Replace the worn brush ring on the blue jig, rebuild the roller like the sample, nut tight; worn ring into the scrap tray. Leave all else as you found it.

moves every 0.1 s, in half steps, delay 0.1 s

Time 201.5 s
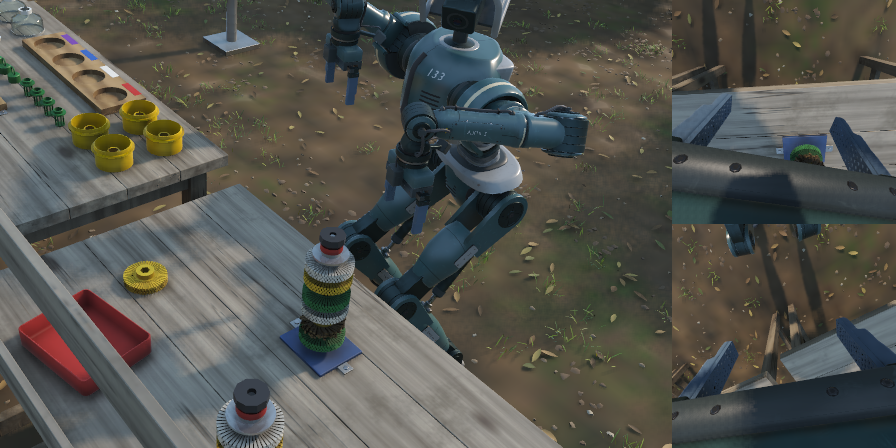C537 R524712667500600499541499409110e505669740 L557728568500600499541500409110e632679579

hold
R498498501500506500500 L505504497494498499500
R495498503502514500500 L514510493485496494500
R491494504502530500500 L526512486471494493500
R486492507500546500500 L536508478455492491500
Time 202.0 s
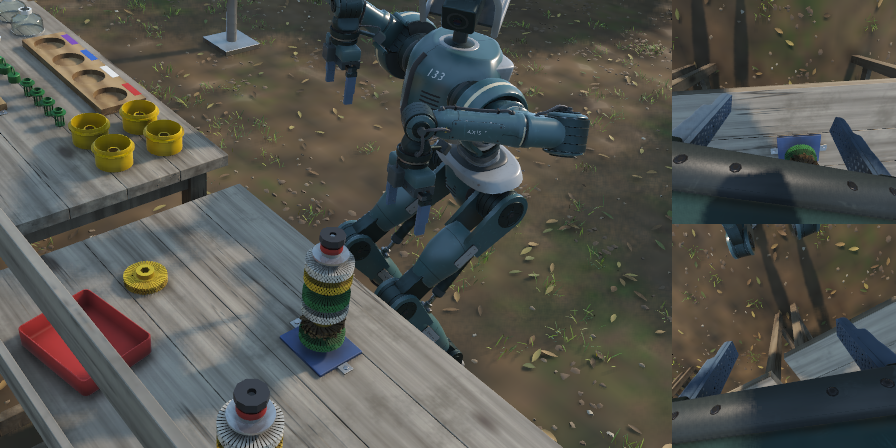C537 R523712668500600500535500406110e505669740 L559730567502600492543492410110e632679579

R481488510500566500500 L546494474444498492500
R476486513500584500500e516476520 L552472474435506496500
R472484514500594500500e519472521 L553448478436514498500e556508516
R470484513500600502500e519472521 L551428486443522498500e562488532
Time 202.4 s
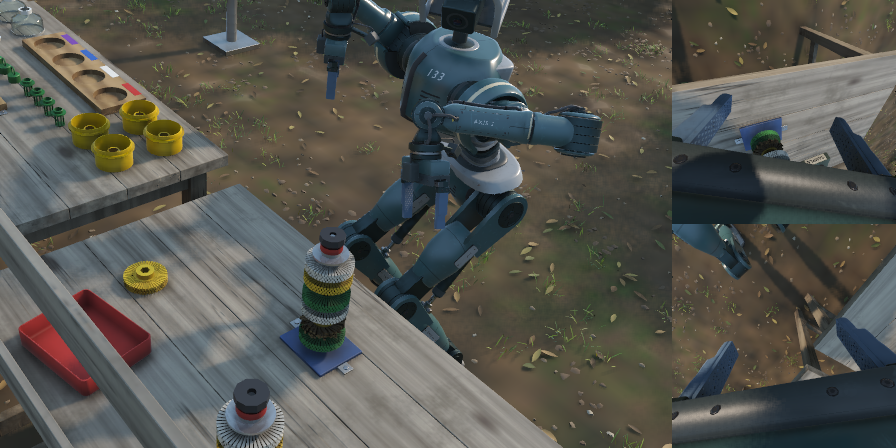C537 R518709670500600500484500401110e507665743 L569727562506588452541455421110e639680581

R469484515500602500500e518474519 L549414496452530492500e569478544
R469482515500604500500e520474517 L550408504464534489500e580472561
R470482513500604500500e521476514 L553414511474536487500e583488564
R470482513501604502500e522476512 L552422515483538487500
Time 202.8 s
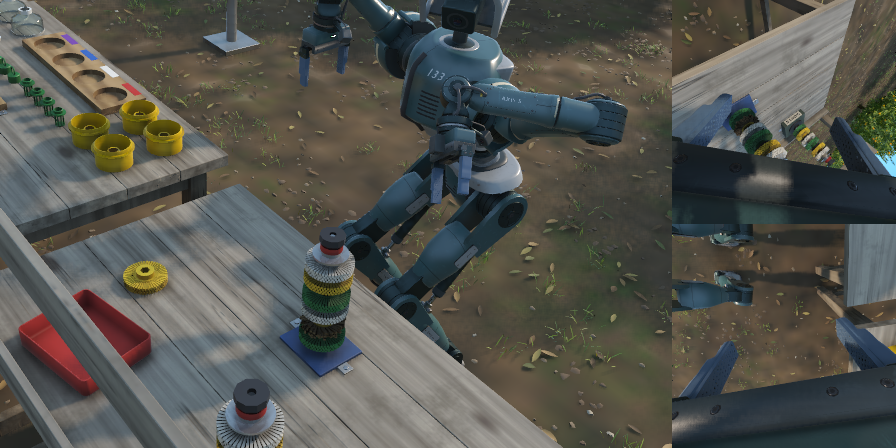C537 R512706672500600500422500438110e511660748 L580709562496568427522429433110e654677590

R470484513502604500500e522476510 L547436520490542489500
R470484513500604500500e524476510 L540448522498546493500
R469484515500604500500 L529458526500552500500
R469482515501604502500 L515464524500558508500
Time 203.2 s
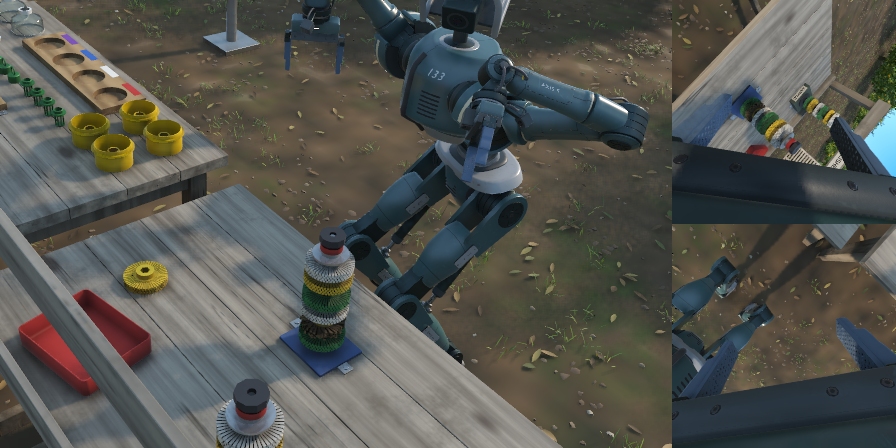C537 R505702675501600500400501509110e515655750 L589697566477565427496425434110e670684601

R470482513502602500500 L503470521495560519500
R470484513502604500500e525478498 L496470517493562529500
R469484515500604500500e528478497 L484468513489562536500
R467482515500604502500e513490499 L473468508483562541500
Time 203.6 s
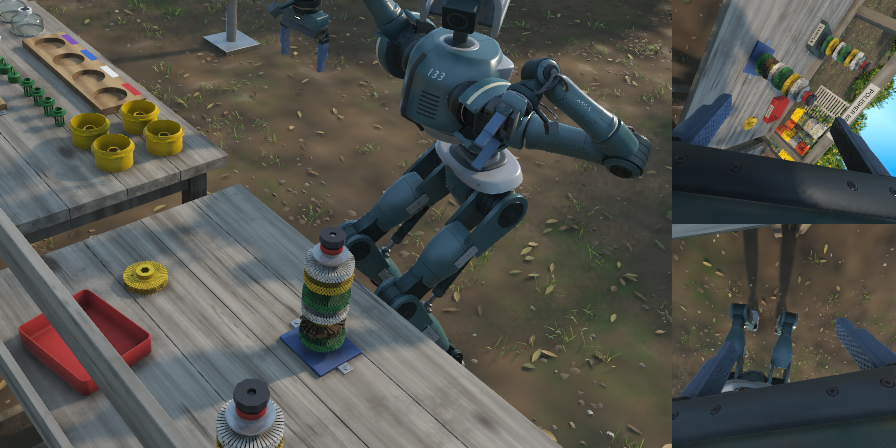C537 R499698678500600500433500574110e520651750 L589690570439556444481421442110e681704606

R468482513502604500500e504498499 L458472504481558545500
R467484515502602500500e496502499 L444476502480554547500
R469484515502602500500e499500498 L423484503478552540500
R467484515502604500500e496504499 L403494509474550531500
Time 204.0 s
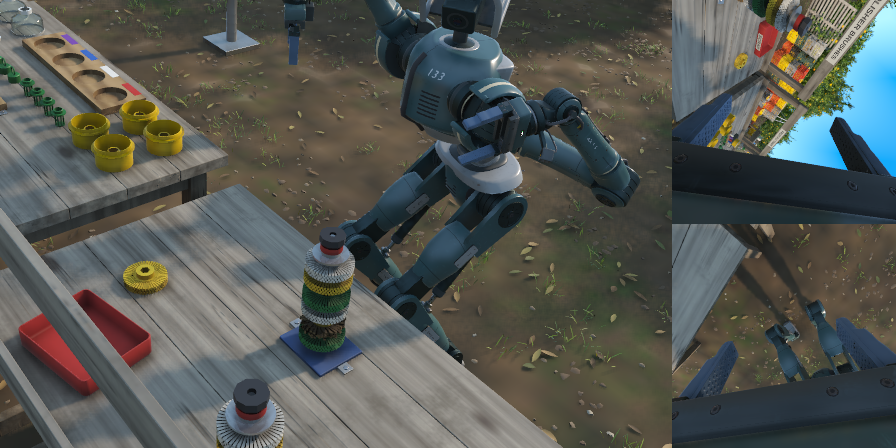C537 R492695681500600500501500600110e522650750 L580685571408524470488408462110e680724607

R468482513502604500500e499502496 L381508522469548515500
R468484513502604500500e497504497 L366520534467544502500
R469484515502602500500e497504497 L361530545458540487500
R469486515500598500500e495506497 L364542550450534477500
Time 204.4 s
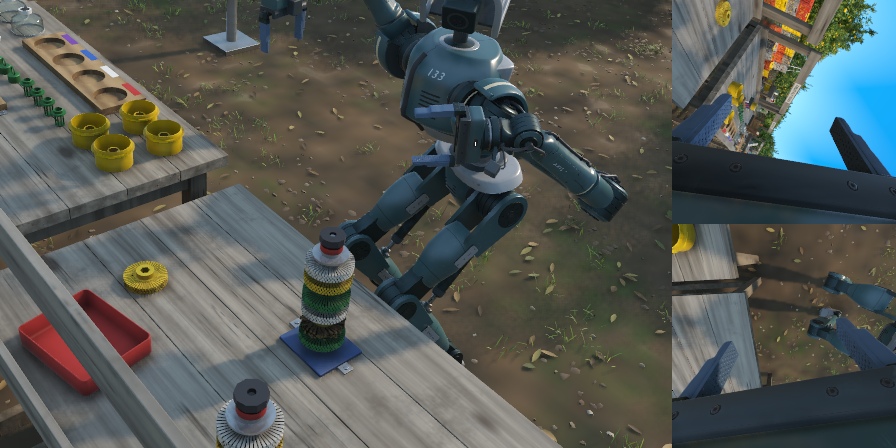C537 R486691684500600500569500572110e521650749 L554687576401513500487402487110e669725593

R474486512500586500500e500502494 L372550548442526467500
R479488509502572500500 L385554539436518461500
R484490506502554500500 L397548524428510457500
R490494506500536500500 L410540504422500458500
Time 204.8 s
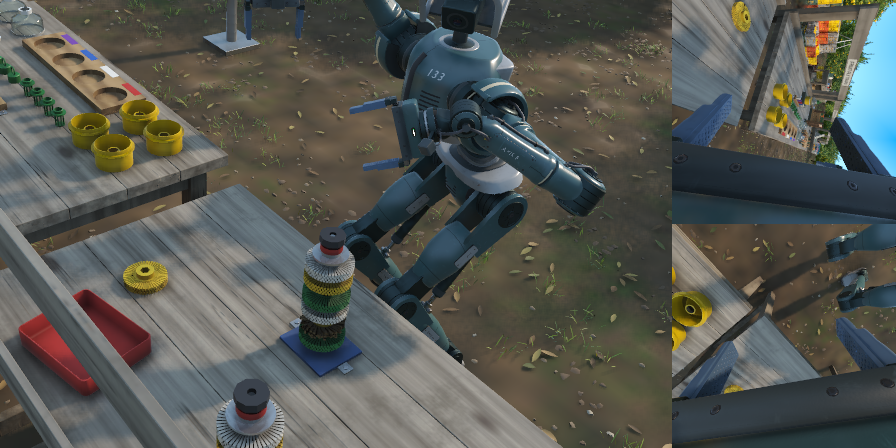C537 R481688686500600500598500522110e521650748 L528697584408539506465412532110e648712577

R495498503500520500500 L421518484417490461500
L430494468412480465500e368434492
R500500500 L437460462409470475500e377428506
L445426464409464485500e384426520
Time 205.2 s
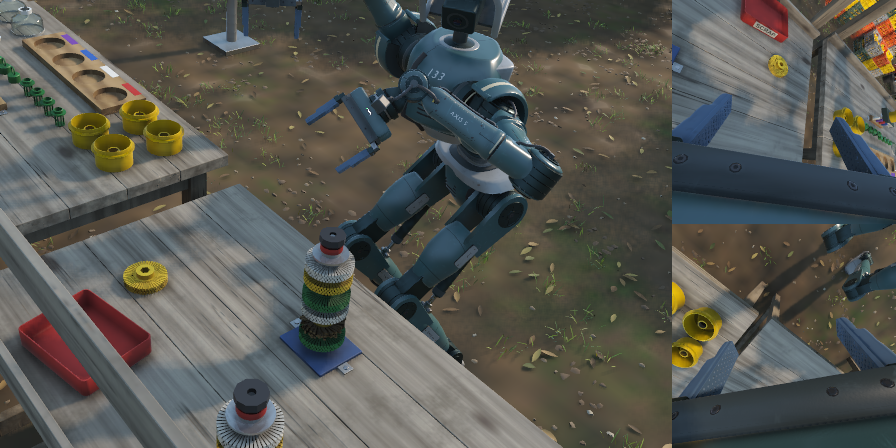C537 R480688687500600500600500509110e522650747 L512699581423556469441457569110e621699571

L461404476420462498500e400432530
L471398491432464508500
L483414502450472510500e445450531
L490436506465480510500e465460526
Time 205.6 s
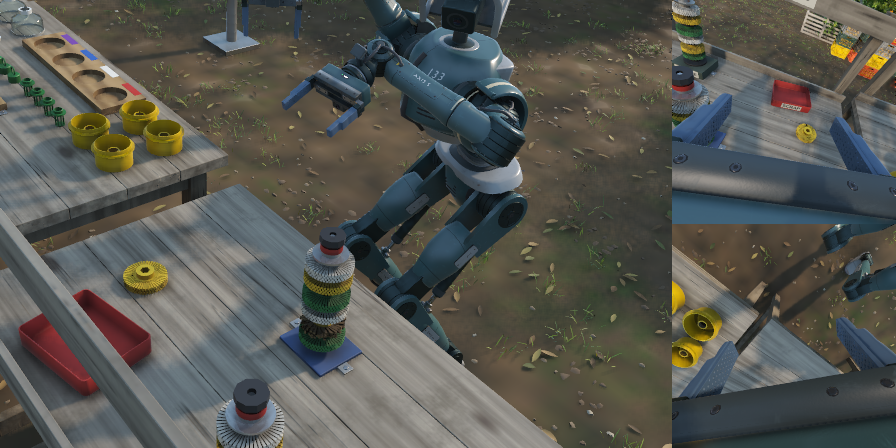C537 R480688687500600500600500509110e522650747 L504680577438529427423495564110e600685576

L497462505480490507500e482476516
L499484504493496504500
hold
hold
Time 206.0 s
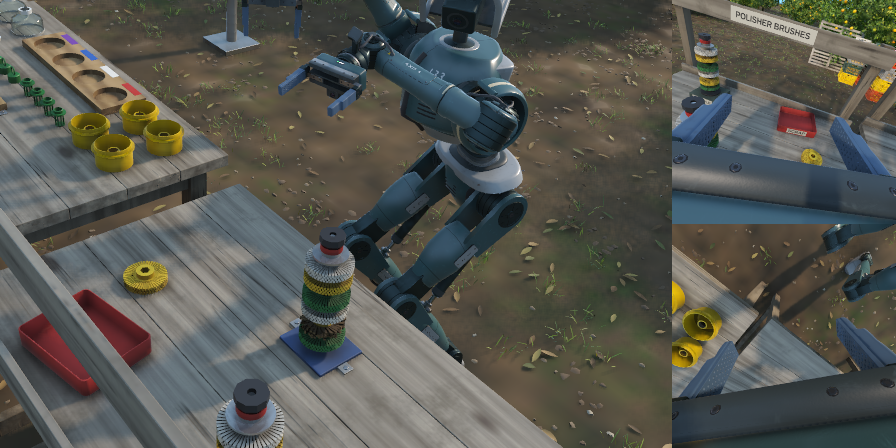C537 R480688687500600500600500509110e522650747 L503673578442517420419500559110e595679580

hold
B502501503
B506504511
B513509523
B520515535
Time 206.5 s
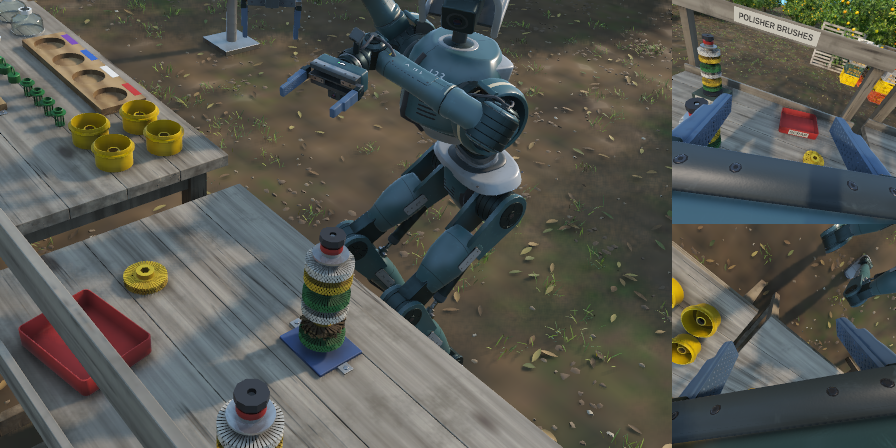C537 R479688683500600500599500511110e520650745 L505673575444517419418500557110e595679579

B526520546
B531523556
B535526564
B538530571
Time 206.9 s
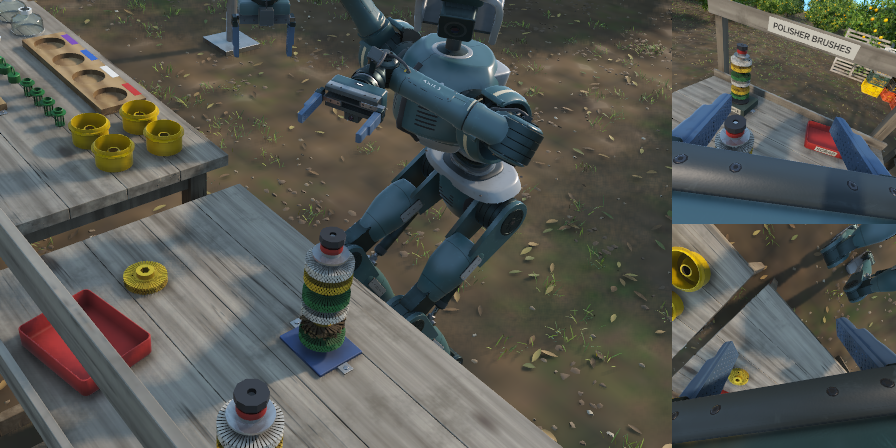C537 R477688653500600500597500525110e510650724 L517673550456517412411500545110e605680568

B541533576
B543534580
B543535581
L500500500 B543535582
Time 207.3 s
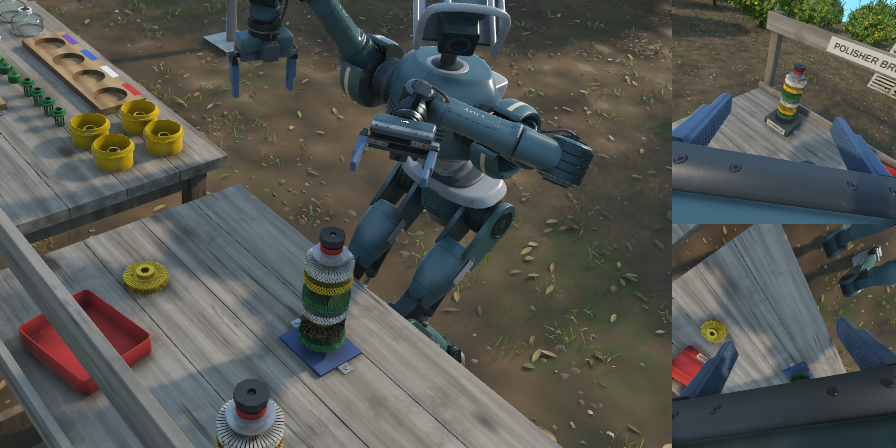C537 R482688606500600500589500546110e499650684 L545673514476518404403500524110e626680552

B543534580
B541532576
B538530571
B534527563
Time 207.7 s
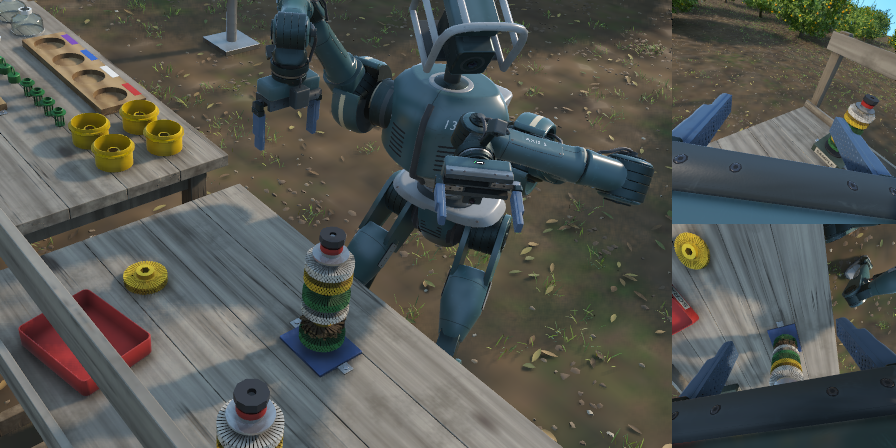C537 R498688561500600501576500565110e497650639 L580673485499518402400500501110e651680541

B530523555
B525519546
B519514535
B513509524
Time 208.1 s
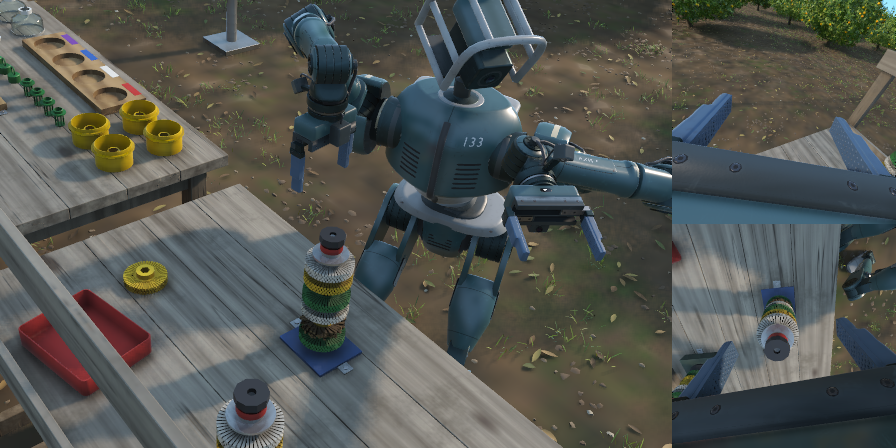C537 R515688533500600500565500576110e502650608 L607673471514518403401500486110e670680536

B506504511
hold
hold
hold
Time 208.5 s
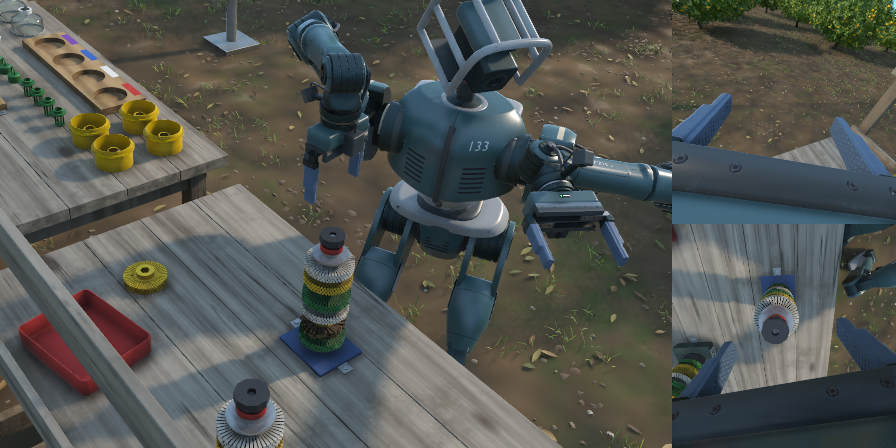C537 R518688528500600500563500578110e505650600 L613673469517517403401500483110e675680536

R500500498
hold
hold
R501510494500504500460
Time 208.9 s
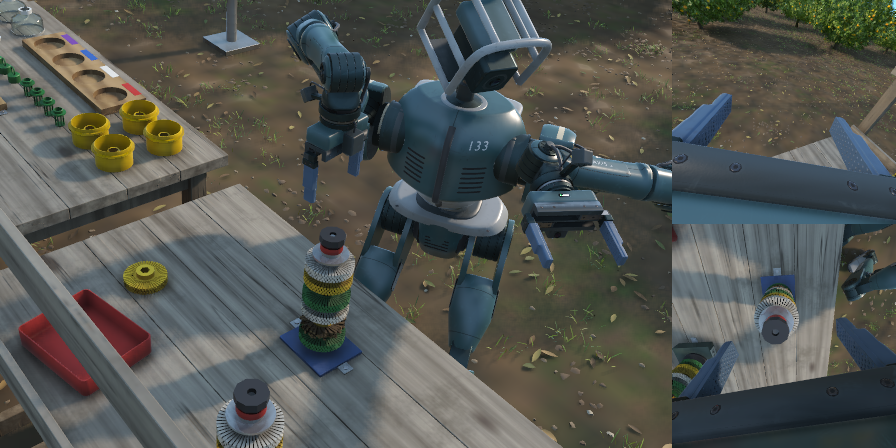C537 R518688528500600500563500578110e505650600 L613673469517518403401500483110e675680536

R503524486500508500460e493512488
R506544475500514500460e489520477
R508560467500518500466e493522471
R509568465500518500500
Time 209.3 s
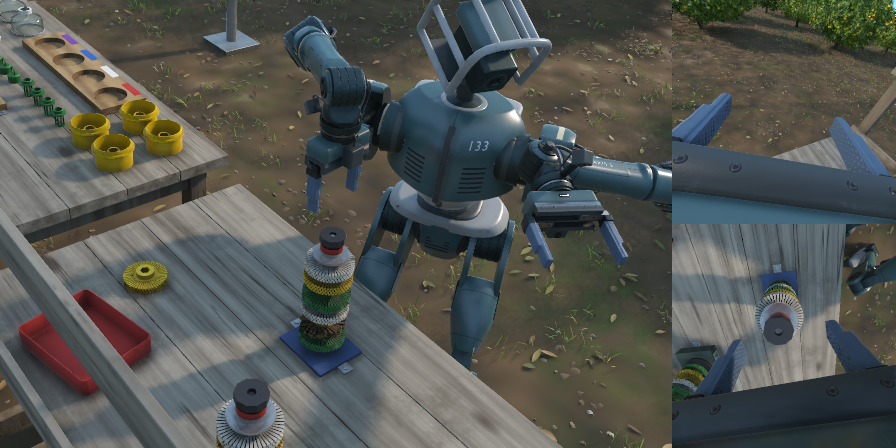C537 R519694524500600500568500573084e503652598 L613673469517518403401500483110e675680536

R508570469500516500500
R505562481500512500500 L497504503500502498500
R504550491 L492510506500506500500
R500532498 L484518513498510500500
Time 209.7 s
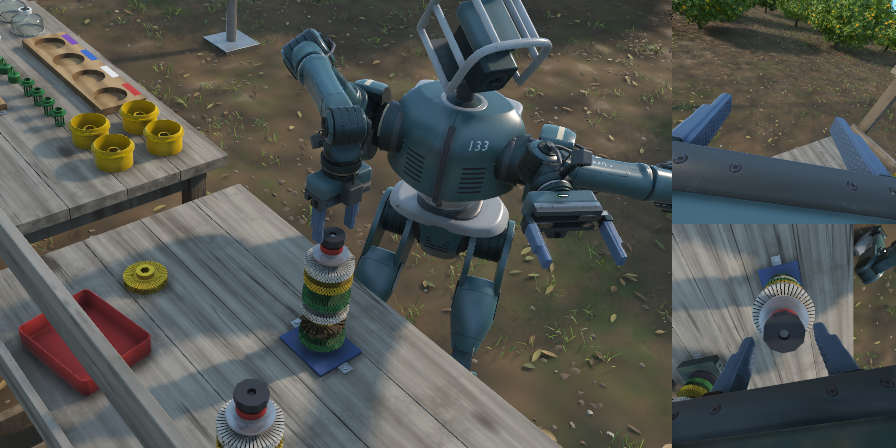C537 R521708519500600501575500566064e503656592 L612674469516518403401500484110e675680536

R500520500500500500460 L480526516498512500500
R500508500498500500460 L472534522498516500500
R500504500500500500460 L464542528498522500500
R500500500500500500460 L456550534498528501500
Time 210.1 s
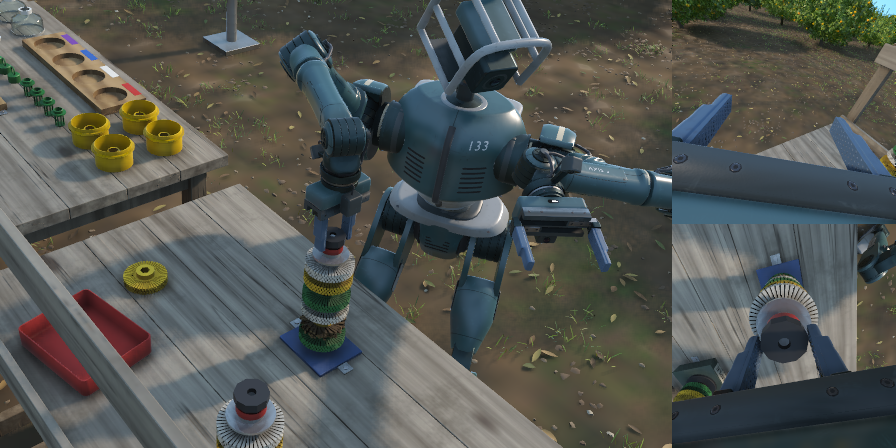C537 R521712519500600500576500566047e502657592 L607679473506516401400500494110e677682536

R498498500500500500490 L451558537498530501500
R498498500500500500490 L447562540496532501500
R498498500500500500490 L446564542496532501500
L446564544496532501500
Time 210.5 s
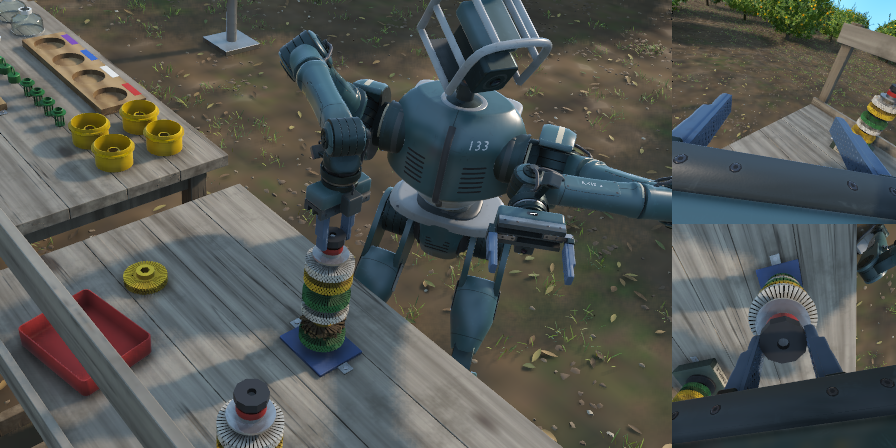C537 R521712519500600500575500566045e502657592 L597691481484513402401500516110e680688535

R498498500500494500500 L445564546498534501500e503522497
R498498500500454500500 L445564546498534501500e503524495
R498498500500408500500e473524491 L447564547498534501500
R499498498498384500500 L445564546498534501500
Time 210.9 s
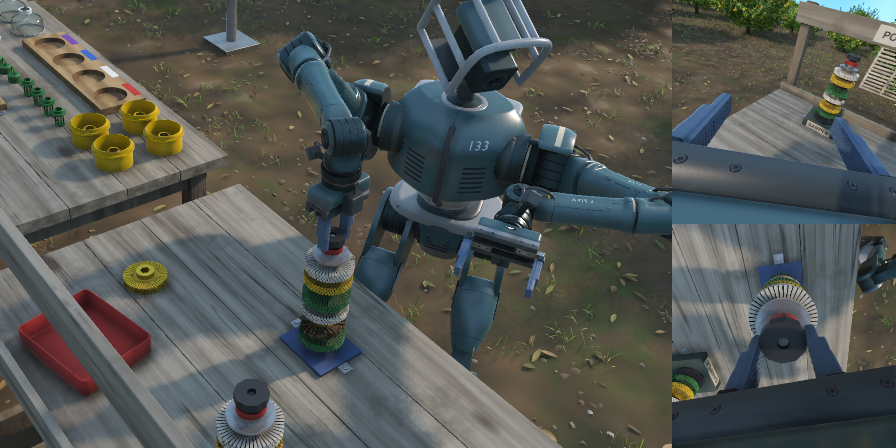C537 R521712519500600500561500579045e501658592 L585705490461510408408500539110e681693534

R497498497498382500500 L445564548496534501500
R497498497499382498500 L447564547496532501500
R495496495499382498500 L447564547497532503500
R495496495499382498500e487518493 L447564547497534503500
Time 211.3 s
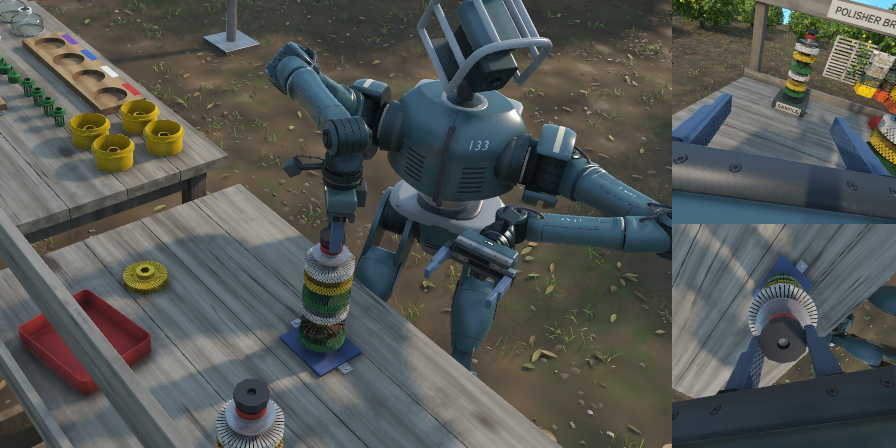C537 R521712519500600501482499598045e496663590 L574718500441507420420500560110e680701531

R496496493499382498500 L447564548497534503500
R496496493499382498500 L447564547497534503500
R496496491499382498500e492516492 L447564548499534504500
R498496491499384498500e494514492 L449564547500532502500
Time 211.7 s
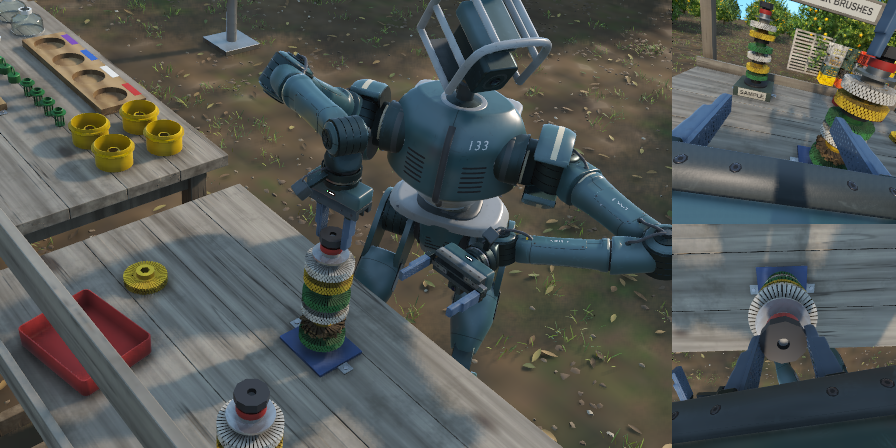C537 R521711520500600501415499552045e493667589 L563731510423504436436500577110e676710529

R499496489497382497500e494516492 L449564547499532504500
R499496489497382497500e492518492 L450560543499530504500e471540493
R501496488497382497500e492518490 L451556539499528504500
R501494488499382496500e494518492 L449548531498524501500
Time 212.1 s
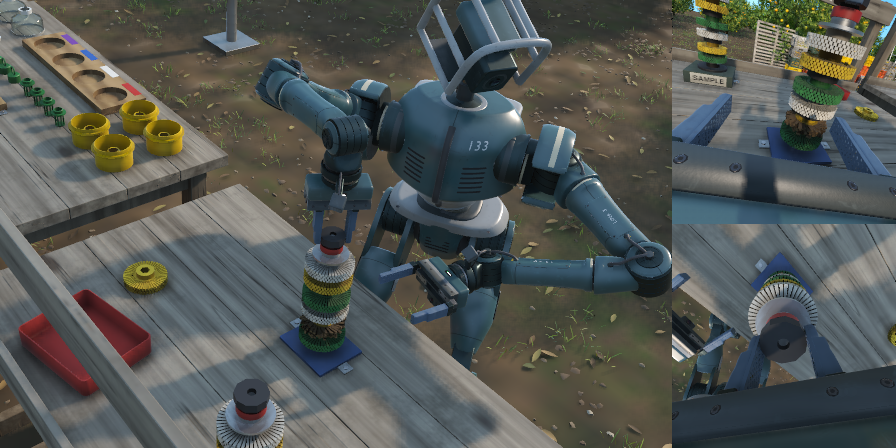C537 R521711520498600501404499472045e491670587 L552744520411502455455500589110e671720527

R503494488499382496500e496516491 L450544520500520502500
R502494490499380496500e496516491 L450534512500516502500
R504494491500382494500e496516491 L451528504500512502500
R504494491501382494500 L457520498
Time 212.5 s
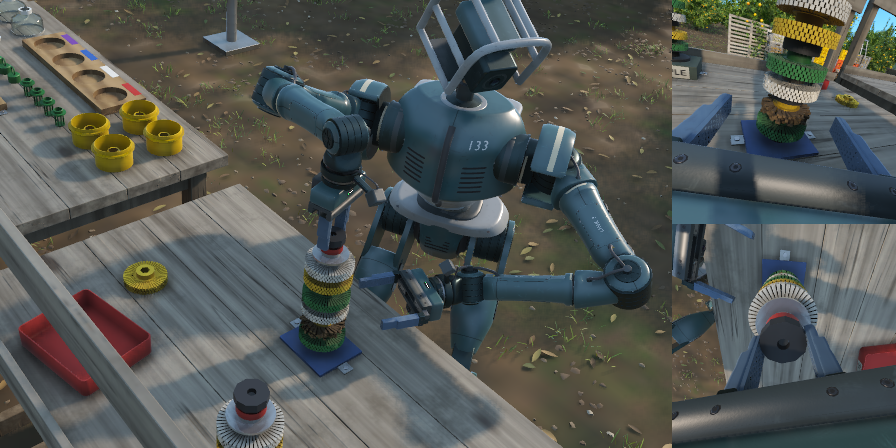C537 R520711520498600500457499410045e490673586 L541752524405500468468500595110e663727525

R506494491501382496500 L463514493500502500500
R506494493501382496500 L469508492
R506494493503380497500 L475506492
R505494495502382499500e506502493 L485504492
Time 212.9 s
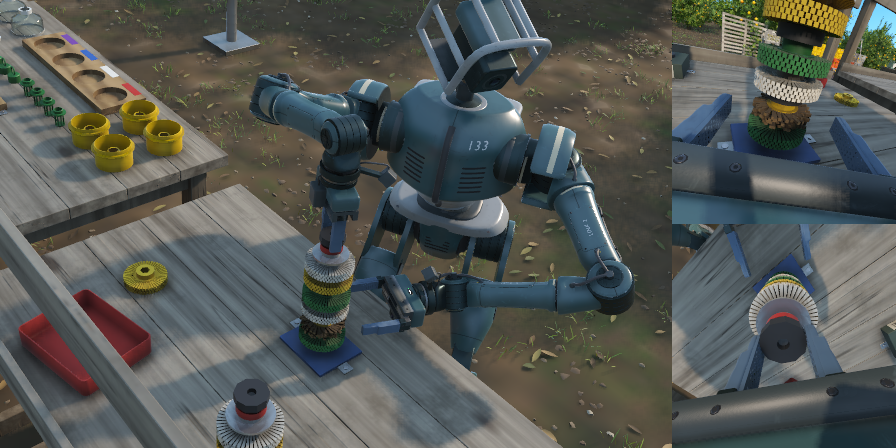C537 R520711519499600500538500408045e488677585 L533755523405500470470500595110e655730524

R505492495500382498500 L491502496
R505492497500380498500e508490500
R505492497502390499500e511490499
R502492499500428498500e504494501
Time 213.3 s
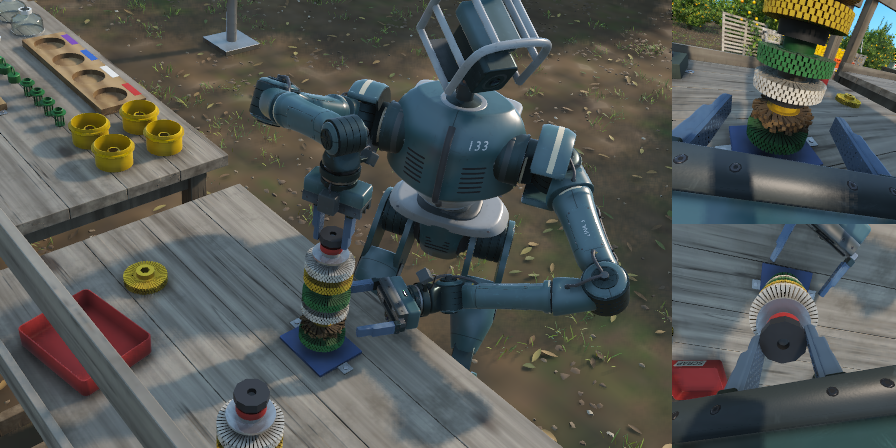C537 R521711519500600500594500466045e488678584 L531756522405500469469500595110e653731524

R502492499500470500500
hold
hold
R500492498500500500510
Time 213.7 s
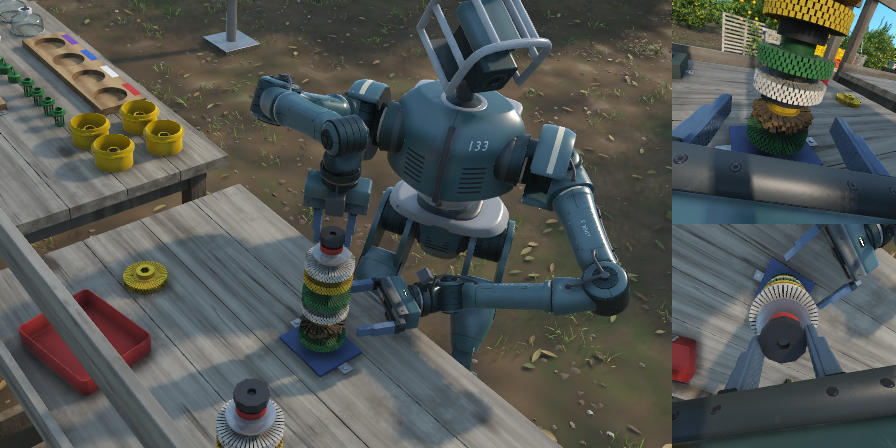C537 R521711519500600500599500488045e489677584 L532755522405500469469500595110e653730523

R500492498500508500500
R502498500500546500500 L496502499
R502502500500588500500 L490502498
R500502500500612500500 L483500496
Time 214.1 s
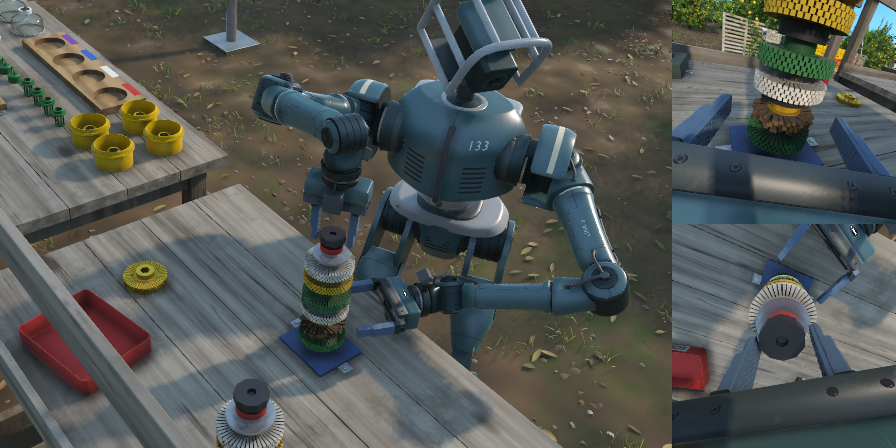C537 R521710519500600500594500466055e489677584 L531756522405500469469500595110e653731524

R500500500500616500500e506482508 L476498496
R500500500500616500500 L468500494
R502500500500616500500 L465500493
R500502502500618500500 L465500491
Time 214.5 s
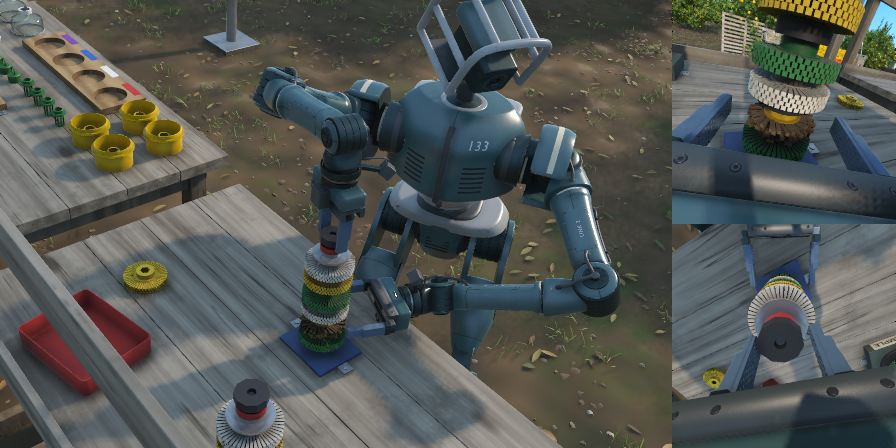C537 R521710519500600500538500408055e490674586 L526756521405500469469500595110e648731523

R500502500500616502500 L469500490
R500500500500616500500e508480508 L473500491
R500500500500616500500 L479500495
R500500500500616500500 L484500496
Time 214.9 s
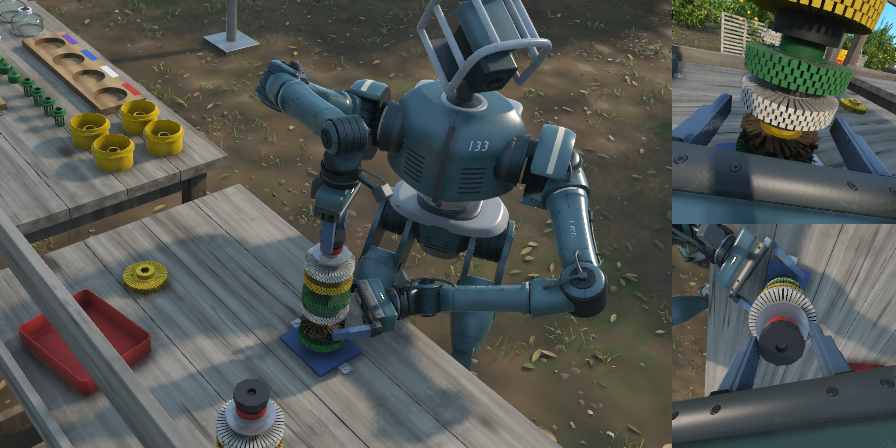C537 R521711519500600500457500410055e491671587 L519756519405500469469500595110e642732523

R502500500500616500500 L490502498
R500500500500618500500e513480507
R500500500502616500500
R500500500502616500500
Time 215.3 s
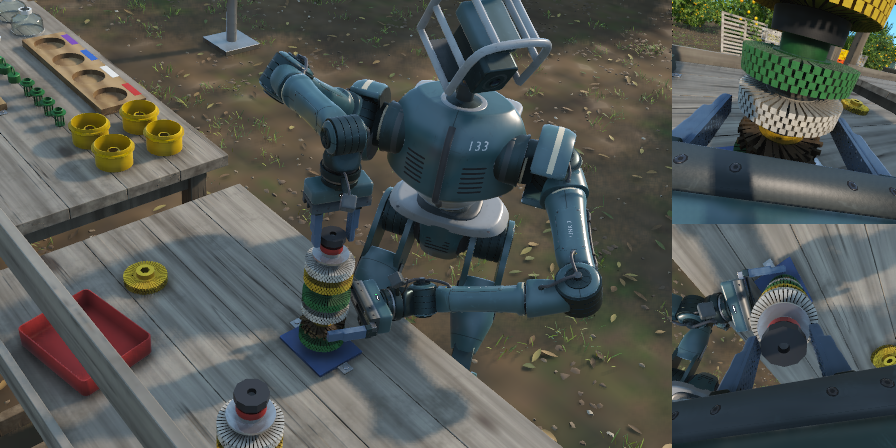C537 R521711519500600500404500472055e493667588 L518756518405500469469500595110e640732523

R500500500500616502500
R500500502500616502500e516476510
R502500500500616502500
R500500500502616500500
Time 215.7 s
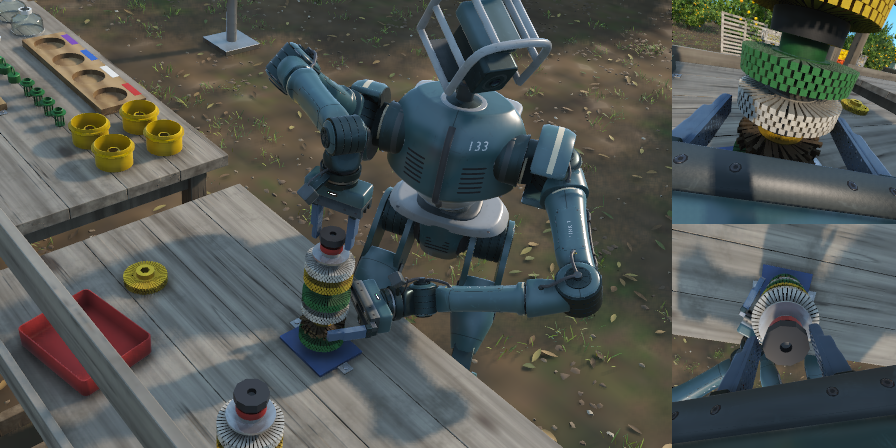C537 R521711519500600500415500552055e496663590 L518756519405500469469500595110e640732523

R500502500500616500500 L500500500
R500500500500616500500e507492504
R500500500500616502500e498500500
R498500500502618500500e499502498
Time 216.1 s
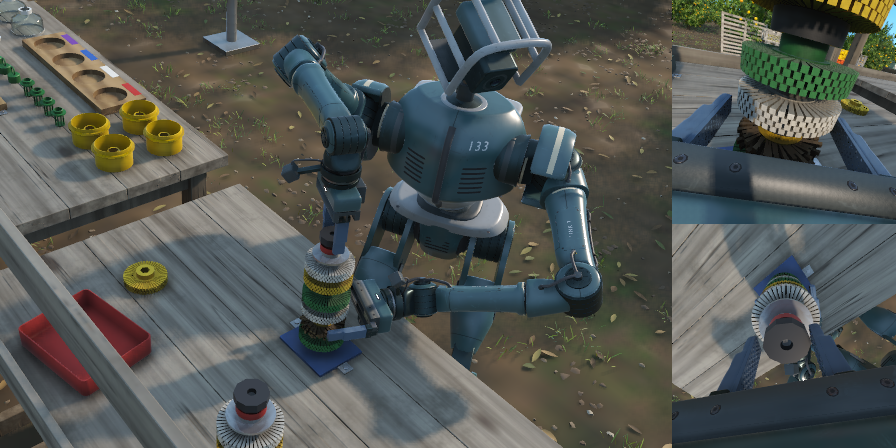C537 R521711519500600500481500598055e499660591 L518756519405500469469500595110e640732523

R500502500502608500500e496504499
R502500500500570500500
hold
R500500500500504500500
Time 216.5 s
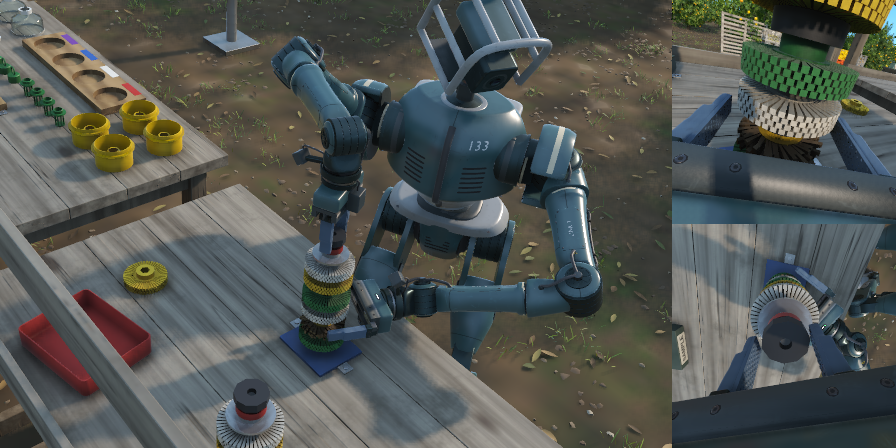C537 R521711519500600500542500591055e499660591 L518756518405500469469500595110e640732523

R500500500500500500460 L500500500500502500460
R500500500500500500460 L500500500500502500460
R500500500500500500460 L500500498500500500460
R497500497500500500460 L500500500502500500460
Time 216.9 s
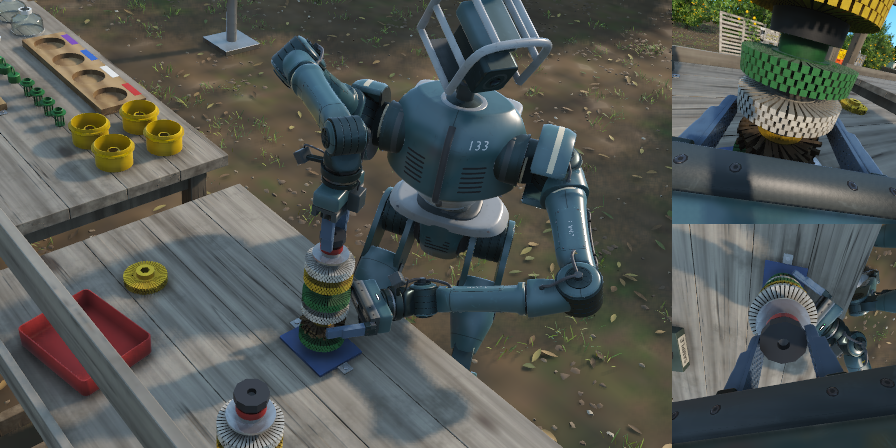C537 R521711519500600500543500590045e499660591 L518756519405500470470500595094e640732523

R497500497500500500490 L500500500502500500460
R497500497500500500490 L500500500500500500460
R497500497500500500490 L499500498500500500460
L499500498500500500460
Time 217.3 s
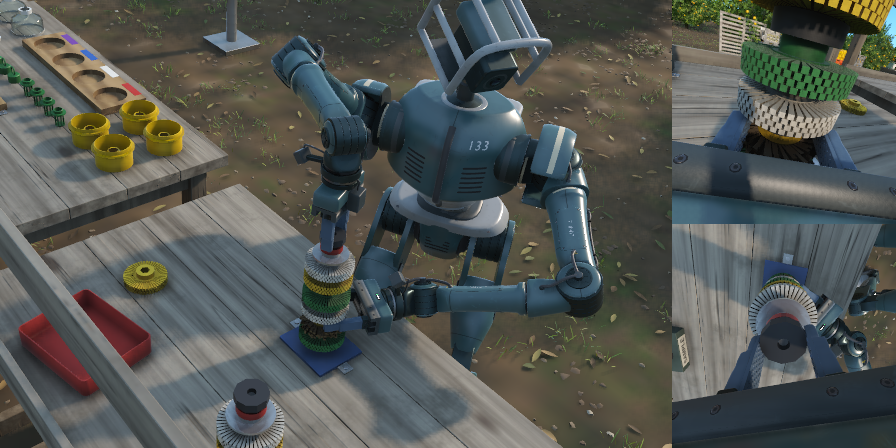C537 R521711519500600500543500590045e499660591 L518756519405500470470500595058e640732523

L500500500500500500460
L500500500500500500490
R497500497500492500500 L500500500500500500490
R497498497498452500500 L500500500500500500490
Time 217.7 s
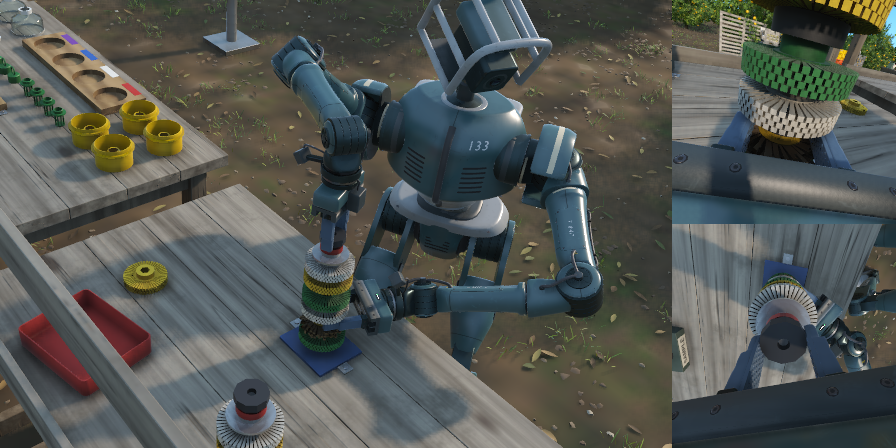C537 R521711519500600500543500591045e499660591 L518756519405500470470500595055e640732523

R497498495498410500500
R497498495498388500500
R497498495498382500500
R497498495499382498500
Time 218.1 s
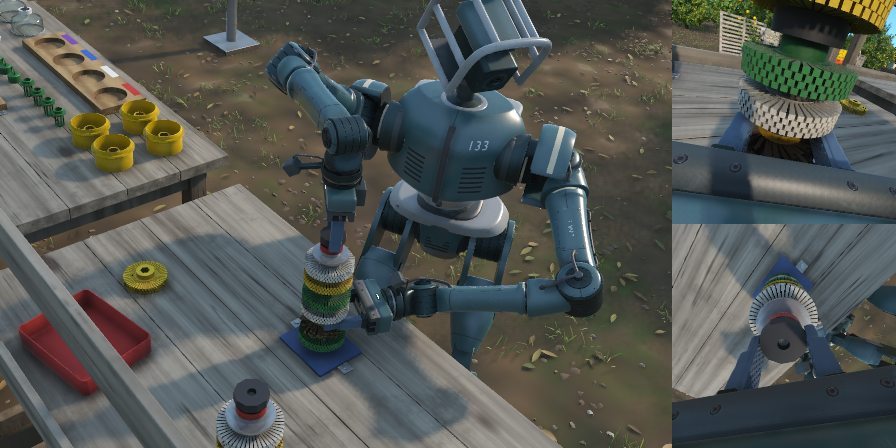C537 R521711519500600500482499598045e496663590 L518756519405500470470500595055e640732523

R498498493499382498500
R498498493499382498500e492516492
R498498491499382498500
R498496491499382498500
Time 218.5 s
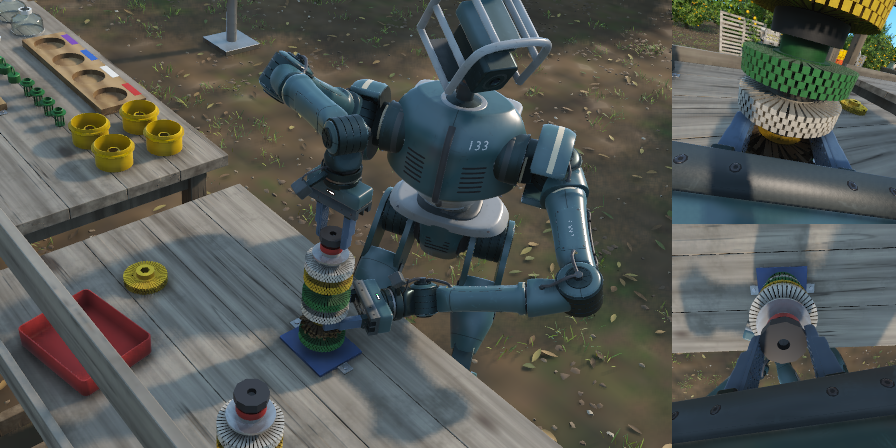C537 R521711520499600501415499552045e493667589 L518756519405500470470500595055e640732523

R499496489499382498500
R500496490497382497500
R500496490497380497500
R500496490497380495500e493514494
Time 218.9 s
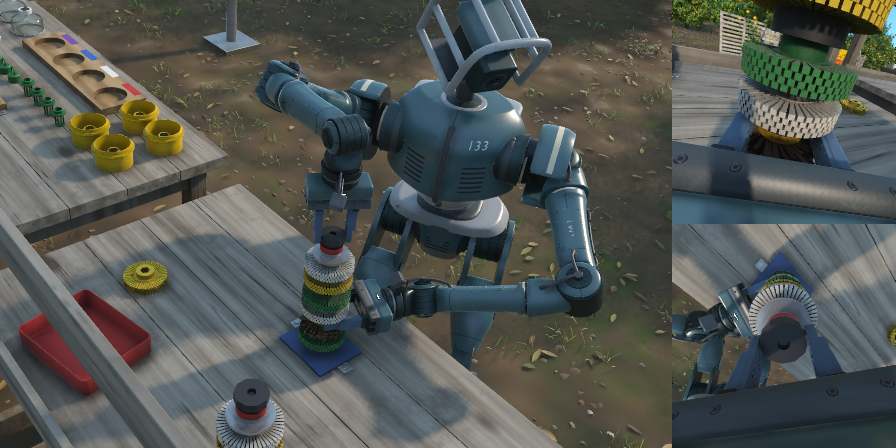C537 R521711520499600501404499472045e491671587 L518756519405500470470500595055e640732523

R502496490499382496500e496514493
R502496490499382496500e496514493
R504496491499382496500e498514491
R504494491501382496500
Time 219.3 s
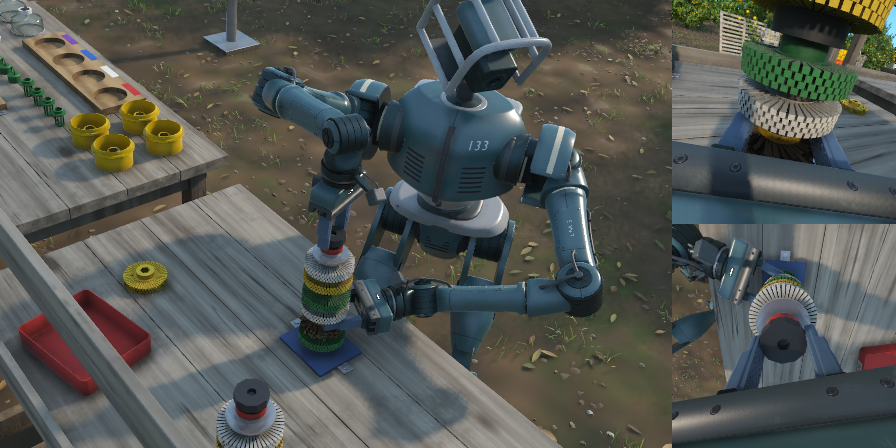C537 R520711520498600500457499410045e490674586 L518756519405500470470500595055e640732523

R504494493501380494500
R504494493501382496500
R503494495501382496500e502506492
R503494495500382498500e505496497
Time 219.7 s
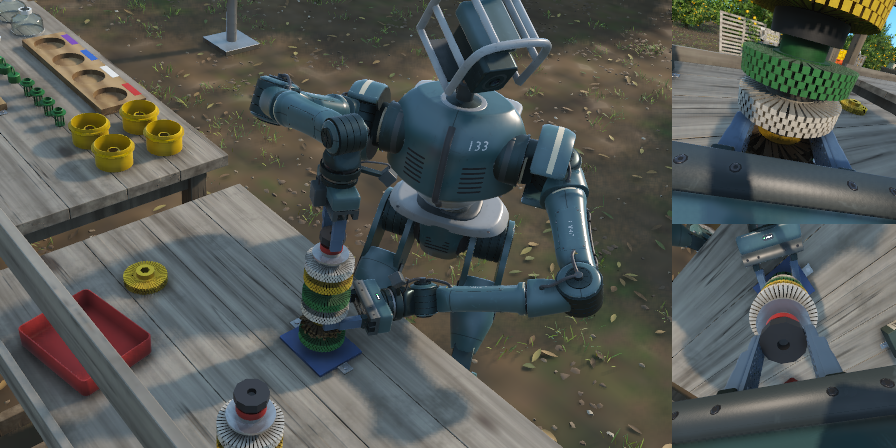C537 R520711519499600500538500408045e488677584 L518756519405500470470500595055e640732523

R503494495500382498500
R503494497500382498500e503502495
R503494497500388498500
R503494497500428498500
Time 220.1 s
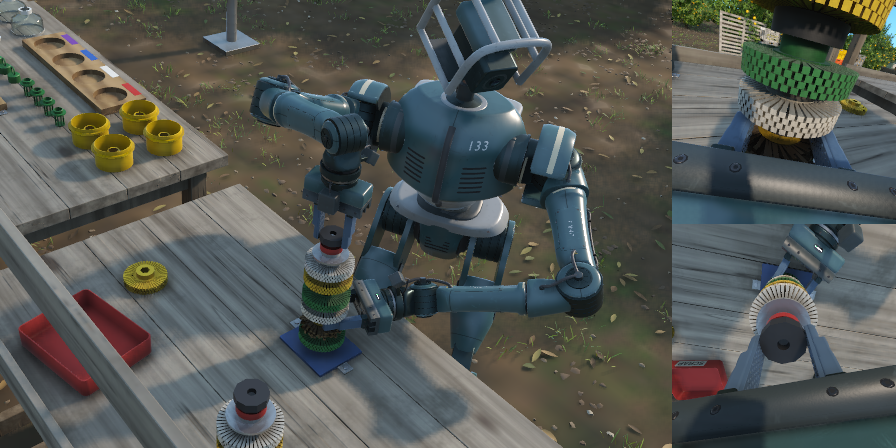C537 R521711519500600500594500466045e488678584 L518756519405500470470500595055e640732523

R501494496500470500500
hold
hold
R500494498500500500510
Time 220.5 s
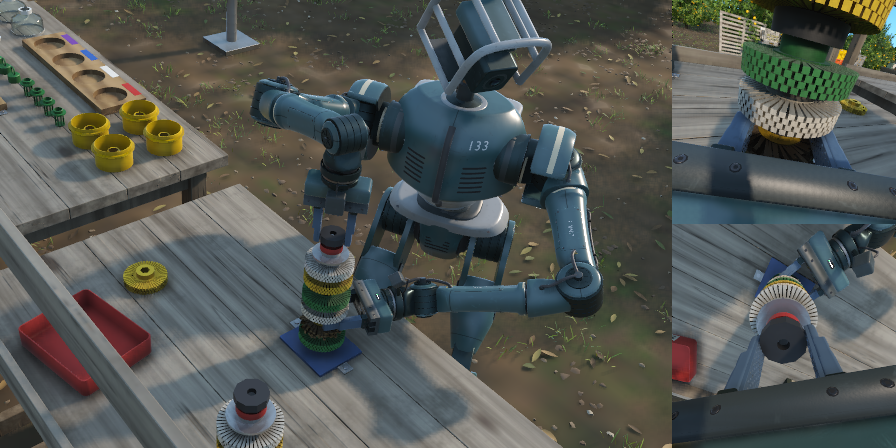C537 R521711519500600500599500487045e488679584 L518756519405500470470500595055e640732523

hold
hold
hold
R500500500500506500500
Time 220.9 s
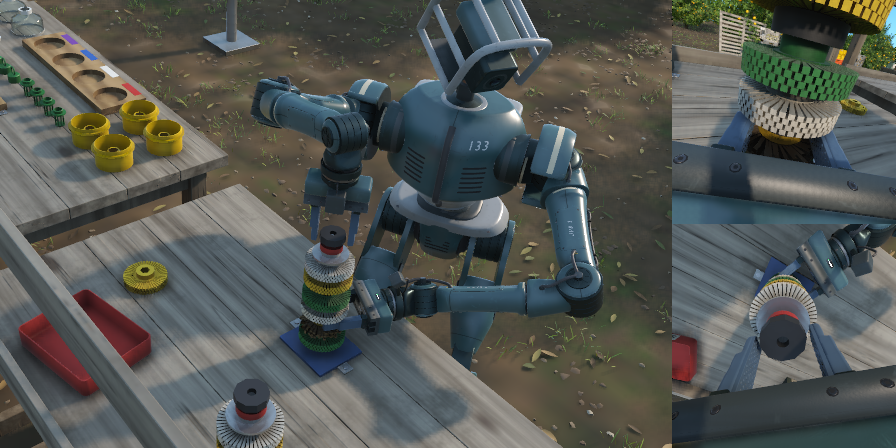C537 R521710519500600500599500487055e489678583 L518756519405500470470500595055e640732523

R500500500500546500500e505484505
R500500500500588500500e510470511
R502500500500612500500
R500500500500616500500
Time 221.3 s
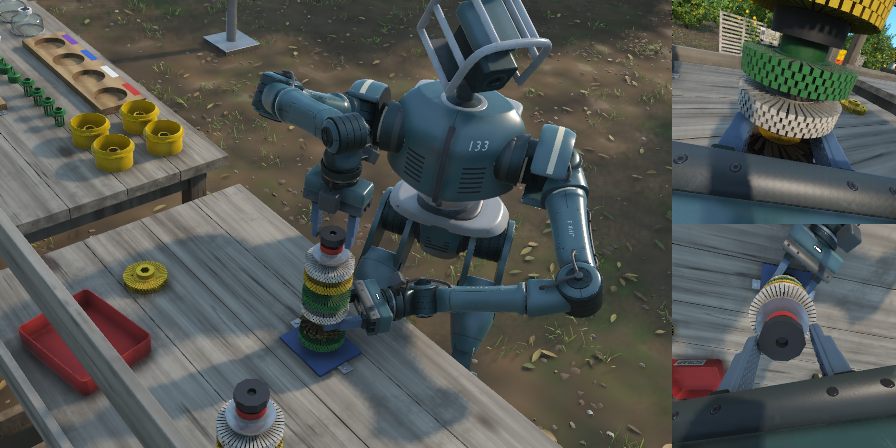C537 R521710519500600500586500449055e490675585 L518756519405500470470500595055e640732523

R500502500500618500500
R500500500500616500500e506482508
R500500500500616500500
R500500500500616500500
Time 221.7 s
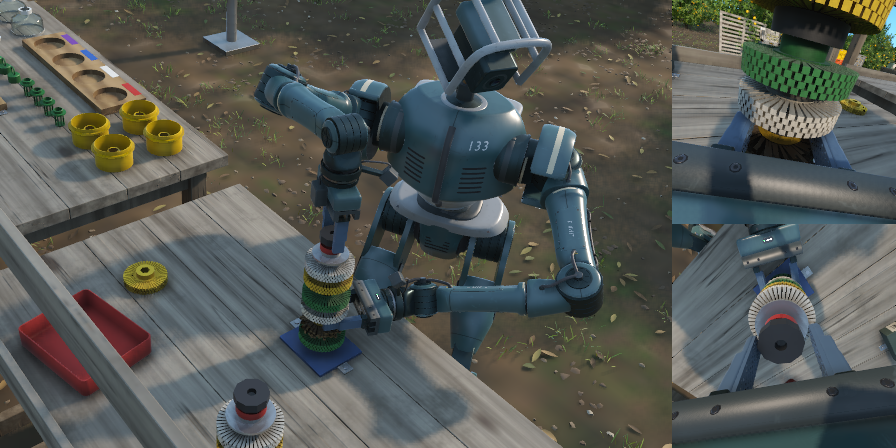C537 R521710519500600500519500402055e491672586 L518756519405500470470500595055e640732523

R500502500500618500500
R500500500500616500500e510480509
R500500500500616502500
R500500500500616502500
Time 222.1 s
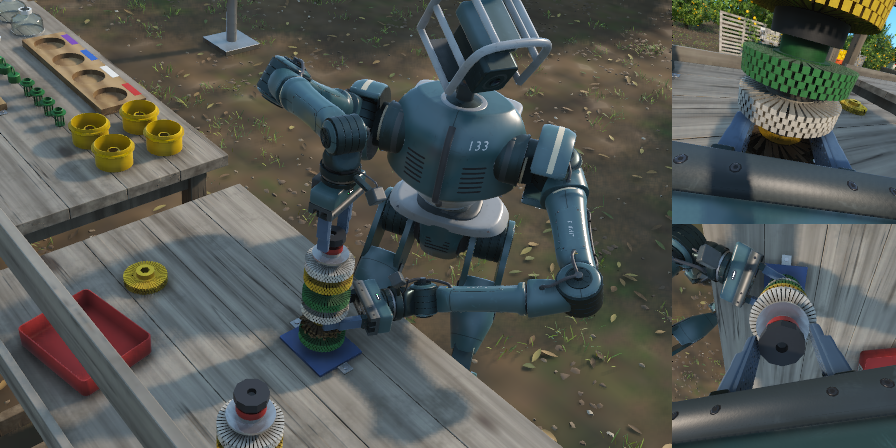C537 R521710519500600500439500420055e492669588 L518756519405500470470500595055e640732523

R500500500500616500500
R500500500500616500500
R500500500500616500500
R500502500502616500500
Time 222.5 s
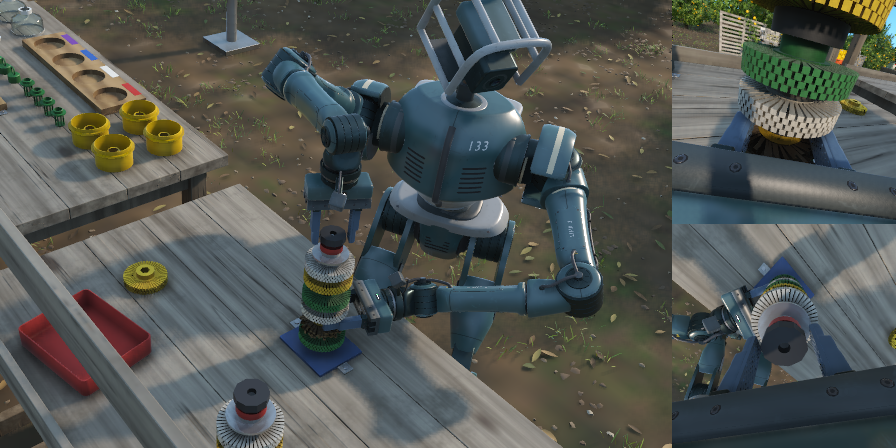C537 R521710519500600500400500491055e494665589 L518756519405500470470500595055e640732523

R500500500502618500500
R502500500500618502500
R500500500500616502500e520476509
R500500500500616500500
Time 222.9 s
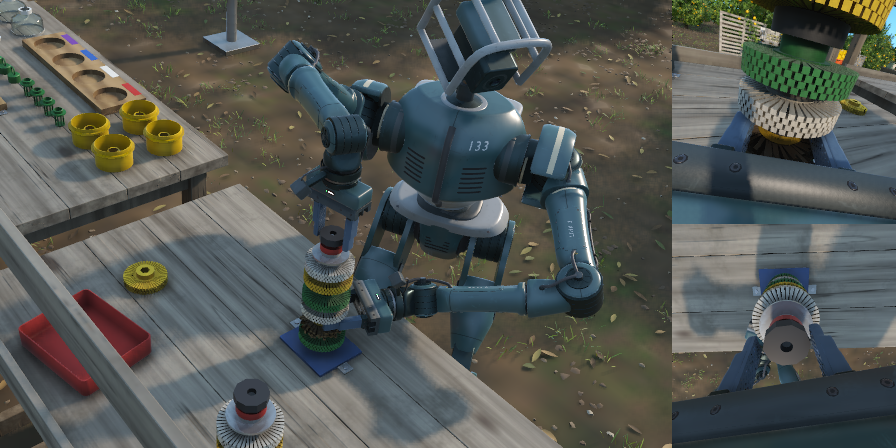C537 R521711519500600500427500569055e497662590 L518756519405500470470500595055e640732523

R500500500500616500500e504496501
R500502500502616500500e497504497
R498502500502616500500e497506497
R500500500500608502500
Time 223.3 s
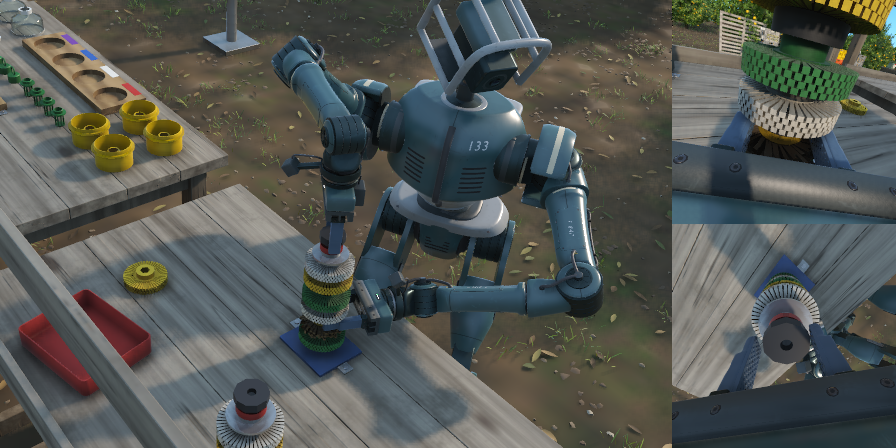C537 R521711519500600500502500600055e499660591 L518756519405500470470500595055e640732523

R500500500500570502500
R500500500500528500500
R500500500
R500500500500500500460
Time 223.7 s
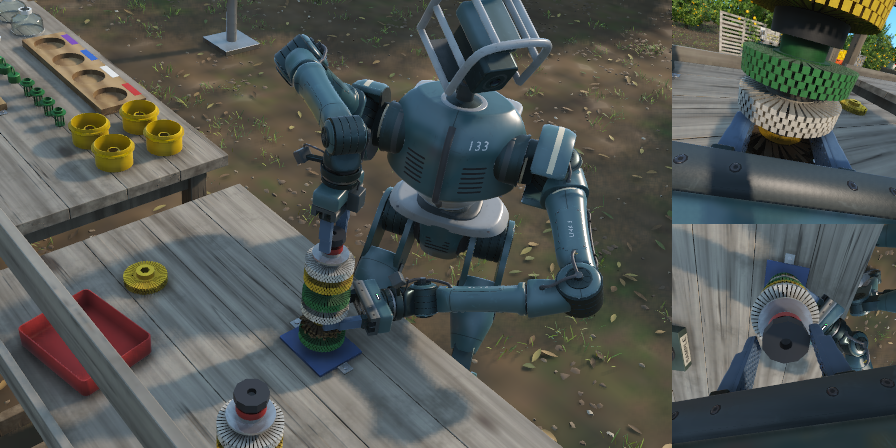C537 R521711519500600500543500590055e500659591 L518756519405500470470500595055e640732523

R500500500500498500460
R500500500500498500460
R497500497500500500460
R499500498500492500490
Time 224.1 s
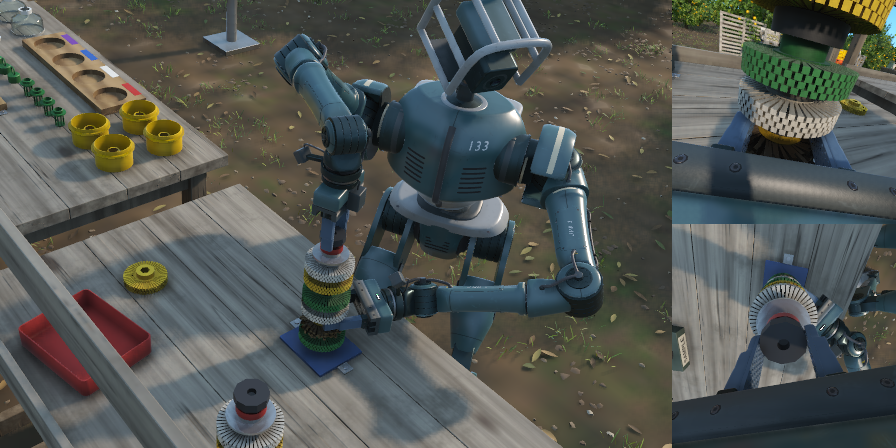C537 R521711519500600500542500591045e500659591 L518756519405500470470500595055e640732523

R499498496498454500490
R497498495498412500490
R497498495498388500500
R497498495499382498500
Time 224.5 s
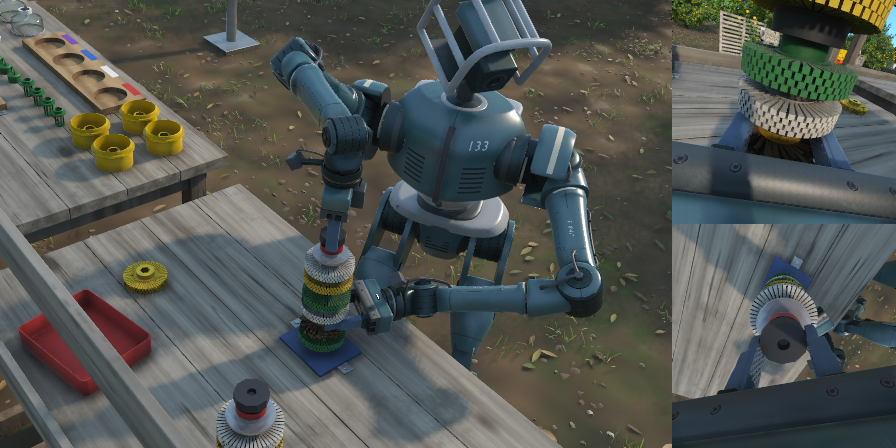C537 R521711519500600500503500600045e498661591 L518756519405500470470500595055e640732523

R497498495499380498500
R498498493499382498500
R498498493499382498500e490516491
R498496491499382498500
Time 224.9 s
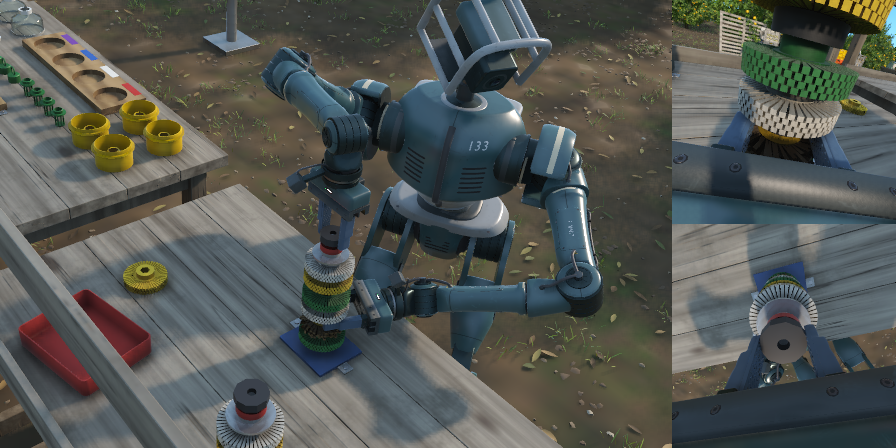C537 R521711520500600501427499569045e494665589 L518756519405500470470500595055e640732523

R498496491499382498500
R498496491499382498500
R500496490497382497500
R500496490497382497500
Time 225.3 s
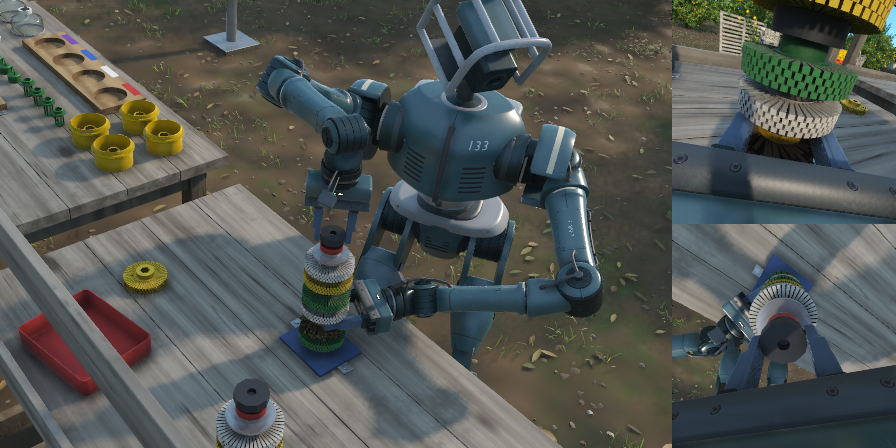C537 R521711520499600501400499492045e492669588 L518756519405500470470500595055e640732523

R500496490497382495500e496512493
R502496490499382496500
R502496490499382496500
R504494491499380496500
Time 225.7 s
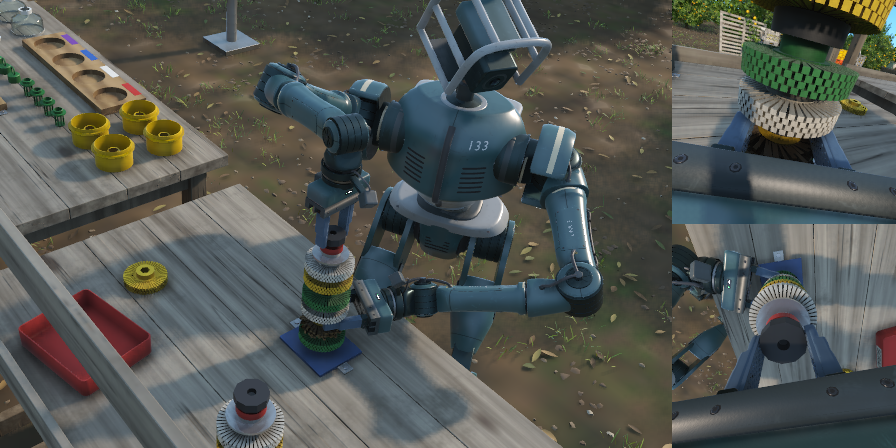C537 R520711520498600500439499421045e491672586 L518756519405500470470500595055e640732523

R504494493501380496500
R504494493501382496500
R504494493501382496500e500512490
R503494495503382497500e502510492
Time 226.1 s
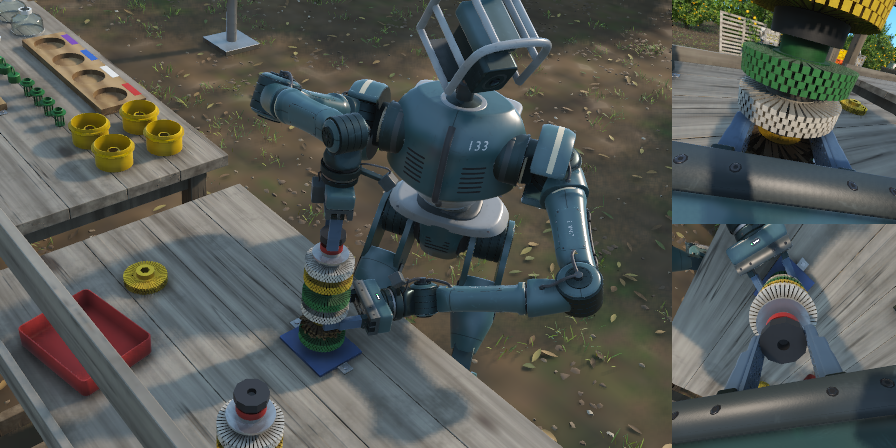C537 R520711519499600499518500402045e489676585 L518756519405500470470500595055e640732523

R503494495503382497500e505500495
R503494495502382499500e509494496
R503494497500382498500
R503494497500390498500
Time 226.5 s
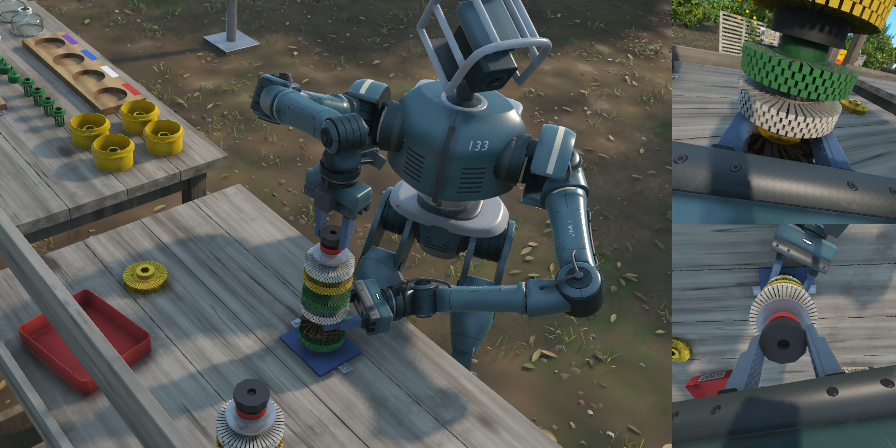C537 R521711519500600500585500448045e489677584 L518756519405500470470500595055e640732523

R503494497500428500500
R501494496500470500500
hold
hold
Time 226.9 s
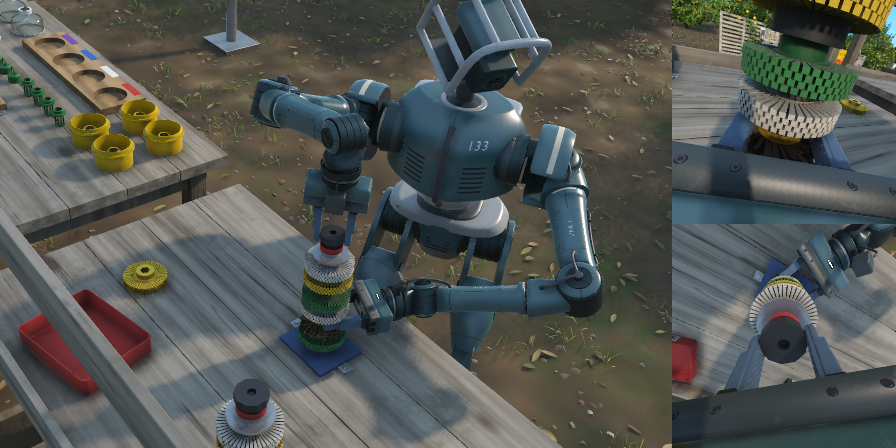C537 R521711519500600500599500487045e489678584 L518756519405500470470500595055e640732523

R500494498500500500510
hold
hold
hold
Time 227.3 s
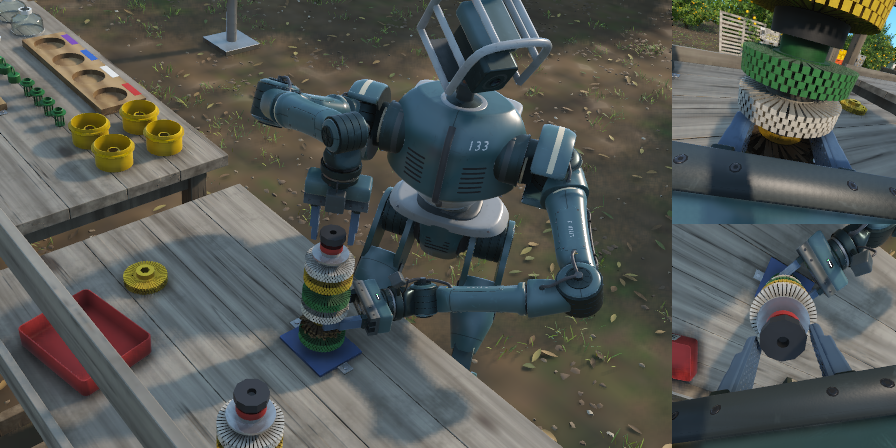C537 R521710519500600500599500487055e489678583 L518756519405500470470500595055e640732523

R500500500500506500500
R500500500500546500500
R500500500500588500500e503486505
R500500500500612500500
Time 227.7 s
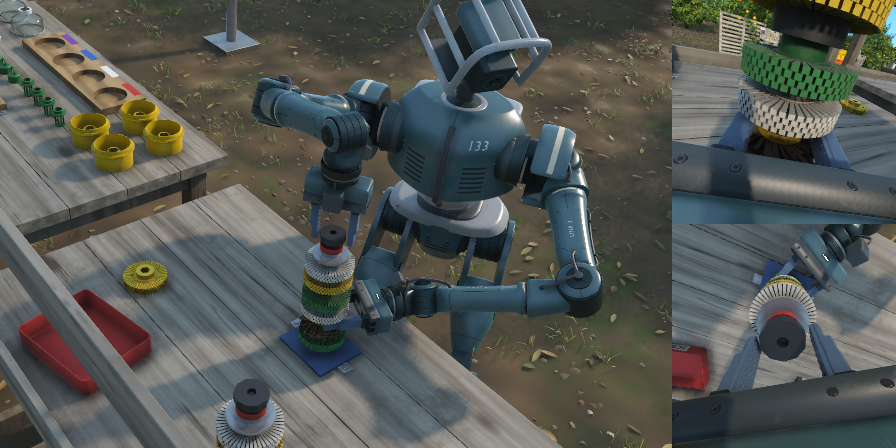C537 R521710519500600500594500466055e489678584 L518756519405500470470500595055e640732523

R500500500500616500500
R500502500500616500500
R500502500500616500500e506482508
R502500500500616500500
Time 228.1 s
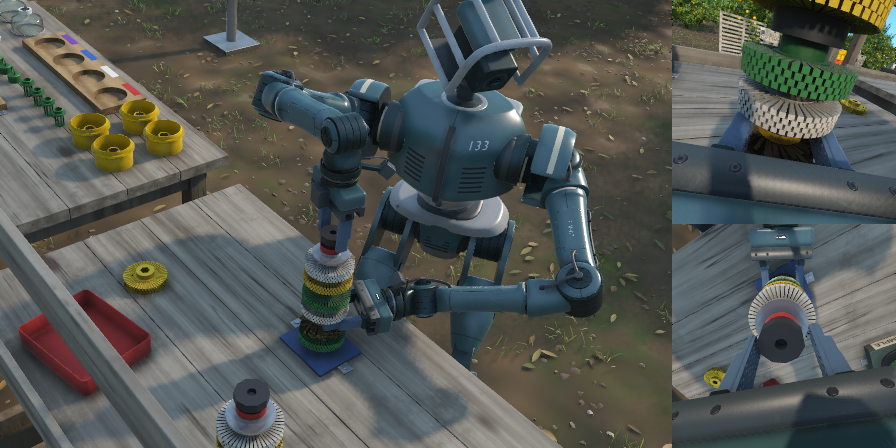C537 R521710519500600500539500408055e490675585 L518756519405500470470500595055e640732523

R500498500500616502500
R500500500500616502500
R500500500500616500500
R500500500500616500500e508480508
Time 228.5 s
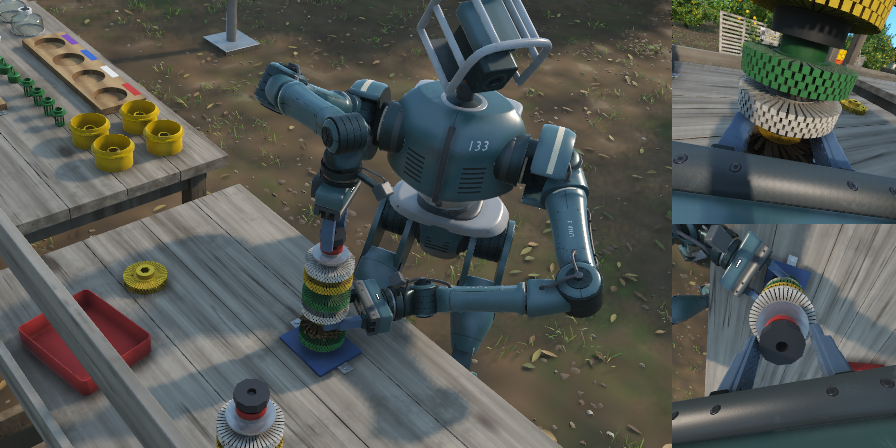C537 R521710519500600500458500409055e491672586 L518756519405500470470500595055e640732523

R500500500500616500500
R500500500500616502500
R500502500500618500500
R500500498500618500500e515480508
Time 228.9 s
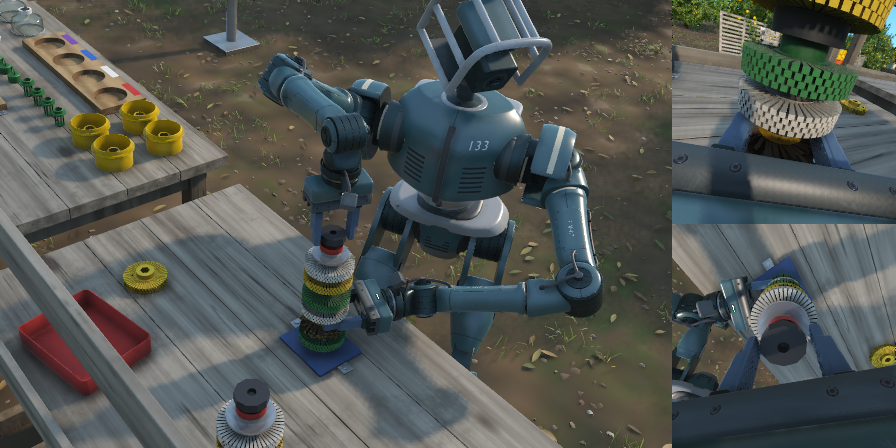C537 R521710519500600500404500471055e493668588 L518756519405500470470500595055e640732523

R500500500500618500500
R500500500500616502500
R500502500502616500500
R500500500502616500500
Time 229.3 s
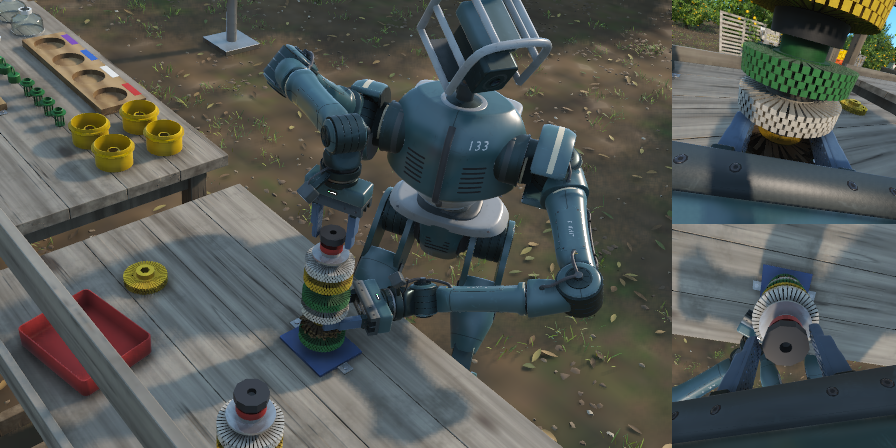C537 R521710519500600500415500552055e495664590 L518756519405500470470500595055e640732523

R500500500500616500500e521476507
R500500500500616502500
R502500500500616502500e510490502
R500500500502616500500e498502500
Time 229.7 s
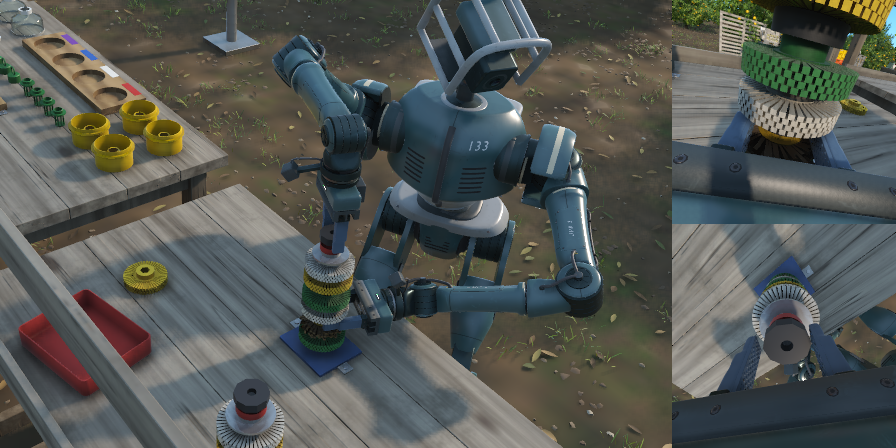C537 R521710519500600500481500598055e499660591 L518756519405500470470500595055e640732523

R498502500500608500500e496504499
R500502500500570500500
R500500500500528500500
hold
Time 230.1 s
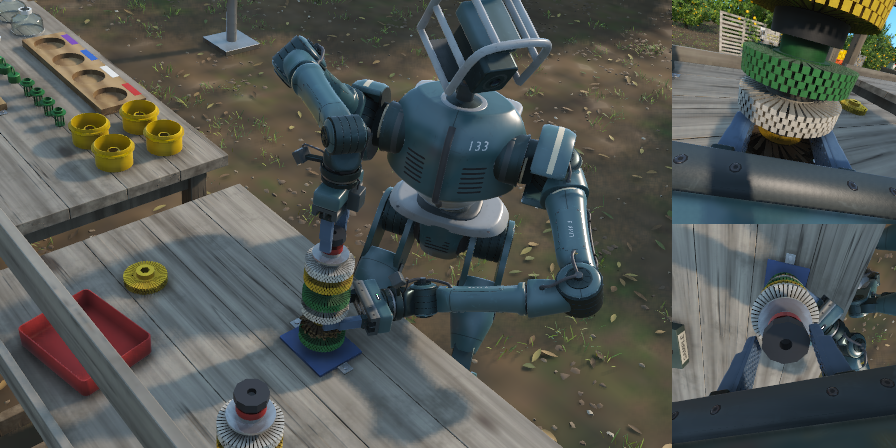C537 R521710519500600500542500591055e499660591 L518756519405500470470500595055e640732523

R500500500500500500460
R500500500500500500460
R500500500500500500460
R499500498500500500460
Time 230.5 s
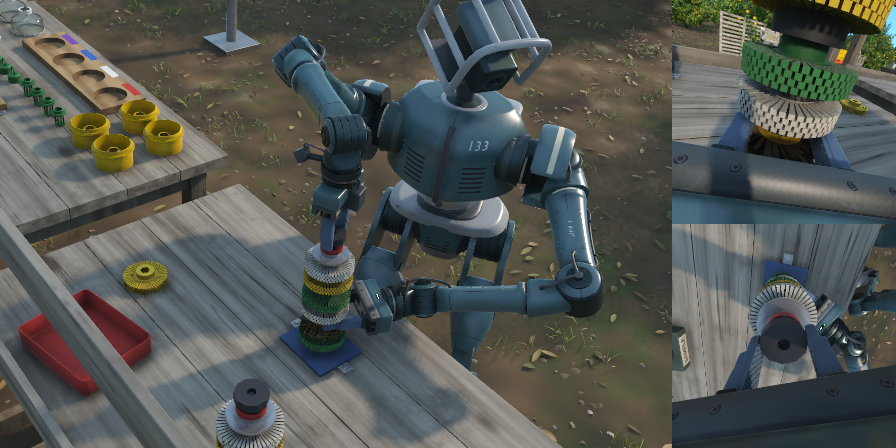C537 R521710519500600500543500590045e499660591 L518756519405500470470500595055e640732523

R499500498500492500490
R499500496498452500490
R497498495498410500490
R497498495498388500500
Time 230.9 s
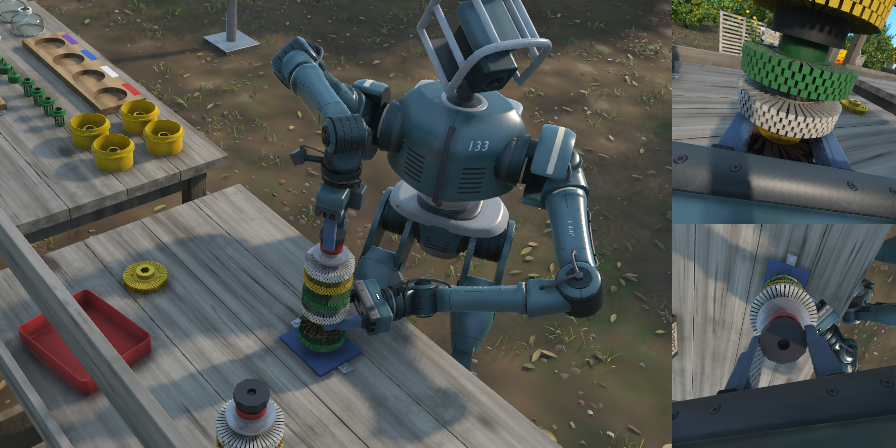C537 R521710519500600500522500597045e498660591 L518756519405500470470500595055e640732523

R497498495498384500500
R498498493499382498500
R498498493499380498500e487516493
R498498493499380498500
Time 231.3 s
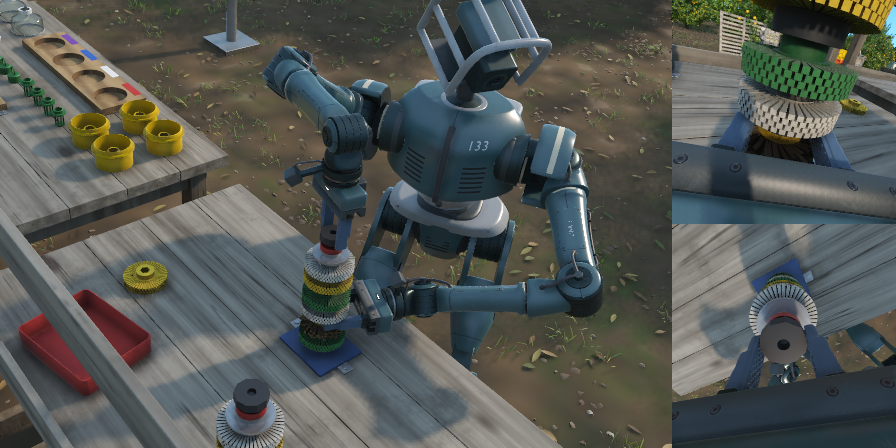C537 R521710520500600501444499583045e495665589 L518756519405500470470500595055e640732523

R498498491499382498500
R498496491499382498500
R498496491499382498500
R500496490497382497500
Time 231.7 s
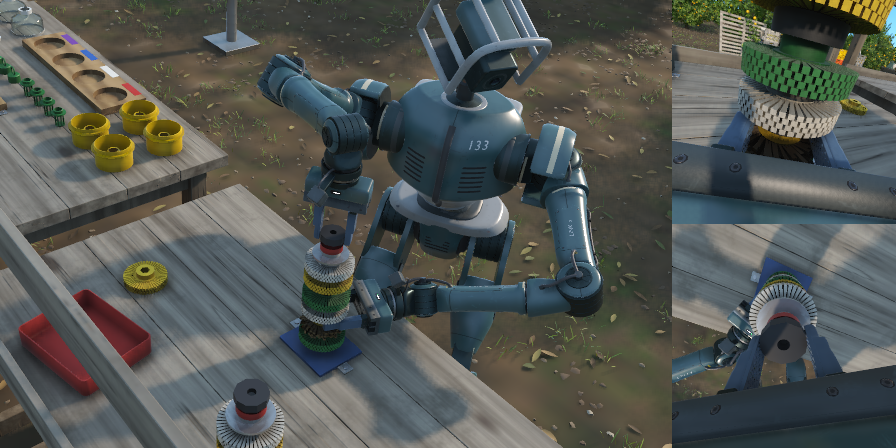C537 R521710520499600501401499513045e492668588 L518756519405500470470500595055e640732523

R500496490497382497500e496514493
R500496490499382496500e498512493
R502496490499382496500
R502496490499382496500
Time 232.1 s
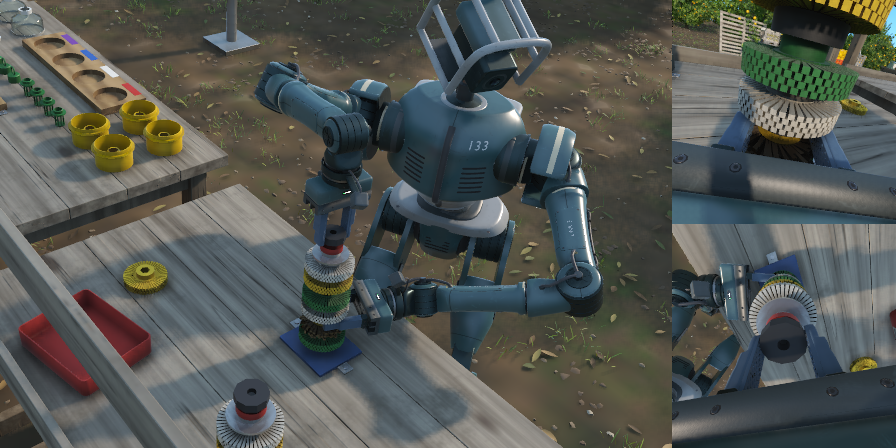C537 R520710520498600501424499435045e491671587 L518756519405500470470500595055e640732523

R504496491499380496500
R504496493501380494500
R504494493501382494500
R504494493501382496500e502510492
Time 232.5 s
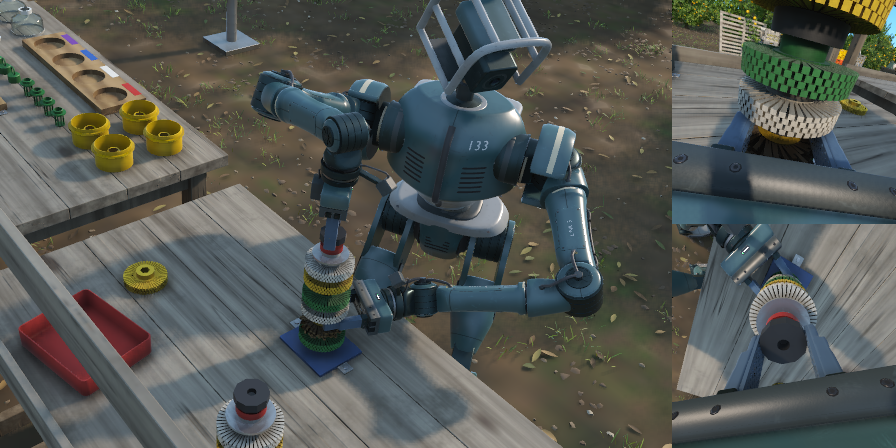C537 R520710519499600500497500400045e489675585 L518756519405500470470500595055e640732523

R503494495501382496500e503504495
R503494495500382498500e507494498
R503494495500382498500
R503494497500382498500
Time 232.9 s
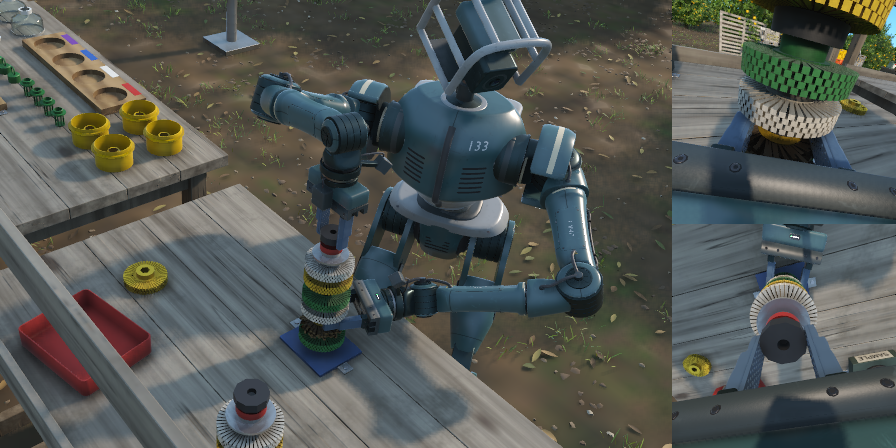C537 R521710519499600500572500431045e489677585 L518756519405500470470500595055e640732523

R503494497500388498500e504504491
R503494497500426498500
hold
R501494496500494500500
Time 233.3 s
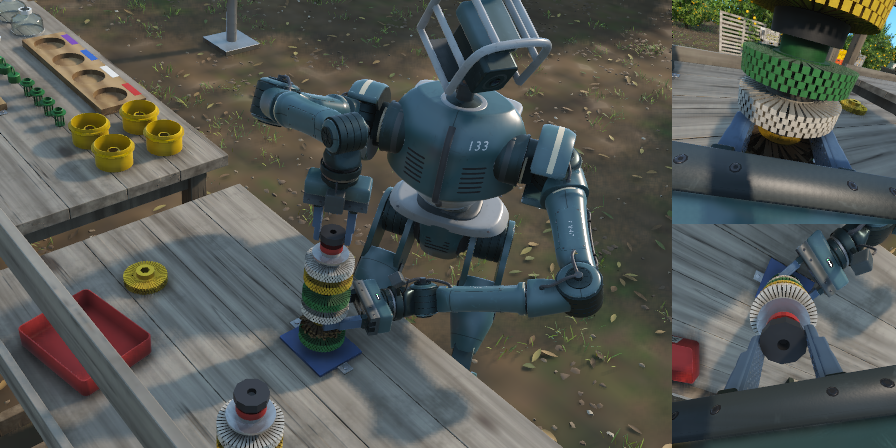C537 R521710519500600500599500486045e489678584 L518756519405500470470500595055e640732523

hold
R501494496500498500510
hold
hold
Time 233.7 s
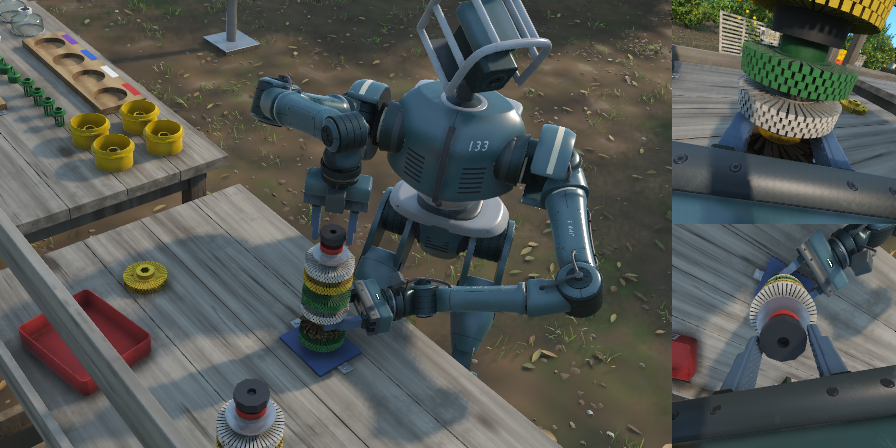C537 R521710518500600499599500488055e489678584 L518756519405500470470500595055e640732523

hold
R500500502500508500500
R500500502500548500500
R500500500500590500500
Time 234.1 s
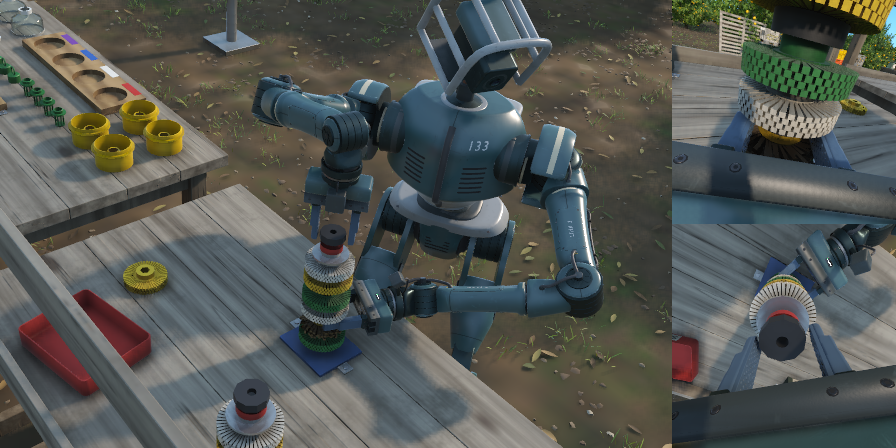C537 R521710519500600500598500482055e489677584 L518756519405500470470500595055e640732523

R500500500500612500500
R500500500500616500500
R500500500500616500500
R500500500500616500500e506482508
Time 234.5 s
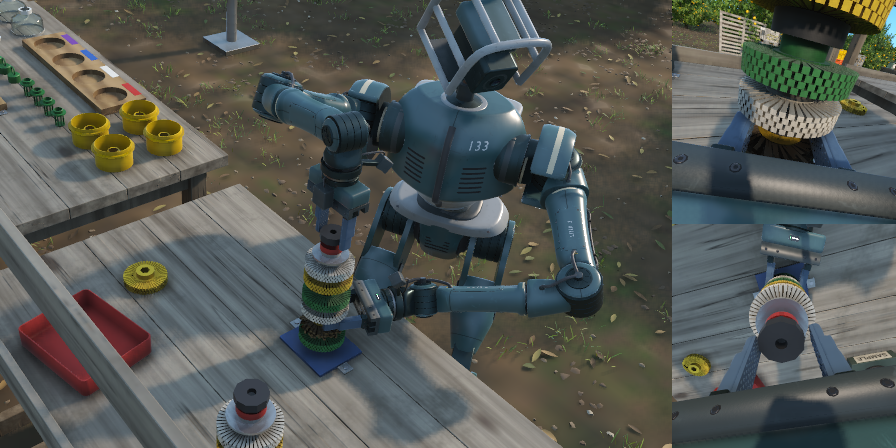C537 R521710519500600500557500418055e490676584 L518756519405500470470500595055e640732523

R500500500500616500500
R500500500500618500500
R500502500500618500500
R500502500500616502500
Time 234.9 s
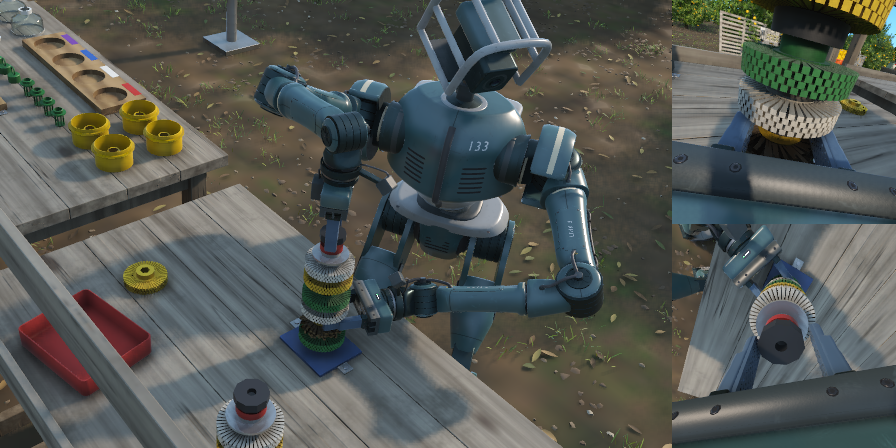C537 R521710519500600500477500403055e491673586 L518756519405500470470500595055e640732523

R500500500500616502500e508478508
R500500500500616500500
R500500500500616500500
R502502500500616500500
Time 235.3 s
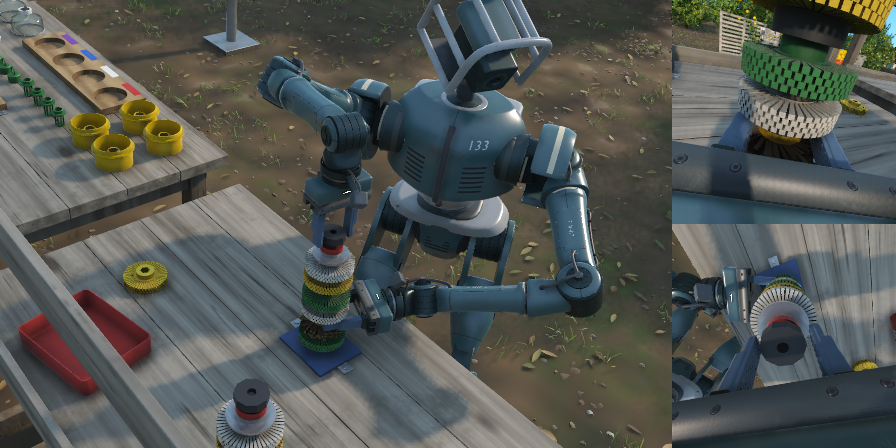C537 R521710519500600500412500452055e492669587 L518756519405500470470500595055e640732523

R502500500500616500500e515480508
R500500500500616500500
R500500500502616500500
R500500500502616500500
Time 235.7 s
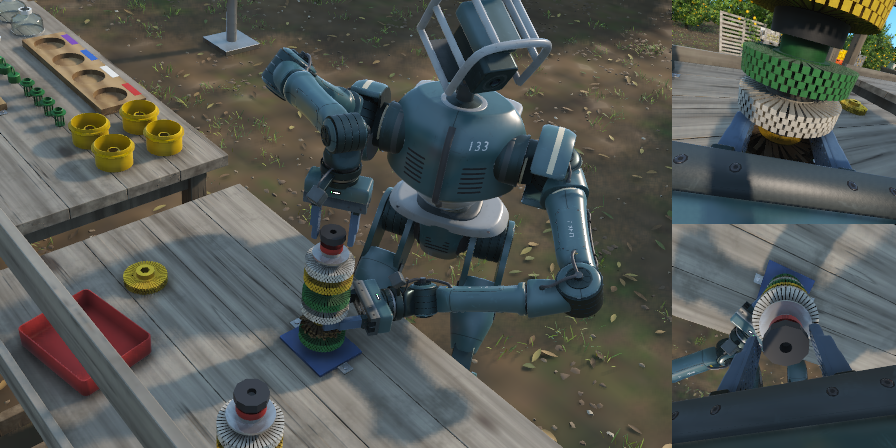C537 R521710519500600500406500533055e494665589 L518756519405500470470500595055e640732523

R500500500501616502500
R500500500500616502500e518476509
R500502500500618502500
R500500500500616500500
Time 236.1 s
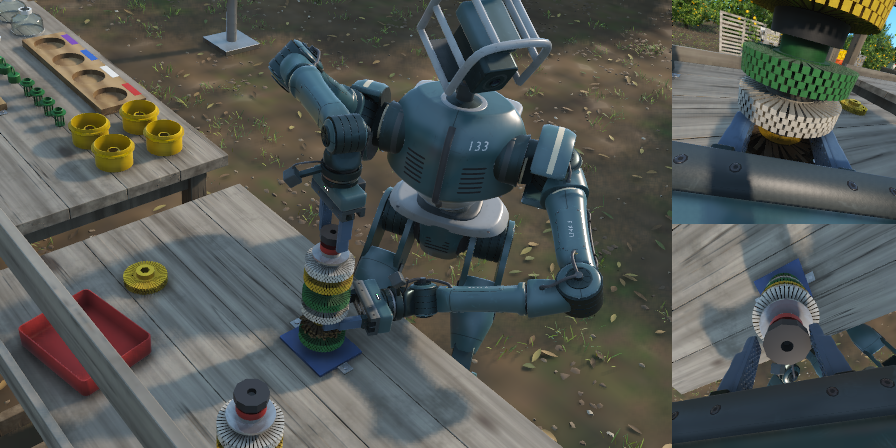C537 R521710519500600500461500592055e497662590 L518756519405500470470500595055e640732523

R500500500500616500500e508492502
R498500500500610500500e496504499
R500500500502570500500
hold
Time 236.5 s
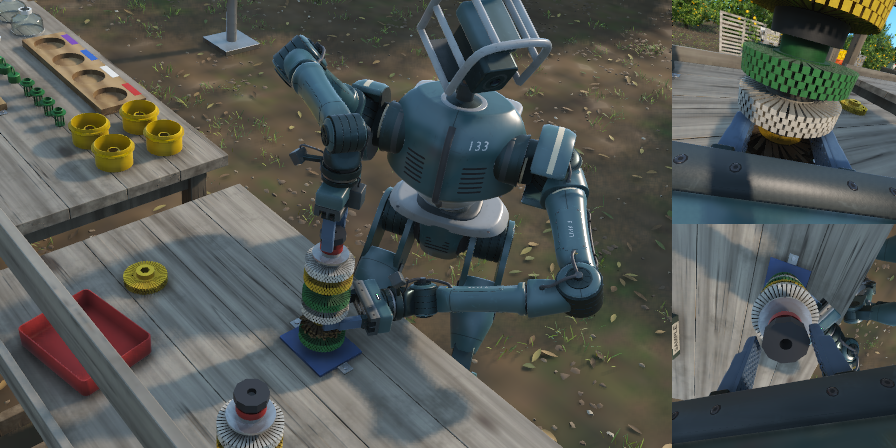C537 R521710519500600500538500592055e499660591 L518756519405500470470500595055e640732523

R500500500500504500500
R500500500500500500460
R500500500500500500460
R500502500500500500460
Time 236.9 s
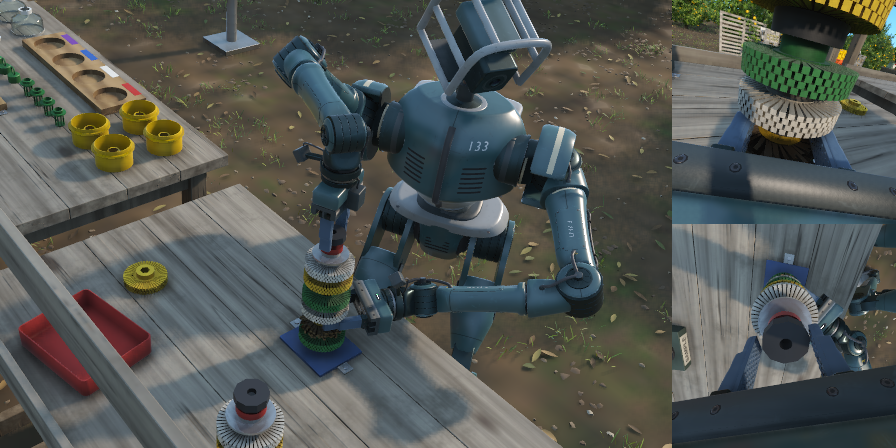C537 R521710519500600500543500590050e499660591 L518756519405500470470500595055e640732523

R499502498498500501460
R497502495500492500490
R499500496498454500490
R497500495498410500490
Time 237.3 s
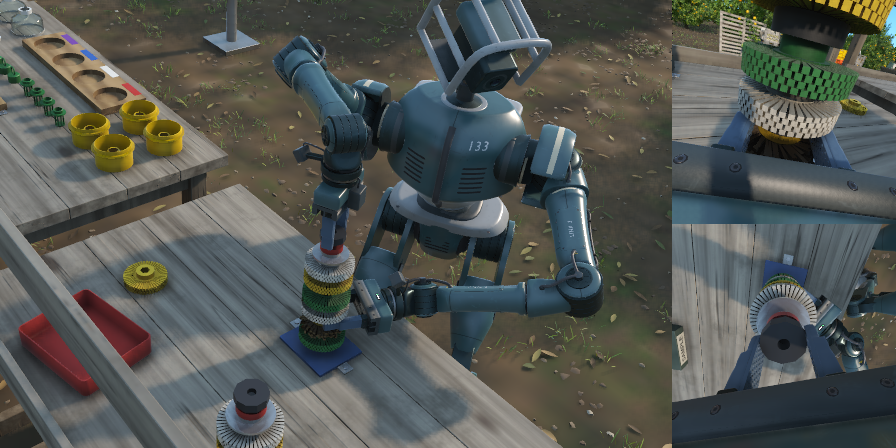C537 R521710519500600501538499593045e499660591 L518756519405500470470500595055e640732523

R497500495498388500500
R497500495498382500500
R498500493499382498500
R498498493499382498500
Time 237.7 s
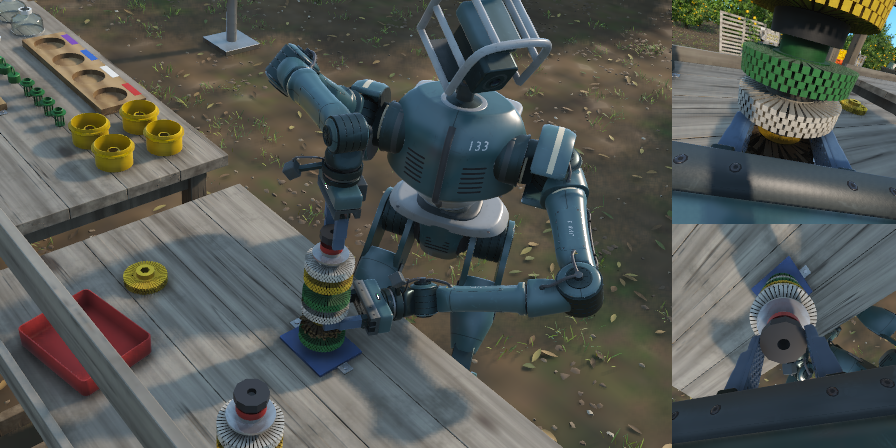C537 R521710520499600501462499592045e496664590 L518756519405500470470500595055e640732523

R498498493499382498500
R498498491499382498500
R498498491499380498500e489516493
R498498491497382497500e491514494
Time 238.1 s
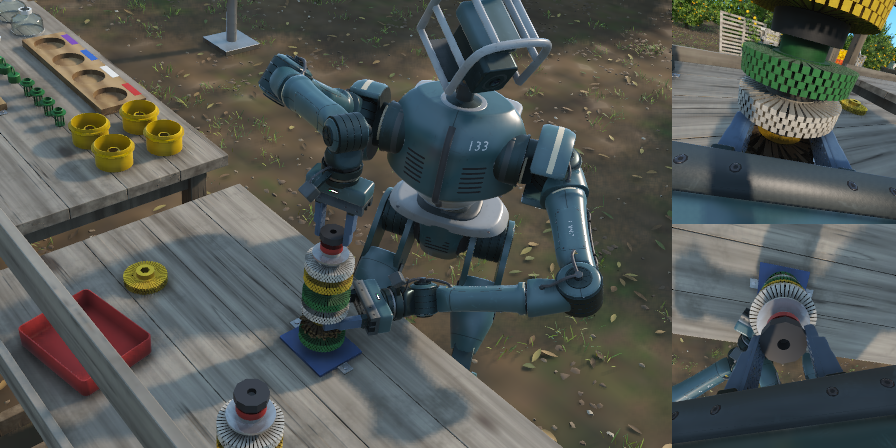C537 R521710520499600501406499534045e493668588 L518756519405500470470500595055e640732523

R500496490497382497500e491514494
R500496490499382496500e494518492
R500496490499382496500e494516492
R502496490499380496500
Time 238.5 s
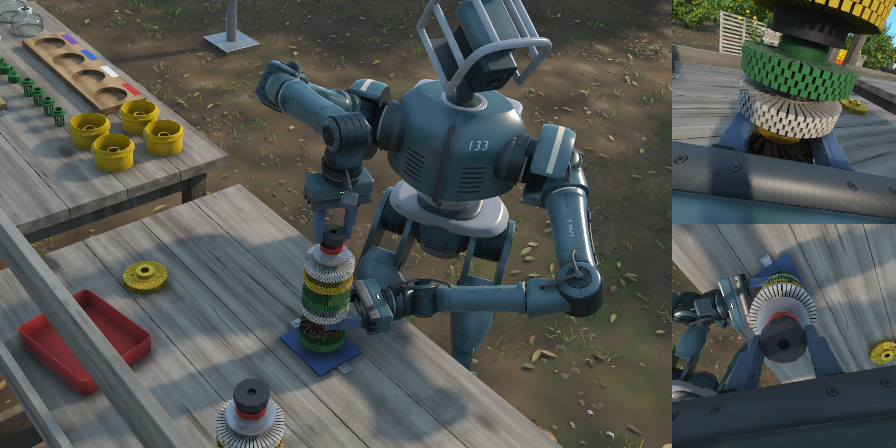C537 R521710520498600501412499452045e491671587 L518756519405500470470500595055e640732523

R502496490499382496500
R504496491500382494500
R504494493501382494500
R504494493501382496500
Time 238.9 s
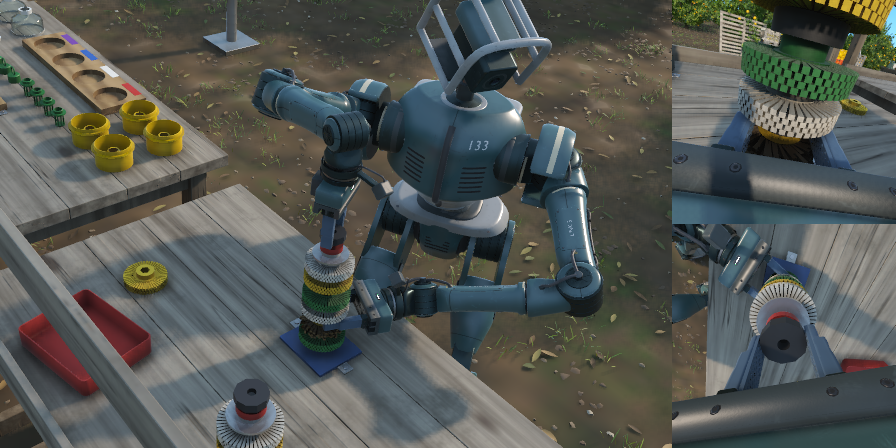C537 R520710520498600500477500403045e490674585 L518756519405500470470500595055e640732523

R504494493501382496500e502508492
R503494495501382496500e507494498
R503494495500380498500
R503494495500380498500e505502495
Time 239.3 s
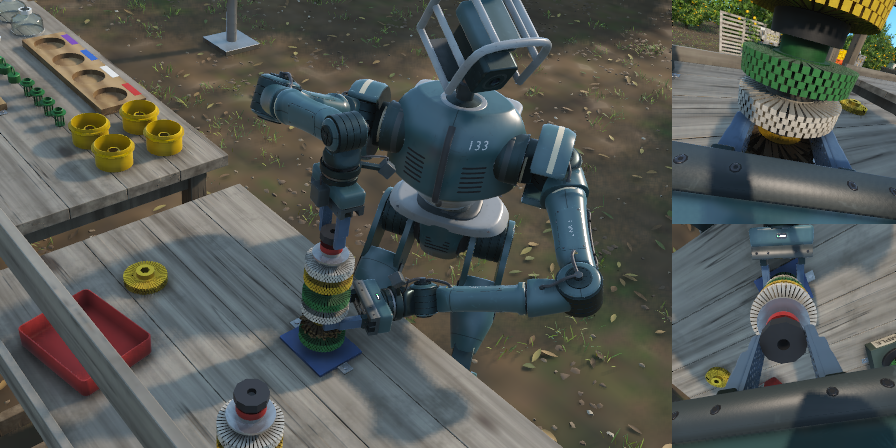C537 R521710519499600500556500417045e489676585 L518756519405500470470500595055e640732523

R503494497500382498500e507494498
R503492497500390498500
R503494497500428500500
R500500498500472500500
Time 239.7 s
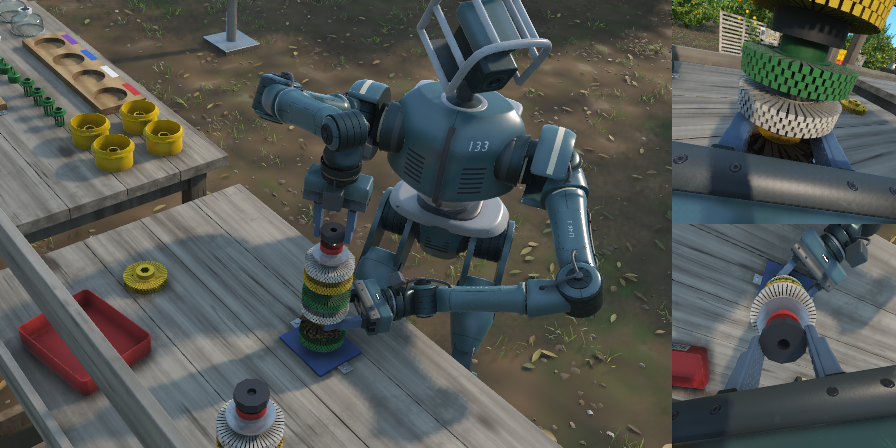C537 R521709519500600500598500482045e490676584 L518756519405500470470500595055e640732523

hold
hold
R500492498e503490503
R500484498
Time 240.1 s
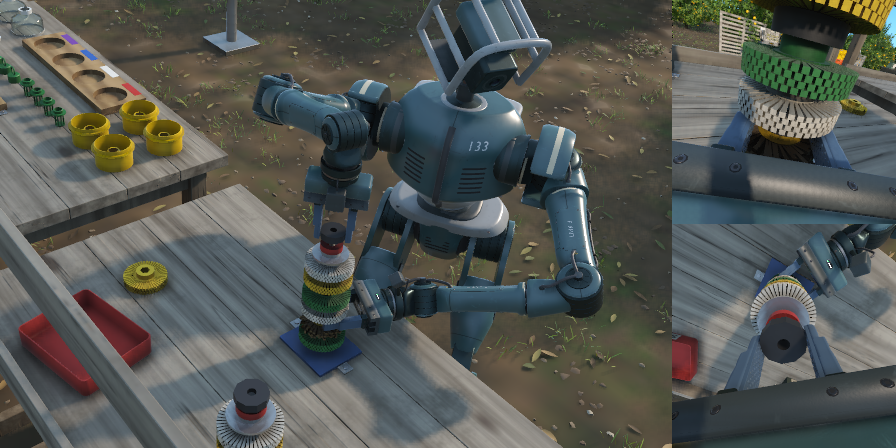C537 R521709519500600500599500487045e490677584 L518756519405500470470500595055e640732523

R494472499498506500500
R482468500500512500500
R458470502500528500500
R435482502500546500500e491484518
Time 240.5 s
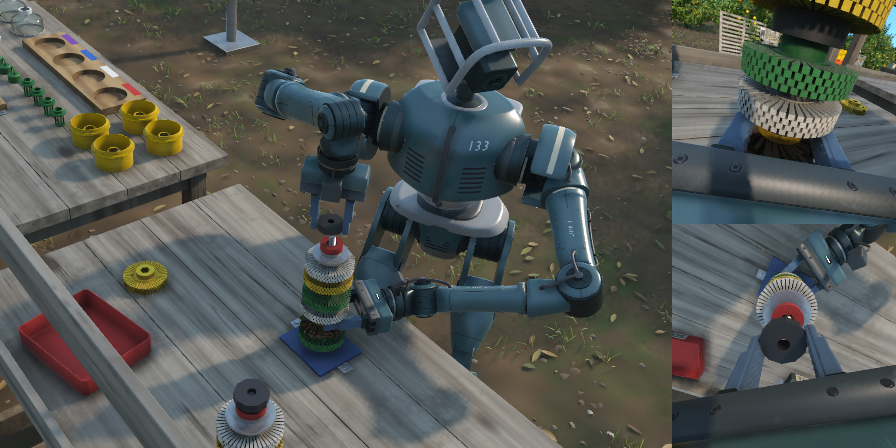C537 R518703519500600500598500481045e491674584 L518756519405500470470500595055e640732523

R409494500500564500500e485484525
R395502500500574500500
R390516501500578502500
R394530502500578502500
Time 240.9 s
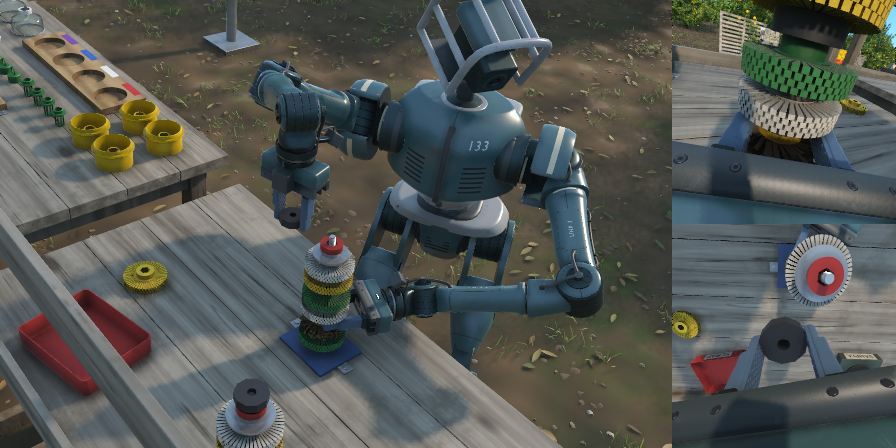C537 R499702519501600500579499439045e488672589 L518756519405500470470500595055e640732523

R401554502500578500500 L500498500
R405574501500578500500 L500494500
R411592500502578500500 L500486500
R419600500501578502500 L500474500e500474494
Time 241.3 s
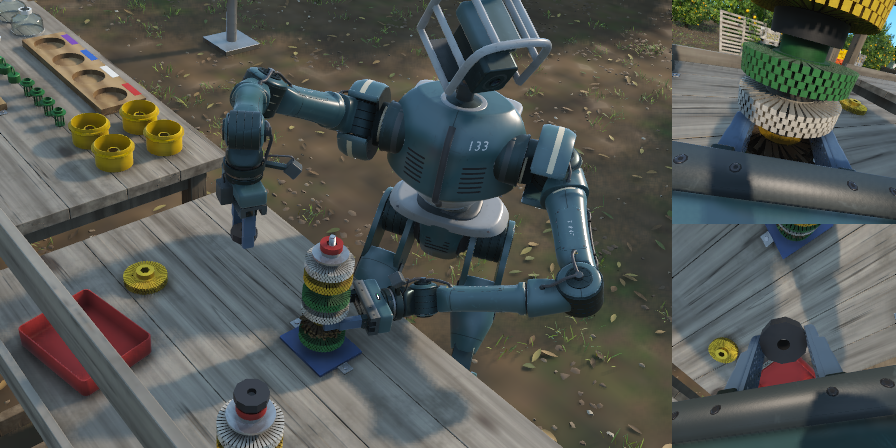C537 R478715518500600500533500406045e481678592 L518756519405500470470500595055e640732523

R432610501500578502500 L500466500
R444616502500578502500 L500462500
R458622502500580500500 L500462500
R473626501500580500500 L500458500
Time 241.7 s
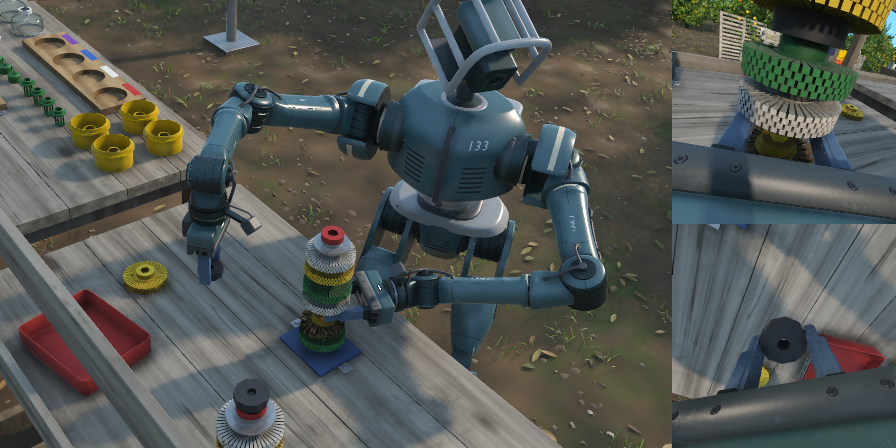C537 R464738518500600500477500403045e475687593 L518749519405500470470500595055e640726522

R479628501500576502500 L500460500
R482622500500572502500 L500460500
R485606500500558500500 L500460500
R489586501498544500500 L500458500
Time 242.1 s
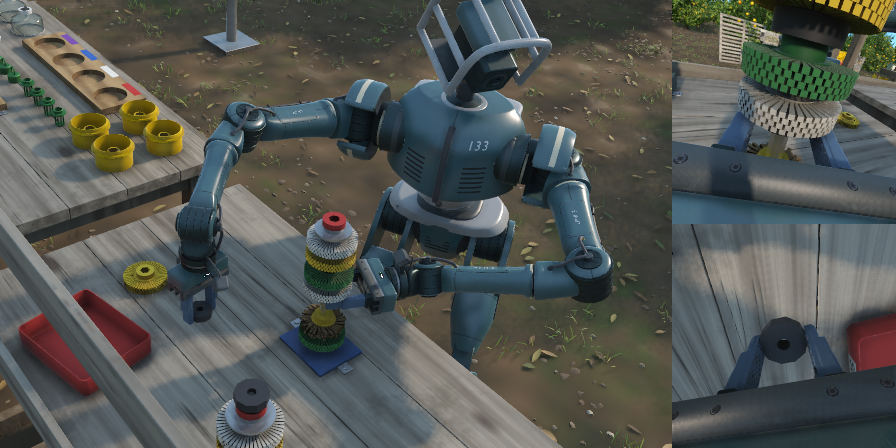C537 R460764518500600501431500428045e472699593 L518741518405500470470500595055e641720521

R494560500498524501500 L500458500
R498540500500510502500 L500460500
R500524500 L500460500
R502514500500500500525 L500460500
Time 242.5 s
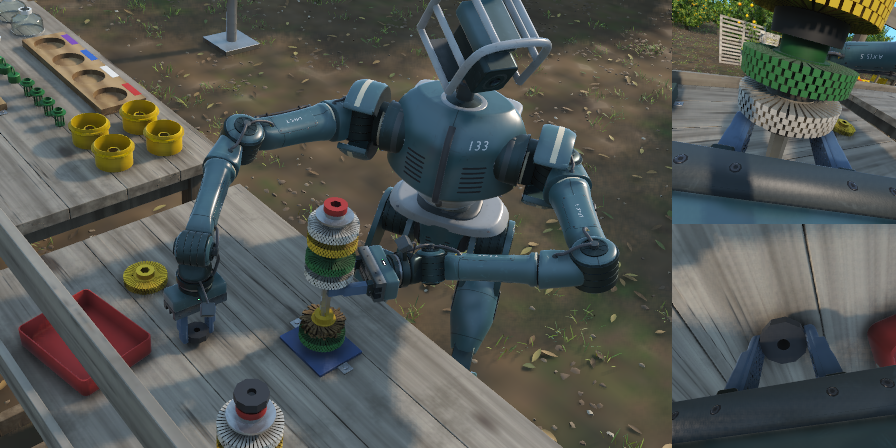C537 R459776518500600500420500440045e471705592 L518733518405500470470500595055e641714520

R500506500 L500458500
L500460500
L500460500
L500460500
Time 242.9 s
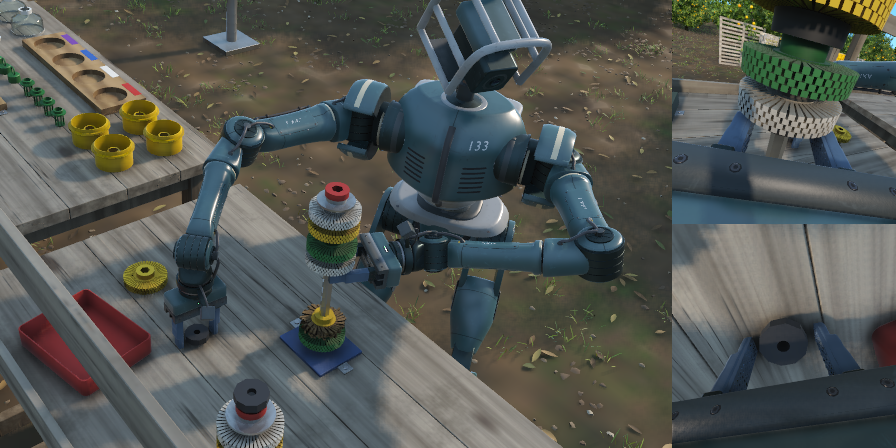C537 R459778518500600500420500440069e471706591 L518725518405500470470500595055e641708520

L500464500
L500468500
L500476500
L500484500
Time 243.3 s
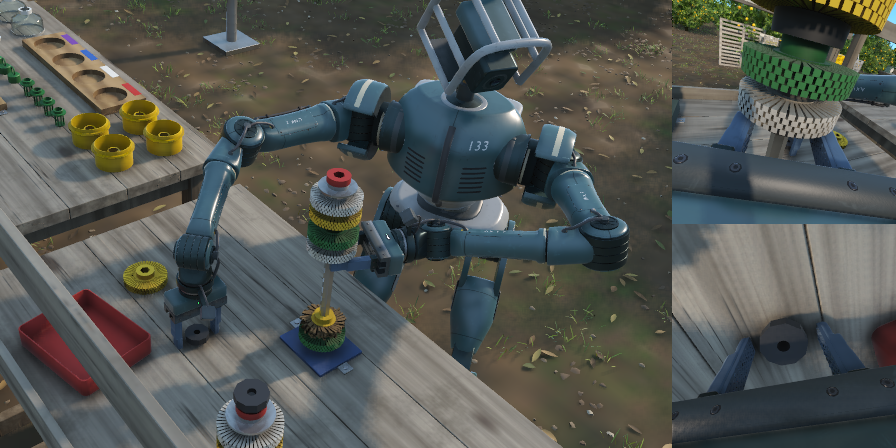C537 R459778518500600500420500440070e471706591 L518718519405500470470499595055e642702521

L500492500
hold
hold
hold
R500492500 L500496500
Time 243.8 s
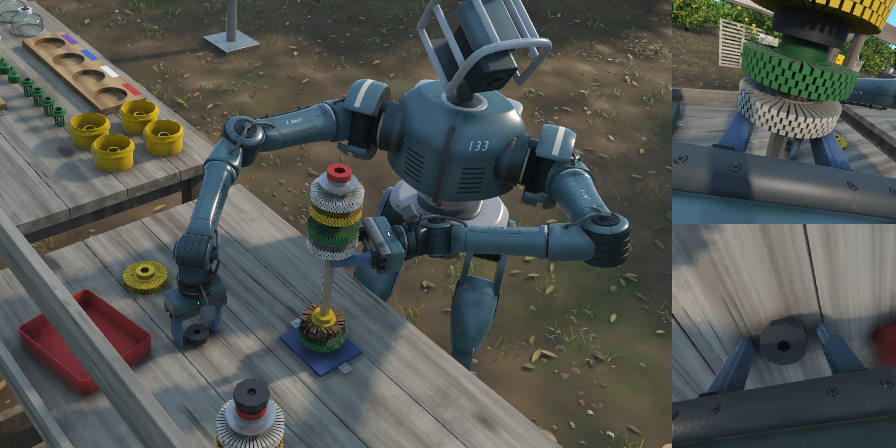C537 R459778518500600500420500440070e471706591 L518716519405500470470500595055e642700521

R502482500 L500494500
R503466503499500498500e498474508 L500486500
R509458504497500497540e495468513 L500480500
R522452510493502494500e484472531 L500472498
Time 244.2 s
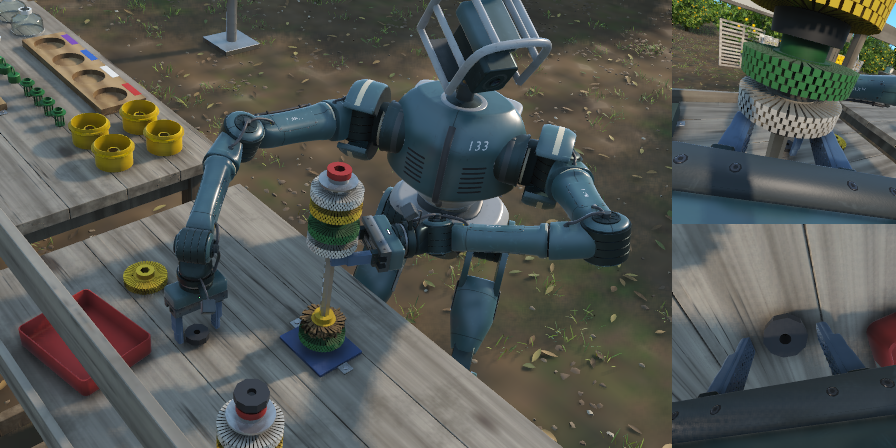C537 R459773519500600499420500440071e471704592 L518715519405500470470499595055e642699521

R539456518490502491500 L500468498
R555460526484502488500 L504462493500498500500
R571466530479502486500 L510460486500496500500
R578470534477504484500 L517460471500492500500
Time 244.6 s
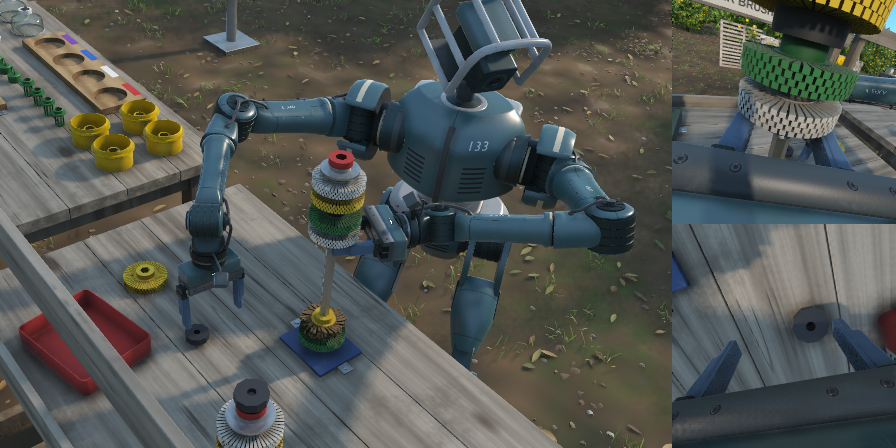C537 R468764523507599490419500441106e466698601 L518708517405500469469499595055e643694522

R578470534478504482500 L524462461498490501500
R578470534478504482500 L532466448498488501500e528470511
R580470534476502482500 L540470438500486500500e534470513
R580470534475502483500 L548474425500482500500e536480511
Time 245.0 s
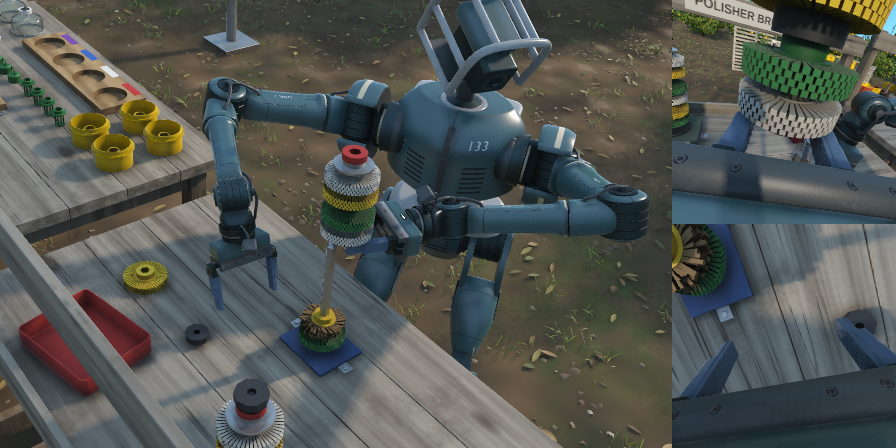C537 R484758530518595473418500443110e460697617 L524701508407500462462500593055e647688524

R576470534477504484500 L552478414500478500500
R575472529477504484500 L556482409500478500500
R573470522475502483500 L556480407500478502500
R566472508475502483500e499502529 L558480407500478502500
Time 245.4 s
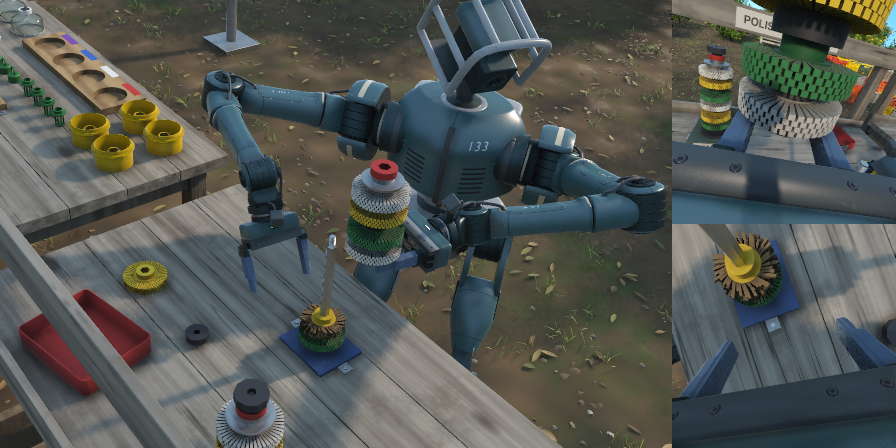C537 R500752537528586457416499445110e457700630 L535697491414500449449500586055e655684527

R556478489477502484500e500500510 L558482409500478500500
R546482474479502484500 L558482409500478500500
R533486465481502487500 L555482413500478500500
R522490468486502490500 L549484421498480500500
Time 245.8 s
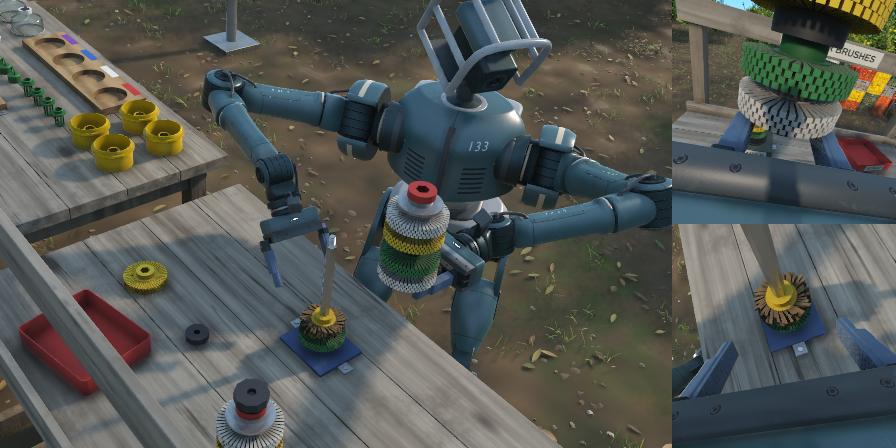C537 R511747534536574443416500447110e457700633 L547693472423500436436499577055e660683528

R514492479491502496500 L543484435498484500500
R505496489 L536488447500486502500
R501498496498500500500 L529490458500488502500
R500500500 L520492470
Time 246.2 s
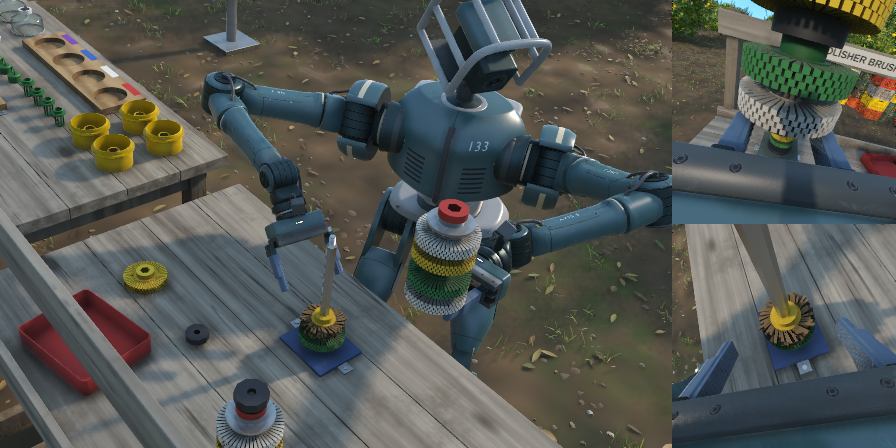C537 R514746530537570439415500447110e457700630 L556691459431500428428499569055e662682529

L511494482498496500500
L506496493
hold
hold
L500498500
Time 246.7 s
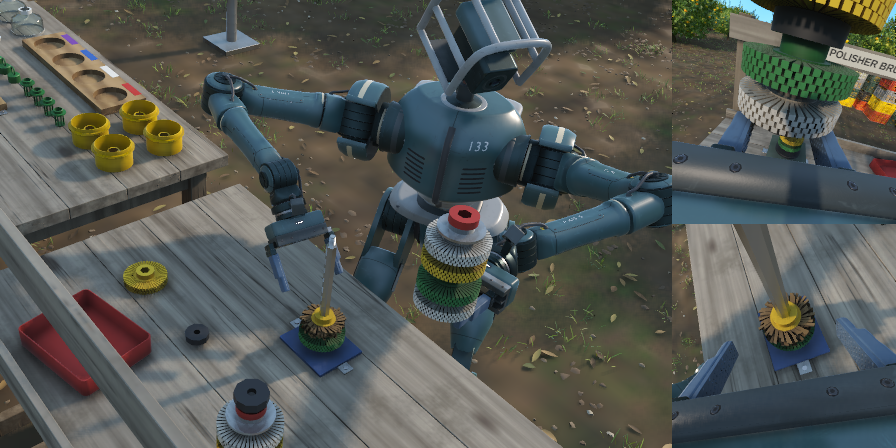C537 R514746530538569439415500447110e457701630 L558690455433500426426500567055e662682529

R500502500
R503508495
R507516487
R512530476
R517540467
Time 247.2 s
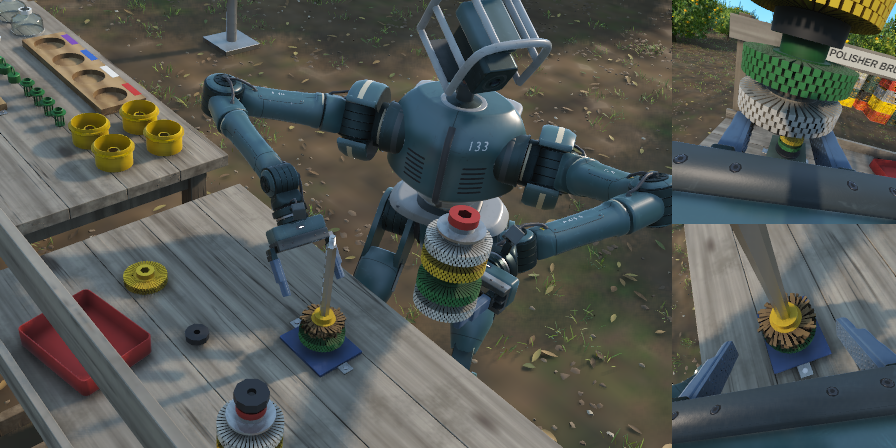C537 R515748528538570439415500447110e457701628 L558690455433500426426500567055e662682529

R522544462
R521540464
R516534471
R512526478
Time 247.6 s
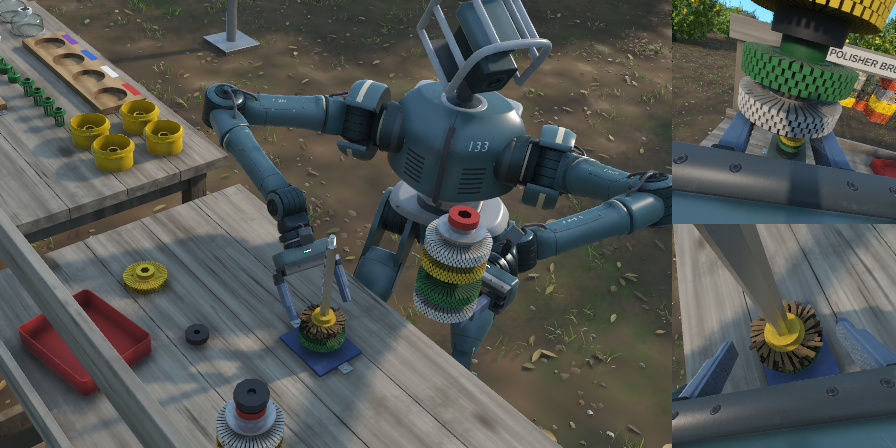C537 R519757521538570439415500447110e459702618 L558690455433500426426500567055e662682529

R508516485e505500481
R504510491e503496488
R503504497
hold
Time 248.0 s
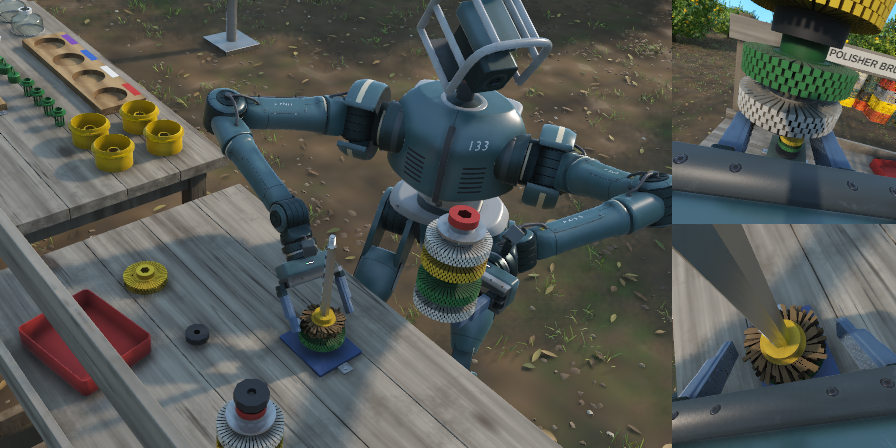C537 R521761518538569439415500447110e460702613 L558690455433500426426500567055e662682529

hold
R500500500500500500460
R500500500500500500460
R500500500500500500460
R500498502500500500460
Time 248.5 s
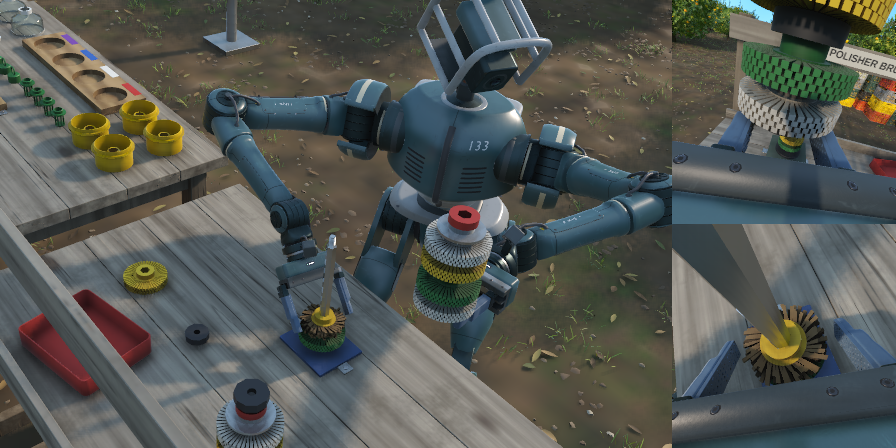C537 R521761518538569439415500447100e461702613 L558690455433500426426500567055e662682529

R500498502500500500460
R500498500500500500490
R500498500500500500490
R500500500500500500490
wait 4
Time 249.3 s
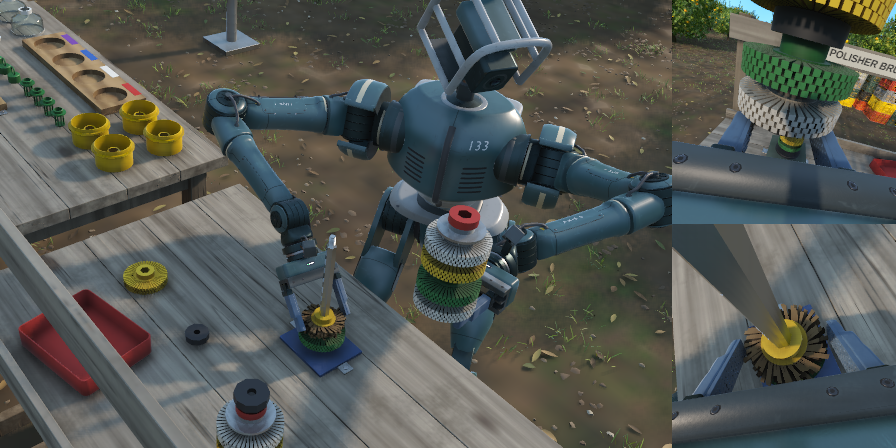C537 R521761518538570439415500447090e461702613 L558690455433500426426500567055e662682529

R500492500
R500484500
R500466500
R498448500
R498430500
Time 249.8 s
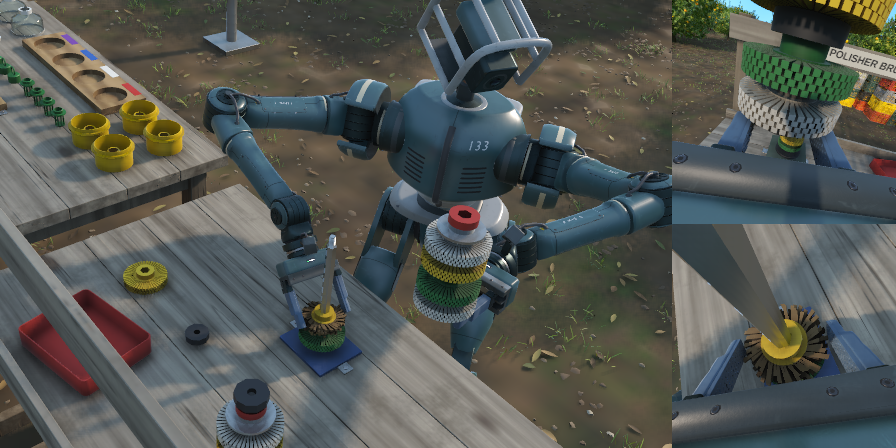C537 R521758518538570439415500447090e460701613 L558690455433500426426500567055e662682529

R498416500
R498406500e503464513
R498402500e505462512
R498402500e506466508
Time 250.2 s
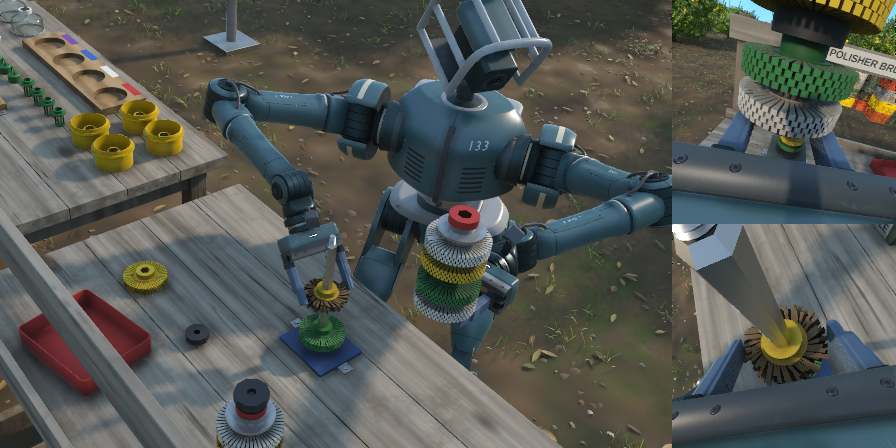C537 R521741518538570439415500447090e461696616 L558690455433500426426500567055e662682529

R498402500e507470506 L500496500500500500500
R498400500e507470504
R496402499e510468500
R494404499
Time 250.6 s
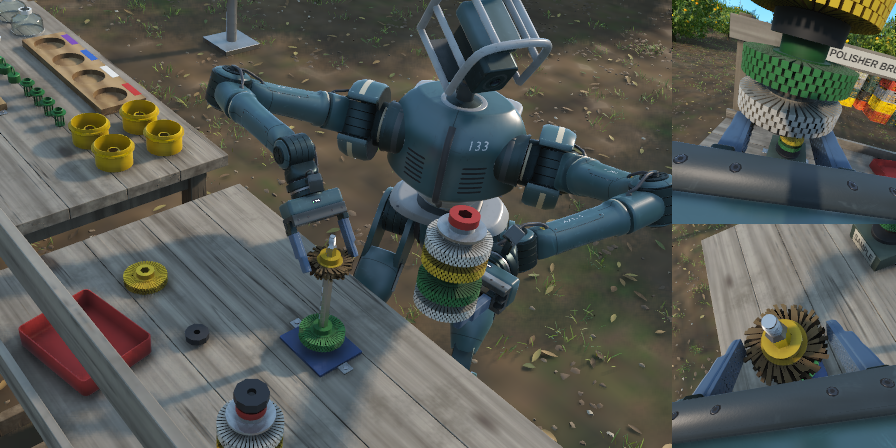C537 R521721518538570439415500447090e462689617 L559690455433500426426500567055e662682529

R490410500500502500500
R471430499500506500500
R453456497498510500500
R429488497498514500500
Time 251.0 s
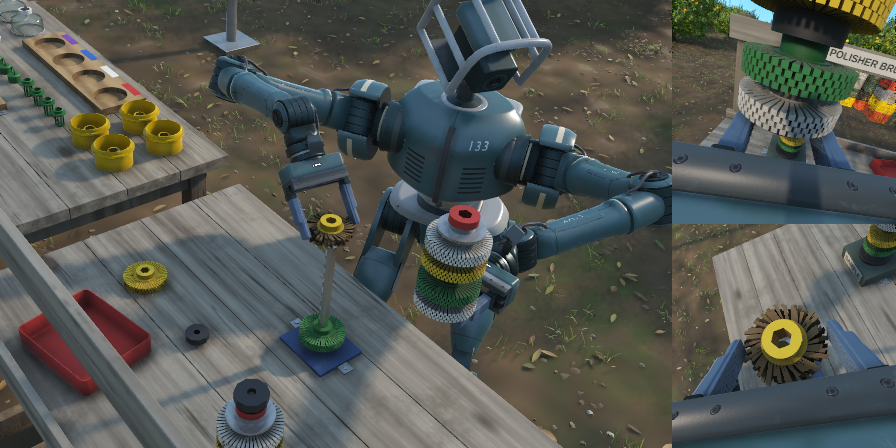C537 R519703518537570439414500449090e464684617 L559690455433500426426500567055e662682529

R408512498500518500500
R395528498500520500500
R391534497500520500500e486522532
R391534497500520500500e489520528
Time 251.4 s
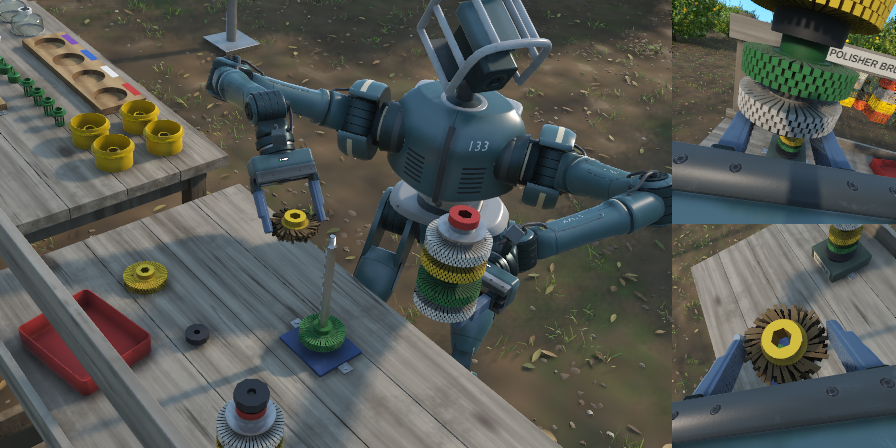C537 R501704517530569434409501459090e461687622 L558690455433500426426500567055e662682529

R391532497500522500500e490522522
R391534497500522502500e492522516
R389534497500522502500e494518517 L500498502
R391534499500522500500e495516513
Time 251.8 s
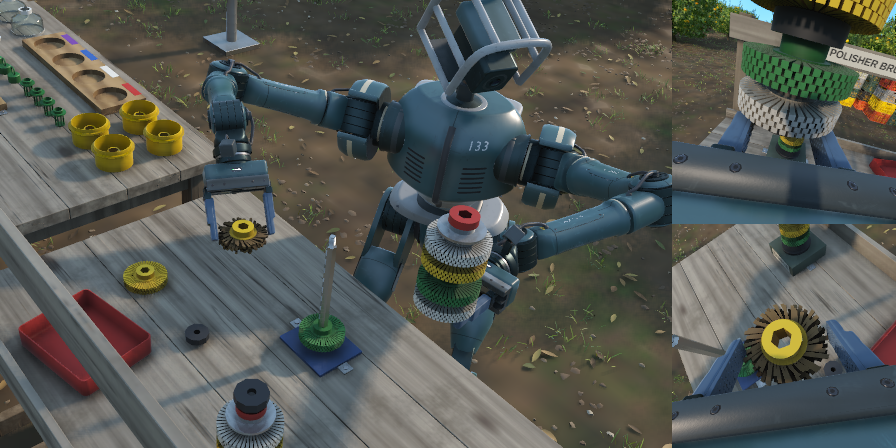C537 R478711516520569431404500473090e459692627 L558690455433500426426500567055e662682529

R393536498500522500500
R394542494500524500500
R399548491500528500500
R404556488500532500500
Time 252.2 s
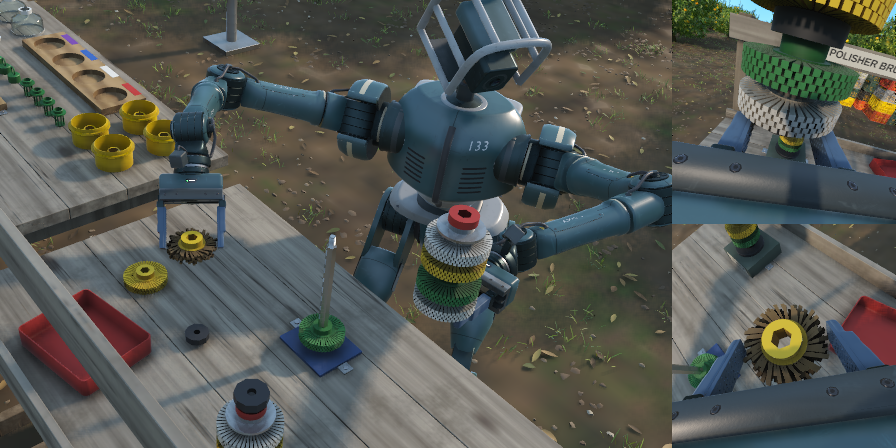C537 R455719515508569428401501489090e458696628 L558690455433500426426500567055e662682529

R407564485500536502500
R409568483500536502500
R411570484500538500500
R411570486500538500500e506508460
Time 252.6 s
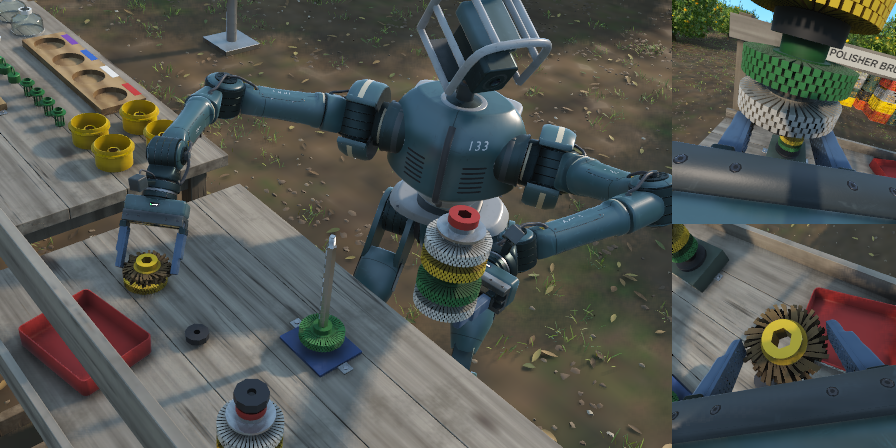C537 R435732512491569429401500513090e458699625 L558690455433500426426500567055e662682529

R411570486500538500500
R417564485500534502500
R427556486500530502500
R447540491500524500500
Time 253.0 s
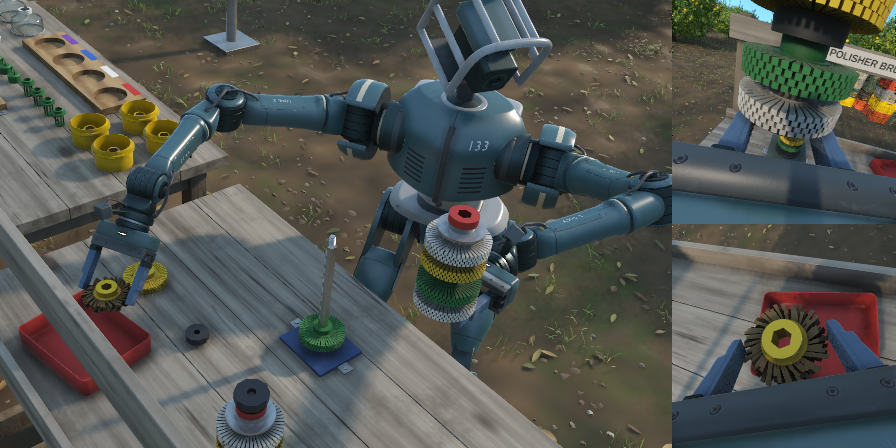C537 R417747508473570433408500538090e460702615 L558690455433500426426500567055e662682529

R467526494500516500500
R484510496
R496502499
hold
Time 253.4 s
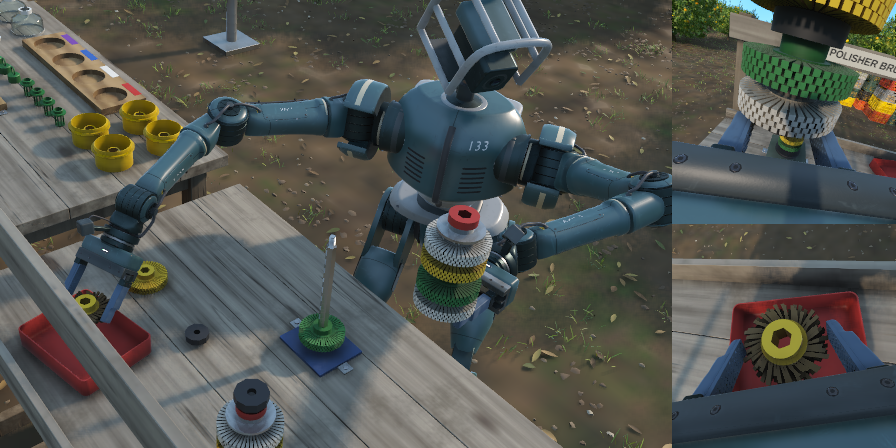C537 R409753507465569437413500549090e462705608 L558690455433500426426500567055e662682529

hold
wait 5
R499508504502502499500
R500520506507502498500
R500538510510500494500
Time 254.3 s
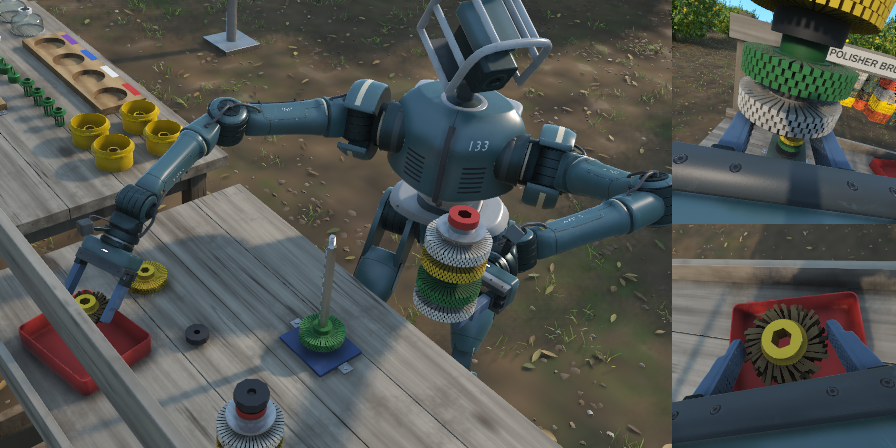C537 R409754507465570438413500549090e462705608 L558690455433500426426500567055e662682529

R500552510512500495500
R498562508510500494500
R499560504507500498500
R499552504502500499500
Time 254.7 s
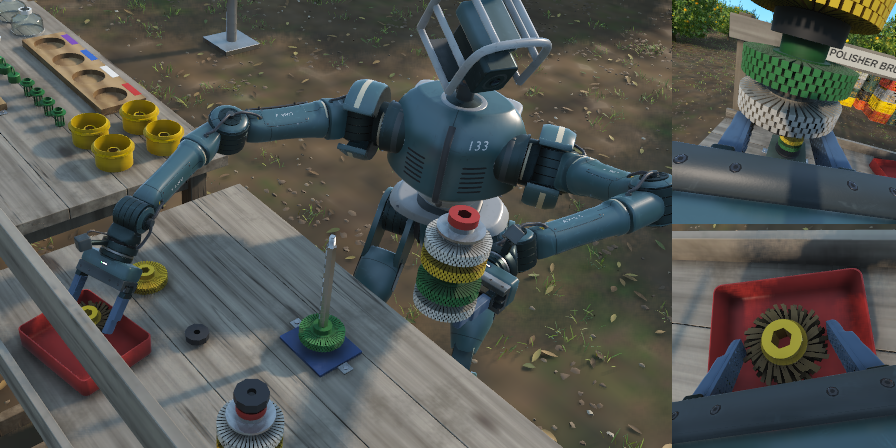C537 R409764509467576443413500550090e463709605 L558690455433500426426500567055e662682529

R500540502
R500528502
R500514500500500500514
R500506500
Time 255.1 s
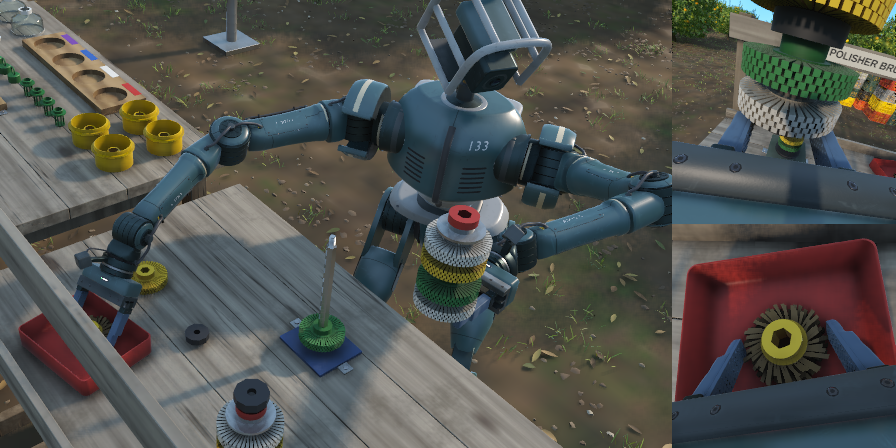C537 R408773509468577444413500550090e464714603 L558690455433500426426500567055e662682529

R500500500
hold
hold
hold
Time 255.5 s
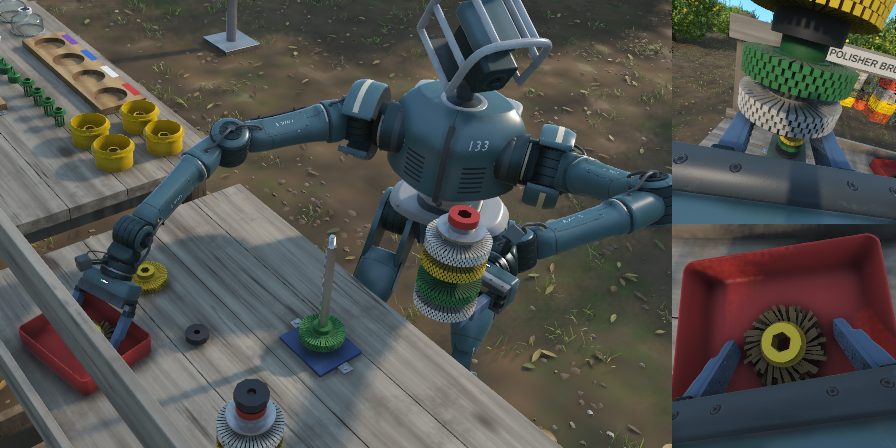C537 R408774509468577444413500550104e464714603 L558690455433500426426500567055e662682529

R501492502
R503482505
R504466507
R505454512
R507444520500496500500
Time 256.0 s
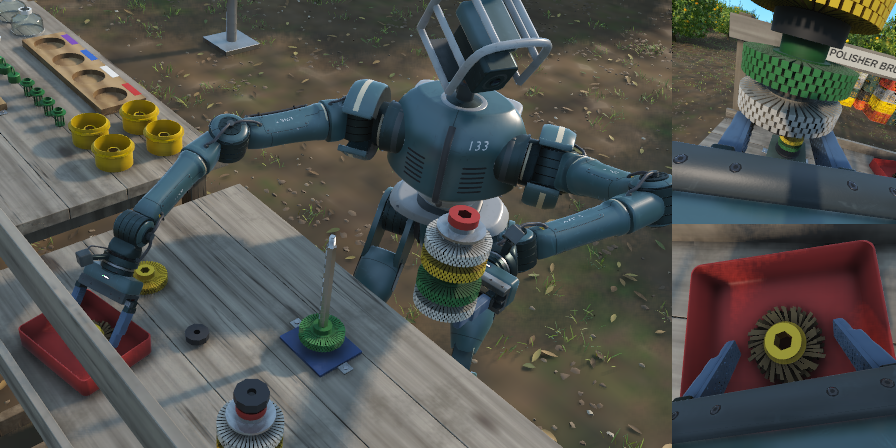C537 R409770510468577444413500550104e463712605 L558690455433500426426500567055e662682529

R508444533500492500506
R512452550498486500500
R515468565498482500500e478484587
R518484585496476501500e481496611
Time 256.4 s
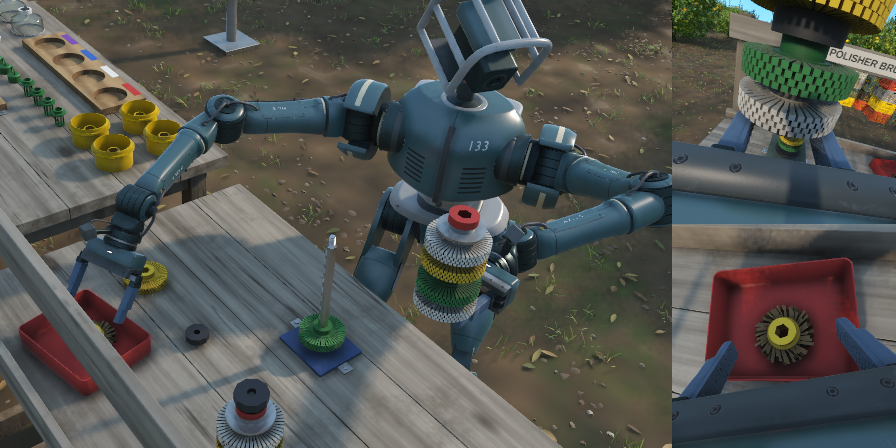C537 R411759517471576442411500545110e459706616 L558690455433500426426500567055e662682529

R525496597493474502500e484510620
R532504603491476502500
R539506600491480502500
R542504597493486502500
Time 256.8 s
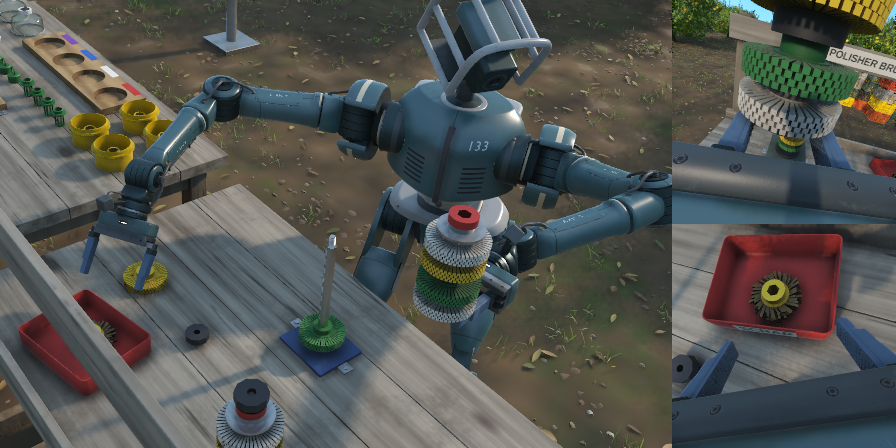C537 R415757536480573435405500530110e456707640 L558690455433500426426500567055e662682529

R543502591494494500500
R540502578
R534502562498502500500
R524502543498502500500
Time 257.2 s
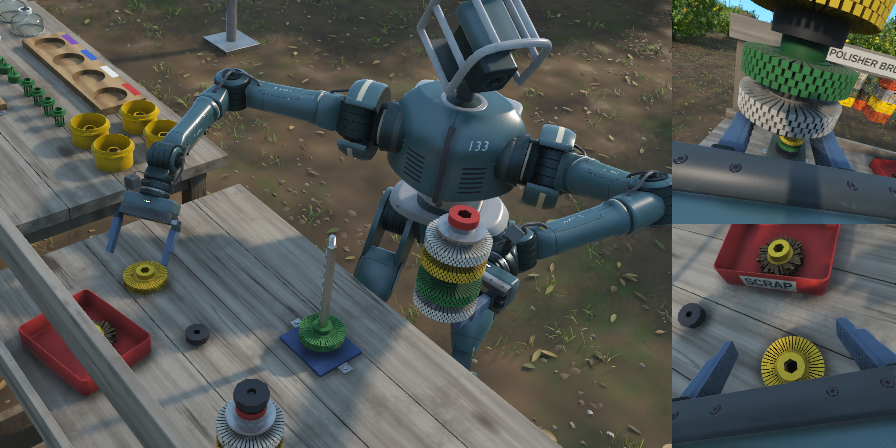C537 R423758555483570431403500524110e460713663 L558690455433500426426500567055e662682529

R516500529498502500500
R507500514
hold
L500498500
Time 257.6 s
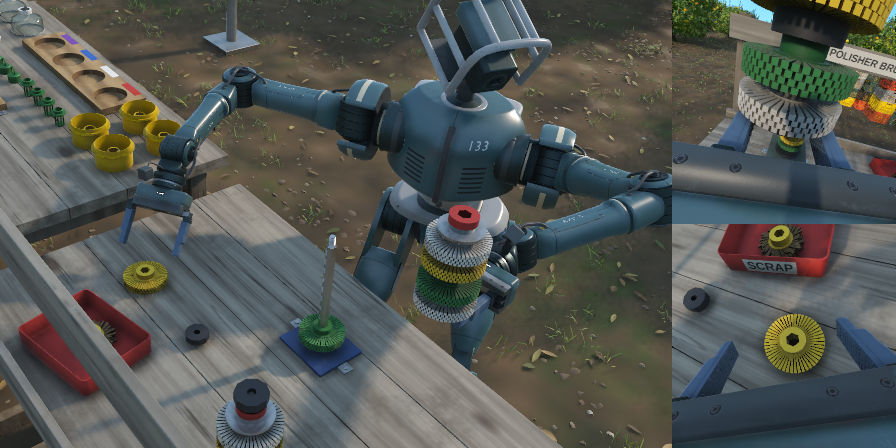C537 R427758561482569430403500525110e464715671 L558690455433500426426500567055e662682529

hold
hold
R500508500500496500500
R498520501500492500500
R494540500500486500500
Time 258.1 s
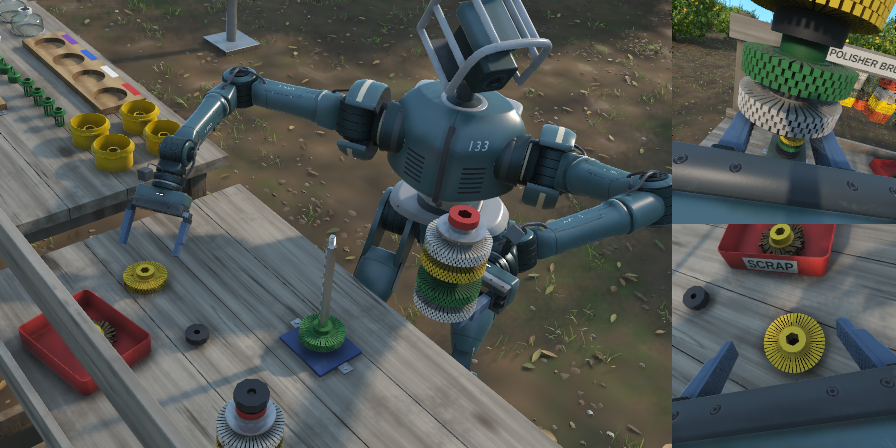C537 R427759561483570430403500524110e463715670 L558690455433500426426500567055e662682529

R492552500500480500500
R493556496500478500500
R494550492500482500500
R495538486500490500500
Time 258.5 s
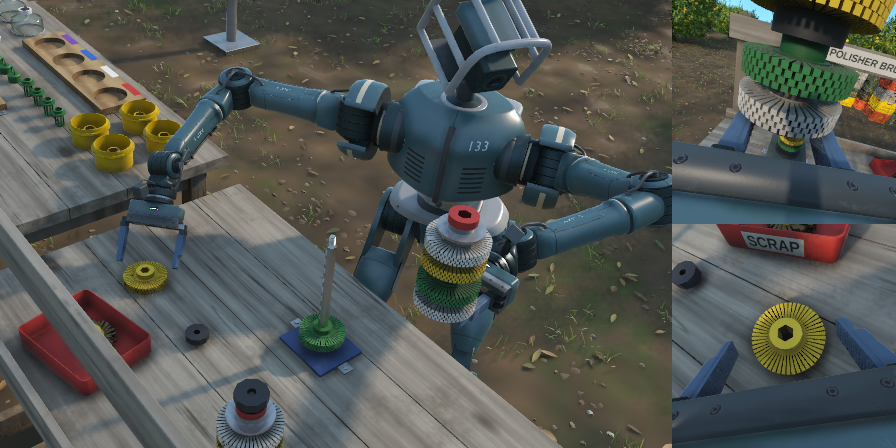C537 R425770561493570429401500510110e462715667 L558690455433500426426500567055e662682529

R496528484
R498516485
R498510491
R499504496
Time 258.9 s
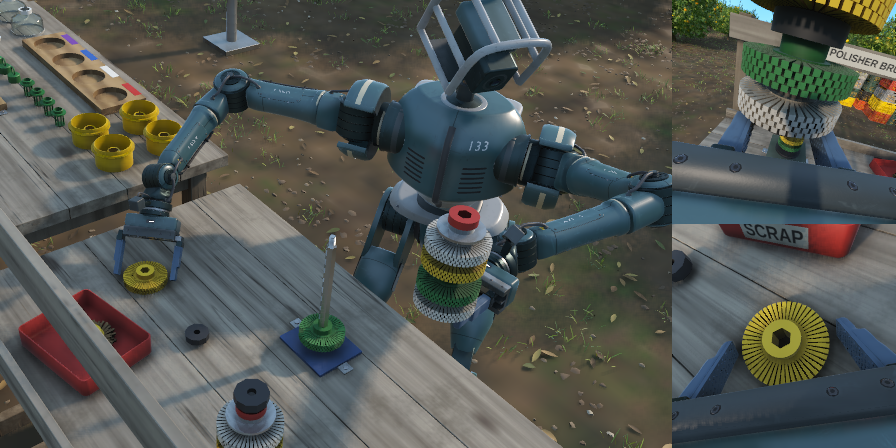C537 R424775558495570429400500508110e460714662 L558690455433500426426500567055e662682529

hold
hold
R502500500500498500460
R502500500500498500460
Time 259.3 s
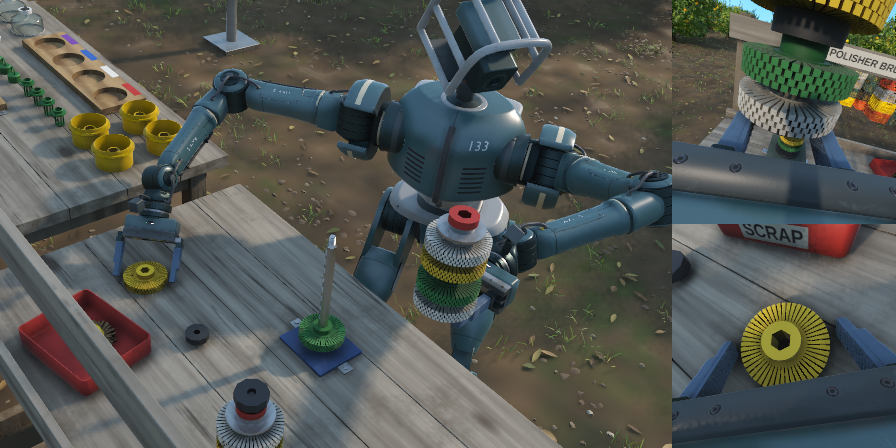C537 R424775557495570429400500508110e460713661 L558690455433500426426500567055e662682529

R500500502500500500460
R500500502500500500460
R500500500500500502490
R500500500500500500490
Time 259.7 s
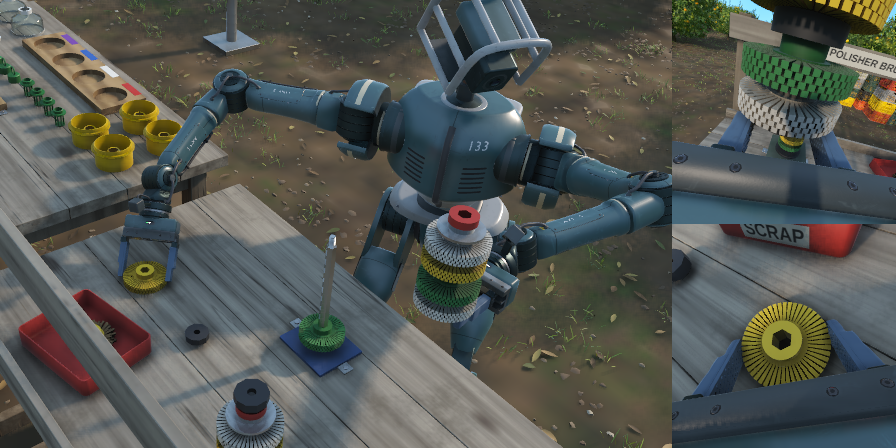C537 R424776557495570429400500507090e460713661 L558690455433500426426500567055e662682529

R500500500500500500490
hold
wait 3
R500492500
R500480500
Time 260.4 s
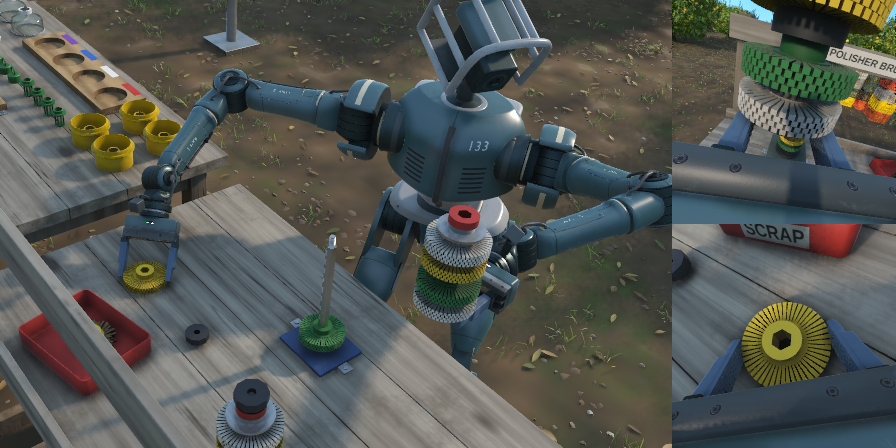C537 R424776557495570429400500507090e460713661 L558690455433500426426500567055e662682529

R504462499
R511448497
R527438492500498500500
R542428488500496500500
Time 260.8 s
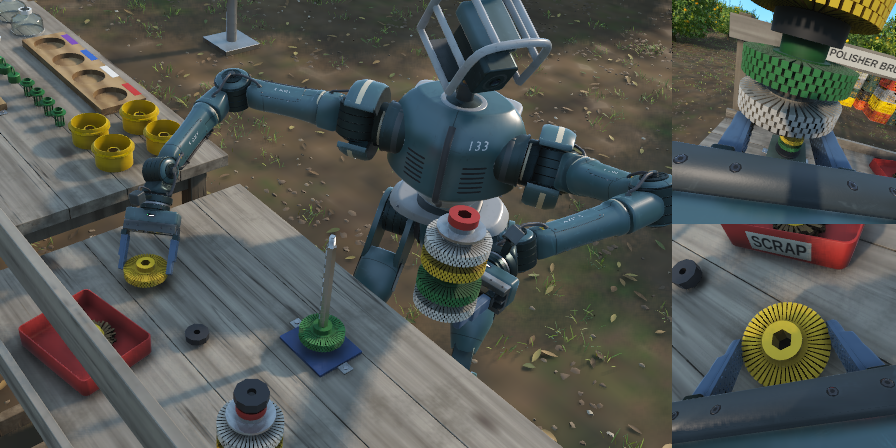C537 R425769557495570429400500507090e460714663 L558690455433500426426500567055e662682529

R560426482498494500500
R574428477498492500500
R581430475500492500500
R583430473500492500500
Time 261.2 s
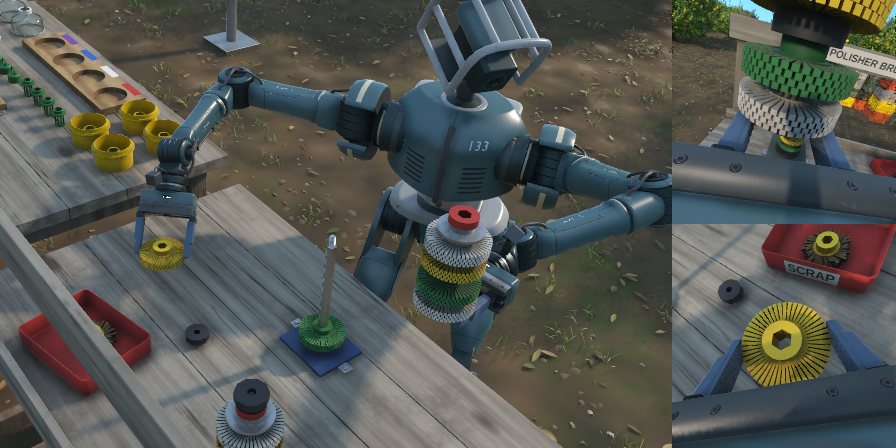C537 R437754554498569428400500503090e461714666 L558690455433500426426500567055e662682529

R585430472500492500500
R587432472500492500500
R585432472500490500500
R584432470500486500500
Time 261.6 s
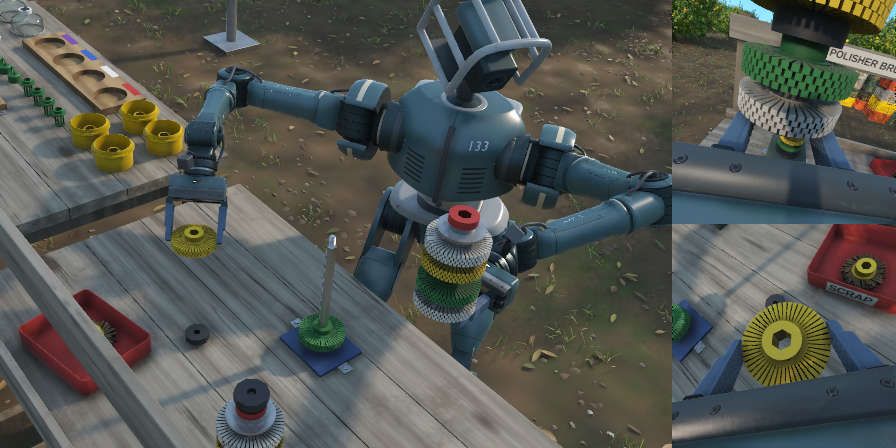C537 R455739548501570428400500498090e460712663 L558690455433500426426500567055e662682529

R583430465500480500500
R583432463500478500500e489462446 Le500500500
R582432461500476498500
R582428459500474500500
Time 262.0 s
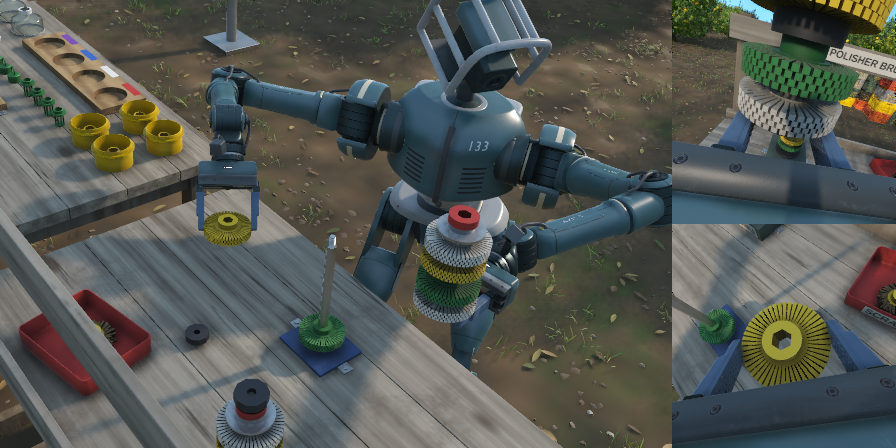C537 R473726541510570429401500485090e458707653 L558690455433500426426500567055e662682529

R582432459500472500500
R580432460498474500500
R571438464498476500500
R559448469498480500500e509462447
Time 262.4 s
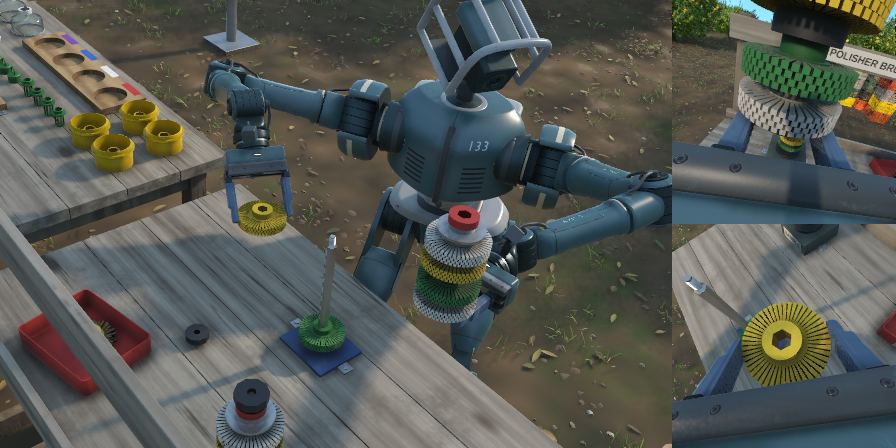C537 R490711533523570432406500467090e457697639 L558690455433500426426500567055e662682529

R543464478500486500500e509468465
R528476486500492500500
R514488495
R504496499498498500500
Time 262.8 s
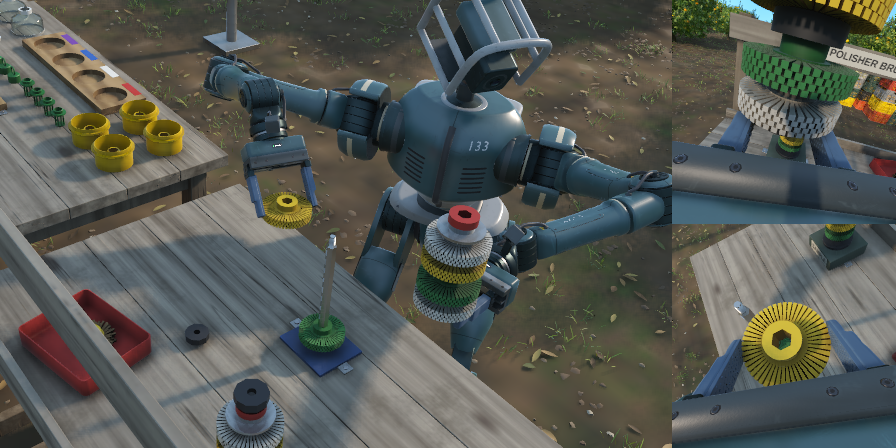C537 R500703528531570435410500457090e459690631 L558690455433500426426500567055e662682529

hold
hold
hold
hold
R498500501
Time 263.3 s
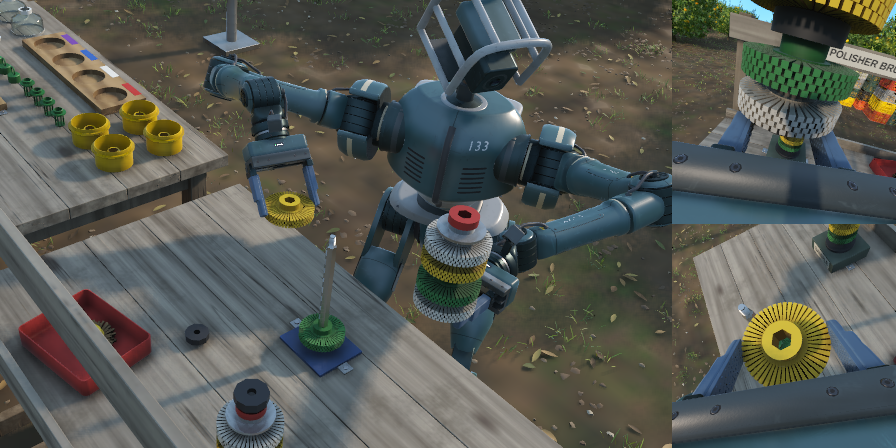C537 R501702528531569435410499456090e459690631 L558690455433500426426500567055e662682529

hold
hold
R500500500
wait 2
R509500496500500498500
R519498490
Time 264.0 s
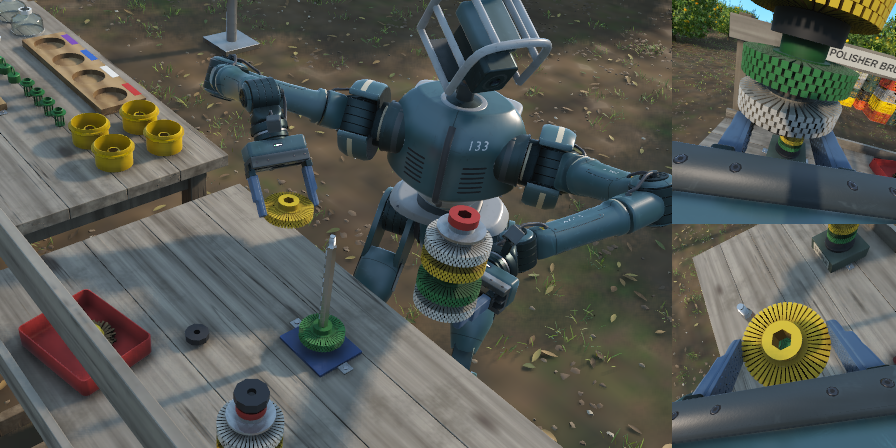C537 R500702528531569435410500456090e459691631 L558690455433500426426500567055e662682529

R535498482
R549498475500502500500
R561498470
R562496468
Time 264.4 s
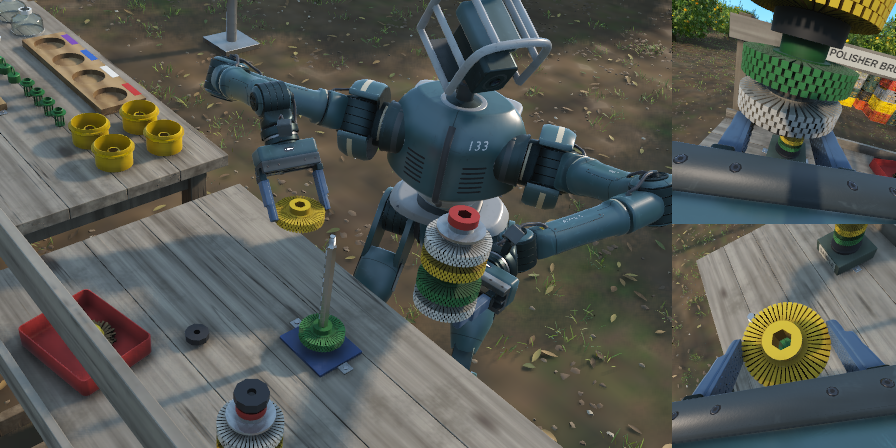C537 R507702524532569435410501457090e461688626 L558690455433500426426500567055e662682529

R557500471
R547506477
R530516487e511488482
R516522494
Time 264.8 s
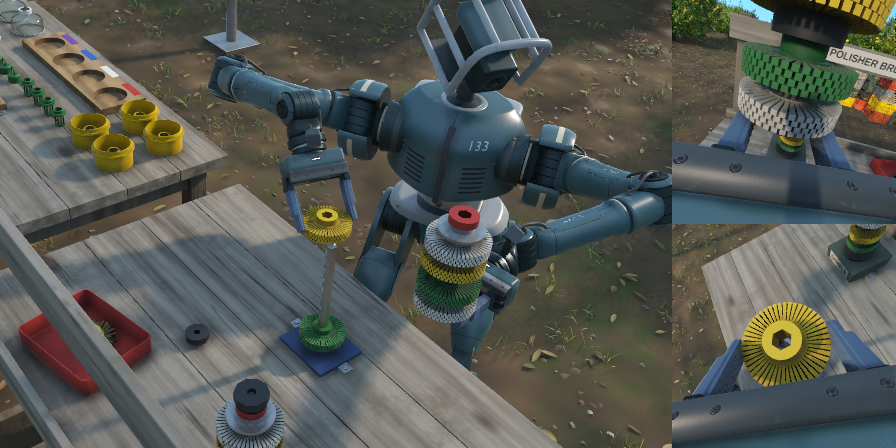C537 R519703518531570435410501457090e464684617 L558690455433500426426500567055e662682529

R506528500
R502532500
R500530500500502500500
R500526500
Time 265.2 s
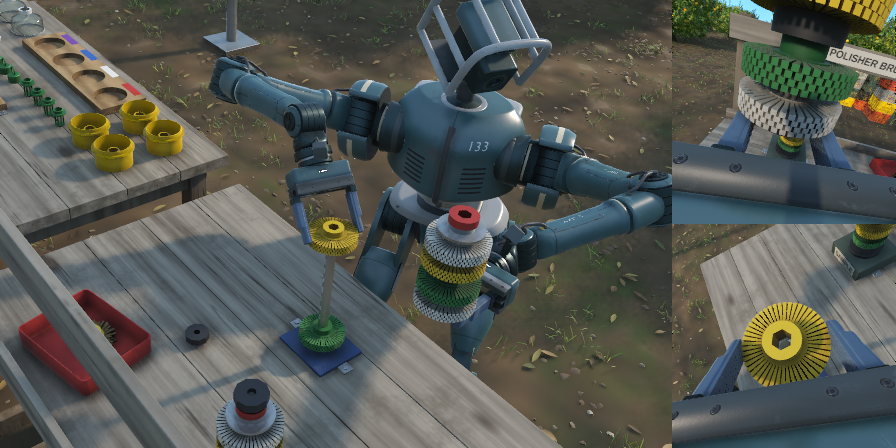C537 R521709518531569435410501457090e464684616 L558690455433500426426500567055e662682529

R500520502
R500514502
R500508500
hold
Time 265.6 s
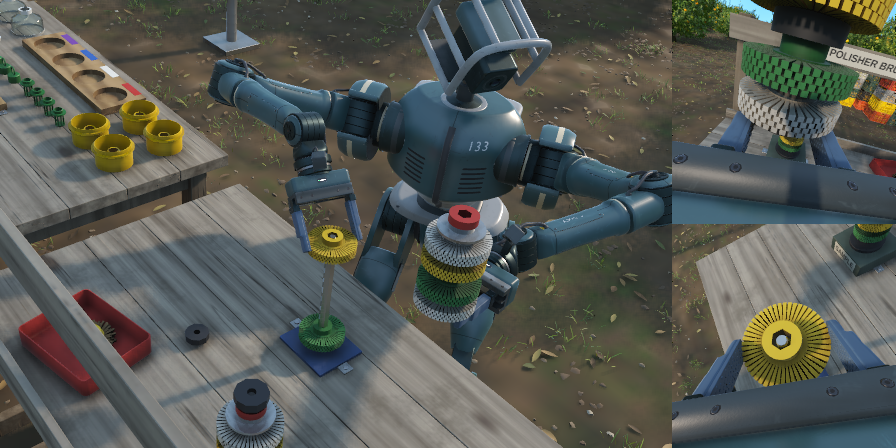C537 R521713518531569435409501458090e463686616 L558690455433500426426500567055e662682529

hold
R500504500
R500514500
R500532502
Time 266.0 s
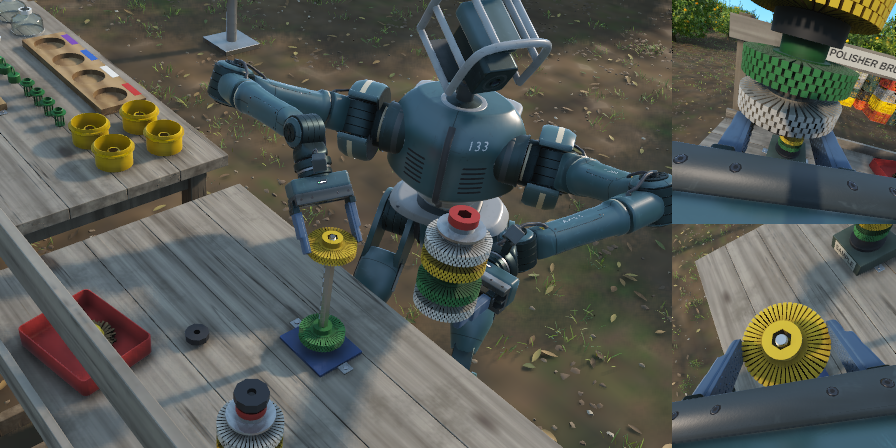C537 R521714518531570435409500458090e463686616 L558690455433500426426500567055e662682529

R500548502
R500564502
R500576500
R500584502e495522497
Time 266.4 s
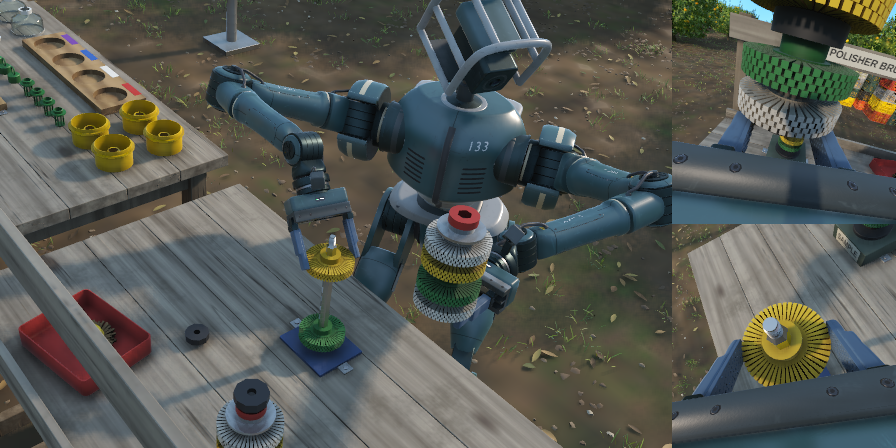C537 R521725518531569435409500458090e462690617 L558690455433500426426500567055e662682529

R500586502
R500586502
R500588502
R500582502
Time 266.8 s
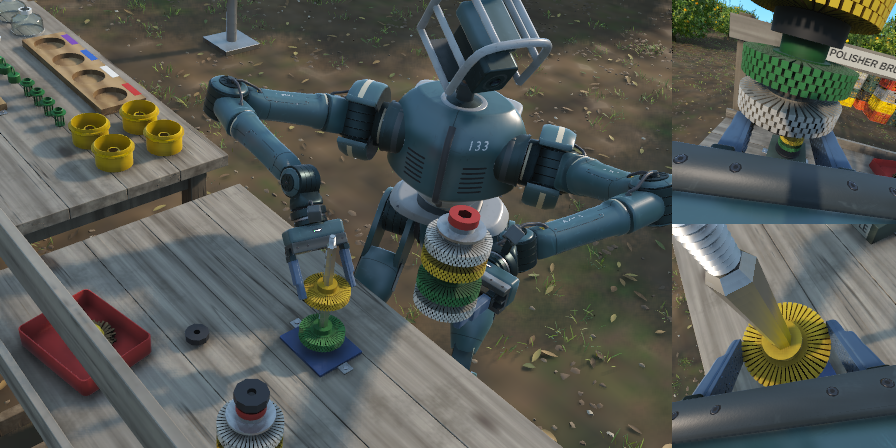C537 R521743518531569435409500457090e461695615 L558690455433500426426500567055e662682529

R500574502e499524489
R500558502e500516490
R500544502
R500526502
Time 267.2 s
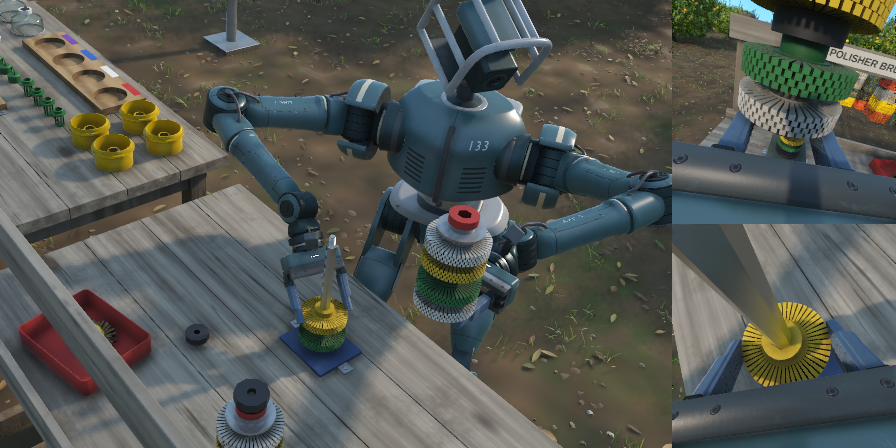C537 R521758518531569435410500457090e461701613 L558690455433500426426500567055e662682529

R498514501502500500520
hold
hold
hold
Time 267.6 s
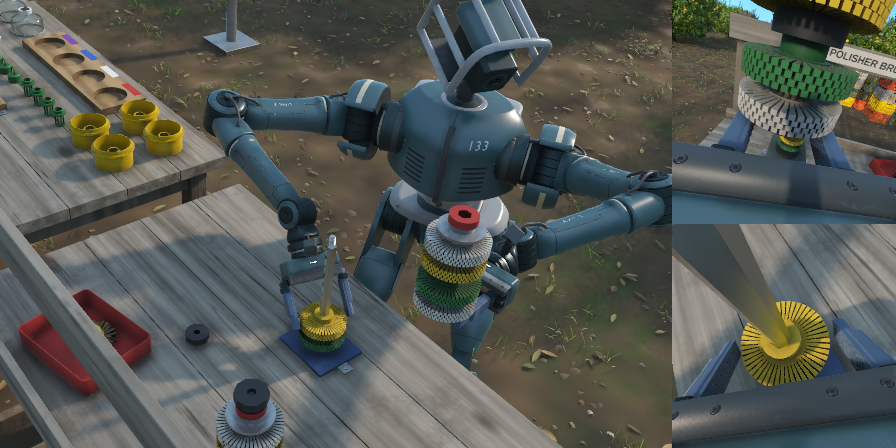C537 R521761518531570435410501457110e461703613 L558690455433500426426500567055e662682529

hold
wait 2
R499494506 L496498507500502500500
R494486515 L490500516500504500500
R489470528 L483502529500506500500
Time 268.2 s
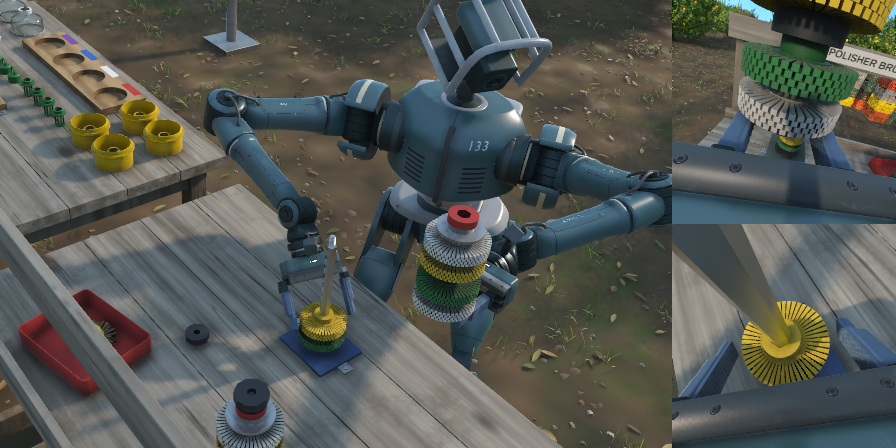C537 R521760519531570436410501457110e460702613 L558690456432500427427500568055e662682529

R483460537 L475504541500508502500
R475456541502500500500 L466506555500512502500
R466462539505498503460 L459508566500516500500
R452476525513496507460 L450512576500520500500
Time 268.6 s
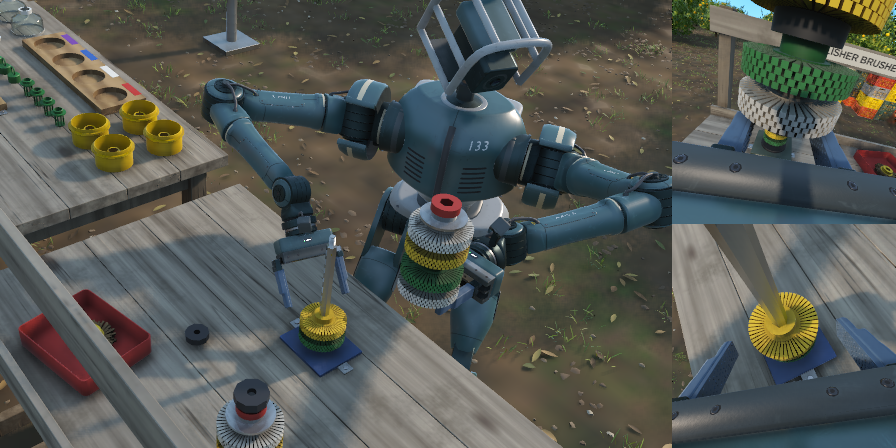C537 R515751527530571437410500457104e458700625 L551692467426500433433499574055e661682529

R438494509520494509462 L446512585498522500500
R425510496528492513500 L443512589498522500500
R416520489531490516500e508484467 L442512591500522500500
R411524484533490517500 L444512591500522500500
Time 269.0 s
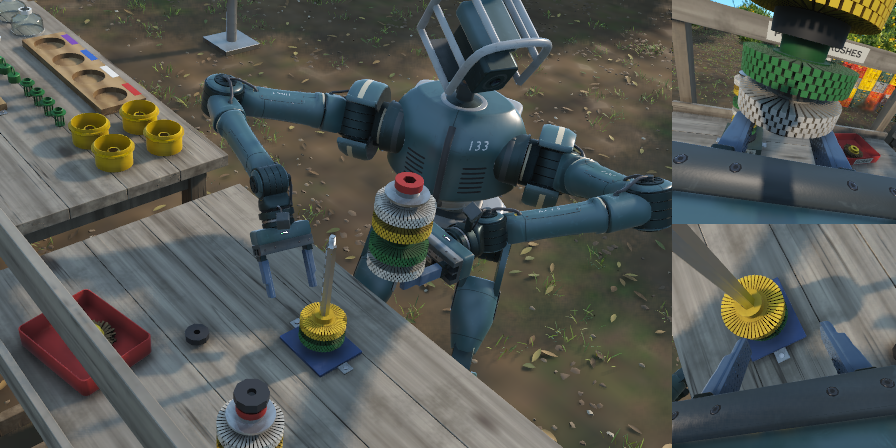C537 R502751527527582449412500453073e458700626 L540694483418500443443500582055e659683528

R409524483532490518500 L447512590500522502500
R409524483532490518500 L445512589500520502500
R409522483532490520500 L445514587500520500500e460500494
R409522483532490520500 L451514580500520500500
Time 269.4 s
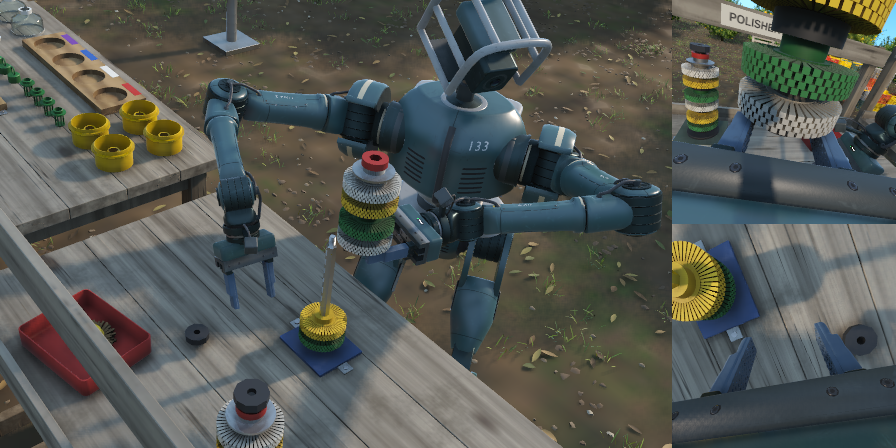C537 R483756524519594472415501447066e461697615 L528697501410500456456500590055e653685526

R409522483530490520500 L459516572500518500500
R415520485528492521500 L467520558502514500500
R423518487524492520500 L472520545500512500500
R443512490517494515500 L483522529
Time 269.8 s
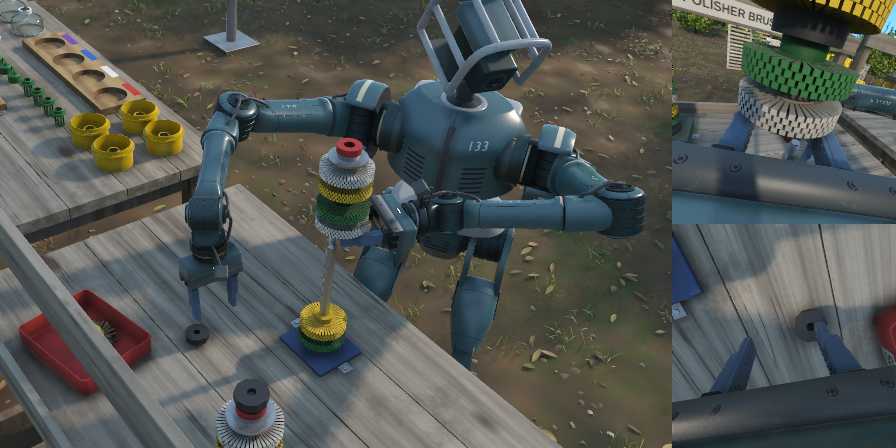C537 R466761520506600494419501442066e467697601 L520701515406500467467500594055e645686525

R463508493510498509500 L489524518500504502500
R482502498505500505500 L495524511
L499522504
L500516500
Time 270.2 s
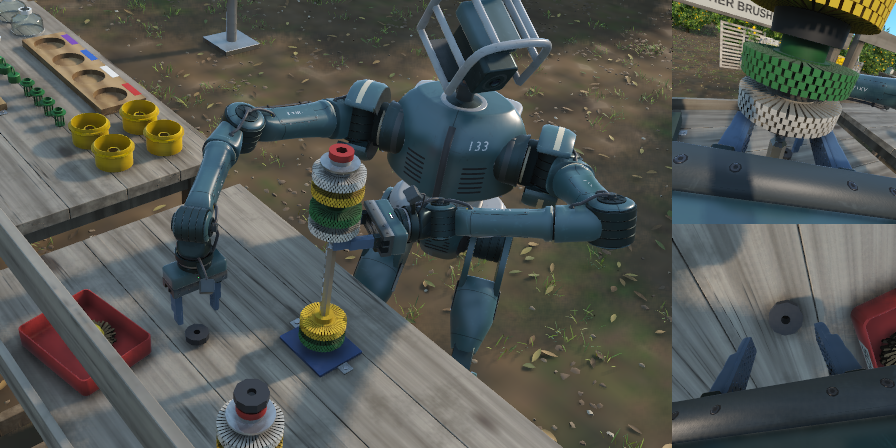C537 R459762519501600501420501440066e471699593 L518707518405500470470500595055e643691523

R500500500 L500514500
L500510498
L500506500
hold
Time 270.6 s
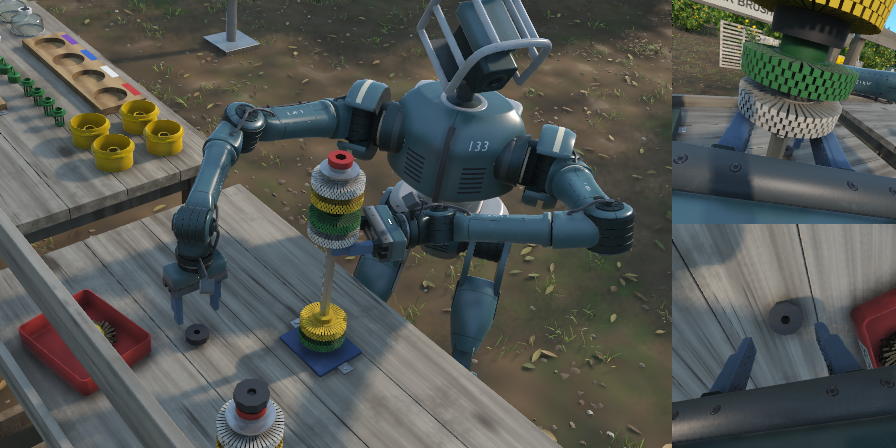C537 R459762519500600500420501440066e471699593 L518710518405500470470500595055e642694522

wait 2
L502502500
R500502500500500502500 L502506500
R498510500 L500514500
R498522500 L500518500
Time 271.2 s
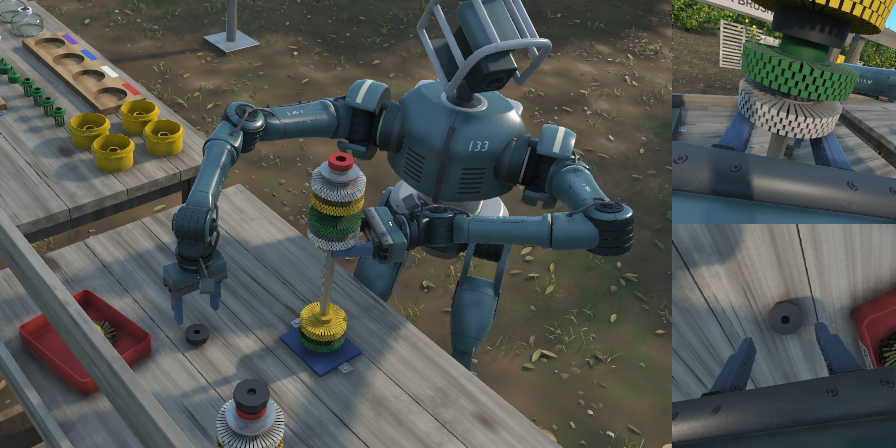C537 R459762519500600500420500440066e471699593 L518711518405500470470500595055e642695522

R498542500 L500522500
R499554498 L500524502
R499552498 L500526500
R500544498e503514495 L500526500
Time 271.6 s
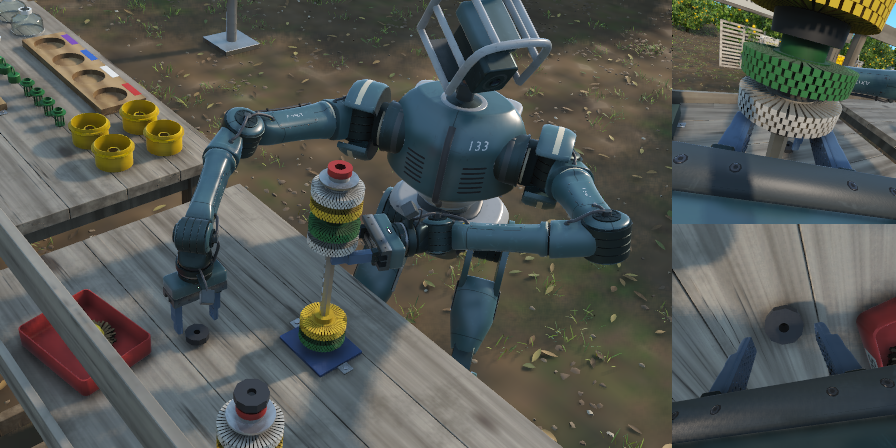C537 R459770519500600500420500440066e471702592 L518715518405500470470500595055e642699521

R500532500 L500524500
R500518500498500500460 L500522500
R500508500498500500460 L500522500
R500502500500500500460 L500522500
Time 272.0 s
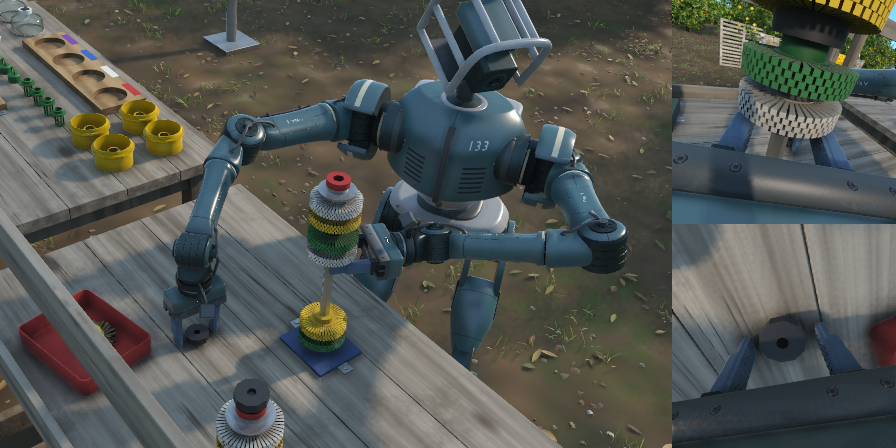C537 R459777518500600500420500440064e472705591 L518721518405500470470500595055e642704521

R500500500500500500460 L500524500
R502500500500500500460 L500524500
R500500500500500500490 L500524500
R500500500500500500490 L500522500
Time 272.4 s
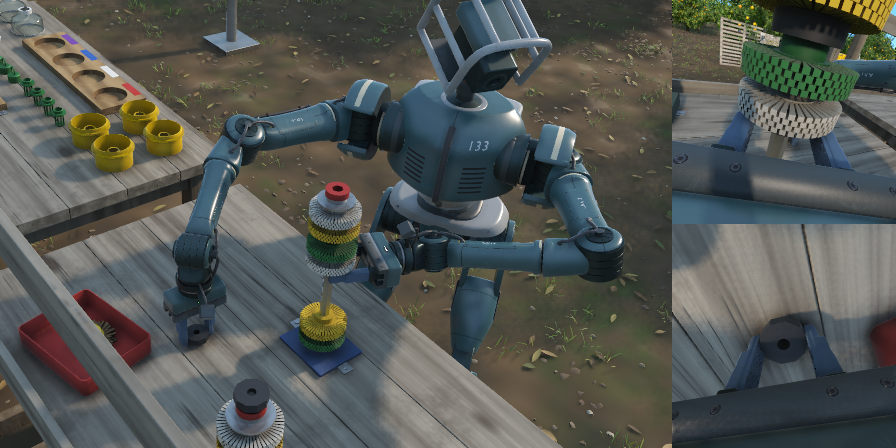C537 R459777518500600500420500440045e471705591 L518726518405500470470500595055e641708520

R500500500500500500490 L500522500
L500524500
R500492500 L500524500
R500480500 L500524500e496516501
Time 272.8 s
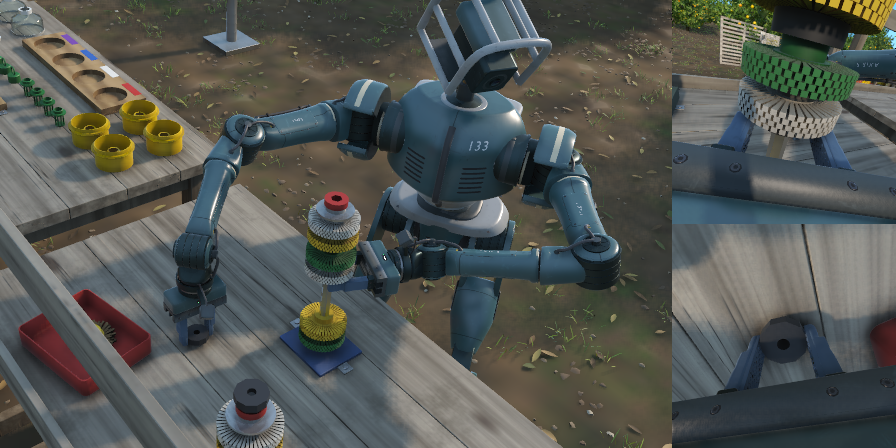C537 R459777518500600500420500440045e471705591 L518731518405500470470500595055e641713520

R502460500500494500500 L500522500e496514501
R504440501500488500500 L500524500e496514501
R508418500500472500500 L500524500e498520501
R511402499500456500500 L500522500
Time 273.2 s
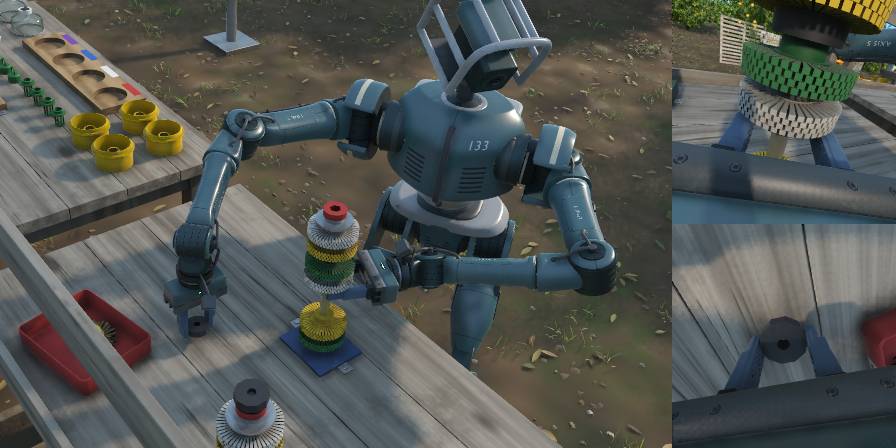C537 R459770518500600500423500437045e471702592 L518737518405500470470500595055e641716520

R515390500500440498500 L500522500
R520382501500428498500 L500522500
R525380500500422500500 L500524500
R531384500500420500500 L500524500
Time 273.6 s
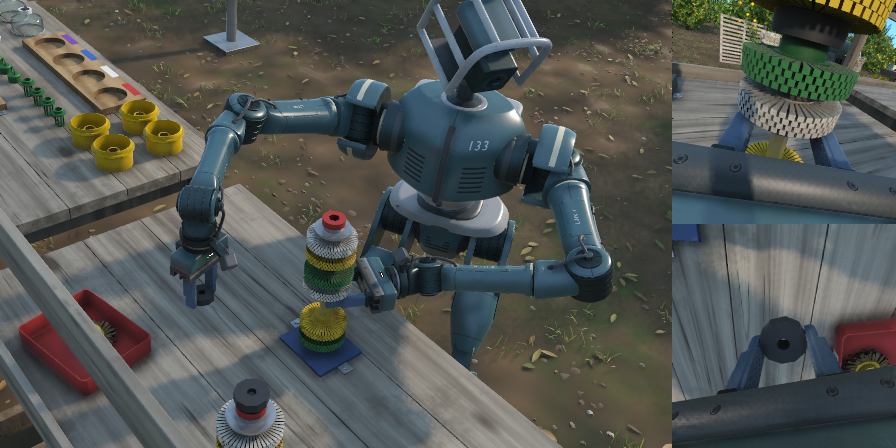C537 R462748518500600500454500411045e472693594 L518742518405500470470500595055e641721521

R544390499500420500500 L500524500
R558398498500420500500 L500522500
R572406500500420500500e529454493 L500522500
R582410500500420500500 L500522500
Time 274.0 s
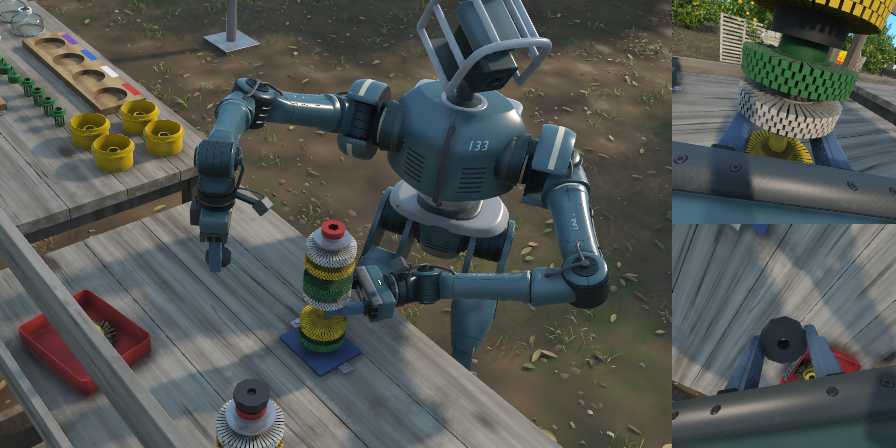C537 R471724519500600499510499400045e476684593 L518747518405500470470500595055e640725522

R586414501500420500500 L500524500
R587424499500422500500 L500522500
R587440499500422500500 L500522500
R591458500502420500500 L500520500
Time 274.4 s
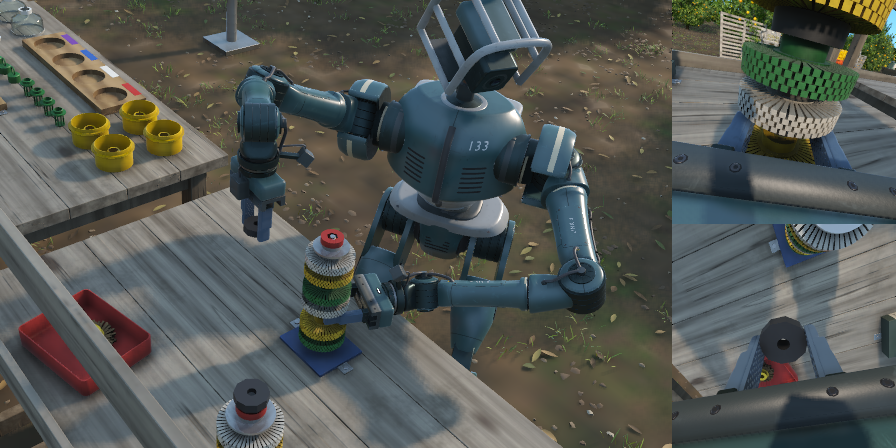C537 R488707519500600499562500422045e483675591 L518752518405500470470500595055e640729522

R593478501502420500500 L500514500
R593492499500422498500 L500508500
R587500499500428498500e522492485
R577502499500438498500 L500502500500500500523
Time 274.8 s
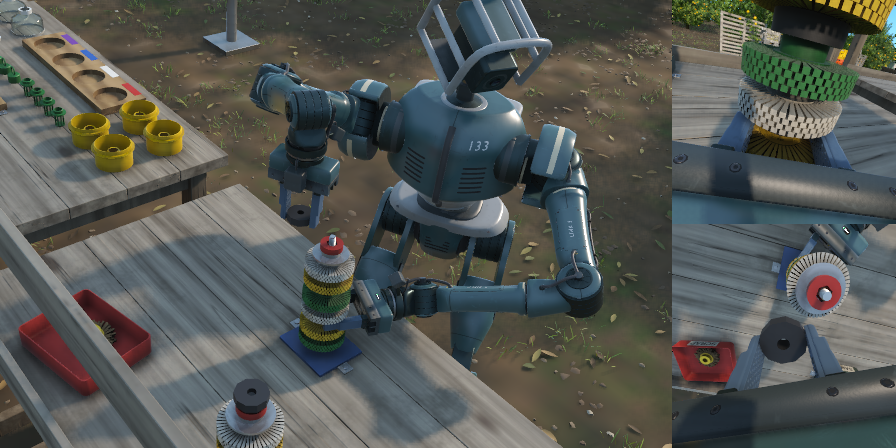C537 R508701519499600500595500469045e489673587 L518756518405500470470500595055e640732523

R556500500500454500500
R535502501500470500500
R516500500500486500500
L500502502
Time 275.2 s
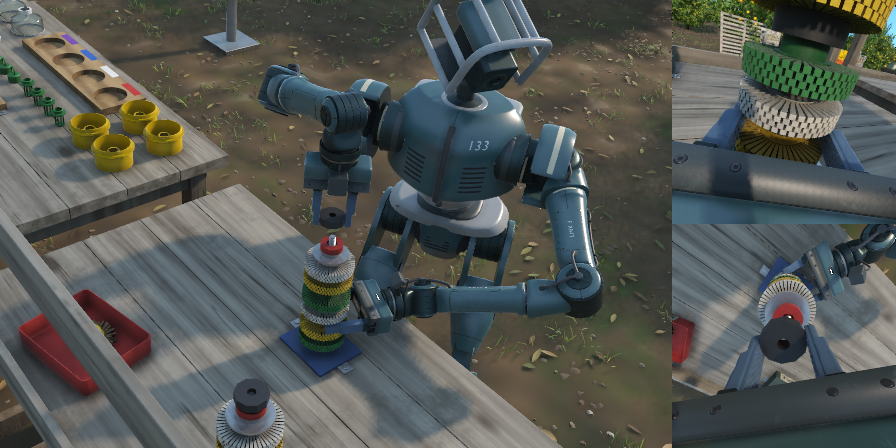C537 R520701519499600500600501504045e492672585 L518756518405500470470500595078e640732523

hold
hold
R498506500
R499514498500500498500
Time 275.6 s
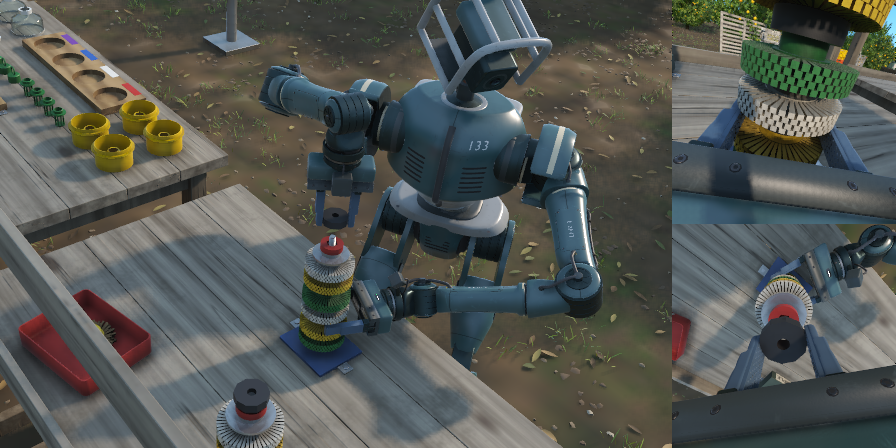C537 R521701519500600500600500506045e493672584 L518756518405500470470500595078e640733523

R499522498
R500526498
R500526500
R500522500
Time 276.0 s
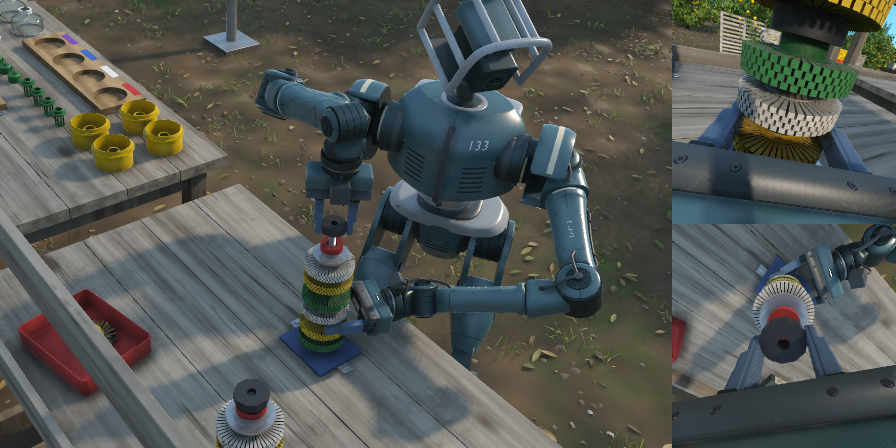C537 R521706519500600500600500506045e491674584 L518756519405500470470500595078e640733523

R498514500
R500508500
hold
hold
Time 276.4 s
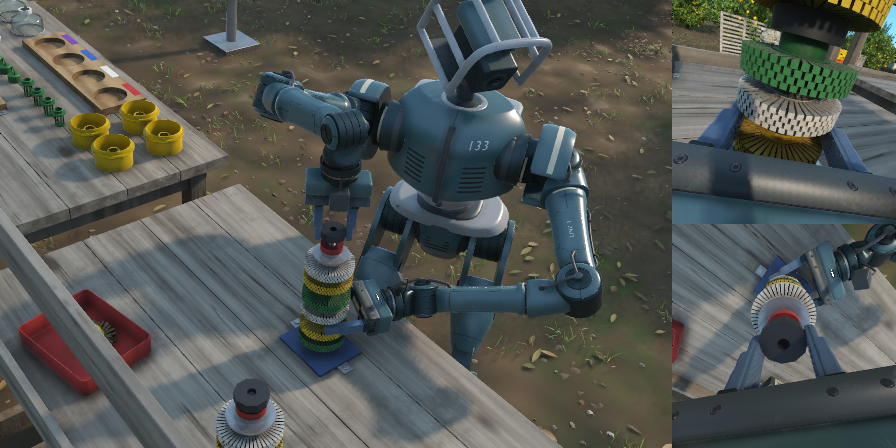C537 R521709519500600500600500506045e490675584 L518756519405500470470500595078e640733523

hold
R498506500 L506500501
R498510500498508500500 L516500504
R500508500500548500500 L527500507
R498504500500590500500e504486507 L539500510
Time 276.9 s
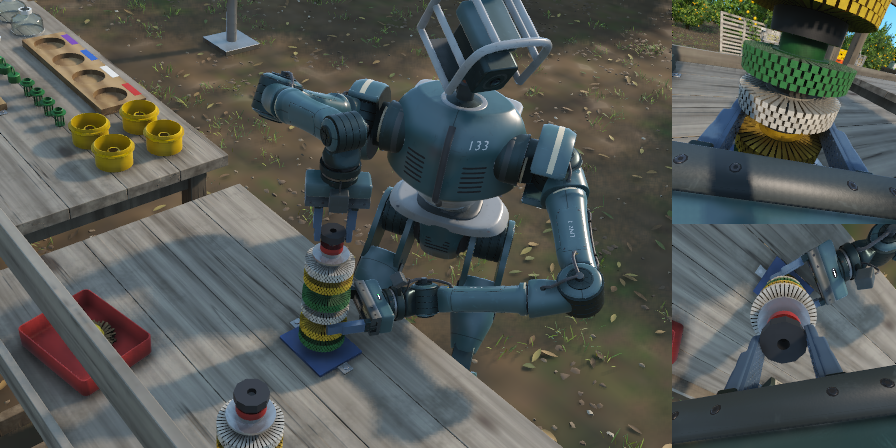C537 R521710519501600500600499504045e489676585 L519756519405500470470500595078e641732523

R499502498500612500500 L548500514e544490499
R500502498502616500500 L555496518500500500532
R500502498502616500500 L559488519
R500502498502618500500 L564482518
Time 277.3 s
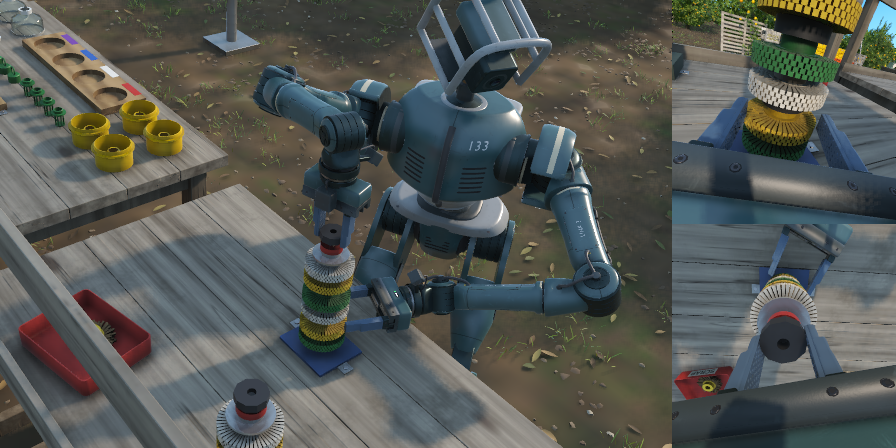C537 R520710519501600500578499437045e490673586 L529756522405500470470500595080e650731523

R501502496502618500500 L558478515
R501502496502618500500e513480505 L550478513
R501502496502616500500 L537484509
R501502494502616500500 L523488506
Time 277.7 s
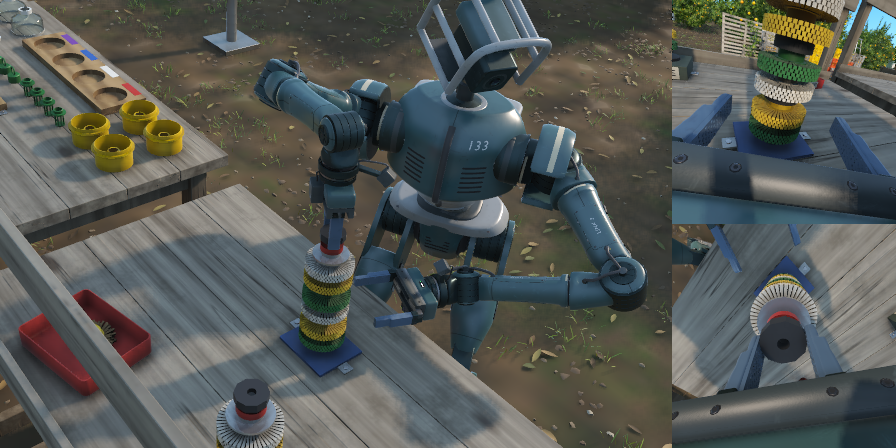C537 R520710519501600499505499400045e491670588 L541751526405500470470500595110e662728525

R501504494502618500500 L510494502
R502504492502618500500e518480502
R502504492502618499500e520478503
R500504492502618499500
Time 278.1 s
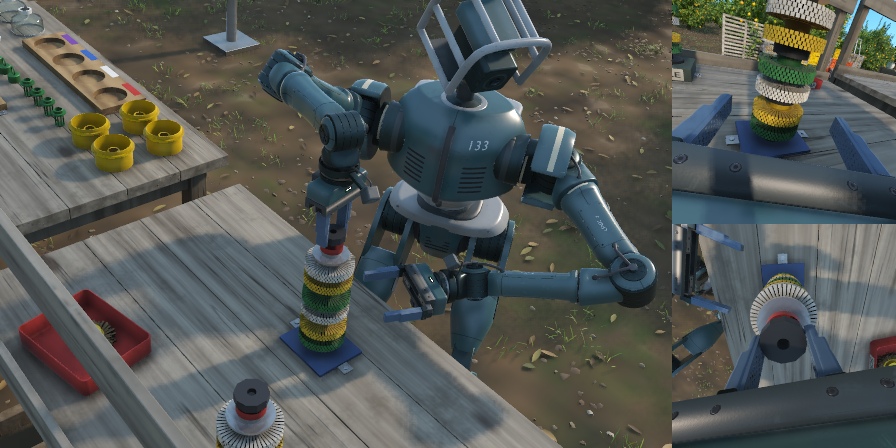C537 R520710520500600499430499429045e493666590 L544750527405500470470500595110e665727526

R500504492502618499500
R500504492502618500500
R498504491500618500500e522480503
R498504491500618500500e516486502
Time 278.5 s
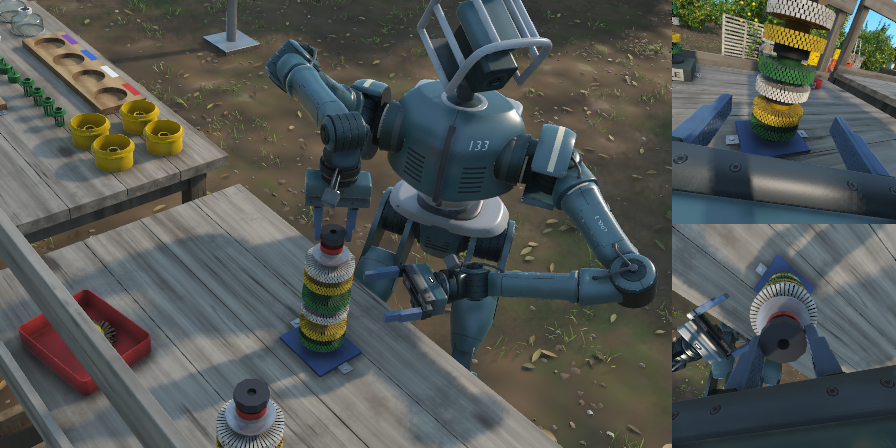C537 R521710520500600500400500505045e496662591 L544750527405500470470500595110e665727526

R496504491500618500500e509494498
R496504491502618500500e501502496
R496504493502618500500e505500497
R496504493501618502500e503502497
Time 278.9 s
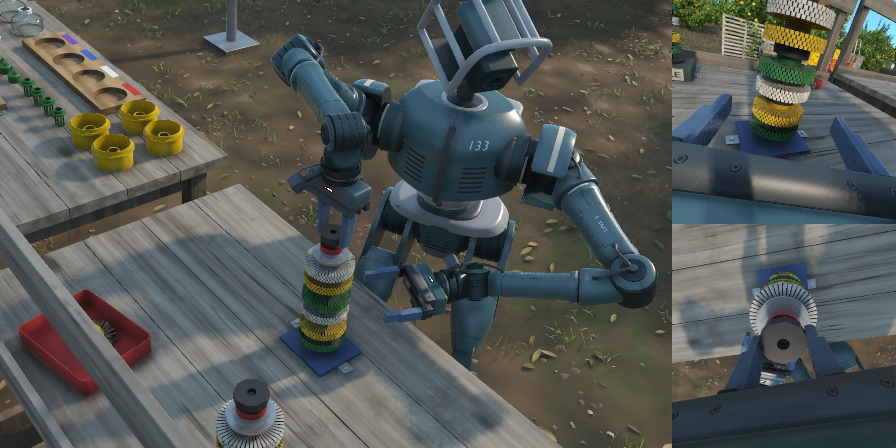C537 R521710520501600500437501577045e498660592 L544750527405500470470500595110e665727526

R495504495501618502500
R495504495501618502500e501502496
R495504497504618501500
R495504497504614501500
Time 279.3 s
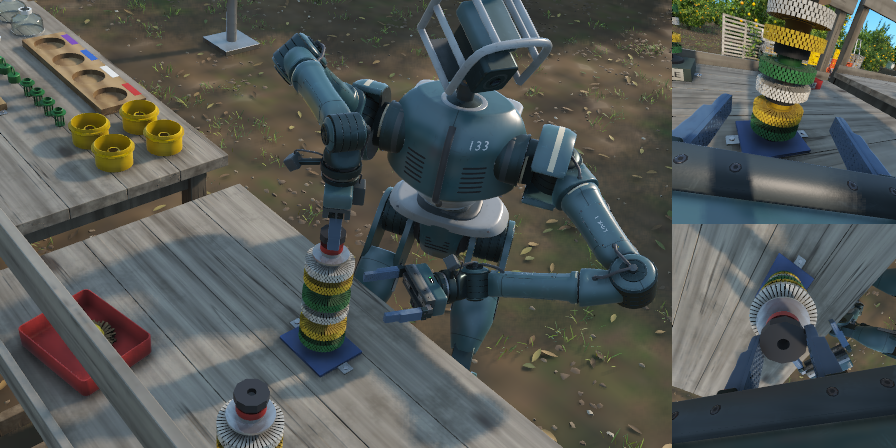C537 R521710519501600499515501599045e498659592 L544750527405500470470500595110e665727526

R495504497504594501500
R496504499504568501500
R496504499504538501500
hold
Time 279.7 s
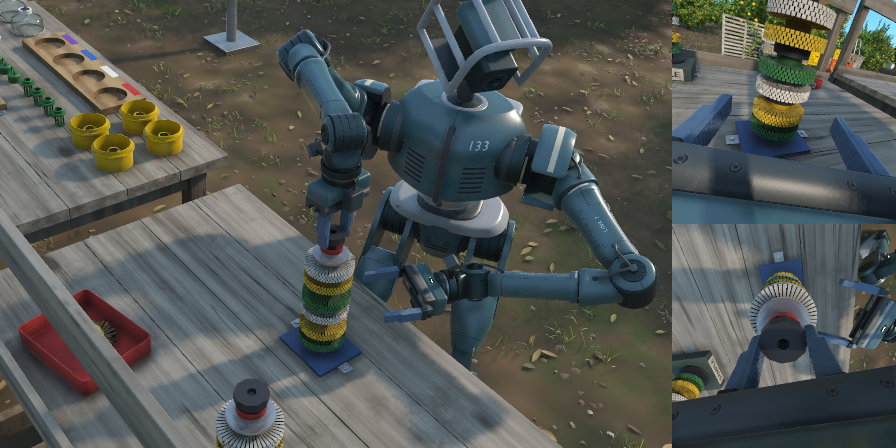C537 R521710519500600498573501568045e501657593 L544750527405500470470500595110e665727526

R496502499502504499500
hold
hold
R496504499502500499510
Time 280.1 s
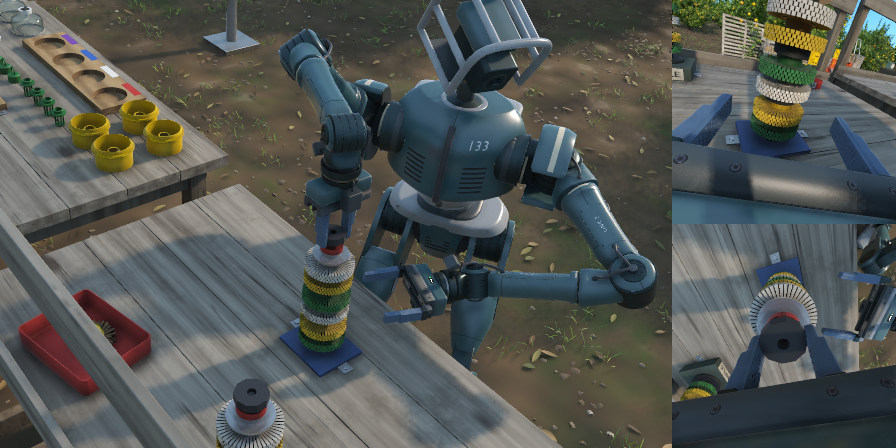C537 R521710519500600499578501563045e502657593 L544750527405500470470500595110e665727526

hold
hold
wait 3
R500500502
hold
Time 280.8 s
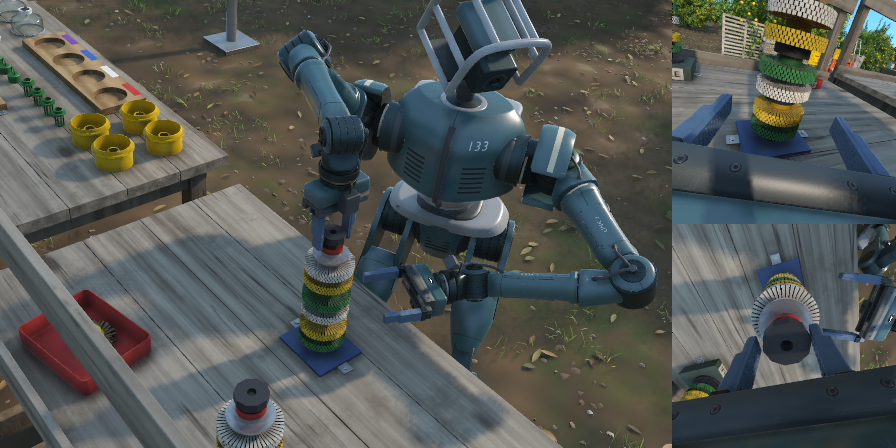C537 R520711519501600500578500563055e501657592 L544750527405500470470500595110e665727526

R502498500500492500500
R500500500500454500500
R500500500500410500500
R500500500500388500500
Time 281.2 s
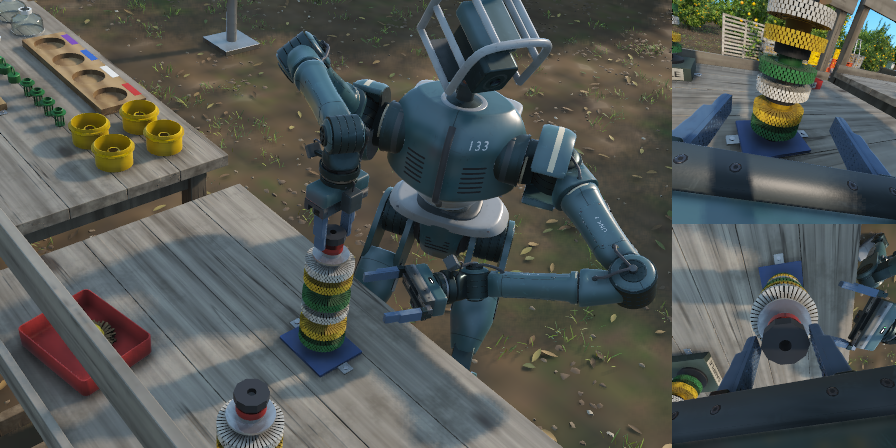C537 R521710519501600500562500578055e501658592 L544750527405500470470500595110e665727526

R500500500498384500500
R500500500498384500500e483516494
R500500500498384500500
R500500498500384500500
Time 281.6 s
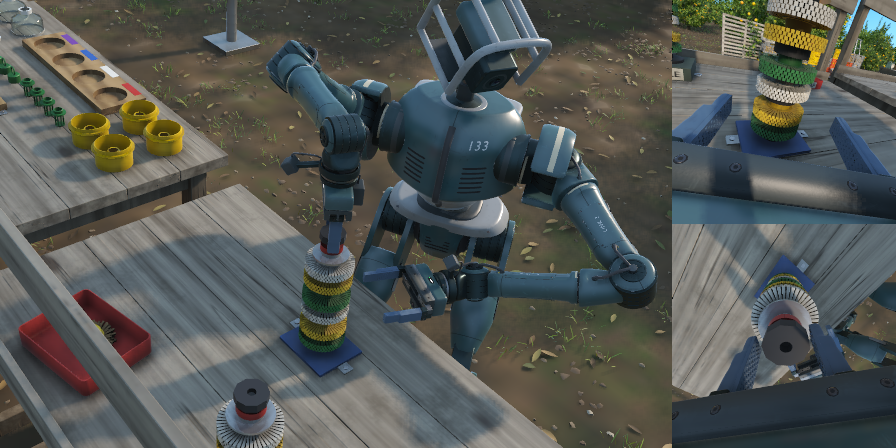C537 R521710519500600500484500599055e496662591 L544750527405500470470500595110e665727526

R500500500500384500500
R500500500500384500500
R500500500498384500500e489516495
R500500500499384498500
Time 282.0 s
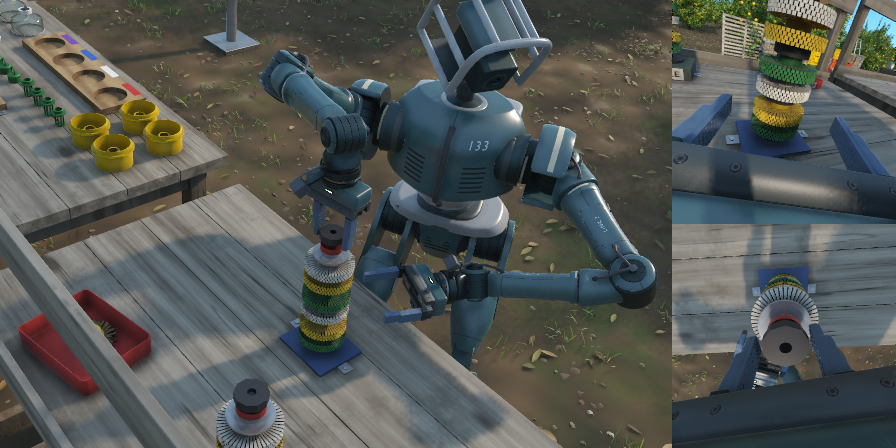C537 R521710519500600500416500554055e493666589 L544750527405500470470500595110e665727526

R500500500500382498500
R498500500500384500500
R500500500498384500500e493512494
R500500500498382500500
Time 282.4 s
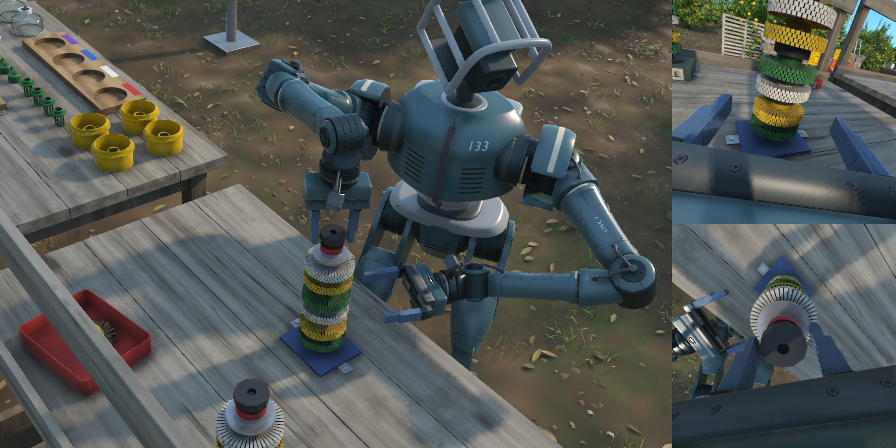C537 R521710519500600500403500474055e491670587 L544750527405500470470500595110e665727526

R500500500500384500500
R500500500500384500500
R500500500500384500500
R500500500500384500500e495512495
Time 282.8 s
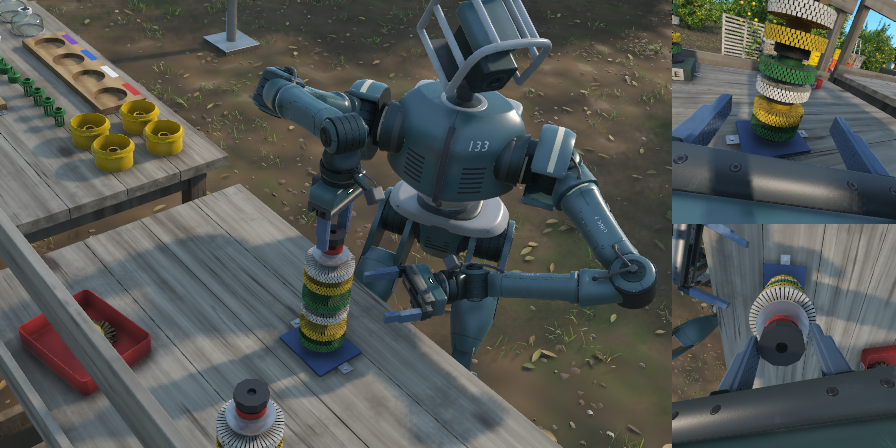C537 R521710519500600500455500411055e490673586 L544750527405500470470500595110e665727526

R500500500500382498500
R500500500500384498500
R500500500498384500500
R500500500498384500500e497512495
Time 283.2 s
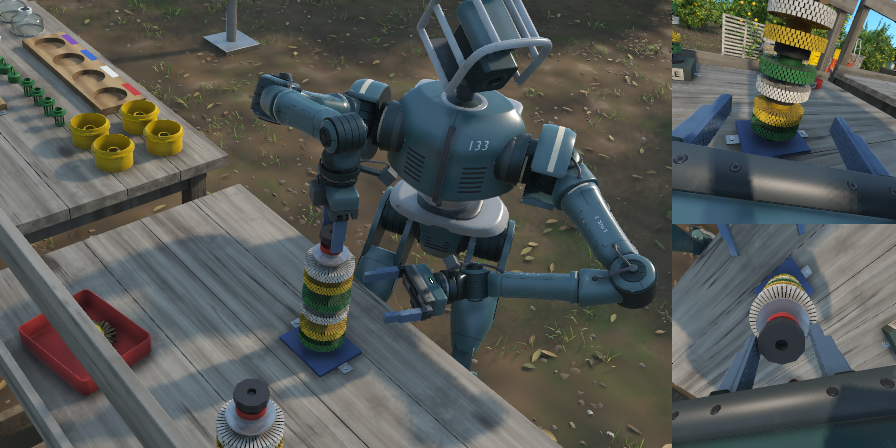C537 R521710519501600500536500407055e489677584 L544750527405500470470500595110e665727526

R500500500500392500500e503494503
R500500500500430500500
R500498500500472500500
R500500500
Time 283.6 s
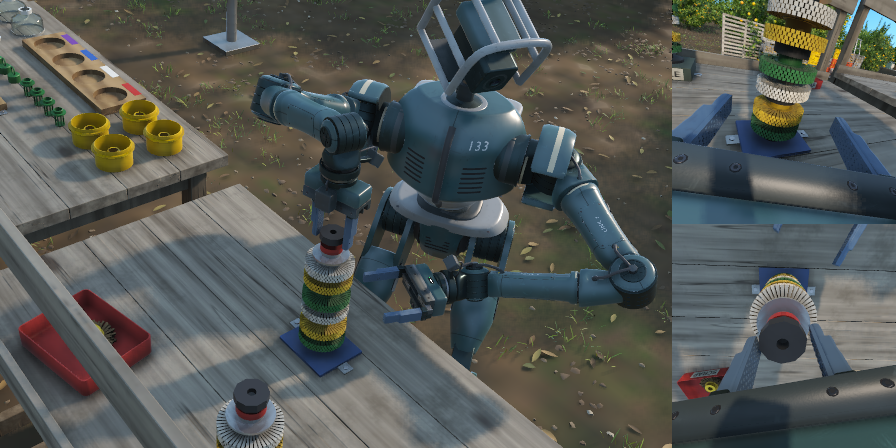C537 R521710519500600500584499445055e489677584 L544750527405500470470500595110e665727526

R500500498500500500460
R502500500500500500460
R500500500500502500460
R502500500500502500490
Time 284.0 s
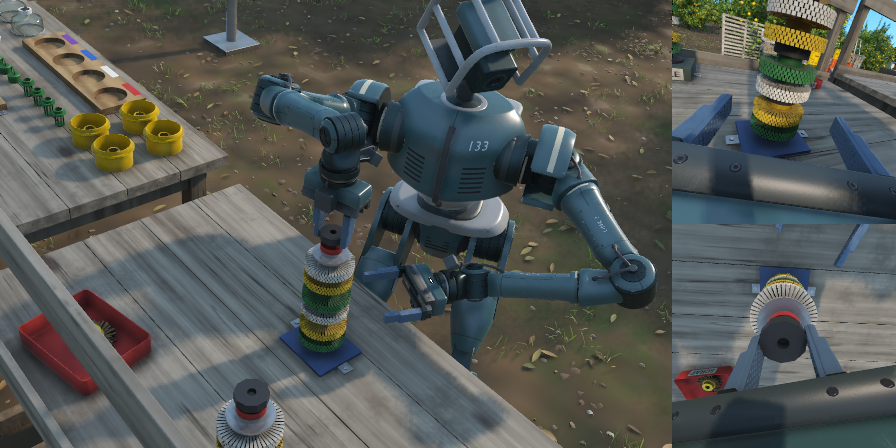C537 R520710519500600500584500446045e489677584 L544750527405500470470500595110e665727526

R502500500500508500490
R502500500500546500490
R502500500500588500500e505484505
R502500499500612500500
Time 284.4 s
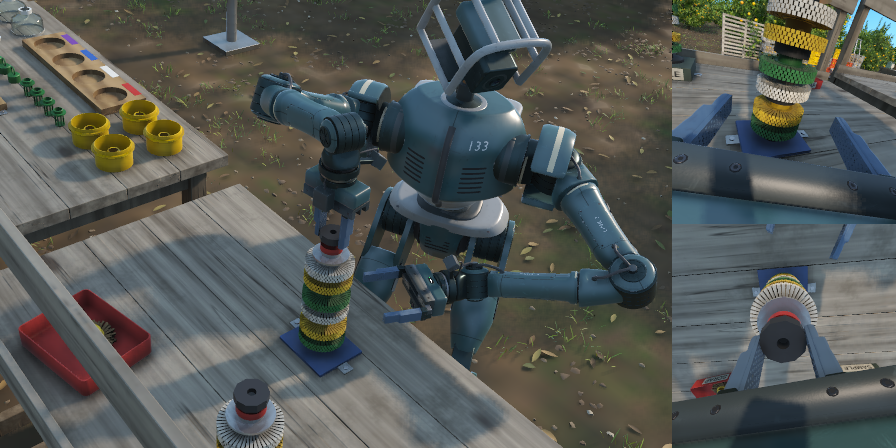C537 R520710519500600500570500429045e489677585 L544750527405500470470500595110e665727526

R502500499500616500500
R504500499502618500500
R505500497502618500500e511480505
R505500495502618500500
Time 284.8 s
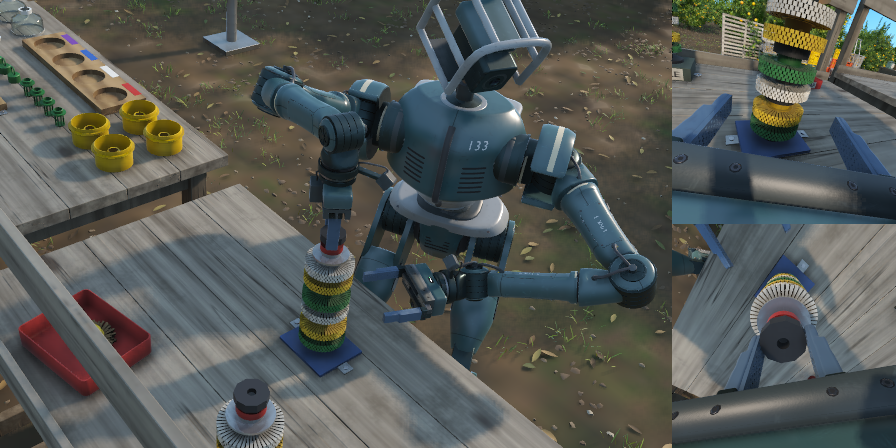C537 R520710519500600500495500400045e489674586 L544750527405500470470500595110e665727526

R503500495502618500500
R504500493502618500500
R504500493502618500500
R504500491500618500500e516480504
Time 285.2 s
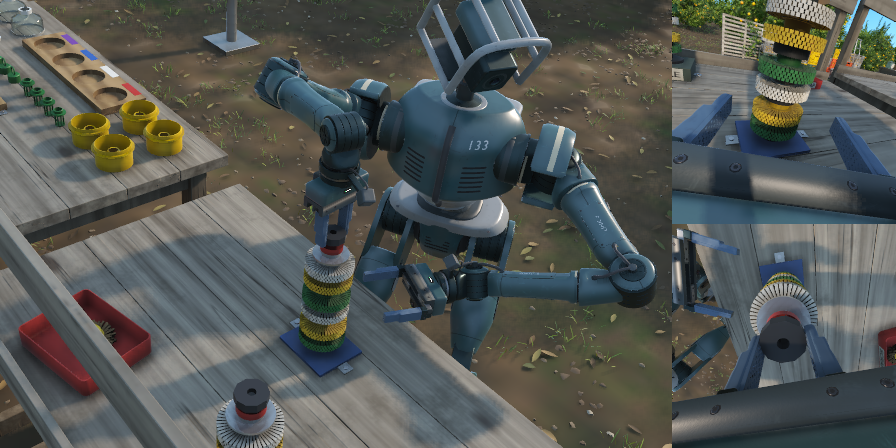C537 R520710520500600500423500436045e491670588 L544750527405500470470500595110e665727526

R502502490500620500500e517478506
R500502490500618500500e517480506
R500502490500618500500e517482506
R499502489500620502500
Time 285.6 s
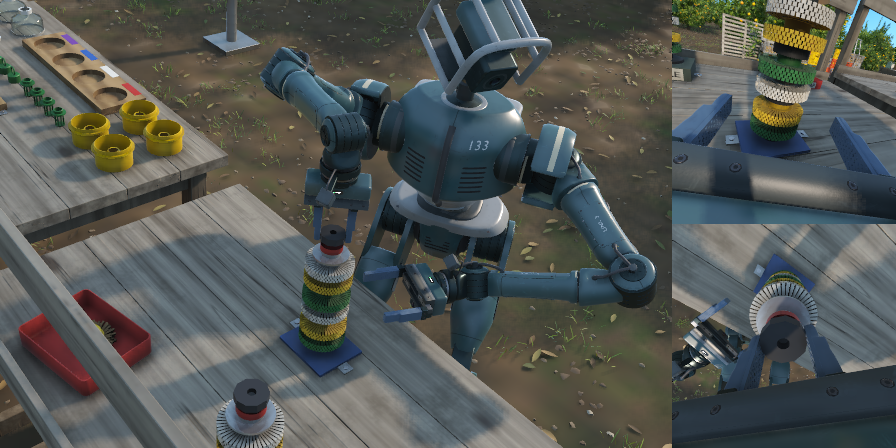C537 R521710520501600501401500515045e494666589 L544750527405500470470500595110e665727526

R499502489500618502500
R496502491500618502500
R496502491500618502500
R496502493501618502500
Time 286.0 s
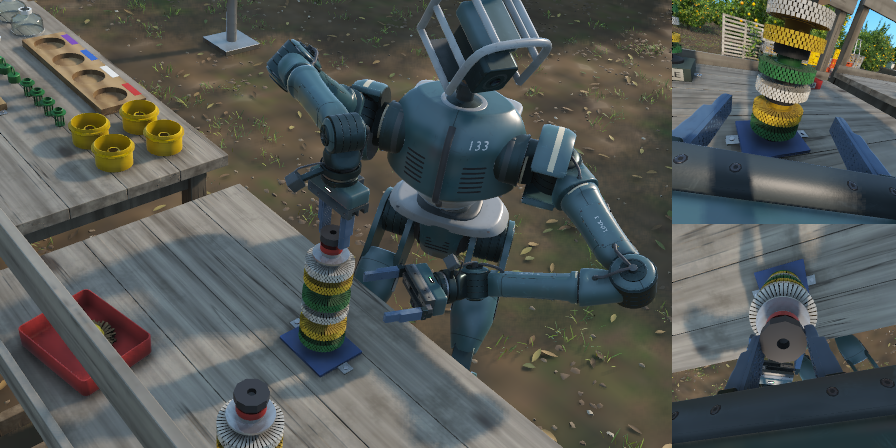C537 R521710520501600500445501583045e496662591 L544750527405500470470500595110e665727526

R496502493501618502500e513490499
R493502494503620503500e503500495
R493502494503620503500e507498496
R495502497503618503500
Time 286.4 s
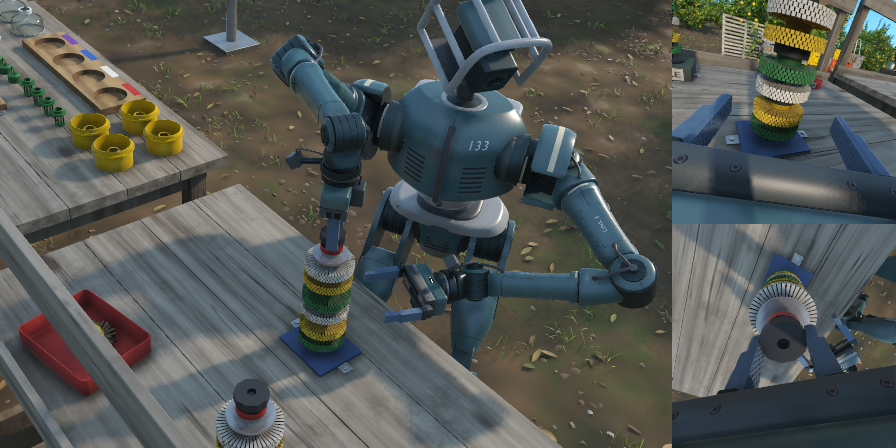C537 R521710519501600499525501597045e498660592 L544750527405500470470500595110e665727526

R494502499504610501500
R496502499504572501500
hold
hold
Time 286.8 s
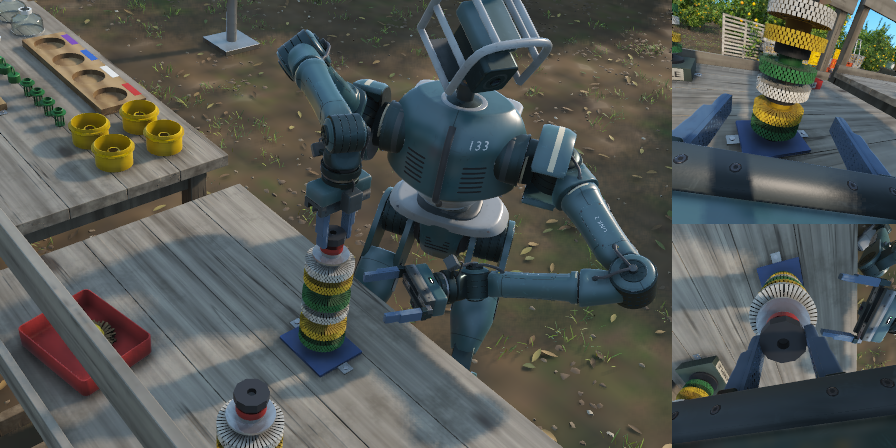C537 R521710519500600499577501564045e501657592 L544750527405500470470500595110e665727526

hold
R496500501502502499510
hold
hold
hold
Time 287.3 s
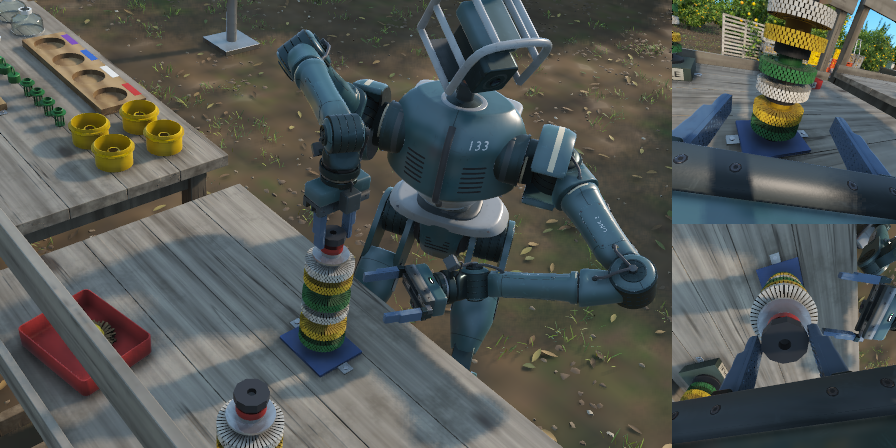C537 R521710519501600499578500563055e501657593 L544750527405500470470500595110e665727526

R502500500502474500500
R500502500500430500500
R500502498498396500500
R500500500498384500500
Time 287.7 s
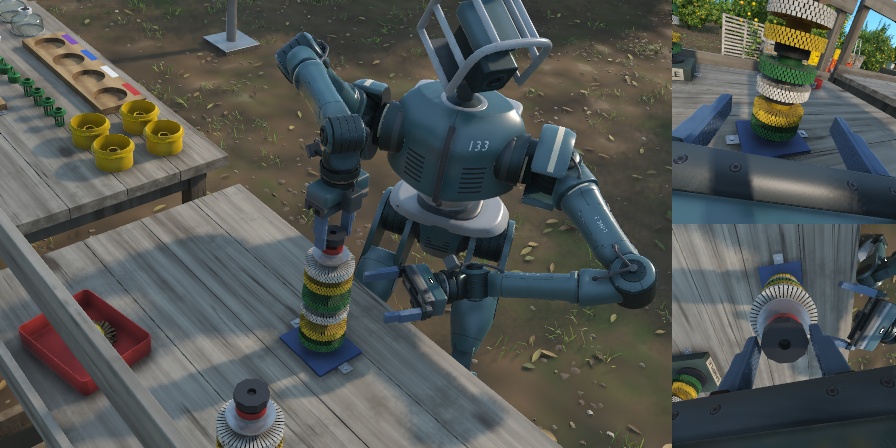C537 R521710519501600500562500578055e500659592 L544750527405500470470500595110e665727526

R500498500500384500500
R498500500500384500500
R498502500498384500500e487516495
R500500500498384500500
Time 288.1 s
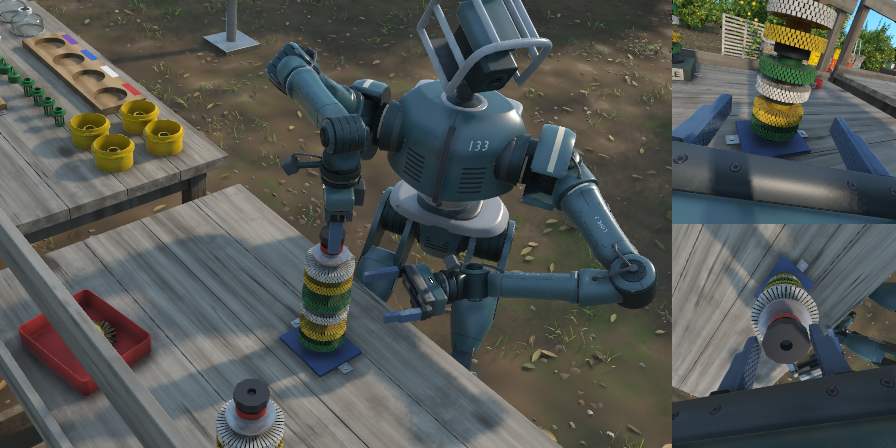C537 R521710519500600500484500599055e496663590 L544750527405500470470500595110e665727526

R502498500498384500500
R500500500500384500500
R498502500500382500500
R500500500500384498500
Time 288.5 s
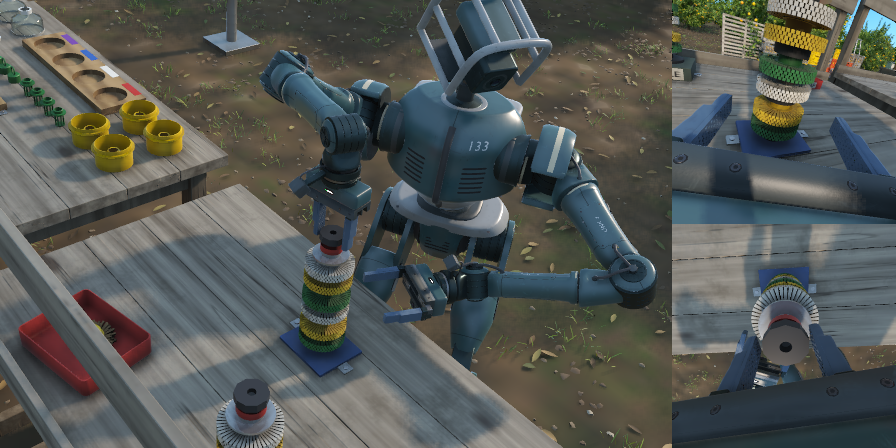C537 R521710519500600500416500554055e493667588 L544750527405500470470500595110e665727526

R500500500499384498500e491512496
R500500500498384500500
R500500500498384500500
R500500500500384500500
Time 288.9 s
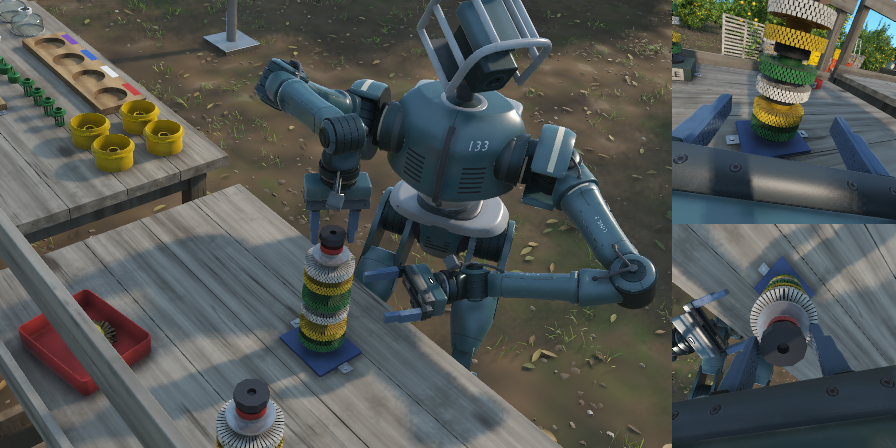C537 R521710519501600500404500474055e491670587 L544750527405500470470500595110e665727526

R500500500500384500500
R500500500500384500500
R500500500500384500500e497512495
R500500500500384500500
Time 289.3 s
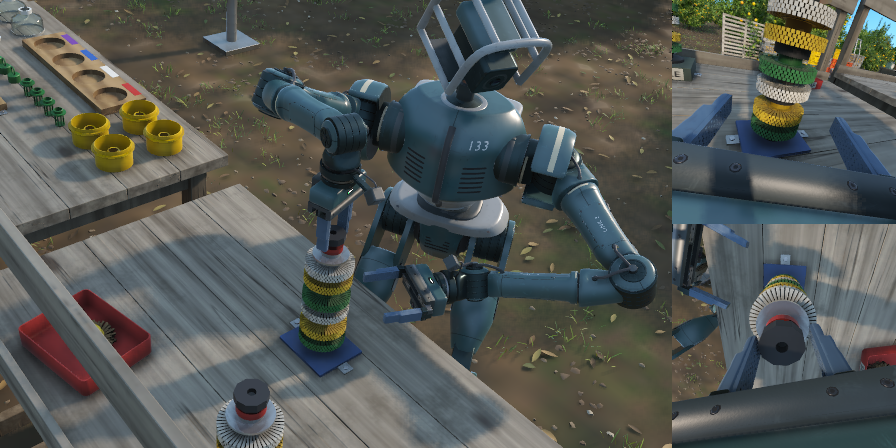C537 R521710519500600500455500411055e489675585 L544750527405500470470500595110e665727526

R500500500500382498500
R500500500500384498500
R500500500498384500500
R500500500498384500500e500496502
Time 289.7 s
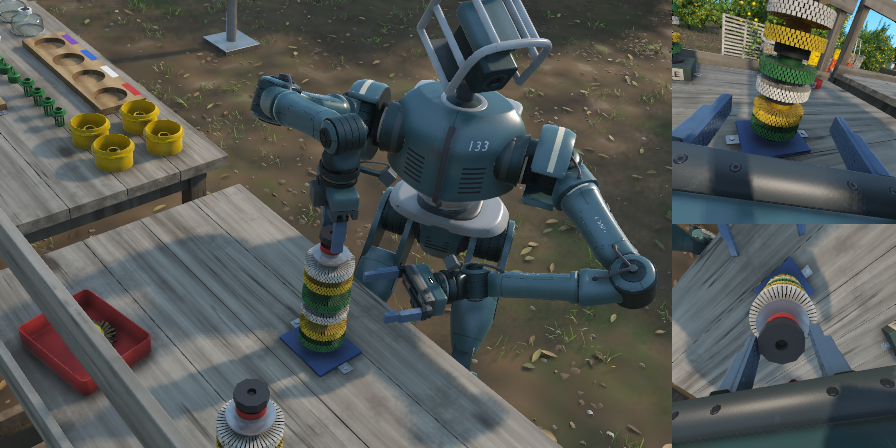C537 R521711519501600500536500407055e489678584 L544750527405500470470500595110e665727526

R500502500500410500500
R500500500500452500500
Re502494500
hold
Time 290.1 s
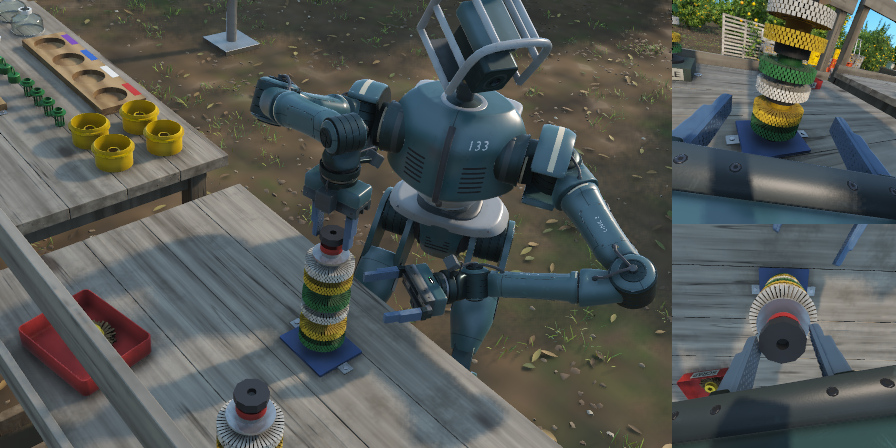C537 R521711519500600500584499445055e488678584 L544750527405500470470500595110e665727526

R500498500500502500460
R500500498500500500460
R500500500500500500460
R502500499500500500460
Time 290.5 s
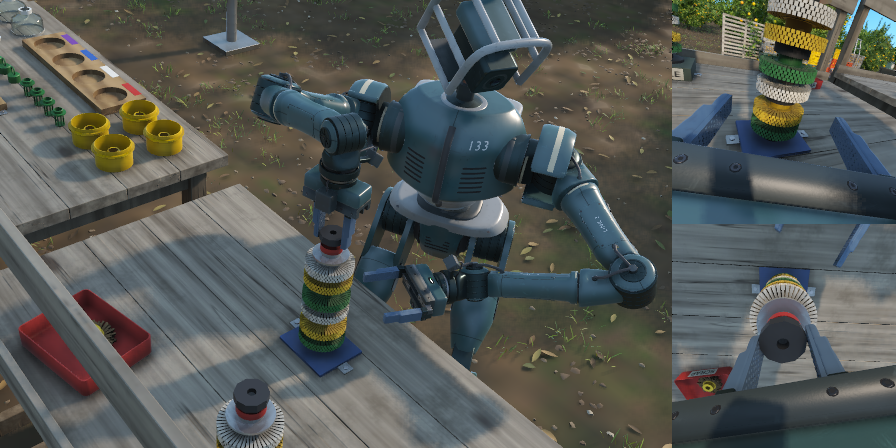C537 R521711519500600500584500446045e489677585 L544750527405500470470500595110e665727526

R500500498500500500490
R500500498500500500490
R500500498500526500490
R502500499500570500500
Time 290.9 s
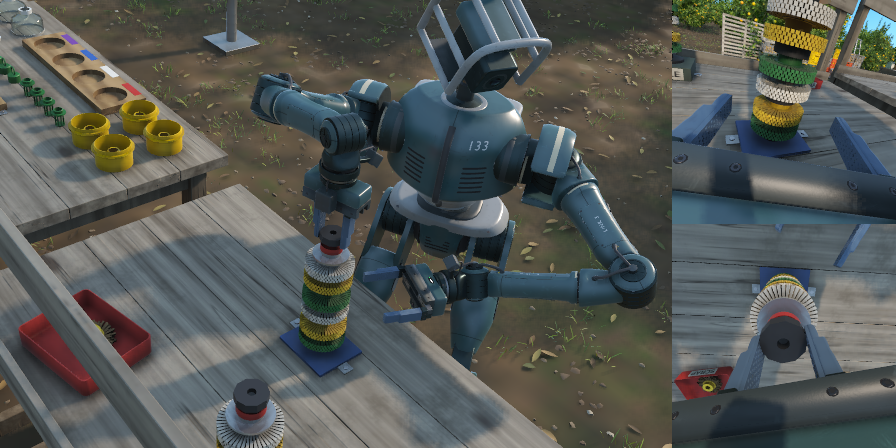C537 R521711519500600500583500445045e489677584 L544750527405500470470500595110e665727526

R502500499500604500500
R502500499500616500500
R502500499502616500500e509482506
R503500497502618500500
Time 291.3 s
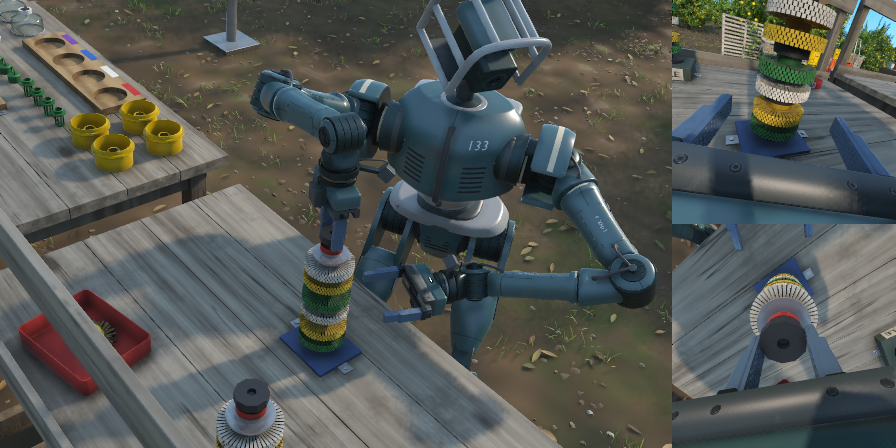C537 R520711519501600500526500404045e489675585 L544750527405500470470500595110e665727526

R503500497502618500500
R503500495502618500500
R503500495502618500500e514480503
R504500493502618500500
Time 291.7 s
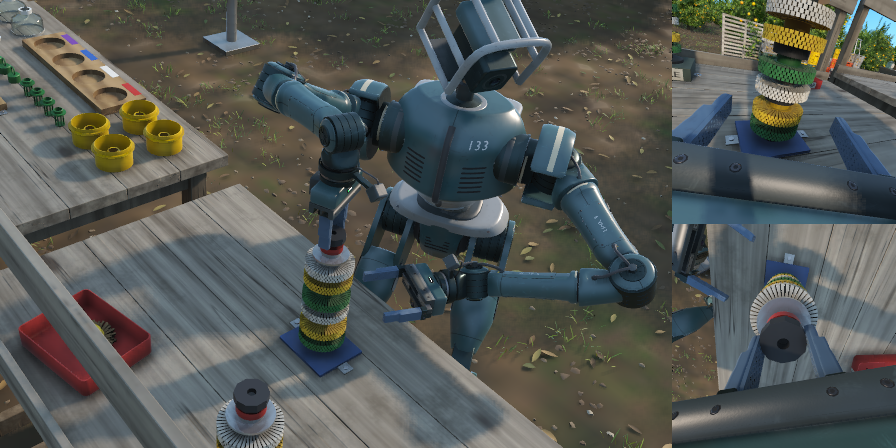C537 R520711520500600500446500416045e490672587 L544750527405500470470500595110e665727526

R504500493502618500500
R502500492500620500500
R502500490500620500500e515480506
R500500490500620500500e517478504
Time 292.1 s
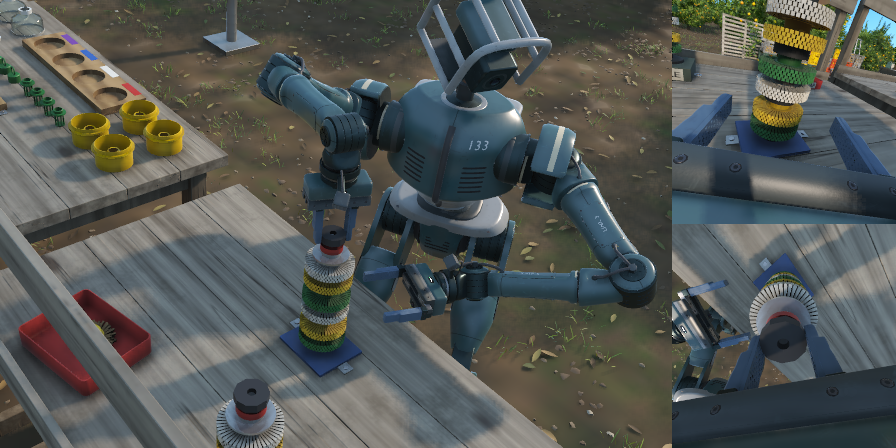C537 R521711520500600500401500484045e492668589 L544750527405500470470500595110e665727526

R500500490500618500500e517480504
R499502489500618502500e517482504
R498502491500618502500e519482505
R496502491501620502500e522480503
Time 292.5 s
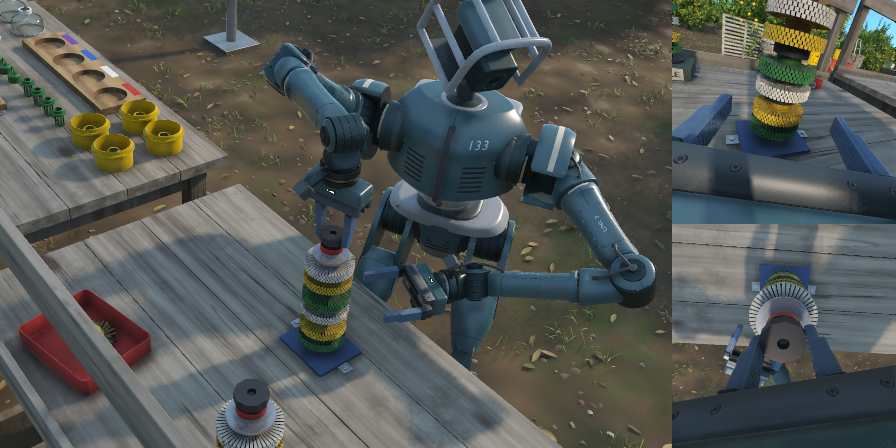C537 R521711520501600500422501562045e495664590 L544750527405500470470500595110e665727526

R496502493501618502500
R496502493501620502500e515490500
R495502495503620503500
R495502495503620503500e507500496
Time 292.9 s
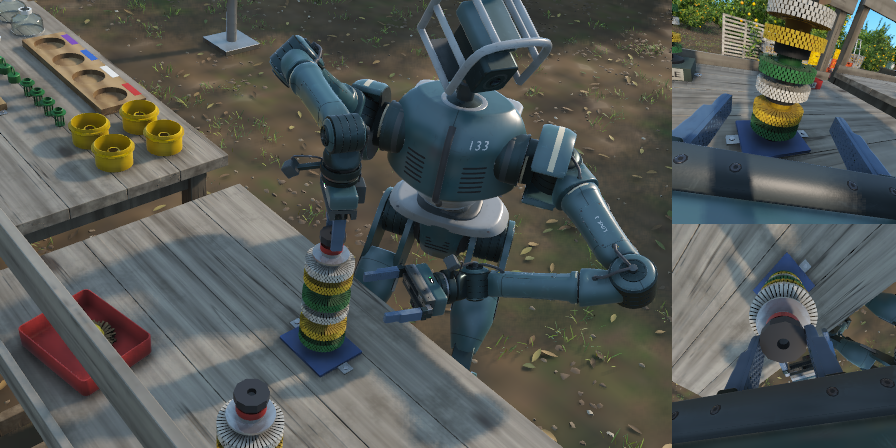C537 R521711519501600499504501600045e498660592 L544750527405500470470500595110e665727526

R495502497504618501500
R495502497504618501500
R496502499504594501500
R496500499504550499500
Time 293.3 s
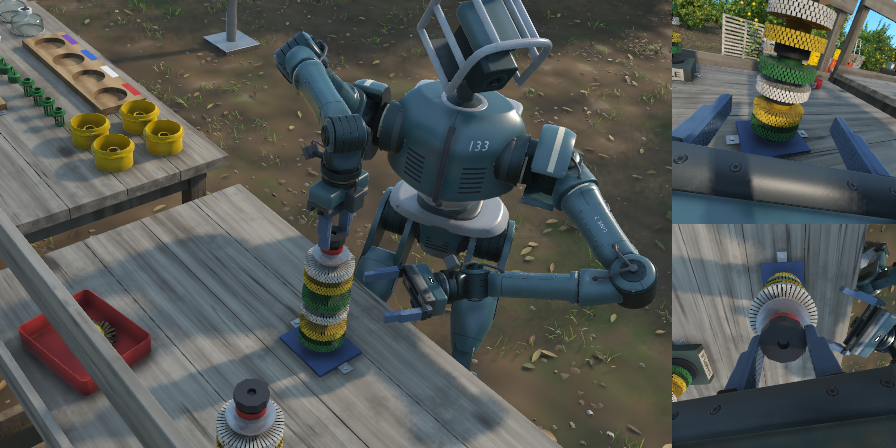C537 R521711519500600499569501572045e500658592 L544750527405500470470500595110e665727526

hold
hold
R496500499502502499510
hold
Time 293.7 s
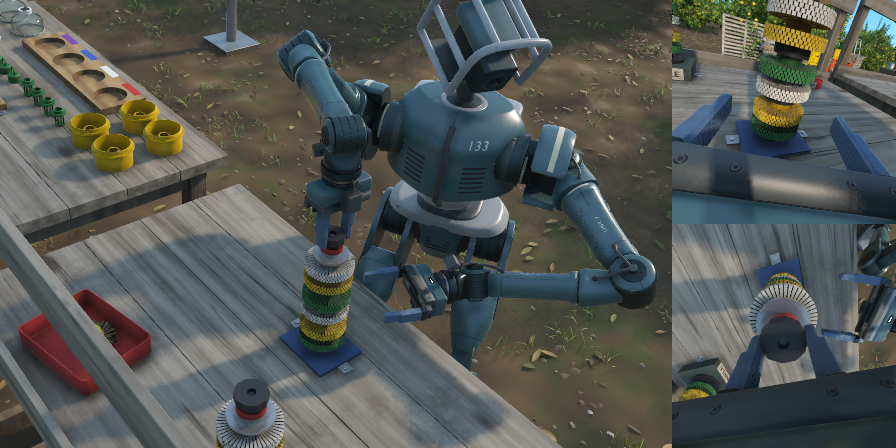C537 R521711519500600499577501563045e501658592 L544750527405500470470500595110e665727526

hold
hold
R502502500500492500500
R502502500500452500500
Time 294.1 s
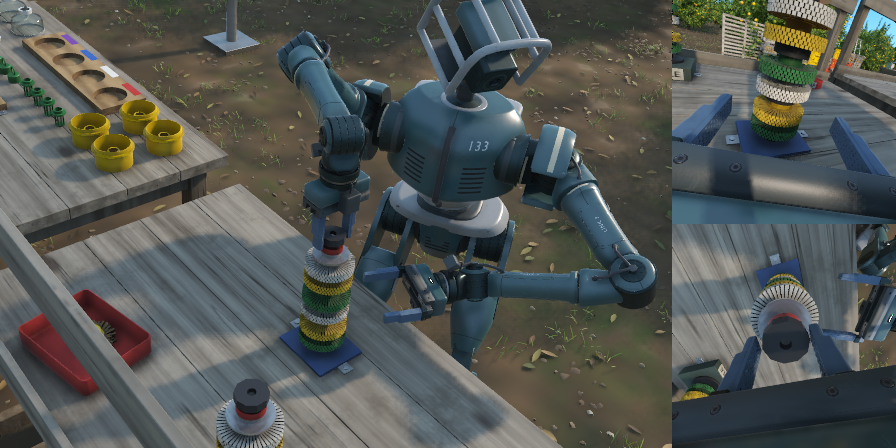C537 R521711519501600500578500563055e501658592 L544750527405500470470500595110e665727526

R500500500500410500500
R498500500498390500500
R498500501498384500500
R500500502500382500500
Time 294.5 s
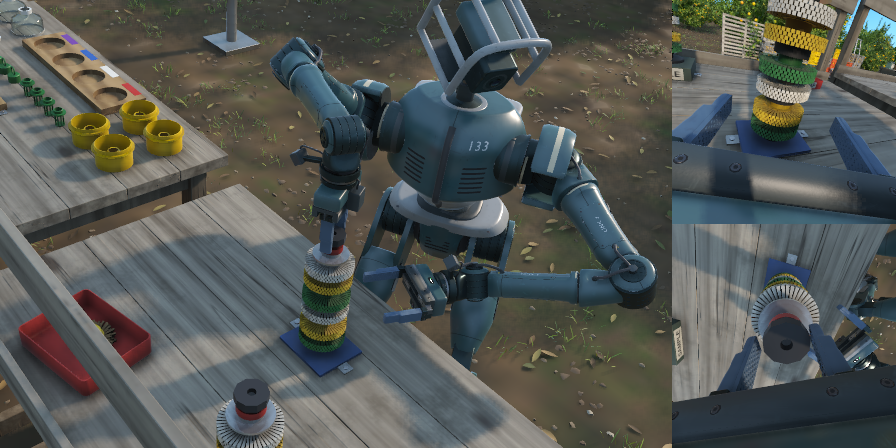C537 R521711519500600500526500597055e498661591 L544750527405500470470500595110e665727526

R500500500500384500500
R500500498499384498500
R500500500499384498500
R500500500500384500500e491514494
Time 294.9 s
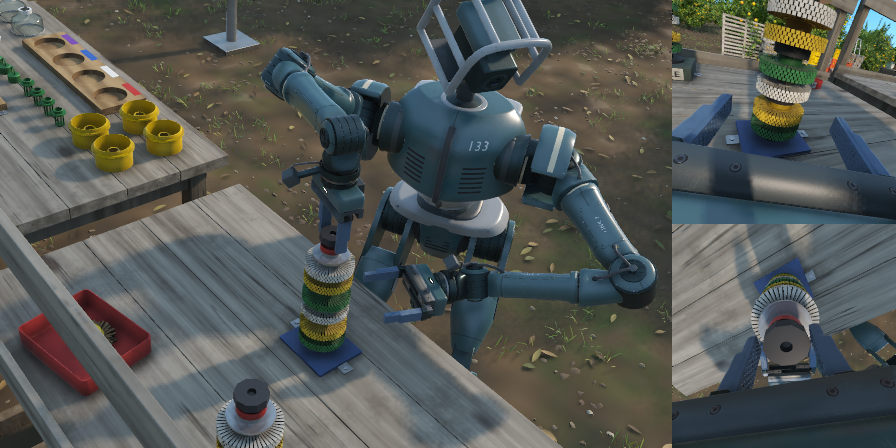C537 R521711519501600500445501584055e494665589 L544750527405500470470500595110e665727526

R500500500500384500500
R500500500498382500500
R498500500498384500500
R500500500498384500500
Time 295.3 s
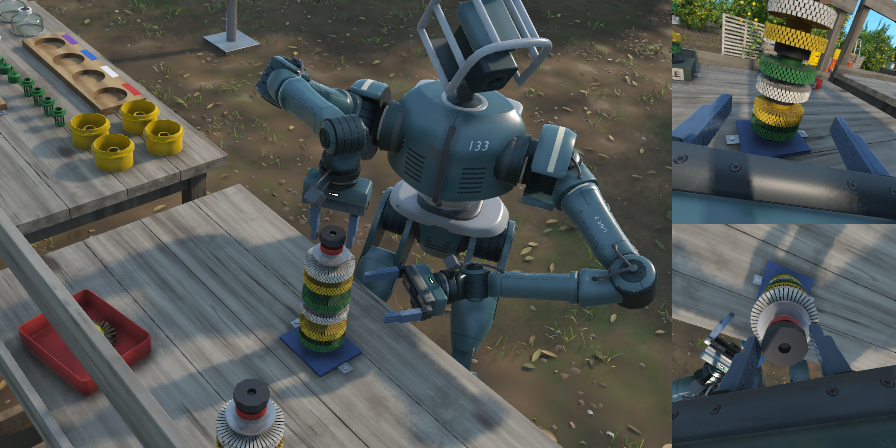C537 R521711519501600500401501515055e492669588 L544750527405500470470500595110e665727526

R500500500500384500500e495514495
R500500500500384500500
R500498500500384500500
R500500500500384500500
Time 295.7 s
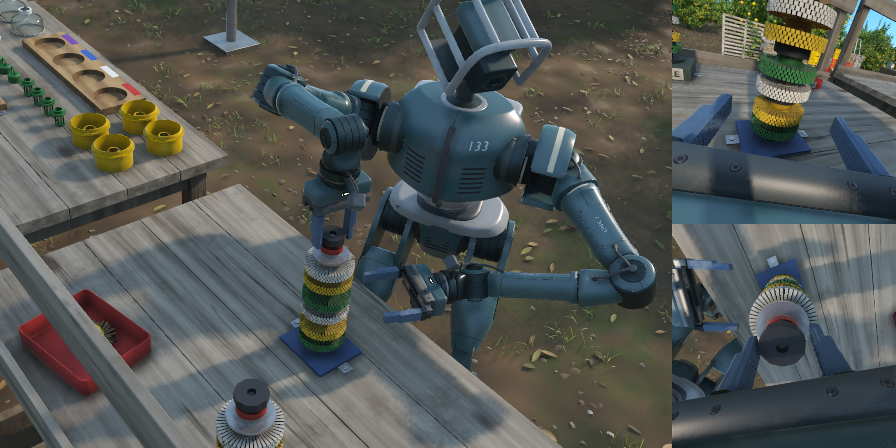C537 R521711519500600500423500437055e490672586 L544750527405500470470500595110e665727526

R500502500500384500500
R500500500500384498500e498510493
R500500500500382498500
R500500500498382500500
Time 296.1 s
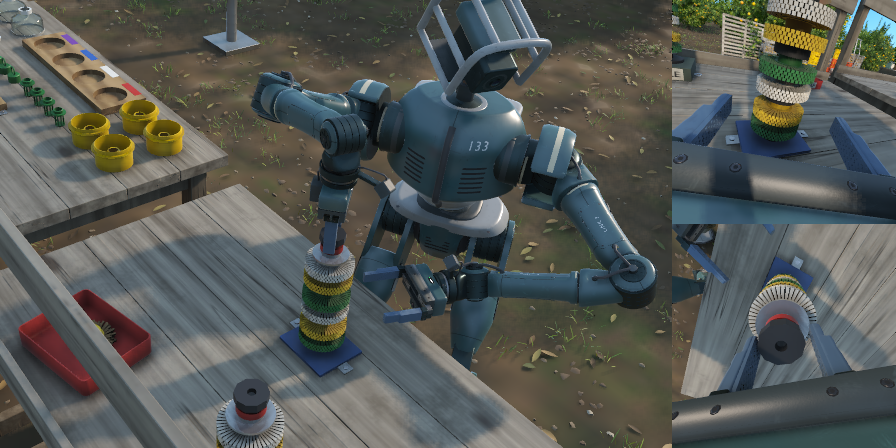C537 R521711519501600500495500400055e489676585 L544750527405500470470500595110e665727526

R500502500498384500500
R500500500500384500500e500500498
R500500500500384500500e504492501
R502498500500384500500
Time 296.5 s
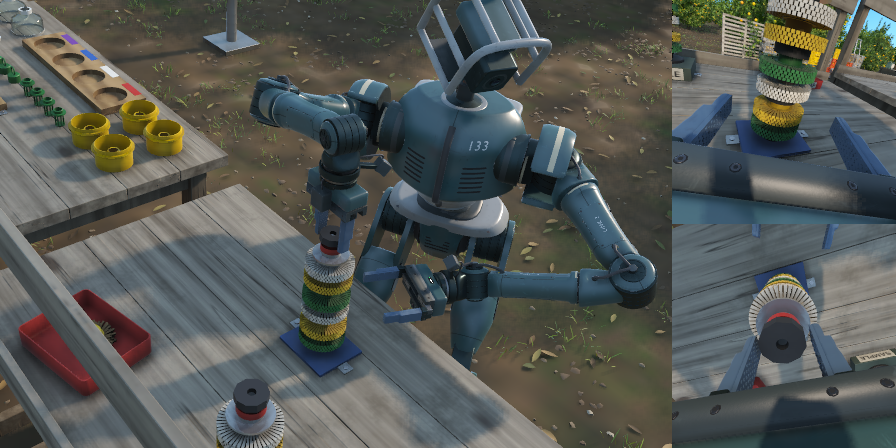C537 R521711519500600500571500429055e488678584 L544750527405500470470500595110e665727526

R500500500500388500500
R500500498500406500500
R500500500500432500500
R500500500500462500500
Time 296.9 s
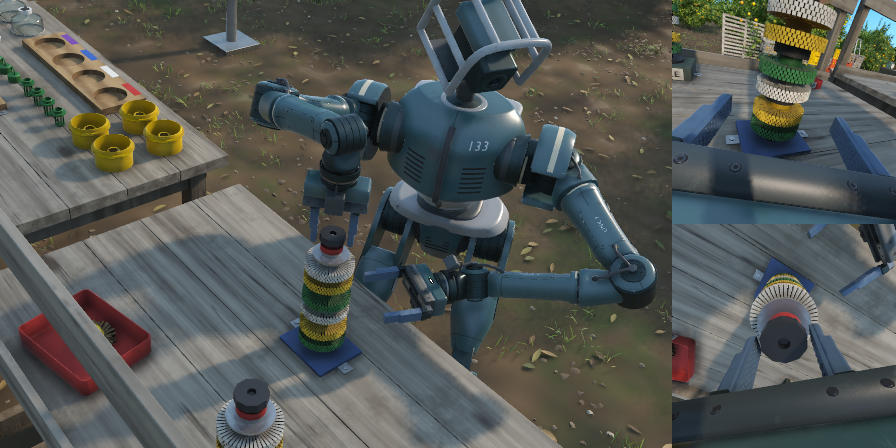C537 R521711519500600500600500494055e488679583 L544750527405500470470500595110e665727526

R500500500500486500500
hold
R500500500500500500460
R500500500500500500460
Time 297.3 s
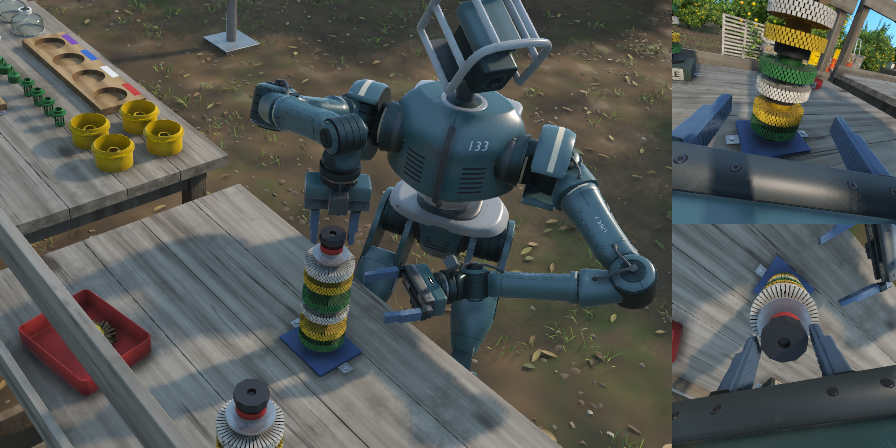C537 R521711519500600500600500506055e488680583 L544750527405500470470500595110e665727526

R500500500500500500460
R498500500500502500460
R498500500500508500490
R498500500500546500490e501490504
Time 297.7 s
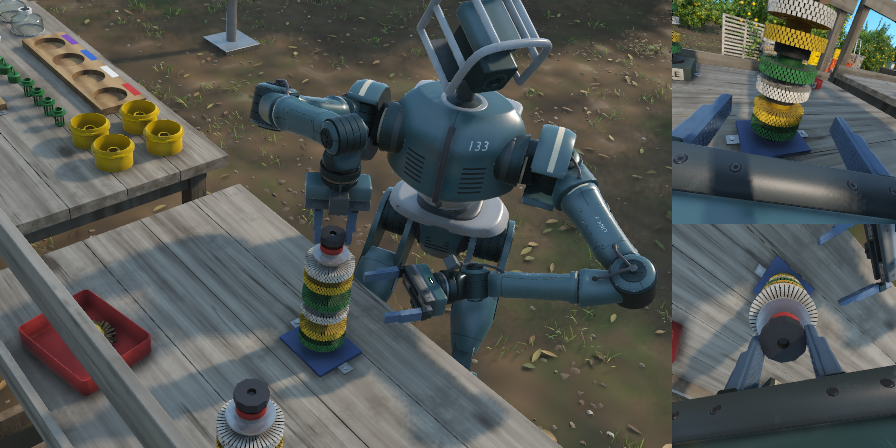C537 R521711519500600500600500505045e488680583 L544750527405500470470500595110e665727526

R498500500500590500490
R500500500500614500500
R500500500502616500500
R500500500502616500500e507484506
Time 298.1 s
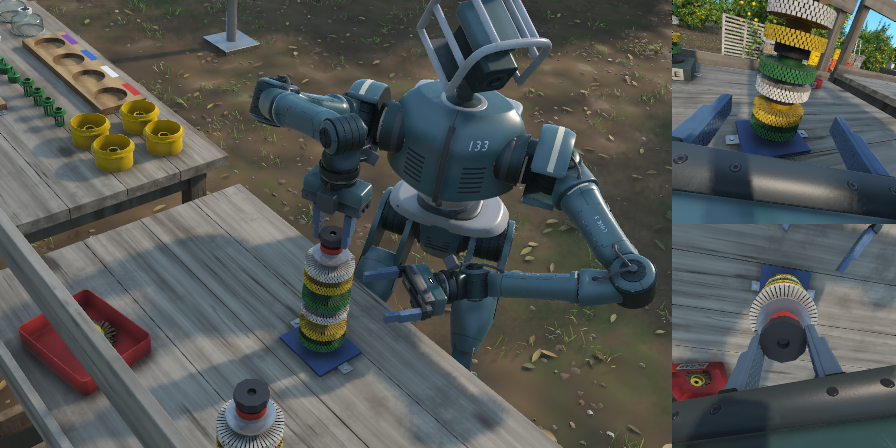C537 R521711519501600500584499445045e488678584 L544750527405500470470500595110e665727526

R502500499502618500500
R502500499502618500500
R502500499502616500500
R503500497502616500500e509480504
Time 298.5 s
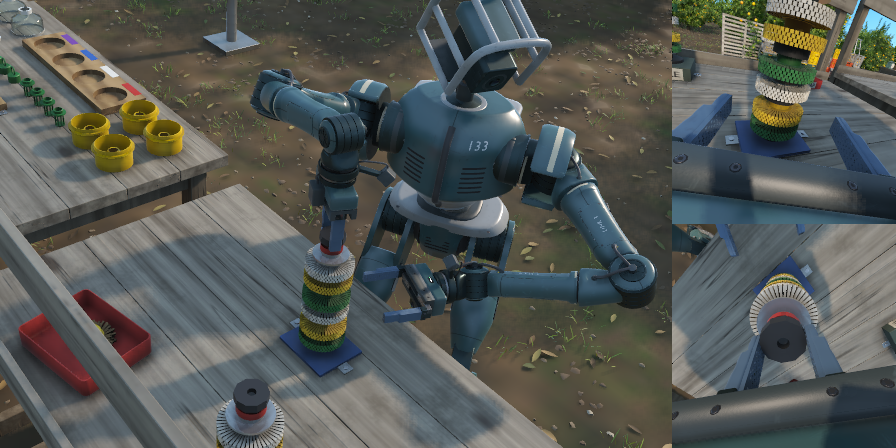C537 R520711519500600499515499401045e489675586 L544750527405500470470500595110e665727526

R503502495502616500500
R503502495502616500500
R504502493502618500500
R504502493502618500500e516482504
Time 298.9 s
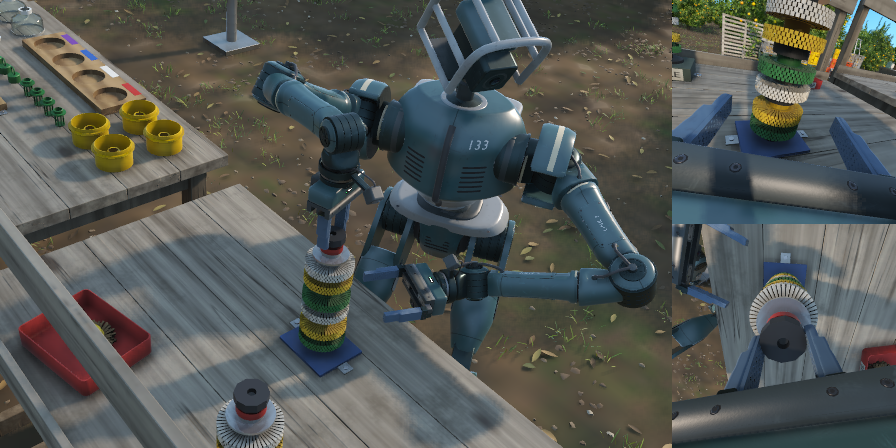C537 R520711520500600500437500422045e490672587 L544750527405500470470500595110e665727526

R502502492500616498500e516480502
R502502490500616500500e516480504
R500502490500618500500e516482504
R500502490500618500500
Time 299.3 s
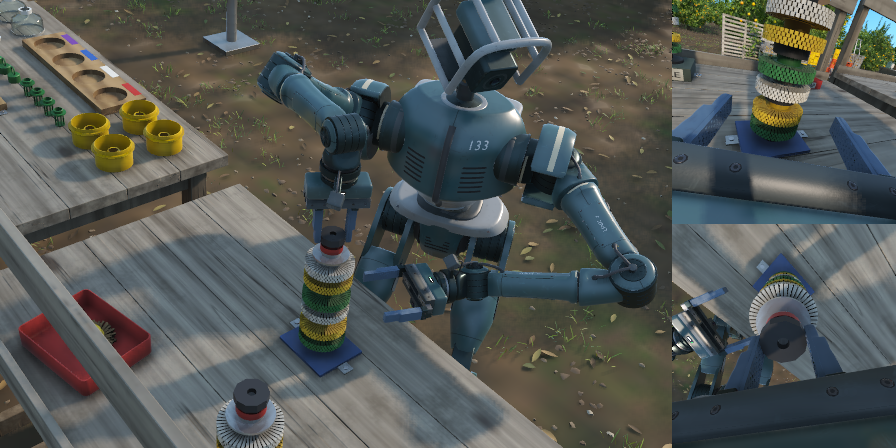C537 R521711520500600500400500494045e492668589 L544750527405500470470500595110e665727526

R499502489500618500500
R499502489500616500500
R496502491500616502500
R496502491501618502500e521478505
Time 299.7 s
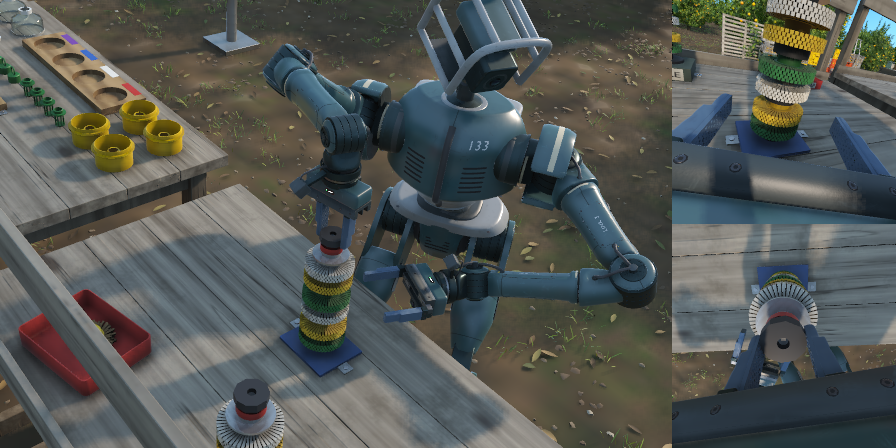C537 R521711520501600500429501570045e495664590 L544750527405500470470500595110e665727526

R496502493501618502500e526476504
R496502493501618502500e518486502
R495502495503616503500
R495502495503616503500e503502495
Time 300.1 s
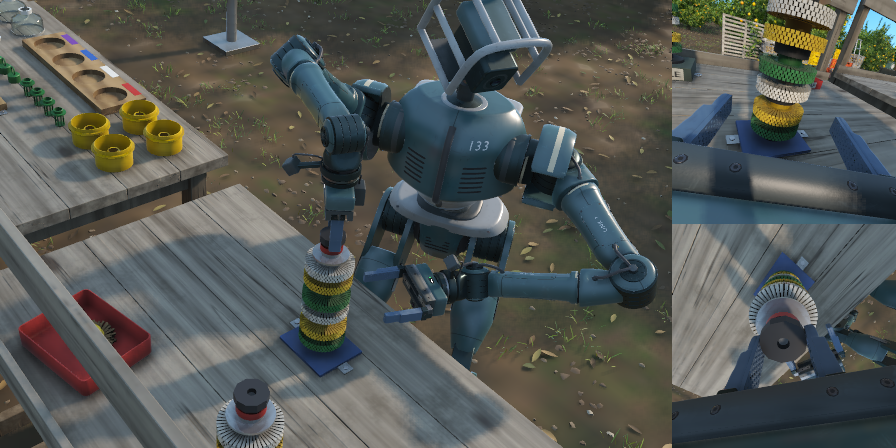C537 R521711519501600499505501600045e498660592 L544750527405500470470500595110e665727526

R495502497504614501500
R495502497504594501500
R496502499504570501500
R496502499502538500500
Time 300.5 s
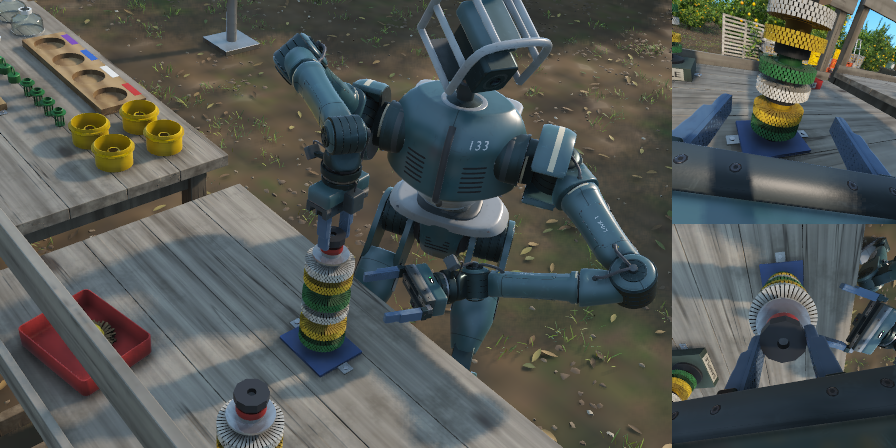C537 R521711519500600499574501568045e500658592 L544750527405500470470500595110e665727526

R496502499502514499500
hold
hold
R496502499502498499510
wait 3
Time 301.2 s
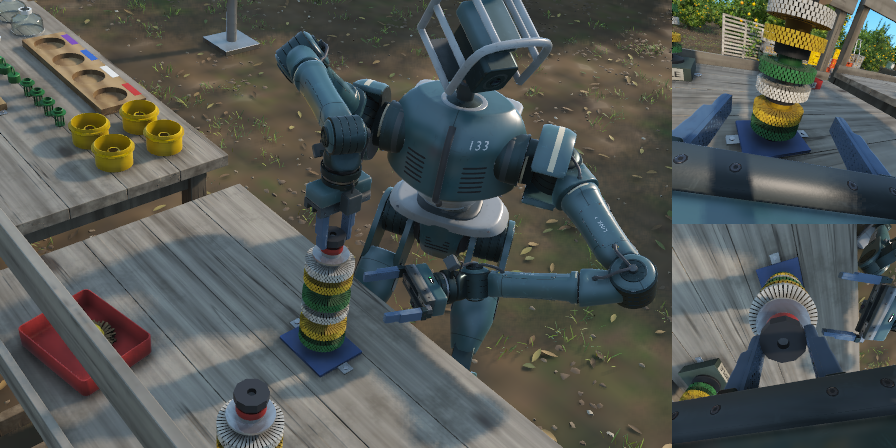C537 R521711519500600499578501563045e500658592 L544750527405500470470500595110e665727526

hold
hold
hold
hold
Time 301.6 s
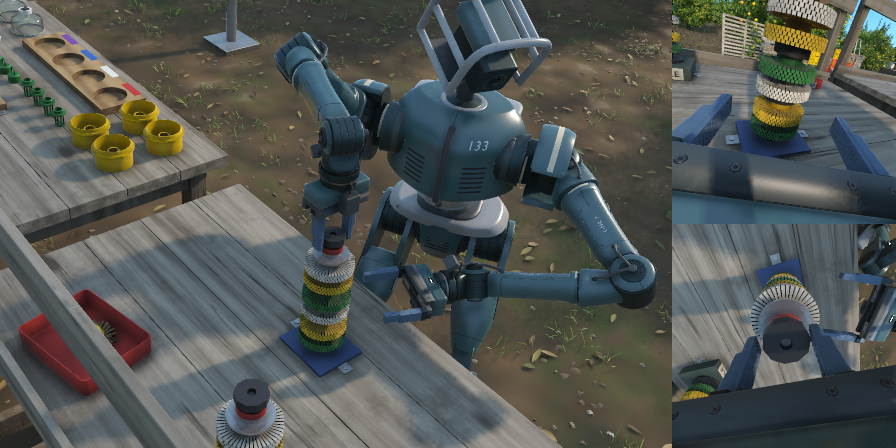C537 R520711519501600500578500563055e500658592 L544750527405500470470500595110e665727526

R502500500500492500500
R502500500500454500500
R500500500500412500500
R498500500498388500500
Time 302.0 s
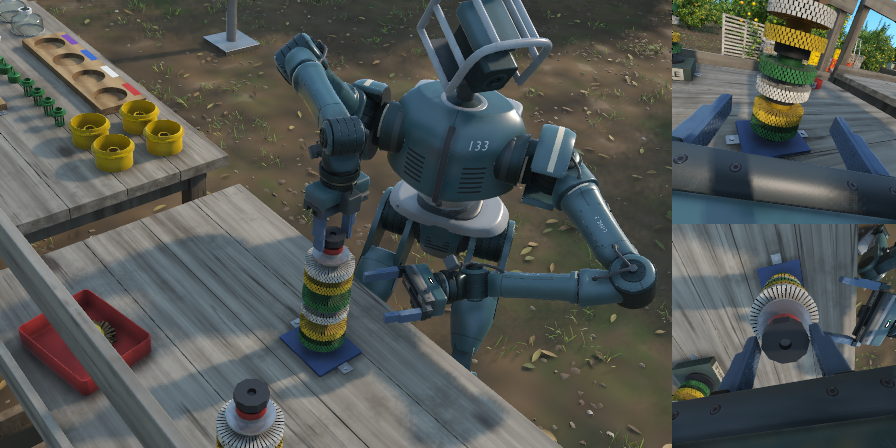C537 R521711519501600500562500578055e498660591 L544750527405500470470500595110e665727526

R498500501498384500500
R500500502498384500500
R500500500500382500500
R500500498500382500500
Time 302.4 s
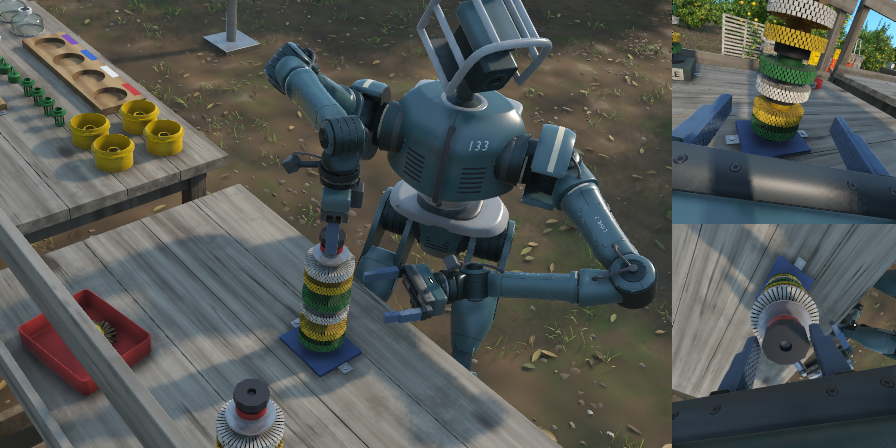C537 R521711519501600500495500600055e495664590 L544750527405500470470500595110e665727526

R500500498498384500500e491516494
R500500500498384500500
R500500502500384500500
R500500500500384500500
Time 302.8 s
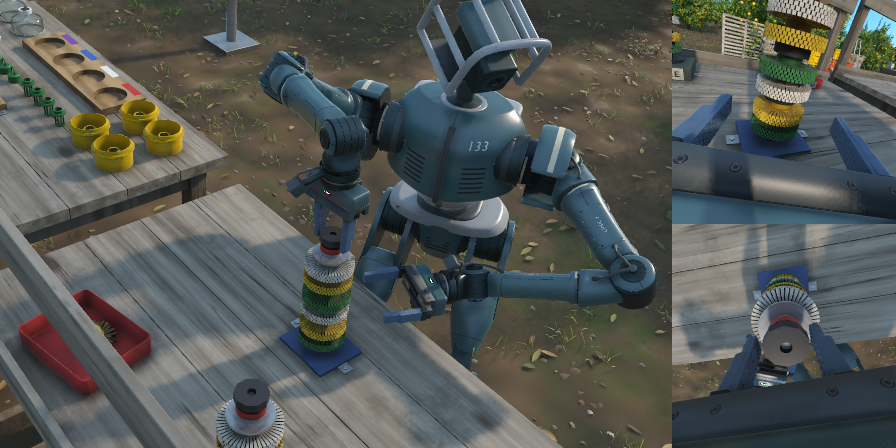C537 R521711519500600500422500563055e493668588 L544750527405500470470500595110e665727526

R500500500500384500500
R500500500499384498500e491514494
R500500500499382498500
R500500500500384500500
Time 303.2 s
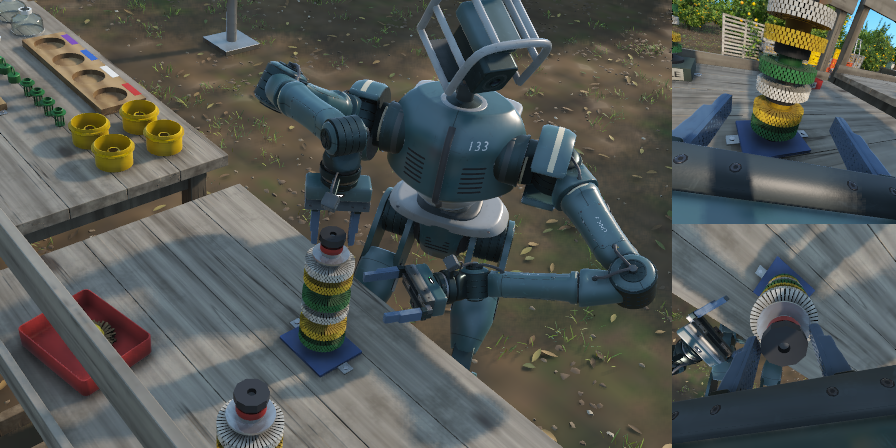C537 R521711519500600500401500484055e491671587 L544750527405500470470500595110e665727526

R500500500500384500500
R500500500500384500500
R498500500498384500500e495512497
R500500500498384500500
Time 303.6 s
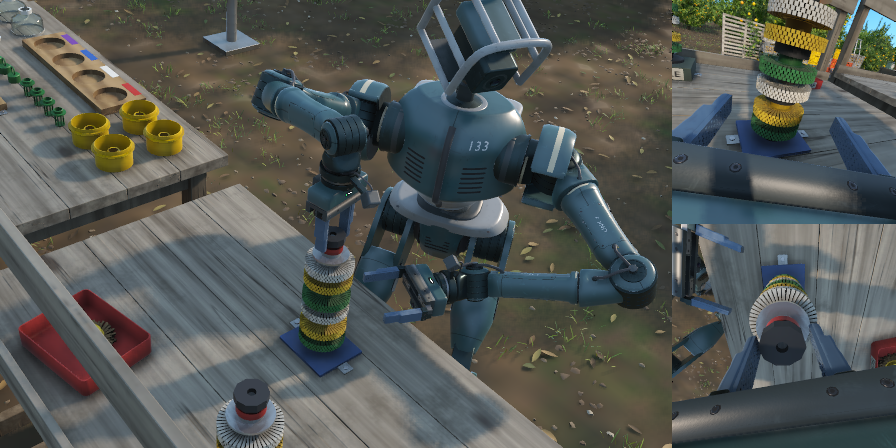C537 R521711519500600500455500411055e489676585 L544750527405500470470500595110e665727526

R500500500500382500500
R500500500500382500500
R500500498500384500500e497512495
R500500500500384500500e502494500
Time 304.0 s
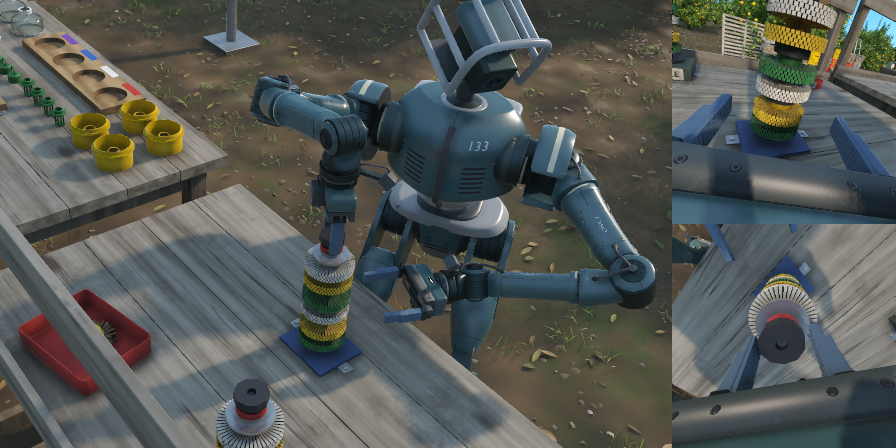C537 R521711519500600500526500404055e488678584 L544750527405500470470500595110e665727526

R500500500500384500500
R500500500500382498500e500502498
R500500500500388498500
R500500500500408500500
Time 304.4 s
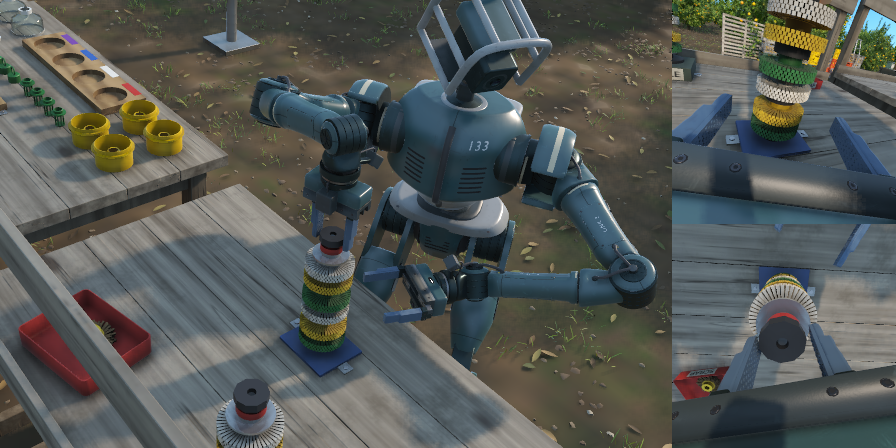C537 R521711519501600500589499455055e488678584 L544750527405500470470500595110e665727526

R500500500500432500500
R500500500500462500500
hold
hold
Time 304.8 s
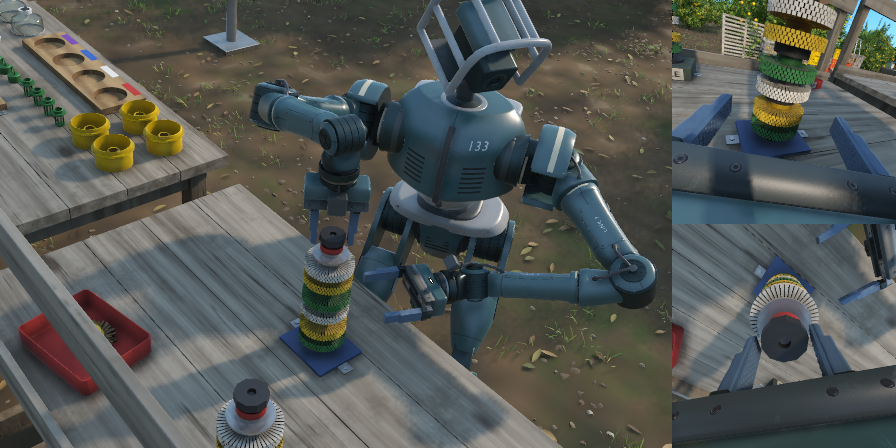C537 R521711519501600500600499505055e488680583 L544750527405500470470500595110e665727526

hold
R500500500500500500460
R500500500500500500460
R500500500500500500460
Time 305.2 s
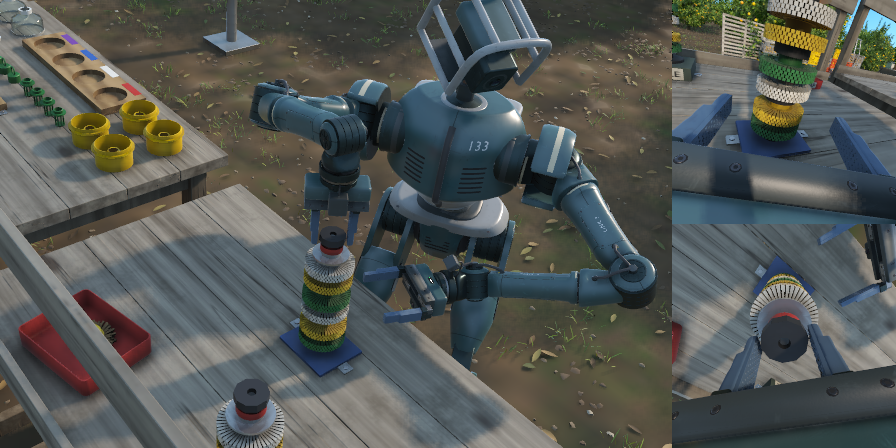C537 R521711519501600500600499505048e488680583 L544750527405500470470500595110e665727526

R498500500500500500460
R498500500500500500490
R498500500500500500490
R498500500500526500490
R498500500500570502500
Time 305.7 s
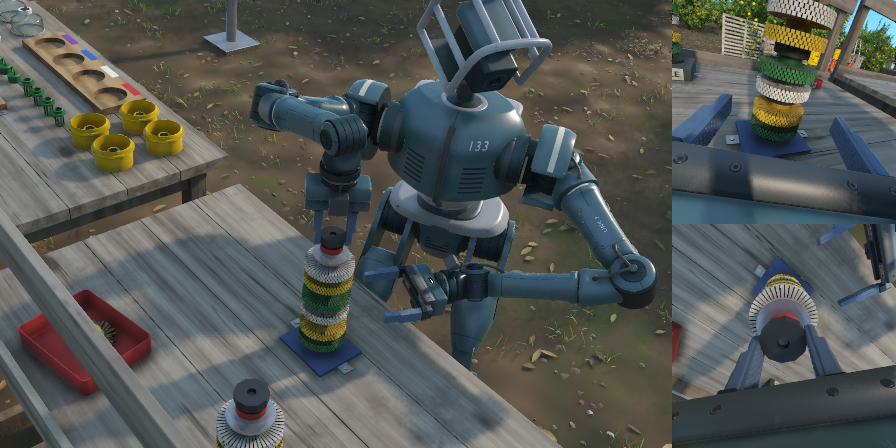C537 R521711519501600500600499506045e488680583 L544750527405500470470500595110e665727526

R498500500500604502500
R500500500500614502500e504482507
R500500500501616502500
R500500500502618500500
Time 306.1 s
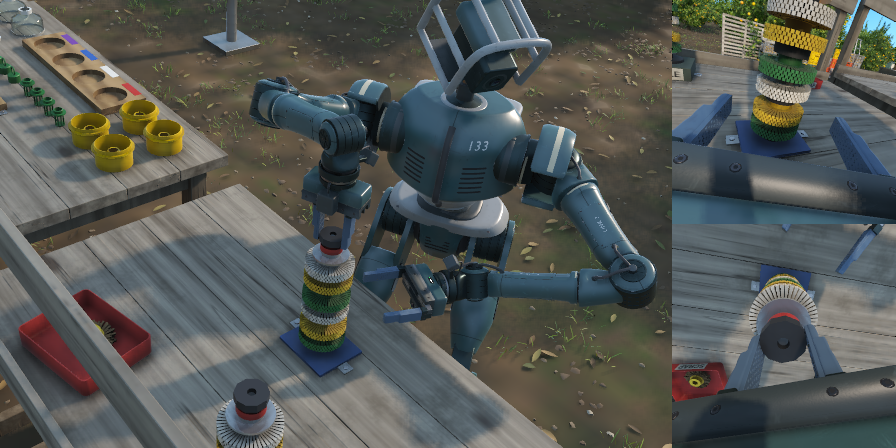C537 R521711519501600500584499446045e488678584 L544750527405500470470500595110e665727526

R502500499502618500500
R502500499502616500500e509480504
R503500497502616500500
R503500497504616501500
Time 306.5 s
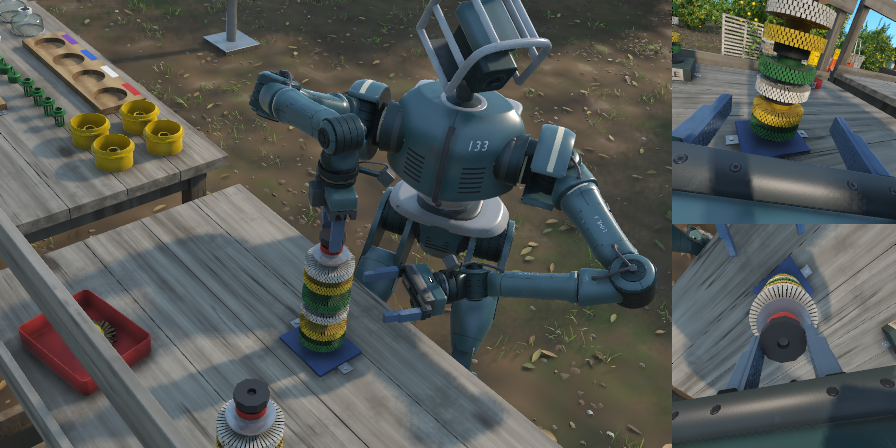C537 R520711519501600499516499401045e488675586 L544750527405500470470500595110e665727526

R503500495504618501500
R503500495502616500500
R504500493502616500500e514482503
R504500493502618500500e516478504
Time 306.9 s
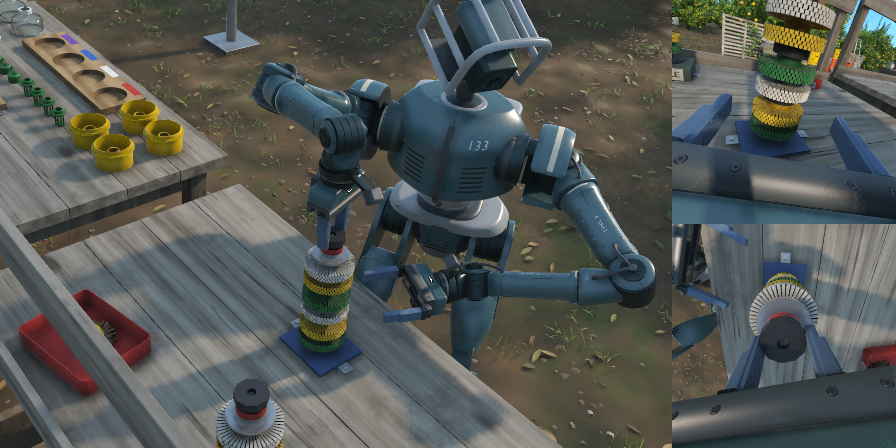C537 R520711520500600500437500422045e490672587 L544750527405500470470500595110e665727526

R502500492500618500500e516480504
R502500490500618500500e516482504
R500500490500618500500e516482504
R500500490500618500500
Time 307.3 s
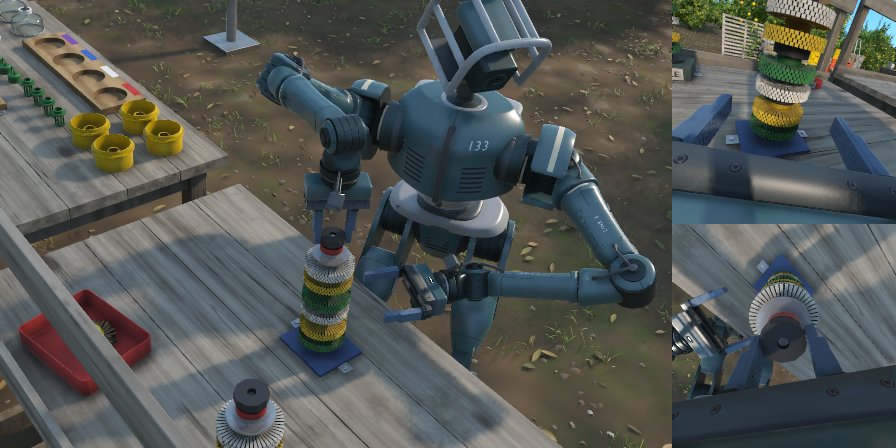C537 R521711520500600500400500494045e492668589 L544750527405500470470500595110e665727526

R499502489500618502500
R498502491500618502500
R496502491500618502500
R496502493501618502500e523478506
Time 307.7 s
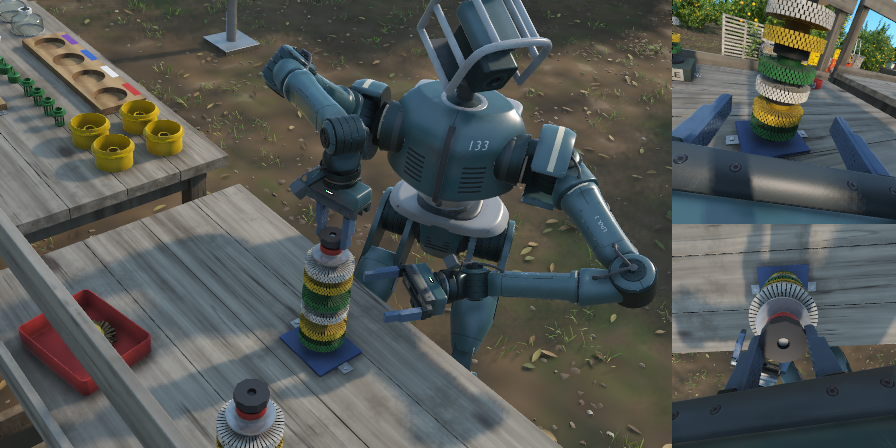C537 R521711520501600500429501570045e494664590 L544750527405500470470500595110e665727526

R496502493501618502500
R496502493501618502500e516488500
R495502495503616503500
R495502497503610503500
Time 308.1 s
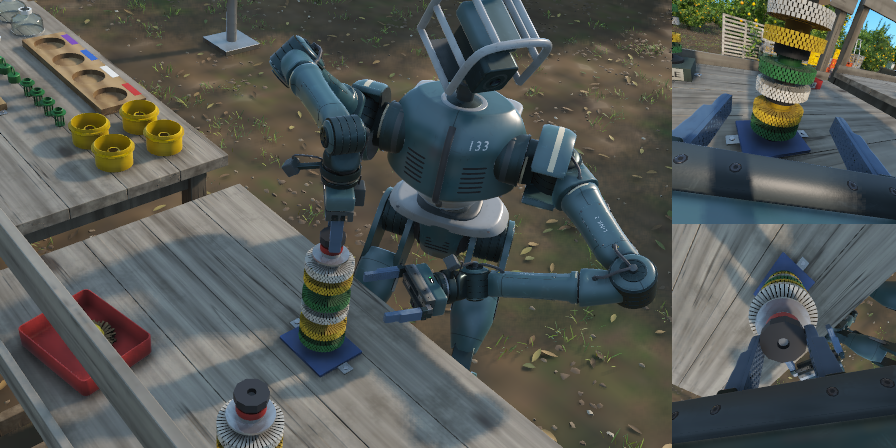C537 R521711519501600499504501600045e498660592 L544750527405500470470500595110e665727526

R495502497504584501500
R492502498504548501490
R487502503502520500490
R486502505501508502490
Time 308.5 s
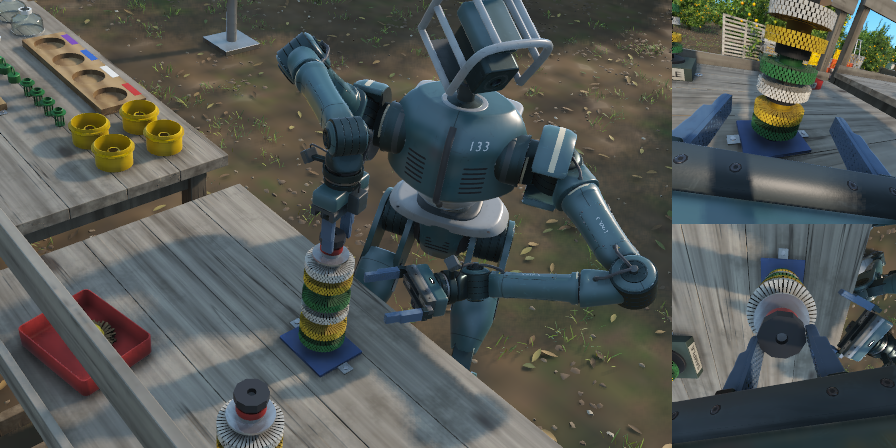C537 R523711518501600499556500583047e501658592 L544750527405500470470500595110e665727526

R486502505
hold
hold
R486502505503506503517
hold
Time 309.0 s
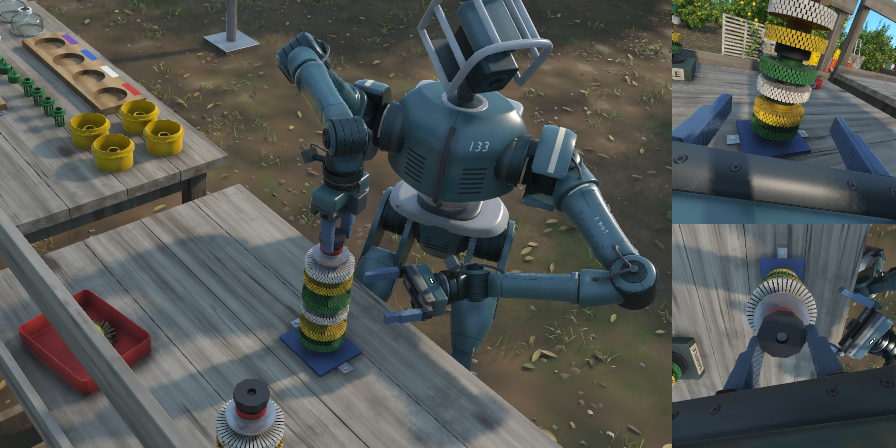C537 R523711518502600499556500583047e500658592 L544750527405500470470500595110e665727526

R484502504
hold
hold
hold
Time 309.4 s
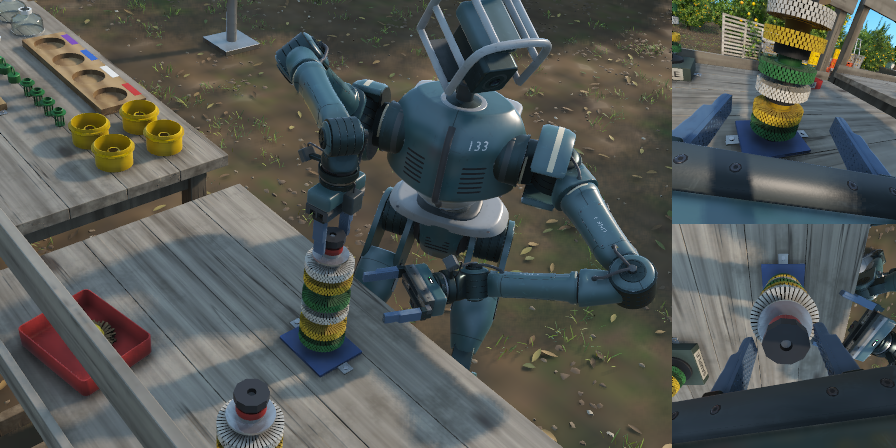C537 R521711519501600500559500581064e500658592 L544750527405500470470500595110e665727526

R500496500
R500490500
R500478500
R499468504500498500500
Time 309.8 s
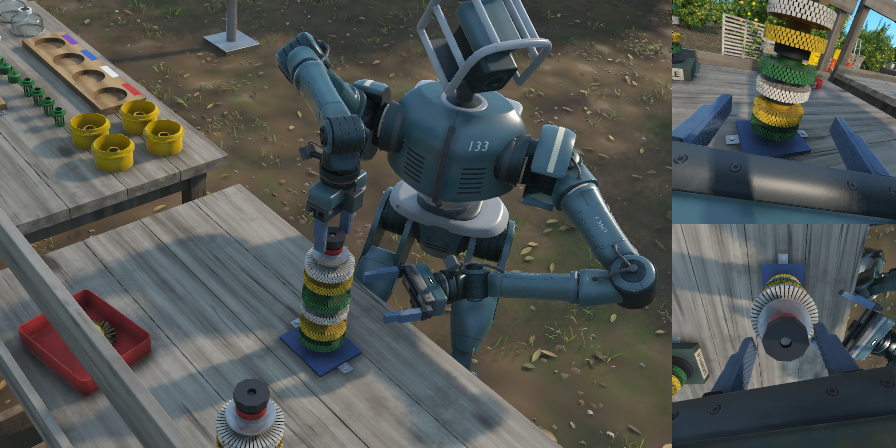C537 R521710519500600500559500581064e501658592 L544750527405500470470500595110e665727526

R500458510500494500540
R499456522500490500540
R497458536498482500540
R498468551500474500537
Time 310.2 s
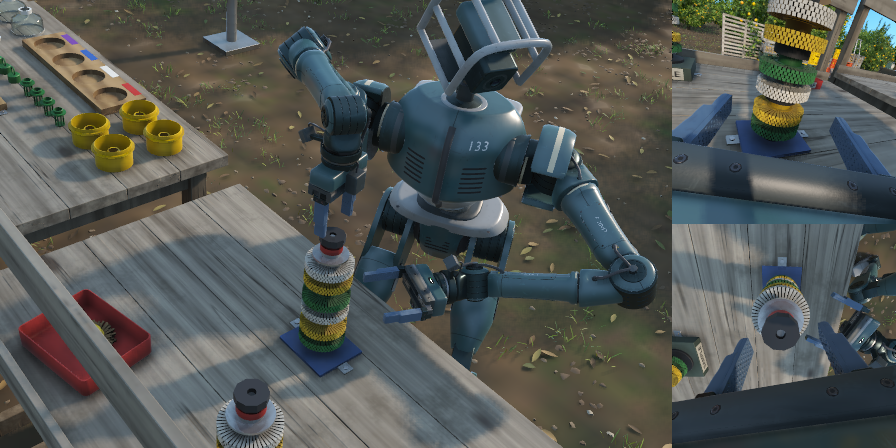C537 R520702522500600500554500584078e501656594 L544750527405500470470500595110e665727526

R497478563500470500500
R497486571500466500500
R496488575500464500500
R496488575500462500500
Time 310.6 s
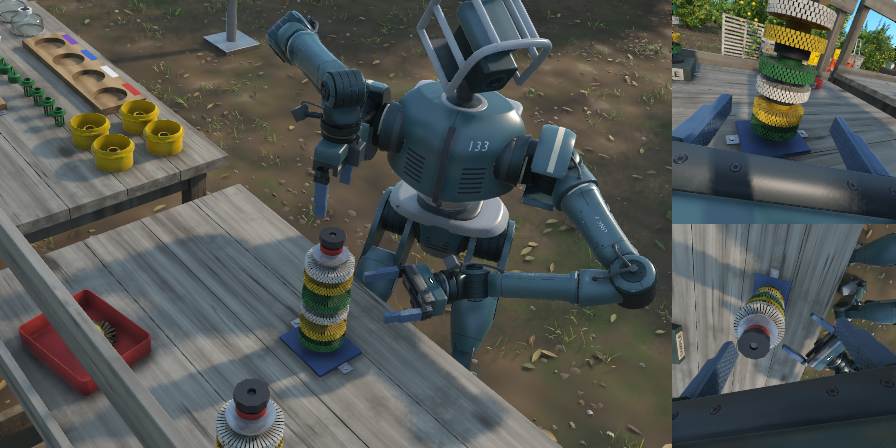C537 R519697535500600499534500594110e495653605 L544750527405500470470500595110e665727526

R496490575500462500500
R496490575500464498500
R497492569502466499500
R498492557502472500500
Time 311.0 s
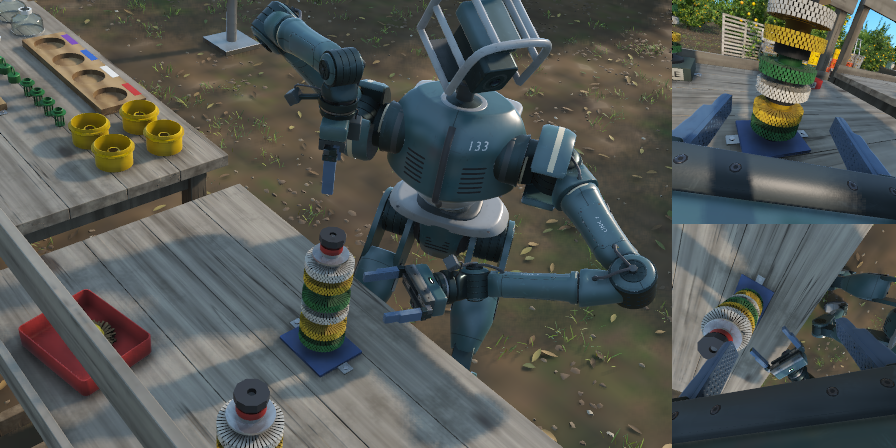C537 R518695551501600499508501600110e486654617 L544750527405500470470500595110e665727526

R498494541500478500500
R497496528500486500500
R498498516502492500500
hold
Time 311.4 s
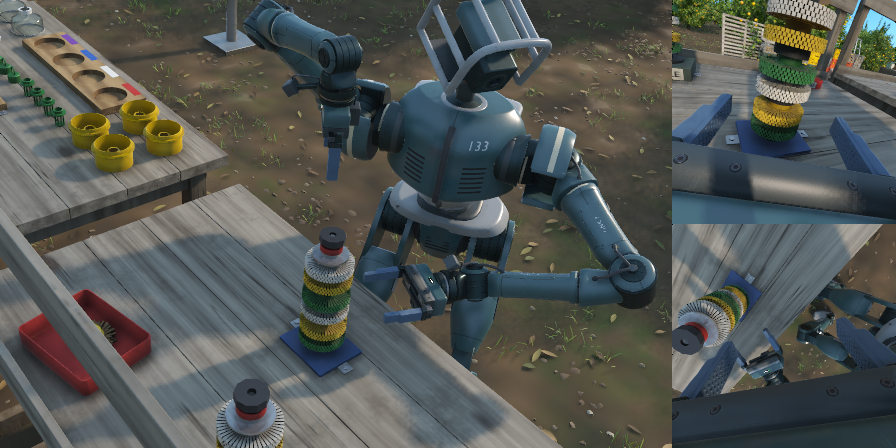C537 R518694559500600500494500600110e482656624 L544750527405500470470500595110e665727526

hold
R500500500
hold
hold
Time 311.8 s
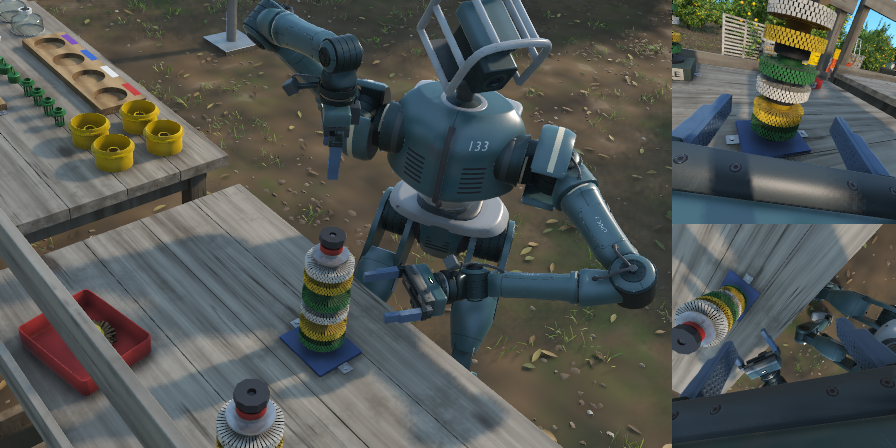C537 R518694560500600500493500600110e482656624 L544750527405500470470500595110e665727526

hold
hold
hold
hold
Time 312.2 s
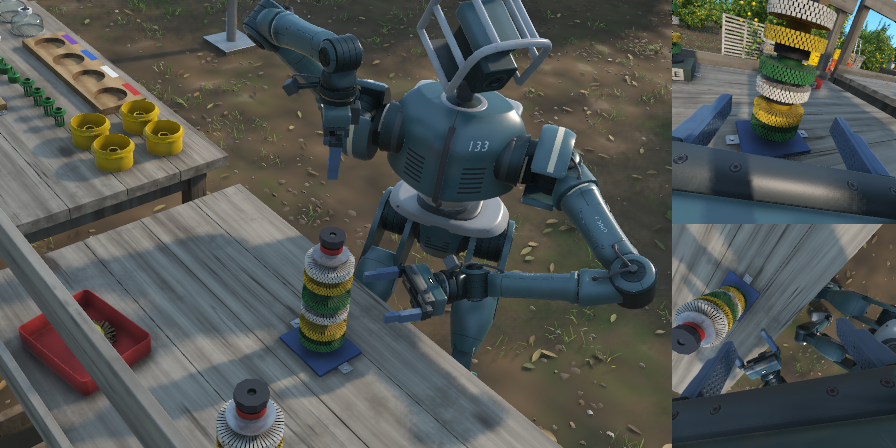C537 R518694560500600500493500600110e482656624 L544750527405500470470500595110e665727526

done
